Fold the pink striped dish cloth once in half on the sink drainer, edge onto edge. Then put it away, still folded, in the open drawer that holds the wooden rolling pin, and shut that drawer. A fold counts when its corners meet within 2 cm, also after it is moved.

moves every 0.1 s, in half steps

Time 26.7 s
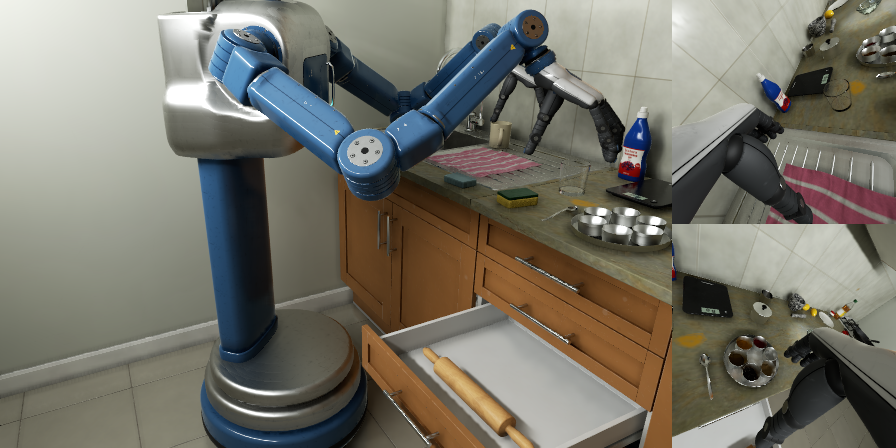C522 R629571538500600500594500466136t521485675i530648677m506649678r482650673l460647646e513567505 L649580680500600500406500534136t521515675i530352677m506351678r482350673l460353646e561585758

R496498498 L496496498
L498496498e505490505
Le505474522
Le506462532
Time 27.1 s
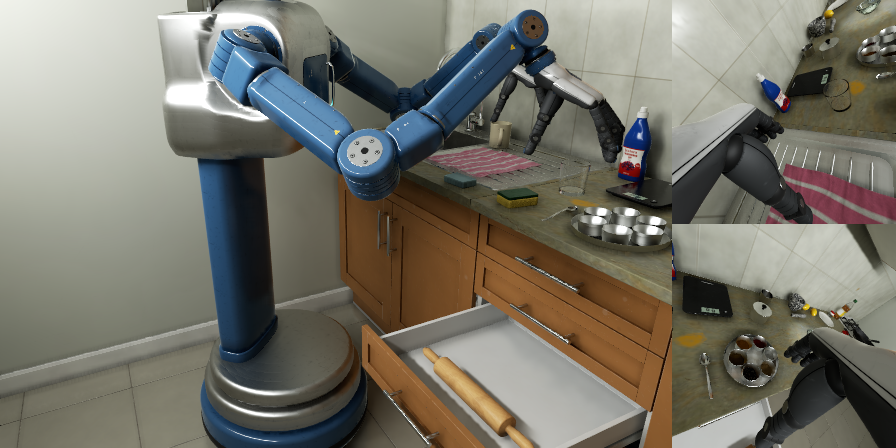C522 R629571537500600500594500466136t521485675i530648677m506649678r482650673l460647646e513567504 L649580680500600501406500534136t521515675i530352677m506351678r482350673l460353646e561582761

Le504460534
Le504460532
hold
Le503490506
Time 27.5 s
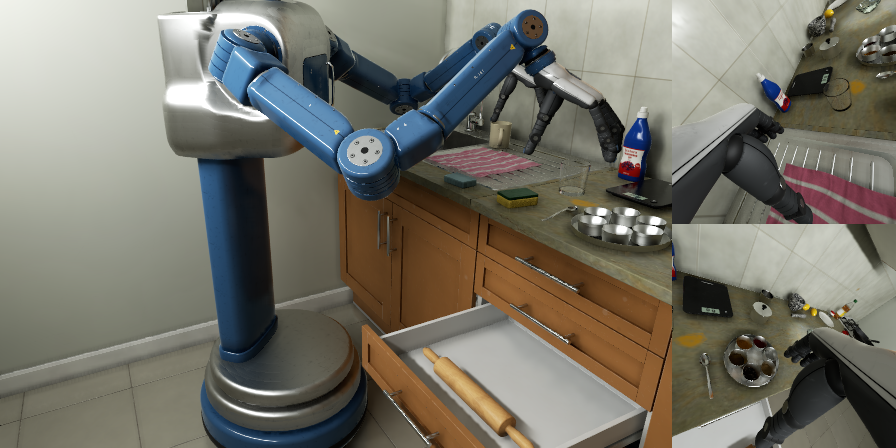C522 R629571538500600500594500466136t521485675i530648677m506649678r482650673l460647646e513567505 L649580680500600500406500534136t521515675i530352677m506351678r482350673l460353646e562574767

hold
hold
hold
R498500514500498500500t500502501i500498501m500498500r500498500l500499501 L490498503500498500500t500498501i500502501m500502500r500502500l500501501
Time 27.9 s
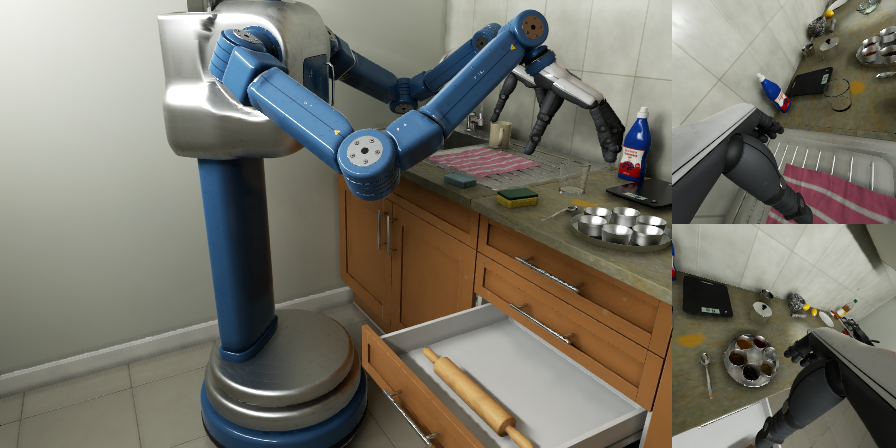C522 R629571538500600500594500466136t521485675i530648677m506649678r482650673l460647646e513567505 L649580680500600500406500533136t521515675i530351677m506351678r482350673l460353646e561574768

R496502533500494500500t500505501i500495501m500494500r500495500l500496502 L487498510500496500500t500495501i500505501m500506500r500506500l500504502
R496504555500490500500t500508501i500492501m500491500r500492500l500494503 L482500516500494500500t500492501i500508501m500509500r500509500l500506503
R496506571500488500500t500509501i500492500m500490500r500490500l500493503 L476502519500492500500t500491501i500508500m500510500r500510500l500507503
R498508585500488500500t500510500i500497498m500490500r500489500 L473502525500490500500t500490500i500503498m500510500r500510500
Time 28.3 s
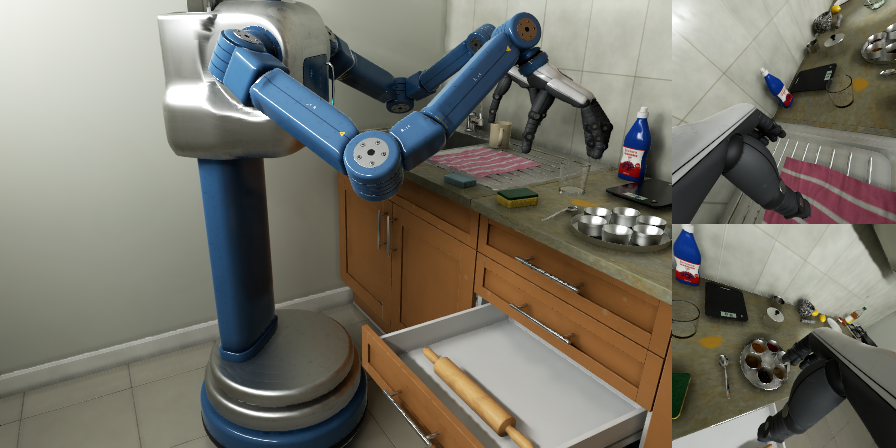C522 R629572551500600500596500473121t521495677i530635680m506638678r482639673l460639649e516569508 L645581684500600500404500528121t522505677i530364680m506362678r482361673l460361650e558574772

R496508589500486500500t500510500i500498498m500490500r500489500 L469502530500490500500t500490500i500502498m500510500r500510500
R496508589500486500500t500511500i500497499m500489500r500490500l500497502 L466504532500488500500t500489500i500503499m500511500r500510500l500503502
R496510587502486500500t500511500i500493500m500489500r500490500l500494503 L462502535502486500500t500489500i500507500m500511500r500511500l501506503
R498510589502486500500t500511500i500490500m500489500r500489500l501492504e524508535 L460502535502486502500t500489500i500510500m500511500r500511500l501508504
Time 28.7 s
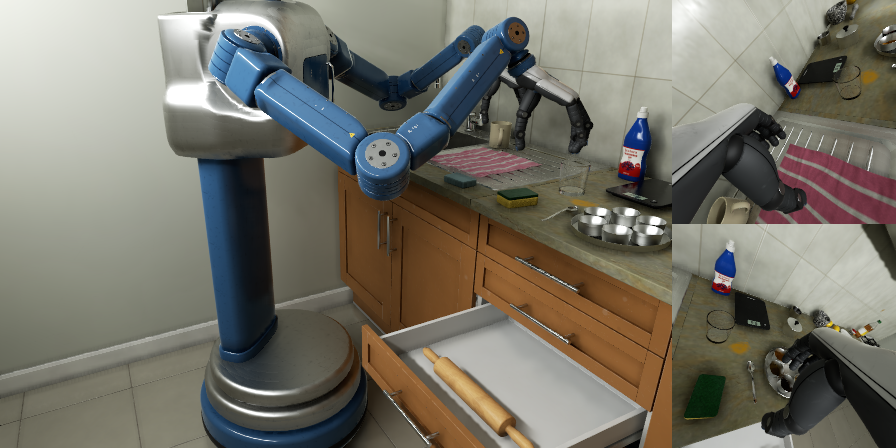C522 R628575571500600500599500483097t521508677i530630678m506624678r482625673l460634652e521571516 L638582691501600500402501519097t522491677i530370678m506376678r482375673l461366652e552572779

R498508589502486498500t500511500i500489500m500489500r500489500l501496502 L462504535500486502500t500489500i500511500m500511500r500511500l500504502
R496508589500486498500t500510500i500490500m500489500r500489500l500496502 L462504535500486502500t500490500i500510500m500511500r500511500l500504502
R496508589500484500500t500509500i500490500m500489500r500489500l500494502 L462504537500486502500t500491500i500510500m500511500r500511500l500506502
R496508589502484500500t500509500i500490500m500490500r500489500l500491501 L462504537502486502500t500491500i500510500m500511500r500511500l500509501
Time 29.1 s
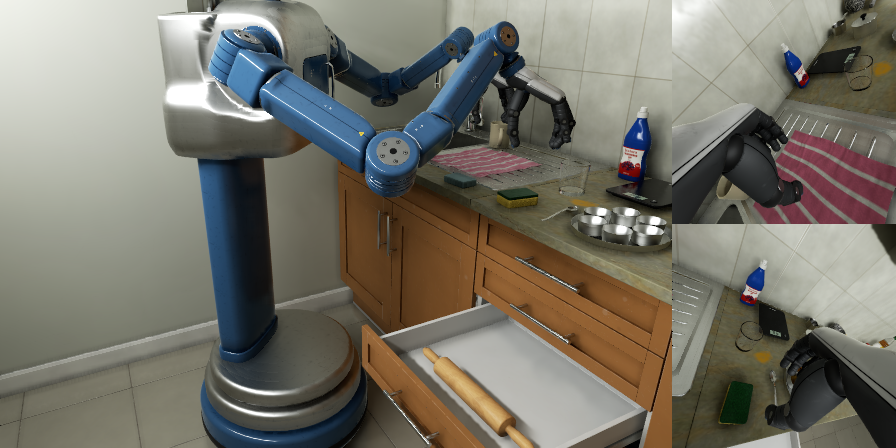C522 R628577590500600499600500494071t521521677i530616678m506610678r482611673l461627655e526573525 L630584699501600499400501508071t522479677i530384678m506390678r482389673l461375655e544570787

R496508589502486500500t500509500i500489500m500495500r500495500l500490500e526488531 L462504535502488502500t500491500i500511500m500505500r500505500l500509500
R496510589502486500500t500498500i500500499m500499500r500497500l500490500e527474521 L460504535502488502500t500502500i500500499m500501500r500503500l500508499
R498508587502486500500t500505499i500497499m500497499r500498500l500490500e526484531 L460504537500486502500t500495499i500504499m500503499r500502500l500508500
R496510589502486500500t500499500i500498500m500498500r500499500l500499500e525498545 L462504537500486500500t500501500i500502500m500502500r500501500l499500500
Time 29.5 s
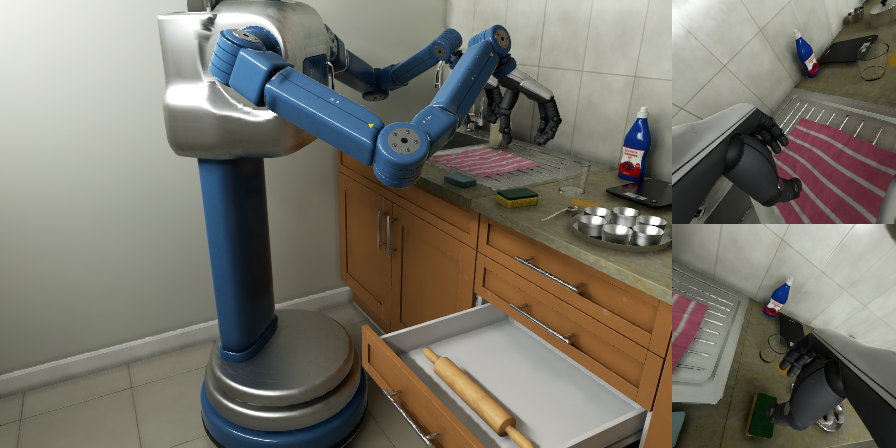C522 R628580610499600500600501505061t521526676i530610678m506606677r482606673l461613655e532570531 L622585707501600499400501498060t522474676i530390678m506395677r482394673l461386655e536566795

R496510589502486498500t500504500i500496500r500499500l500499500 L462504537502486502500t500496500i500504500r500501500l500501500
R496508589502486498500i500496500l500497500 L462504537502486502500i500504500l500504500
R498508589502486500500t500508499m500498500l500494500 L462504537500486502500t500490499i500504500m500503500l500508500
R498508589500486500500t501517497i500492499m500495499l500495500 L462510537500486502500t499500500i500500501m499500500l500501500
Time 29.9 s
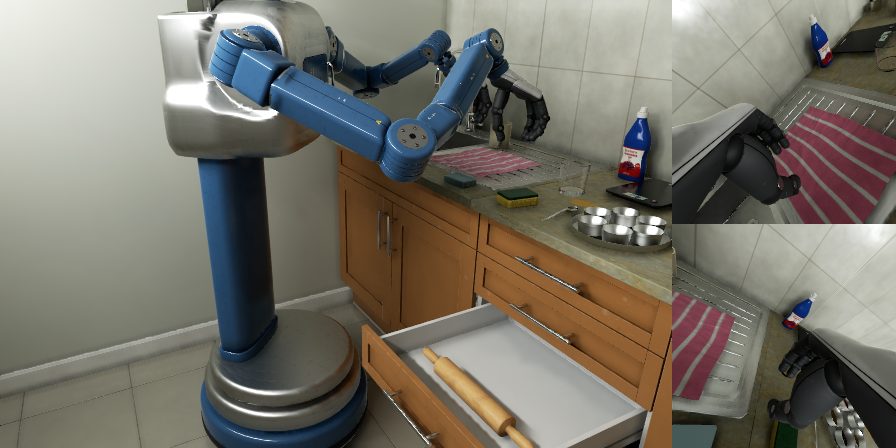C522 R628582630499600500599501516052t522531676i529605678m506604678r482605673l461610655e537570543 L614587715501600499401501487051t522468676i529395678m506397678r482395673l461390655e526564800

R496508589500486498500t500499500i500499500m499500500l500499500 L462514537502486502500t500499500i501500500m499500500l500501500
R496510589502486498500m500502500l500499500 L466518534502486502500t500504500m500498500l500502500
R496508589502486498500e520490550 L470524532502486502500t500502500i500501500l500503500
R496510589502484498500e526462533 L473532529502486502500
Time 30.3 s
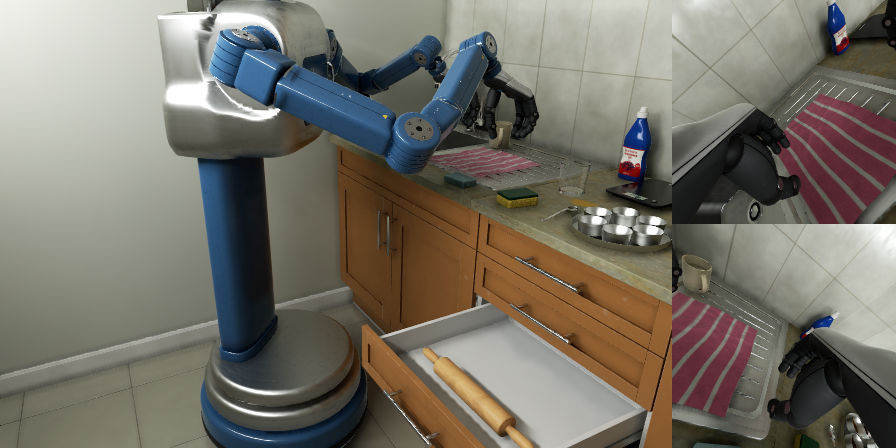C522 R628585650500600499596501527055t521529676i529605678m506605678r482605673l461608655e541569555 L607592722501600499403500477055t521471676i530395678m506395678r482395673l461392655e517570802

R496510589502484498500e533436520 L477538527502486502500
R498520585502486500500e532424516 L484542520502486500500
R501532578502486500500e528426519 L490544515500486500500
R506546568504486498500e524432519 L493542513500486500500
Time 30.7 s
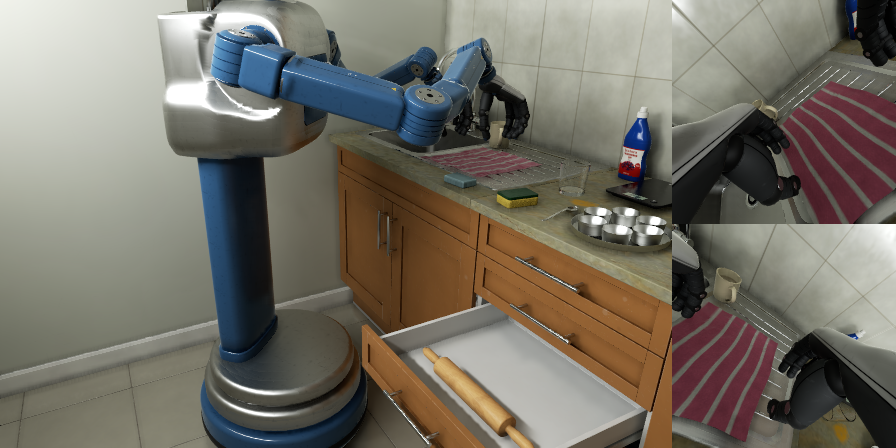C522 R628591669499600498593501538055t521528676i529605678m506605678r482605673l461608655e548553559 L605601727500600499406500466055t521472676i530395678m506395678r482395673l461392655e509576801

R505560558504488498500e518444518 L497540508502488502500
R506566538504488500500e512458513 L498532504502492500500
R509566521504488500500e506486513 L500524502500494500500
R507552509504492498500e499512510 L500518500500494500500
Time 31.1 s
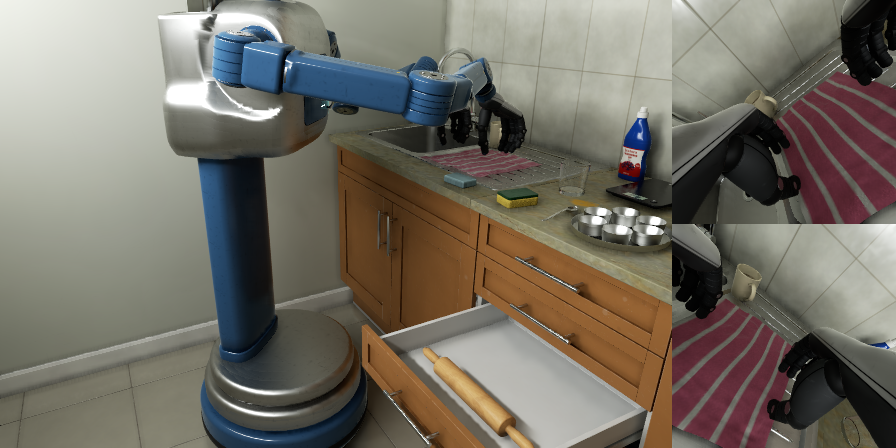C522 R630606677499600499589501546055t521528676i529605678m506605678r482605673l461608655e551544563 L605608728500600499408500460055t521472676i530395678m506395678r482395673l461392655e507579800

R504536502504494498500e497522506 L500512500500494500500
R502516498
L498498498
hold
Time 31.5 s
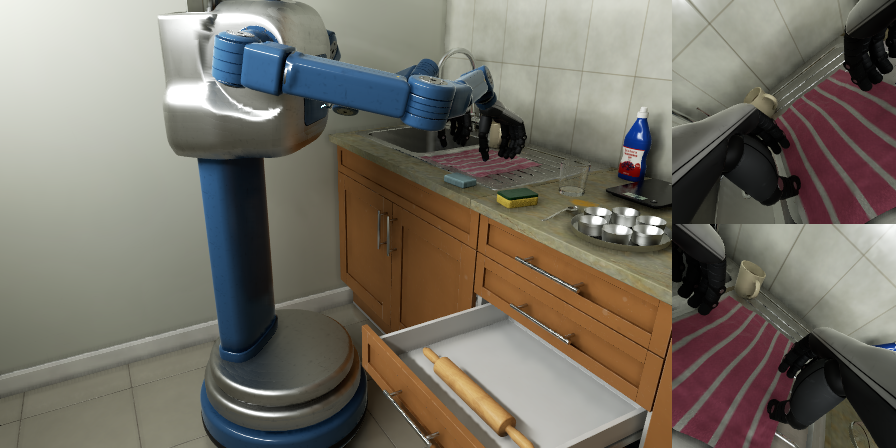C522 R631609677500600500588500548055t521528676i529605678m506605678r482605673l461608655e551547563 L605610728500600499409500459055t521472676i530395678m506395678r482395673l461392655e507580799

hold
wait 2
R496496496 L496496498
R496494496 L496494498
hold
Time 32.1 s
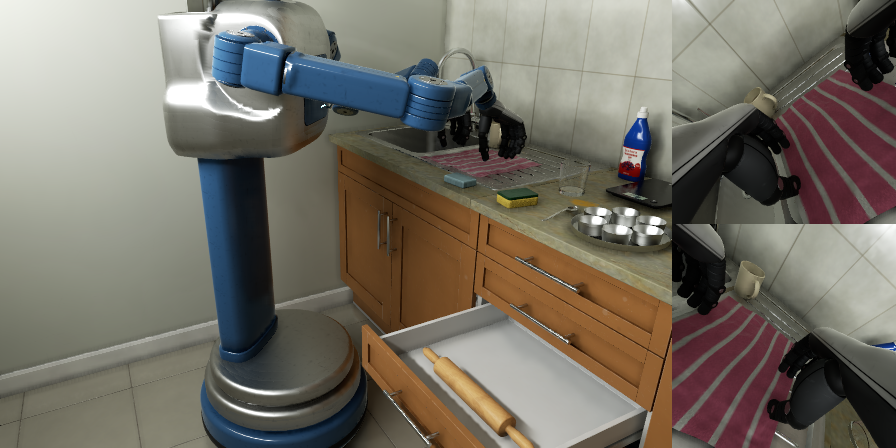C522 R631609677500600500588500548055t521528676i529605678m506605678r482605673l461608655e551547563 L605610728500600499409500459055t521472676i530395678m506395678r482395673l461392655e507580799

hold
hold
R498498500 L500500500
R506506501 L508512501
R515516506 L518522502502498500500
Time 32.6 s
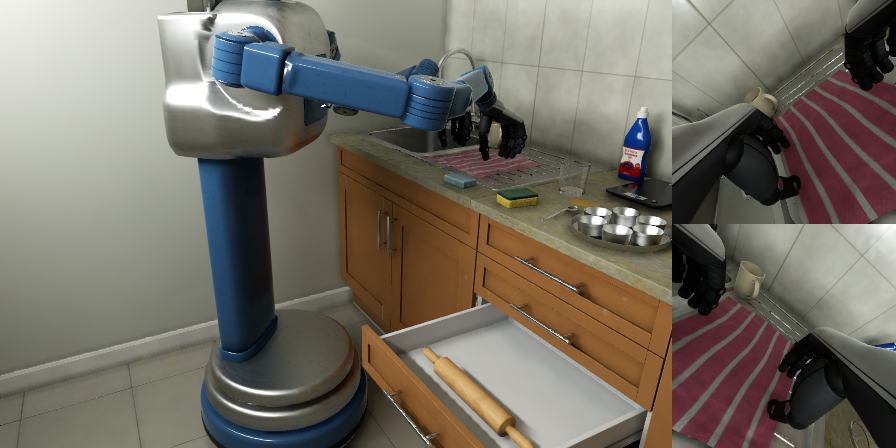C522 R631610677500600500588500548055t521528676i529605678m506605678r482605673l461608655e551547564 L606611728500600499409500459055t521472676i530395678m506395678r482395673l461392655e507580799

R521524510500498500500 L525528505
R525524509 L523526505
R523520507 L512516503500498498500
R517516506 L502506500
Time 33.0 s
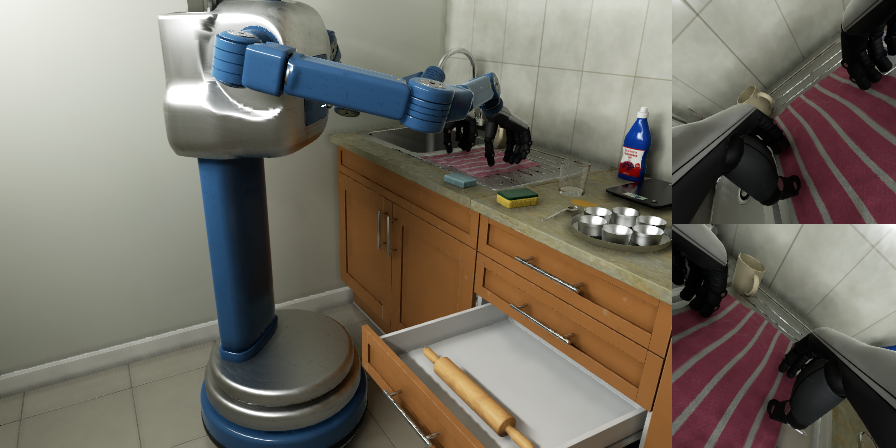C522 R637615680499600500587501549055t521528676i529605678m506605678r482605673l461608655e551549569 L611616730500600500410500457055t521472676i530395678m506395678r482395673l461392655e509582798

R506510503 L498502498
R500504502 L498502500
R500502500 L500502500
R500502500 L500502500
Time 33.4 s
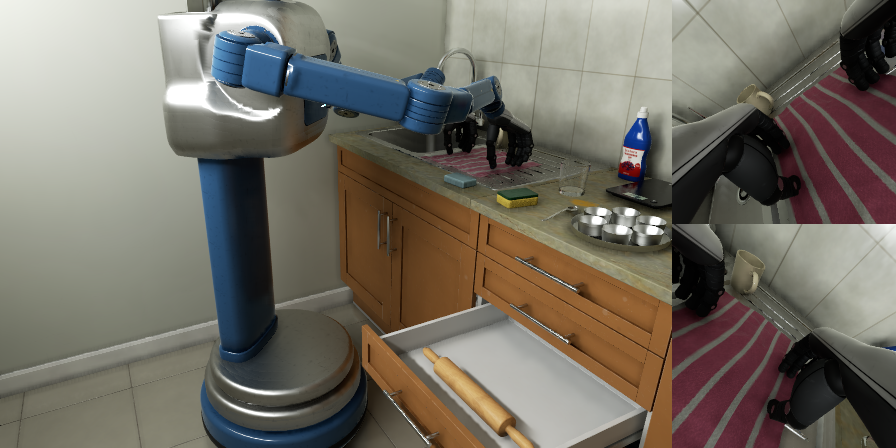C522 R639617680500600500587500549055t521528676i529605678m506605678r482605673l461608655e551550571 L612617730500600500410500457055t521472676i530395678m506395678r482395673l461392655e508582798

R500502500 L500502500
R500502500 L500502500
R500502500 L500500500
R500500498 L500500500
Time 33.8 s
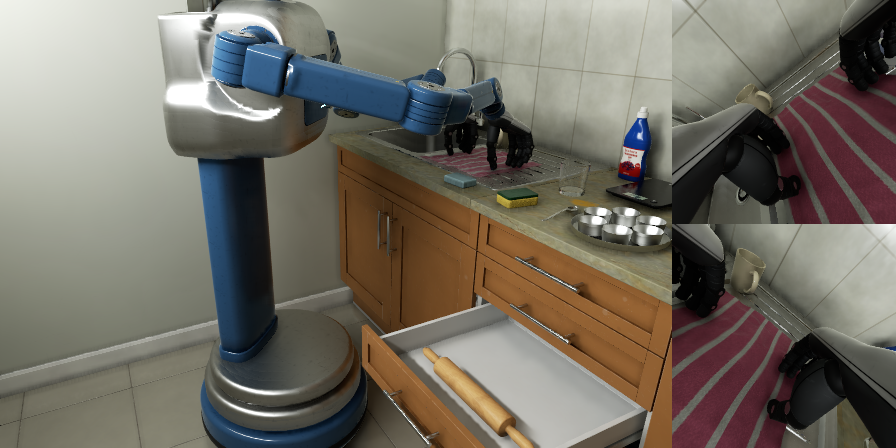C522 R639619681500600500587500549055t521528676i529605678m506605678r482605673l461608655e551551572 L612618730500600500410500457055t521472676i530395678m506395678r482395673l461392655e508582797

hold
R498498498
hold
hold
R498496498500498500500
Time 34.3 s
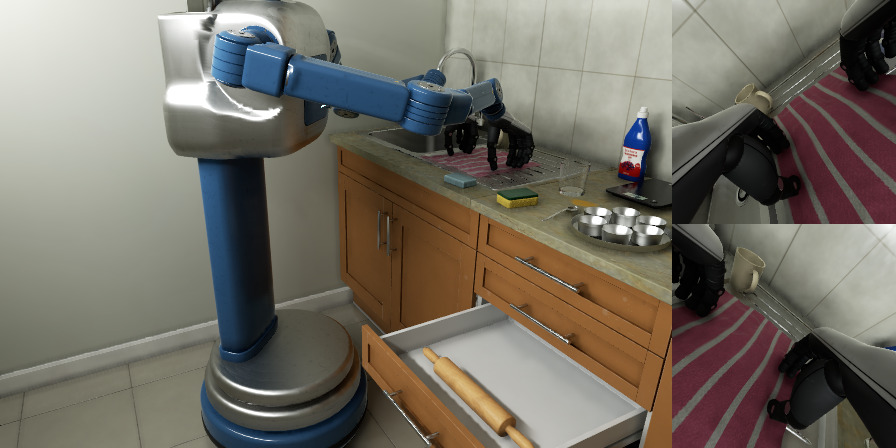C522 R639619681500600500587500549055t521528676i529605678m506605678r482605673l461608655e551551572 L612619730500600500410500457055t521472676i530395678m506395678r482395673l461392655e508583797

R498498500 L498498500
R498500500 L498500500
R498502500 L500502500
R500502500 L500502500
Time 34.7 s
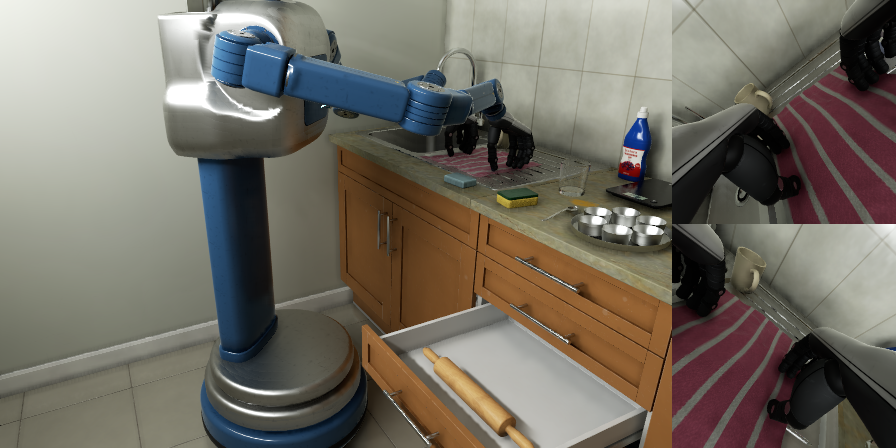C522 R640620681500600500587500549055t521528676i529605678m506605678r482605673l461608655e551551573 L613619730500600500410500457055t521472676i530396678m506395678r482395673l461392655e508583797

hold
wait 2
R498500500 L498500500
R498502500 L498502500
Ri501500501
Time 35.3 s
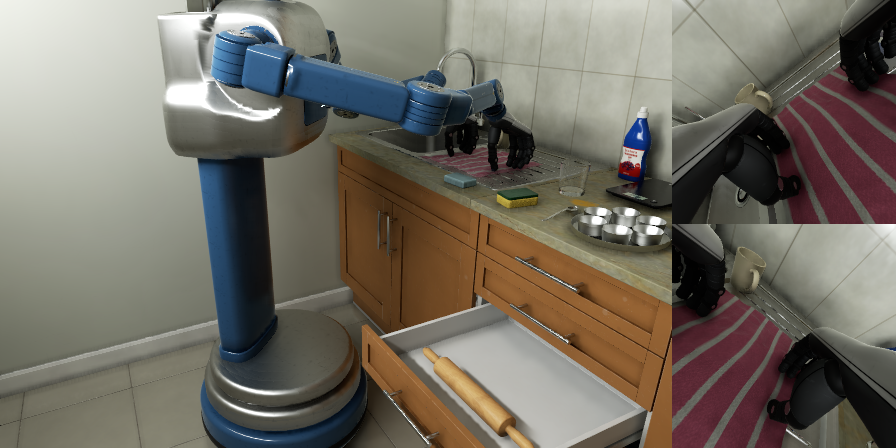C522 R640620681500600500587500549055t521528676i529604678m506605678r482605673l461608655e551552573 L613619730501600500410501457055t521472676i530396678m506395678r482395673l461392655e508583797

L500502500
R498504500
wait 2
Ri500502500
L498504498
R496504498500500500500t500502500i500498500m500499500r500498500l500499500 L498504498500500500500t500499500i500501500m500501500r500502500l500501500
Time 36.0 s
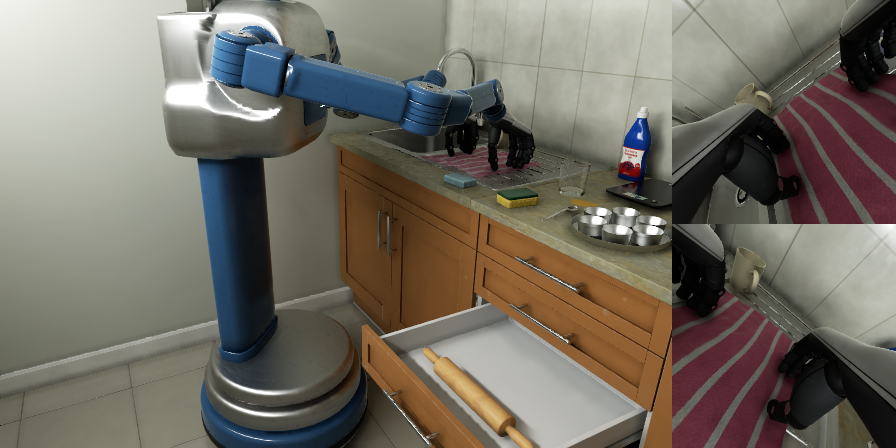C522 R640620681500600500587500549055t521528676i530604678m506605678r482605673l461608655e551552573 L613619730501600500410501457055t521472676i530396678m506395678r482395673l461392655e508583797

Rt500505500i500495500m500496500r500495500l500495500 Lt500495500i500505500m500505500r500505500l500504500
R498504498r500495500 Ll500505500
Rt500504500i500495500m500496500r500495500l500495500 Li500505500m500505500r500505500l500505500
R498506498t500504500i500495500m500496500r500495500l500495500 L496504500t501496500i500505500m500505500r500505500l500505500
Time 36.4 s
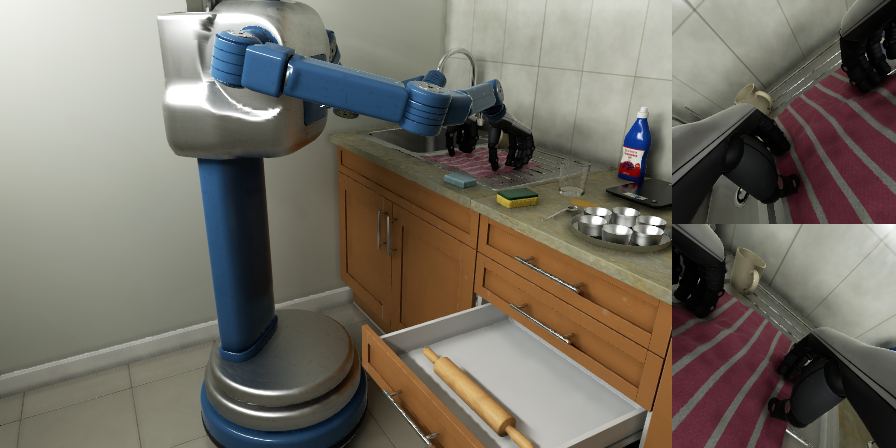C522 R640620681500600500587500549047t521532676i530599678m506601678r482600673l461603655e551552573 L613619730501600500410501457047t521469676i530401678m506400678r482400673l461397655e508583797

Ri500495500m500496500r500495500l500495500 Li500505500m500505500r500505500l500505500
Rt500504500i500495500m500496500r500495500l500495500 Lt500496500i500505500m500505500r500505500l500505500
R498504498t500504500i500495500m500496500r500495500l500495500 L498504498t500496500i500505500m500505500r500505500l500505500
Rt500504500i500495500m500496500r500495500l500495500 Lt500495500i500505500m500505500r500505500l500506500
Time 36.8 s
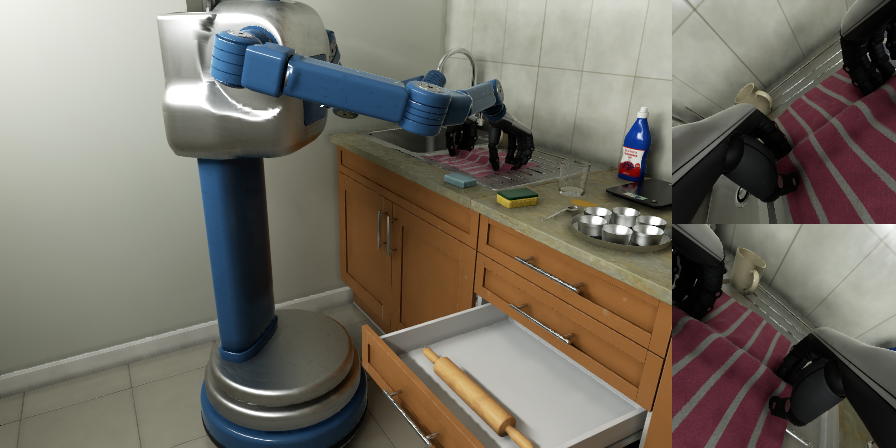C522 R640619681500600500587500549038t521535676i530593678m506595677r482593673l461597655e551552573 L613619730501600500410501457037t521466677i530407678m506407678r483407673l460403655e508583797

R498506498t500504500i500495500m500496500r500495500l500495500 Lt500495500i500505500m500505500r500505500l500506500
Rt500505500i500495500m500496500r500495500l500495500 Lt500495500i500505500m500505500r500505500l501506500
Ri500495500m500496500r500495500l500495500 Lt500495500i500505500m500505500r500505500l501506500
Rt500505500i500495500m500496500r500495500l500495500 Lt500494500i500505500m500505500r500505500l500506500
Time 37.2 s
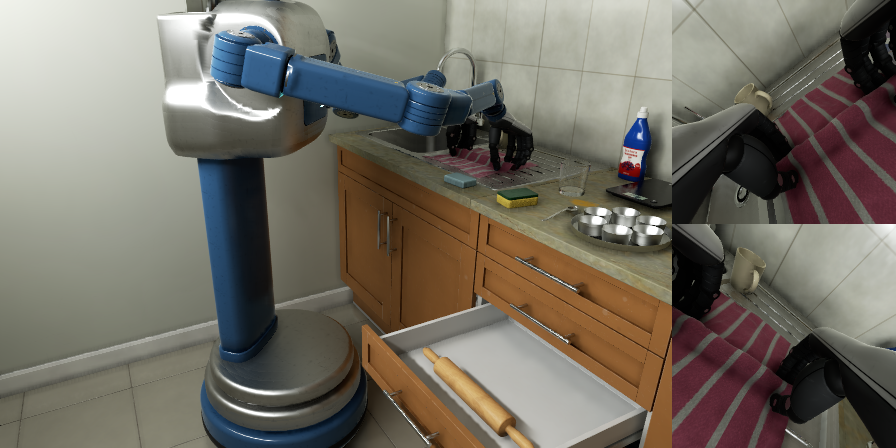C522 R640619681500600500587500549028t521540677i530587678m506590677r482587673l461590655e551552573 L613619730500600500410500457027t521462677i529413678m506413678r483413673l461411655e508583797

R498504498t500505500i500495500m500496500r500495500l500495500 Lt500494500i500505500m500505500r500505500l500505500
Rt500505500i500495500m500496500r500495500l500495500 Lt501493500i500505500m500505500r500505500l500506500
R498506498t500505500i500495500m500496500r500495500l500495500 Lt501493500i500505500m500505500r500505500l500506500
Rt500505500i500495500m500496500r500495500l500495500 Lt501493500i500505500m500505500r500505500l500506500
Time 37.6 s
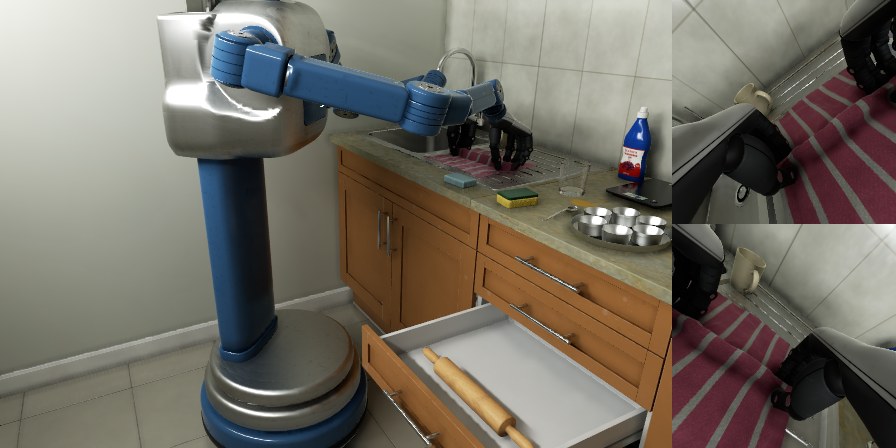C522 R640619681500600500587500549016t521545677i530580678m506585677r482581673l461584655e551552573 L613619730500600500410500457015t521456677i529420678m506420678r482419673l461418655e508583797

Rt500505500i500495500m500496500r500495500l500495500 L498504500t500492499i500505500m500505500r500505500l500506500
Rt500505500i500495500m500496500r500495500l500495500 Lt500492499i500505500m500505500r500505500l500506500
Rt500505500i500495500m500496500r500495500l500494500 Lt500493499i500505500m500505500r500505500l500505500
Rt500505500i500495500m500496500r500495500l500494500 Lt500494500i500505500m500505500r500505500
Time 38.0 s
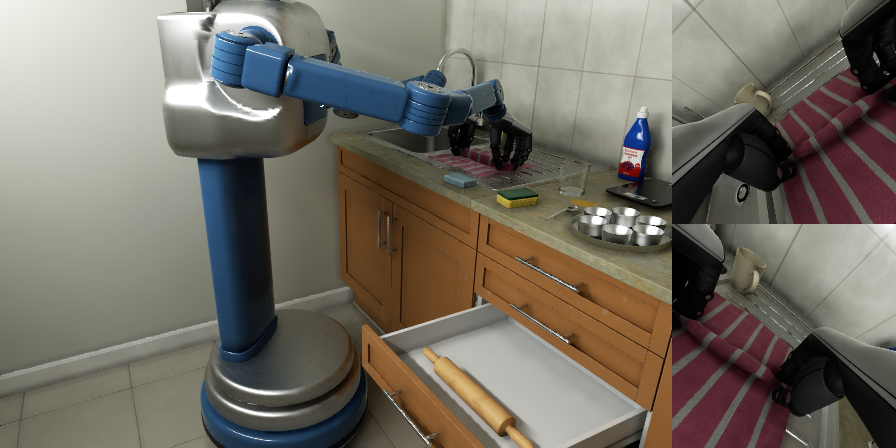C522 R640619681500600500587500549005t521551677i530574678m506580678r482574673l461577655e551552573 L613619730500600500410500457001t521448677i529426678m506426678r482426673l461426655e508583797

Rt500505500i500495499m500496500r500496500 Lt500495500i500505499m500505500r500504500
R498504498t500505500m500496500 Lt500494500r500503500
Rt500501500m500496500 Lt501493498i500505498m500502499
R498506498m500496500 Lt502482494i499512496m500504497
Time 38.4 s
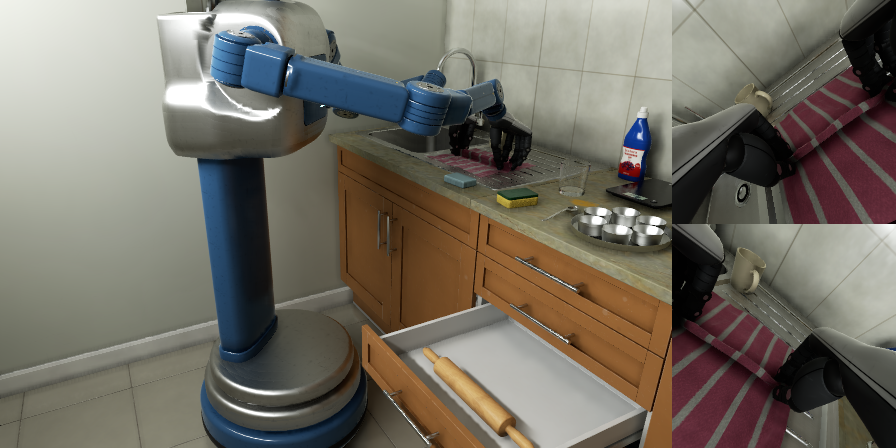C522 R640619681500600500587500549000t521553677i530572678m506575678r482571673l461573655e551552573 L613619730500600500410500457000t521446678i530427679m506429678r482430673l461427655e508583797

Rm500496500 Lt503471489i498518494m501508496
Rm500495500 Lt503467487i498520492m501508496
Rt502513497i499494498m500499499
Rt503524492i498488495m500497497
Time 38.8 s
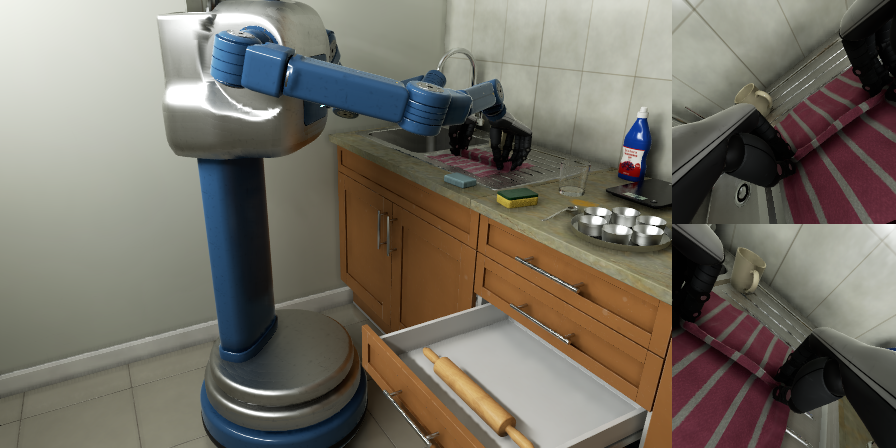C522 R640619681500600500587500549000t521553677i530572678m506571678r482570673l461573655e551552574 L613619730500600500410500457000t522446677i532428679m506431677r482430673l461427655e508583797

Rt504533487i498483493m500494496
hold
hold
R498504498
hold
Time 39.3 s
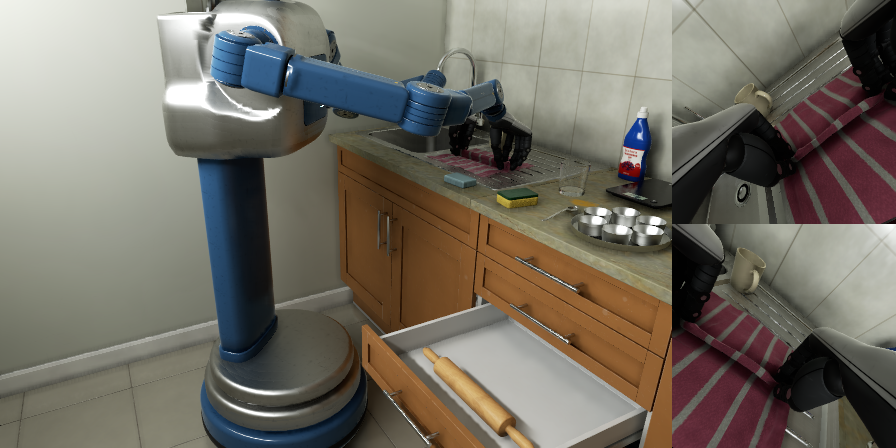C522 R640619681500600501587500549000t521556676i531573679m505570677r482570673l461573655e551552573 L613619730500600500410500457000t522446677i532428679m506431677r482430673l461427655e508583797

hold
R498484498 L498484498
R498462496498502500500 L498464498500502500500
R495440493498502502500 L497442494500502502500
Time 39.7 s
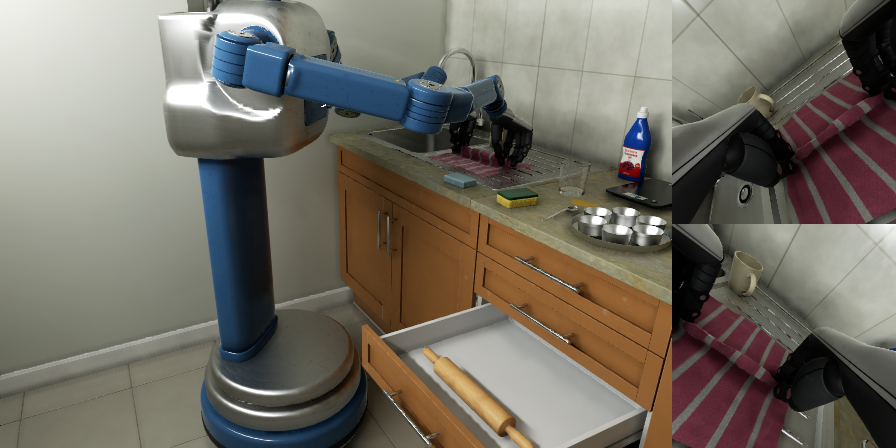C522 R640615681500600500587500549000t521556676i531573679m505570677r482570673l461573655e551550573 L613615730500600500409500458000t523446677i532428679m506432677r482430673l461427655e509582798

R488426487498502502500 L492430487
R485422476498502502500e508458483 L489422479500502502500e544472501
R480424466498502504500e507450475 L487424471498502504500e551462502
R475426457496502504500e506430463 L483426462499502506500e564424515
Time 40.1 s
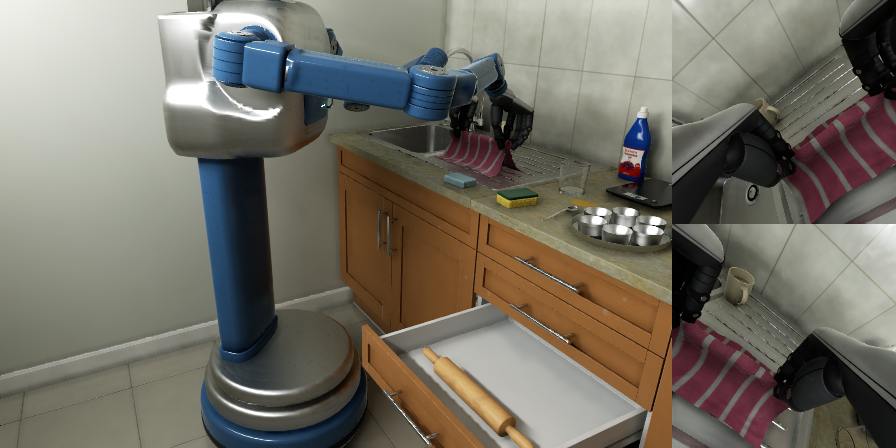C522 R637599676498600499588502547000t521556676i531573679m505570677r482570673l461573655e552541567 L611599725498600499409498458000t523445677i532428679m506432677r482430673l461427655e518576798

R472432451496502504500e503432457 L480428454498504504500e566386527
R474438453e498454462 L481436458498504504500e557386523
R475446457498500504500e496470468 L481444462e549420506
R477452460497502506500 L484450464496502504500e543458493
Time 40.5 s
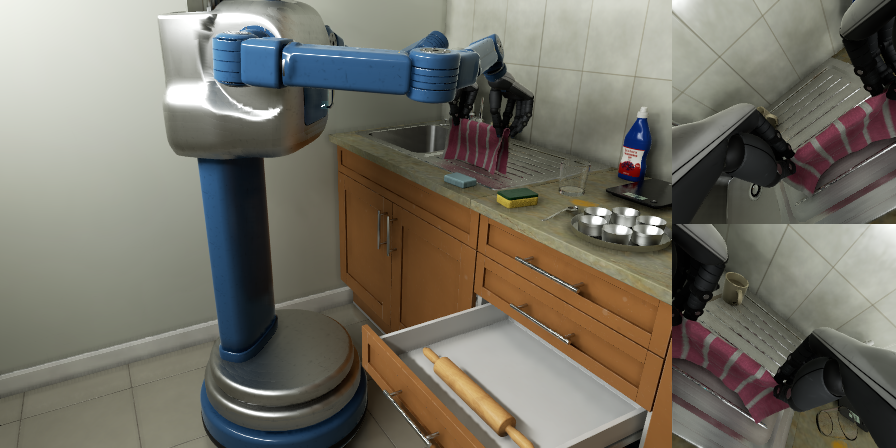C522 R632587666497600498589504546000t521556676i531573679m505570677r482570673l461573655e552530556 L607587716496600499408496460000t523445677i532428679m506432677r482430673l461427655e530555802

R480460466 L486456467e537472490
R485468476 L489466477498502504500e529480491
R490482487 L492482487e515490494
R495494495
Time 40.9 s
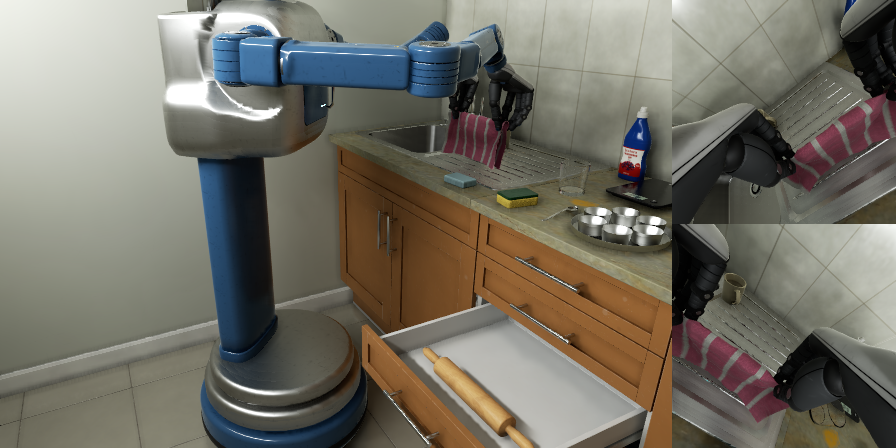C522 R630581662495600497589506545000t521556676i531573679m505570677r482570673l461573655e551526552 L606581712494600498408494461000t523445677i532428679m506432677r482430673l461427655e536550801

L498498500
hold
hold
hold
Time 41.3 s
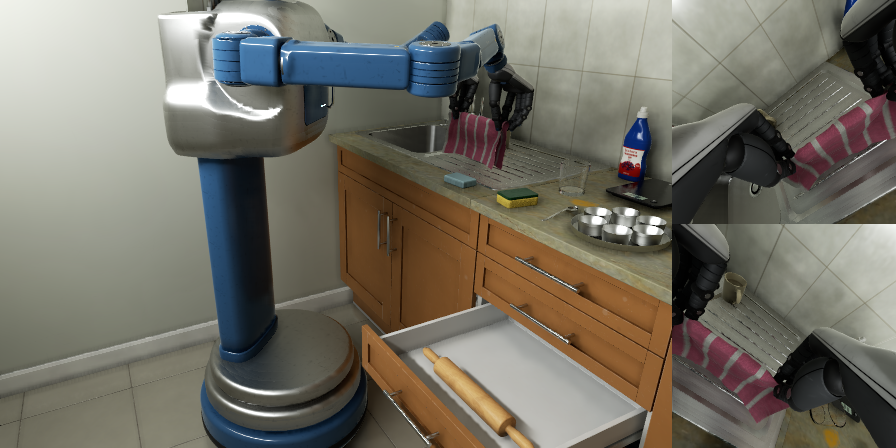C522 R630582662494600497589506545000t521556676i531573679m505570677r482570673l461573655e551526552 L606581712494600498408493461000t523445677i532428679m506432677r482430673l461427655e536550801

hold
hold
R498496498
hold
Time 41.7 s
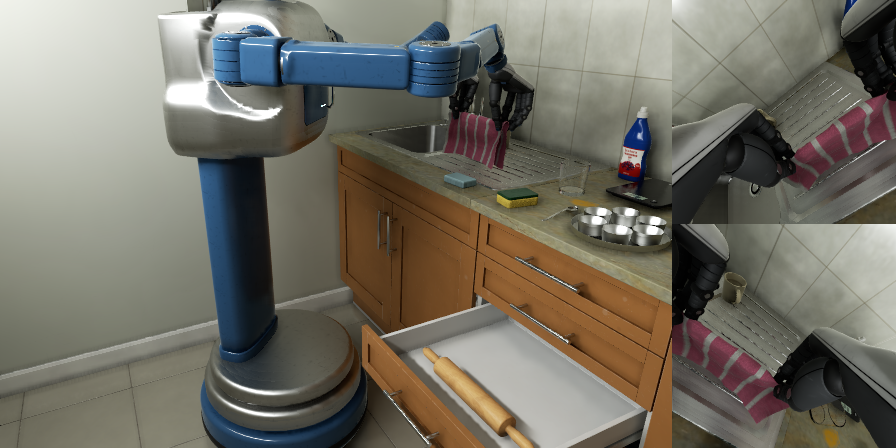C522 R630581662494600497589506545000t521556676i531573679m505570677r482570673l461573655e551526552 L606581712494600498408493461000t523445677i532428679m506432677r482430673l461427655e536550801

hold
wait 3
R494518497 L494516497500498498500e495484509
R494538497 L494538497e488468518
R504556504502500498500 L506554503500500496500e485476512
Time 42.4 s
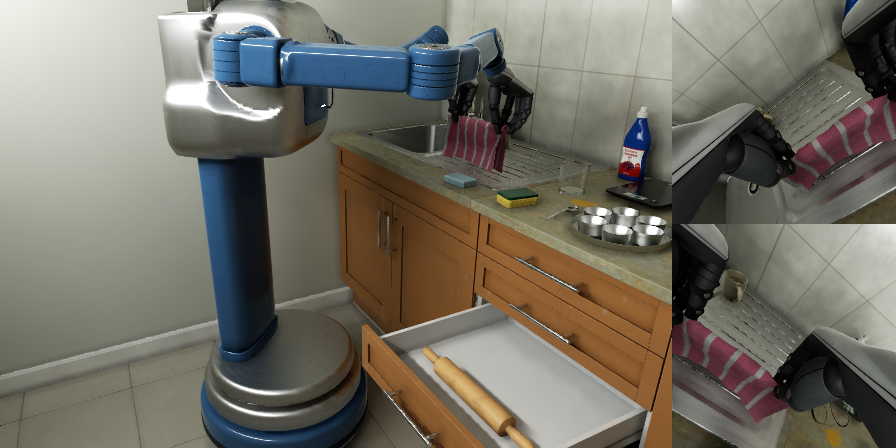C522 R629586661494600496589507545000t521556676i531573679m505570677r482570673l461573655e551528551 L605586712494600498408494460000t523445677i532428679m506432677r482430673l461427655e535546802

R523560511504500496500 L523560511501500494500
R538558518505500493500 L539558520501500492500
R545552521505500493500 L547552523501500492500
R545546523503500494500 L547546523
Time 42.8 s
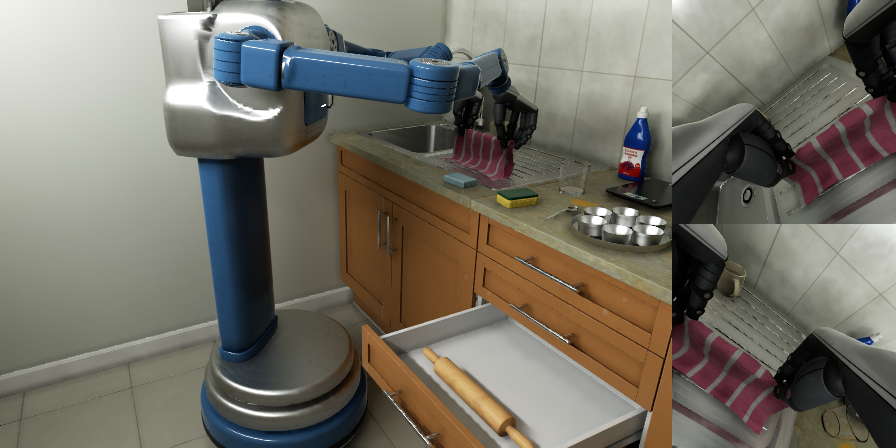C522 R637598665497600499589503546000t521556676i531573679m505570677r482570673l461573655e551537557 L614598716498600499408498461000t523445677i532428679m506432677r482430673l461427655e532546804

R547542523 L545544521502498496500
R547540523 L547542521
R547540523 L547542521e499544488
R547540523 L547540523e499542488
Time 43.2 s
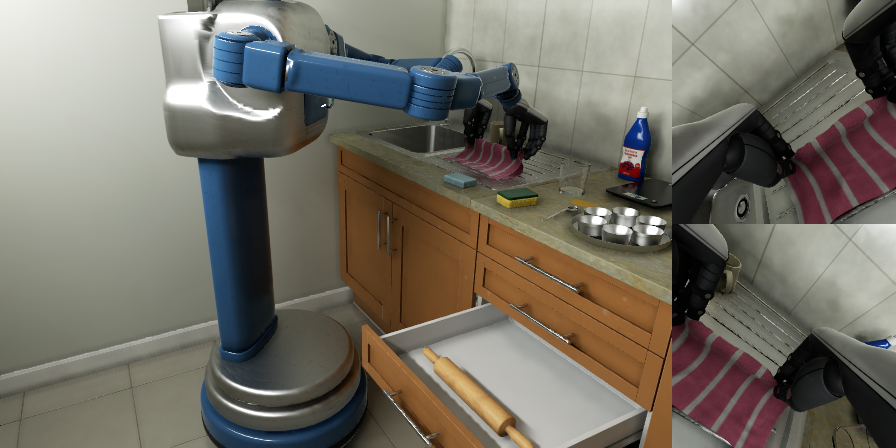C522 R648608670498600499589502546000t521556676i531573679m505570677r482570673l461573655e552542569 L624608721499600500408499460000t523445677i532428679m506432677r482430673l461427655e532552802

R545538523 L545540523
R538532518 L538534518
R528524513t504529488m501495497 L530526513t502468487i496518493
R513512507t503517493i498493497m501504500r499508501l499507501 L515512506t501481492i497507497m500497499r499492501l499493501
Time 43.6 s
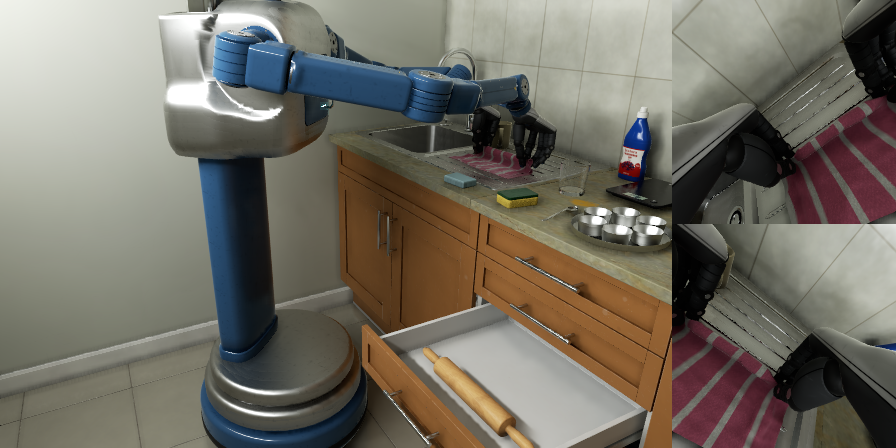C522 R657616674498600499589502546000t521556676i531573679m505570677r482570673l461573655e552546581 L633616725499600500408499460000t522445677i532428679m506432677r482430673l461427655e532558800

R502500502t501493499i499513500m500517501r499518501l498518501 Lt499505498i499487500m500483501r499477502l498482501
Rt500476500i499524500m500523501r500534502l500528500 Lt499523500i499476500m500469502r500472500l500471500
Rt501471501i499527499m500526501r501523499l501519499 Lt500528501i499473499m500473502r501481499l501481499
Rt500480501i500519499m500516500r501513498l501510499 Lt500520501m500483500r501490498l502490499
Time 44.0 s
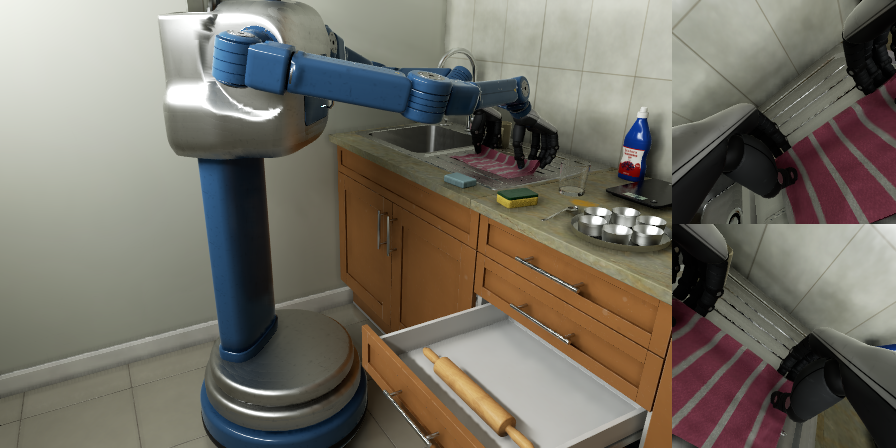C522 R658617675499600500589501546036t521537676i530595679m506594677r482600674l460599656e552546582 L634616725500600500408500460037t521463677i530406679m506404679r482403673l460401656e532558800

Ri500508499m500508500l501507499 Lt500506500r500494499l501494499
Rt500499500 Li500498500
hold
Ri500499500l500501500
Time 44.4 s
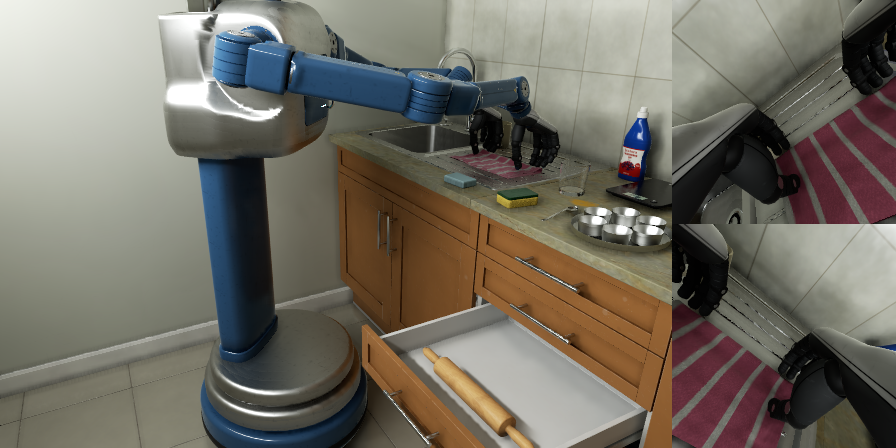C522 R658617675499600500589501546051t521530676i530603678m506602677r482602672l461606655e552546582 L634616725500600500408500460050t521469677i530398678m506398678r482397672l461395655e532558800

hold
hold
R496494498
R496486498e501490512 L498486500
R496474498 L498474498
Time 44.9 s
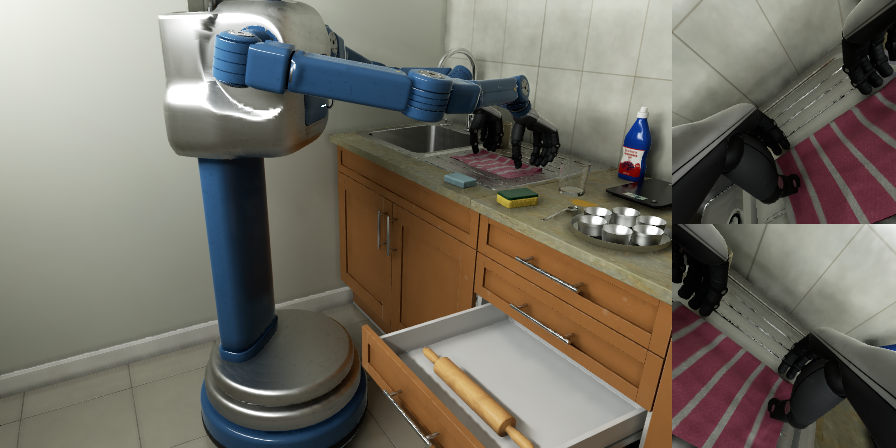C522 R658615675499600500589501546050t521530676i530602678m506602677r482602672l461606655e553545581 L634615726500600500408500460050t521469677i530398678m506398678r482397672l461395655e532557800

R496468498 L494468499
R489470495 L489470495
R481474490 L483474492
R472480487 L475480489
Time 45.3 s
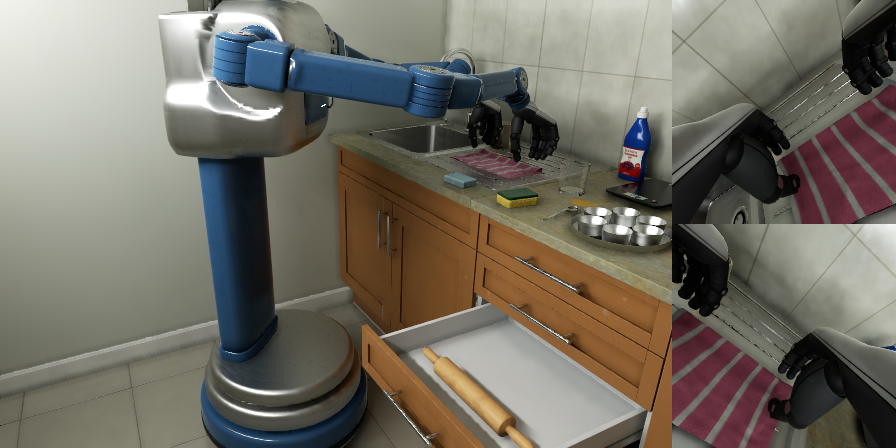C522 R655610674500600500589500546050t521530676i530602678m506602677r482602672l461606655e553542578 L632610724500600500408500460050t521469677i530398678m506398678r482397672l461395655e532555801

R468486484 L468486486
R464490484 L466490484
R466494484 L466494486
R470496487 L471494489
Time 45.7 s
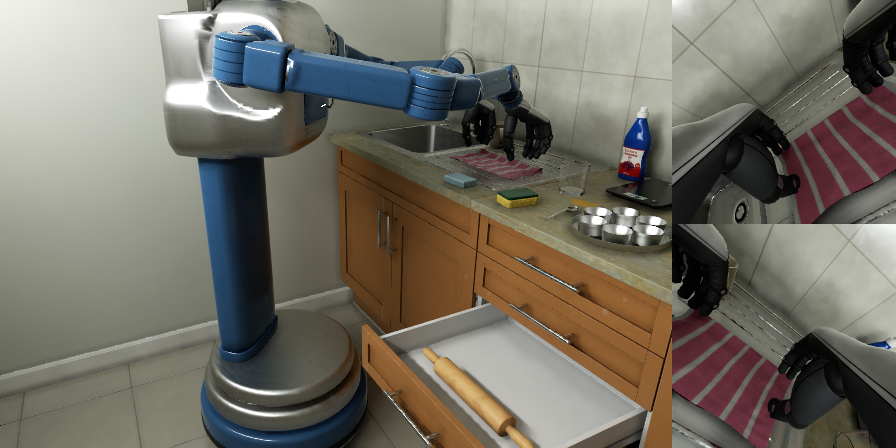C522 R649608670500600500589500546050t521530676i530602678m506602677r482602672l461606655e552542569 L625608721501600500408500460050t521469677i530398678m506398678r482397672l461395655e531553802

L483496494
R494498497 L494498497
Re504496514
hold
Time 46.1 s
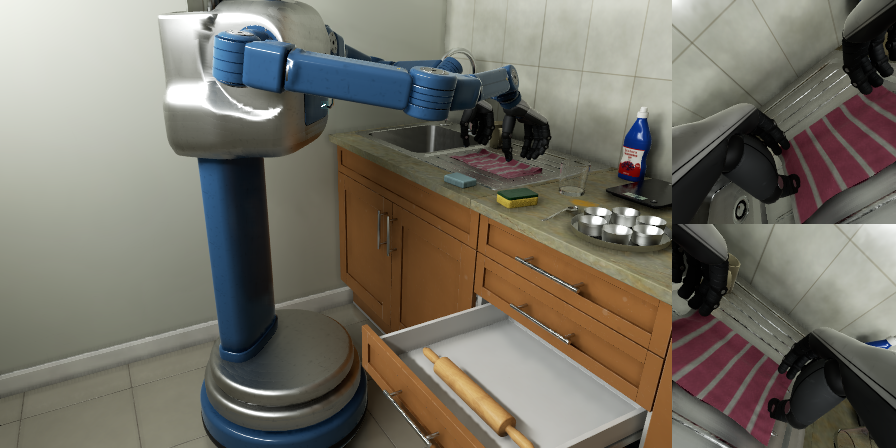C522 R648608670499600500589501546050t521530676i530602678m506602677r482602672l461606655e552542567 L624608721500600500408500460050t521469677i530398678m506398678r482397672l461395655e531553802

R496496498
hold
hold
L496496498
hold
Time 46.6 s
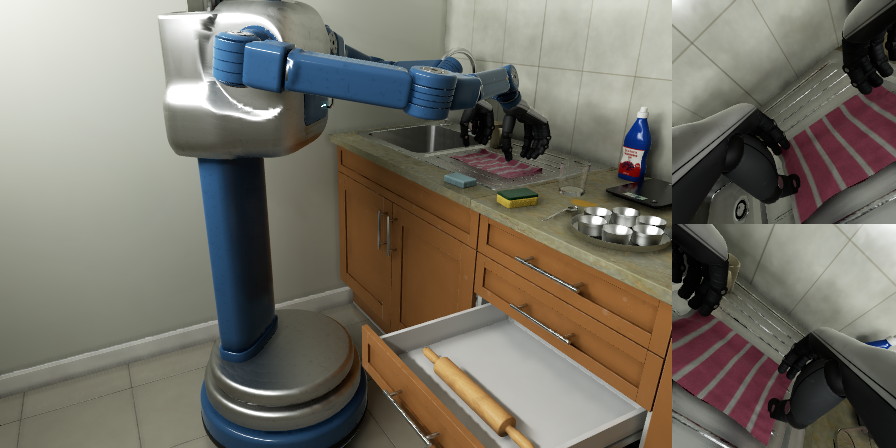C522 R648608670499600500589501546050t521530676i530602678m506602677r482602672l461606655e552542567 L624608720500600500408500460050t521469677i530398678m506398678r482397672l461395655e531553802

hold
R500512496 L496514504500502500500
R504526496500502498500 L497530508500504500500
R505534495 L501536512500504500500
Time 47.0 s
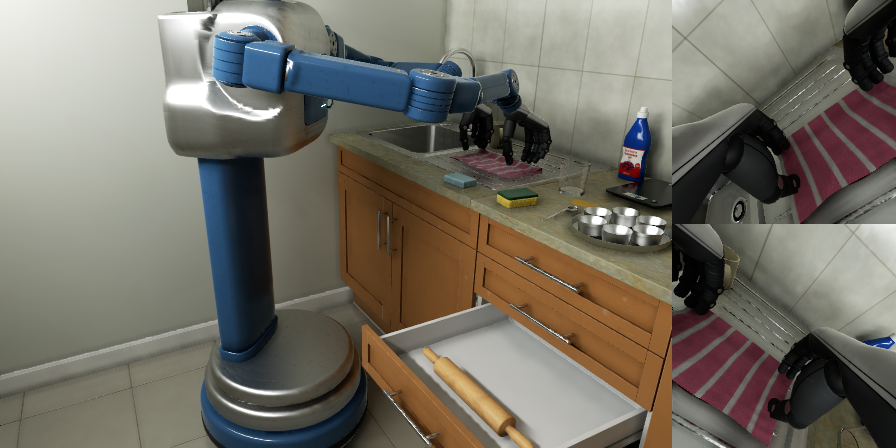C522 R648612670500600500589501545050t521530676i530602678m506602677r482602672l461606655e552543568 L624613722500600500408500462050t521469677i530398678m506398678r482397672l461395655e530552803

R510530499502502498500 L508530513
R514520500 L511520511500502498500
R515510504 L513506509
R513500507 L515498508
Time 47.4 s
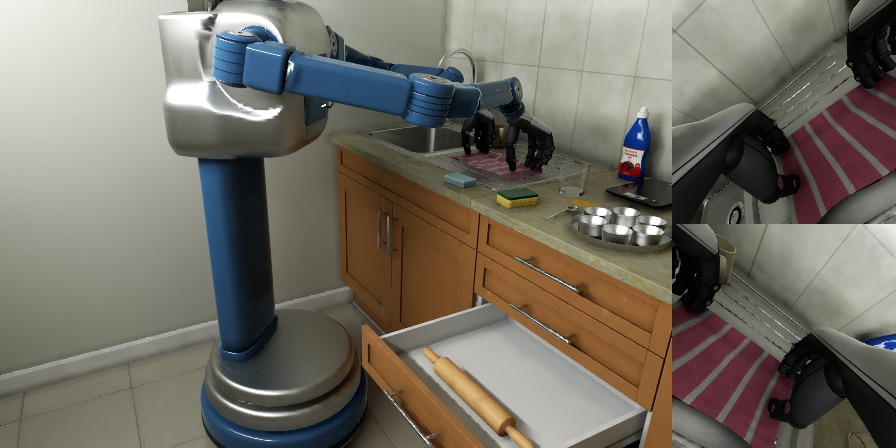C522 R652617670500600500590500544050t521530676i530602678m506602677r482603672l461606655e552546571 L627617724500600500407500463050t521469677i530398678m506398678r482397672l461395655e529552804

R513496507 L515496508
R513496505 L515498506
R511498505 L513498507
R504498504 L506498503
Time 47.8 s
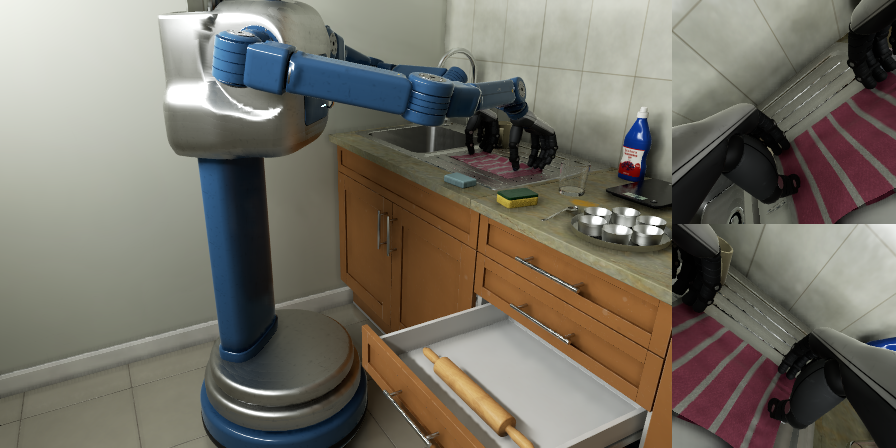C522 R655617672500600500590500545050t521530676i530602678m506602677r482603672l461606655e552546575 L631617726500600500407500463050t521469677i530398678m506398678r482397672l461395655e529553803

L500496500
hold
hold
R494490497 L496490496502498500500
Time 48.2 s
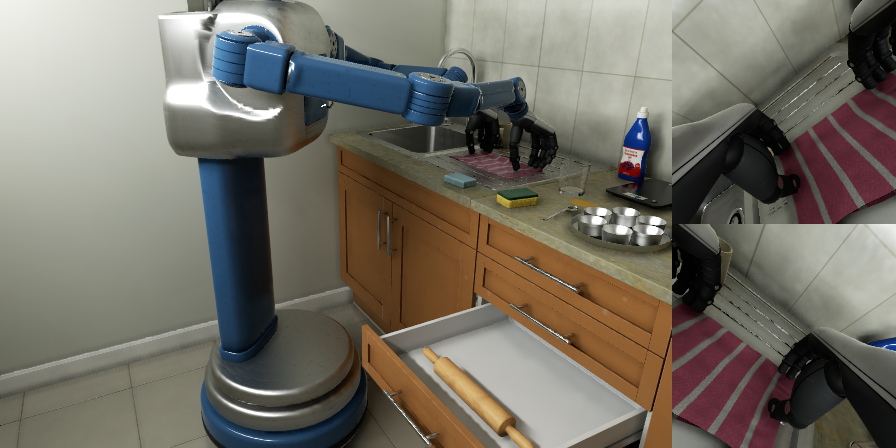C522 R655617672500600500590500544050t521530676i530602678m506602677r482602672l461606655e552546576 L631617726500600500407500463050t521469677i530398678m506398678r482397672l461395655e530553803

R489486495 L491486495
R483490492500502500500e501492494 L483490490
R477498489 L475496489
R481504492500500500500 L481504494
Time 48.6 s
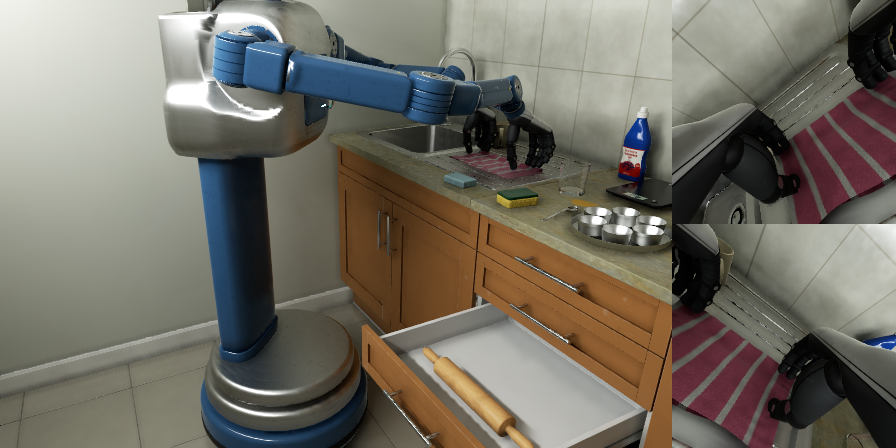C522 R652616670501600500590499544050t521530676i530602678m506602677r482602672l461606655e552545572 L627615724500600500407501462050t521469677i530398678m506398678r482397672l461395655e530553803

R492508497 L494508499
R504510502 L506510503500500500500
R509508505 L511506505
R506502503 L506502503
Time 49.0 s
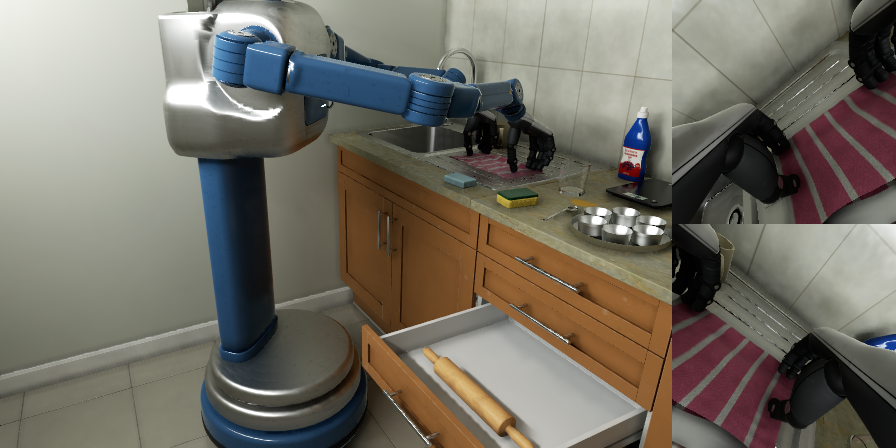C522 R653618671500600500590500544050t521530676i530602678m506602677r482603672l461606655e552546573 L629618725500600500407500462050t521469677i530398678m506398678r482397672l461395655e529555803

hold
hold
hold
hold
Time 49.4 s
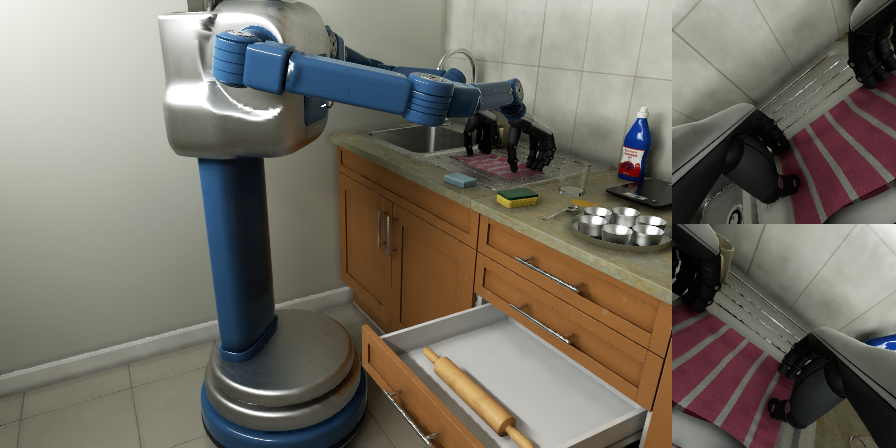C522 R653618671500600500590500544050t521530676i530602678m506602677r482603672l461606655e552546573 L629618725500600500407501462050t521469677i530398678m506398678r482397672l461395655e529555802

hold
R498502500 L498500500
R496504500 L498504498
R496504498 L498506498
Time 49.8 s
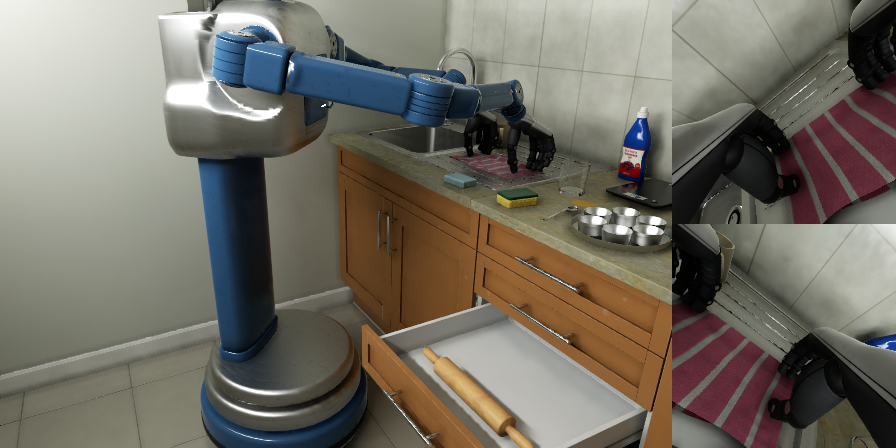C522 R653619671500600500590500544050t521530676i530602678m506602677r482603672l461606655e552547574 L629619725500600500407500462050t521469677i530398678m506398678r482397672l461395655e529555802

R498504498 L498504498500500498500
R498504498500500498500i500501500r500499500l500499500 L496504500
R496506498t500504500i500499500r500496500l500496500 L496504500
Rt500508499i500498500m500499500r500495500l500495500
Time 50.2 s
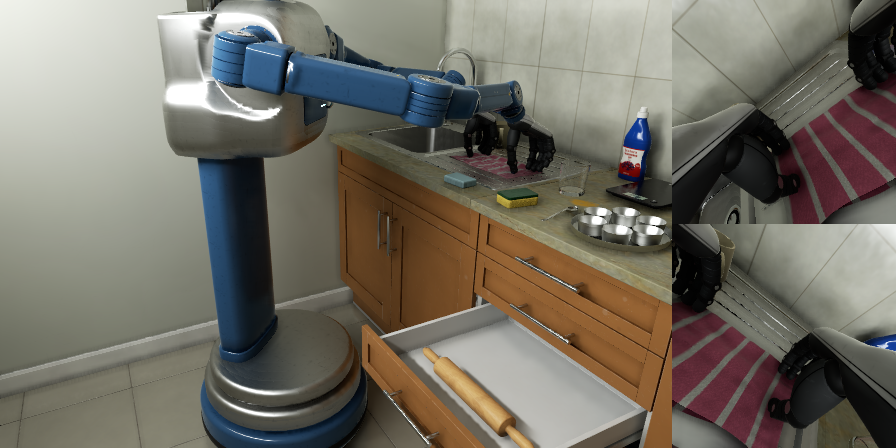C522 R653619671501600500590499544049t521532676i530601677m506602677r482600672l461603655e552547574 L629619725501600500407501462050t521469677i530398678m506398678r482397672l461395655e529555802

Ri500497500
Rm500498500l500498500
R498506498t500501500r500498500l500498500
Rt500499500l500498500 Lm499499500
Rt500498501 Li501501500
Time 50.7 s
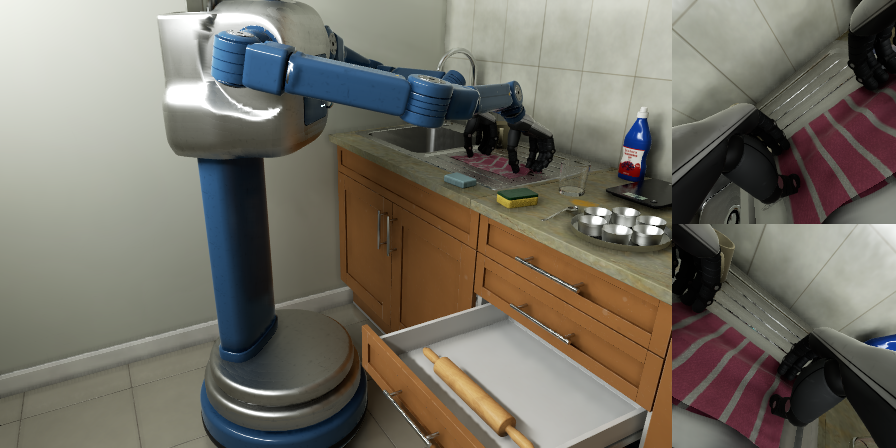C522 R654620671501600500590499544041t521537675i530599677m506600677r483596672l461599655e552547574 L629619725501600500407501462050t521469677i530398678m505398678r482397672l461395655e529556802

Rr500499500l500499500
Rt500497501i500501500
Rr500499500l500499500 L498504498
Rt500499500i500499500m500499500 Lt500498500i500502500m500501501r500501500l500502500
Rt501507499i500495500m500497500l500499500 Lt500495500i500505500m501504500r500504500l500505500
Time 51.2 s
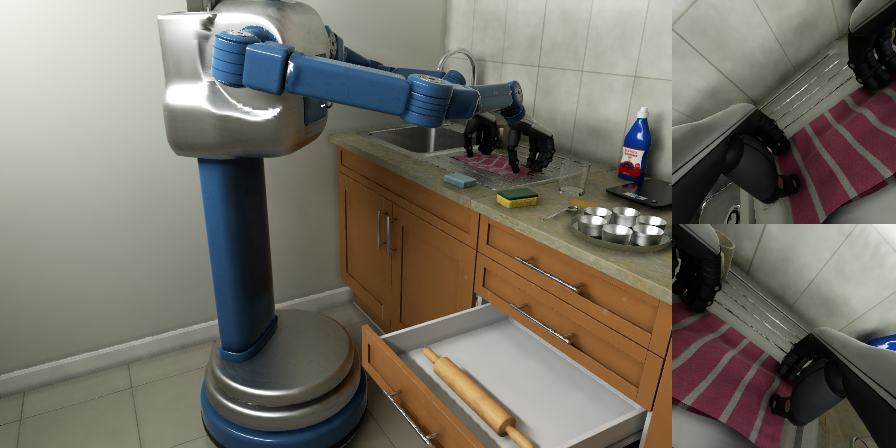C522 R654620671501600500590499544041t521537676i530599677m506599677r483595672l461598655e552547574 L629619725501600500408501462049t521469677i530399678m505398678r482398672l461396655e529556802

R496504498t502518496i500490498m500494499 Li500505500m501505500l500505500
Rt502526493i500486497m500492498r500499500l500499500 Lt500495500i500506500m500505500r500504500l500505500
R496504498502500500500t502521493i500488497m500493498r500497500l500497500 Lt500495500i500506500m500505500r500504500l500505500
R496504498t501513496i499491498m500494499r500496500l500496500 Li500506500m500505500r500504500l500505500
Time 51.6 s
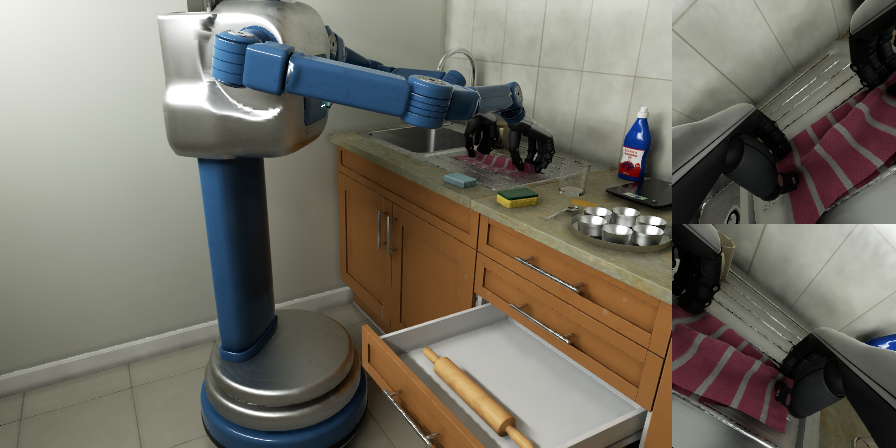C522 R654620671502600501590498544004t524562669i530585674m506590675r483593672l461596655e552548574 L629619725501600500407501462036t521463677i530406678m506405678r482404672l461403655e529556802

R496502496500500500500i499493499m500495500r500495500l500495500 Lt500495500i500506500m500505500r500504500l500505500
R496502498t500504500l500496500 L496504500t500495500i500506500m500505500r500504500l500505500
R498504498t500506499i500493499m500497500r500496500l500496500 Lt500495500i500506500m500505500r500504500l500505500
R498506498t500507498i500492499m500496500r500496500l500496500 Lt500495500i500506500m500505500r500504500l500505500
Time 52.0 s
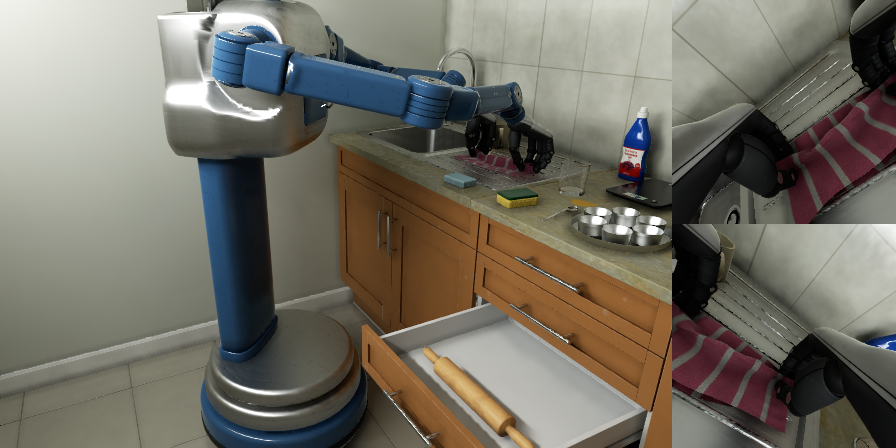C522 R654620671502600501590498544000t524563670i529583675m506585675r483588672l461590655e552548574 L629619725501600500407501462024t522458677i530413678m506412678r482409672l461409655e529556802

R496506496t500508498m500496500r500496500 Lt500495500i500506500m500505500r500504500l500505500
Rt501509497i500491498m500496500r500497500l500497500 Lt500495500i500506500m500505500r500504500l500505500
Rt501511496i500490497m500496499r500497500l500497500 Lt500495500i500507500m500504501r500504500l500505500
Ri500489497m500496499r500497500l500497500 Lt499495500i500507500m500504501r500504500l500505500
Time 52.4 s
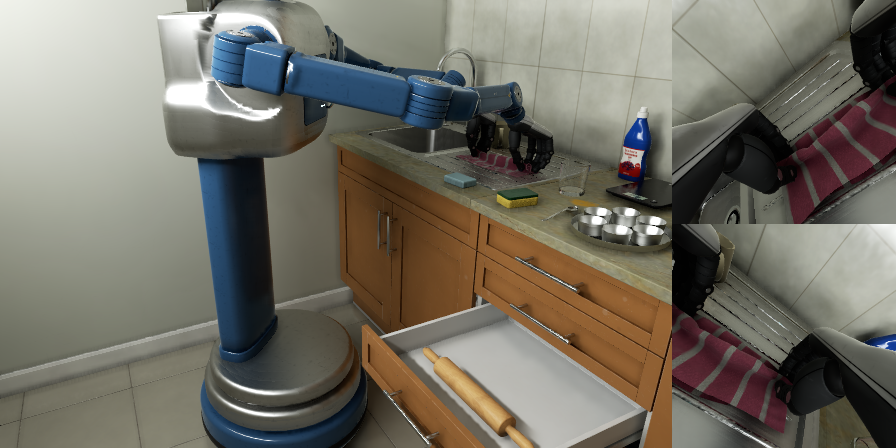C522 R654620671502600501590498544000t524563671i530583676m506582676r483583672l461586655e552548573 L629619725501600500408501462012t522452677i530421679m506418678r482414672l460416655e529556802

Rt500512496m500496499 Lt499495500i500507499m500505500r500504500l500505500
R496506498r500498500l500498500 Lt499495500i500507499m500506500r500504500l501505500
Rt500513495i499488496m500496499l500498500 Lt500494500i500507499m500505500r500504500l501505500
Rt500514495r500498500l500498500 Lt500494500m500505500r500504500l500505500
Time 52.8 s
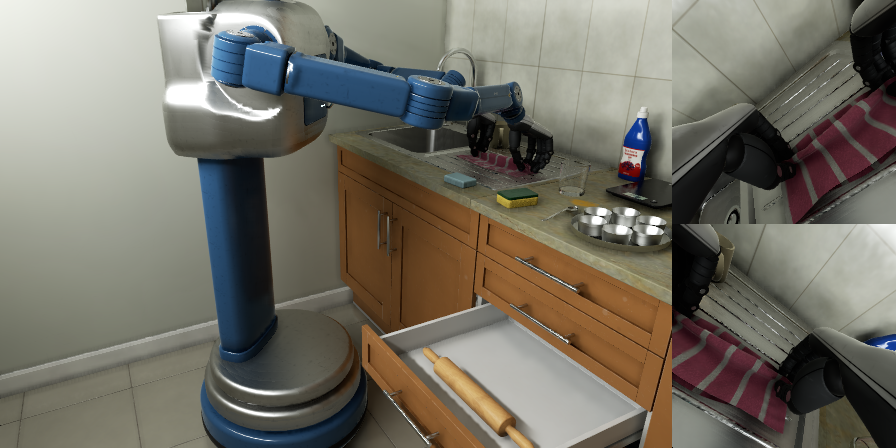C522 R654620671502600501590498544000t524563672i530583677m506581676r483581672l461584655e552548573 L629619725501600500407501462001t521449678i531427679m506424678r482419672l461422655e529556802

Ri499487496m500496499 Lt500498499i499504499m500506500r500504500l500505500
Rl500499500 Li499503499m500506500r500504500l500504500
Rt501514494m501495498r500499500l500499500 Lt501486496i499508497m500502498r500506500
R496506498t501515494i500486495r500499500l500498500 Lt502474492i498513495m500503497r500508500
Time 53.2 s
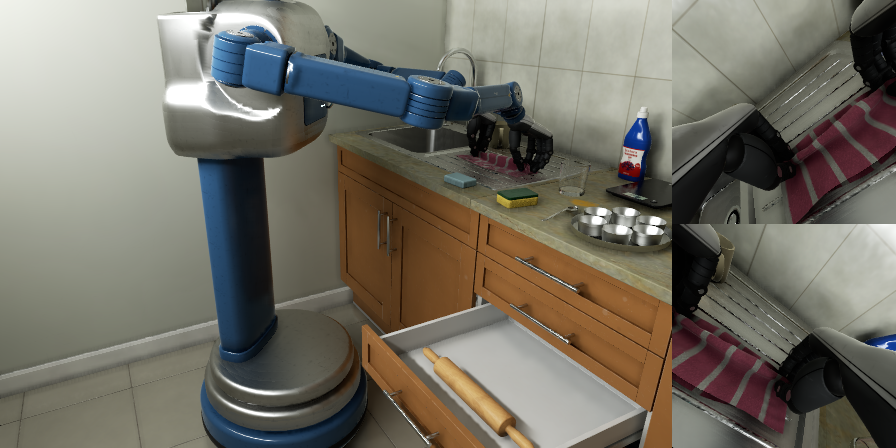C522 R654620671502600501590498544000t524563672i529583677m506580676r483579672l461582655e552548574 L629619725501600500407501462000t521448677i530428679m506428678r482425673l461427655e529556802

Lt503464487i498518493m500506496
hold
Rm500495498r500499500 Li498520492
R496506498
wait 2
Ri499485495
R496498498 L496496500
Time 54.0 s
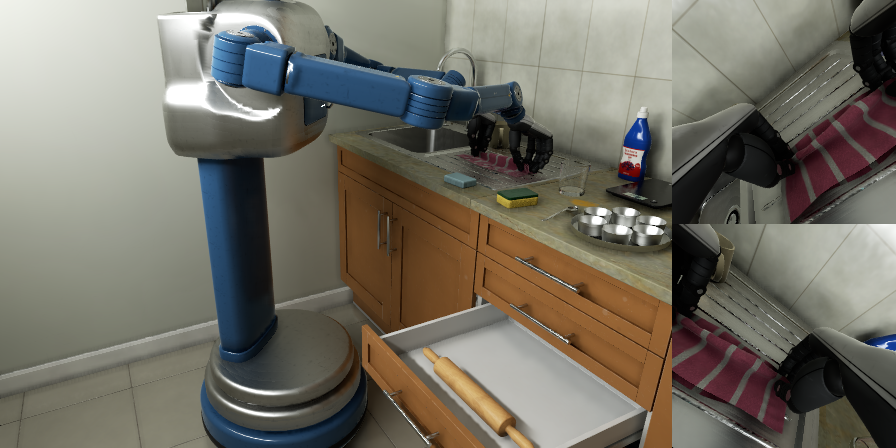C522 R654620671502600501590498544000t524563672i530583677m506579676r483578672l461581655e552548573 L629619725501600500407501462000t521445677i530426679m505429677r482430672l461427655e529556802

R496482498 L496480500
R496462496t500516494m500495499 L496458496
R491440491498498500500i498485495r500499500l500499500 L493438491
R486428486 L486430486
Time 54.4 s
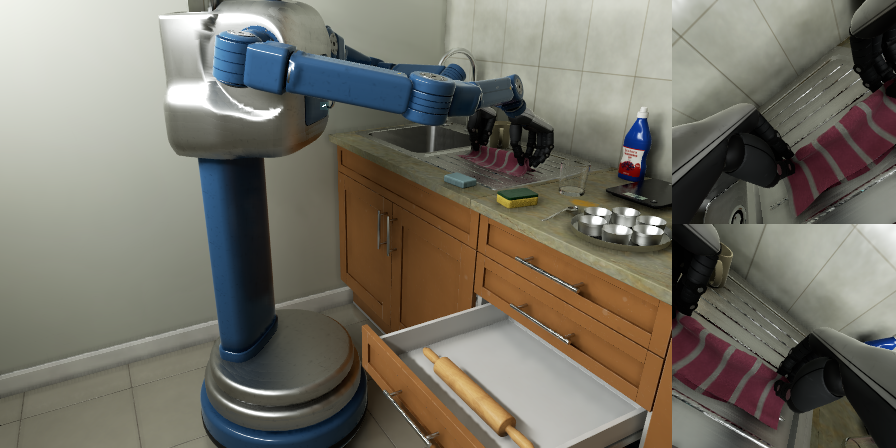C522 R653613671502600500590498544000t525563673i530583678m506578676r483578672l461581655e552545571 L629612724501600500408501462000t521445677i530426679m505429677r482430672l461427655e530553803

R484428480500498502500t500517493i498483494m500495498r500498500l500498500e504464481 L480430480500500502500
R481430474e503462475 L477430477
R476430469 L474432469
R472432465498500502500m501495498 L470432465
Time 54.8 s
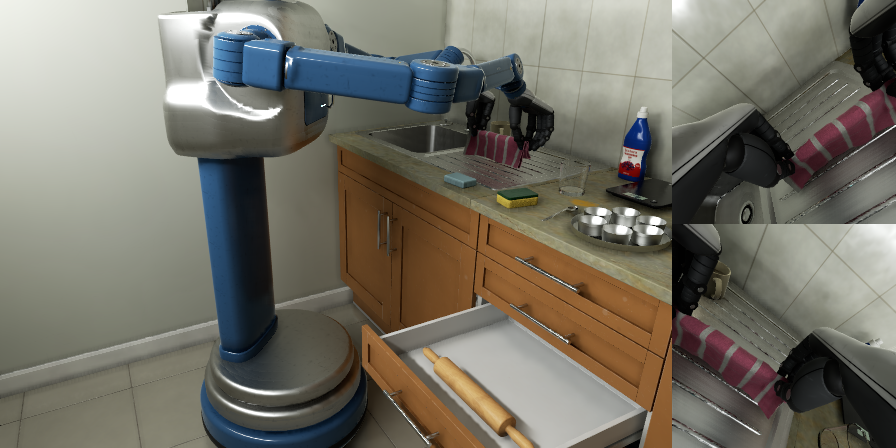C522 R649598666502600500589498545000t524563673i529583678m505578676r483576672l461579655e552537563 L625597719501600500408501462000t521445677i530426679m505429677r482430672l461427655e533551802

R470434463498498504500 L470434463502498502500
R472440467 L472442465
R481452474 L477456473500500504500
R486470484 L484472484
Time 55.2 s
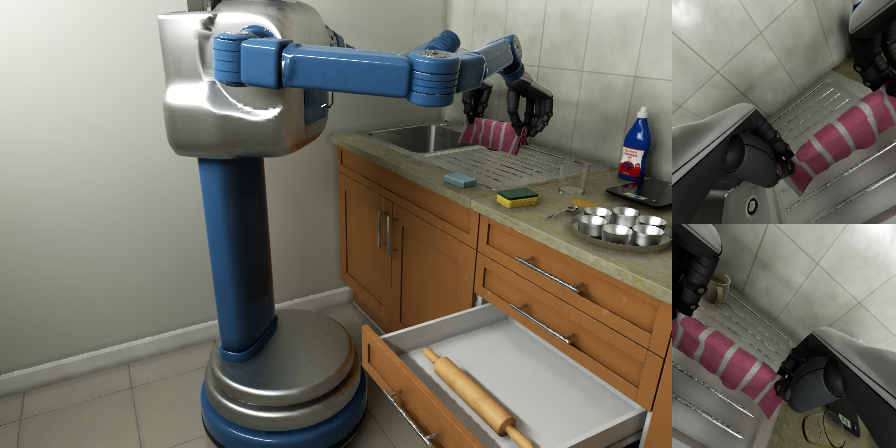C522 R644586659501600500589499546000t524563673i529583678m506578677r483576672l461579655e551531554 L619585712501600501408501461000t521445677i530426679m505429677r482430672l461427655e539556797

R491486493 L493486493
hold
hold
hold
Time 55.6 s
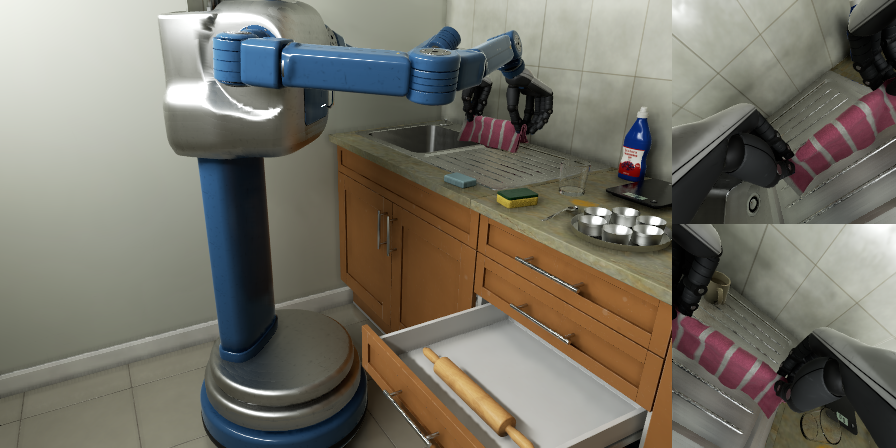C522 R644584658500600500589500546000t524563673i529583678m506578677r483576672l461579655e551530554 L619584712500600500408500461000t521445677i530426679m505429677r482430672l461427655e541557795

hold
hold
hold
R493496477e496496486 L495496476500502500500
R486496451500502500500 L492496453e538528463
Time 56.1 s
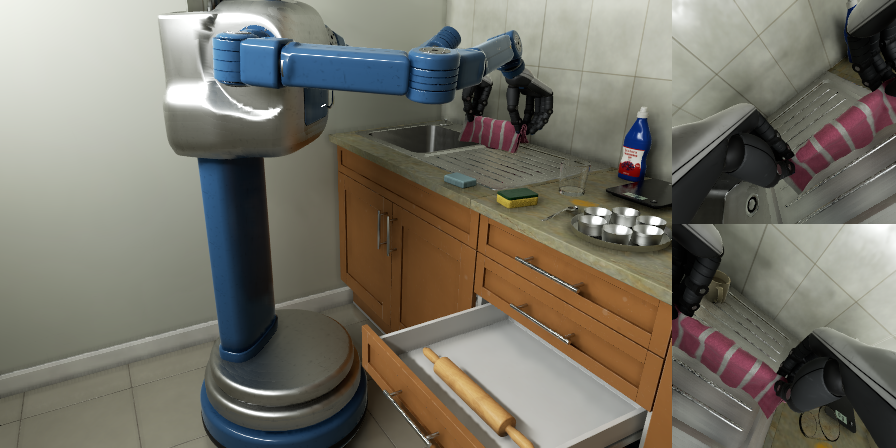C522 R643584655500600499589500546000t524563673i529583678m506578677r483576672l461579655e551530552 L618584709499600500408499462000t521445677i530426679m505429677r482430672l461427655e542558794

R483494425500506500500 L490494429500504500500e552526450
R480494414500506500500 L488492417502506500500e559530439
R478494412500504500500 L488494415500506500500e558538431
R478494416500504502500 L486496419500506500500e555520437
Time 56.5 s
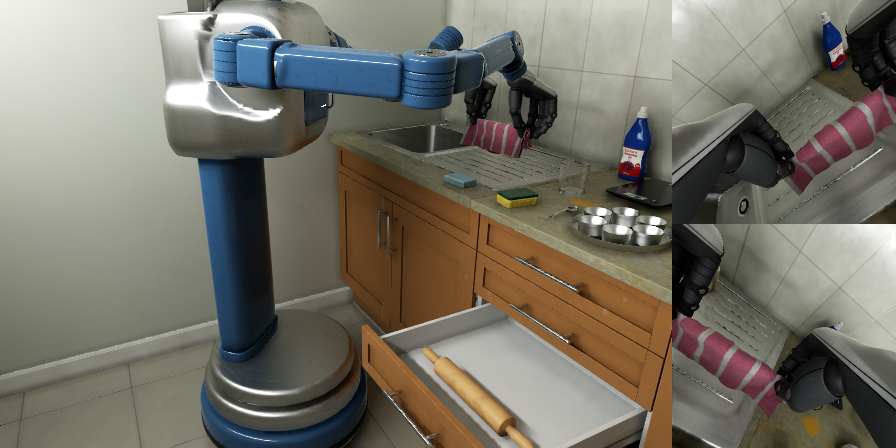C522 R639583638501600500591500542000t524563673i529583678m506578677r483576672l461579655e546530537 L617583691500600500406500465000t521445677i530426679m505429677r482430672l461427655e554565781

R478494420500504502500 L487496423e555488453
R477494420500506502500 L487494421498504500500e558462459
R474494418 L484494419498506500500e557454457
R474494414498504502500 L482492416498506500500e557454451
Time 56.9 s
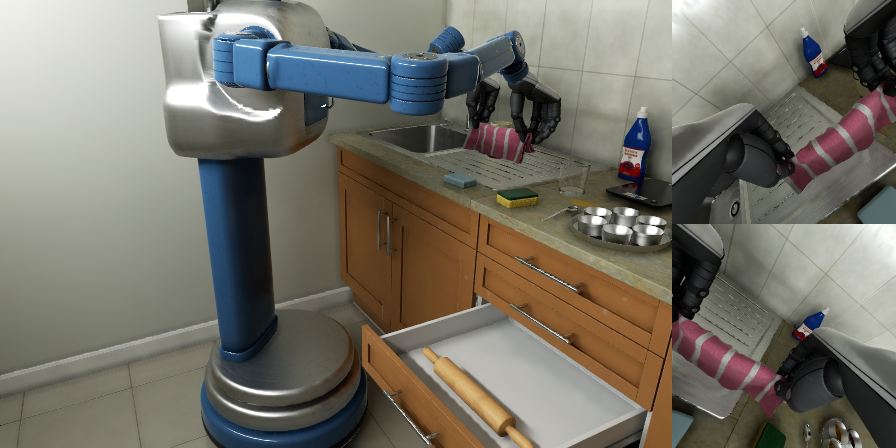C522 R635582620500600500592500539000t524563673i529583678m506578677r483576672l461579655e539530522 L614583674500600501405500468000t521445677i530426679m505429677r482430672l461427655e567559771

R471494409498506502500 L480492412498506500500e557454441
R467496405500506500500 L475494408498506500500e557452437
R464496402500506500500 L473494405498508500500e556452427
R462494400500506502500 L470492401500508500500e555456423
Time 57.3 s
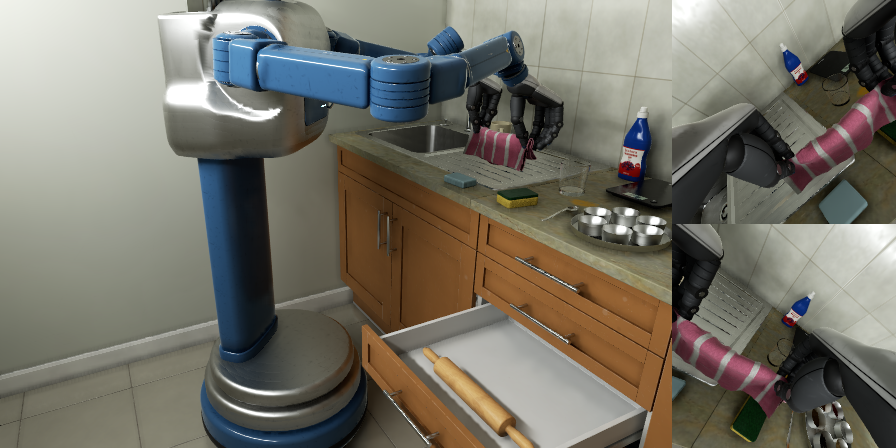C522 R629582600501600500594499534000t524563673i529583678m506578677r483576672l461579655e528530507 L610582654501600501404501473000t521445677i530426679m505429677r482430672l461427655e580548757

R458494400500506502500 L468494401500508498500e550460416
R456496400500508500500 L466496401500508498500e546460412
R454496403500508498500 L462494404500508498500e542460409
R452496403500508498500 L461494404500508498500e537462403
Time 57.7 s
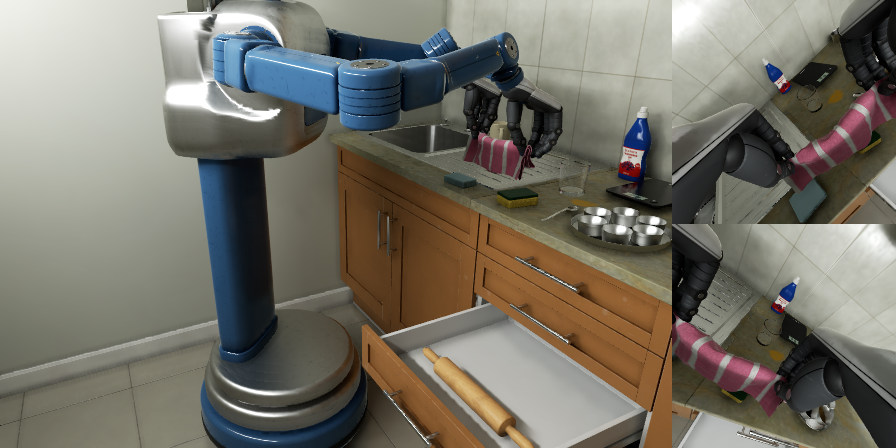C522 R620581578503600500596497529000t524563673i529583678m506578677r483576672l461579655e513530492 L603581633502600501402503478000t521445677i530426679m505429677r482430672l461427655e591539737

R450496403500508498500 L459494404498508498500e529460402
R451496405502508500500 L457494404498508496500e525438400
R451496405502508500500 L457496404500510496500e520418399
R449498405500506498500e457498477 L457500406500510498500e514408398
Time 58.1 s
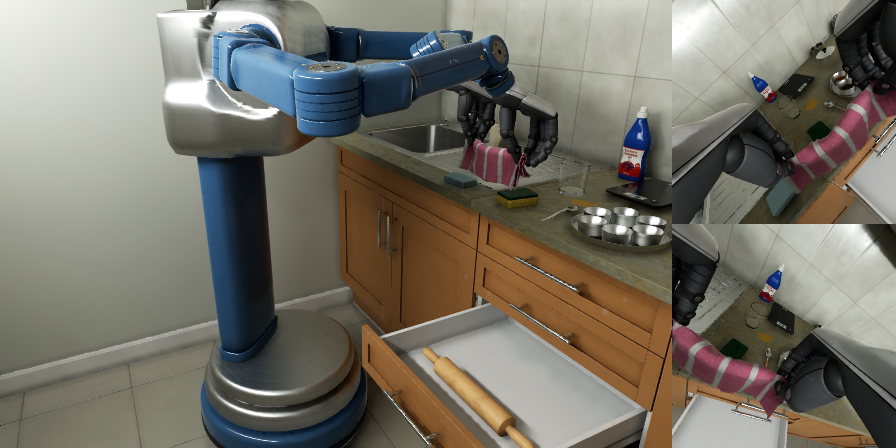C522 R610581557505600501597495523000t524563673i529583678m506578677r483576672l461579655e494529479 L595581611505600501401505484000t521445677i530426679m505429677r482430672l461427655e597526715

R451500407500506498500 L457504408500508498500e506406399
R449510407502508498500 L459512410500508498500e496412394
R453514407502508496500 L459520410498506496500e485410387
R455534413500506498500 L460538418500504496500e478438386
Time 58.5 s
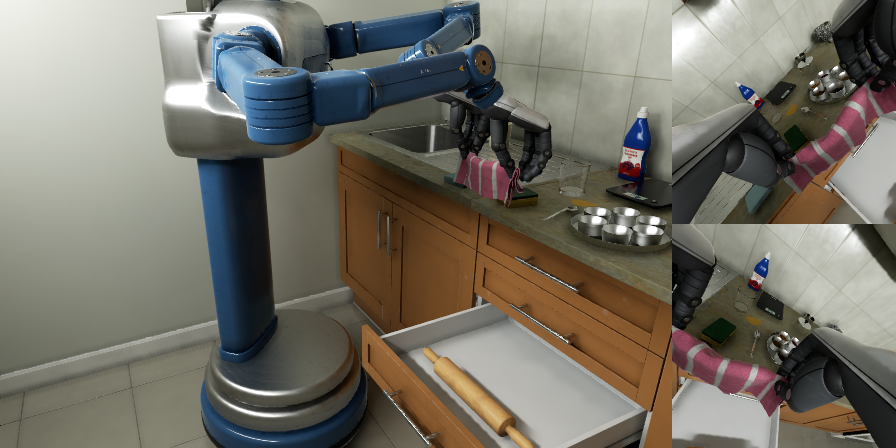C522 R600584536508600501598492518000t524563673i529583678m506578677r483576672l461579655e474530471 L587586591508600502401508489000t521445677i530426679m505429677r482430672l461427655e596505691

R462542418500502496500 L465546424499504494500e479486392
R465556424501500494500 L468556429499502494500e485530405
R470568431501502494500 L470570437497502492500e484552411
R474576437501502494500 L473576441497502492500e480558416
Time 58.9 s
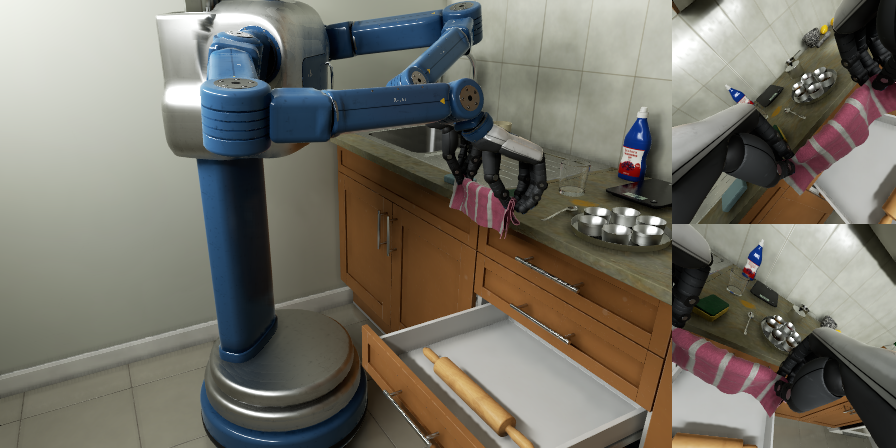C522 R593597519512599502598488517000t524563673i529583678m506578677r483576672l461579655e457533467 L581599575513599502401513490000t521445677i530426679m505429677r482430672l461427655e592507668

R479582444501502492500 L474582449499502492500e479560424
R484588450501502492500 L477586454499502492500e475564428
R487594459501502492500e486520502 L479592460497502492500e477582444
R494596464501500492500e491536505 L484594468497500494500e482620468
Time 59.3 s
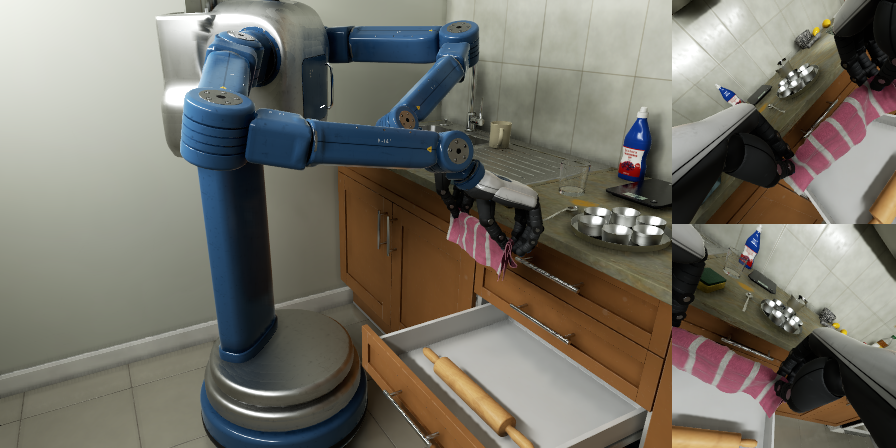C522 R591617508517598503597482516000t524563673i529583678m506578677r483576672l461579655e449538466 L577618565518598503402519491000t521445677i530426679m505429677r482430672l461427655e588521653

R501596474499500492500e501544508 L489596477497500494500e483650490
R504604483499500494500 L492602485497498494500e476662503
R511602493500496496500 L495604491498496496500e467662510
R514600500500494496500 L500604496498494496500e460652517
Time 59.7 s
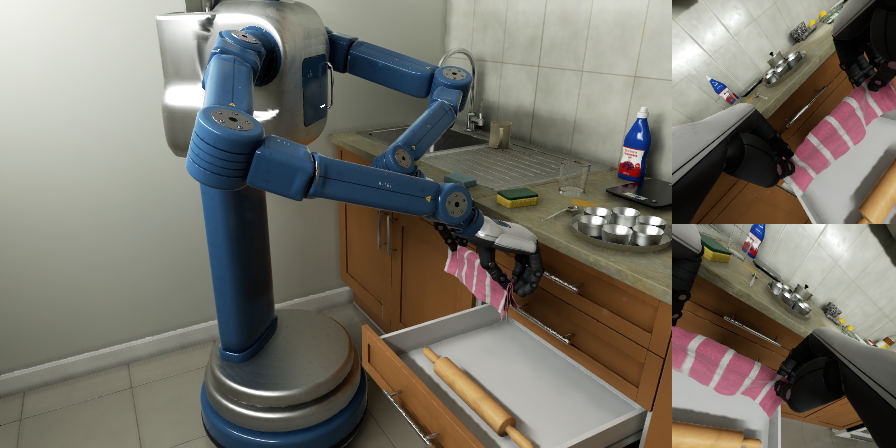C522 R593640504520598504596479519000t524563673i529583678m506578677r483576672l461579655e451547468 L576640560521598504403521489000t521445677i530426679m505429677r482430672l461427655e582552652

R519600506500494496500 L502604504498494496500e458630519
R521600512500496496500 L505604507498494496500e450626522
R524600513500496496500 L505604509498494496500e446620524
R524596513500494496500 L505600511498494496500e442608523
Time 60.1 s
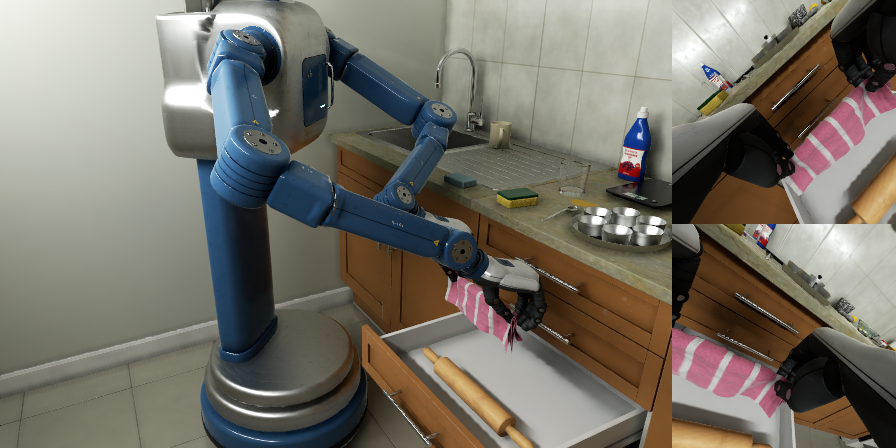C522 R597662506522597506595477523000t524563673i529583678m506578677r483576672l461579655e460556472 L578662561522597505404523484000t521445677i530426679m505429677r482430672l461427655e572578655

R522586514500494498500 L505590511498494496500e442596521
R520576514500496498500 L505582511498496496500e440588519
R518570512500498498500 L505574509498496496500e440578517
R515562508498498498500 L503566510498496496500e443566513
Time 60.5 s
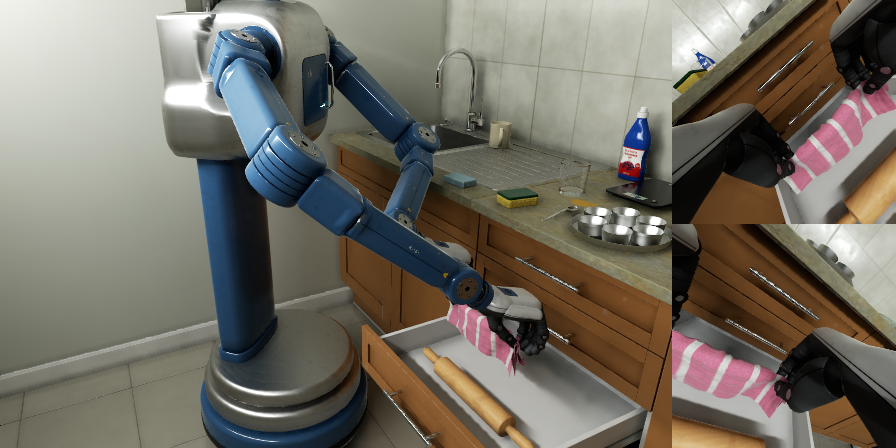C522 R602680508523597507594476526000t524563673i529583678m506578677r483576672l461579655e475558477 L579679561523597506405524481000t521445677i530426679m505429677r482430672l461427655e560596659

R513554507498496498500 L503562510498496496500e445558509
R511552507e574502534 L503558512500496496500e447554508
R513548507498498498500 L503554512e448546506
R505542507498498498500 L501544510498498498500e456536503
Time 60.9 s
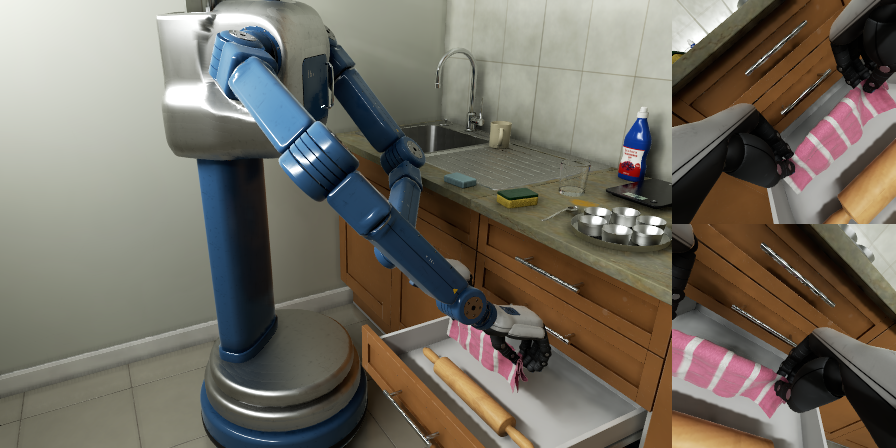C522 R605692509524597508592474528000t524563673i529583678m506578677r483576672l461579655e489558483 L580691562524597506406525479000t521445677i530426679m505429677r482430672l461427655e549607660

R505516505 L501522508498498498500e474520501
R498502504500500500500 Le490508499
hold
R498496502
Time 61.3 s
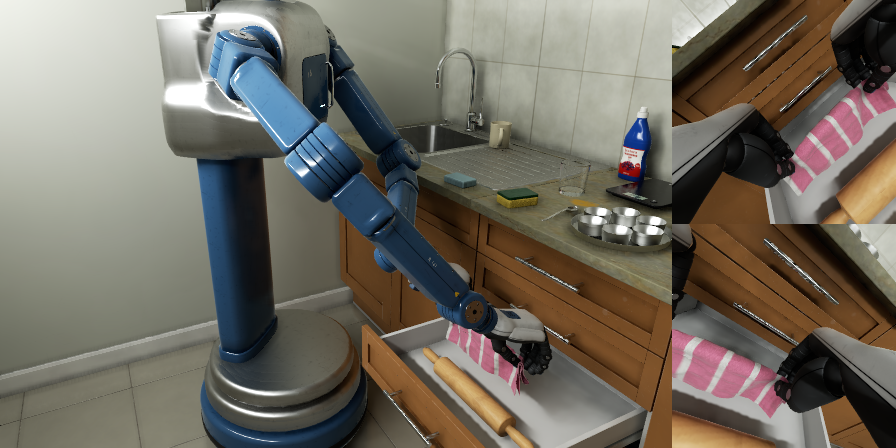C522 R605693509525597508592474529000t524563673i529583678m506578677r483576672l461579655e492559485 L580693562525597506406526478000t521445677i530426679m505429677r482430672l461427655e546609660

hold
hold
hold
R496498504 L501500506
hold
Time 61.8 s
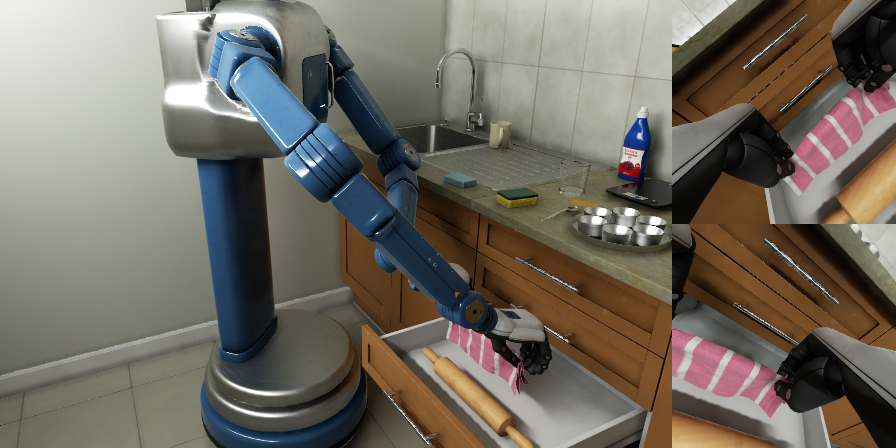C522 R605693509524597508592474529000t524563673i529583678m506578677r483576672l461579655e492559485 L580693563525597506406526478000t521445677i530426679m505429677r482430672l461427655e546609661

hold
R498496504
hold
hold
hold
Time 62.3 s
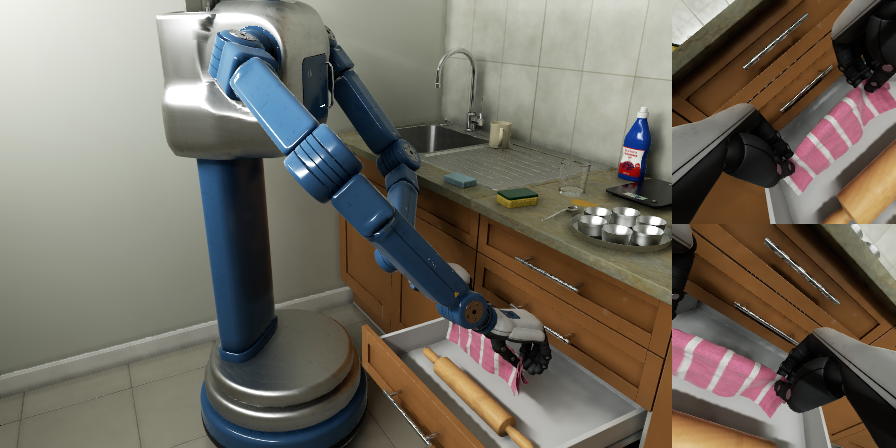C522 R605693509525597508592474529000t524563673i529583678m506578677r483576672l461579655e492559485 L580693563525597506406526478000t521445677i530426679m505429677r482430672l461427655e546610661

R509510509498500502500 L509512509
R522526514 L522528514498500502500
R530542519496500504500 L530542519498500504500
R532548518497502506500 L532548518499500506500
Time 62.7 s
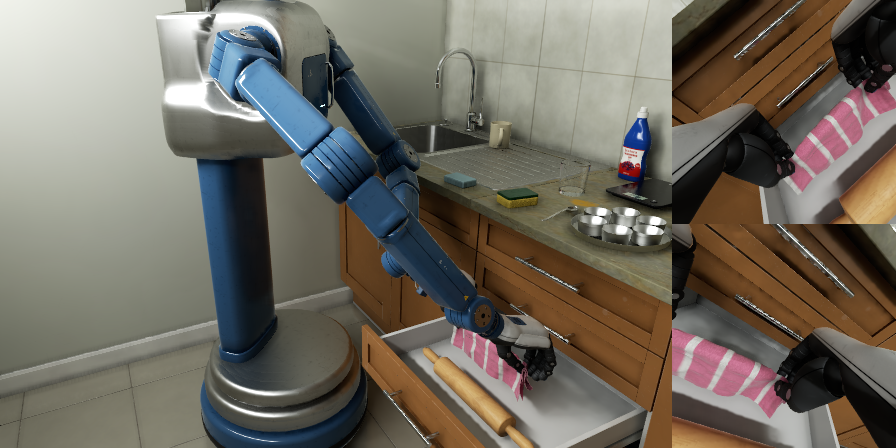C522 R610701512522597507593477529000t524563673i529583678m506578677r483576672l461579655e499562491 L585701565523597506405524478000t521445677i530426679m505429677r482430672l461427655e546610662

R530552519497502506500e560540561 L530552519499500506500e498502498
R526550515496500504500e548548563 L528552517497500506500e498502496
R526548515496500504500e540554566 L528548517496500504500e495502495
R530542515e538554570 L528542519498500504500
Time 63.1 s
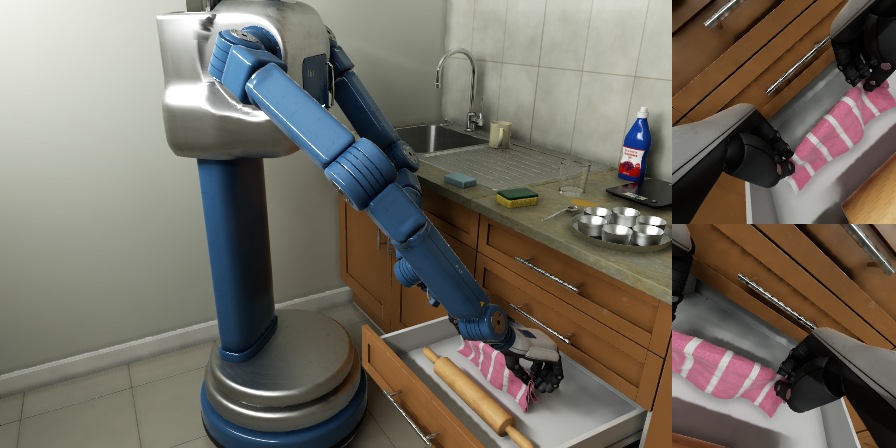C522 R616712515517598507594482529000t524563673i529583678m506578677r483576672l461579655e509571503 L591712568518598505404519478000t521445677i530426679m505429677r482430672l461427655e545611662

R528538515496502502500e539550572 L530536517498500504500
R522536514495500507500e537546574 L526534515497500506500
R509532507492500515500e540530570 L509530507496500515500
R494526501490502519500e543516561 L496526500494500521500
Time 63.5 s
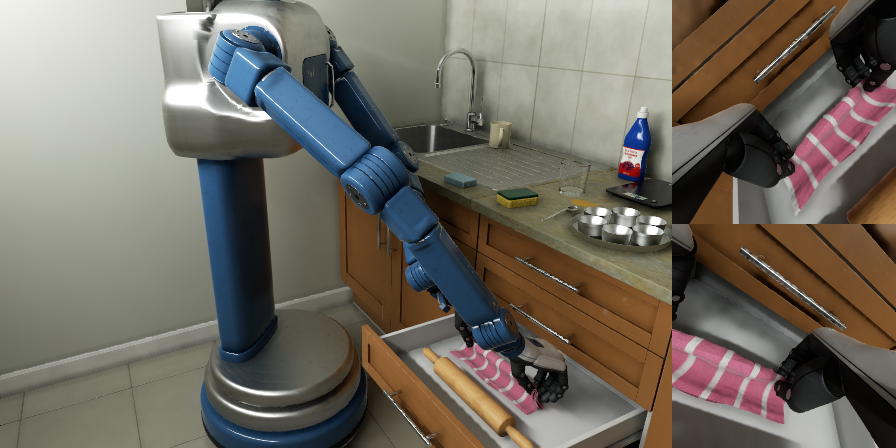C522 R620721517509600503595490530000t524563673i529583678m506578677r483576672l461579655e517578517 L594720570510599503403510477000t521445677i530426679m505429677r482430672l461427655e545611662

R491514495492502517500t501518493e532510551 L492518497494500519500
R489508495494500515500e521512542 L490512497496500515500
R490504497495500509500i500482494e511512529
Rr500499500l500499500e506510517
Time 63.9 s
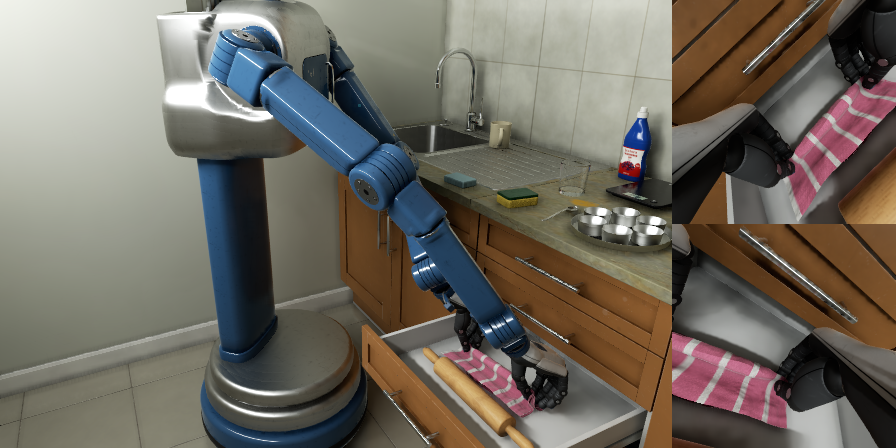C522 R618723516500600500596500530000t524563673i530583678m506578677r483576672l461579655e522579523 L592723569501600500403501477000t521445677i530426679m505429677r482430672l461427655e545611662

Rm500494497
Rt500519492
Rm500494498
Ri498481493
R496494502r500499500l500499500
hold
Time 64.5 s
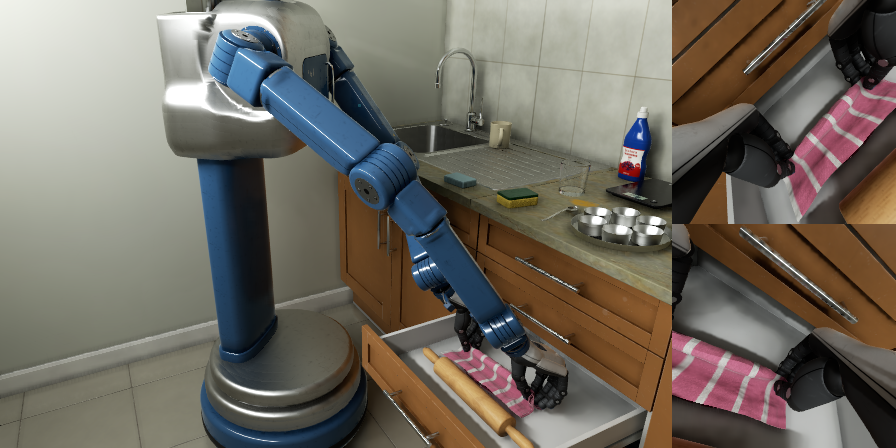C522 R618723516500600500596500530000t525563673i531583679m505576677r483575672l461578655e522578523 L593723569501600500403501477000t521445677i530426679m505429677r482430672l461427655e545611663

hold
hold
L498500502
R494500503 L498502502
R494502503 L500504502
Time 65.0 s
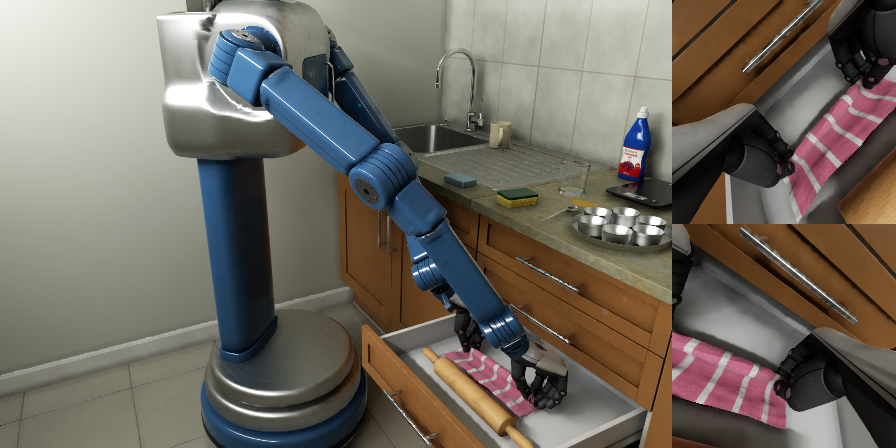C522 R618723516500600500596500530000t525563673i531583679m505576677r483574672l461577655e522578523 L593723569501600500403501477000t521445677i530426679m505429677r482430672l461427655e545611662

R496504502 L500504502
R498504500 L498502500
R496504500 L498502500
R496502500 L498502502
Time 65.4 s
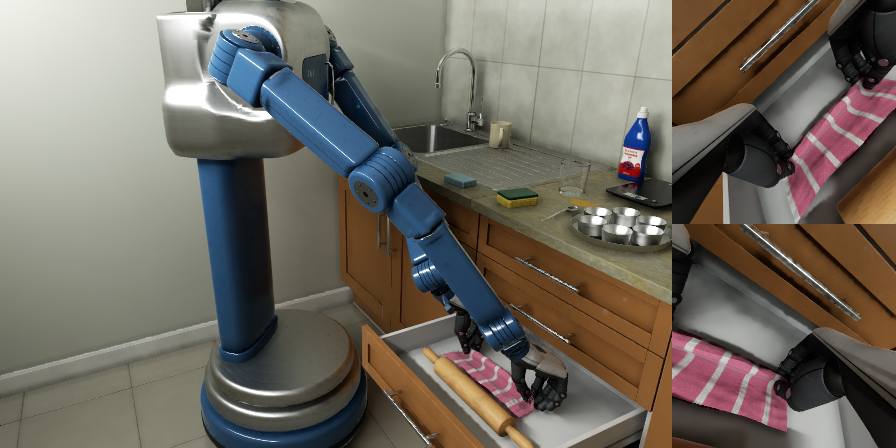C522 R618725515500600500596500530000t525563674i531583679m505576677r483574672l461577655e521581525 L593724569501600500403501477000t521445677i530426679m505429677r482430672l461427655e544611661

L498504502
R494500503
hold
hold
L500500504
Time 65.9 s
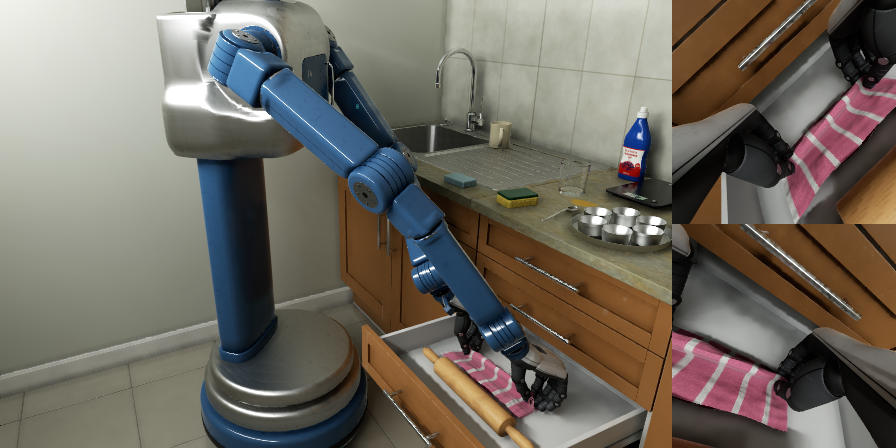C522 R618725515501600500596499530000t525563674i531583679m505576677r483574672l461577655e521581526 L593725569501600500403501477000t521445677i530426679m505429677r482430672l461427655e544612661

L498502502
R494502503 L498502502
hold
hold
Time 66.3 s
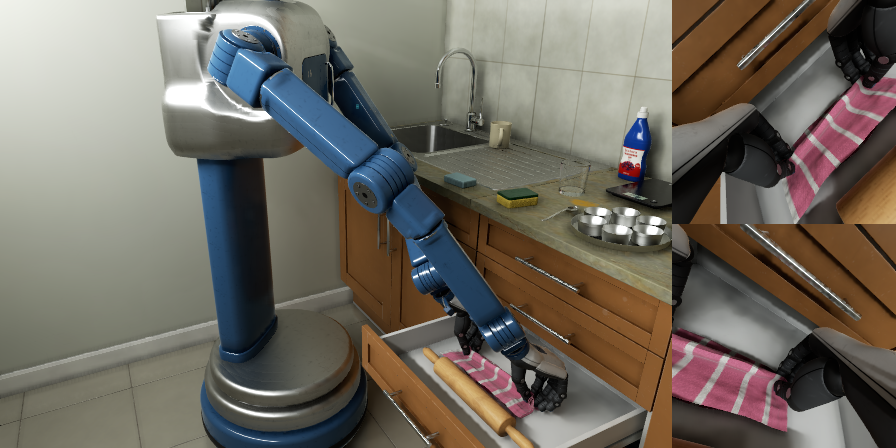C522 R618725515501600500596499530000t525563674i531583679m505576677r483574672l461577655e521582526 L593725569501600500403501477000t521445677i530426679m505429677r482430672l461427655e543612661

L498502502
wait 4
L500502504
hold
L498504502
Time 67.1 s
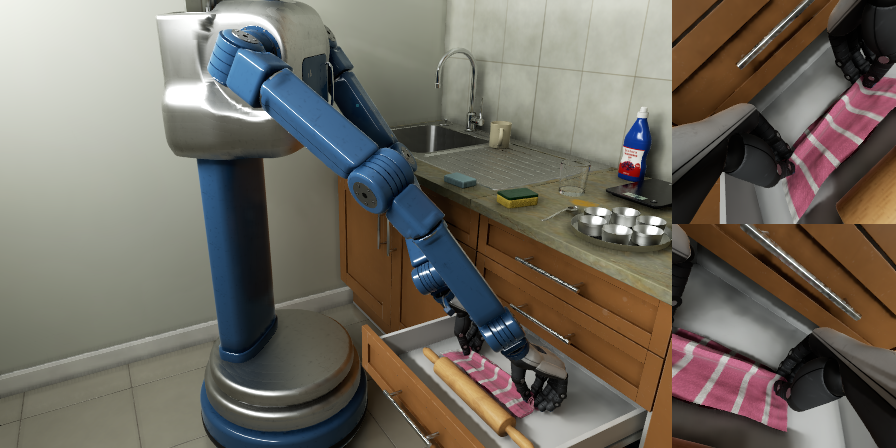C522 R618725515501600500596499530000t525563674i531583679m505576677r483574672l461577655e521582526 L593726569501600500403501477000t521445677i530426679m505429677r482430672l461427655e543612661

hold
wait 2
Rt500519492 L498506504m501506497
R494504503t499507496i498491496m500503499r499507501l499507501 Lt502481492i499509496m501497499r499492501l498492501
Rt497484502i499508499m500514500r500514501l497518502 Lt501507499i500487500m500483501r499477502l498483501
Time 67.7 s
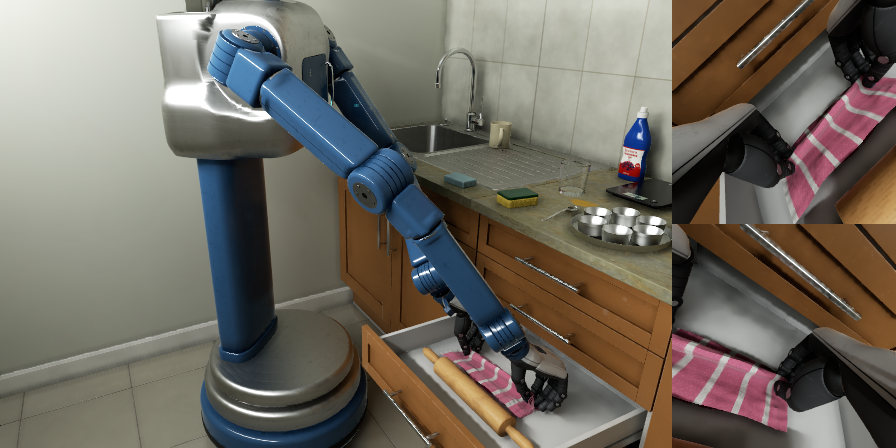C522 R618725515501600500596499530000t524563673i530583678m505578676r482578673l460581656e521582526 L593726569501600500403501477000t521444676i530425679m506426677r482425673l460422656e543612660

Rt497468503i499515499m500521500r500530501l500526500 Lt500525500i500473499m500476501r500471502l499470500
Rt498465503i500520500r500523500l501517500 Lt501529501i500474500m500473501r501480500l501476499
Rt499476501i500523501m500519501r500514499l502511499 Lt500528500i500478499m501478500r501490498l502485499
Rt500486501i500517501m501513502r500504499l501507499 Lt500519499i500482498m501485499r500493498l502494499
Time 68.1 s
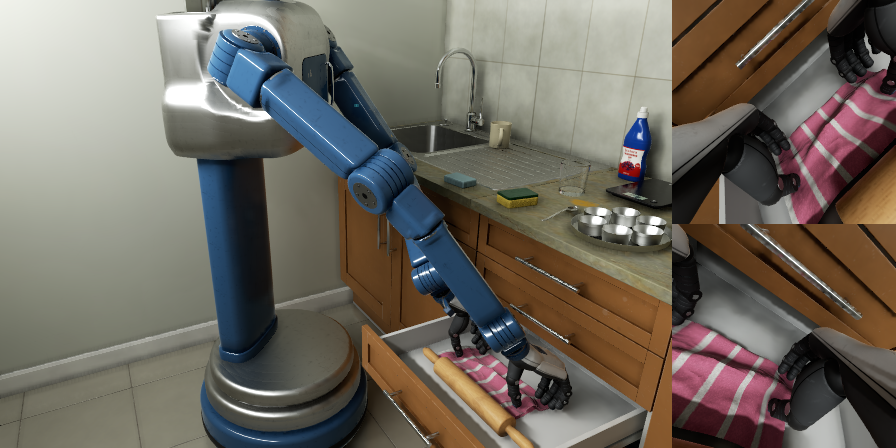C522 R618725515501600500596499530053t521528676i530603677m505602677r482604673l460604656e521582527 L593726569501600500403501477052t522471676i530398677m506396677r482400673l461395655e543612660

R495500505t500492501i500513501m501511502 Lt499514499i500486498m500490499l501497500
Lt499510500i500492499m500494500
Rt500501500r500499500l500499500 Lt499495501i500501501m500499501r501500500l499500500
Rt500508499i500500501m499500500r500497500l500497500 Lt500480499i500510501m500505500r500501500l500501500
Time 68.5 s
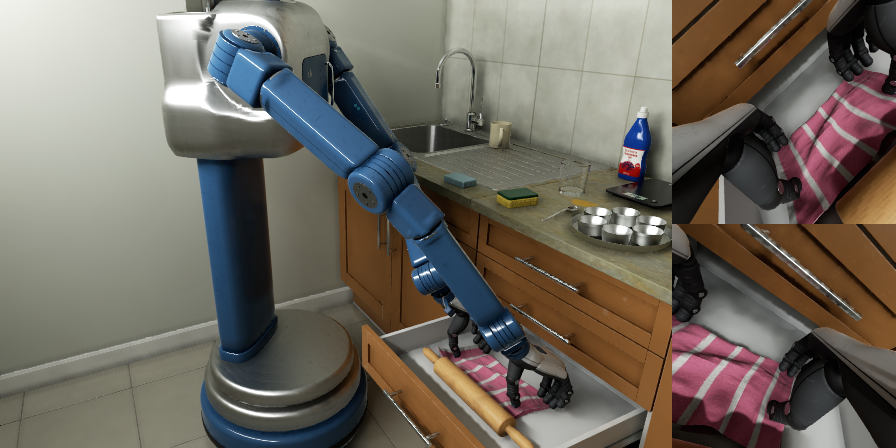C522 R618725515501600500596499530059t521528676i530608678m506607678r482604673l461607655e521582526 L593726569501600500403501477062t522473675i530389677m506390677r482396672l461393655e543612660

Rt501515498i500495500m499497500 Lt501469496i500516500m500508500
Rt501521497i500490499m500494499 Lt502471494i500515499m500508499
Rt501517497 Lt501483496i500511498m500506499r500502500l500502500
Rt500507499m500496500r500498500l500497500 Lt500498500i500505499m500505500r500505500l500505500
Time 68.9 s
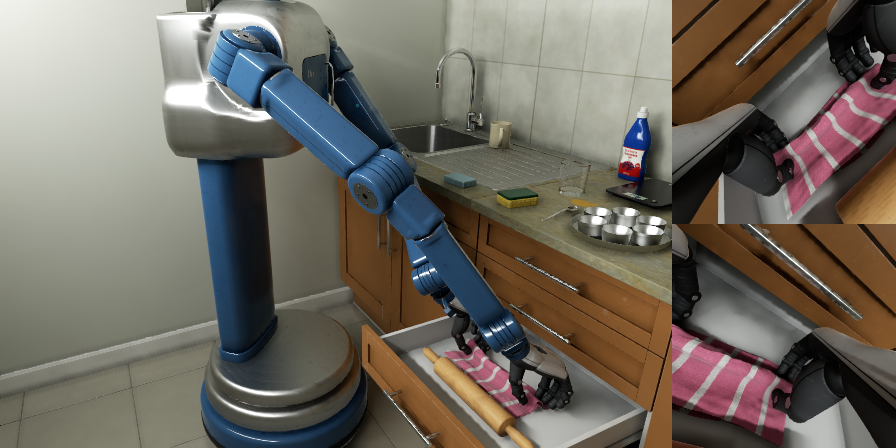C522 R619725515501600500596499530031t523549673i530599677m506601677r482602673l461605655e521582527 L593727569502600500403502477018t524442670i530405676m506400676r482397672l461394655e543612660

Rt500498501m500497500r500496500l500495500 Lt499508504i500500501m500503501r500506500l500506500
Rt499494502i500500501m500498501r500496500 Lt498510504i500498501r500505500l500505500
Rt499494502r500496500l500497500 Lt499509503i500498501r500504500l500504500
Rt499495502i500501501l500498500 Lt499506502i500498501r500504500l500504500
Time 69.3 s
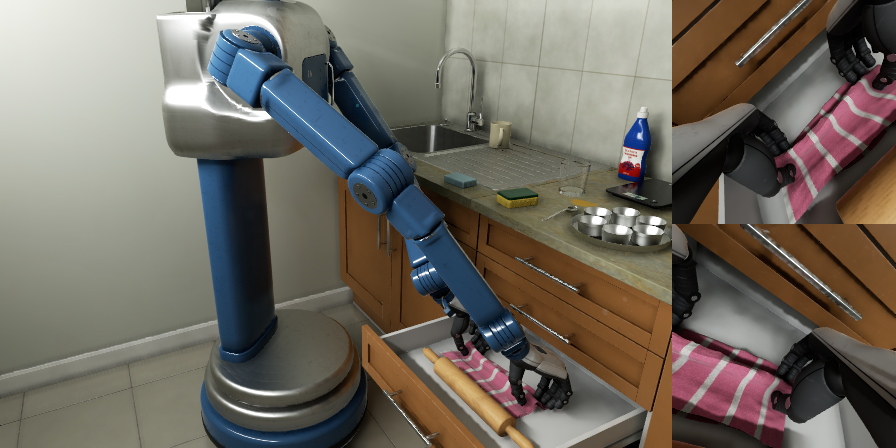C522 R618725515501600500596499530035t522543675i530598677m506599677r482597673l461600655e521582526 L593726569502600500403502477027t522451674i530404677m506402677r482404672l461401655e543612660

Rt500497501m500499500r500498500l500498500 Lt499505502
Rr500498500l500498500 Lt499506502i500498501m499500501
Rt500498500l500498500
Rt500497500r500500501l500499500 L498502502t500507501i500498500m500499500r500499500l500499500
R495502505t500492501i500504501m500503501r500505500l500505500e493520513 L494502501t500512501i500494500m500495500r500493501l500493500
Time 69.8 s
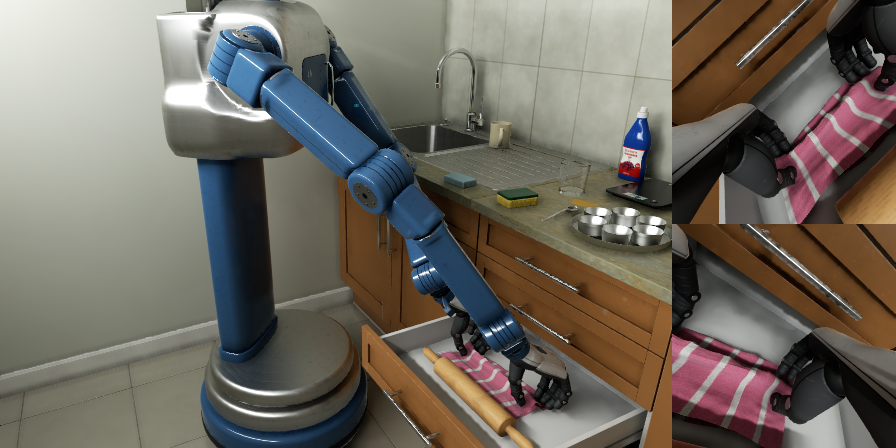C522 R618725515501600500596499530038t521540676i530599678m506599677r482595673l461598655e521582527 L593726569501600500403501477032t522456675i530402677m506402677r482406672l461403655e543612660

Ri500502501m500502501r500506500l500506500e492522515 L490504499i500498500m500499500r500495500l500495500
R495502505t500489501i500506501m500506501r500509500l500509500 L490502497t500513502i500496501m500496501r500492500l500493500
R496502504t500494500i500503500m500503500r500504500l500504500 L490502499i500499501m500499501r500496500l500497500
R497502506t500491500i500507500m500506500r500505500l500505500 L490504499t499513501i500495500m500495500r500494500l500494500
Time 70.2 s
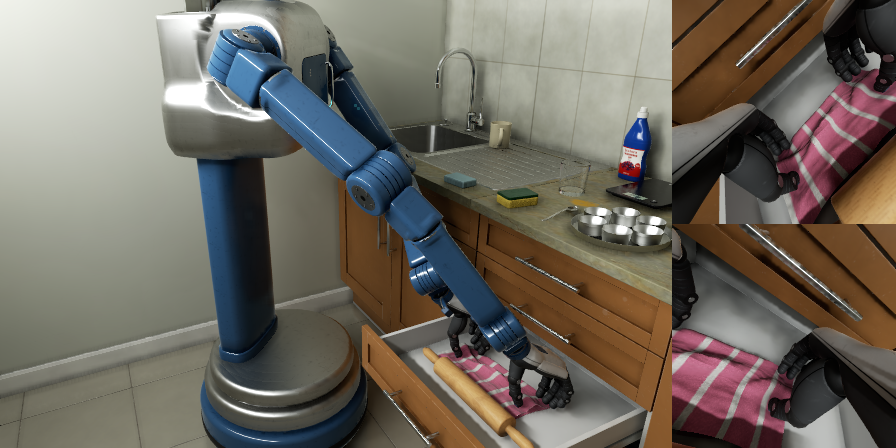C522 R619725516501600500596499530049t521531676i530601678m506602677r482603673l461606655e520583527 L591726568501600500403501477046t522465676i530397678m506398678r482397673l461395655e542612660

R497502506t501489500i500511500m500509500r500506500l500506500 L492504499t499516500i500493500m500492500r500493500l500492500
Rt501488500i499512500m499511501r500506500l500506500e494522515 L492504501t499521500i500489500m500488500r500491500l500490500
Rt501490500i499512500m499510501 Lt498520500i500492500r500492500l500492500
Lt498517500m500493500
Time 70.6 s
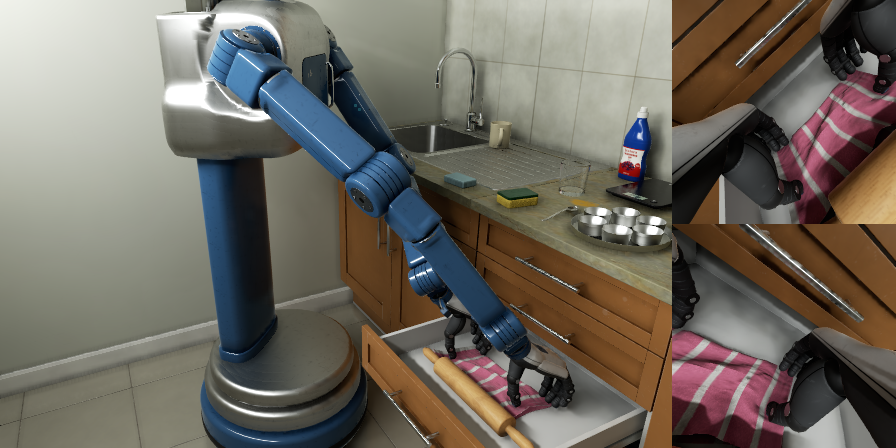C522 R619725516501600500595499530065t522524676i529611678m506609677r482610673l461612655e520584527 L590726568501600500403501477074t523482676i530387678m506386678r482387673l461384655e542612660

Ri500507500
Rt500497500m500505501r500499500l500499500 Lt497508500m500501500
Rt500505500i500498500m500501501r500497500l500497500 Lt497505500
Rt500512499i500492500m500499500 Lt496502500i500501500
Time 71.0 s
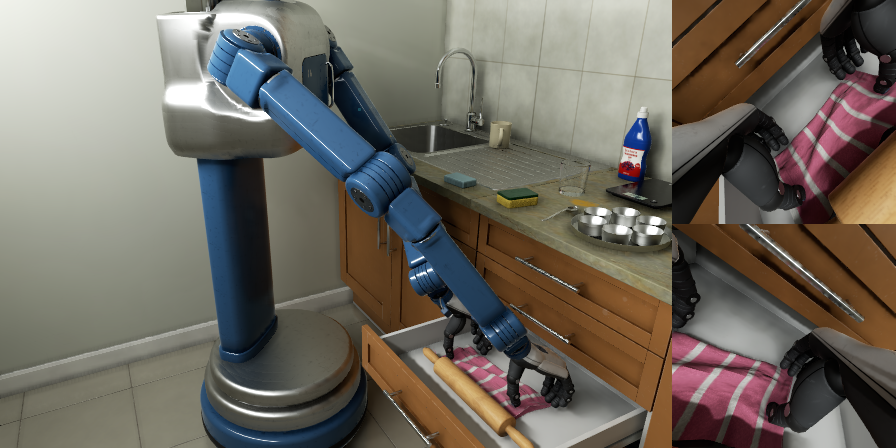C522 R619725516501600500596499530065t522525676i529613677m506609677r482608673l461610655e520584527 L590726568501600500403501477080t523488676i530386678m506386678r482386673l461383655e542612660

Rt501518498i500489500m500497500 Lt496500500
Rt501516498i500490499m500497500r500499500l500499500 Lt496499500
Rt500508500i500494500m500497501r500496500l500497500 Lt496498500
Rt499500501m500498501r500495500l500495500 Lt497497500
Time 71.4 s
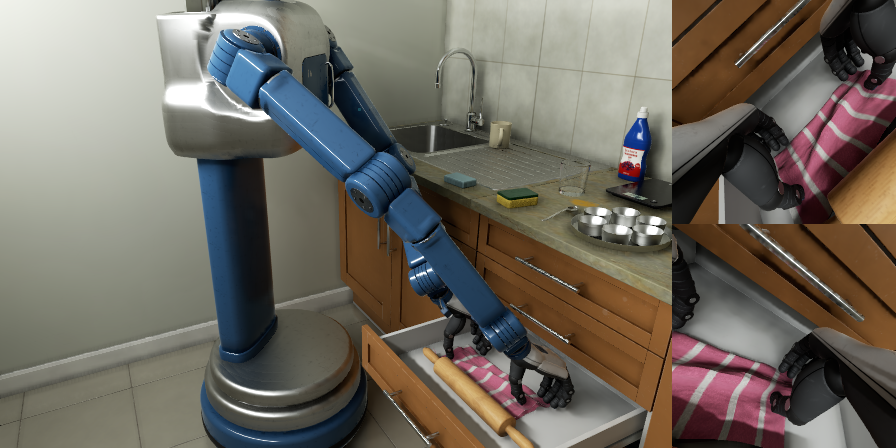C522 R619725516501600500596499530041t523541675i529604677m506603676r482605673l461608655e520584527 L590726567501600500403500477078t521486677i530387678m506386678r482386673l461383655e542612660

Rt499497501m500498501r500494500l500494500 Lt497496500
R494500501t499497501r500495500l500495500 Lt497495500
Rt499496501l500496500
Rt499496501r500498500 Lt498496500
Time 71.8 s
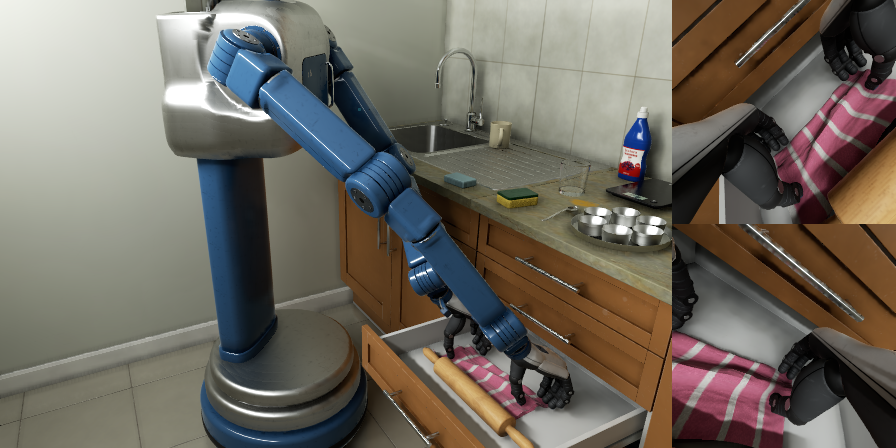C522 R619725516501600500596500529042t523539676i529603678m506601677r482599673l461601655e520584527 L590726567500600500403500477074t520482677i530387678m506386678r482386673l461383655e542612660

Rm500500501 Lt499496500
Rr500499500l500499500 Lt499496500
Rt499497501
Rt499497501r500499500 Lt500497500i500502500m500502500r500502500l500502500
L505504505t501496500m500501500r500505500l500505500
Rr500499500l500499500 L509504507t501499500i500501500r500501500l500499500
L511504509t501496500i500502500m500503500r500502500l500501500
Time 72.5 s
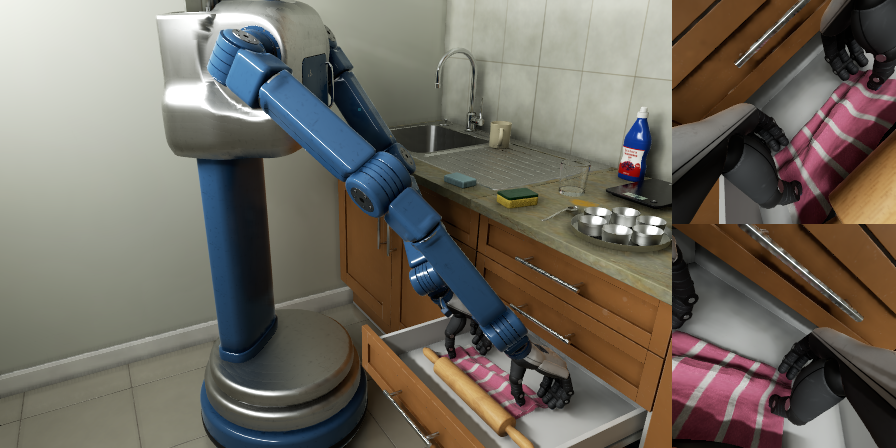C522 R619725516500600500596500529044t522537676i529603678m506600677r482597673l461600655e520584527 L590726568500600500403500477070t521480677i530389678m506388678r482389673l461386655e542612660

L511504509t501491499i500505499r500504500l500504500
L511504509t502480498i500509499m500505499l500506500
L509504509t502475496i500512498m500506498r500505500l500505500
Lt501483498i500509499m500506499r500505500l500505500
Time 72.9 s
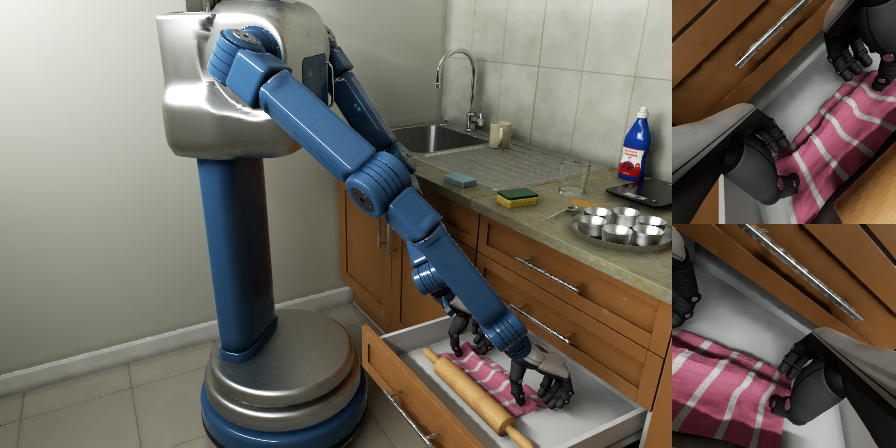C522 R619725516500600500596500529044t522537676i529603678m506600677r482597673l461600655e520584527 L593726569500600500403500477046t522463675i530398677m506393677r482394673l461391655e543612660

L503502506t500496500i500505500m500505500r500507500l500507500
Lt499505502i500501501m500504501r500507500l500507500
Lt499506502r500506500l500506500
Lt499506502i500500501m500502501r500505500l500505500
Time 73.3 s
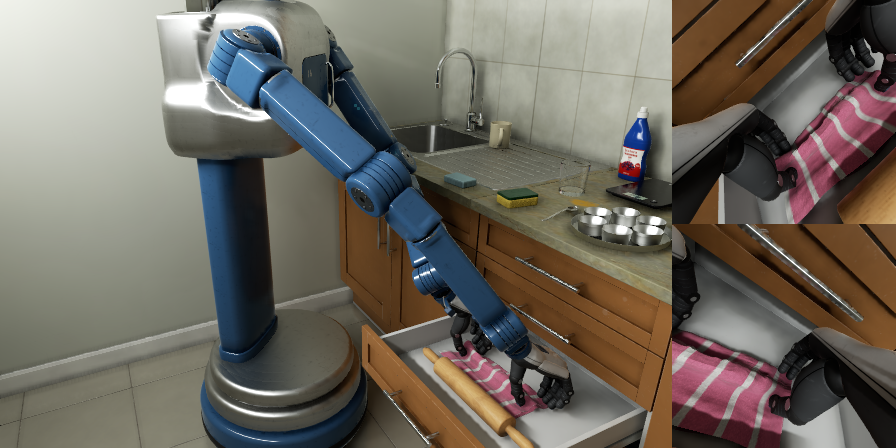C522 R619725516500600500596500529044t522536676i529603678m506600677r482597673l461600655e520584527 L593726569501600500403501477036t522458675i530402677m506399677r482402673l460399655e543612660

Lm500502500
R490494503t499497500r500501500 L498494502t500506501m500501500
R486476502502500498500t499494501i500503501m499504501r500505500l500505500 L496476502t500509501i500496500m500497500r500495500l500495500
R484452498502500496500t500490500i500506500m500508500r500511500l500511500 L494452499502500498500t500513501i500491500m500492500r500488500l500488500
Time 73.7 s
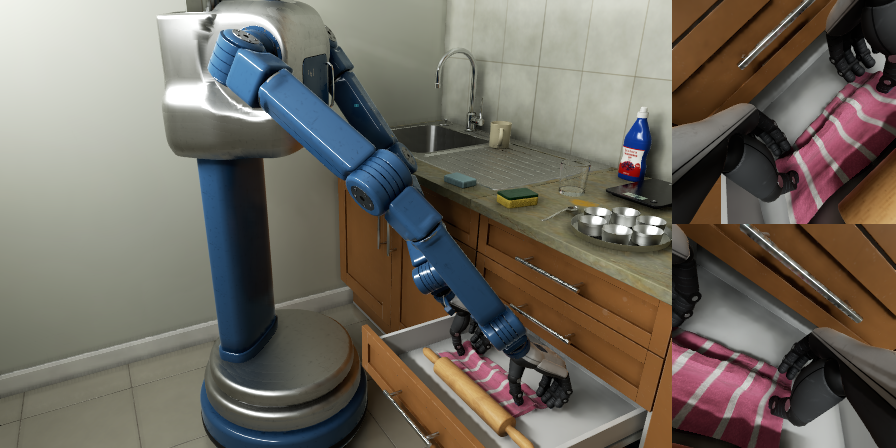C522 R618724516501600500596499529048t521534677i529603678m506602678r482598673l461601655e519581522 L593725569501600500403501477043t522465676i530401678m506400678r482404673l460401655e544612662

R477428495503500494500t500489500i500507500m500509500r500513500l500513500 L487430495502498496500t500512500i500489500m500490500r500486500l501486500e524490513
R467420494505500491500r500509500 L477424493501498494500t500509500i500492500r500490500e521488508
R458426489507500487500 L470426487503500488500
R458430487508498483500 L464430484504502485500
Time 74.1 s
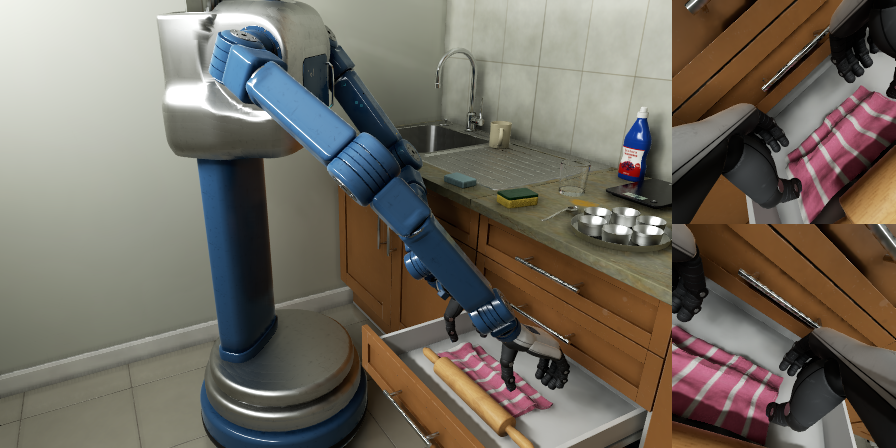C522 R613708514508600501595492529066t521523677i529610678m506610678r482611673l461613655e508567500 L589709567507600501403507477065t521477676i530390678m506390678r482390673l461387655e548610666

R468452488507498487500 L472452487505500487500l500499500e508486479
R487478495 L487480495e523472473
R496498504 L500496500e531462474
Le531460476
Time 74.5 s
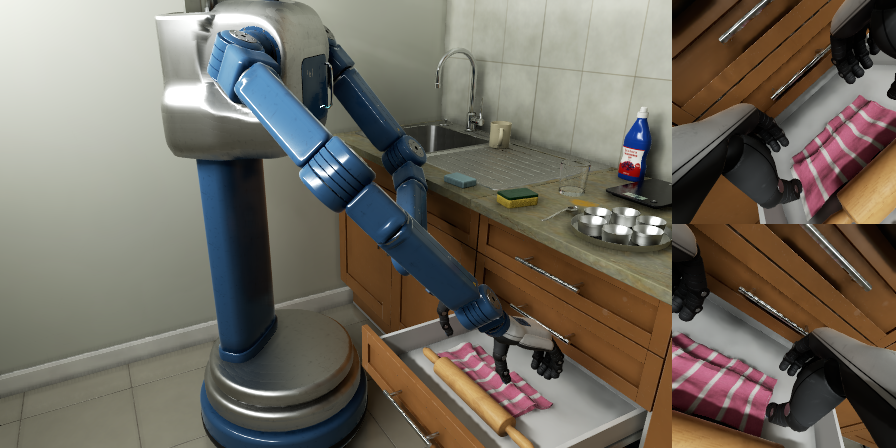C522 R609702512514599504594486530066t521523677i529610678m506610678r482611673l461613655e498567492 L586704566513599503404514477066t522478676i530390678m506390678r482390673l461386655e552606663

Le529460474
Le527460473
Le527458471
R486486500502500496500t500506500i500497500m500497500r500497500l500497500 L490482497502500498500
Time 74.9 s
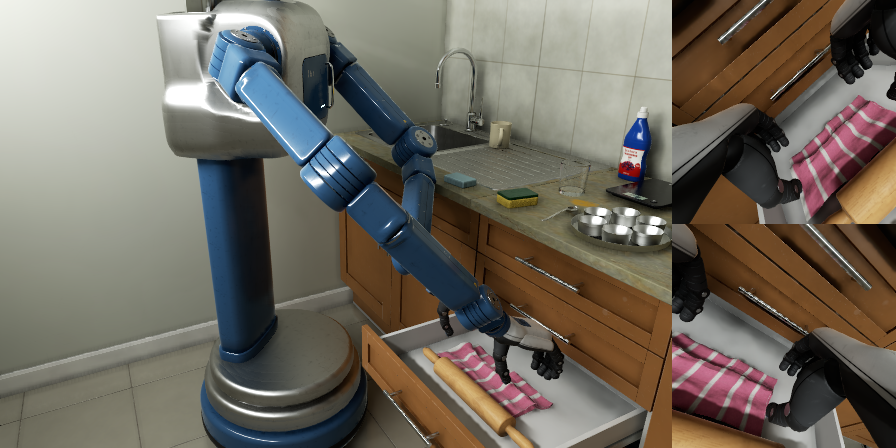C522 R609702512513599504594486530066t521523677i529610678m506610678r482611673l461613655e498567492 L585704566513599503404514477066t522478676i530390678m506390678r482389673l461386655e559597658

R461464493505502487500t500507500i500495500m500495500r500495500l500495500 L471454489503500492500
R436444485506502483500t500507500r500495500l500495500 L447432480505500487500
R419436481506502481500t500504500i500496500m500495500r500495500l500495500 L436424473505500489500e490486463
R414442484506502481500t500504500i500496500m500495500r500495500l500495500 L434424471e492482463
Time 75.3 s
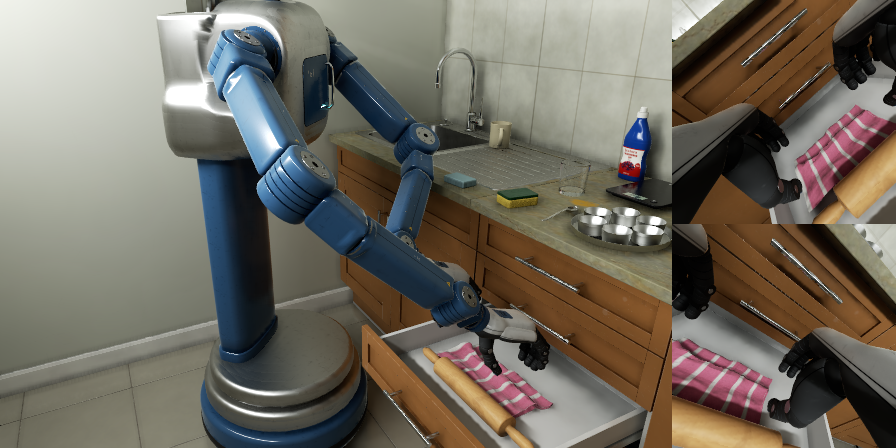C522 R598692510524597507593475528053t522530677i529605678m506605678r482605673l461608655e474569481 L577691562520598505405521477066t522478676i530390678m506390678r482389673l461386655e559595653

R416454486506502481500t500503500i501496500r500495500l500495500 L443428477e495484470
R422460489506502483500t500504500i501496500m500495500r500495500l500495500 L447432480502500500500e495486474
R425470493506502485500t500504500i500496500m500496500r500495500l500495500e397516496 L454436489e500486480
R427476495507502487500t500504500i500496500m500496500r500495500l500495500 L461434495500502500500e504484485
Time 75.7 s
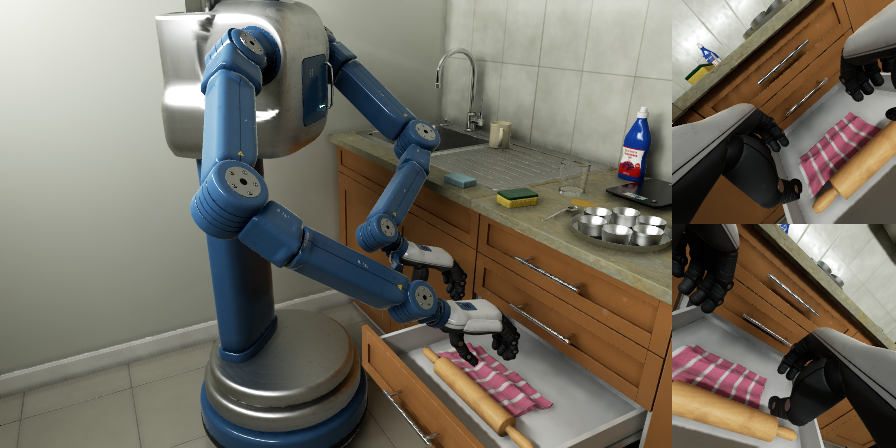C522 R581683506535593509590464526043t522535677i530600678m506599678r482599673l461601655e446573477 L565677557521598505405522477066t522478676i530390678m506390678r482389673l461386655e559591649

R427482497507502487500t500504500i500496500m500495500r500495500l500495500 L466434498e507484491
R426488501504500485500t500504500i500496500r500495500l500495500e424506505 L470434505502502500500e511484495
R426492501504498485500t500504500i500496500m500495500r500495500l500495500 L473434511502504500500e516480498
R428494500506498485500t500504500i500496500m500496500r500495500l500495500 L477432513500506502500e529454491
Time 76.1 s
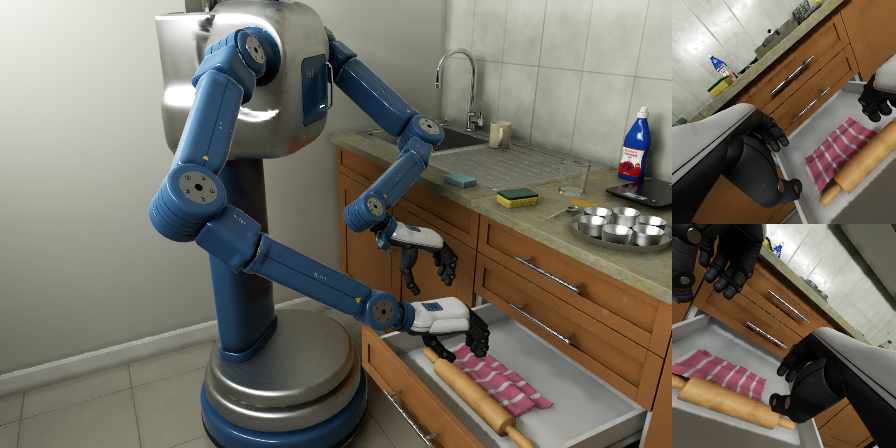C522 R566680505544589512586454524033t522539677i530594678m506593678r482592673l461595655e427574478 L559663558522597504405523480066t522478676i530390678m506390678r482389673l461386655e562588649

R424500505506498485500t499505500i500496500m500495500r500495500l500495500 L480428514500506502500e545412473
R418506506506498483500t499505500i500496500m500495500r500495500l500495500 L480424518502504502500e550386462
R410508507506498481500t500505500i500496500m500495500r500495500l500495500 L476416521502504502500e544380461
R402510505506496481500t500505500i500496500m500495500r500495500l500495500 L472408521502506504500e536378466
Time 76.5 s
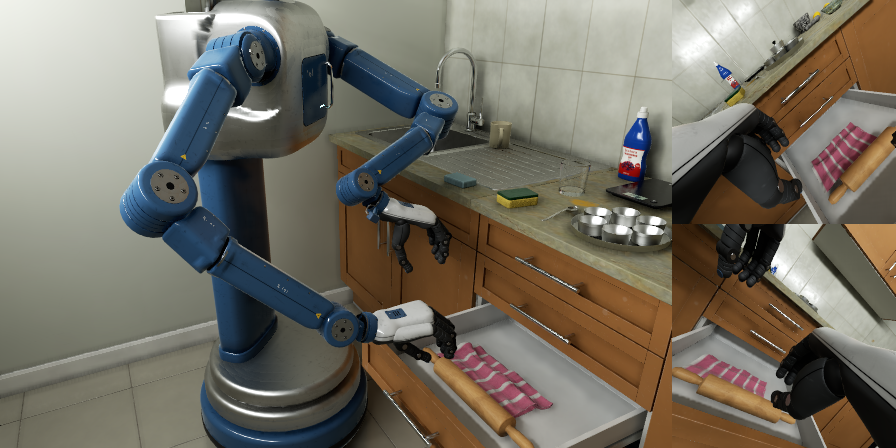C522 R550681505555582516579443523022t521545677i530589678m506587678r482586673l460588655e414573479 L554647561522598502404522483066t522478676i530390678m506390678r482389673l461386655e572566644

R394512508508496479500t500505500i500496500m500495500r500495500l500495500 L473408523504506504500e527388471
R392516509508496479500t500505500i500496500m500495500r500495500l500495500 L480424518504504504500e518410478
R399530514508496479500t500505500i500495500m500495500r500495500l501495500 L486448514504504502500e508440485
R416552520506498483500t500505500i500495500m500495500r500495500l501495500 L493474507502502502500e503470492
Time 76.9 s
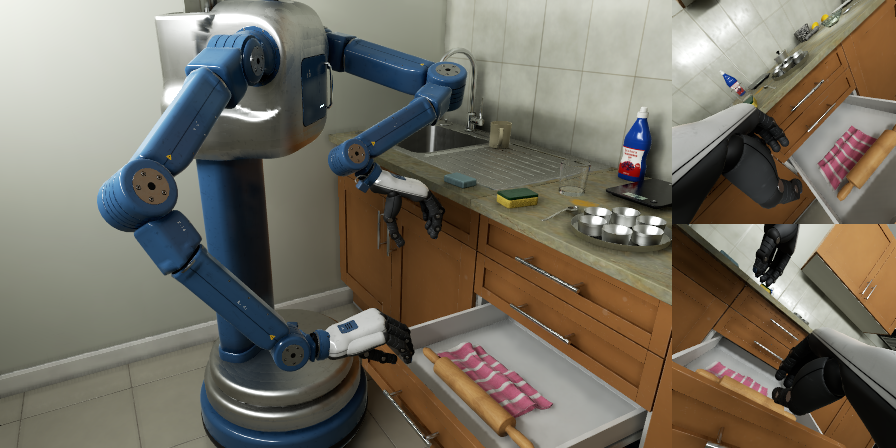C522 R528684507567571521568430522010t521551677i530584678m506581678r482580673l461582655e405572481 L549632565521598502403521487066t522478676i530390678m506390678r482389673l461386655e577547640

R435574530505500487500t500505500i500495500m500495500r500494500l500495500
R460588535505500487500t500505500i500495500m500495500 L500498502
R482592538505500487500t500505500i500495500m500496500l500498500
R505586542503500492500i500495500
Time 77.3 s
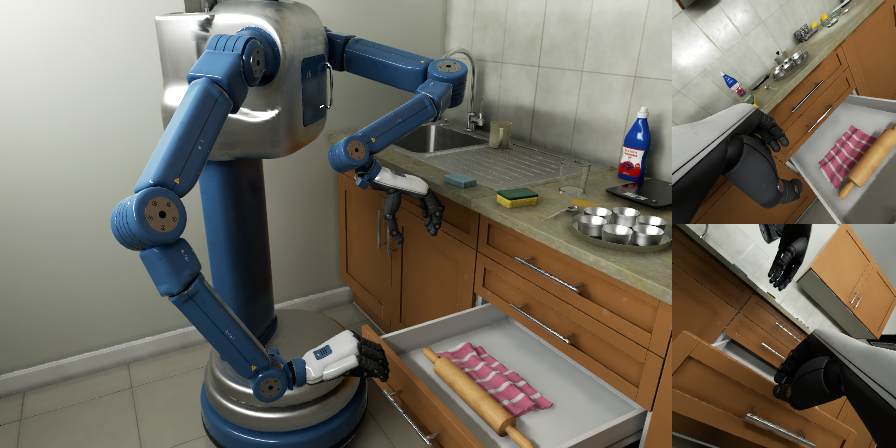C522 R519701513574563524560422520000t522558677i530578678m506575678r482574673l461577655e406590492 L549631565520598503403521487066t522478676i530390678m506390678r482389673l461386655e577546640

R519570542502500496500t500502499i500499500
R532540532t501510497i499495498m500497499
R533514522t502520493i499490496m500494498
R518502512t503527489i499486495m500493497
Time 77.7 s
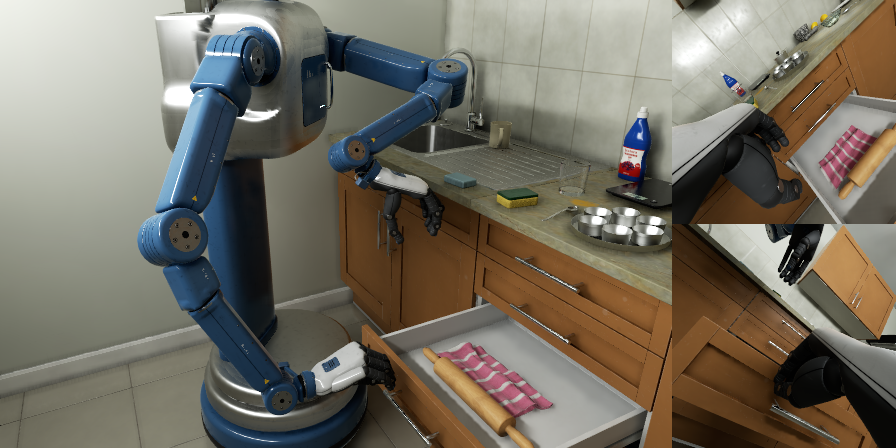C522 R524711520575561525558420519000t522562676i530576678m506572678r482574673l461577655e412602500 L549631565520598503403521487066t522478676i530390678m506390678r482389673l461386655e577546639

R505498505t502518493i499489496m500496498
Rt501507497i500494498m500499499
Rt500500499i500498499m500501500
Rt500499499i500499499
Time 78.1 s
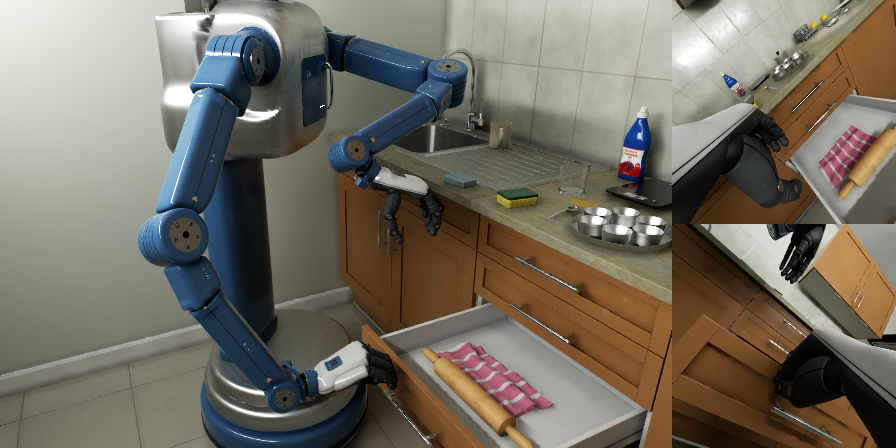C522 R525711520575561525558421519000t521562676i530576678m506572677r482574673l461577655e412602500 L549631565520598503403521487066t522478676i530390678m506390678r482389673l461386655e577546639

hold
R500498502i500499500
R502498502t500502500
hold
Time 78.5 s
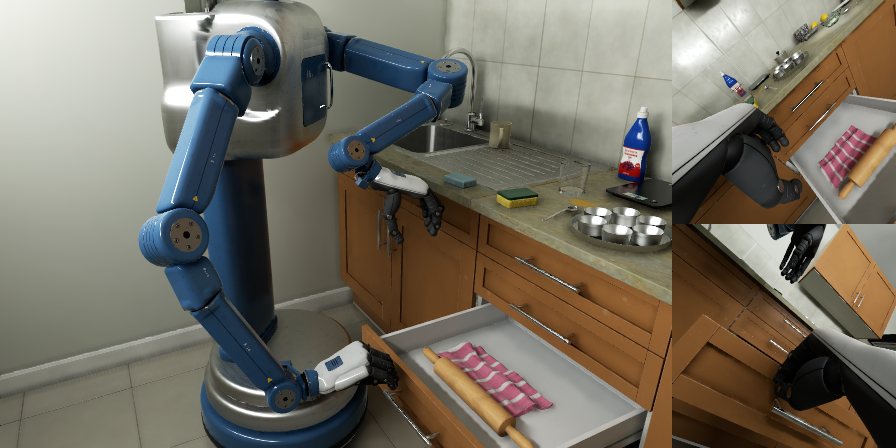C522 R525711520575561525558421519000t521560676i530577678m506572677r482574673l461577655e412602500 L549631565520598503403521487066t522478676i530390678m506390678r482389673l461386655e577546639

R500498502i500498499
hold
Li500499500m500499500r500499500l500499500
L504508502500502500500t500504500i500496500m500496500r500495500l500496500e498514504
L514524500500506500500t500507500i500492500m500492500r500492500l500493500e502532518
L528546501500512500500t500510500i500490500m500490500r500490500e506554538
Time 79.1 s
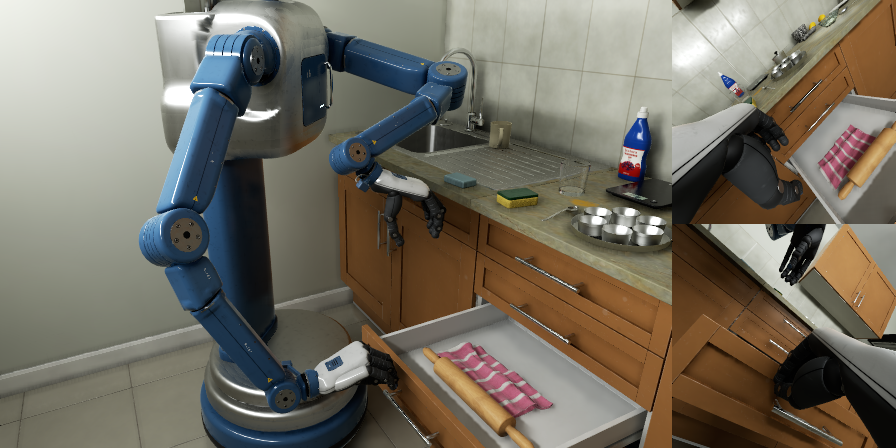C522 R525711520575561525558421519000t521560676i530577678m506573677r482574673l461577655e413602500 L550633564520598503403521489074t521481676i530386678m506386678r482385673l461382655e578549641

Rt500502500 L540566501498518498500t500511500i500489500m500489500r500490500l500493500e509578557
L549580502498522498500t500511500i500489500m500490500r500489500l501493499e504592570
Rt500503499i499497499 L551586504498522498500t500511500i500489500m500489500r500489500l501492498e504574566
L551586502496522498500t500511500i500490500m500489500r500489500l500489496e508538549
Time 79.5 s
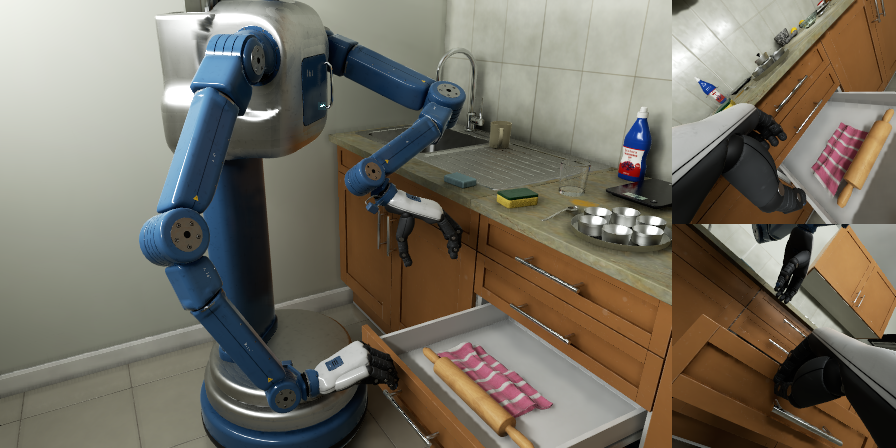C522 R526711520575561525558421519000t521561676i530577678m506573677r482574673l461577655e413602500 L560650564521598501402521504101t521495676i530371678m506372678r482371673l462373655e579565654

L551588502496524498500t500510500i500491500m500491500r500491500l499490496e508520535
L553588502496524498500i500495500l499493497e508516533
L553586502496522498500e501536544
Ri500498500 L553584502496522498500l500499500e494554555
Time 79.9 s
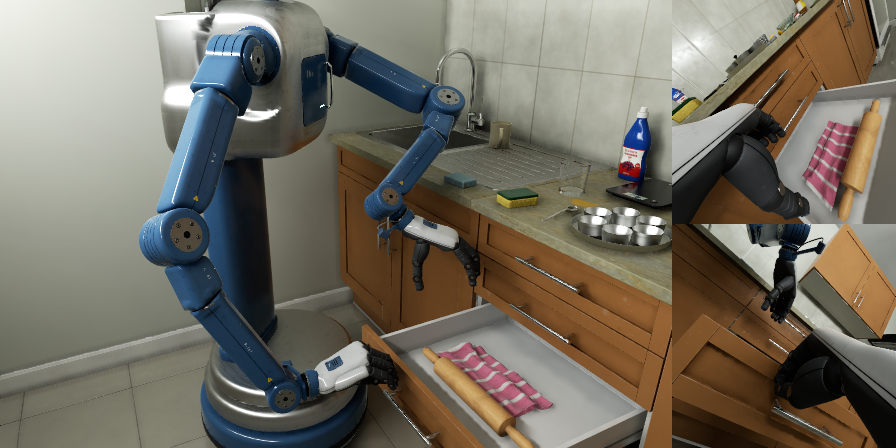C522 R525711520575561525558421519000t521561676i530577678m506573677r482574673l461577655e413602500 L572669564521598497405521521120t521505676i530363678m506363678r482362673l461362650e580570662

L551586502496522498500l500499500e487566560
L547586503496518498500
L541584503496510498500
Ri500497499 L532578500
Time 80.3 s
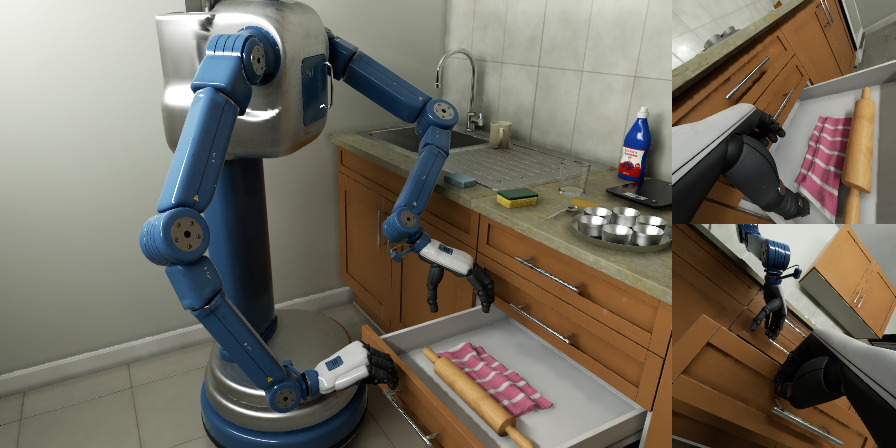C522 R525711521575561525558421519000t521561676i530577679m506573677r482574673l461577655e413602500 L582688563521598494408521533120t521505676i530363678m506363678r482362673l461361650e577581670

L524578499e461562511
L518574500e460558505
L514570502e463544492
L510558499e468532486
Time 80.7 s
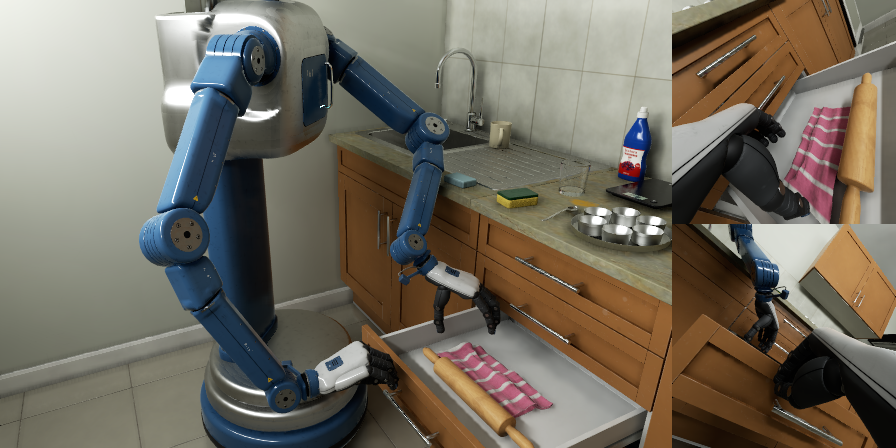C522 R525711520575561525558421519000t521561676i530576678m506573677r482574673l461577655e413602500 L586705563521598494408521533120t521505676i530363678m506363678r482362673l461361650e569591670

L506548499e472526485
L502528500
L502510502498500498500
hold
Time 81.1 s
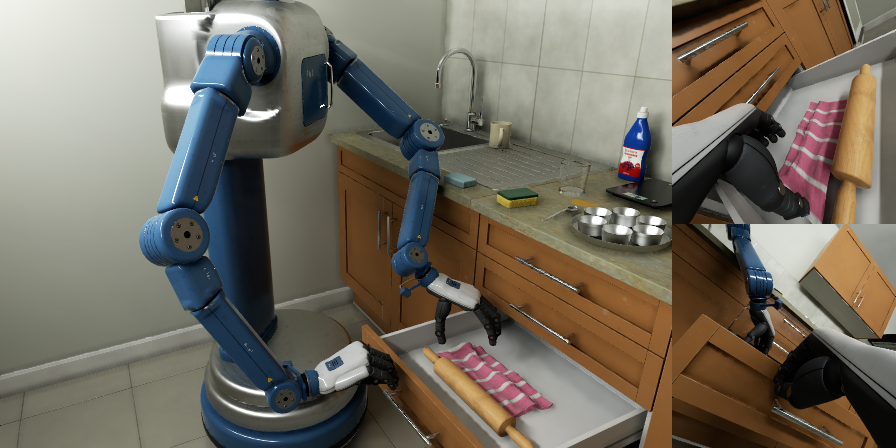C522 R525711520575561525558421519000t521561676i530576678m506573677r482574673l461577655e413602500 L588712562521597493408522533120t521505676i530363678m506363678r482362673l461361650e566595668

hold
hold
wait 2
L500496500
hold
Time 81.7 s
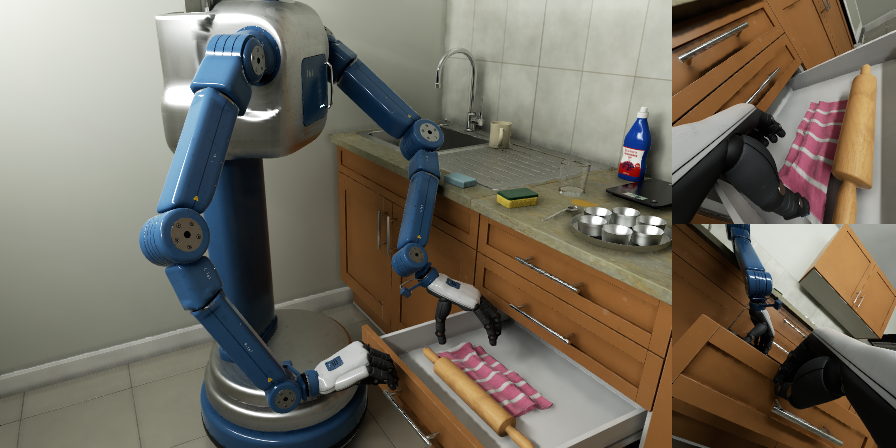C522 R525711520575561525558421519000t521561676i530576678m506573677r482574673l461577655e413602500 L588712562521597493408523533120t521505676i530363678m506363678r482362673l461361650e566595668

hold
hold
L494508503
L488524503
L486534504
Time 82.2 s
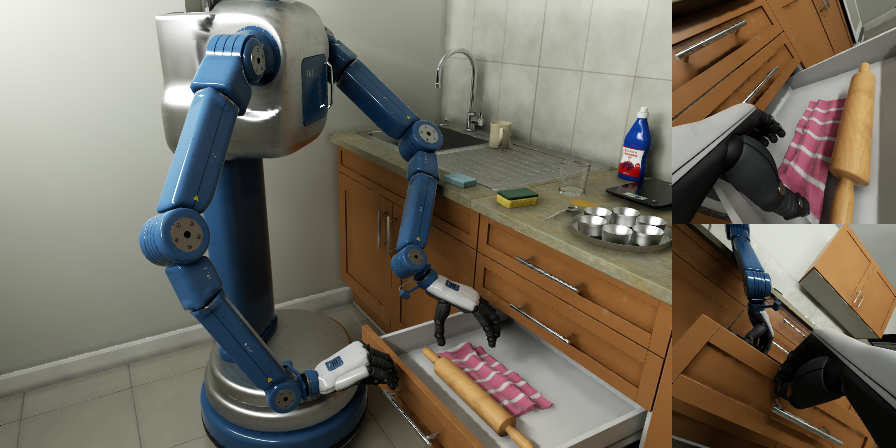C522 R525711521575561525558421519000t521561676i530576678m506573677r482574673l461577655e413602500 L587715563521597493408522533120t521505676i530363678m506363678r482362673l461361650e564597668

L490534501
L494524501
L498510502
hold
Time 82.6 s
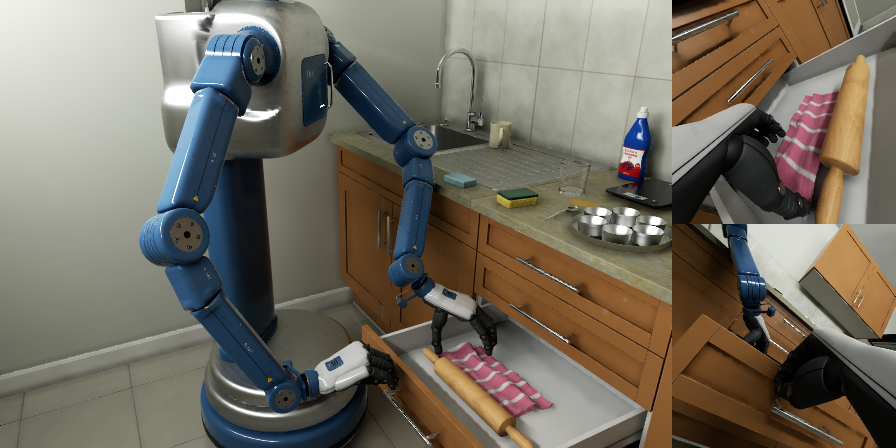C522 R525711520575561525558421519000t521561676i530576678m506573677r482574673l461577655e413602500 L585720563521597493408523533120t521505676i530363678m506363678r482362673l461361650e560600666

L498500502
hold
L498500502
hold
hold
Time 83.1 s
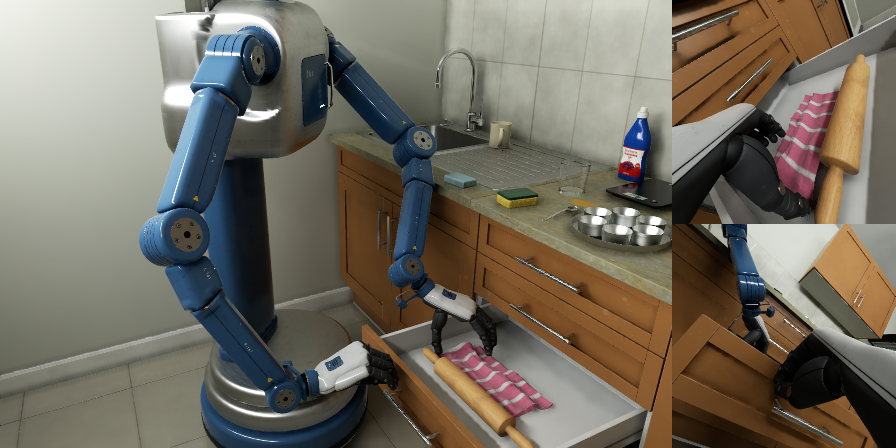C522 R525711520575561525558421519000t521561676i530576678m506573677r482574673l461577655e413602500 L585721563521597493408523533120t521505676i530363678m506363678r482362673l461361650e560600666

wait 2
L500500502
hold
L498500500
hold
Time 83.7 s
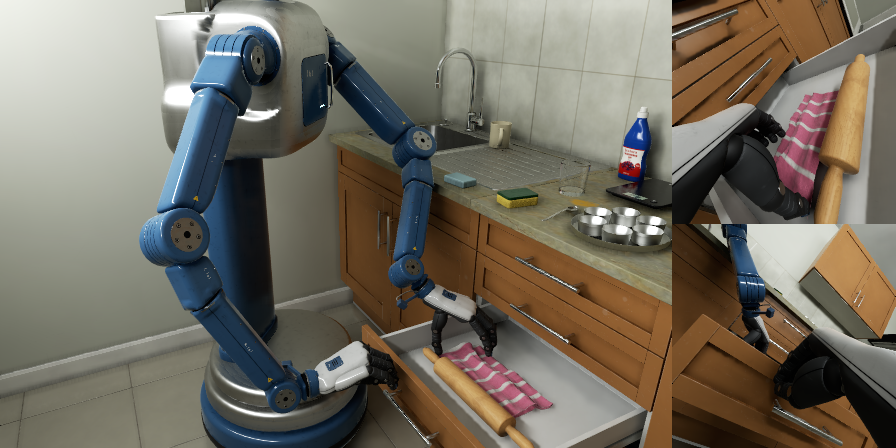C522 R525711520575561525558421519000t521561676i530576678m506573677r482574673l461577655e413602500 L585721563521597493408523533120t521505676i530363678m506363678r482362673l461361650e559601666

hold
L500498502
hold
L500500502
hold
L498500502
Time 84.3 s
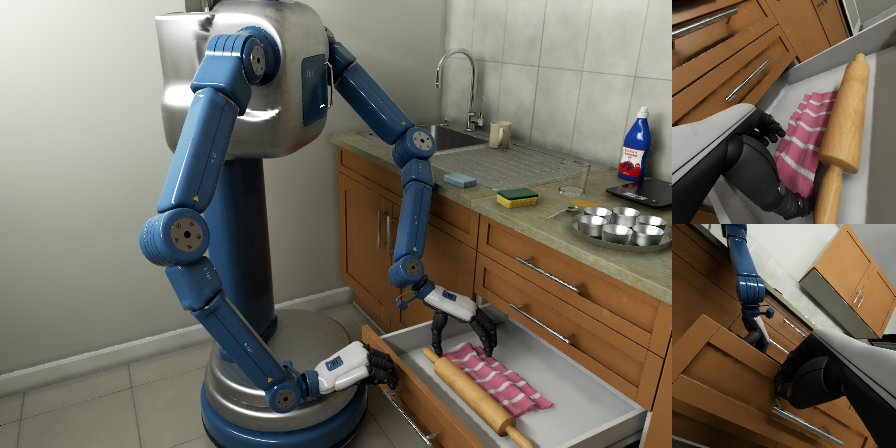C522 R525711520575561525558421519000t521561676i530576678m506573677r482574673l461577655e413602500 L586722563521597493408523533120t521505676i530363678m506363678r482362673l461361650e559601666

hold
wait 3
L500500502
hold
L498500500
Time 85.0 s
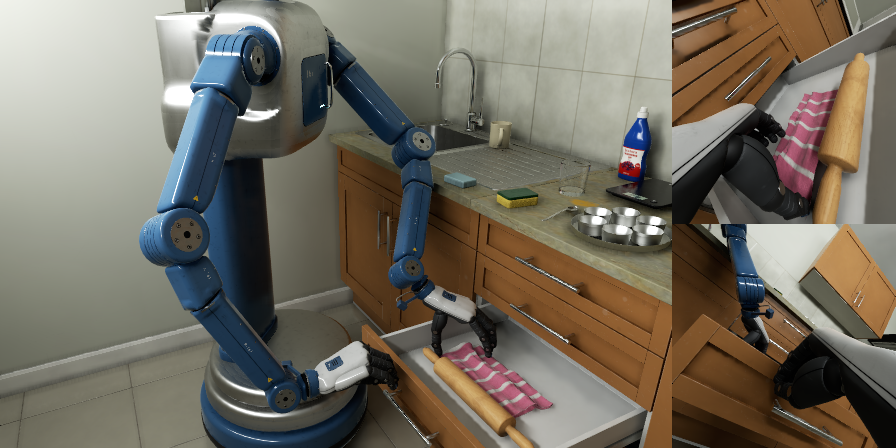C522 R525711520575561525558421519000t521561676i530576678m506573677r482574673l461577655e413602500 L585722563521597493408522533120t521505676i530363678m506363678r482362673l461361650e559601666

hold
L498500502
L500500502
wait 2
L502500502
L504500504t501499501
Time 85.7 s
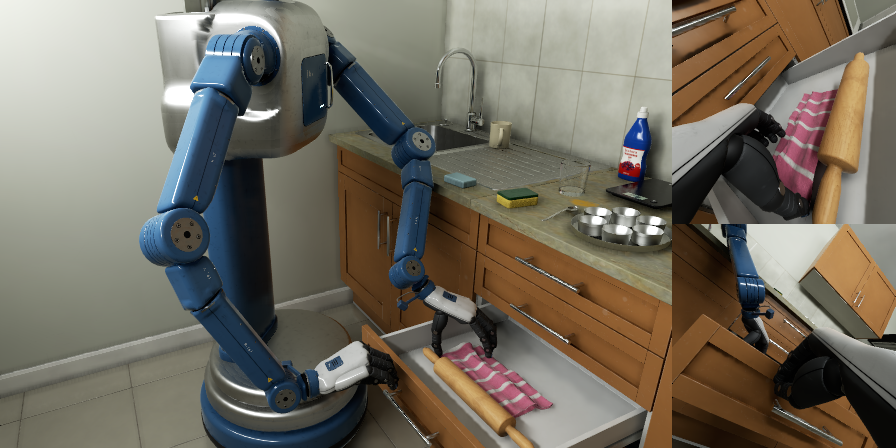C522 R525711520575561525558421519000t521561676i530576678m506573677r482574673l461577655e413602500 L586722563521598493408522533121t521505676i530363678m506363678r482362673l461361650e559601666

L509498505
L511498505
L513500505
L513500507
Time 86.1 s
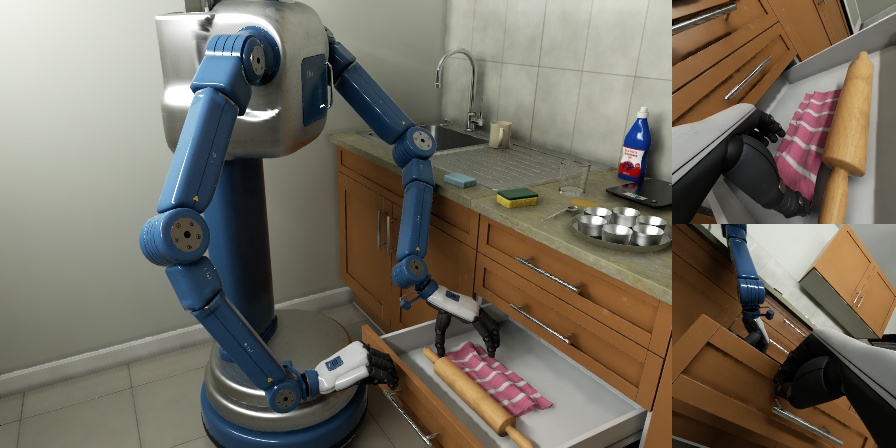C522 R525711521575561525558421519000t521561676i530576678m506573677r482574673l461577655e413602500 L588722563521598493408522533120t522505677i530363678m506363678r482362673l461361650e559601666

L513500507t499498500
L513500505
L511500505
L507498505
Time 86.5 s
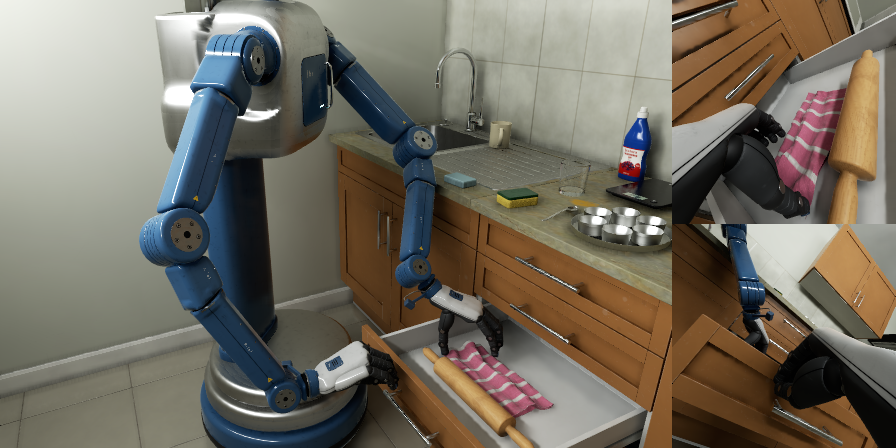C522 R525711520575561525558421519000t521561676i530576678m506573677r482574673l461577655e413602500 L590722564520598493408522533119t522504677i530363678m506363678r482362673l461361650e560600667

L502498504
hold
Lt499499499
hold
hold
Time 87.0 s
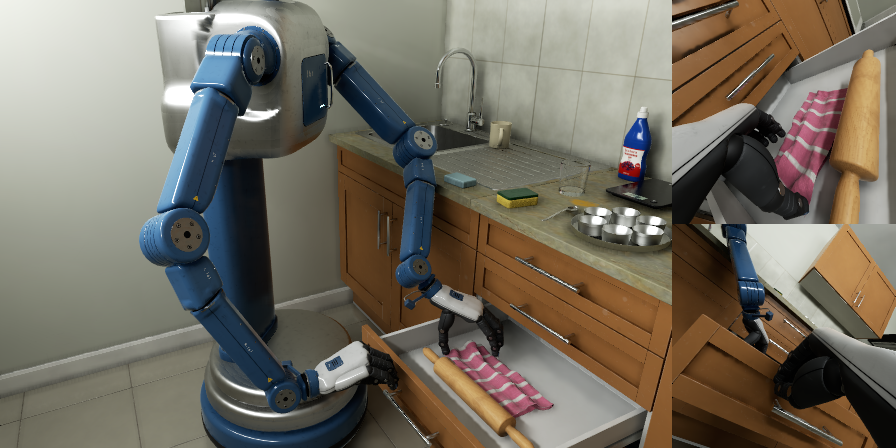C522 R525711520575561525558421519000t521561676i530576678m506573677r482574673l461577655e413602500 L591722564521597493408522533118t521503676i530363678m506363678r482362673l461361650e560601667

L500498502
Lt500501500
L500492502
L500482502t500501501
L498472504
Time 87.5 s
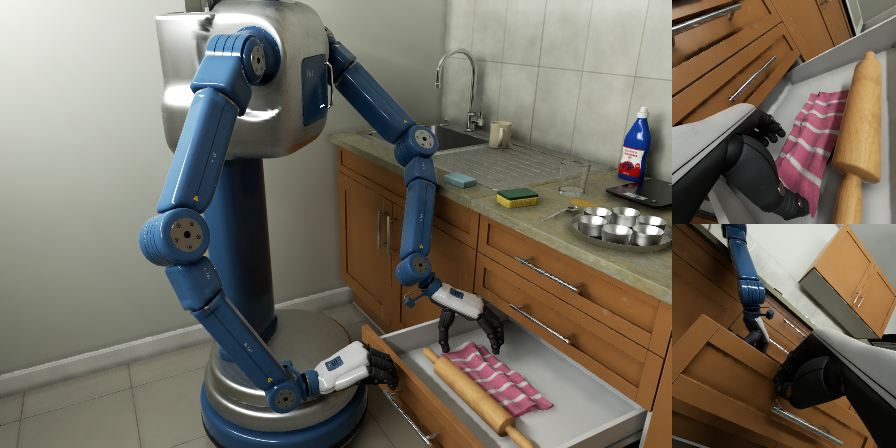C522 R525711520575561525558421519000t521561676i530576678m506573677r482574673l461577655e413602500 L591720564521597493408523533120t521504676i530363678m506363678r482362673l461361650e561600668

L497466508
L496462515t501500500e524480517
L499458522e529476523
L496500500500500502500
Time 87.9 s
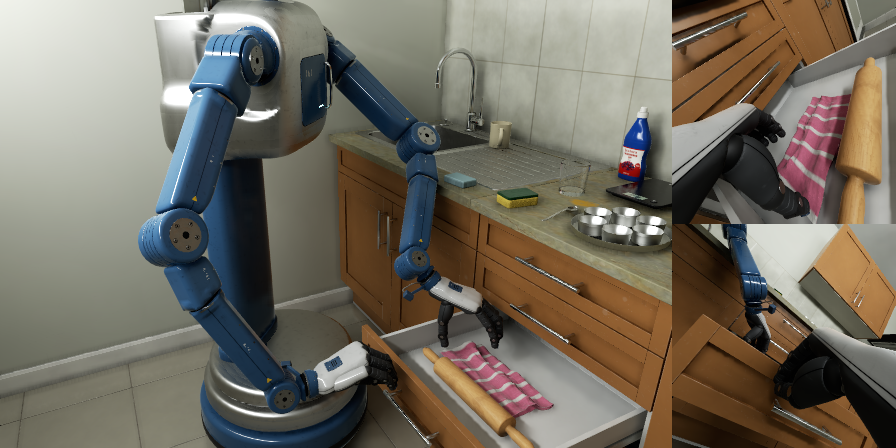C522 R525711520575561525558421519000t521561676i530576678m506573677r482574673l461577655e413602500 L590716565521597492408523533120t521504677i530363678m506363678r482362673l461361650e564598671

hold
R500498502
R498498500
L498500502
hold
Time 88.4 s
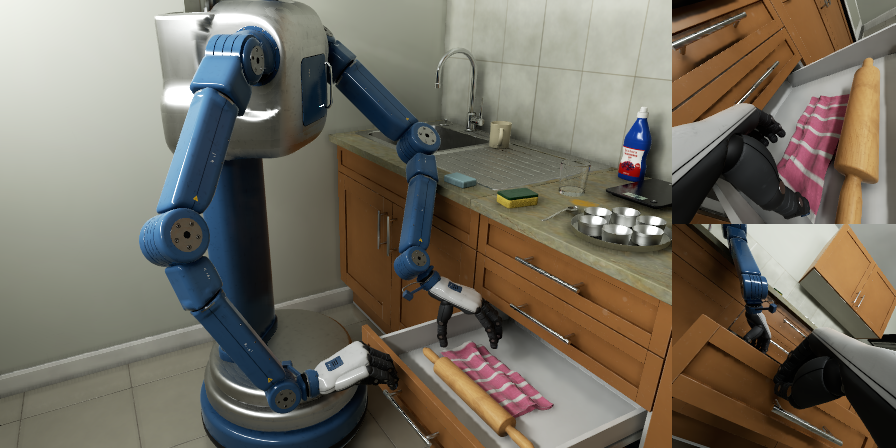C522 R525711520575561525558421519000t521561676i530576678m506573677r482574673l461577655e413602501 L589716565521598492408522533120t521504677i530363678m506363678r482362673l461361650e564598671

Le508484481
Le516464462
Le518456452
Le514456450
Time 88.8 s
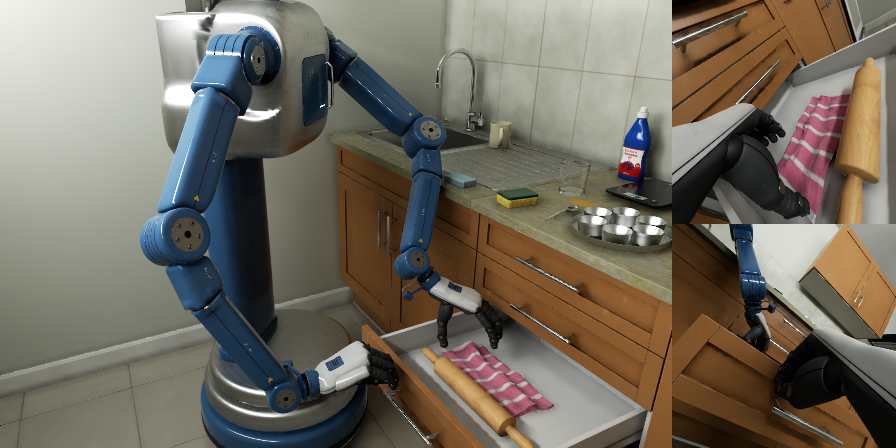C522 R526711520575561525558421519000t521561676i530576678m506573677r482574673l461577655e413602500 L589717565521597492408522533120t521504677i530363678m506363678r482362673l461361650e567592665

Le510456448
Le508456447
Le504458445
Le499458444
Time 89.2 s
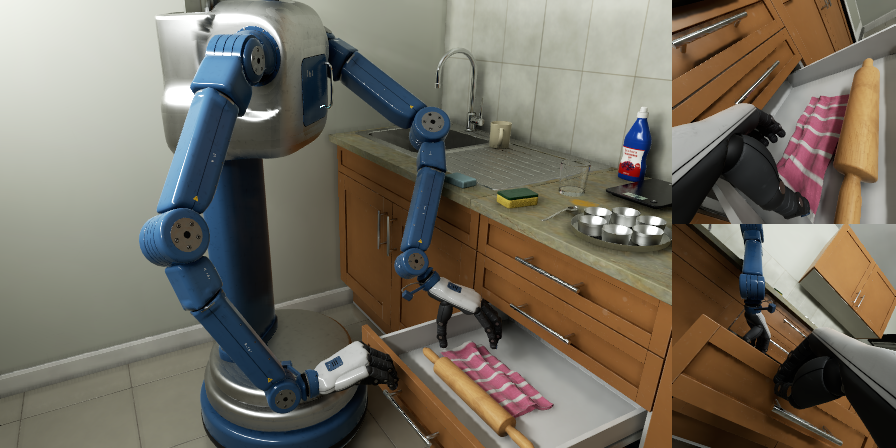C522 R525711520575561525558421519000t521561676i530576678m506573677r482574673l461577655e413602500 L589717565521597491408522533120t521504677i530363678m506363678r482362673l461361650e569583655

Le495458442
L498496500502500500500e489462443
L498496500e488470451
Le491484471
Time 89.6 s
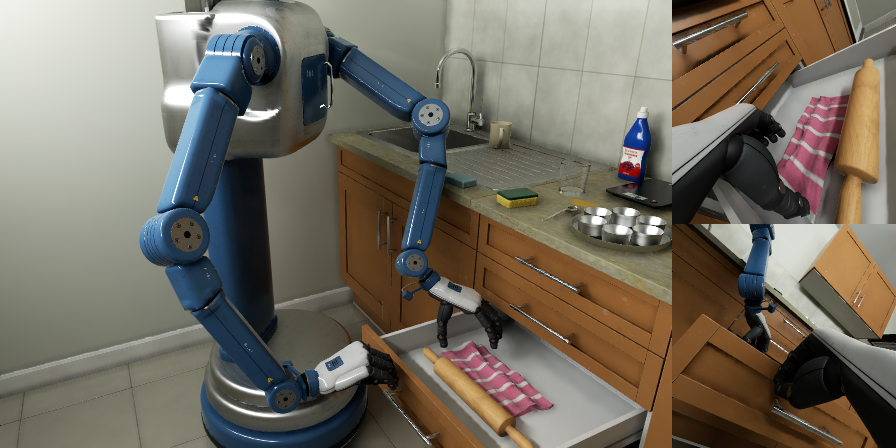C522 R525711520575561525558421519000t521561676i530576678m506573677r482574673l461577655e413602500 L589716565521597492408523533120t521504677i530363678m506363678r482362673l461361650e568574644

hold
hold
hold
hold
L496498502500496500500
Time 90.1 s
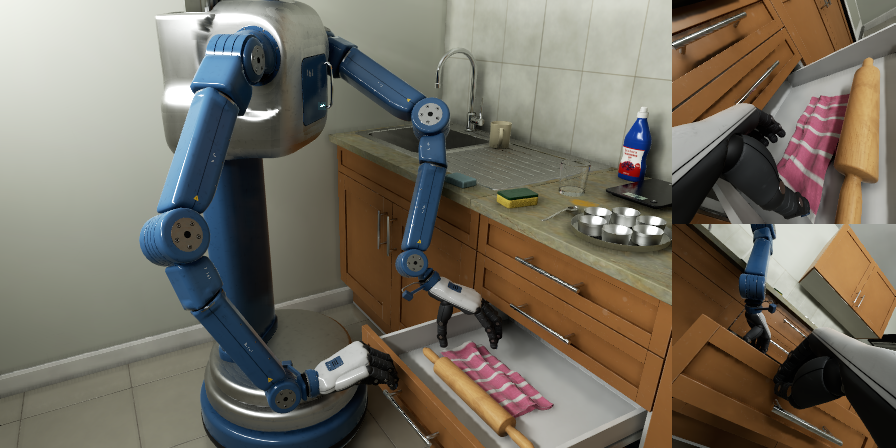C522 R525711520575561525558421519000t521561676i530576678m506573677r482574673l461577655e413602500 L589716565521598492408522533120t521504677i530363678m506363678r482362673l461361650e568574643

L493500505500484500500
L489504507500476500500
L485512510500474500500
L485520510500476500500
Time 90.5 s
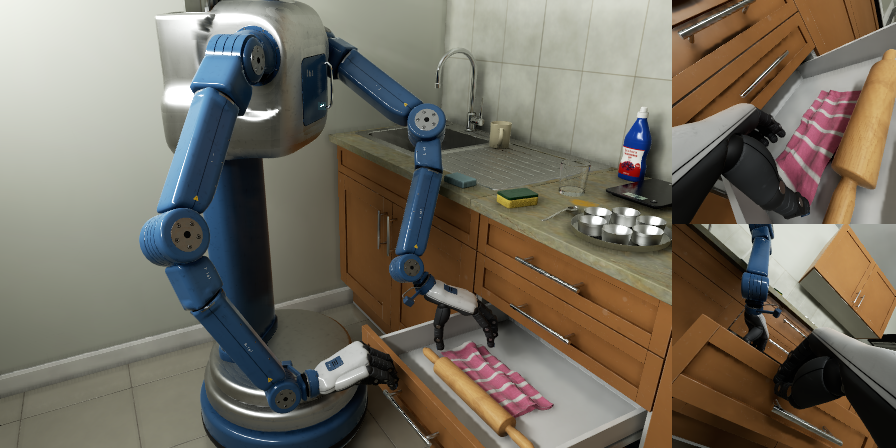C522 R525711520575561525558421519000t521561676i530576678m506573677r482574673l461577655e413602500 L587718566521598496404522516120t521504677i530363678m506363678r482362673l461361650e565578643

L489524507500484500500
L495520505
L498512502
hold
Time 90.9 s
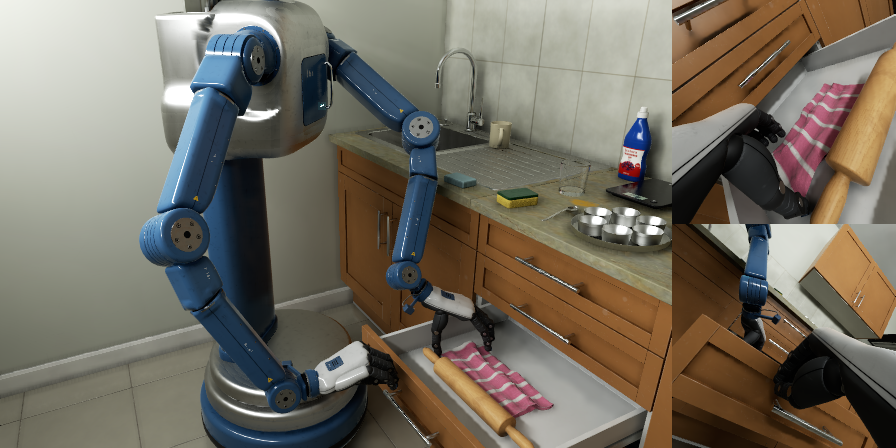C522 R525711520575561525558421519000t521561676i530576678m506573677r482574673l461577655e413602500 L586722567521598497403522512120t521505677i530363678m506363678r482362673l461361650e561583642

L500500502
hold
hold
L500500504
L504500504t500499500
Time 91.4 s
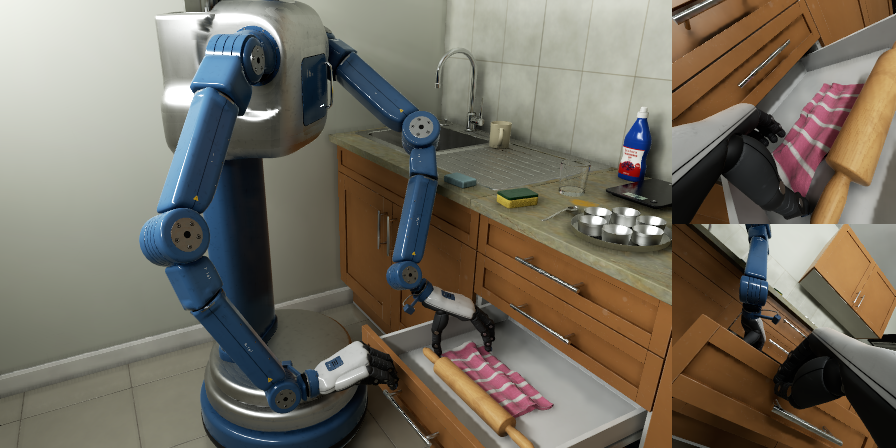C522 R525711520575561525558421519000t521561676i530576678m506573677r482574673l461577655e413602501 L586723567521598497403521512120t522505677i530363678m506363678r482362673l461361650e561583642

L508498503
L513498505t499498500
L515500504
L517498504
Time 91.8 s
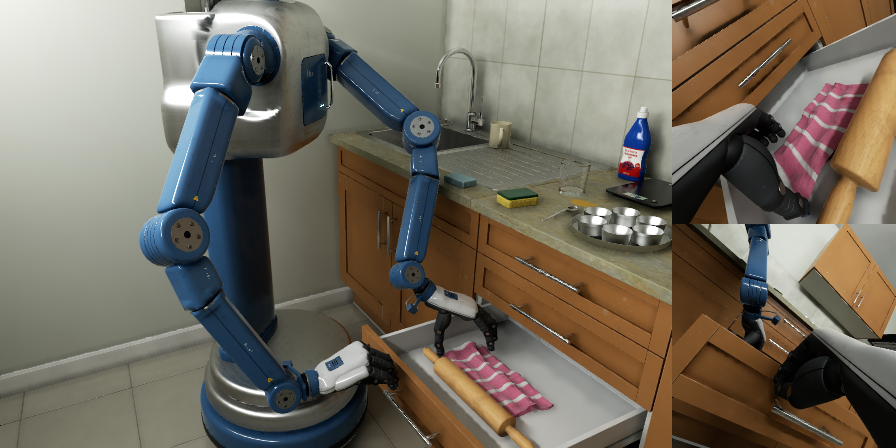C522 R525711520575561525558421519000t521561676i530576678m506573677r482574673l461577655e413602500 L588723567521598497403521512121t522506676i530363678m506363678r482362673l461361650e561583643

L517498506
L515498504
L510498503t499498501
L508498503
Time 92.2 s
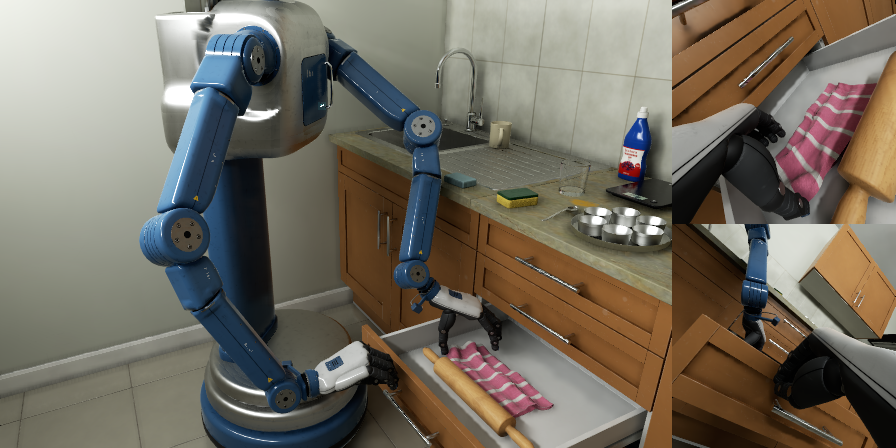C522 R526711520575561525558421519000t521561676i530576678m506573677r482574673l461577655e413602500 L592723568521598497403521512120t521505676i530363678m506363678r482362673l461361650e562583644

L506498503
hold
Lt500498500
hold
Lt500498500
hold
Lt500497500i500503500m500504500r500503500l500502501
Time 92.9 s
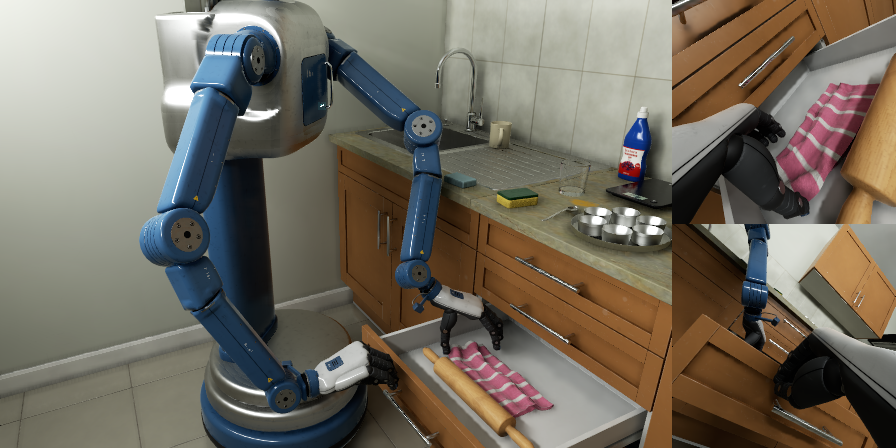C522 R525711520575561525558421519000t521561676i530576678m506573677r482574673l461577655e413602500 L592723568521598497403521512119t521504677i530363678m506363678r482362673l461361650e562583644

L502496502t500495500i500505500m500505500r500504500l500504502e496510504
L504494504i500505500m500505500r500504500e499512510
L505494505t500496500i500505500m500505500r500504500l500504502e502512514
L502494504i500502500m500501500r500506500l500505502e502512514
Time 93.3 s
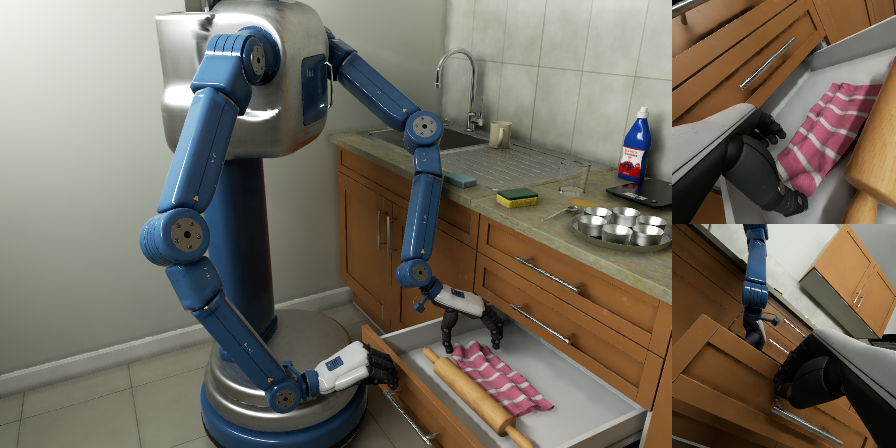C522 R526711520575561525558421519000t521561676i530576678m506573677r482574673l461577655e413602500 L593722569521598497403522512108t521499677i530369678m506369678r482367673l461366652e563584647

L500494504t500490500i500505500m500503500r500507500l500506502e499512512
L502494504t500499500i500501500m500501500r500501500l500499500e499514512
Lt500496500i500503500m500503500r500502500l500499500e497514512
Lt500504500i500499500m500500501r500498500l499495498
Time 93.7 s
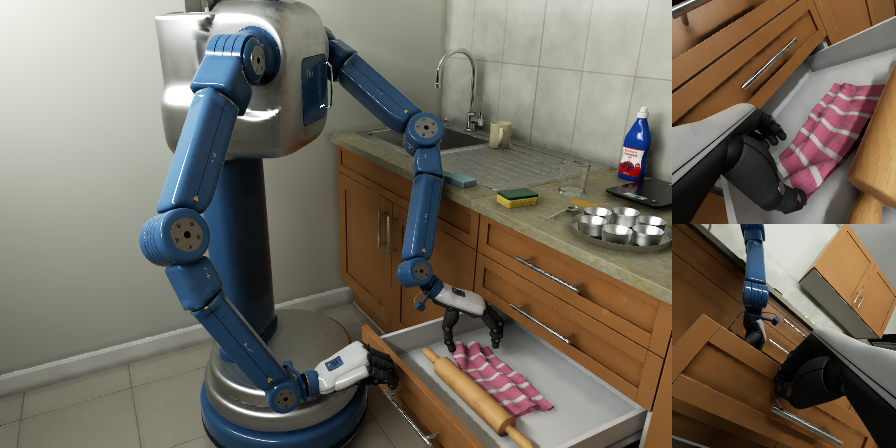C522 R525711520575561525558421519000t521561676i530576678m506573677r482574673l461577655e413602500 L594721569522598497403522512101t521494677i530372678m506371678r482371673l461371654e564586650

L500498502i500499500m500499500
Lm500499500l500498499
Lt500501500
Ll501501501
L498494502e498508502
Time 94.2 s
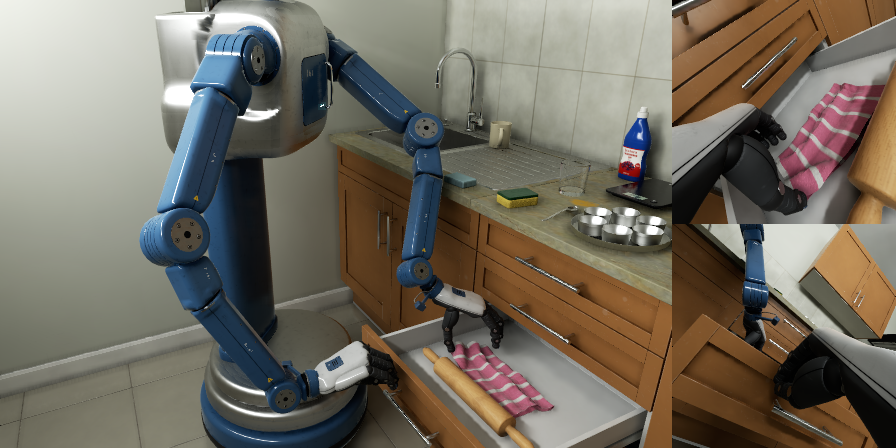C522 R525711520575561525558421519000t521561676i530576678m506573677r482574673l461577655e413602501 L594721569522598497403522512104t521496677i530371678m506371678r482370673l461368653e564586650

L498488502l500500501e501508510
L498482502l500499500e506506515
L496474502e509506523
L492468503e511508529
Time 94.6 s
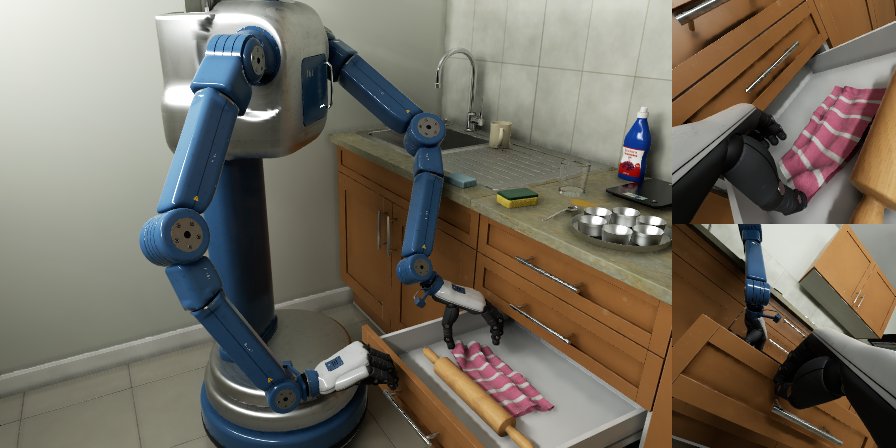C522 R525711520575561525558421519000t521561676i530576678m506573677r482574673l461577655e413602500 L594718569522598497403522512104t521496677i530371678m506371678r482370673l461369653e566587655

L491462505e512508535
L489462505e512508533
L489470505e507506523
L492480503e504506514
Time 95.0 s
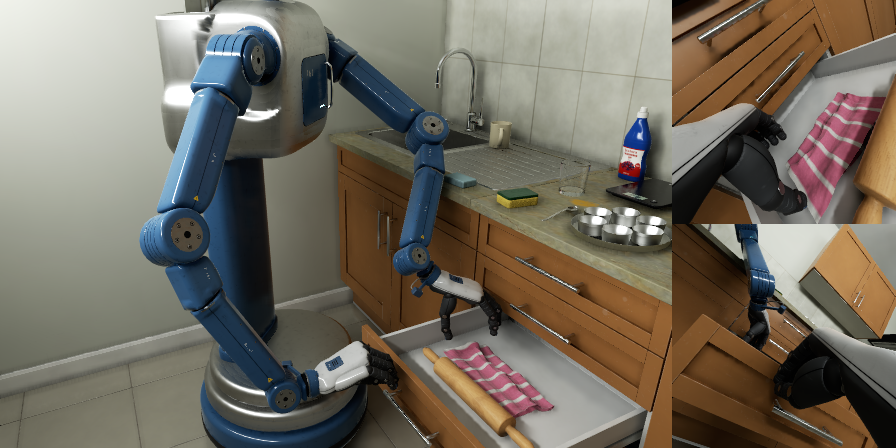C522 R525711520575561525558421519000t521561676i530576678m506573677r482574673l461577655e413602500 L591711570522598497403522512104t521496677i530371678m506371678r482370673l461368653e569588662

L496490502
hold
hold
hold
L496500500500496502500t500498500i500503500m500503500r500503500l500501500e490512497
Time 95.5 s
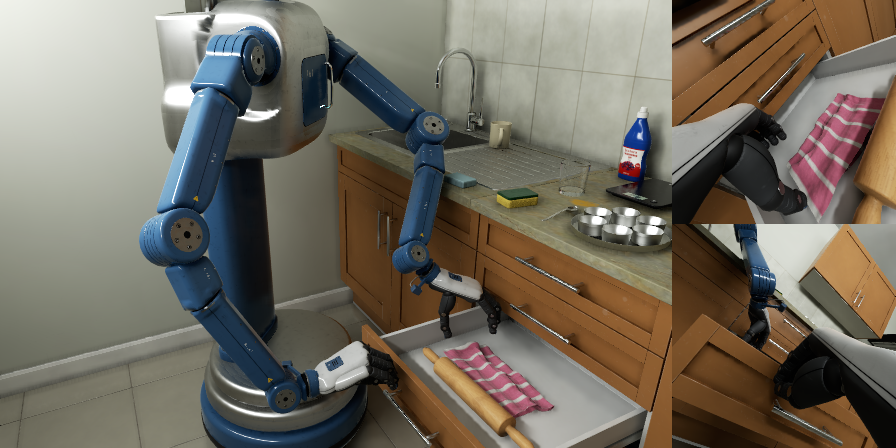C522 R525711520575561525558421519000t521561676i530576678m506573677r482574673l461577655e413602500 L591710570522598497403522512104t521496677i530371678m506371678r482370673l461368653e569588663

L492502499501492506500t500495500i500507500m500507500r500506500l500504501e484522502
L488506497499488508500t500491500i500510500m500510500r500509500l500507502e478530503
L486510498499484508500t500489500i500510500m500511500r500510500l500509501e475526497
L486510498499484510500t500490500i500510500m500510500r500511500l500510501
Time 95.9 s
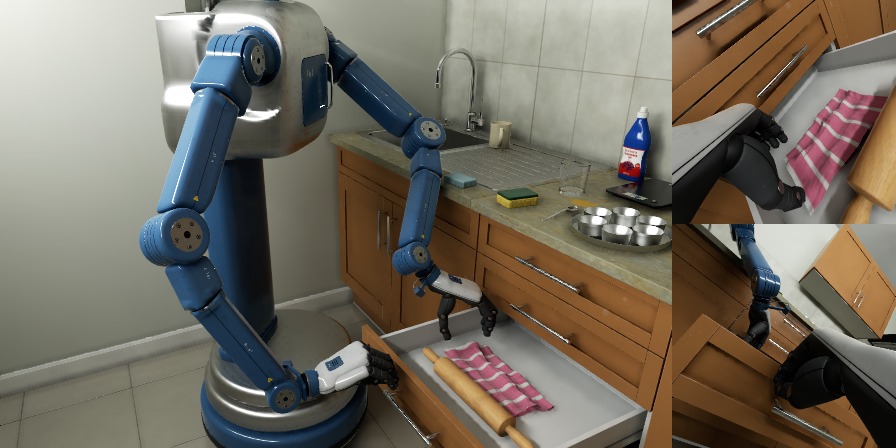C522 R525711520575561525558421519000t521561676i530576678m506573677r482574673l461577655e413602500 L589711569516599499401516503085t521488677i530382678m506381678r482380673l461376655e565593663

L486508498499484510500t500490500i500511500m500510500r500511500l500510500
L485508496499484510500t500490500i500511500m500511500r500511500l500510500
L485508496499484510500t500491500i500511500m500511500r500511500l500510500e474522487
L486510498501484510500t500491500i500505500m500505500r500505500l500510500e471526491
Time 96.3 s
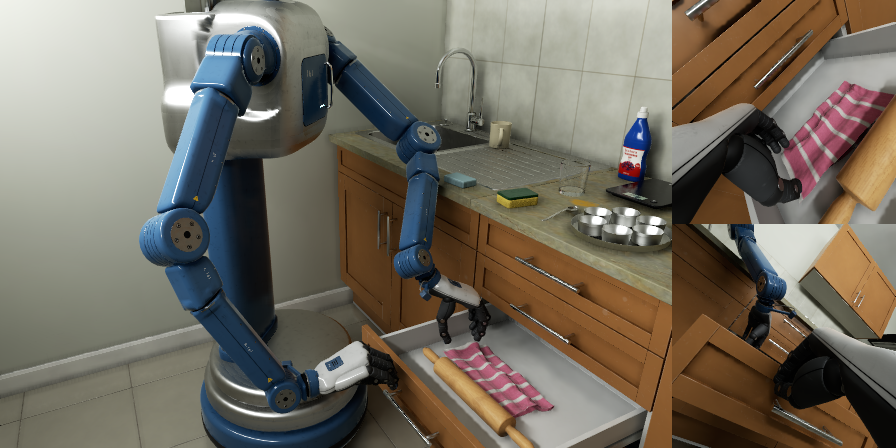C522 R525711520575561525558421519000t521561676i530576678m506573677r482574673l461577655e413602500 L585714568508600500401508491059t521476677i530395678m506395678r482394673l461390655e561597661

L488510499501484508500t500492500i500505500m500505500r500505500l500504500e471526491
L488510499499488506500t500498500m500502500l500504500e473522493
L490508499498494504500t501489498i500509499m500506499e475520495
L490510499500498502500t500498500i500501500m500501500e475520497
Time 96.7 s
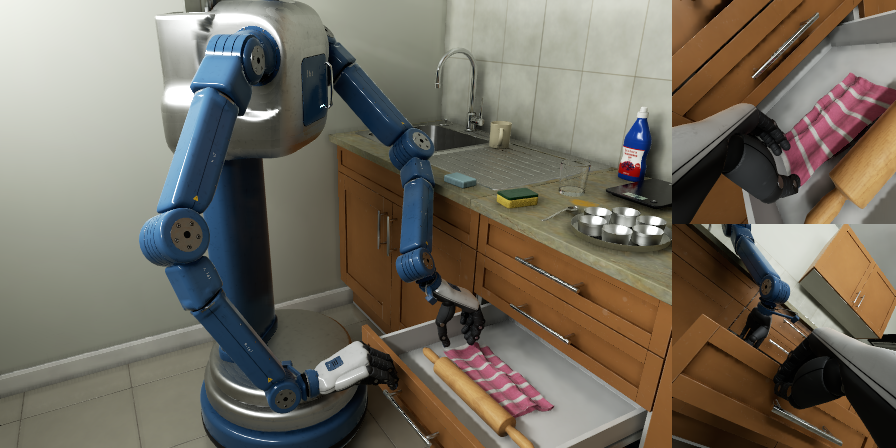C522 R525711520575561525558421519000t521561676i530576678m506573677r482574673l461577655e413602500 L583717568502600501402502482046t522468677i530402678m506400678r482399673l461396655e556601661

L494512499t500493499i500502500m500502500e477520495
L494512501t499503501i500496501m500499501e477518497
L496512500m500499500e477516497
L496514502i500498500e477516497
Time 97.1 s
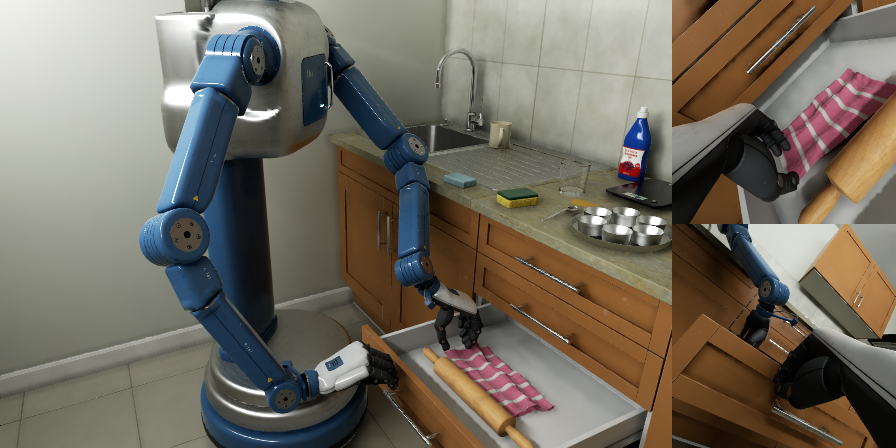C522 R525711520575561525558421519000t521561676i530576678m506573677r482574673l461577655e413602500 L582720567502600501402502482044t521466677i530401678m506400678r482399673l461397655e552605661

L496512502e480516498
L498510502e480516498
L498510502e479514496
hold
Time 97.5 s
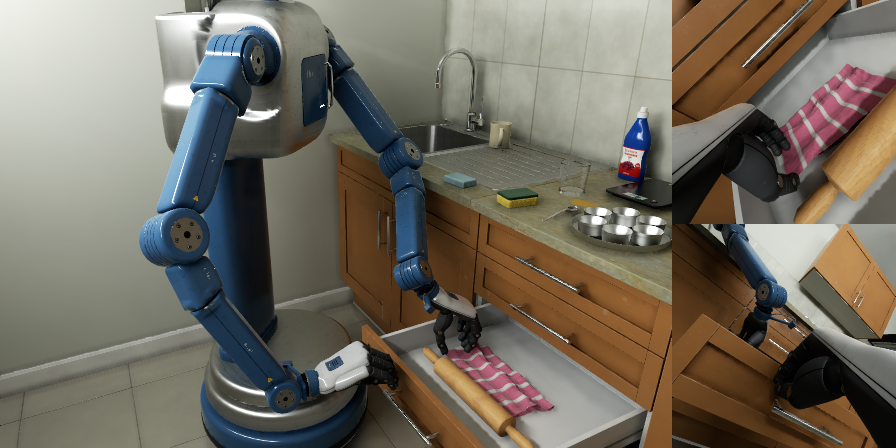C522 R525711520575561525558421519000t521561676i530576678m506573677r482574673l461577655e413602500 L581723567502600501402502482045t521467677i530400678m506400678r482399673l461397655e548608661

L500500500
hold
L498498502
hold
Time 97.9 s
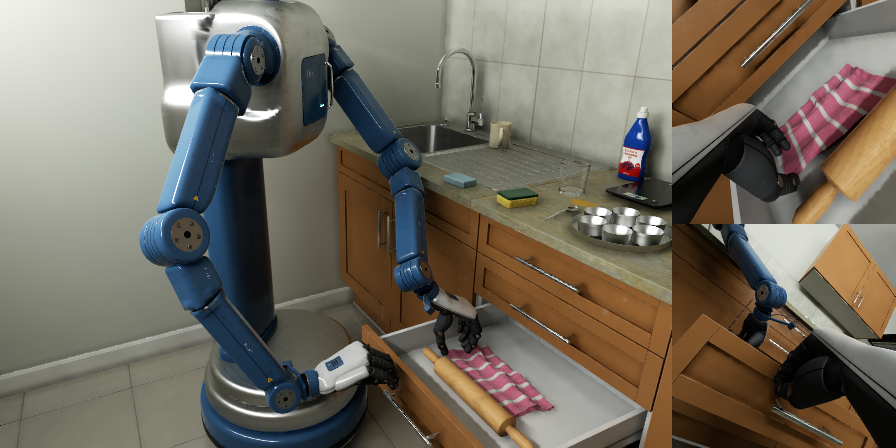C522 R525711520575561525558421519000t521561676i530576678m506573677r482574673l461577655e413602501 L581723567502600501402502482045t521467677i530400678m506400678r482399673l461397655e547609661

hold
L500502502498500500500
L500506502498500502500e488510499
L500506502e482514500
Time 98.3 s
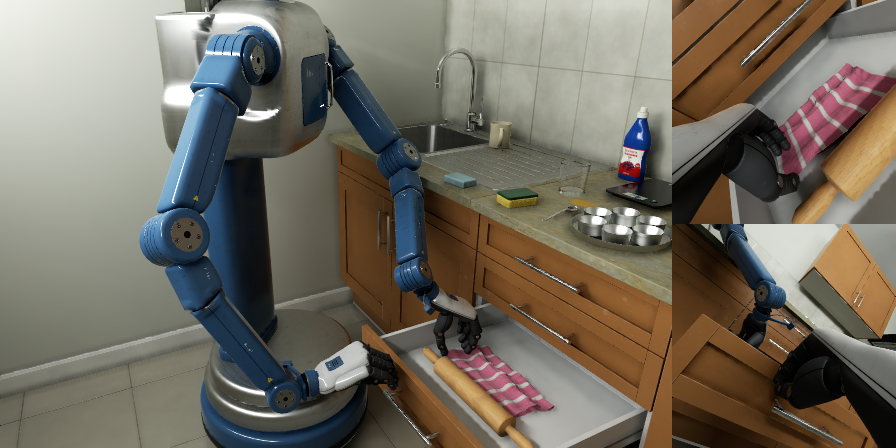C522 R525711520575561525558421519000t521561676i530576678m506573677r482574673l461577655e413602500 L581724567502600500402502482045t521467677i530400678m506400678r482399673l461397655e547610661

L498506500e482512498
L498504500e487508493
L498504502t500498500i500502500m500502500r500502500l500501500
L502500502t500496499i500501500m500501500r500505500l500504500
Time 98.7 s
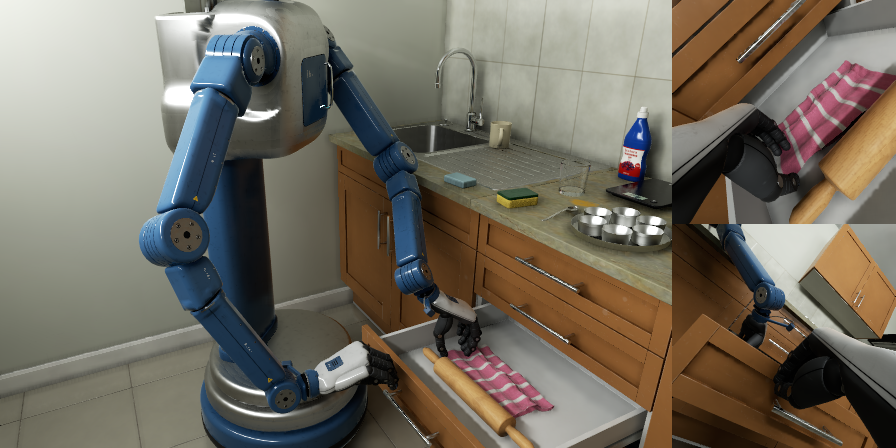C522 R525711520575561525558421519000t521561676i530576678m506573677r482574673l461577655e413602500 L581726567501600500402501482045t521467677i530401678m506400678r482399673l461397655e544612662

L504498502t501491498i500504499m500501499r500506500l500506500
L506496503t500497500i500503500m500502500r500502500l500502500
L506498503t500499500i500501500m500501500r500503500l500503500
L504498504t500492498i500505499m500503500r500503500l500503500
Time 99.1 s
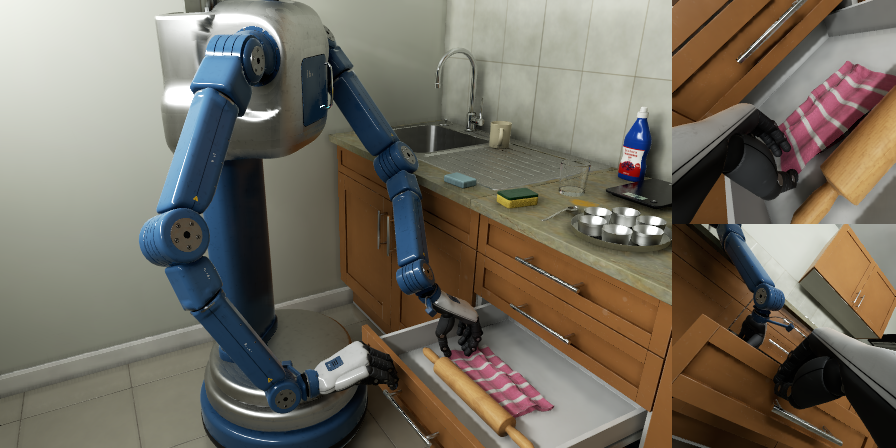C522 R525711520575561525558421519000t521561676i530576678m506573677r482574673l461577655e413602500 L583726567501600500402501482037t522461676i530404678m506402677r482404673l461401655e545611662

L504498502t500500501i500502500m500501500r500504500
L504496502t500499501i500503501m500504501r500503500l500503500
L504496502t500501502i500502501m500504501
Lt500498500i500503500m500505500
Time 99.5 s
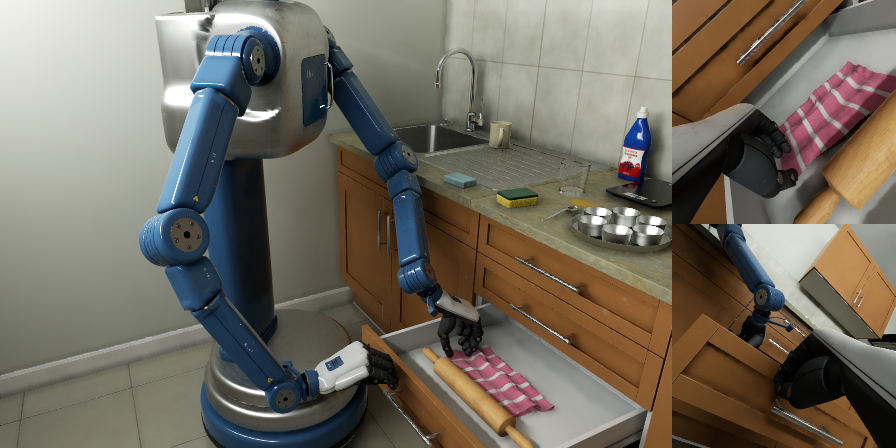C522 R525711520575561525558421519000t521561676i530576678m506573677r482574673l461577655e413602500 L584725567501600500402501482030t521459677i530408678m506406678r482409673l461405655e545611662

Lt500493498i500504499m500502499r500503500l500503500
L500498502t501484496i500509498m500504499r500505500l500506500
Lt501483495i500509497m500504498l500505500
Lt501491497i500505498m500503499
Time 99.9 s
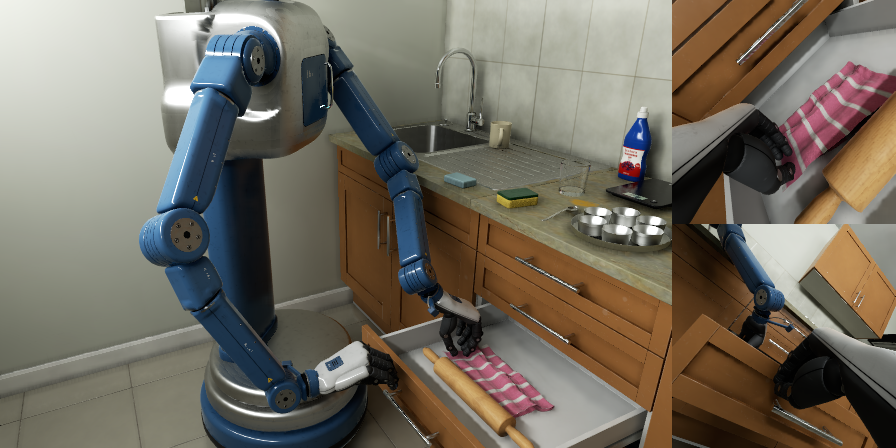C522 R525711520575561525558421519000t521561676i530576678m506573677r482574673l461577655e413602500 L584726567501600500402501482009t522444673i530416676m506411677r482413673l461411655e545611662

L498498502t500500501i500501500m500501500r500502500l500502500
Lt499516505i500492503m500498502r500496500l500495500
Lm500497501r500495500
L498492502t499511502
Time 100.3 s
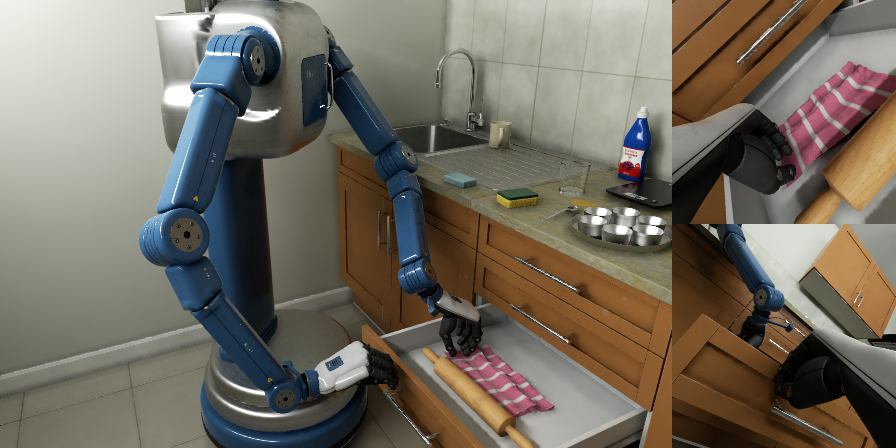C522 R525711520575561525558421519000t521561676i530576678m506573677r482574673l461577655e413602500 L584726568501600500402501482021t522454676i530412678m506410678r482411673l461407655e545611662

L498486502i500498500m500499500
L496482502
L495482505
L491488505500502500500
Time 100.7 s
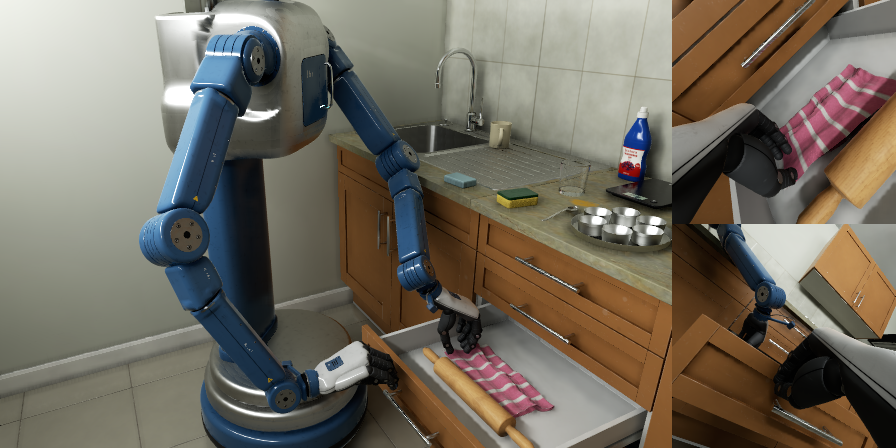C522 R525711520575561525558421519000t521561676i530576678m506573677r482574673l461577655e413602500 L583723568502600500402502482026t521457677i530410678m506409678r482409673l461406655e546611664

L489496505500504500500
L487498506500504500500
L487498506500504500500
L487496506500504500500
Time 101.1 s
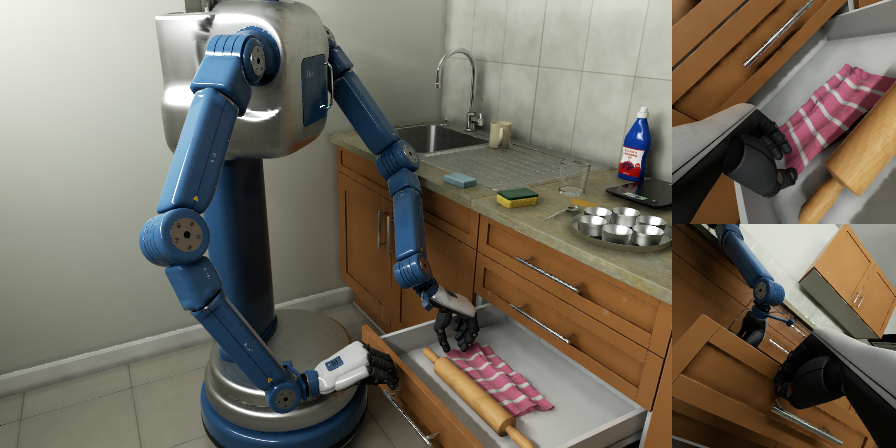C522 R525711520575561525558421519000t521561676i530576678m506573677r482574673l461577655e413602500 L580722569502600500401502485026t521457677i530410678m506409678r482409673l461406655e547612666

L489498507500504500500
L491500507500504500500
L491504505
L494506503
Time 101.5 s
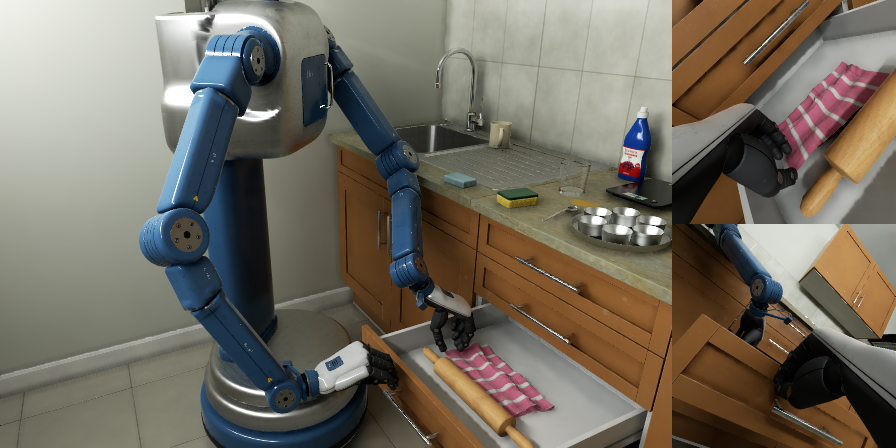C522 R525711520575561525558421519000t521561676i530576678m506573677r482574673l461577655e413602500 L578723570502600500401502488026t521457677i530410678m506409678r482409673l461406655e547612668

L498506500
hold
hold
hold
L498500502500500498500
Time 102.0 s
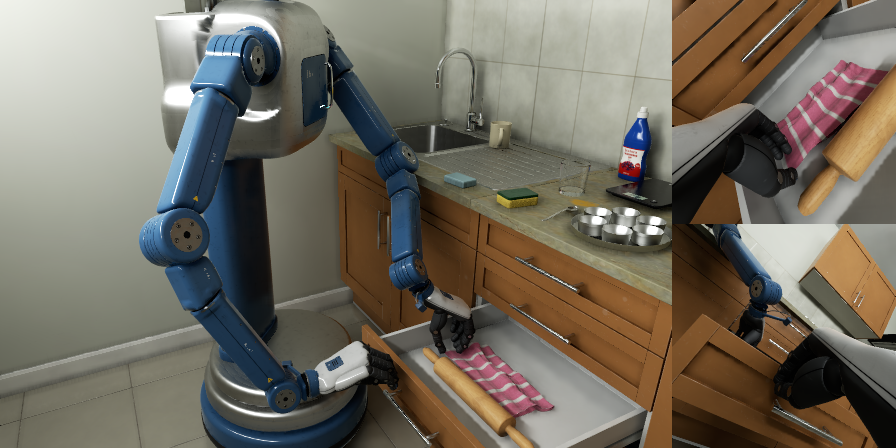C522 R525711520575561525558421519000t521561676i530576678m506573677r482574673l461577655e413602500 L578724569502600500401502487026t521457677i530410678m506409678r482409673l461406655e546613667

L498506502500500496500
L498512502502500496500
L500512502
L498508500500500498500
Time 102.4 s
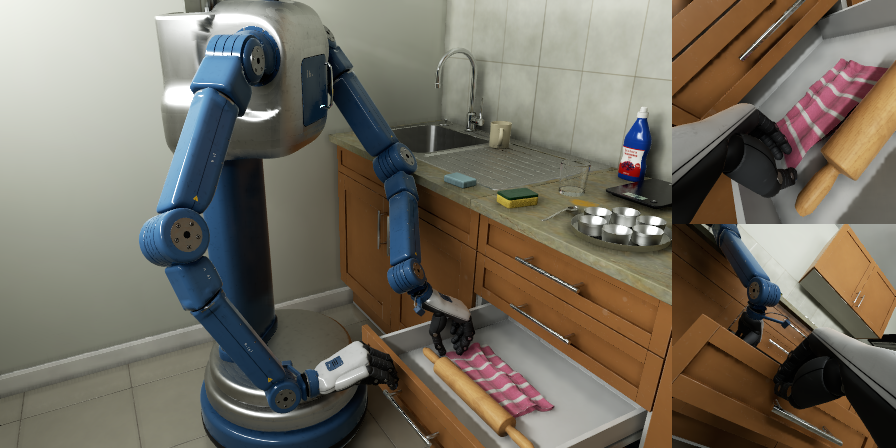C522 R525711520575561525558421519000t521561676i530576678m506573677r482574673l461577655e413602500 L578726569504600501401504488026t521457676i530410678m506409678r482409673l461406655e544613666

hold
hold
L498504504
Lt502502500
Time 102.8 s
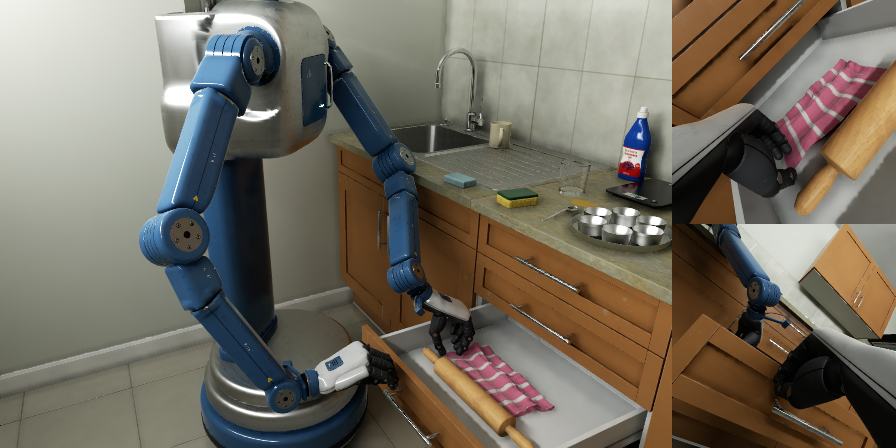C522 R525711521575561525558421519000t521561676i530576678m506573677r482574673l461577655e413602500 L578726569504600501401504488026t520457676i530410678m506409678r482409673l461406655e544613666

Lt502502501
L498502502
Lt502502501
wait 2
L498504502500500502500
L498504502498500504500t503502500
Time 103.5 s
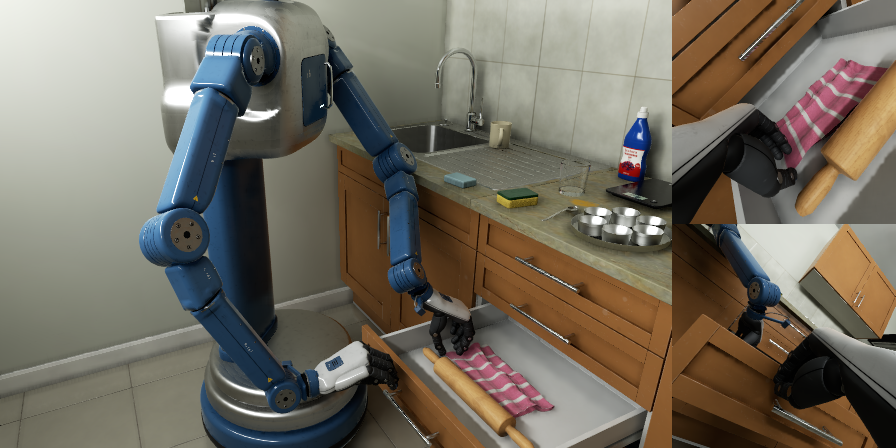C522 R525711520575561525558421519000t521561676i530576678m506573677r482574673l461577655e413602500 L578726569503600501401503488026t521457676i530410678m506409678r482409673l461406655e544613666

L498504502498500504500t503502501
hold
Lt502502501
L498504502
Lt501502500
Li500499500
hold
Lm500499501
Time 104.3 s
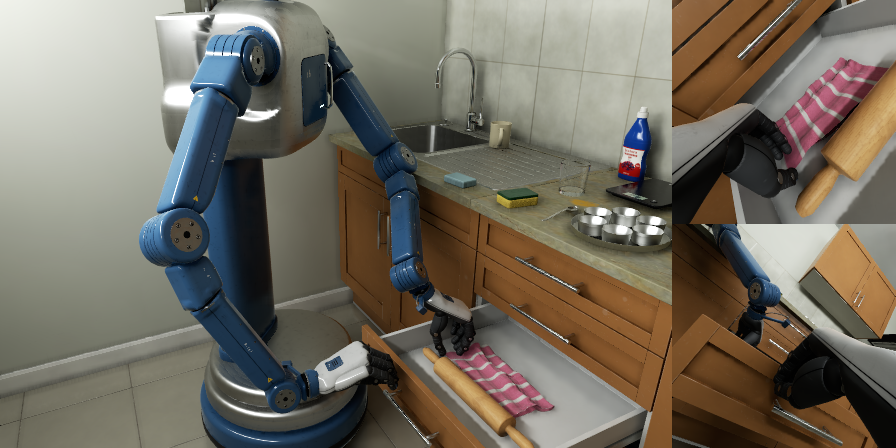C522 R525711520575561525558421519000t521561676i530576678m506573677r482574673l461577655e413602500 L578726569501600500401501488027t522458676i530410678m506410678r482409673l461406655e545613666

hold
L496500502i500499501
L496494502t500502501m499499501
L500492502t499505501i501495501m499494501r500496500l500495500
L506492503500500502500t499503500i500495500m500494500r500495500
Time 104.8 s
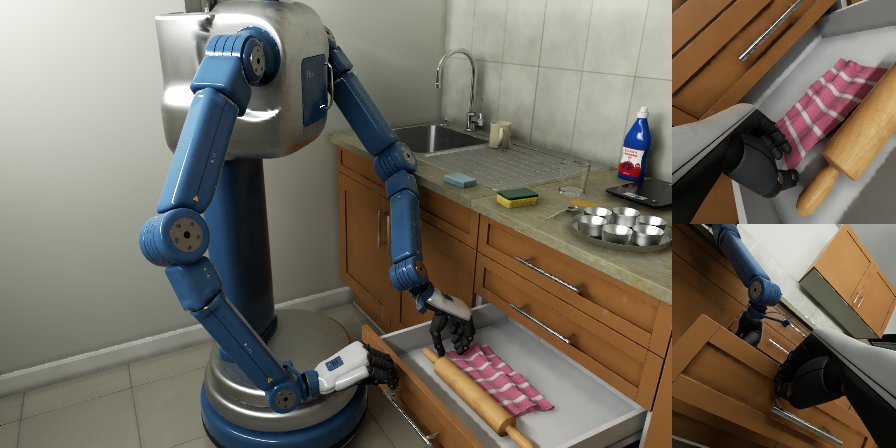C522 R526711520575561525558421519000t521561676i530576678m506573677r482574673l461577655e413602500 L578725569501600500401501488034t522461677i530406679m505406679r482407673l461404655e545613667

L506494503i500497499m500496499
L504498504m501500499
L502502502
L500504502m500501500
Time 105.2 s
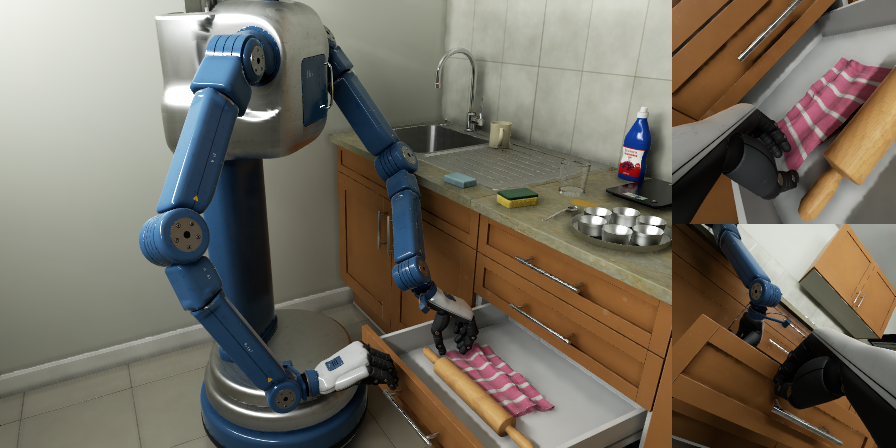C522 R525711520575561525558421519000t521561676i530576678m506573677r482574673l461577655e413602500 L580726570500600501401501488036t522462677i530405678m506404678r482404673l461401655e546613667

L498504500
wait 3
L498500502
L498502502i500500501
L500504502
Lt499500500
hold
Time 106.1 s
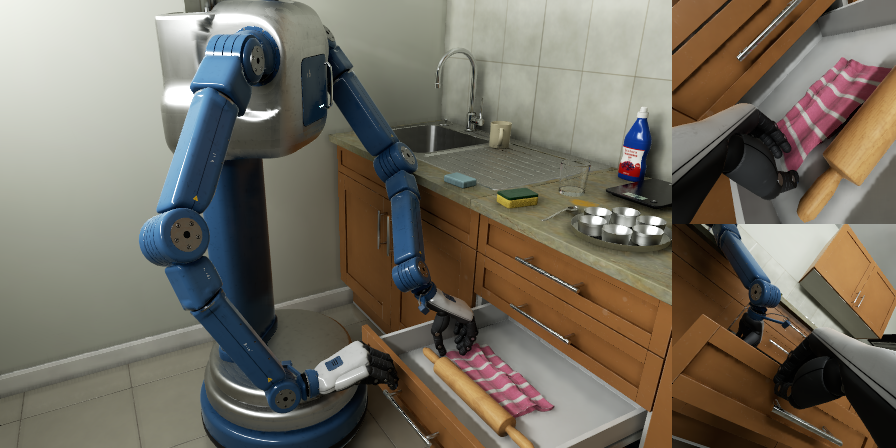C522 R525711520575561525558421519000t521561676i530576678m506573677r482574673l461577655e413602500 L580726570501600500401501488035t521462676i530406678m505405678r482404673l461401655e545613666

Lt499500499m500499501
hold
Lm501499501
Li500498500
Lt500500501
hold
Li501498500
Lt501500500m499498501
Lt501496500i500503500m499503500r500504500l500504500
L498504502500500498500t501494500m500505500r500506500l500505500
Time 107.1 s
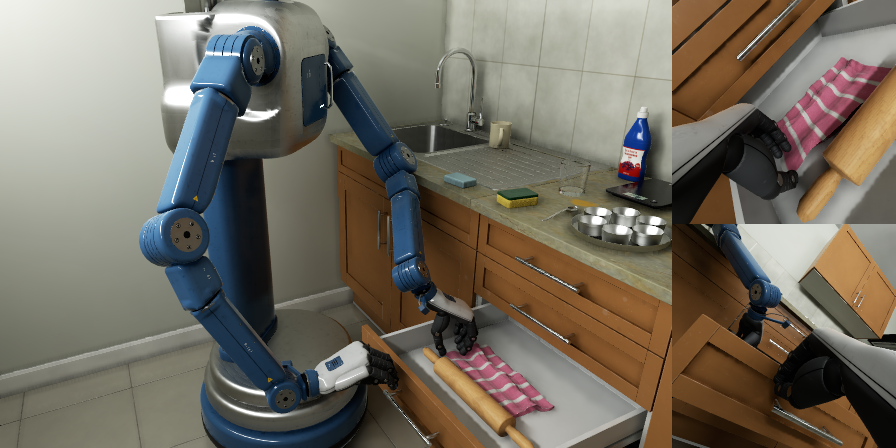C522 R525711520575561525558421519000t521561676i530576678m506573677r482574673l461577655e413602500 L580726570501600501401501488035t521462677i530405678m506406678r482405673l461402655e545613666

Li500504500m500505500l500505500
L498504504t501494500i500504500m500505500r500506500l500506500
Lt501494499i500504500m500505500r500506500l500506500
L500506504t501493499i500504500m500505500r500506500l500506500
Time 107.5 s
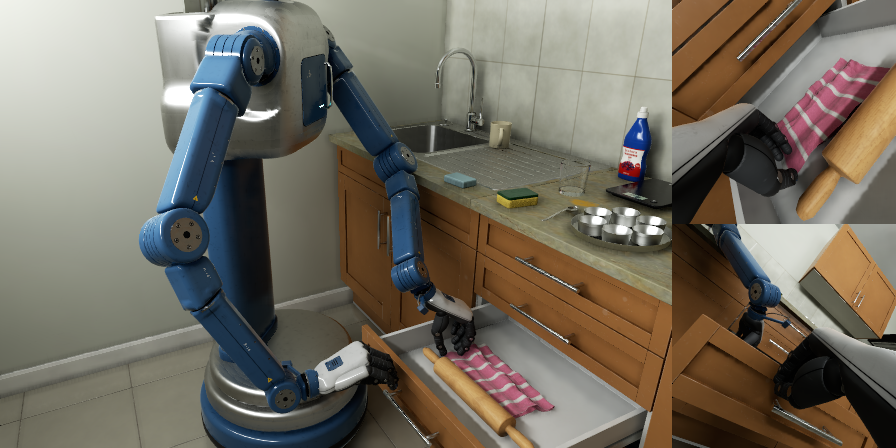C522 R525711520575561525558421519000t521561676i530576678m506573677r482574673l461577655e413602500 L579726569501600500401501488026t521458677i530410678m506412678r482412673l460409655e545613666

Lt500493499i500504500m500505500r500506500l500506500
Li500504500m500505500r500506500l500506500
Lt500495500i500504500m500505500r500506500l501506500
Lt500495500i500504500m500505500r500506500l501506500
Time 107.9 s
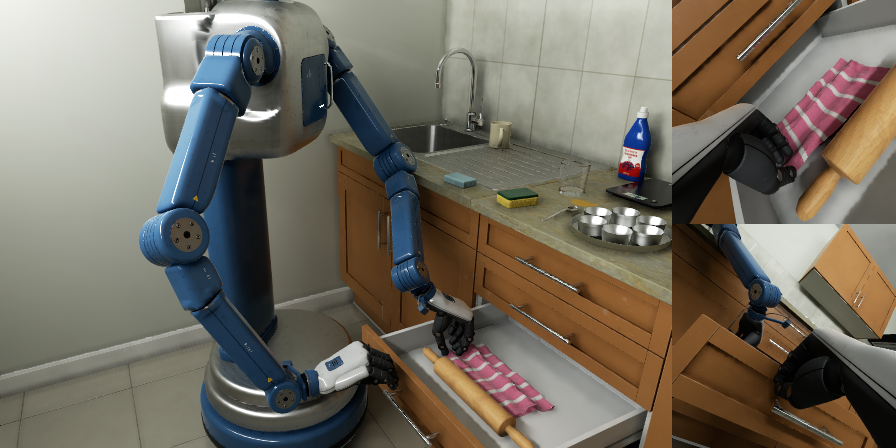C522 R525711520575561525558421519000t521561676i530576678m506573677r482574673l461577655e413602500 L579726569501600500401501488014t521453677i530416678m506419678r482420673l461418655e545613666

Lt500494500i500504500m500504500r500506500l500506500
Lt501493499i500504500m500505500r500506500l500506500
Lt501492499i500504500m500505500r500506499l500506500
Lt501492499i500504500m500505500
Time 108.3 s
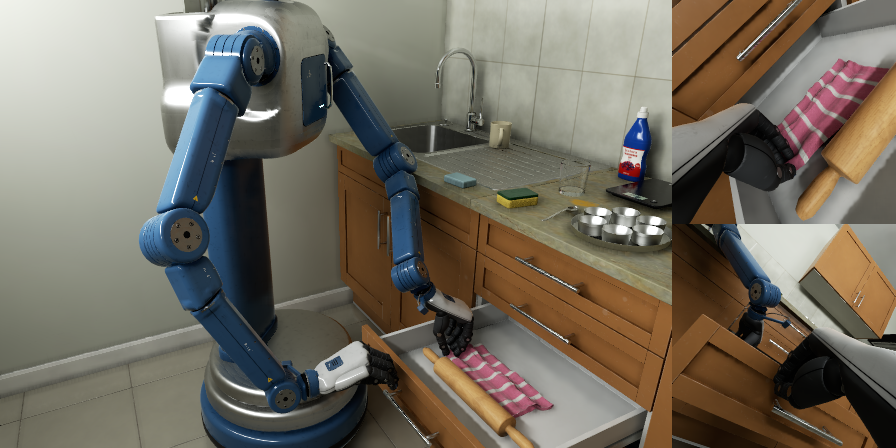C522 R525711520575561525558421519000t521561676i530576678m506573677r482574673l461577655e413602500 L579726569501600500401501488005t521449677i530421678m506425678r482428673l461425655e545613666

Lt500493499i500504500m500505500
Lt500493499i500504500m500504500
Li500505500m500503500
Lt500493499i500505500
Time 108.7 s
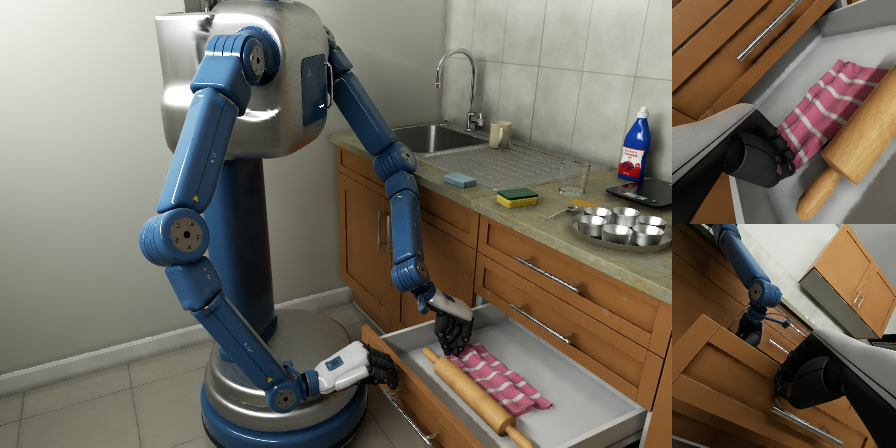C522 R525711520575561525558421519000t521561676i530576678m506573677r482574673l461577655e413602500 L579726569501600500401501488000t521446677i530426678m506429678r482430672l461427655e545613666

Lt500495499m500501500
Lt501483495i499507497m500504498
Lt503472489i499513494m501508496
L501502506t504465486i498517493m501509496
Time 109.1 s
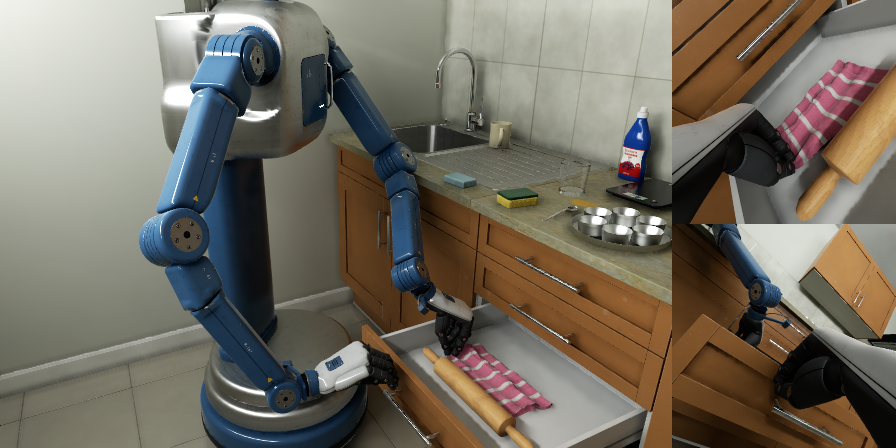C522 R525711520575561525558421519000t521561676i530576678m506573677r482574673l461577655e413602500 L579726569501600500401501488000t521445677i530427678m506429678r482430672l461427655e545613666

L501496506
L500490504500500496500
L500482502499500494500
L500478502499500494500
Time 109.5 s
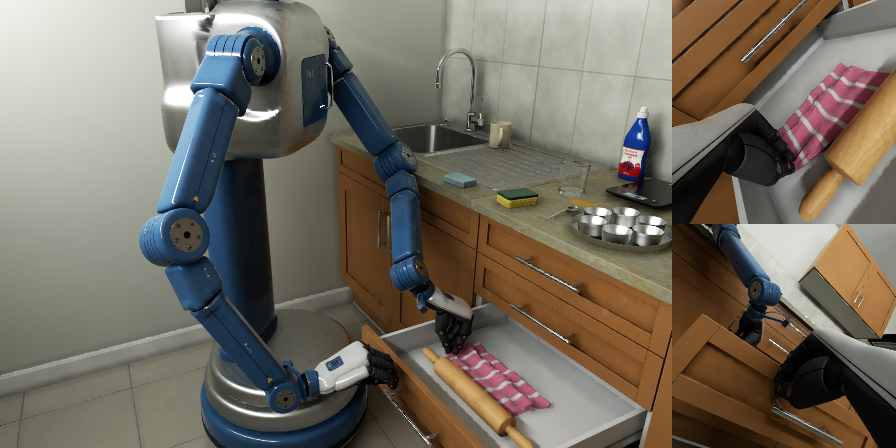C522 R526711520575561525558421519000t521561676i530576678m506573677r482574673l461577655e413602500 L580724570504600500401504488000t521444677i529427679m506430678r482430672l461427655e545613667

L500478502501500494500
L500480502501500494500
L502482500501500494500
L502486502501500494500
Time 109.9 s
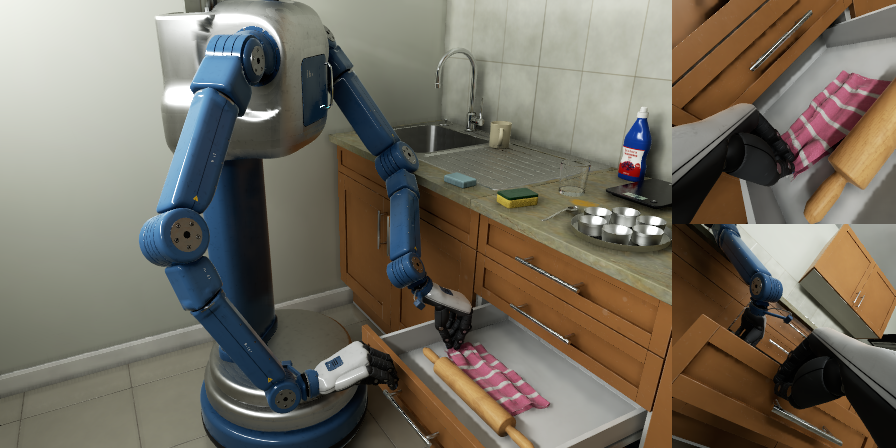C522 R525711520575561525558421519000t521561676i530576678m506573677r482574673l461577655e413602500 L580720570508600501401508488000t521444677i529427679m506430678r482430672l461427655e546613668

L500490500500500496500
hold
L500498502500500498500
hold
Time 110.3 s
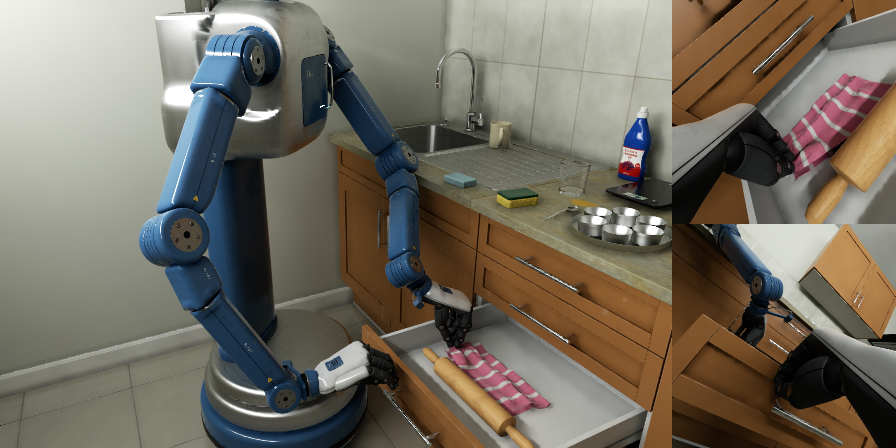C522 R525711520575561525558421519000t521561676i530576678m506573677r482574673l461577655e413602500 L581719570510599501401510488000t521444677i529427679m506430678r482430672l461427655e546613668

hold
L504494502
L508492503
L512492503
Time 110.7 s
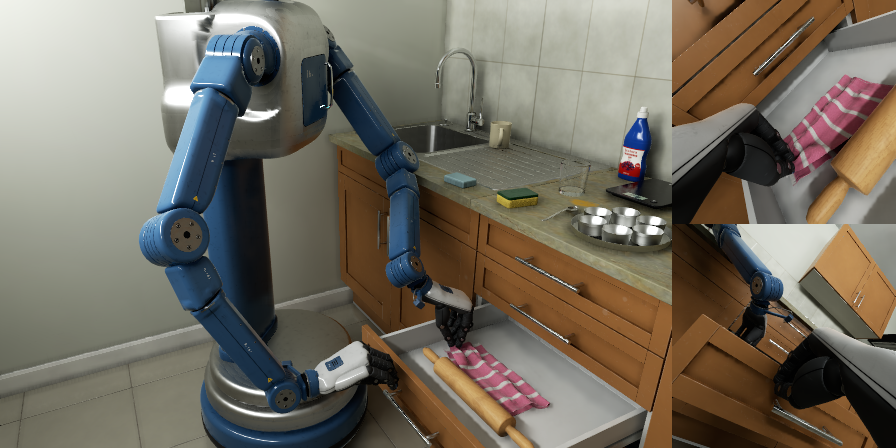C522 R525711520575561525558421519000t521561676i530576678m506573677r482574673l461577655e413602500 L581718570511599501401511488000t521444677i529427679m506430678r482430672l461427655e547613668

L512492503
L517494504e507492495
L517498504e507490491
L514502502e503494490
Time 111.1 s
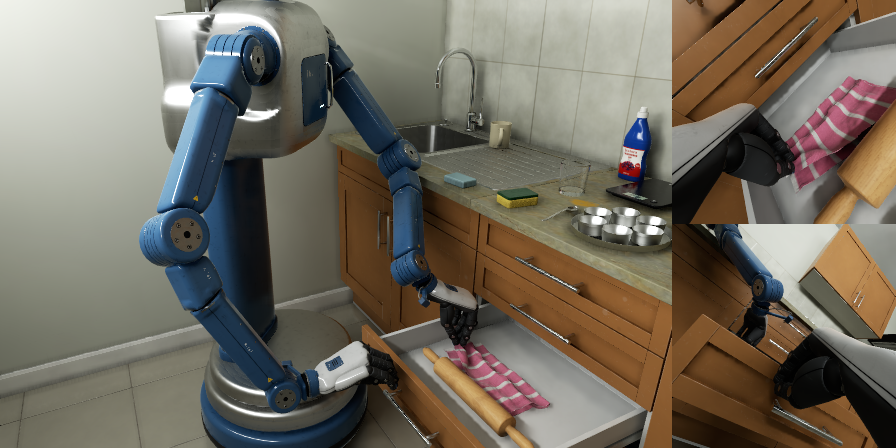C522 R525711520575561525558421519000t521561676i530576678m506573677r482574673l461577655e413602500 L585718571511599501401511488000t521444677i529427679m506430678r482430672l461427655e548611668

L510504503
L508506503
L504504504
hold
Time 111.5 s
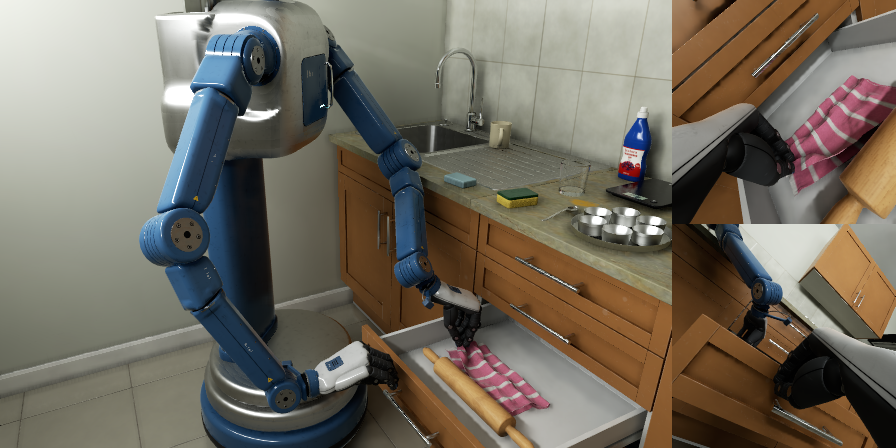C522 R525711520575561525558421519000t521561676i530576678m506573677r482574673l461577655e413602500 L587719571510599501401511488000t521444677i529427679m506430678r482430672l461427655e548611668

hold
hold
L500502502500500502500
L502506502500500504500
L504508502499500506500
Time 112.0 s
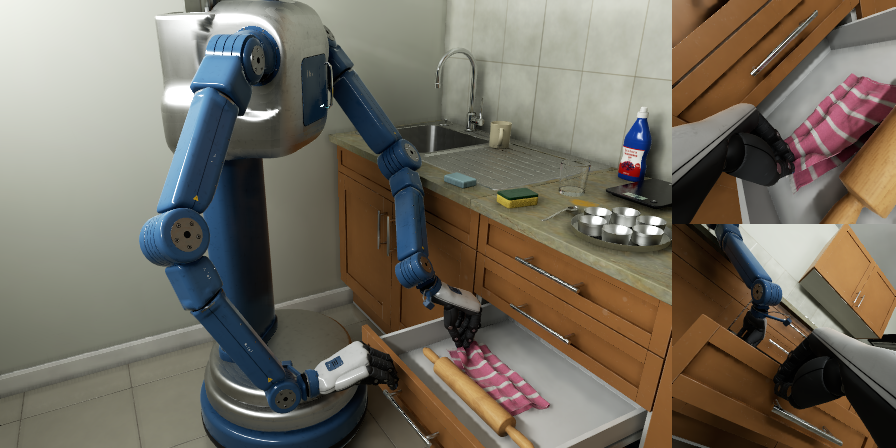C522 R525711520575561525558421519000t521561676i530576678m506573677r482574673l461577655e413602500 L587720571509600502401509488000t521444677i529427679m506430678r482430672l461427655e548611667

L504508502499500506500
L504508504499500506500
L500506502499500506500
L502504502499500506500
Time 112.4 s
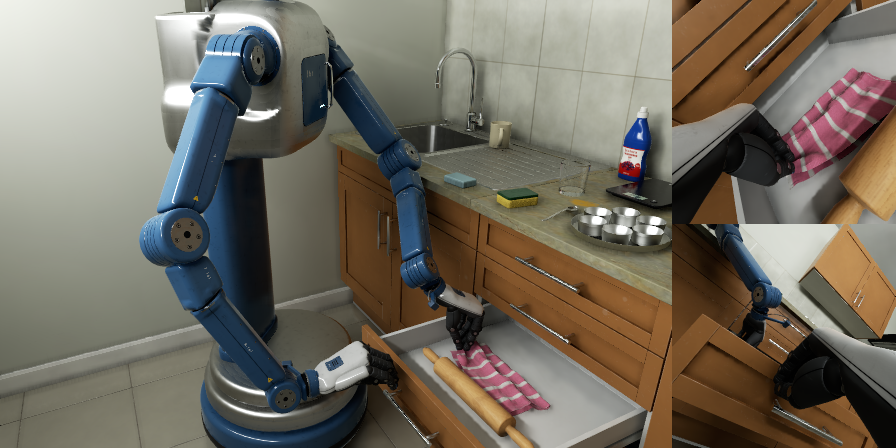C522 R525711520575561525558421519000t521561676i530576678m506573677r482574673l461577655e413602500 L588723571504600501401504488000t521444677i529427679m506430678r482430672l461427655e548611668

L502502502498500504500
L500500502
hold
hold
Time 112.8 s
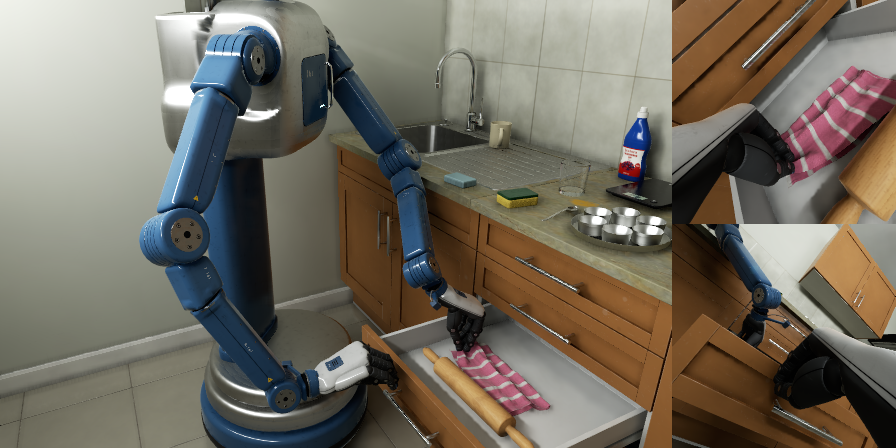C522 R525711520575561525558421519000t521561676i530576678m506573677r482574673l461577655e413602500 L588723571502600500401502488000t521444677i529427679m506430678r482430672l461427655e548611668

hold
Lt504471488i500515493m500507496r500498501l500498500
Lt502486494i501499499m500497498r500491501l500493500
Lt501504498i500494498m500488500r500486501l499485501
Lt500512500i500485501m500483501r501490499l499484500
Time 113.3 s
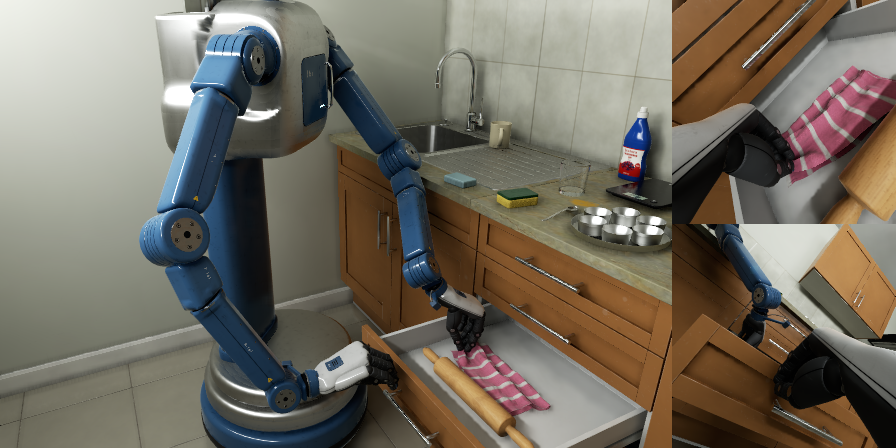C522 R525711520575561525558421519000t521561676i530576678m506573677r482574673l461577655e413602500 L588723571502600500401502488000t521441675i530423678m506425677r482422673l461420656e548611668

Lt500516502i500486500m500485501r500490499l501492499
Lt500510501i500491500m500493500r500493500l501495499
Lt500503500i500499499
Lm500501500
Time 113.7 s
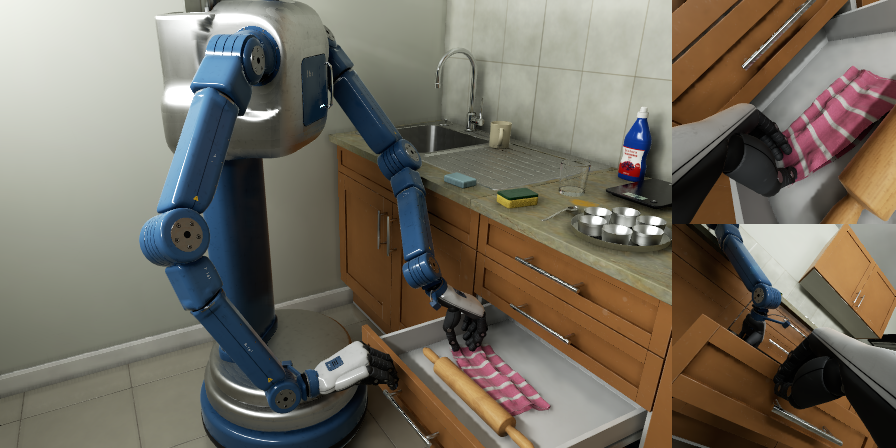C522 R525711520575561525558421519000t521561676i530576678m506573677r482574673l461577655e413602500 L588723571502600500401502488024t521456676i530411678m506411678r482411673l461409655e548611668

Ll500499500
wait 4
L500496502
L498492502
L498488502
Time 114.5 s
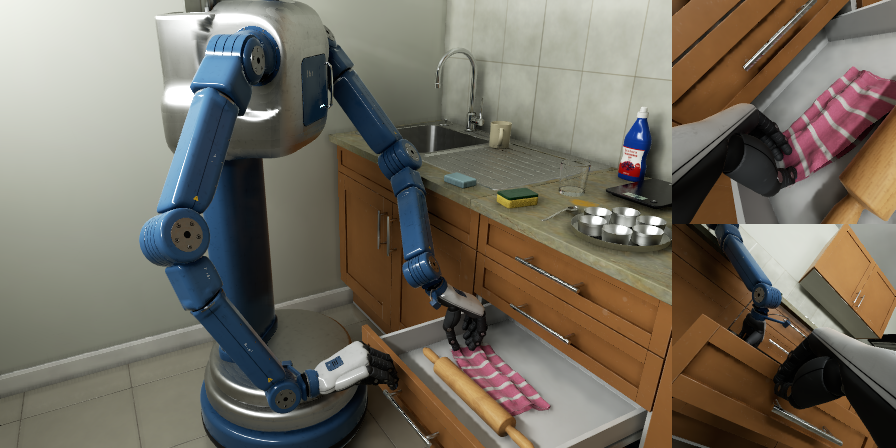C522 R525711520575561525558421519000t521561676i530576678m506573677r482574673l461577655e413602500 L588723571502600500401502487023t521456676i530412678m506412678r482411673l461408655e548611668

L496484500
L494476501
L492470501
L490466501
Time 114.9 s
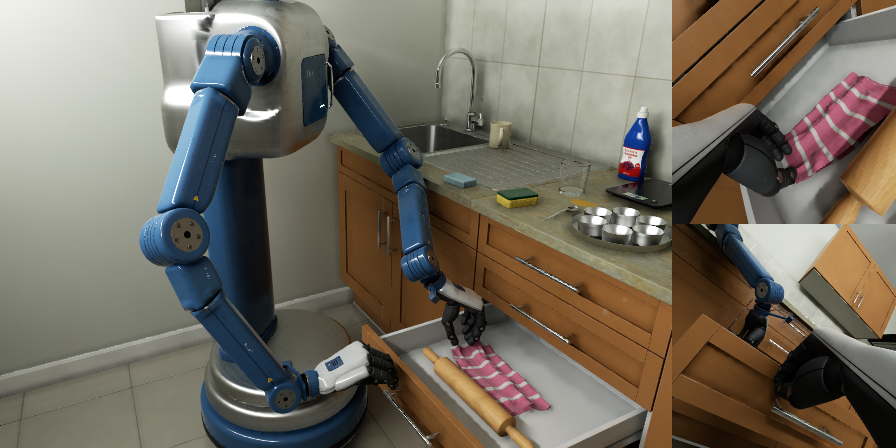C522 R525711520575561525558421519000t521561676i530576678m506573677r482574673l461577655e413602500 L586717571502600500401502487023t521456676i530412678m506412678r482411673l461408655e550611670

L486466500e512492503
L486466500e512490501
L488474499e508494499
L490482499
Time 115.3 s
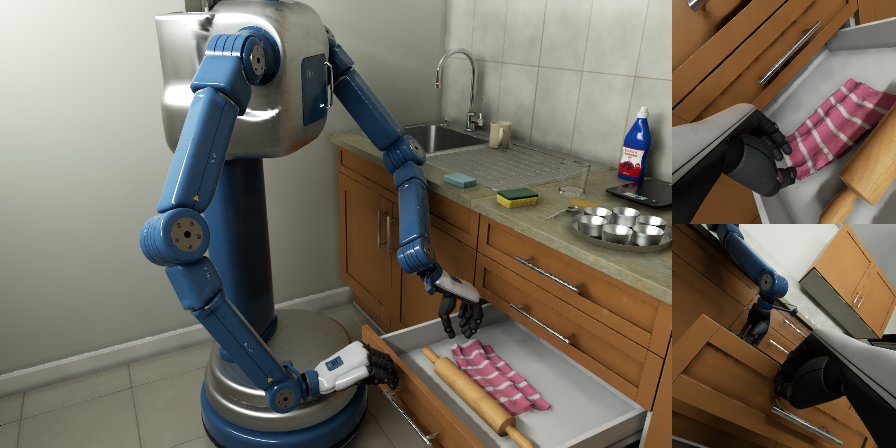C522 R525711520575561525558421519000t521561676i530576678m506573677r482574673l461577655e413602501 L584712570502600500401502487023t521456676i530412678m506412678r482411673l461408655e552609672

L492490501
hold
hold
hold
L498498502
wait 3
L498498502
hold
hold
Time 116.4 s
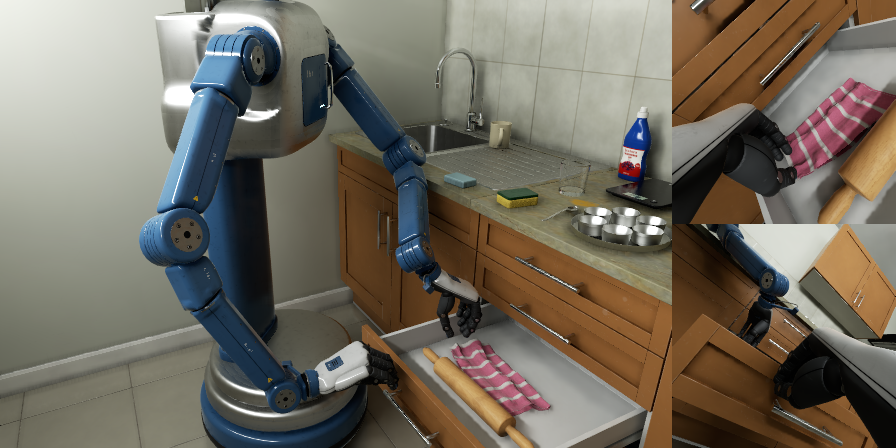C522 R525711520575561525558421519000t521561676i530576678m506573677r482574673l461577655e413602500 L583711570502600500401502488023t521456676i530412678m506412678r482411673l461408655e553609672

hold
L485484496500498500500t500504500i500496500m500496500r500496500l500495500
L471470489500496498500t500507500i500493500m500492500r500492500l500492500
L453456481501494494500t500510500i500490500m500489500r500490500l500490500
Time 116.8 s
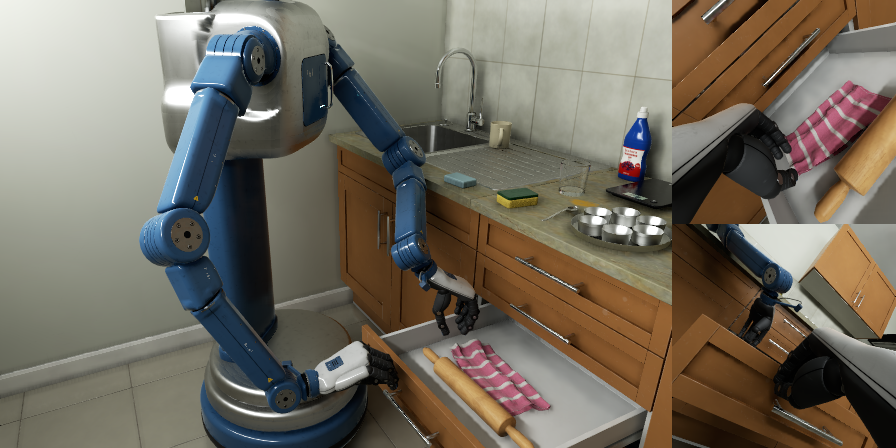C522 R525711520575561525558421519000t521561676i530576678m506573677r482574673l461577655e413602500 L579707569503600500401503485033t521461676i530406678m506406678r482405673l461402655e552610672

L445446478501492494500l500493500
L441436475501492494500r500496500e486498465
L443432479503492494500m500499500e490494463
L446424484503494494500e494492468
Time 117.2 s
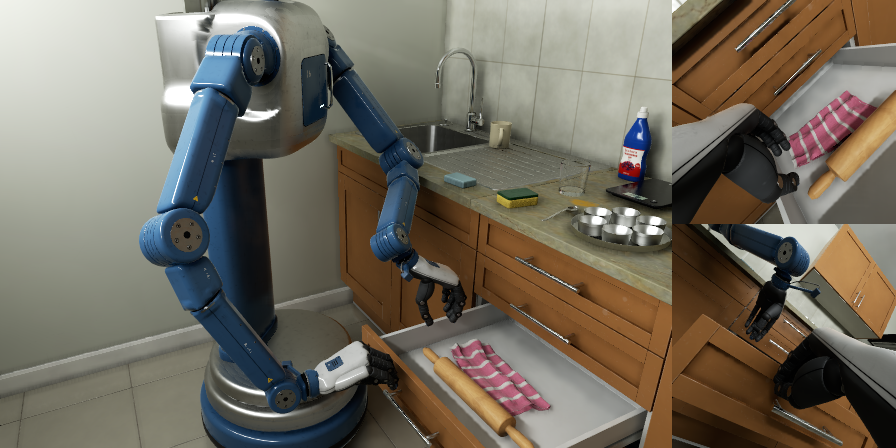C522 R525711520575561525558421519000t521561676i530576678m506573677r482574673l461577655e413602500 L567693564508600501402509480044t521466676i530401678m506400678r482400673l461397655e549610666

L446418488502498496500e497490476
L451412492502500496500e502488480
L455412495504502496500e505486477
L464424498504502496500e506488479
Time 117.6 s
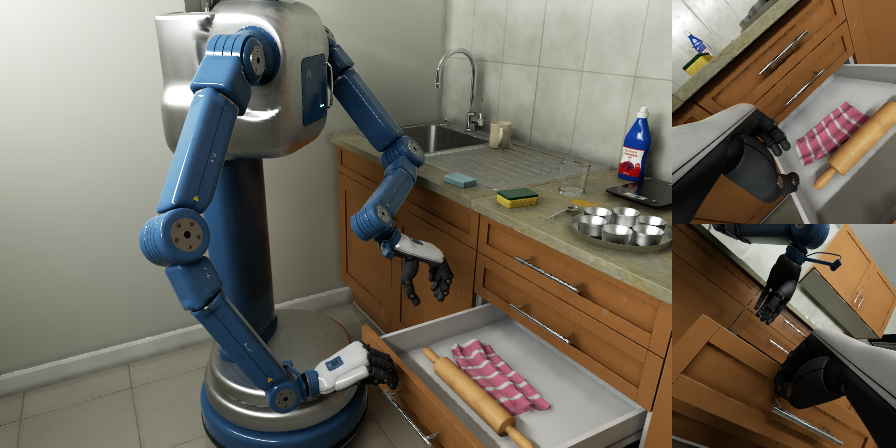C522 R525711521575561525558421519000t521561676i530576678m506573677r482574673l461577655e413602501 L557675562513599502403513480044t521466676i530401678m506400678r482400673l461397655e550608663

L472436499e504488481
L476442501502500498500e521468473
L480448498502502498500e555428455
L486458502502502498500e570400445
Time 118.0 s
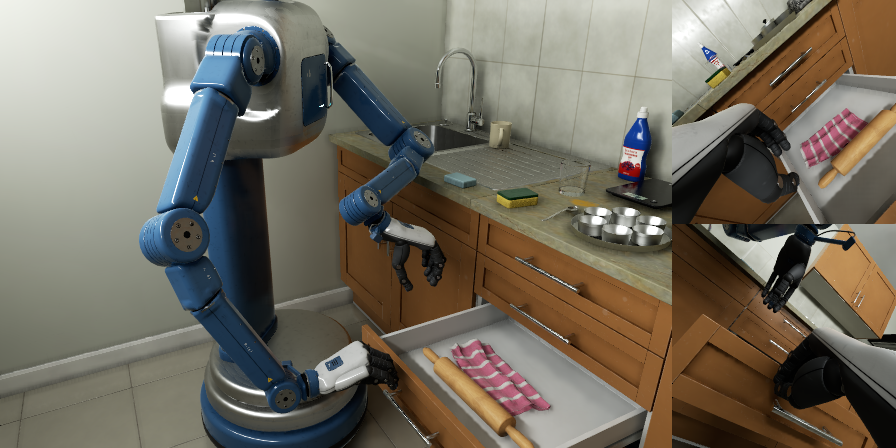C522 R525711521575561525558421519000t521561676i530576678m506573677r482574673l461577655e413602500 L553664561516599502403516481044t521466676i530401678m506400678r482400673l461397655e556600658

L493464507e559406453
L493464507e540424461
L493464505504500502500e530432464
L492462503504502500500e526434465
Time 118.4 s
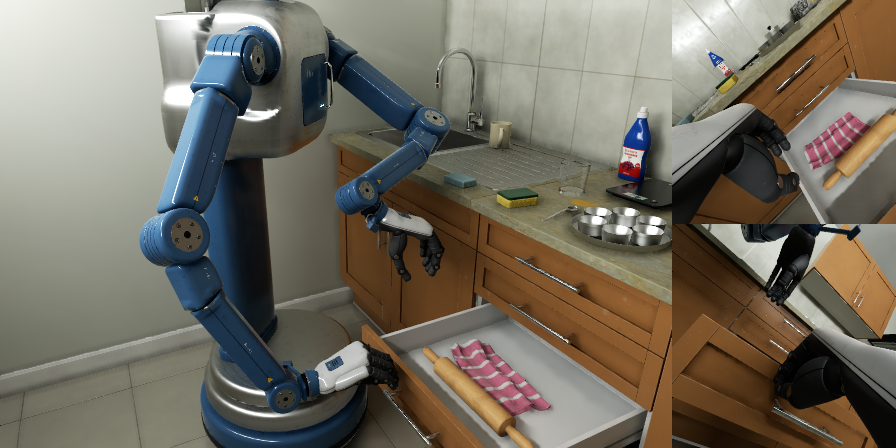C522 R526711520575561525558421519000t521561676i530576678m506573677r482574673l461577655e413602500 L551657562517599502403517481044t521466676i530401678m506400678r482400673l461397655e567583651

L491450505e530420462
L489428511502502498500e535392458
L490410515502502498500e535374456
L490406517504502498500e527374459
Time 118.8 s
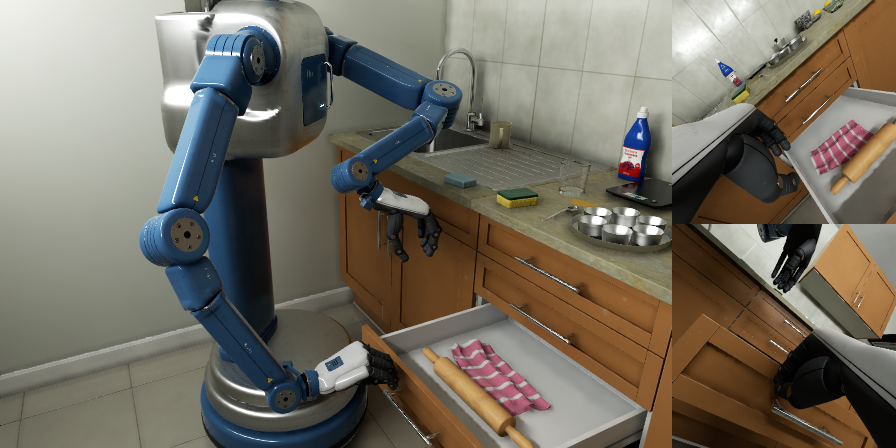C522 R526711520575561525558421519000t521561676i530576678m506573677r482574673l461577655e413602500 L549642564519598502403519482044t521466676i530401678m506400678r482400673l461397655e574562643

L490412515504502498500e518388466
L493430513504502498500e511412477
L495454511e507444487
Le501474492
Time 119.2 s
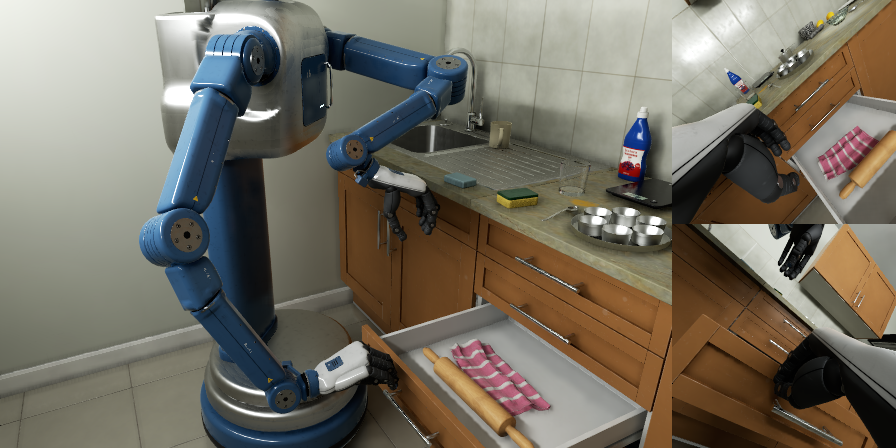C522 R525711520575561525558421519000t521561676i530576678m506573677r482574673l461577655e413602500 L548630567521598502404521484044t521466676i530401678m506400678r482400673l461397655e577543639

L498492502
hold
hold
R517496510
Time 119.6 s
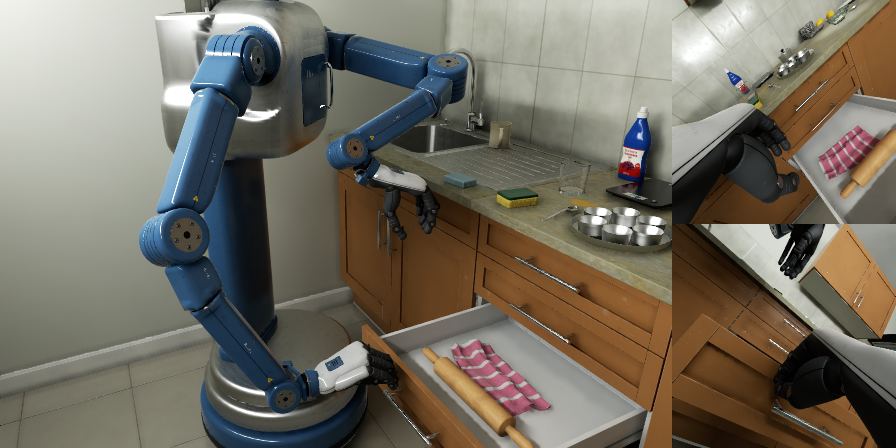C522 R526711520575561525558421519000t521561676i530576678m506573677r482574673l461577655e413602500 L548629567520598503403521484044t521466676i530401678m506400678r482400673l461397655e577542638

R537496520
R547496525
R549496524t501504499
R553496526
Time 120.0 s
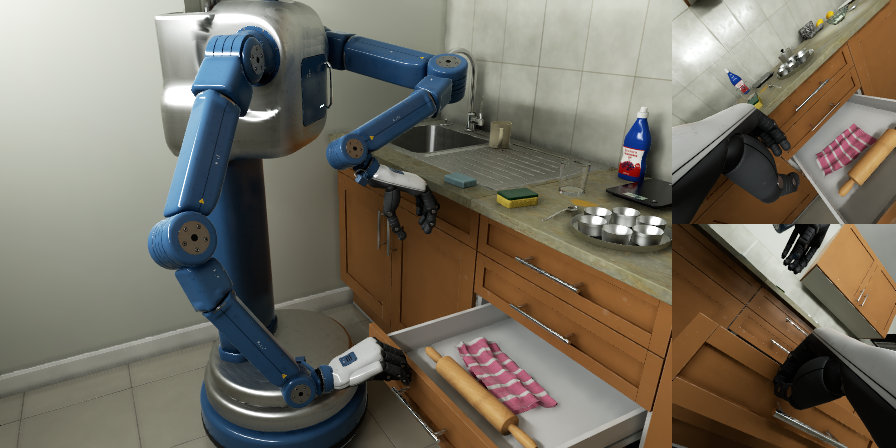C522 R535711525575561525558421519000t521559676i530574677m506573677r482574673l461577655e416604502 L548629566520598503403521484044t521466676i530401678m506400678r482400673l461397655e577542638

R551496526i500501500
R549496524t501504499
R549494524t501503499
R549494524
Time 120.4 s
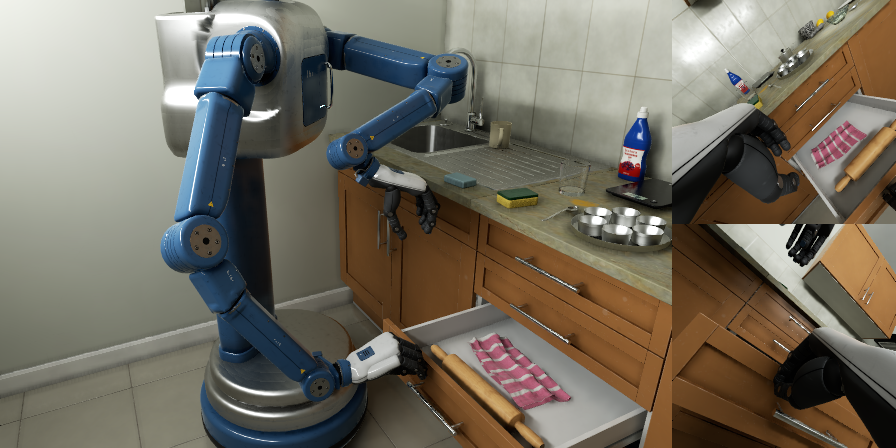C522 R546711530575561525558421519000t521559676i530574677m506573677r482574673l461577655e421608504 L548629567520598503404521484044t521466676i530401678m506400678r482400673l461397655e577542638

R549496524
R551496524
R551496524
R549496524t500503499i500502501
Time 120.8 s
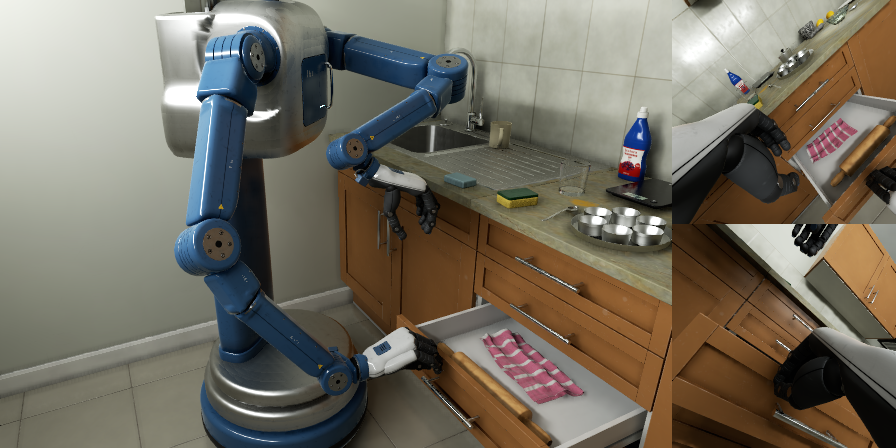C522 R556711535575561525558421519000t521559676i530574677m506573677r482574673l461577655e427611507 L548629567520598503404521484044t521466676i530401678m506400678r482400673l461397655e577542638

R549494524t500502499
R549494522
R549494524
R549496524
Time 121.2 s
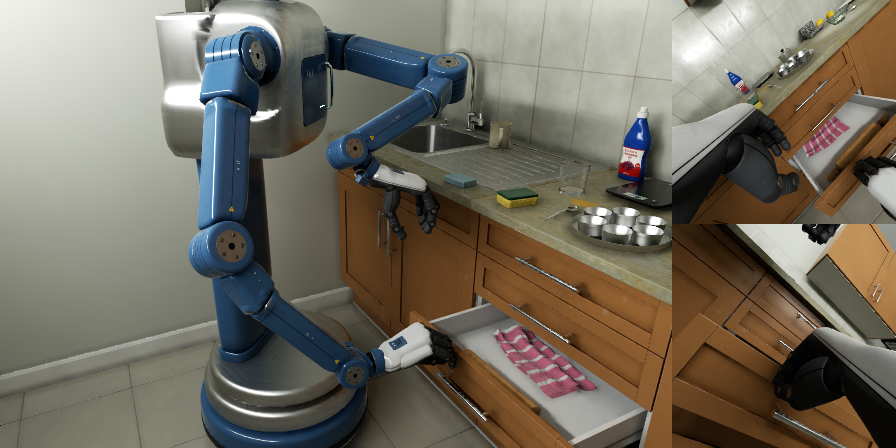C522 R566711540575561525558421519000t520559676i530574677m506573677r482574673l461577655e433614510 L548629567520598503404521484044t521466676i530401678m506400678r482400673l461397655e577542638

R549496524
R549496524e544510513
R549496524e544510513
R549496524e540512517
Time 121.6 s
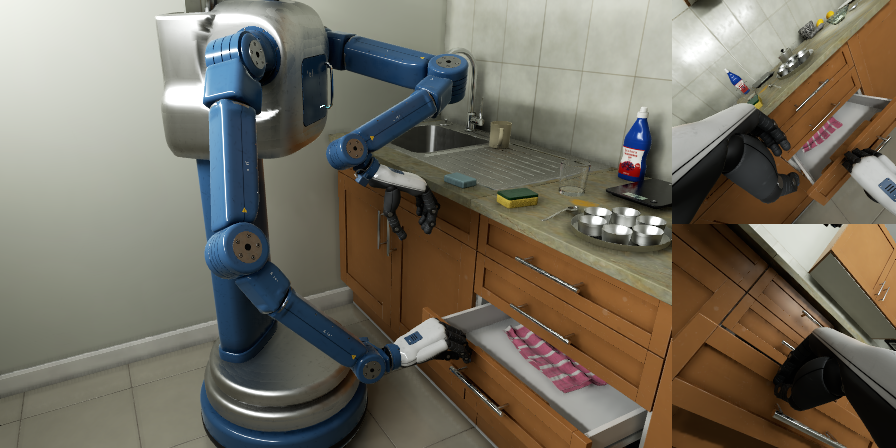C522 R577711545575561525558421519000t520559676i530574677m506573677r482574673l461577655e441616513 L548629567520598503404521484044t521466676i530401678m506400678r482400673l461397655e577542638

R549496524e541512521
R549494524
R549494524i501503501
R549496524
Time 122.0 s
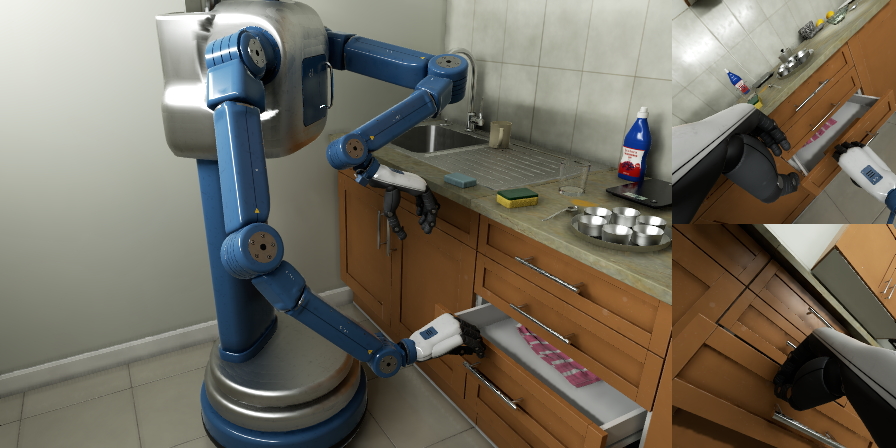C522 R586711549575561525558421519000t520559676i530573677m506573677r482574673l461577655e449618517 L548629567520598503404521484044t521466676i530401678m506400678r482400673l461397655e577542638

R549496524t500502499
R547496525
R547496525
R549496524
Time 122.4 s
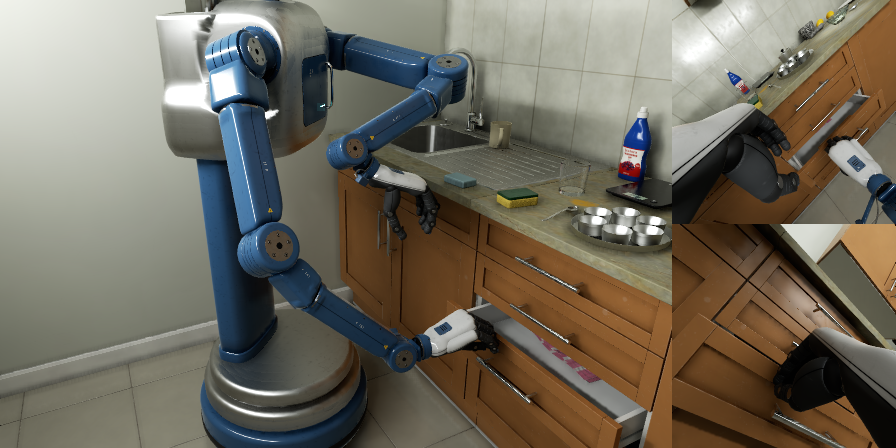C522 R597711554575561525558421519000t520558676i531573677m506572677r482574673l461577655e457620522 L548629567520598503404521484044t521466676i530401678m506400678r482400673l461397655e577542638

R549496526
R549496526
R547496525
R547496525
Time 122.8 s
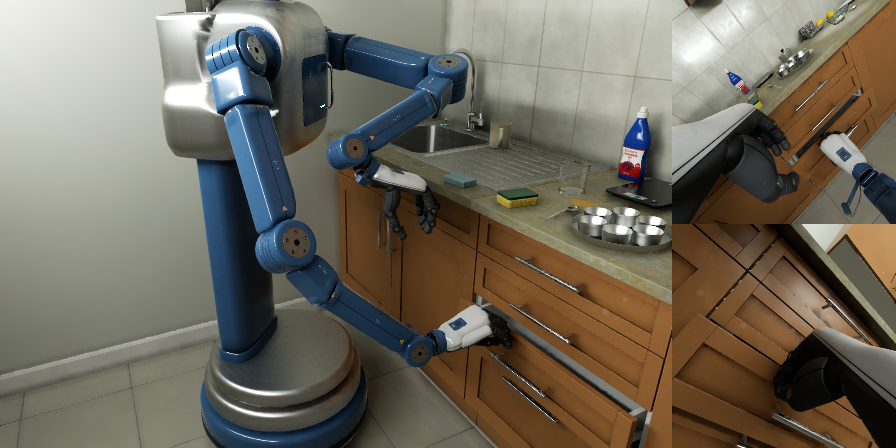C522 R608711559575561525558421519000t520558676i531573677m506572677r482574673l461577655e467621528 L548629567520598503404521484044t521466676i530401678m506400678r482400673l461397655e577542638

R547496525
R547496525
R543496521
R534494518
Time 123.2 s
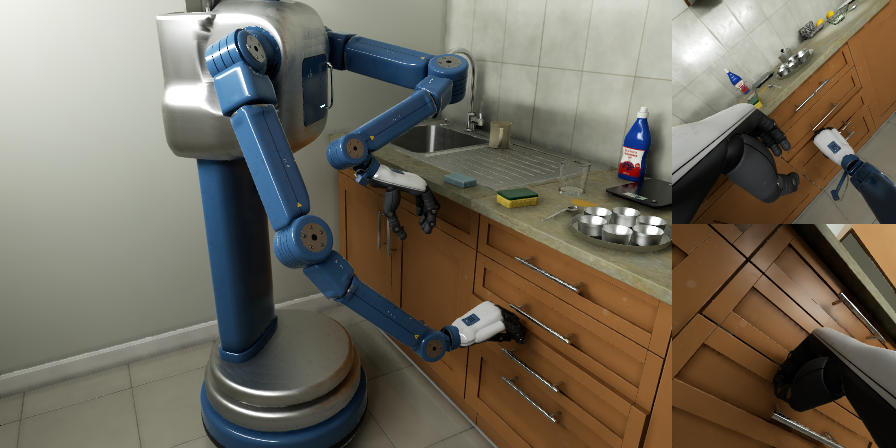C522 R617710563575561525558421519000t520559676i531575678m506572677r482574673l461577655e476621534 L548629567520598503404521484044t521466676i530401678m506400678r482400673l461397655e577542638

R524496515
R511498509t501506498i499497499m500498500
R504498504498500500500t501510497i500498499m500497499
Rt500502499i500503501m501500500
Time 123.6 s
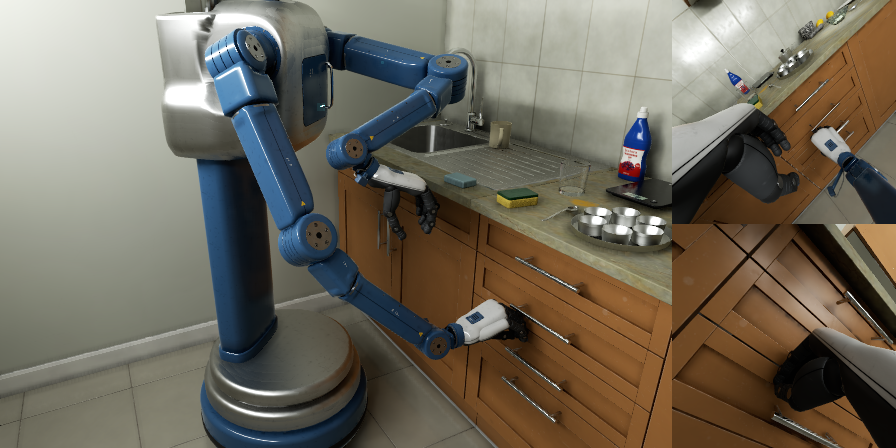C522 R619710564575561525558421520000t520560675i531573677m506571677r482574673l461577655e479621536 L548629566520598503404521484044t521466676i530401678m506400678r482400673l461397655e577542638

Rm500501500
hold
hold
hold
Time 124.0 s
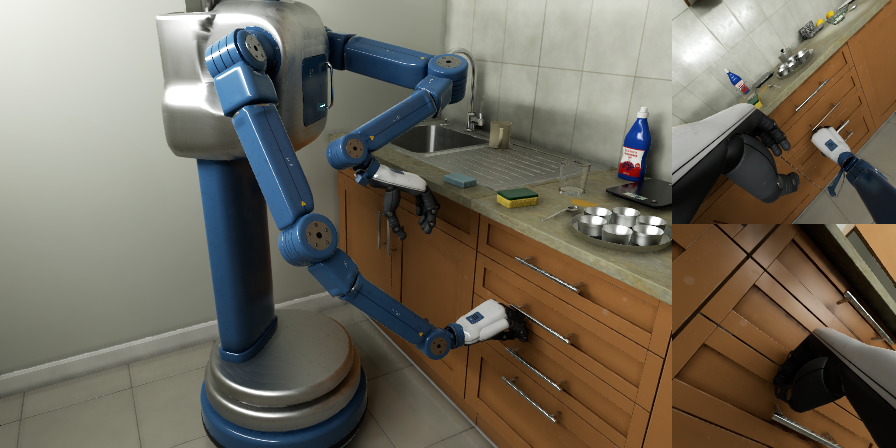C522 R619710564575561525558421520000t520558675i530573677m506572677r482574673l461577655e479621536 L548629567520598503403521484044t521466676i530401678m506400678r482400673l461397655e577542638

hold
R490494497
R475490491t500499500i500506501m500503501r500503500l500503500
R455488481t500492501i501509501m500508501r500509500l499508500
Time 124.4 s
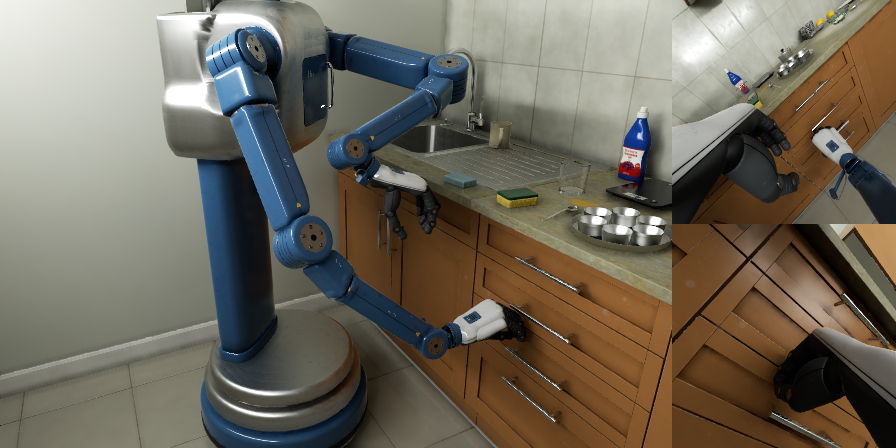C522 R616709563575562525558421520000t520558675i530578678m506574678r482575673l461578655e476621533 L549629567520598503403521484044t521466676i530401678m506400678r482400673l461397655e577542638

R439486475t500485501i500512500r500513500l500507500
R432484470m500512500l500509500 L498498502
R436484473r500506500l500508500
R449488480t501498500
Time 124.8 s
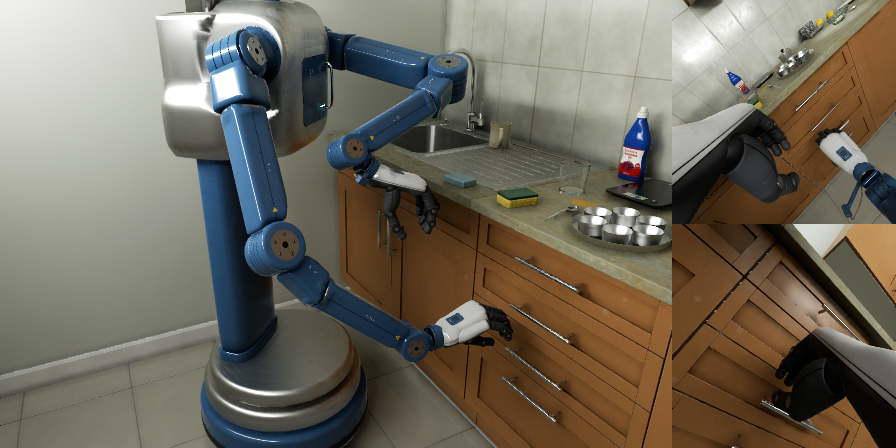C522 R603706556575562524559421520022t520544676i530588678m506586678r482587673l461590655e461621524 L548629567520598503403521484044t521466676i530401678m506400678r482400673l461397655e577542638

R464490486
R481494494i500499500e494492487
R494496499t500501500 L498498502
hold
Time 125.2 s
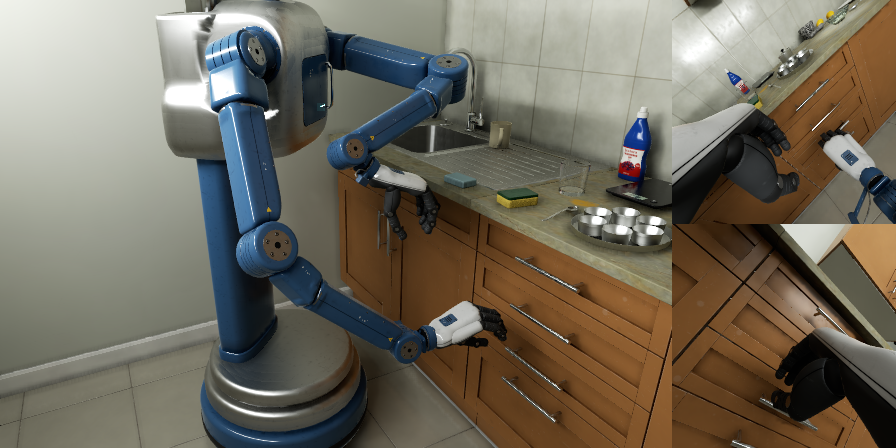C522 R599706555575562525558421520022t521545676i530588678m506587678r482588673l461591655e457619520 L548629567520598503403521484044t521466676i530401678m506400678r482400673l461397655e577542638

Rt501501501i499499500
hold
hold
hold
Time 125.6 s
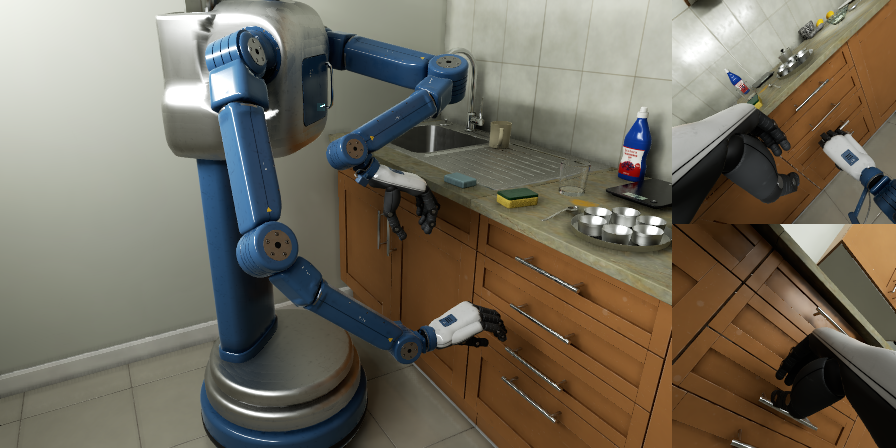C522 R599706555575562525558421520020t522545677i530587678m506587678r482588673l461591655e457619520 L548629567520598503403521484044t521466676i530401678m506400678r482400673l461397655e577542638

hold
hold
hold
hold
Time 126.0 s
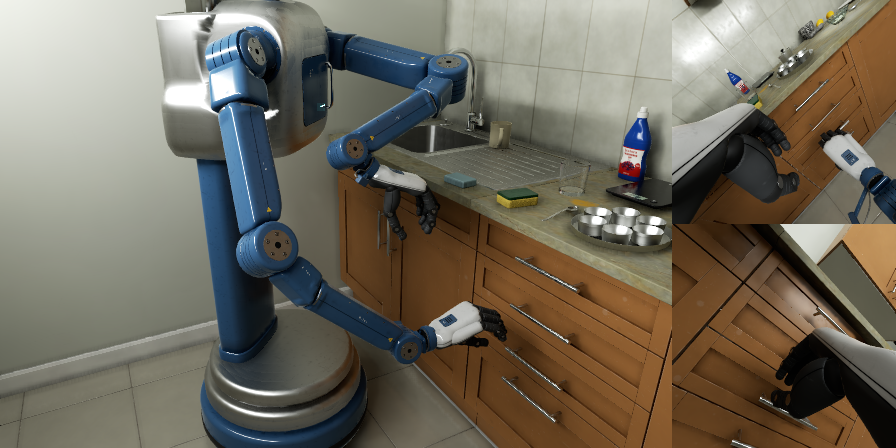C522 R599706555575562525558421520020t522545677i529587678m506587678r482588673l461591655e457619520 L548629567520598503403521484044t521466676i530401678m506400678r482400673l461397655e577542638

done
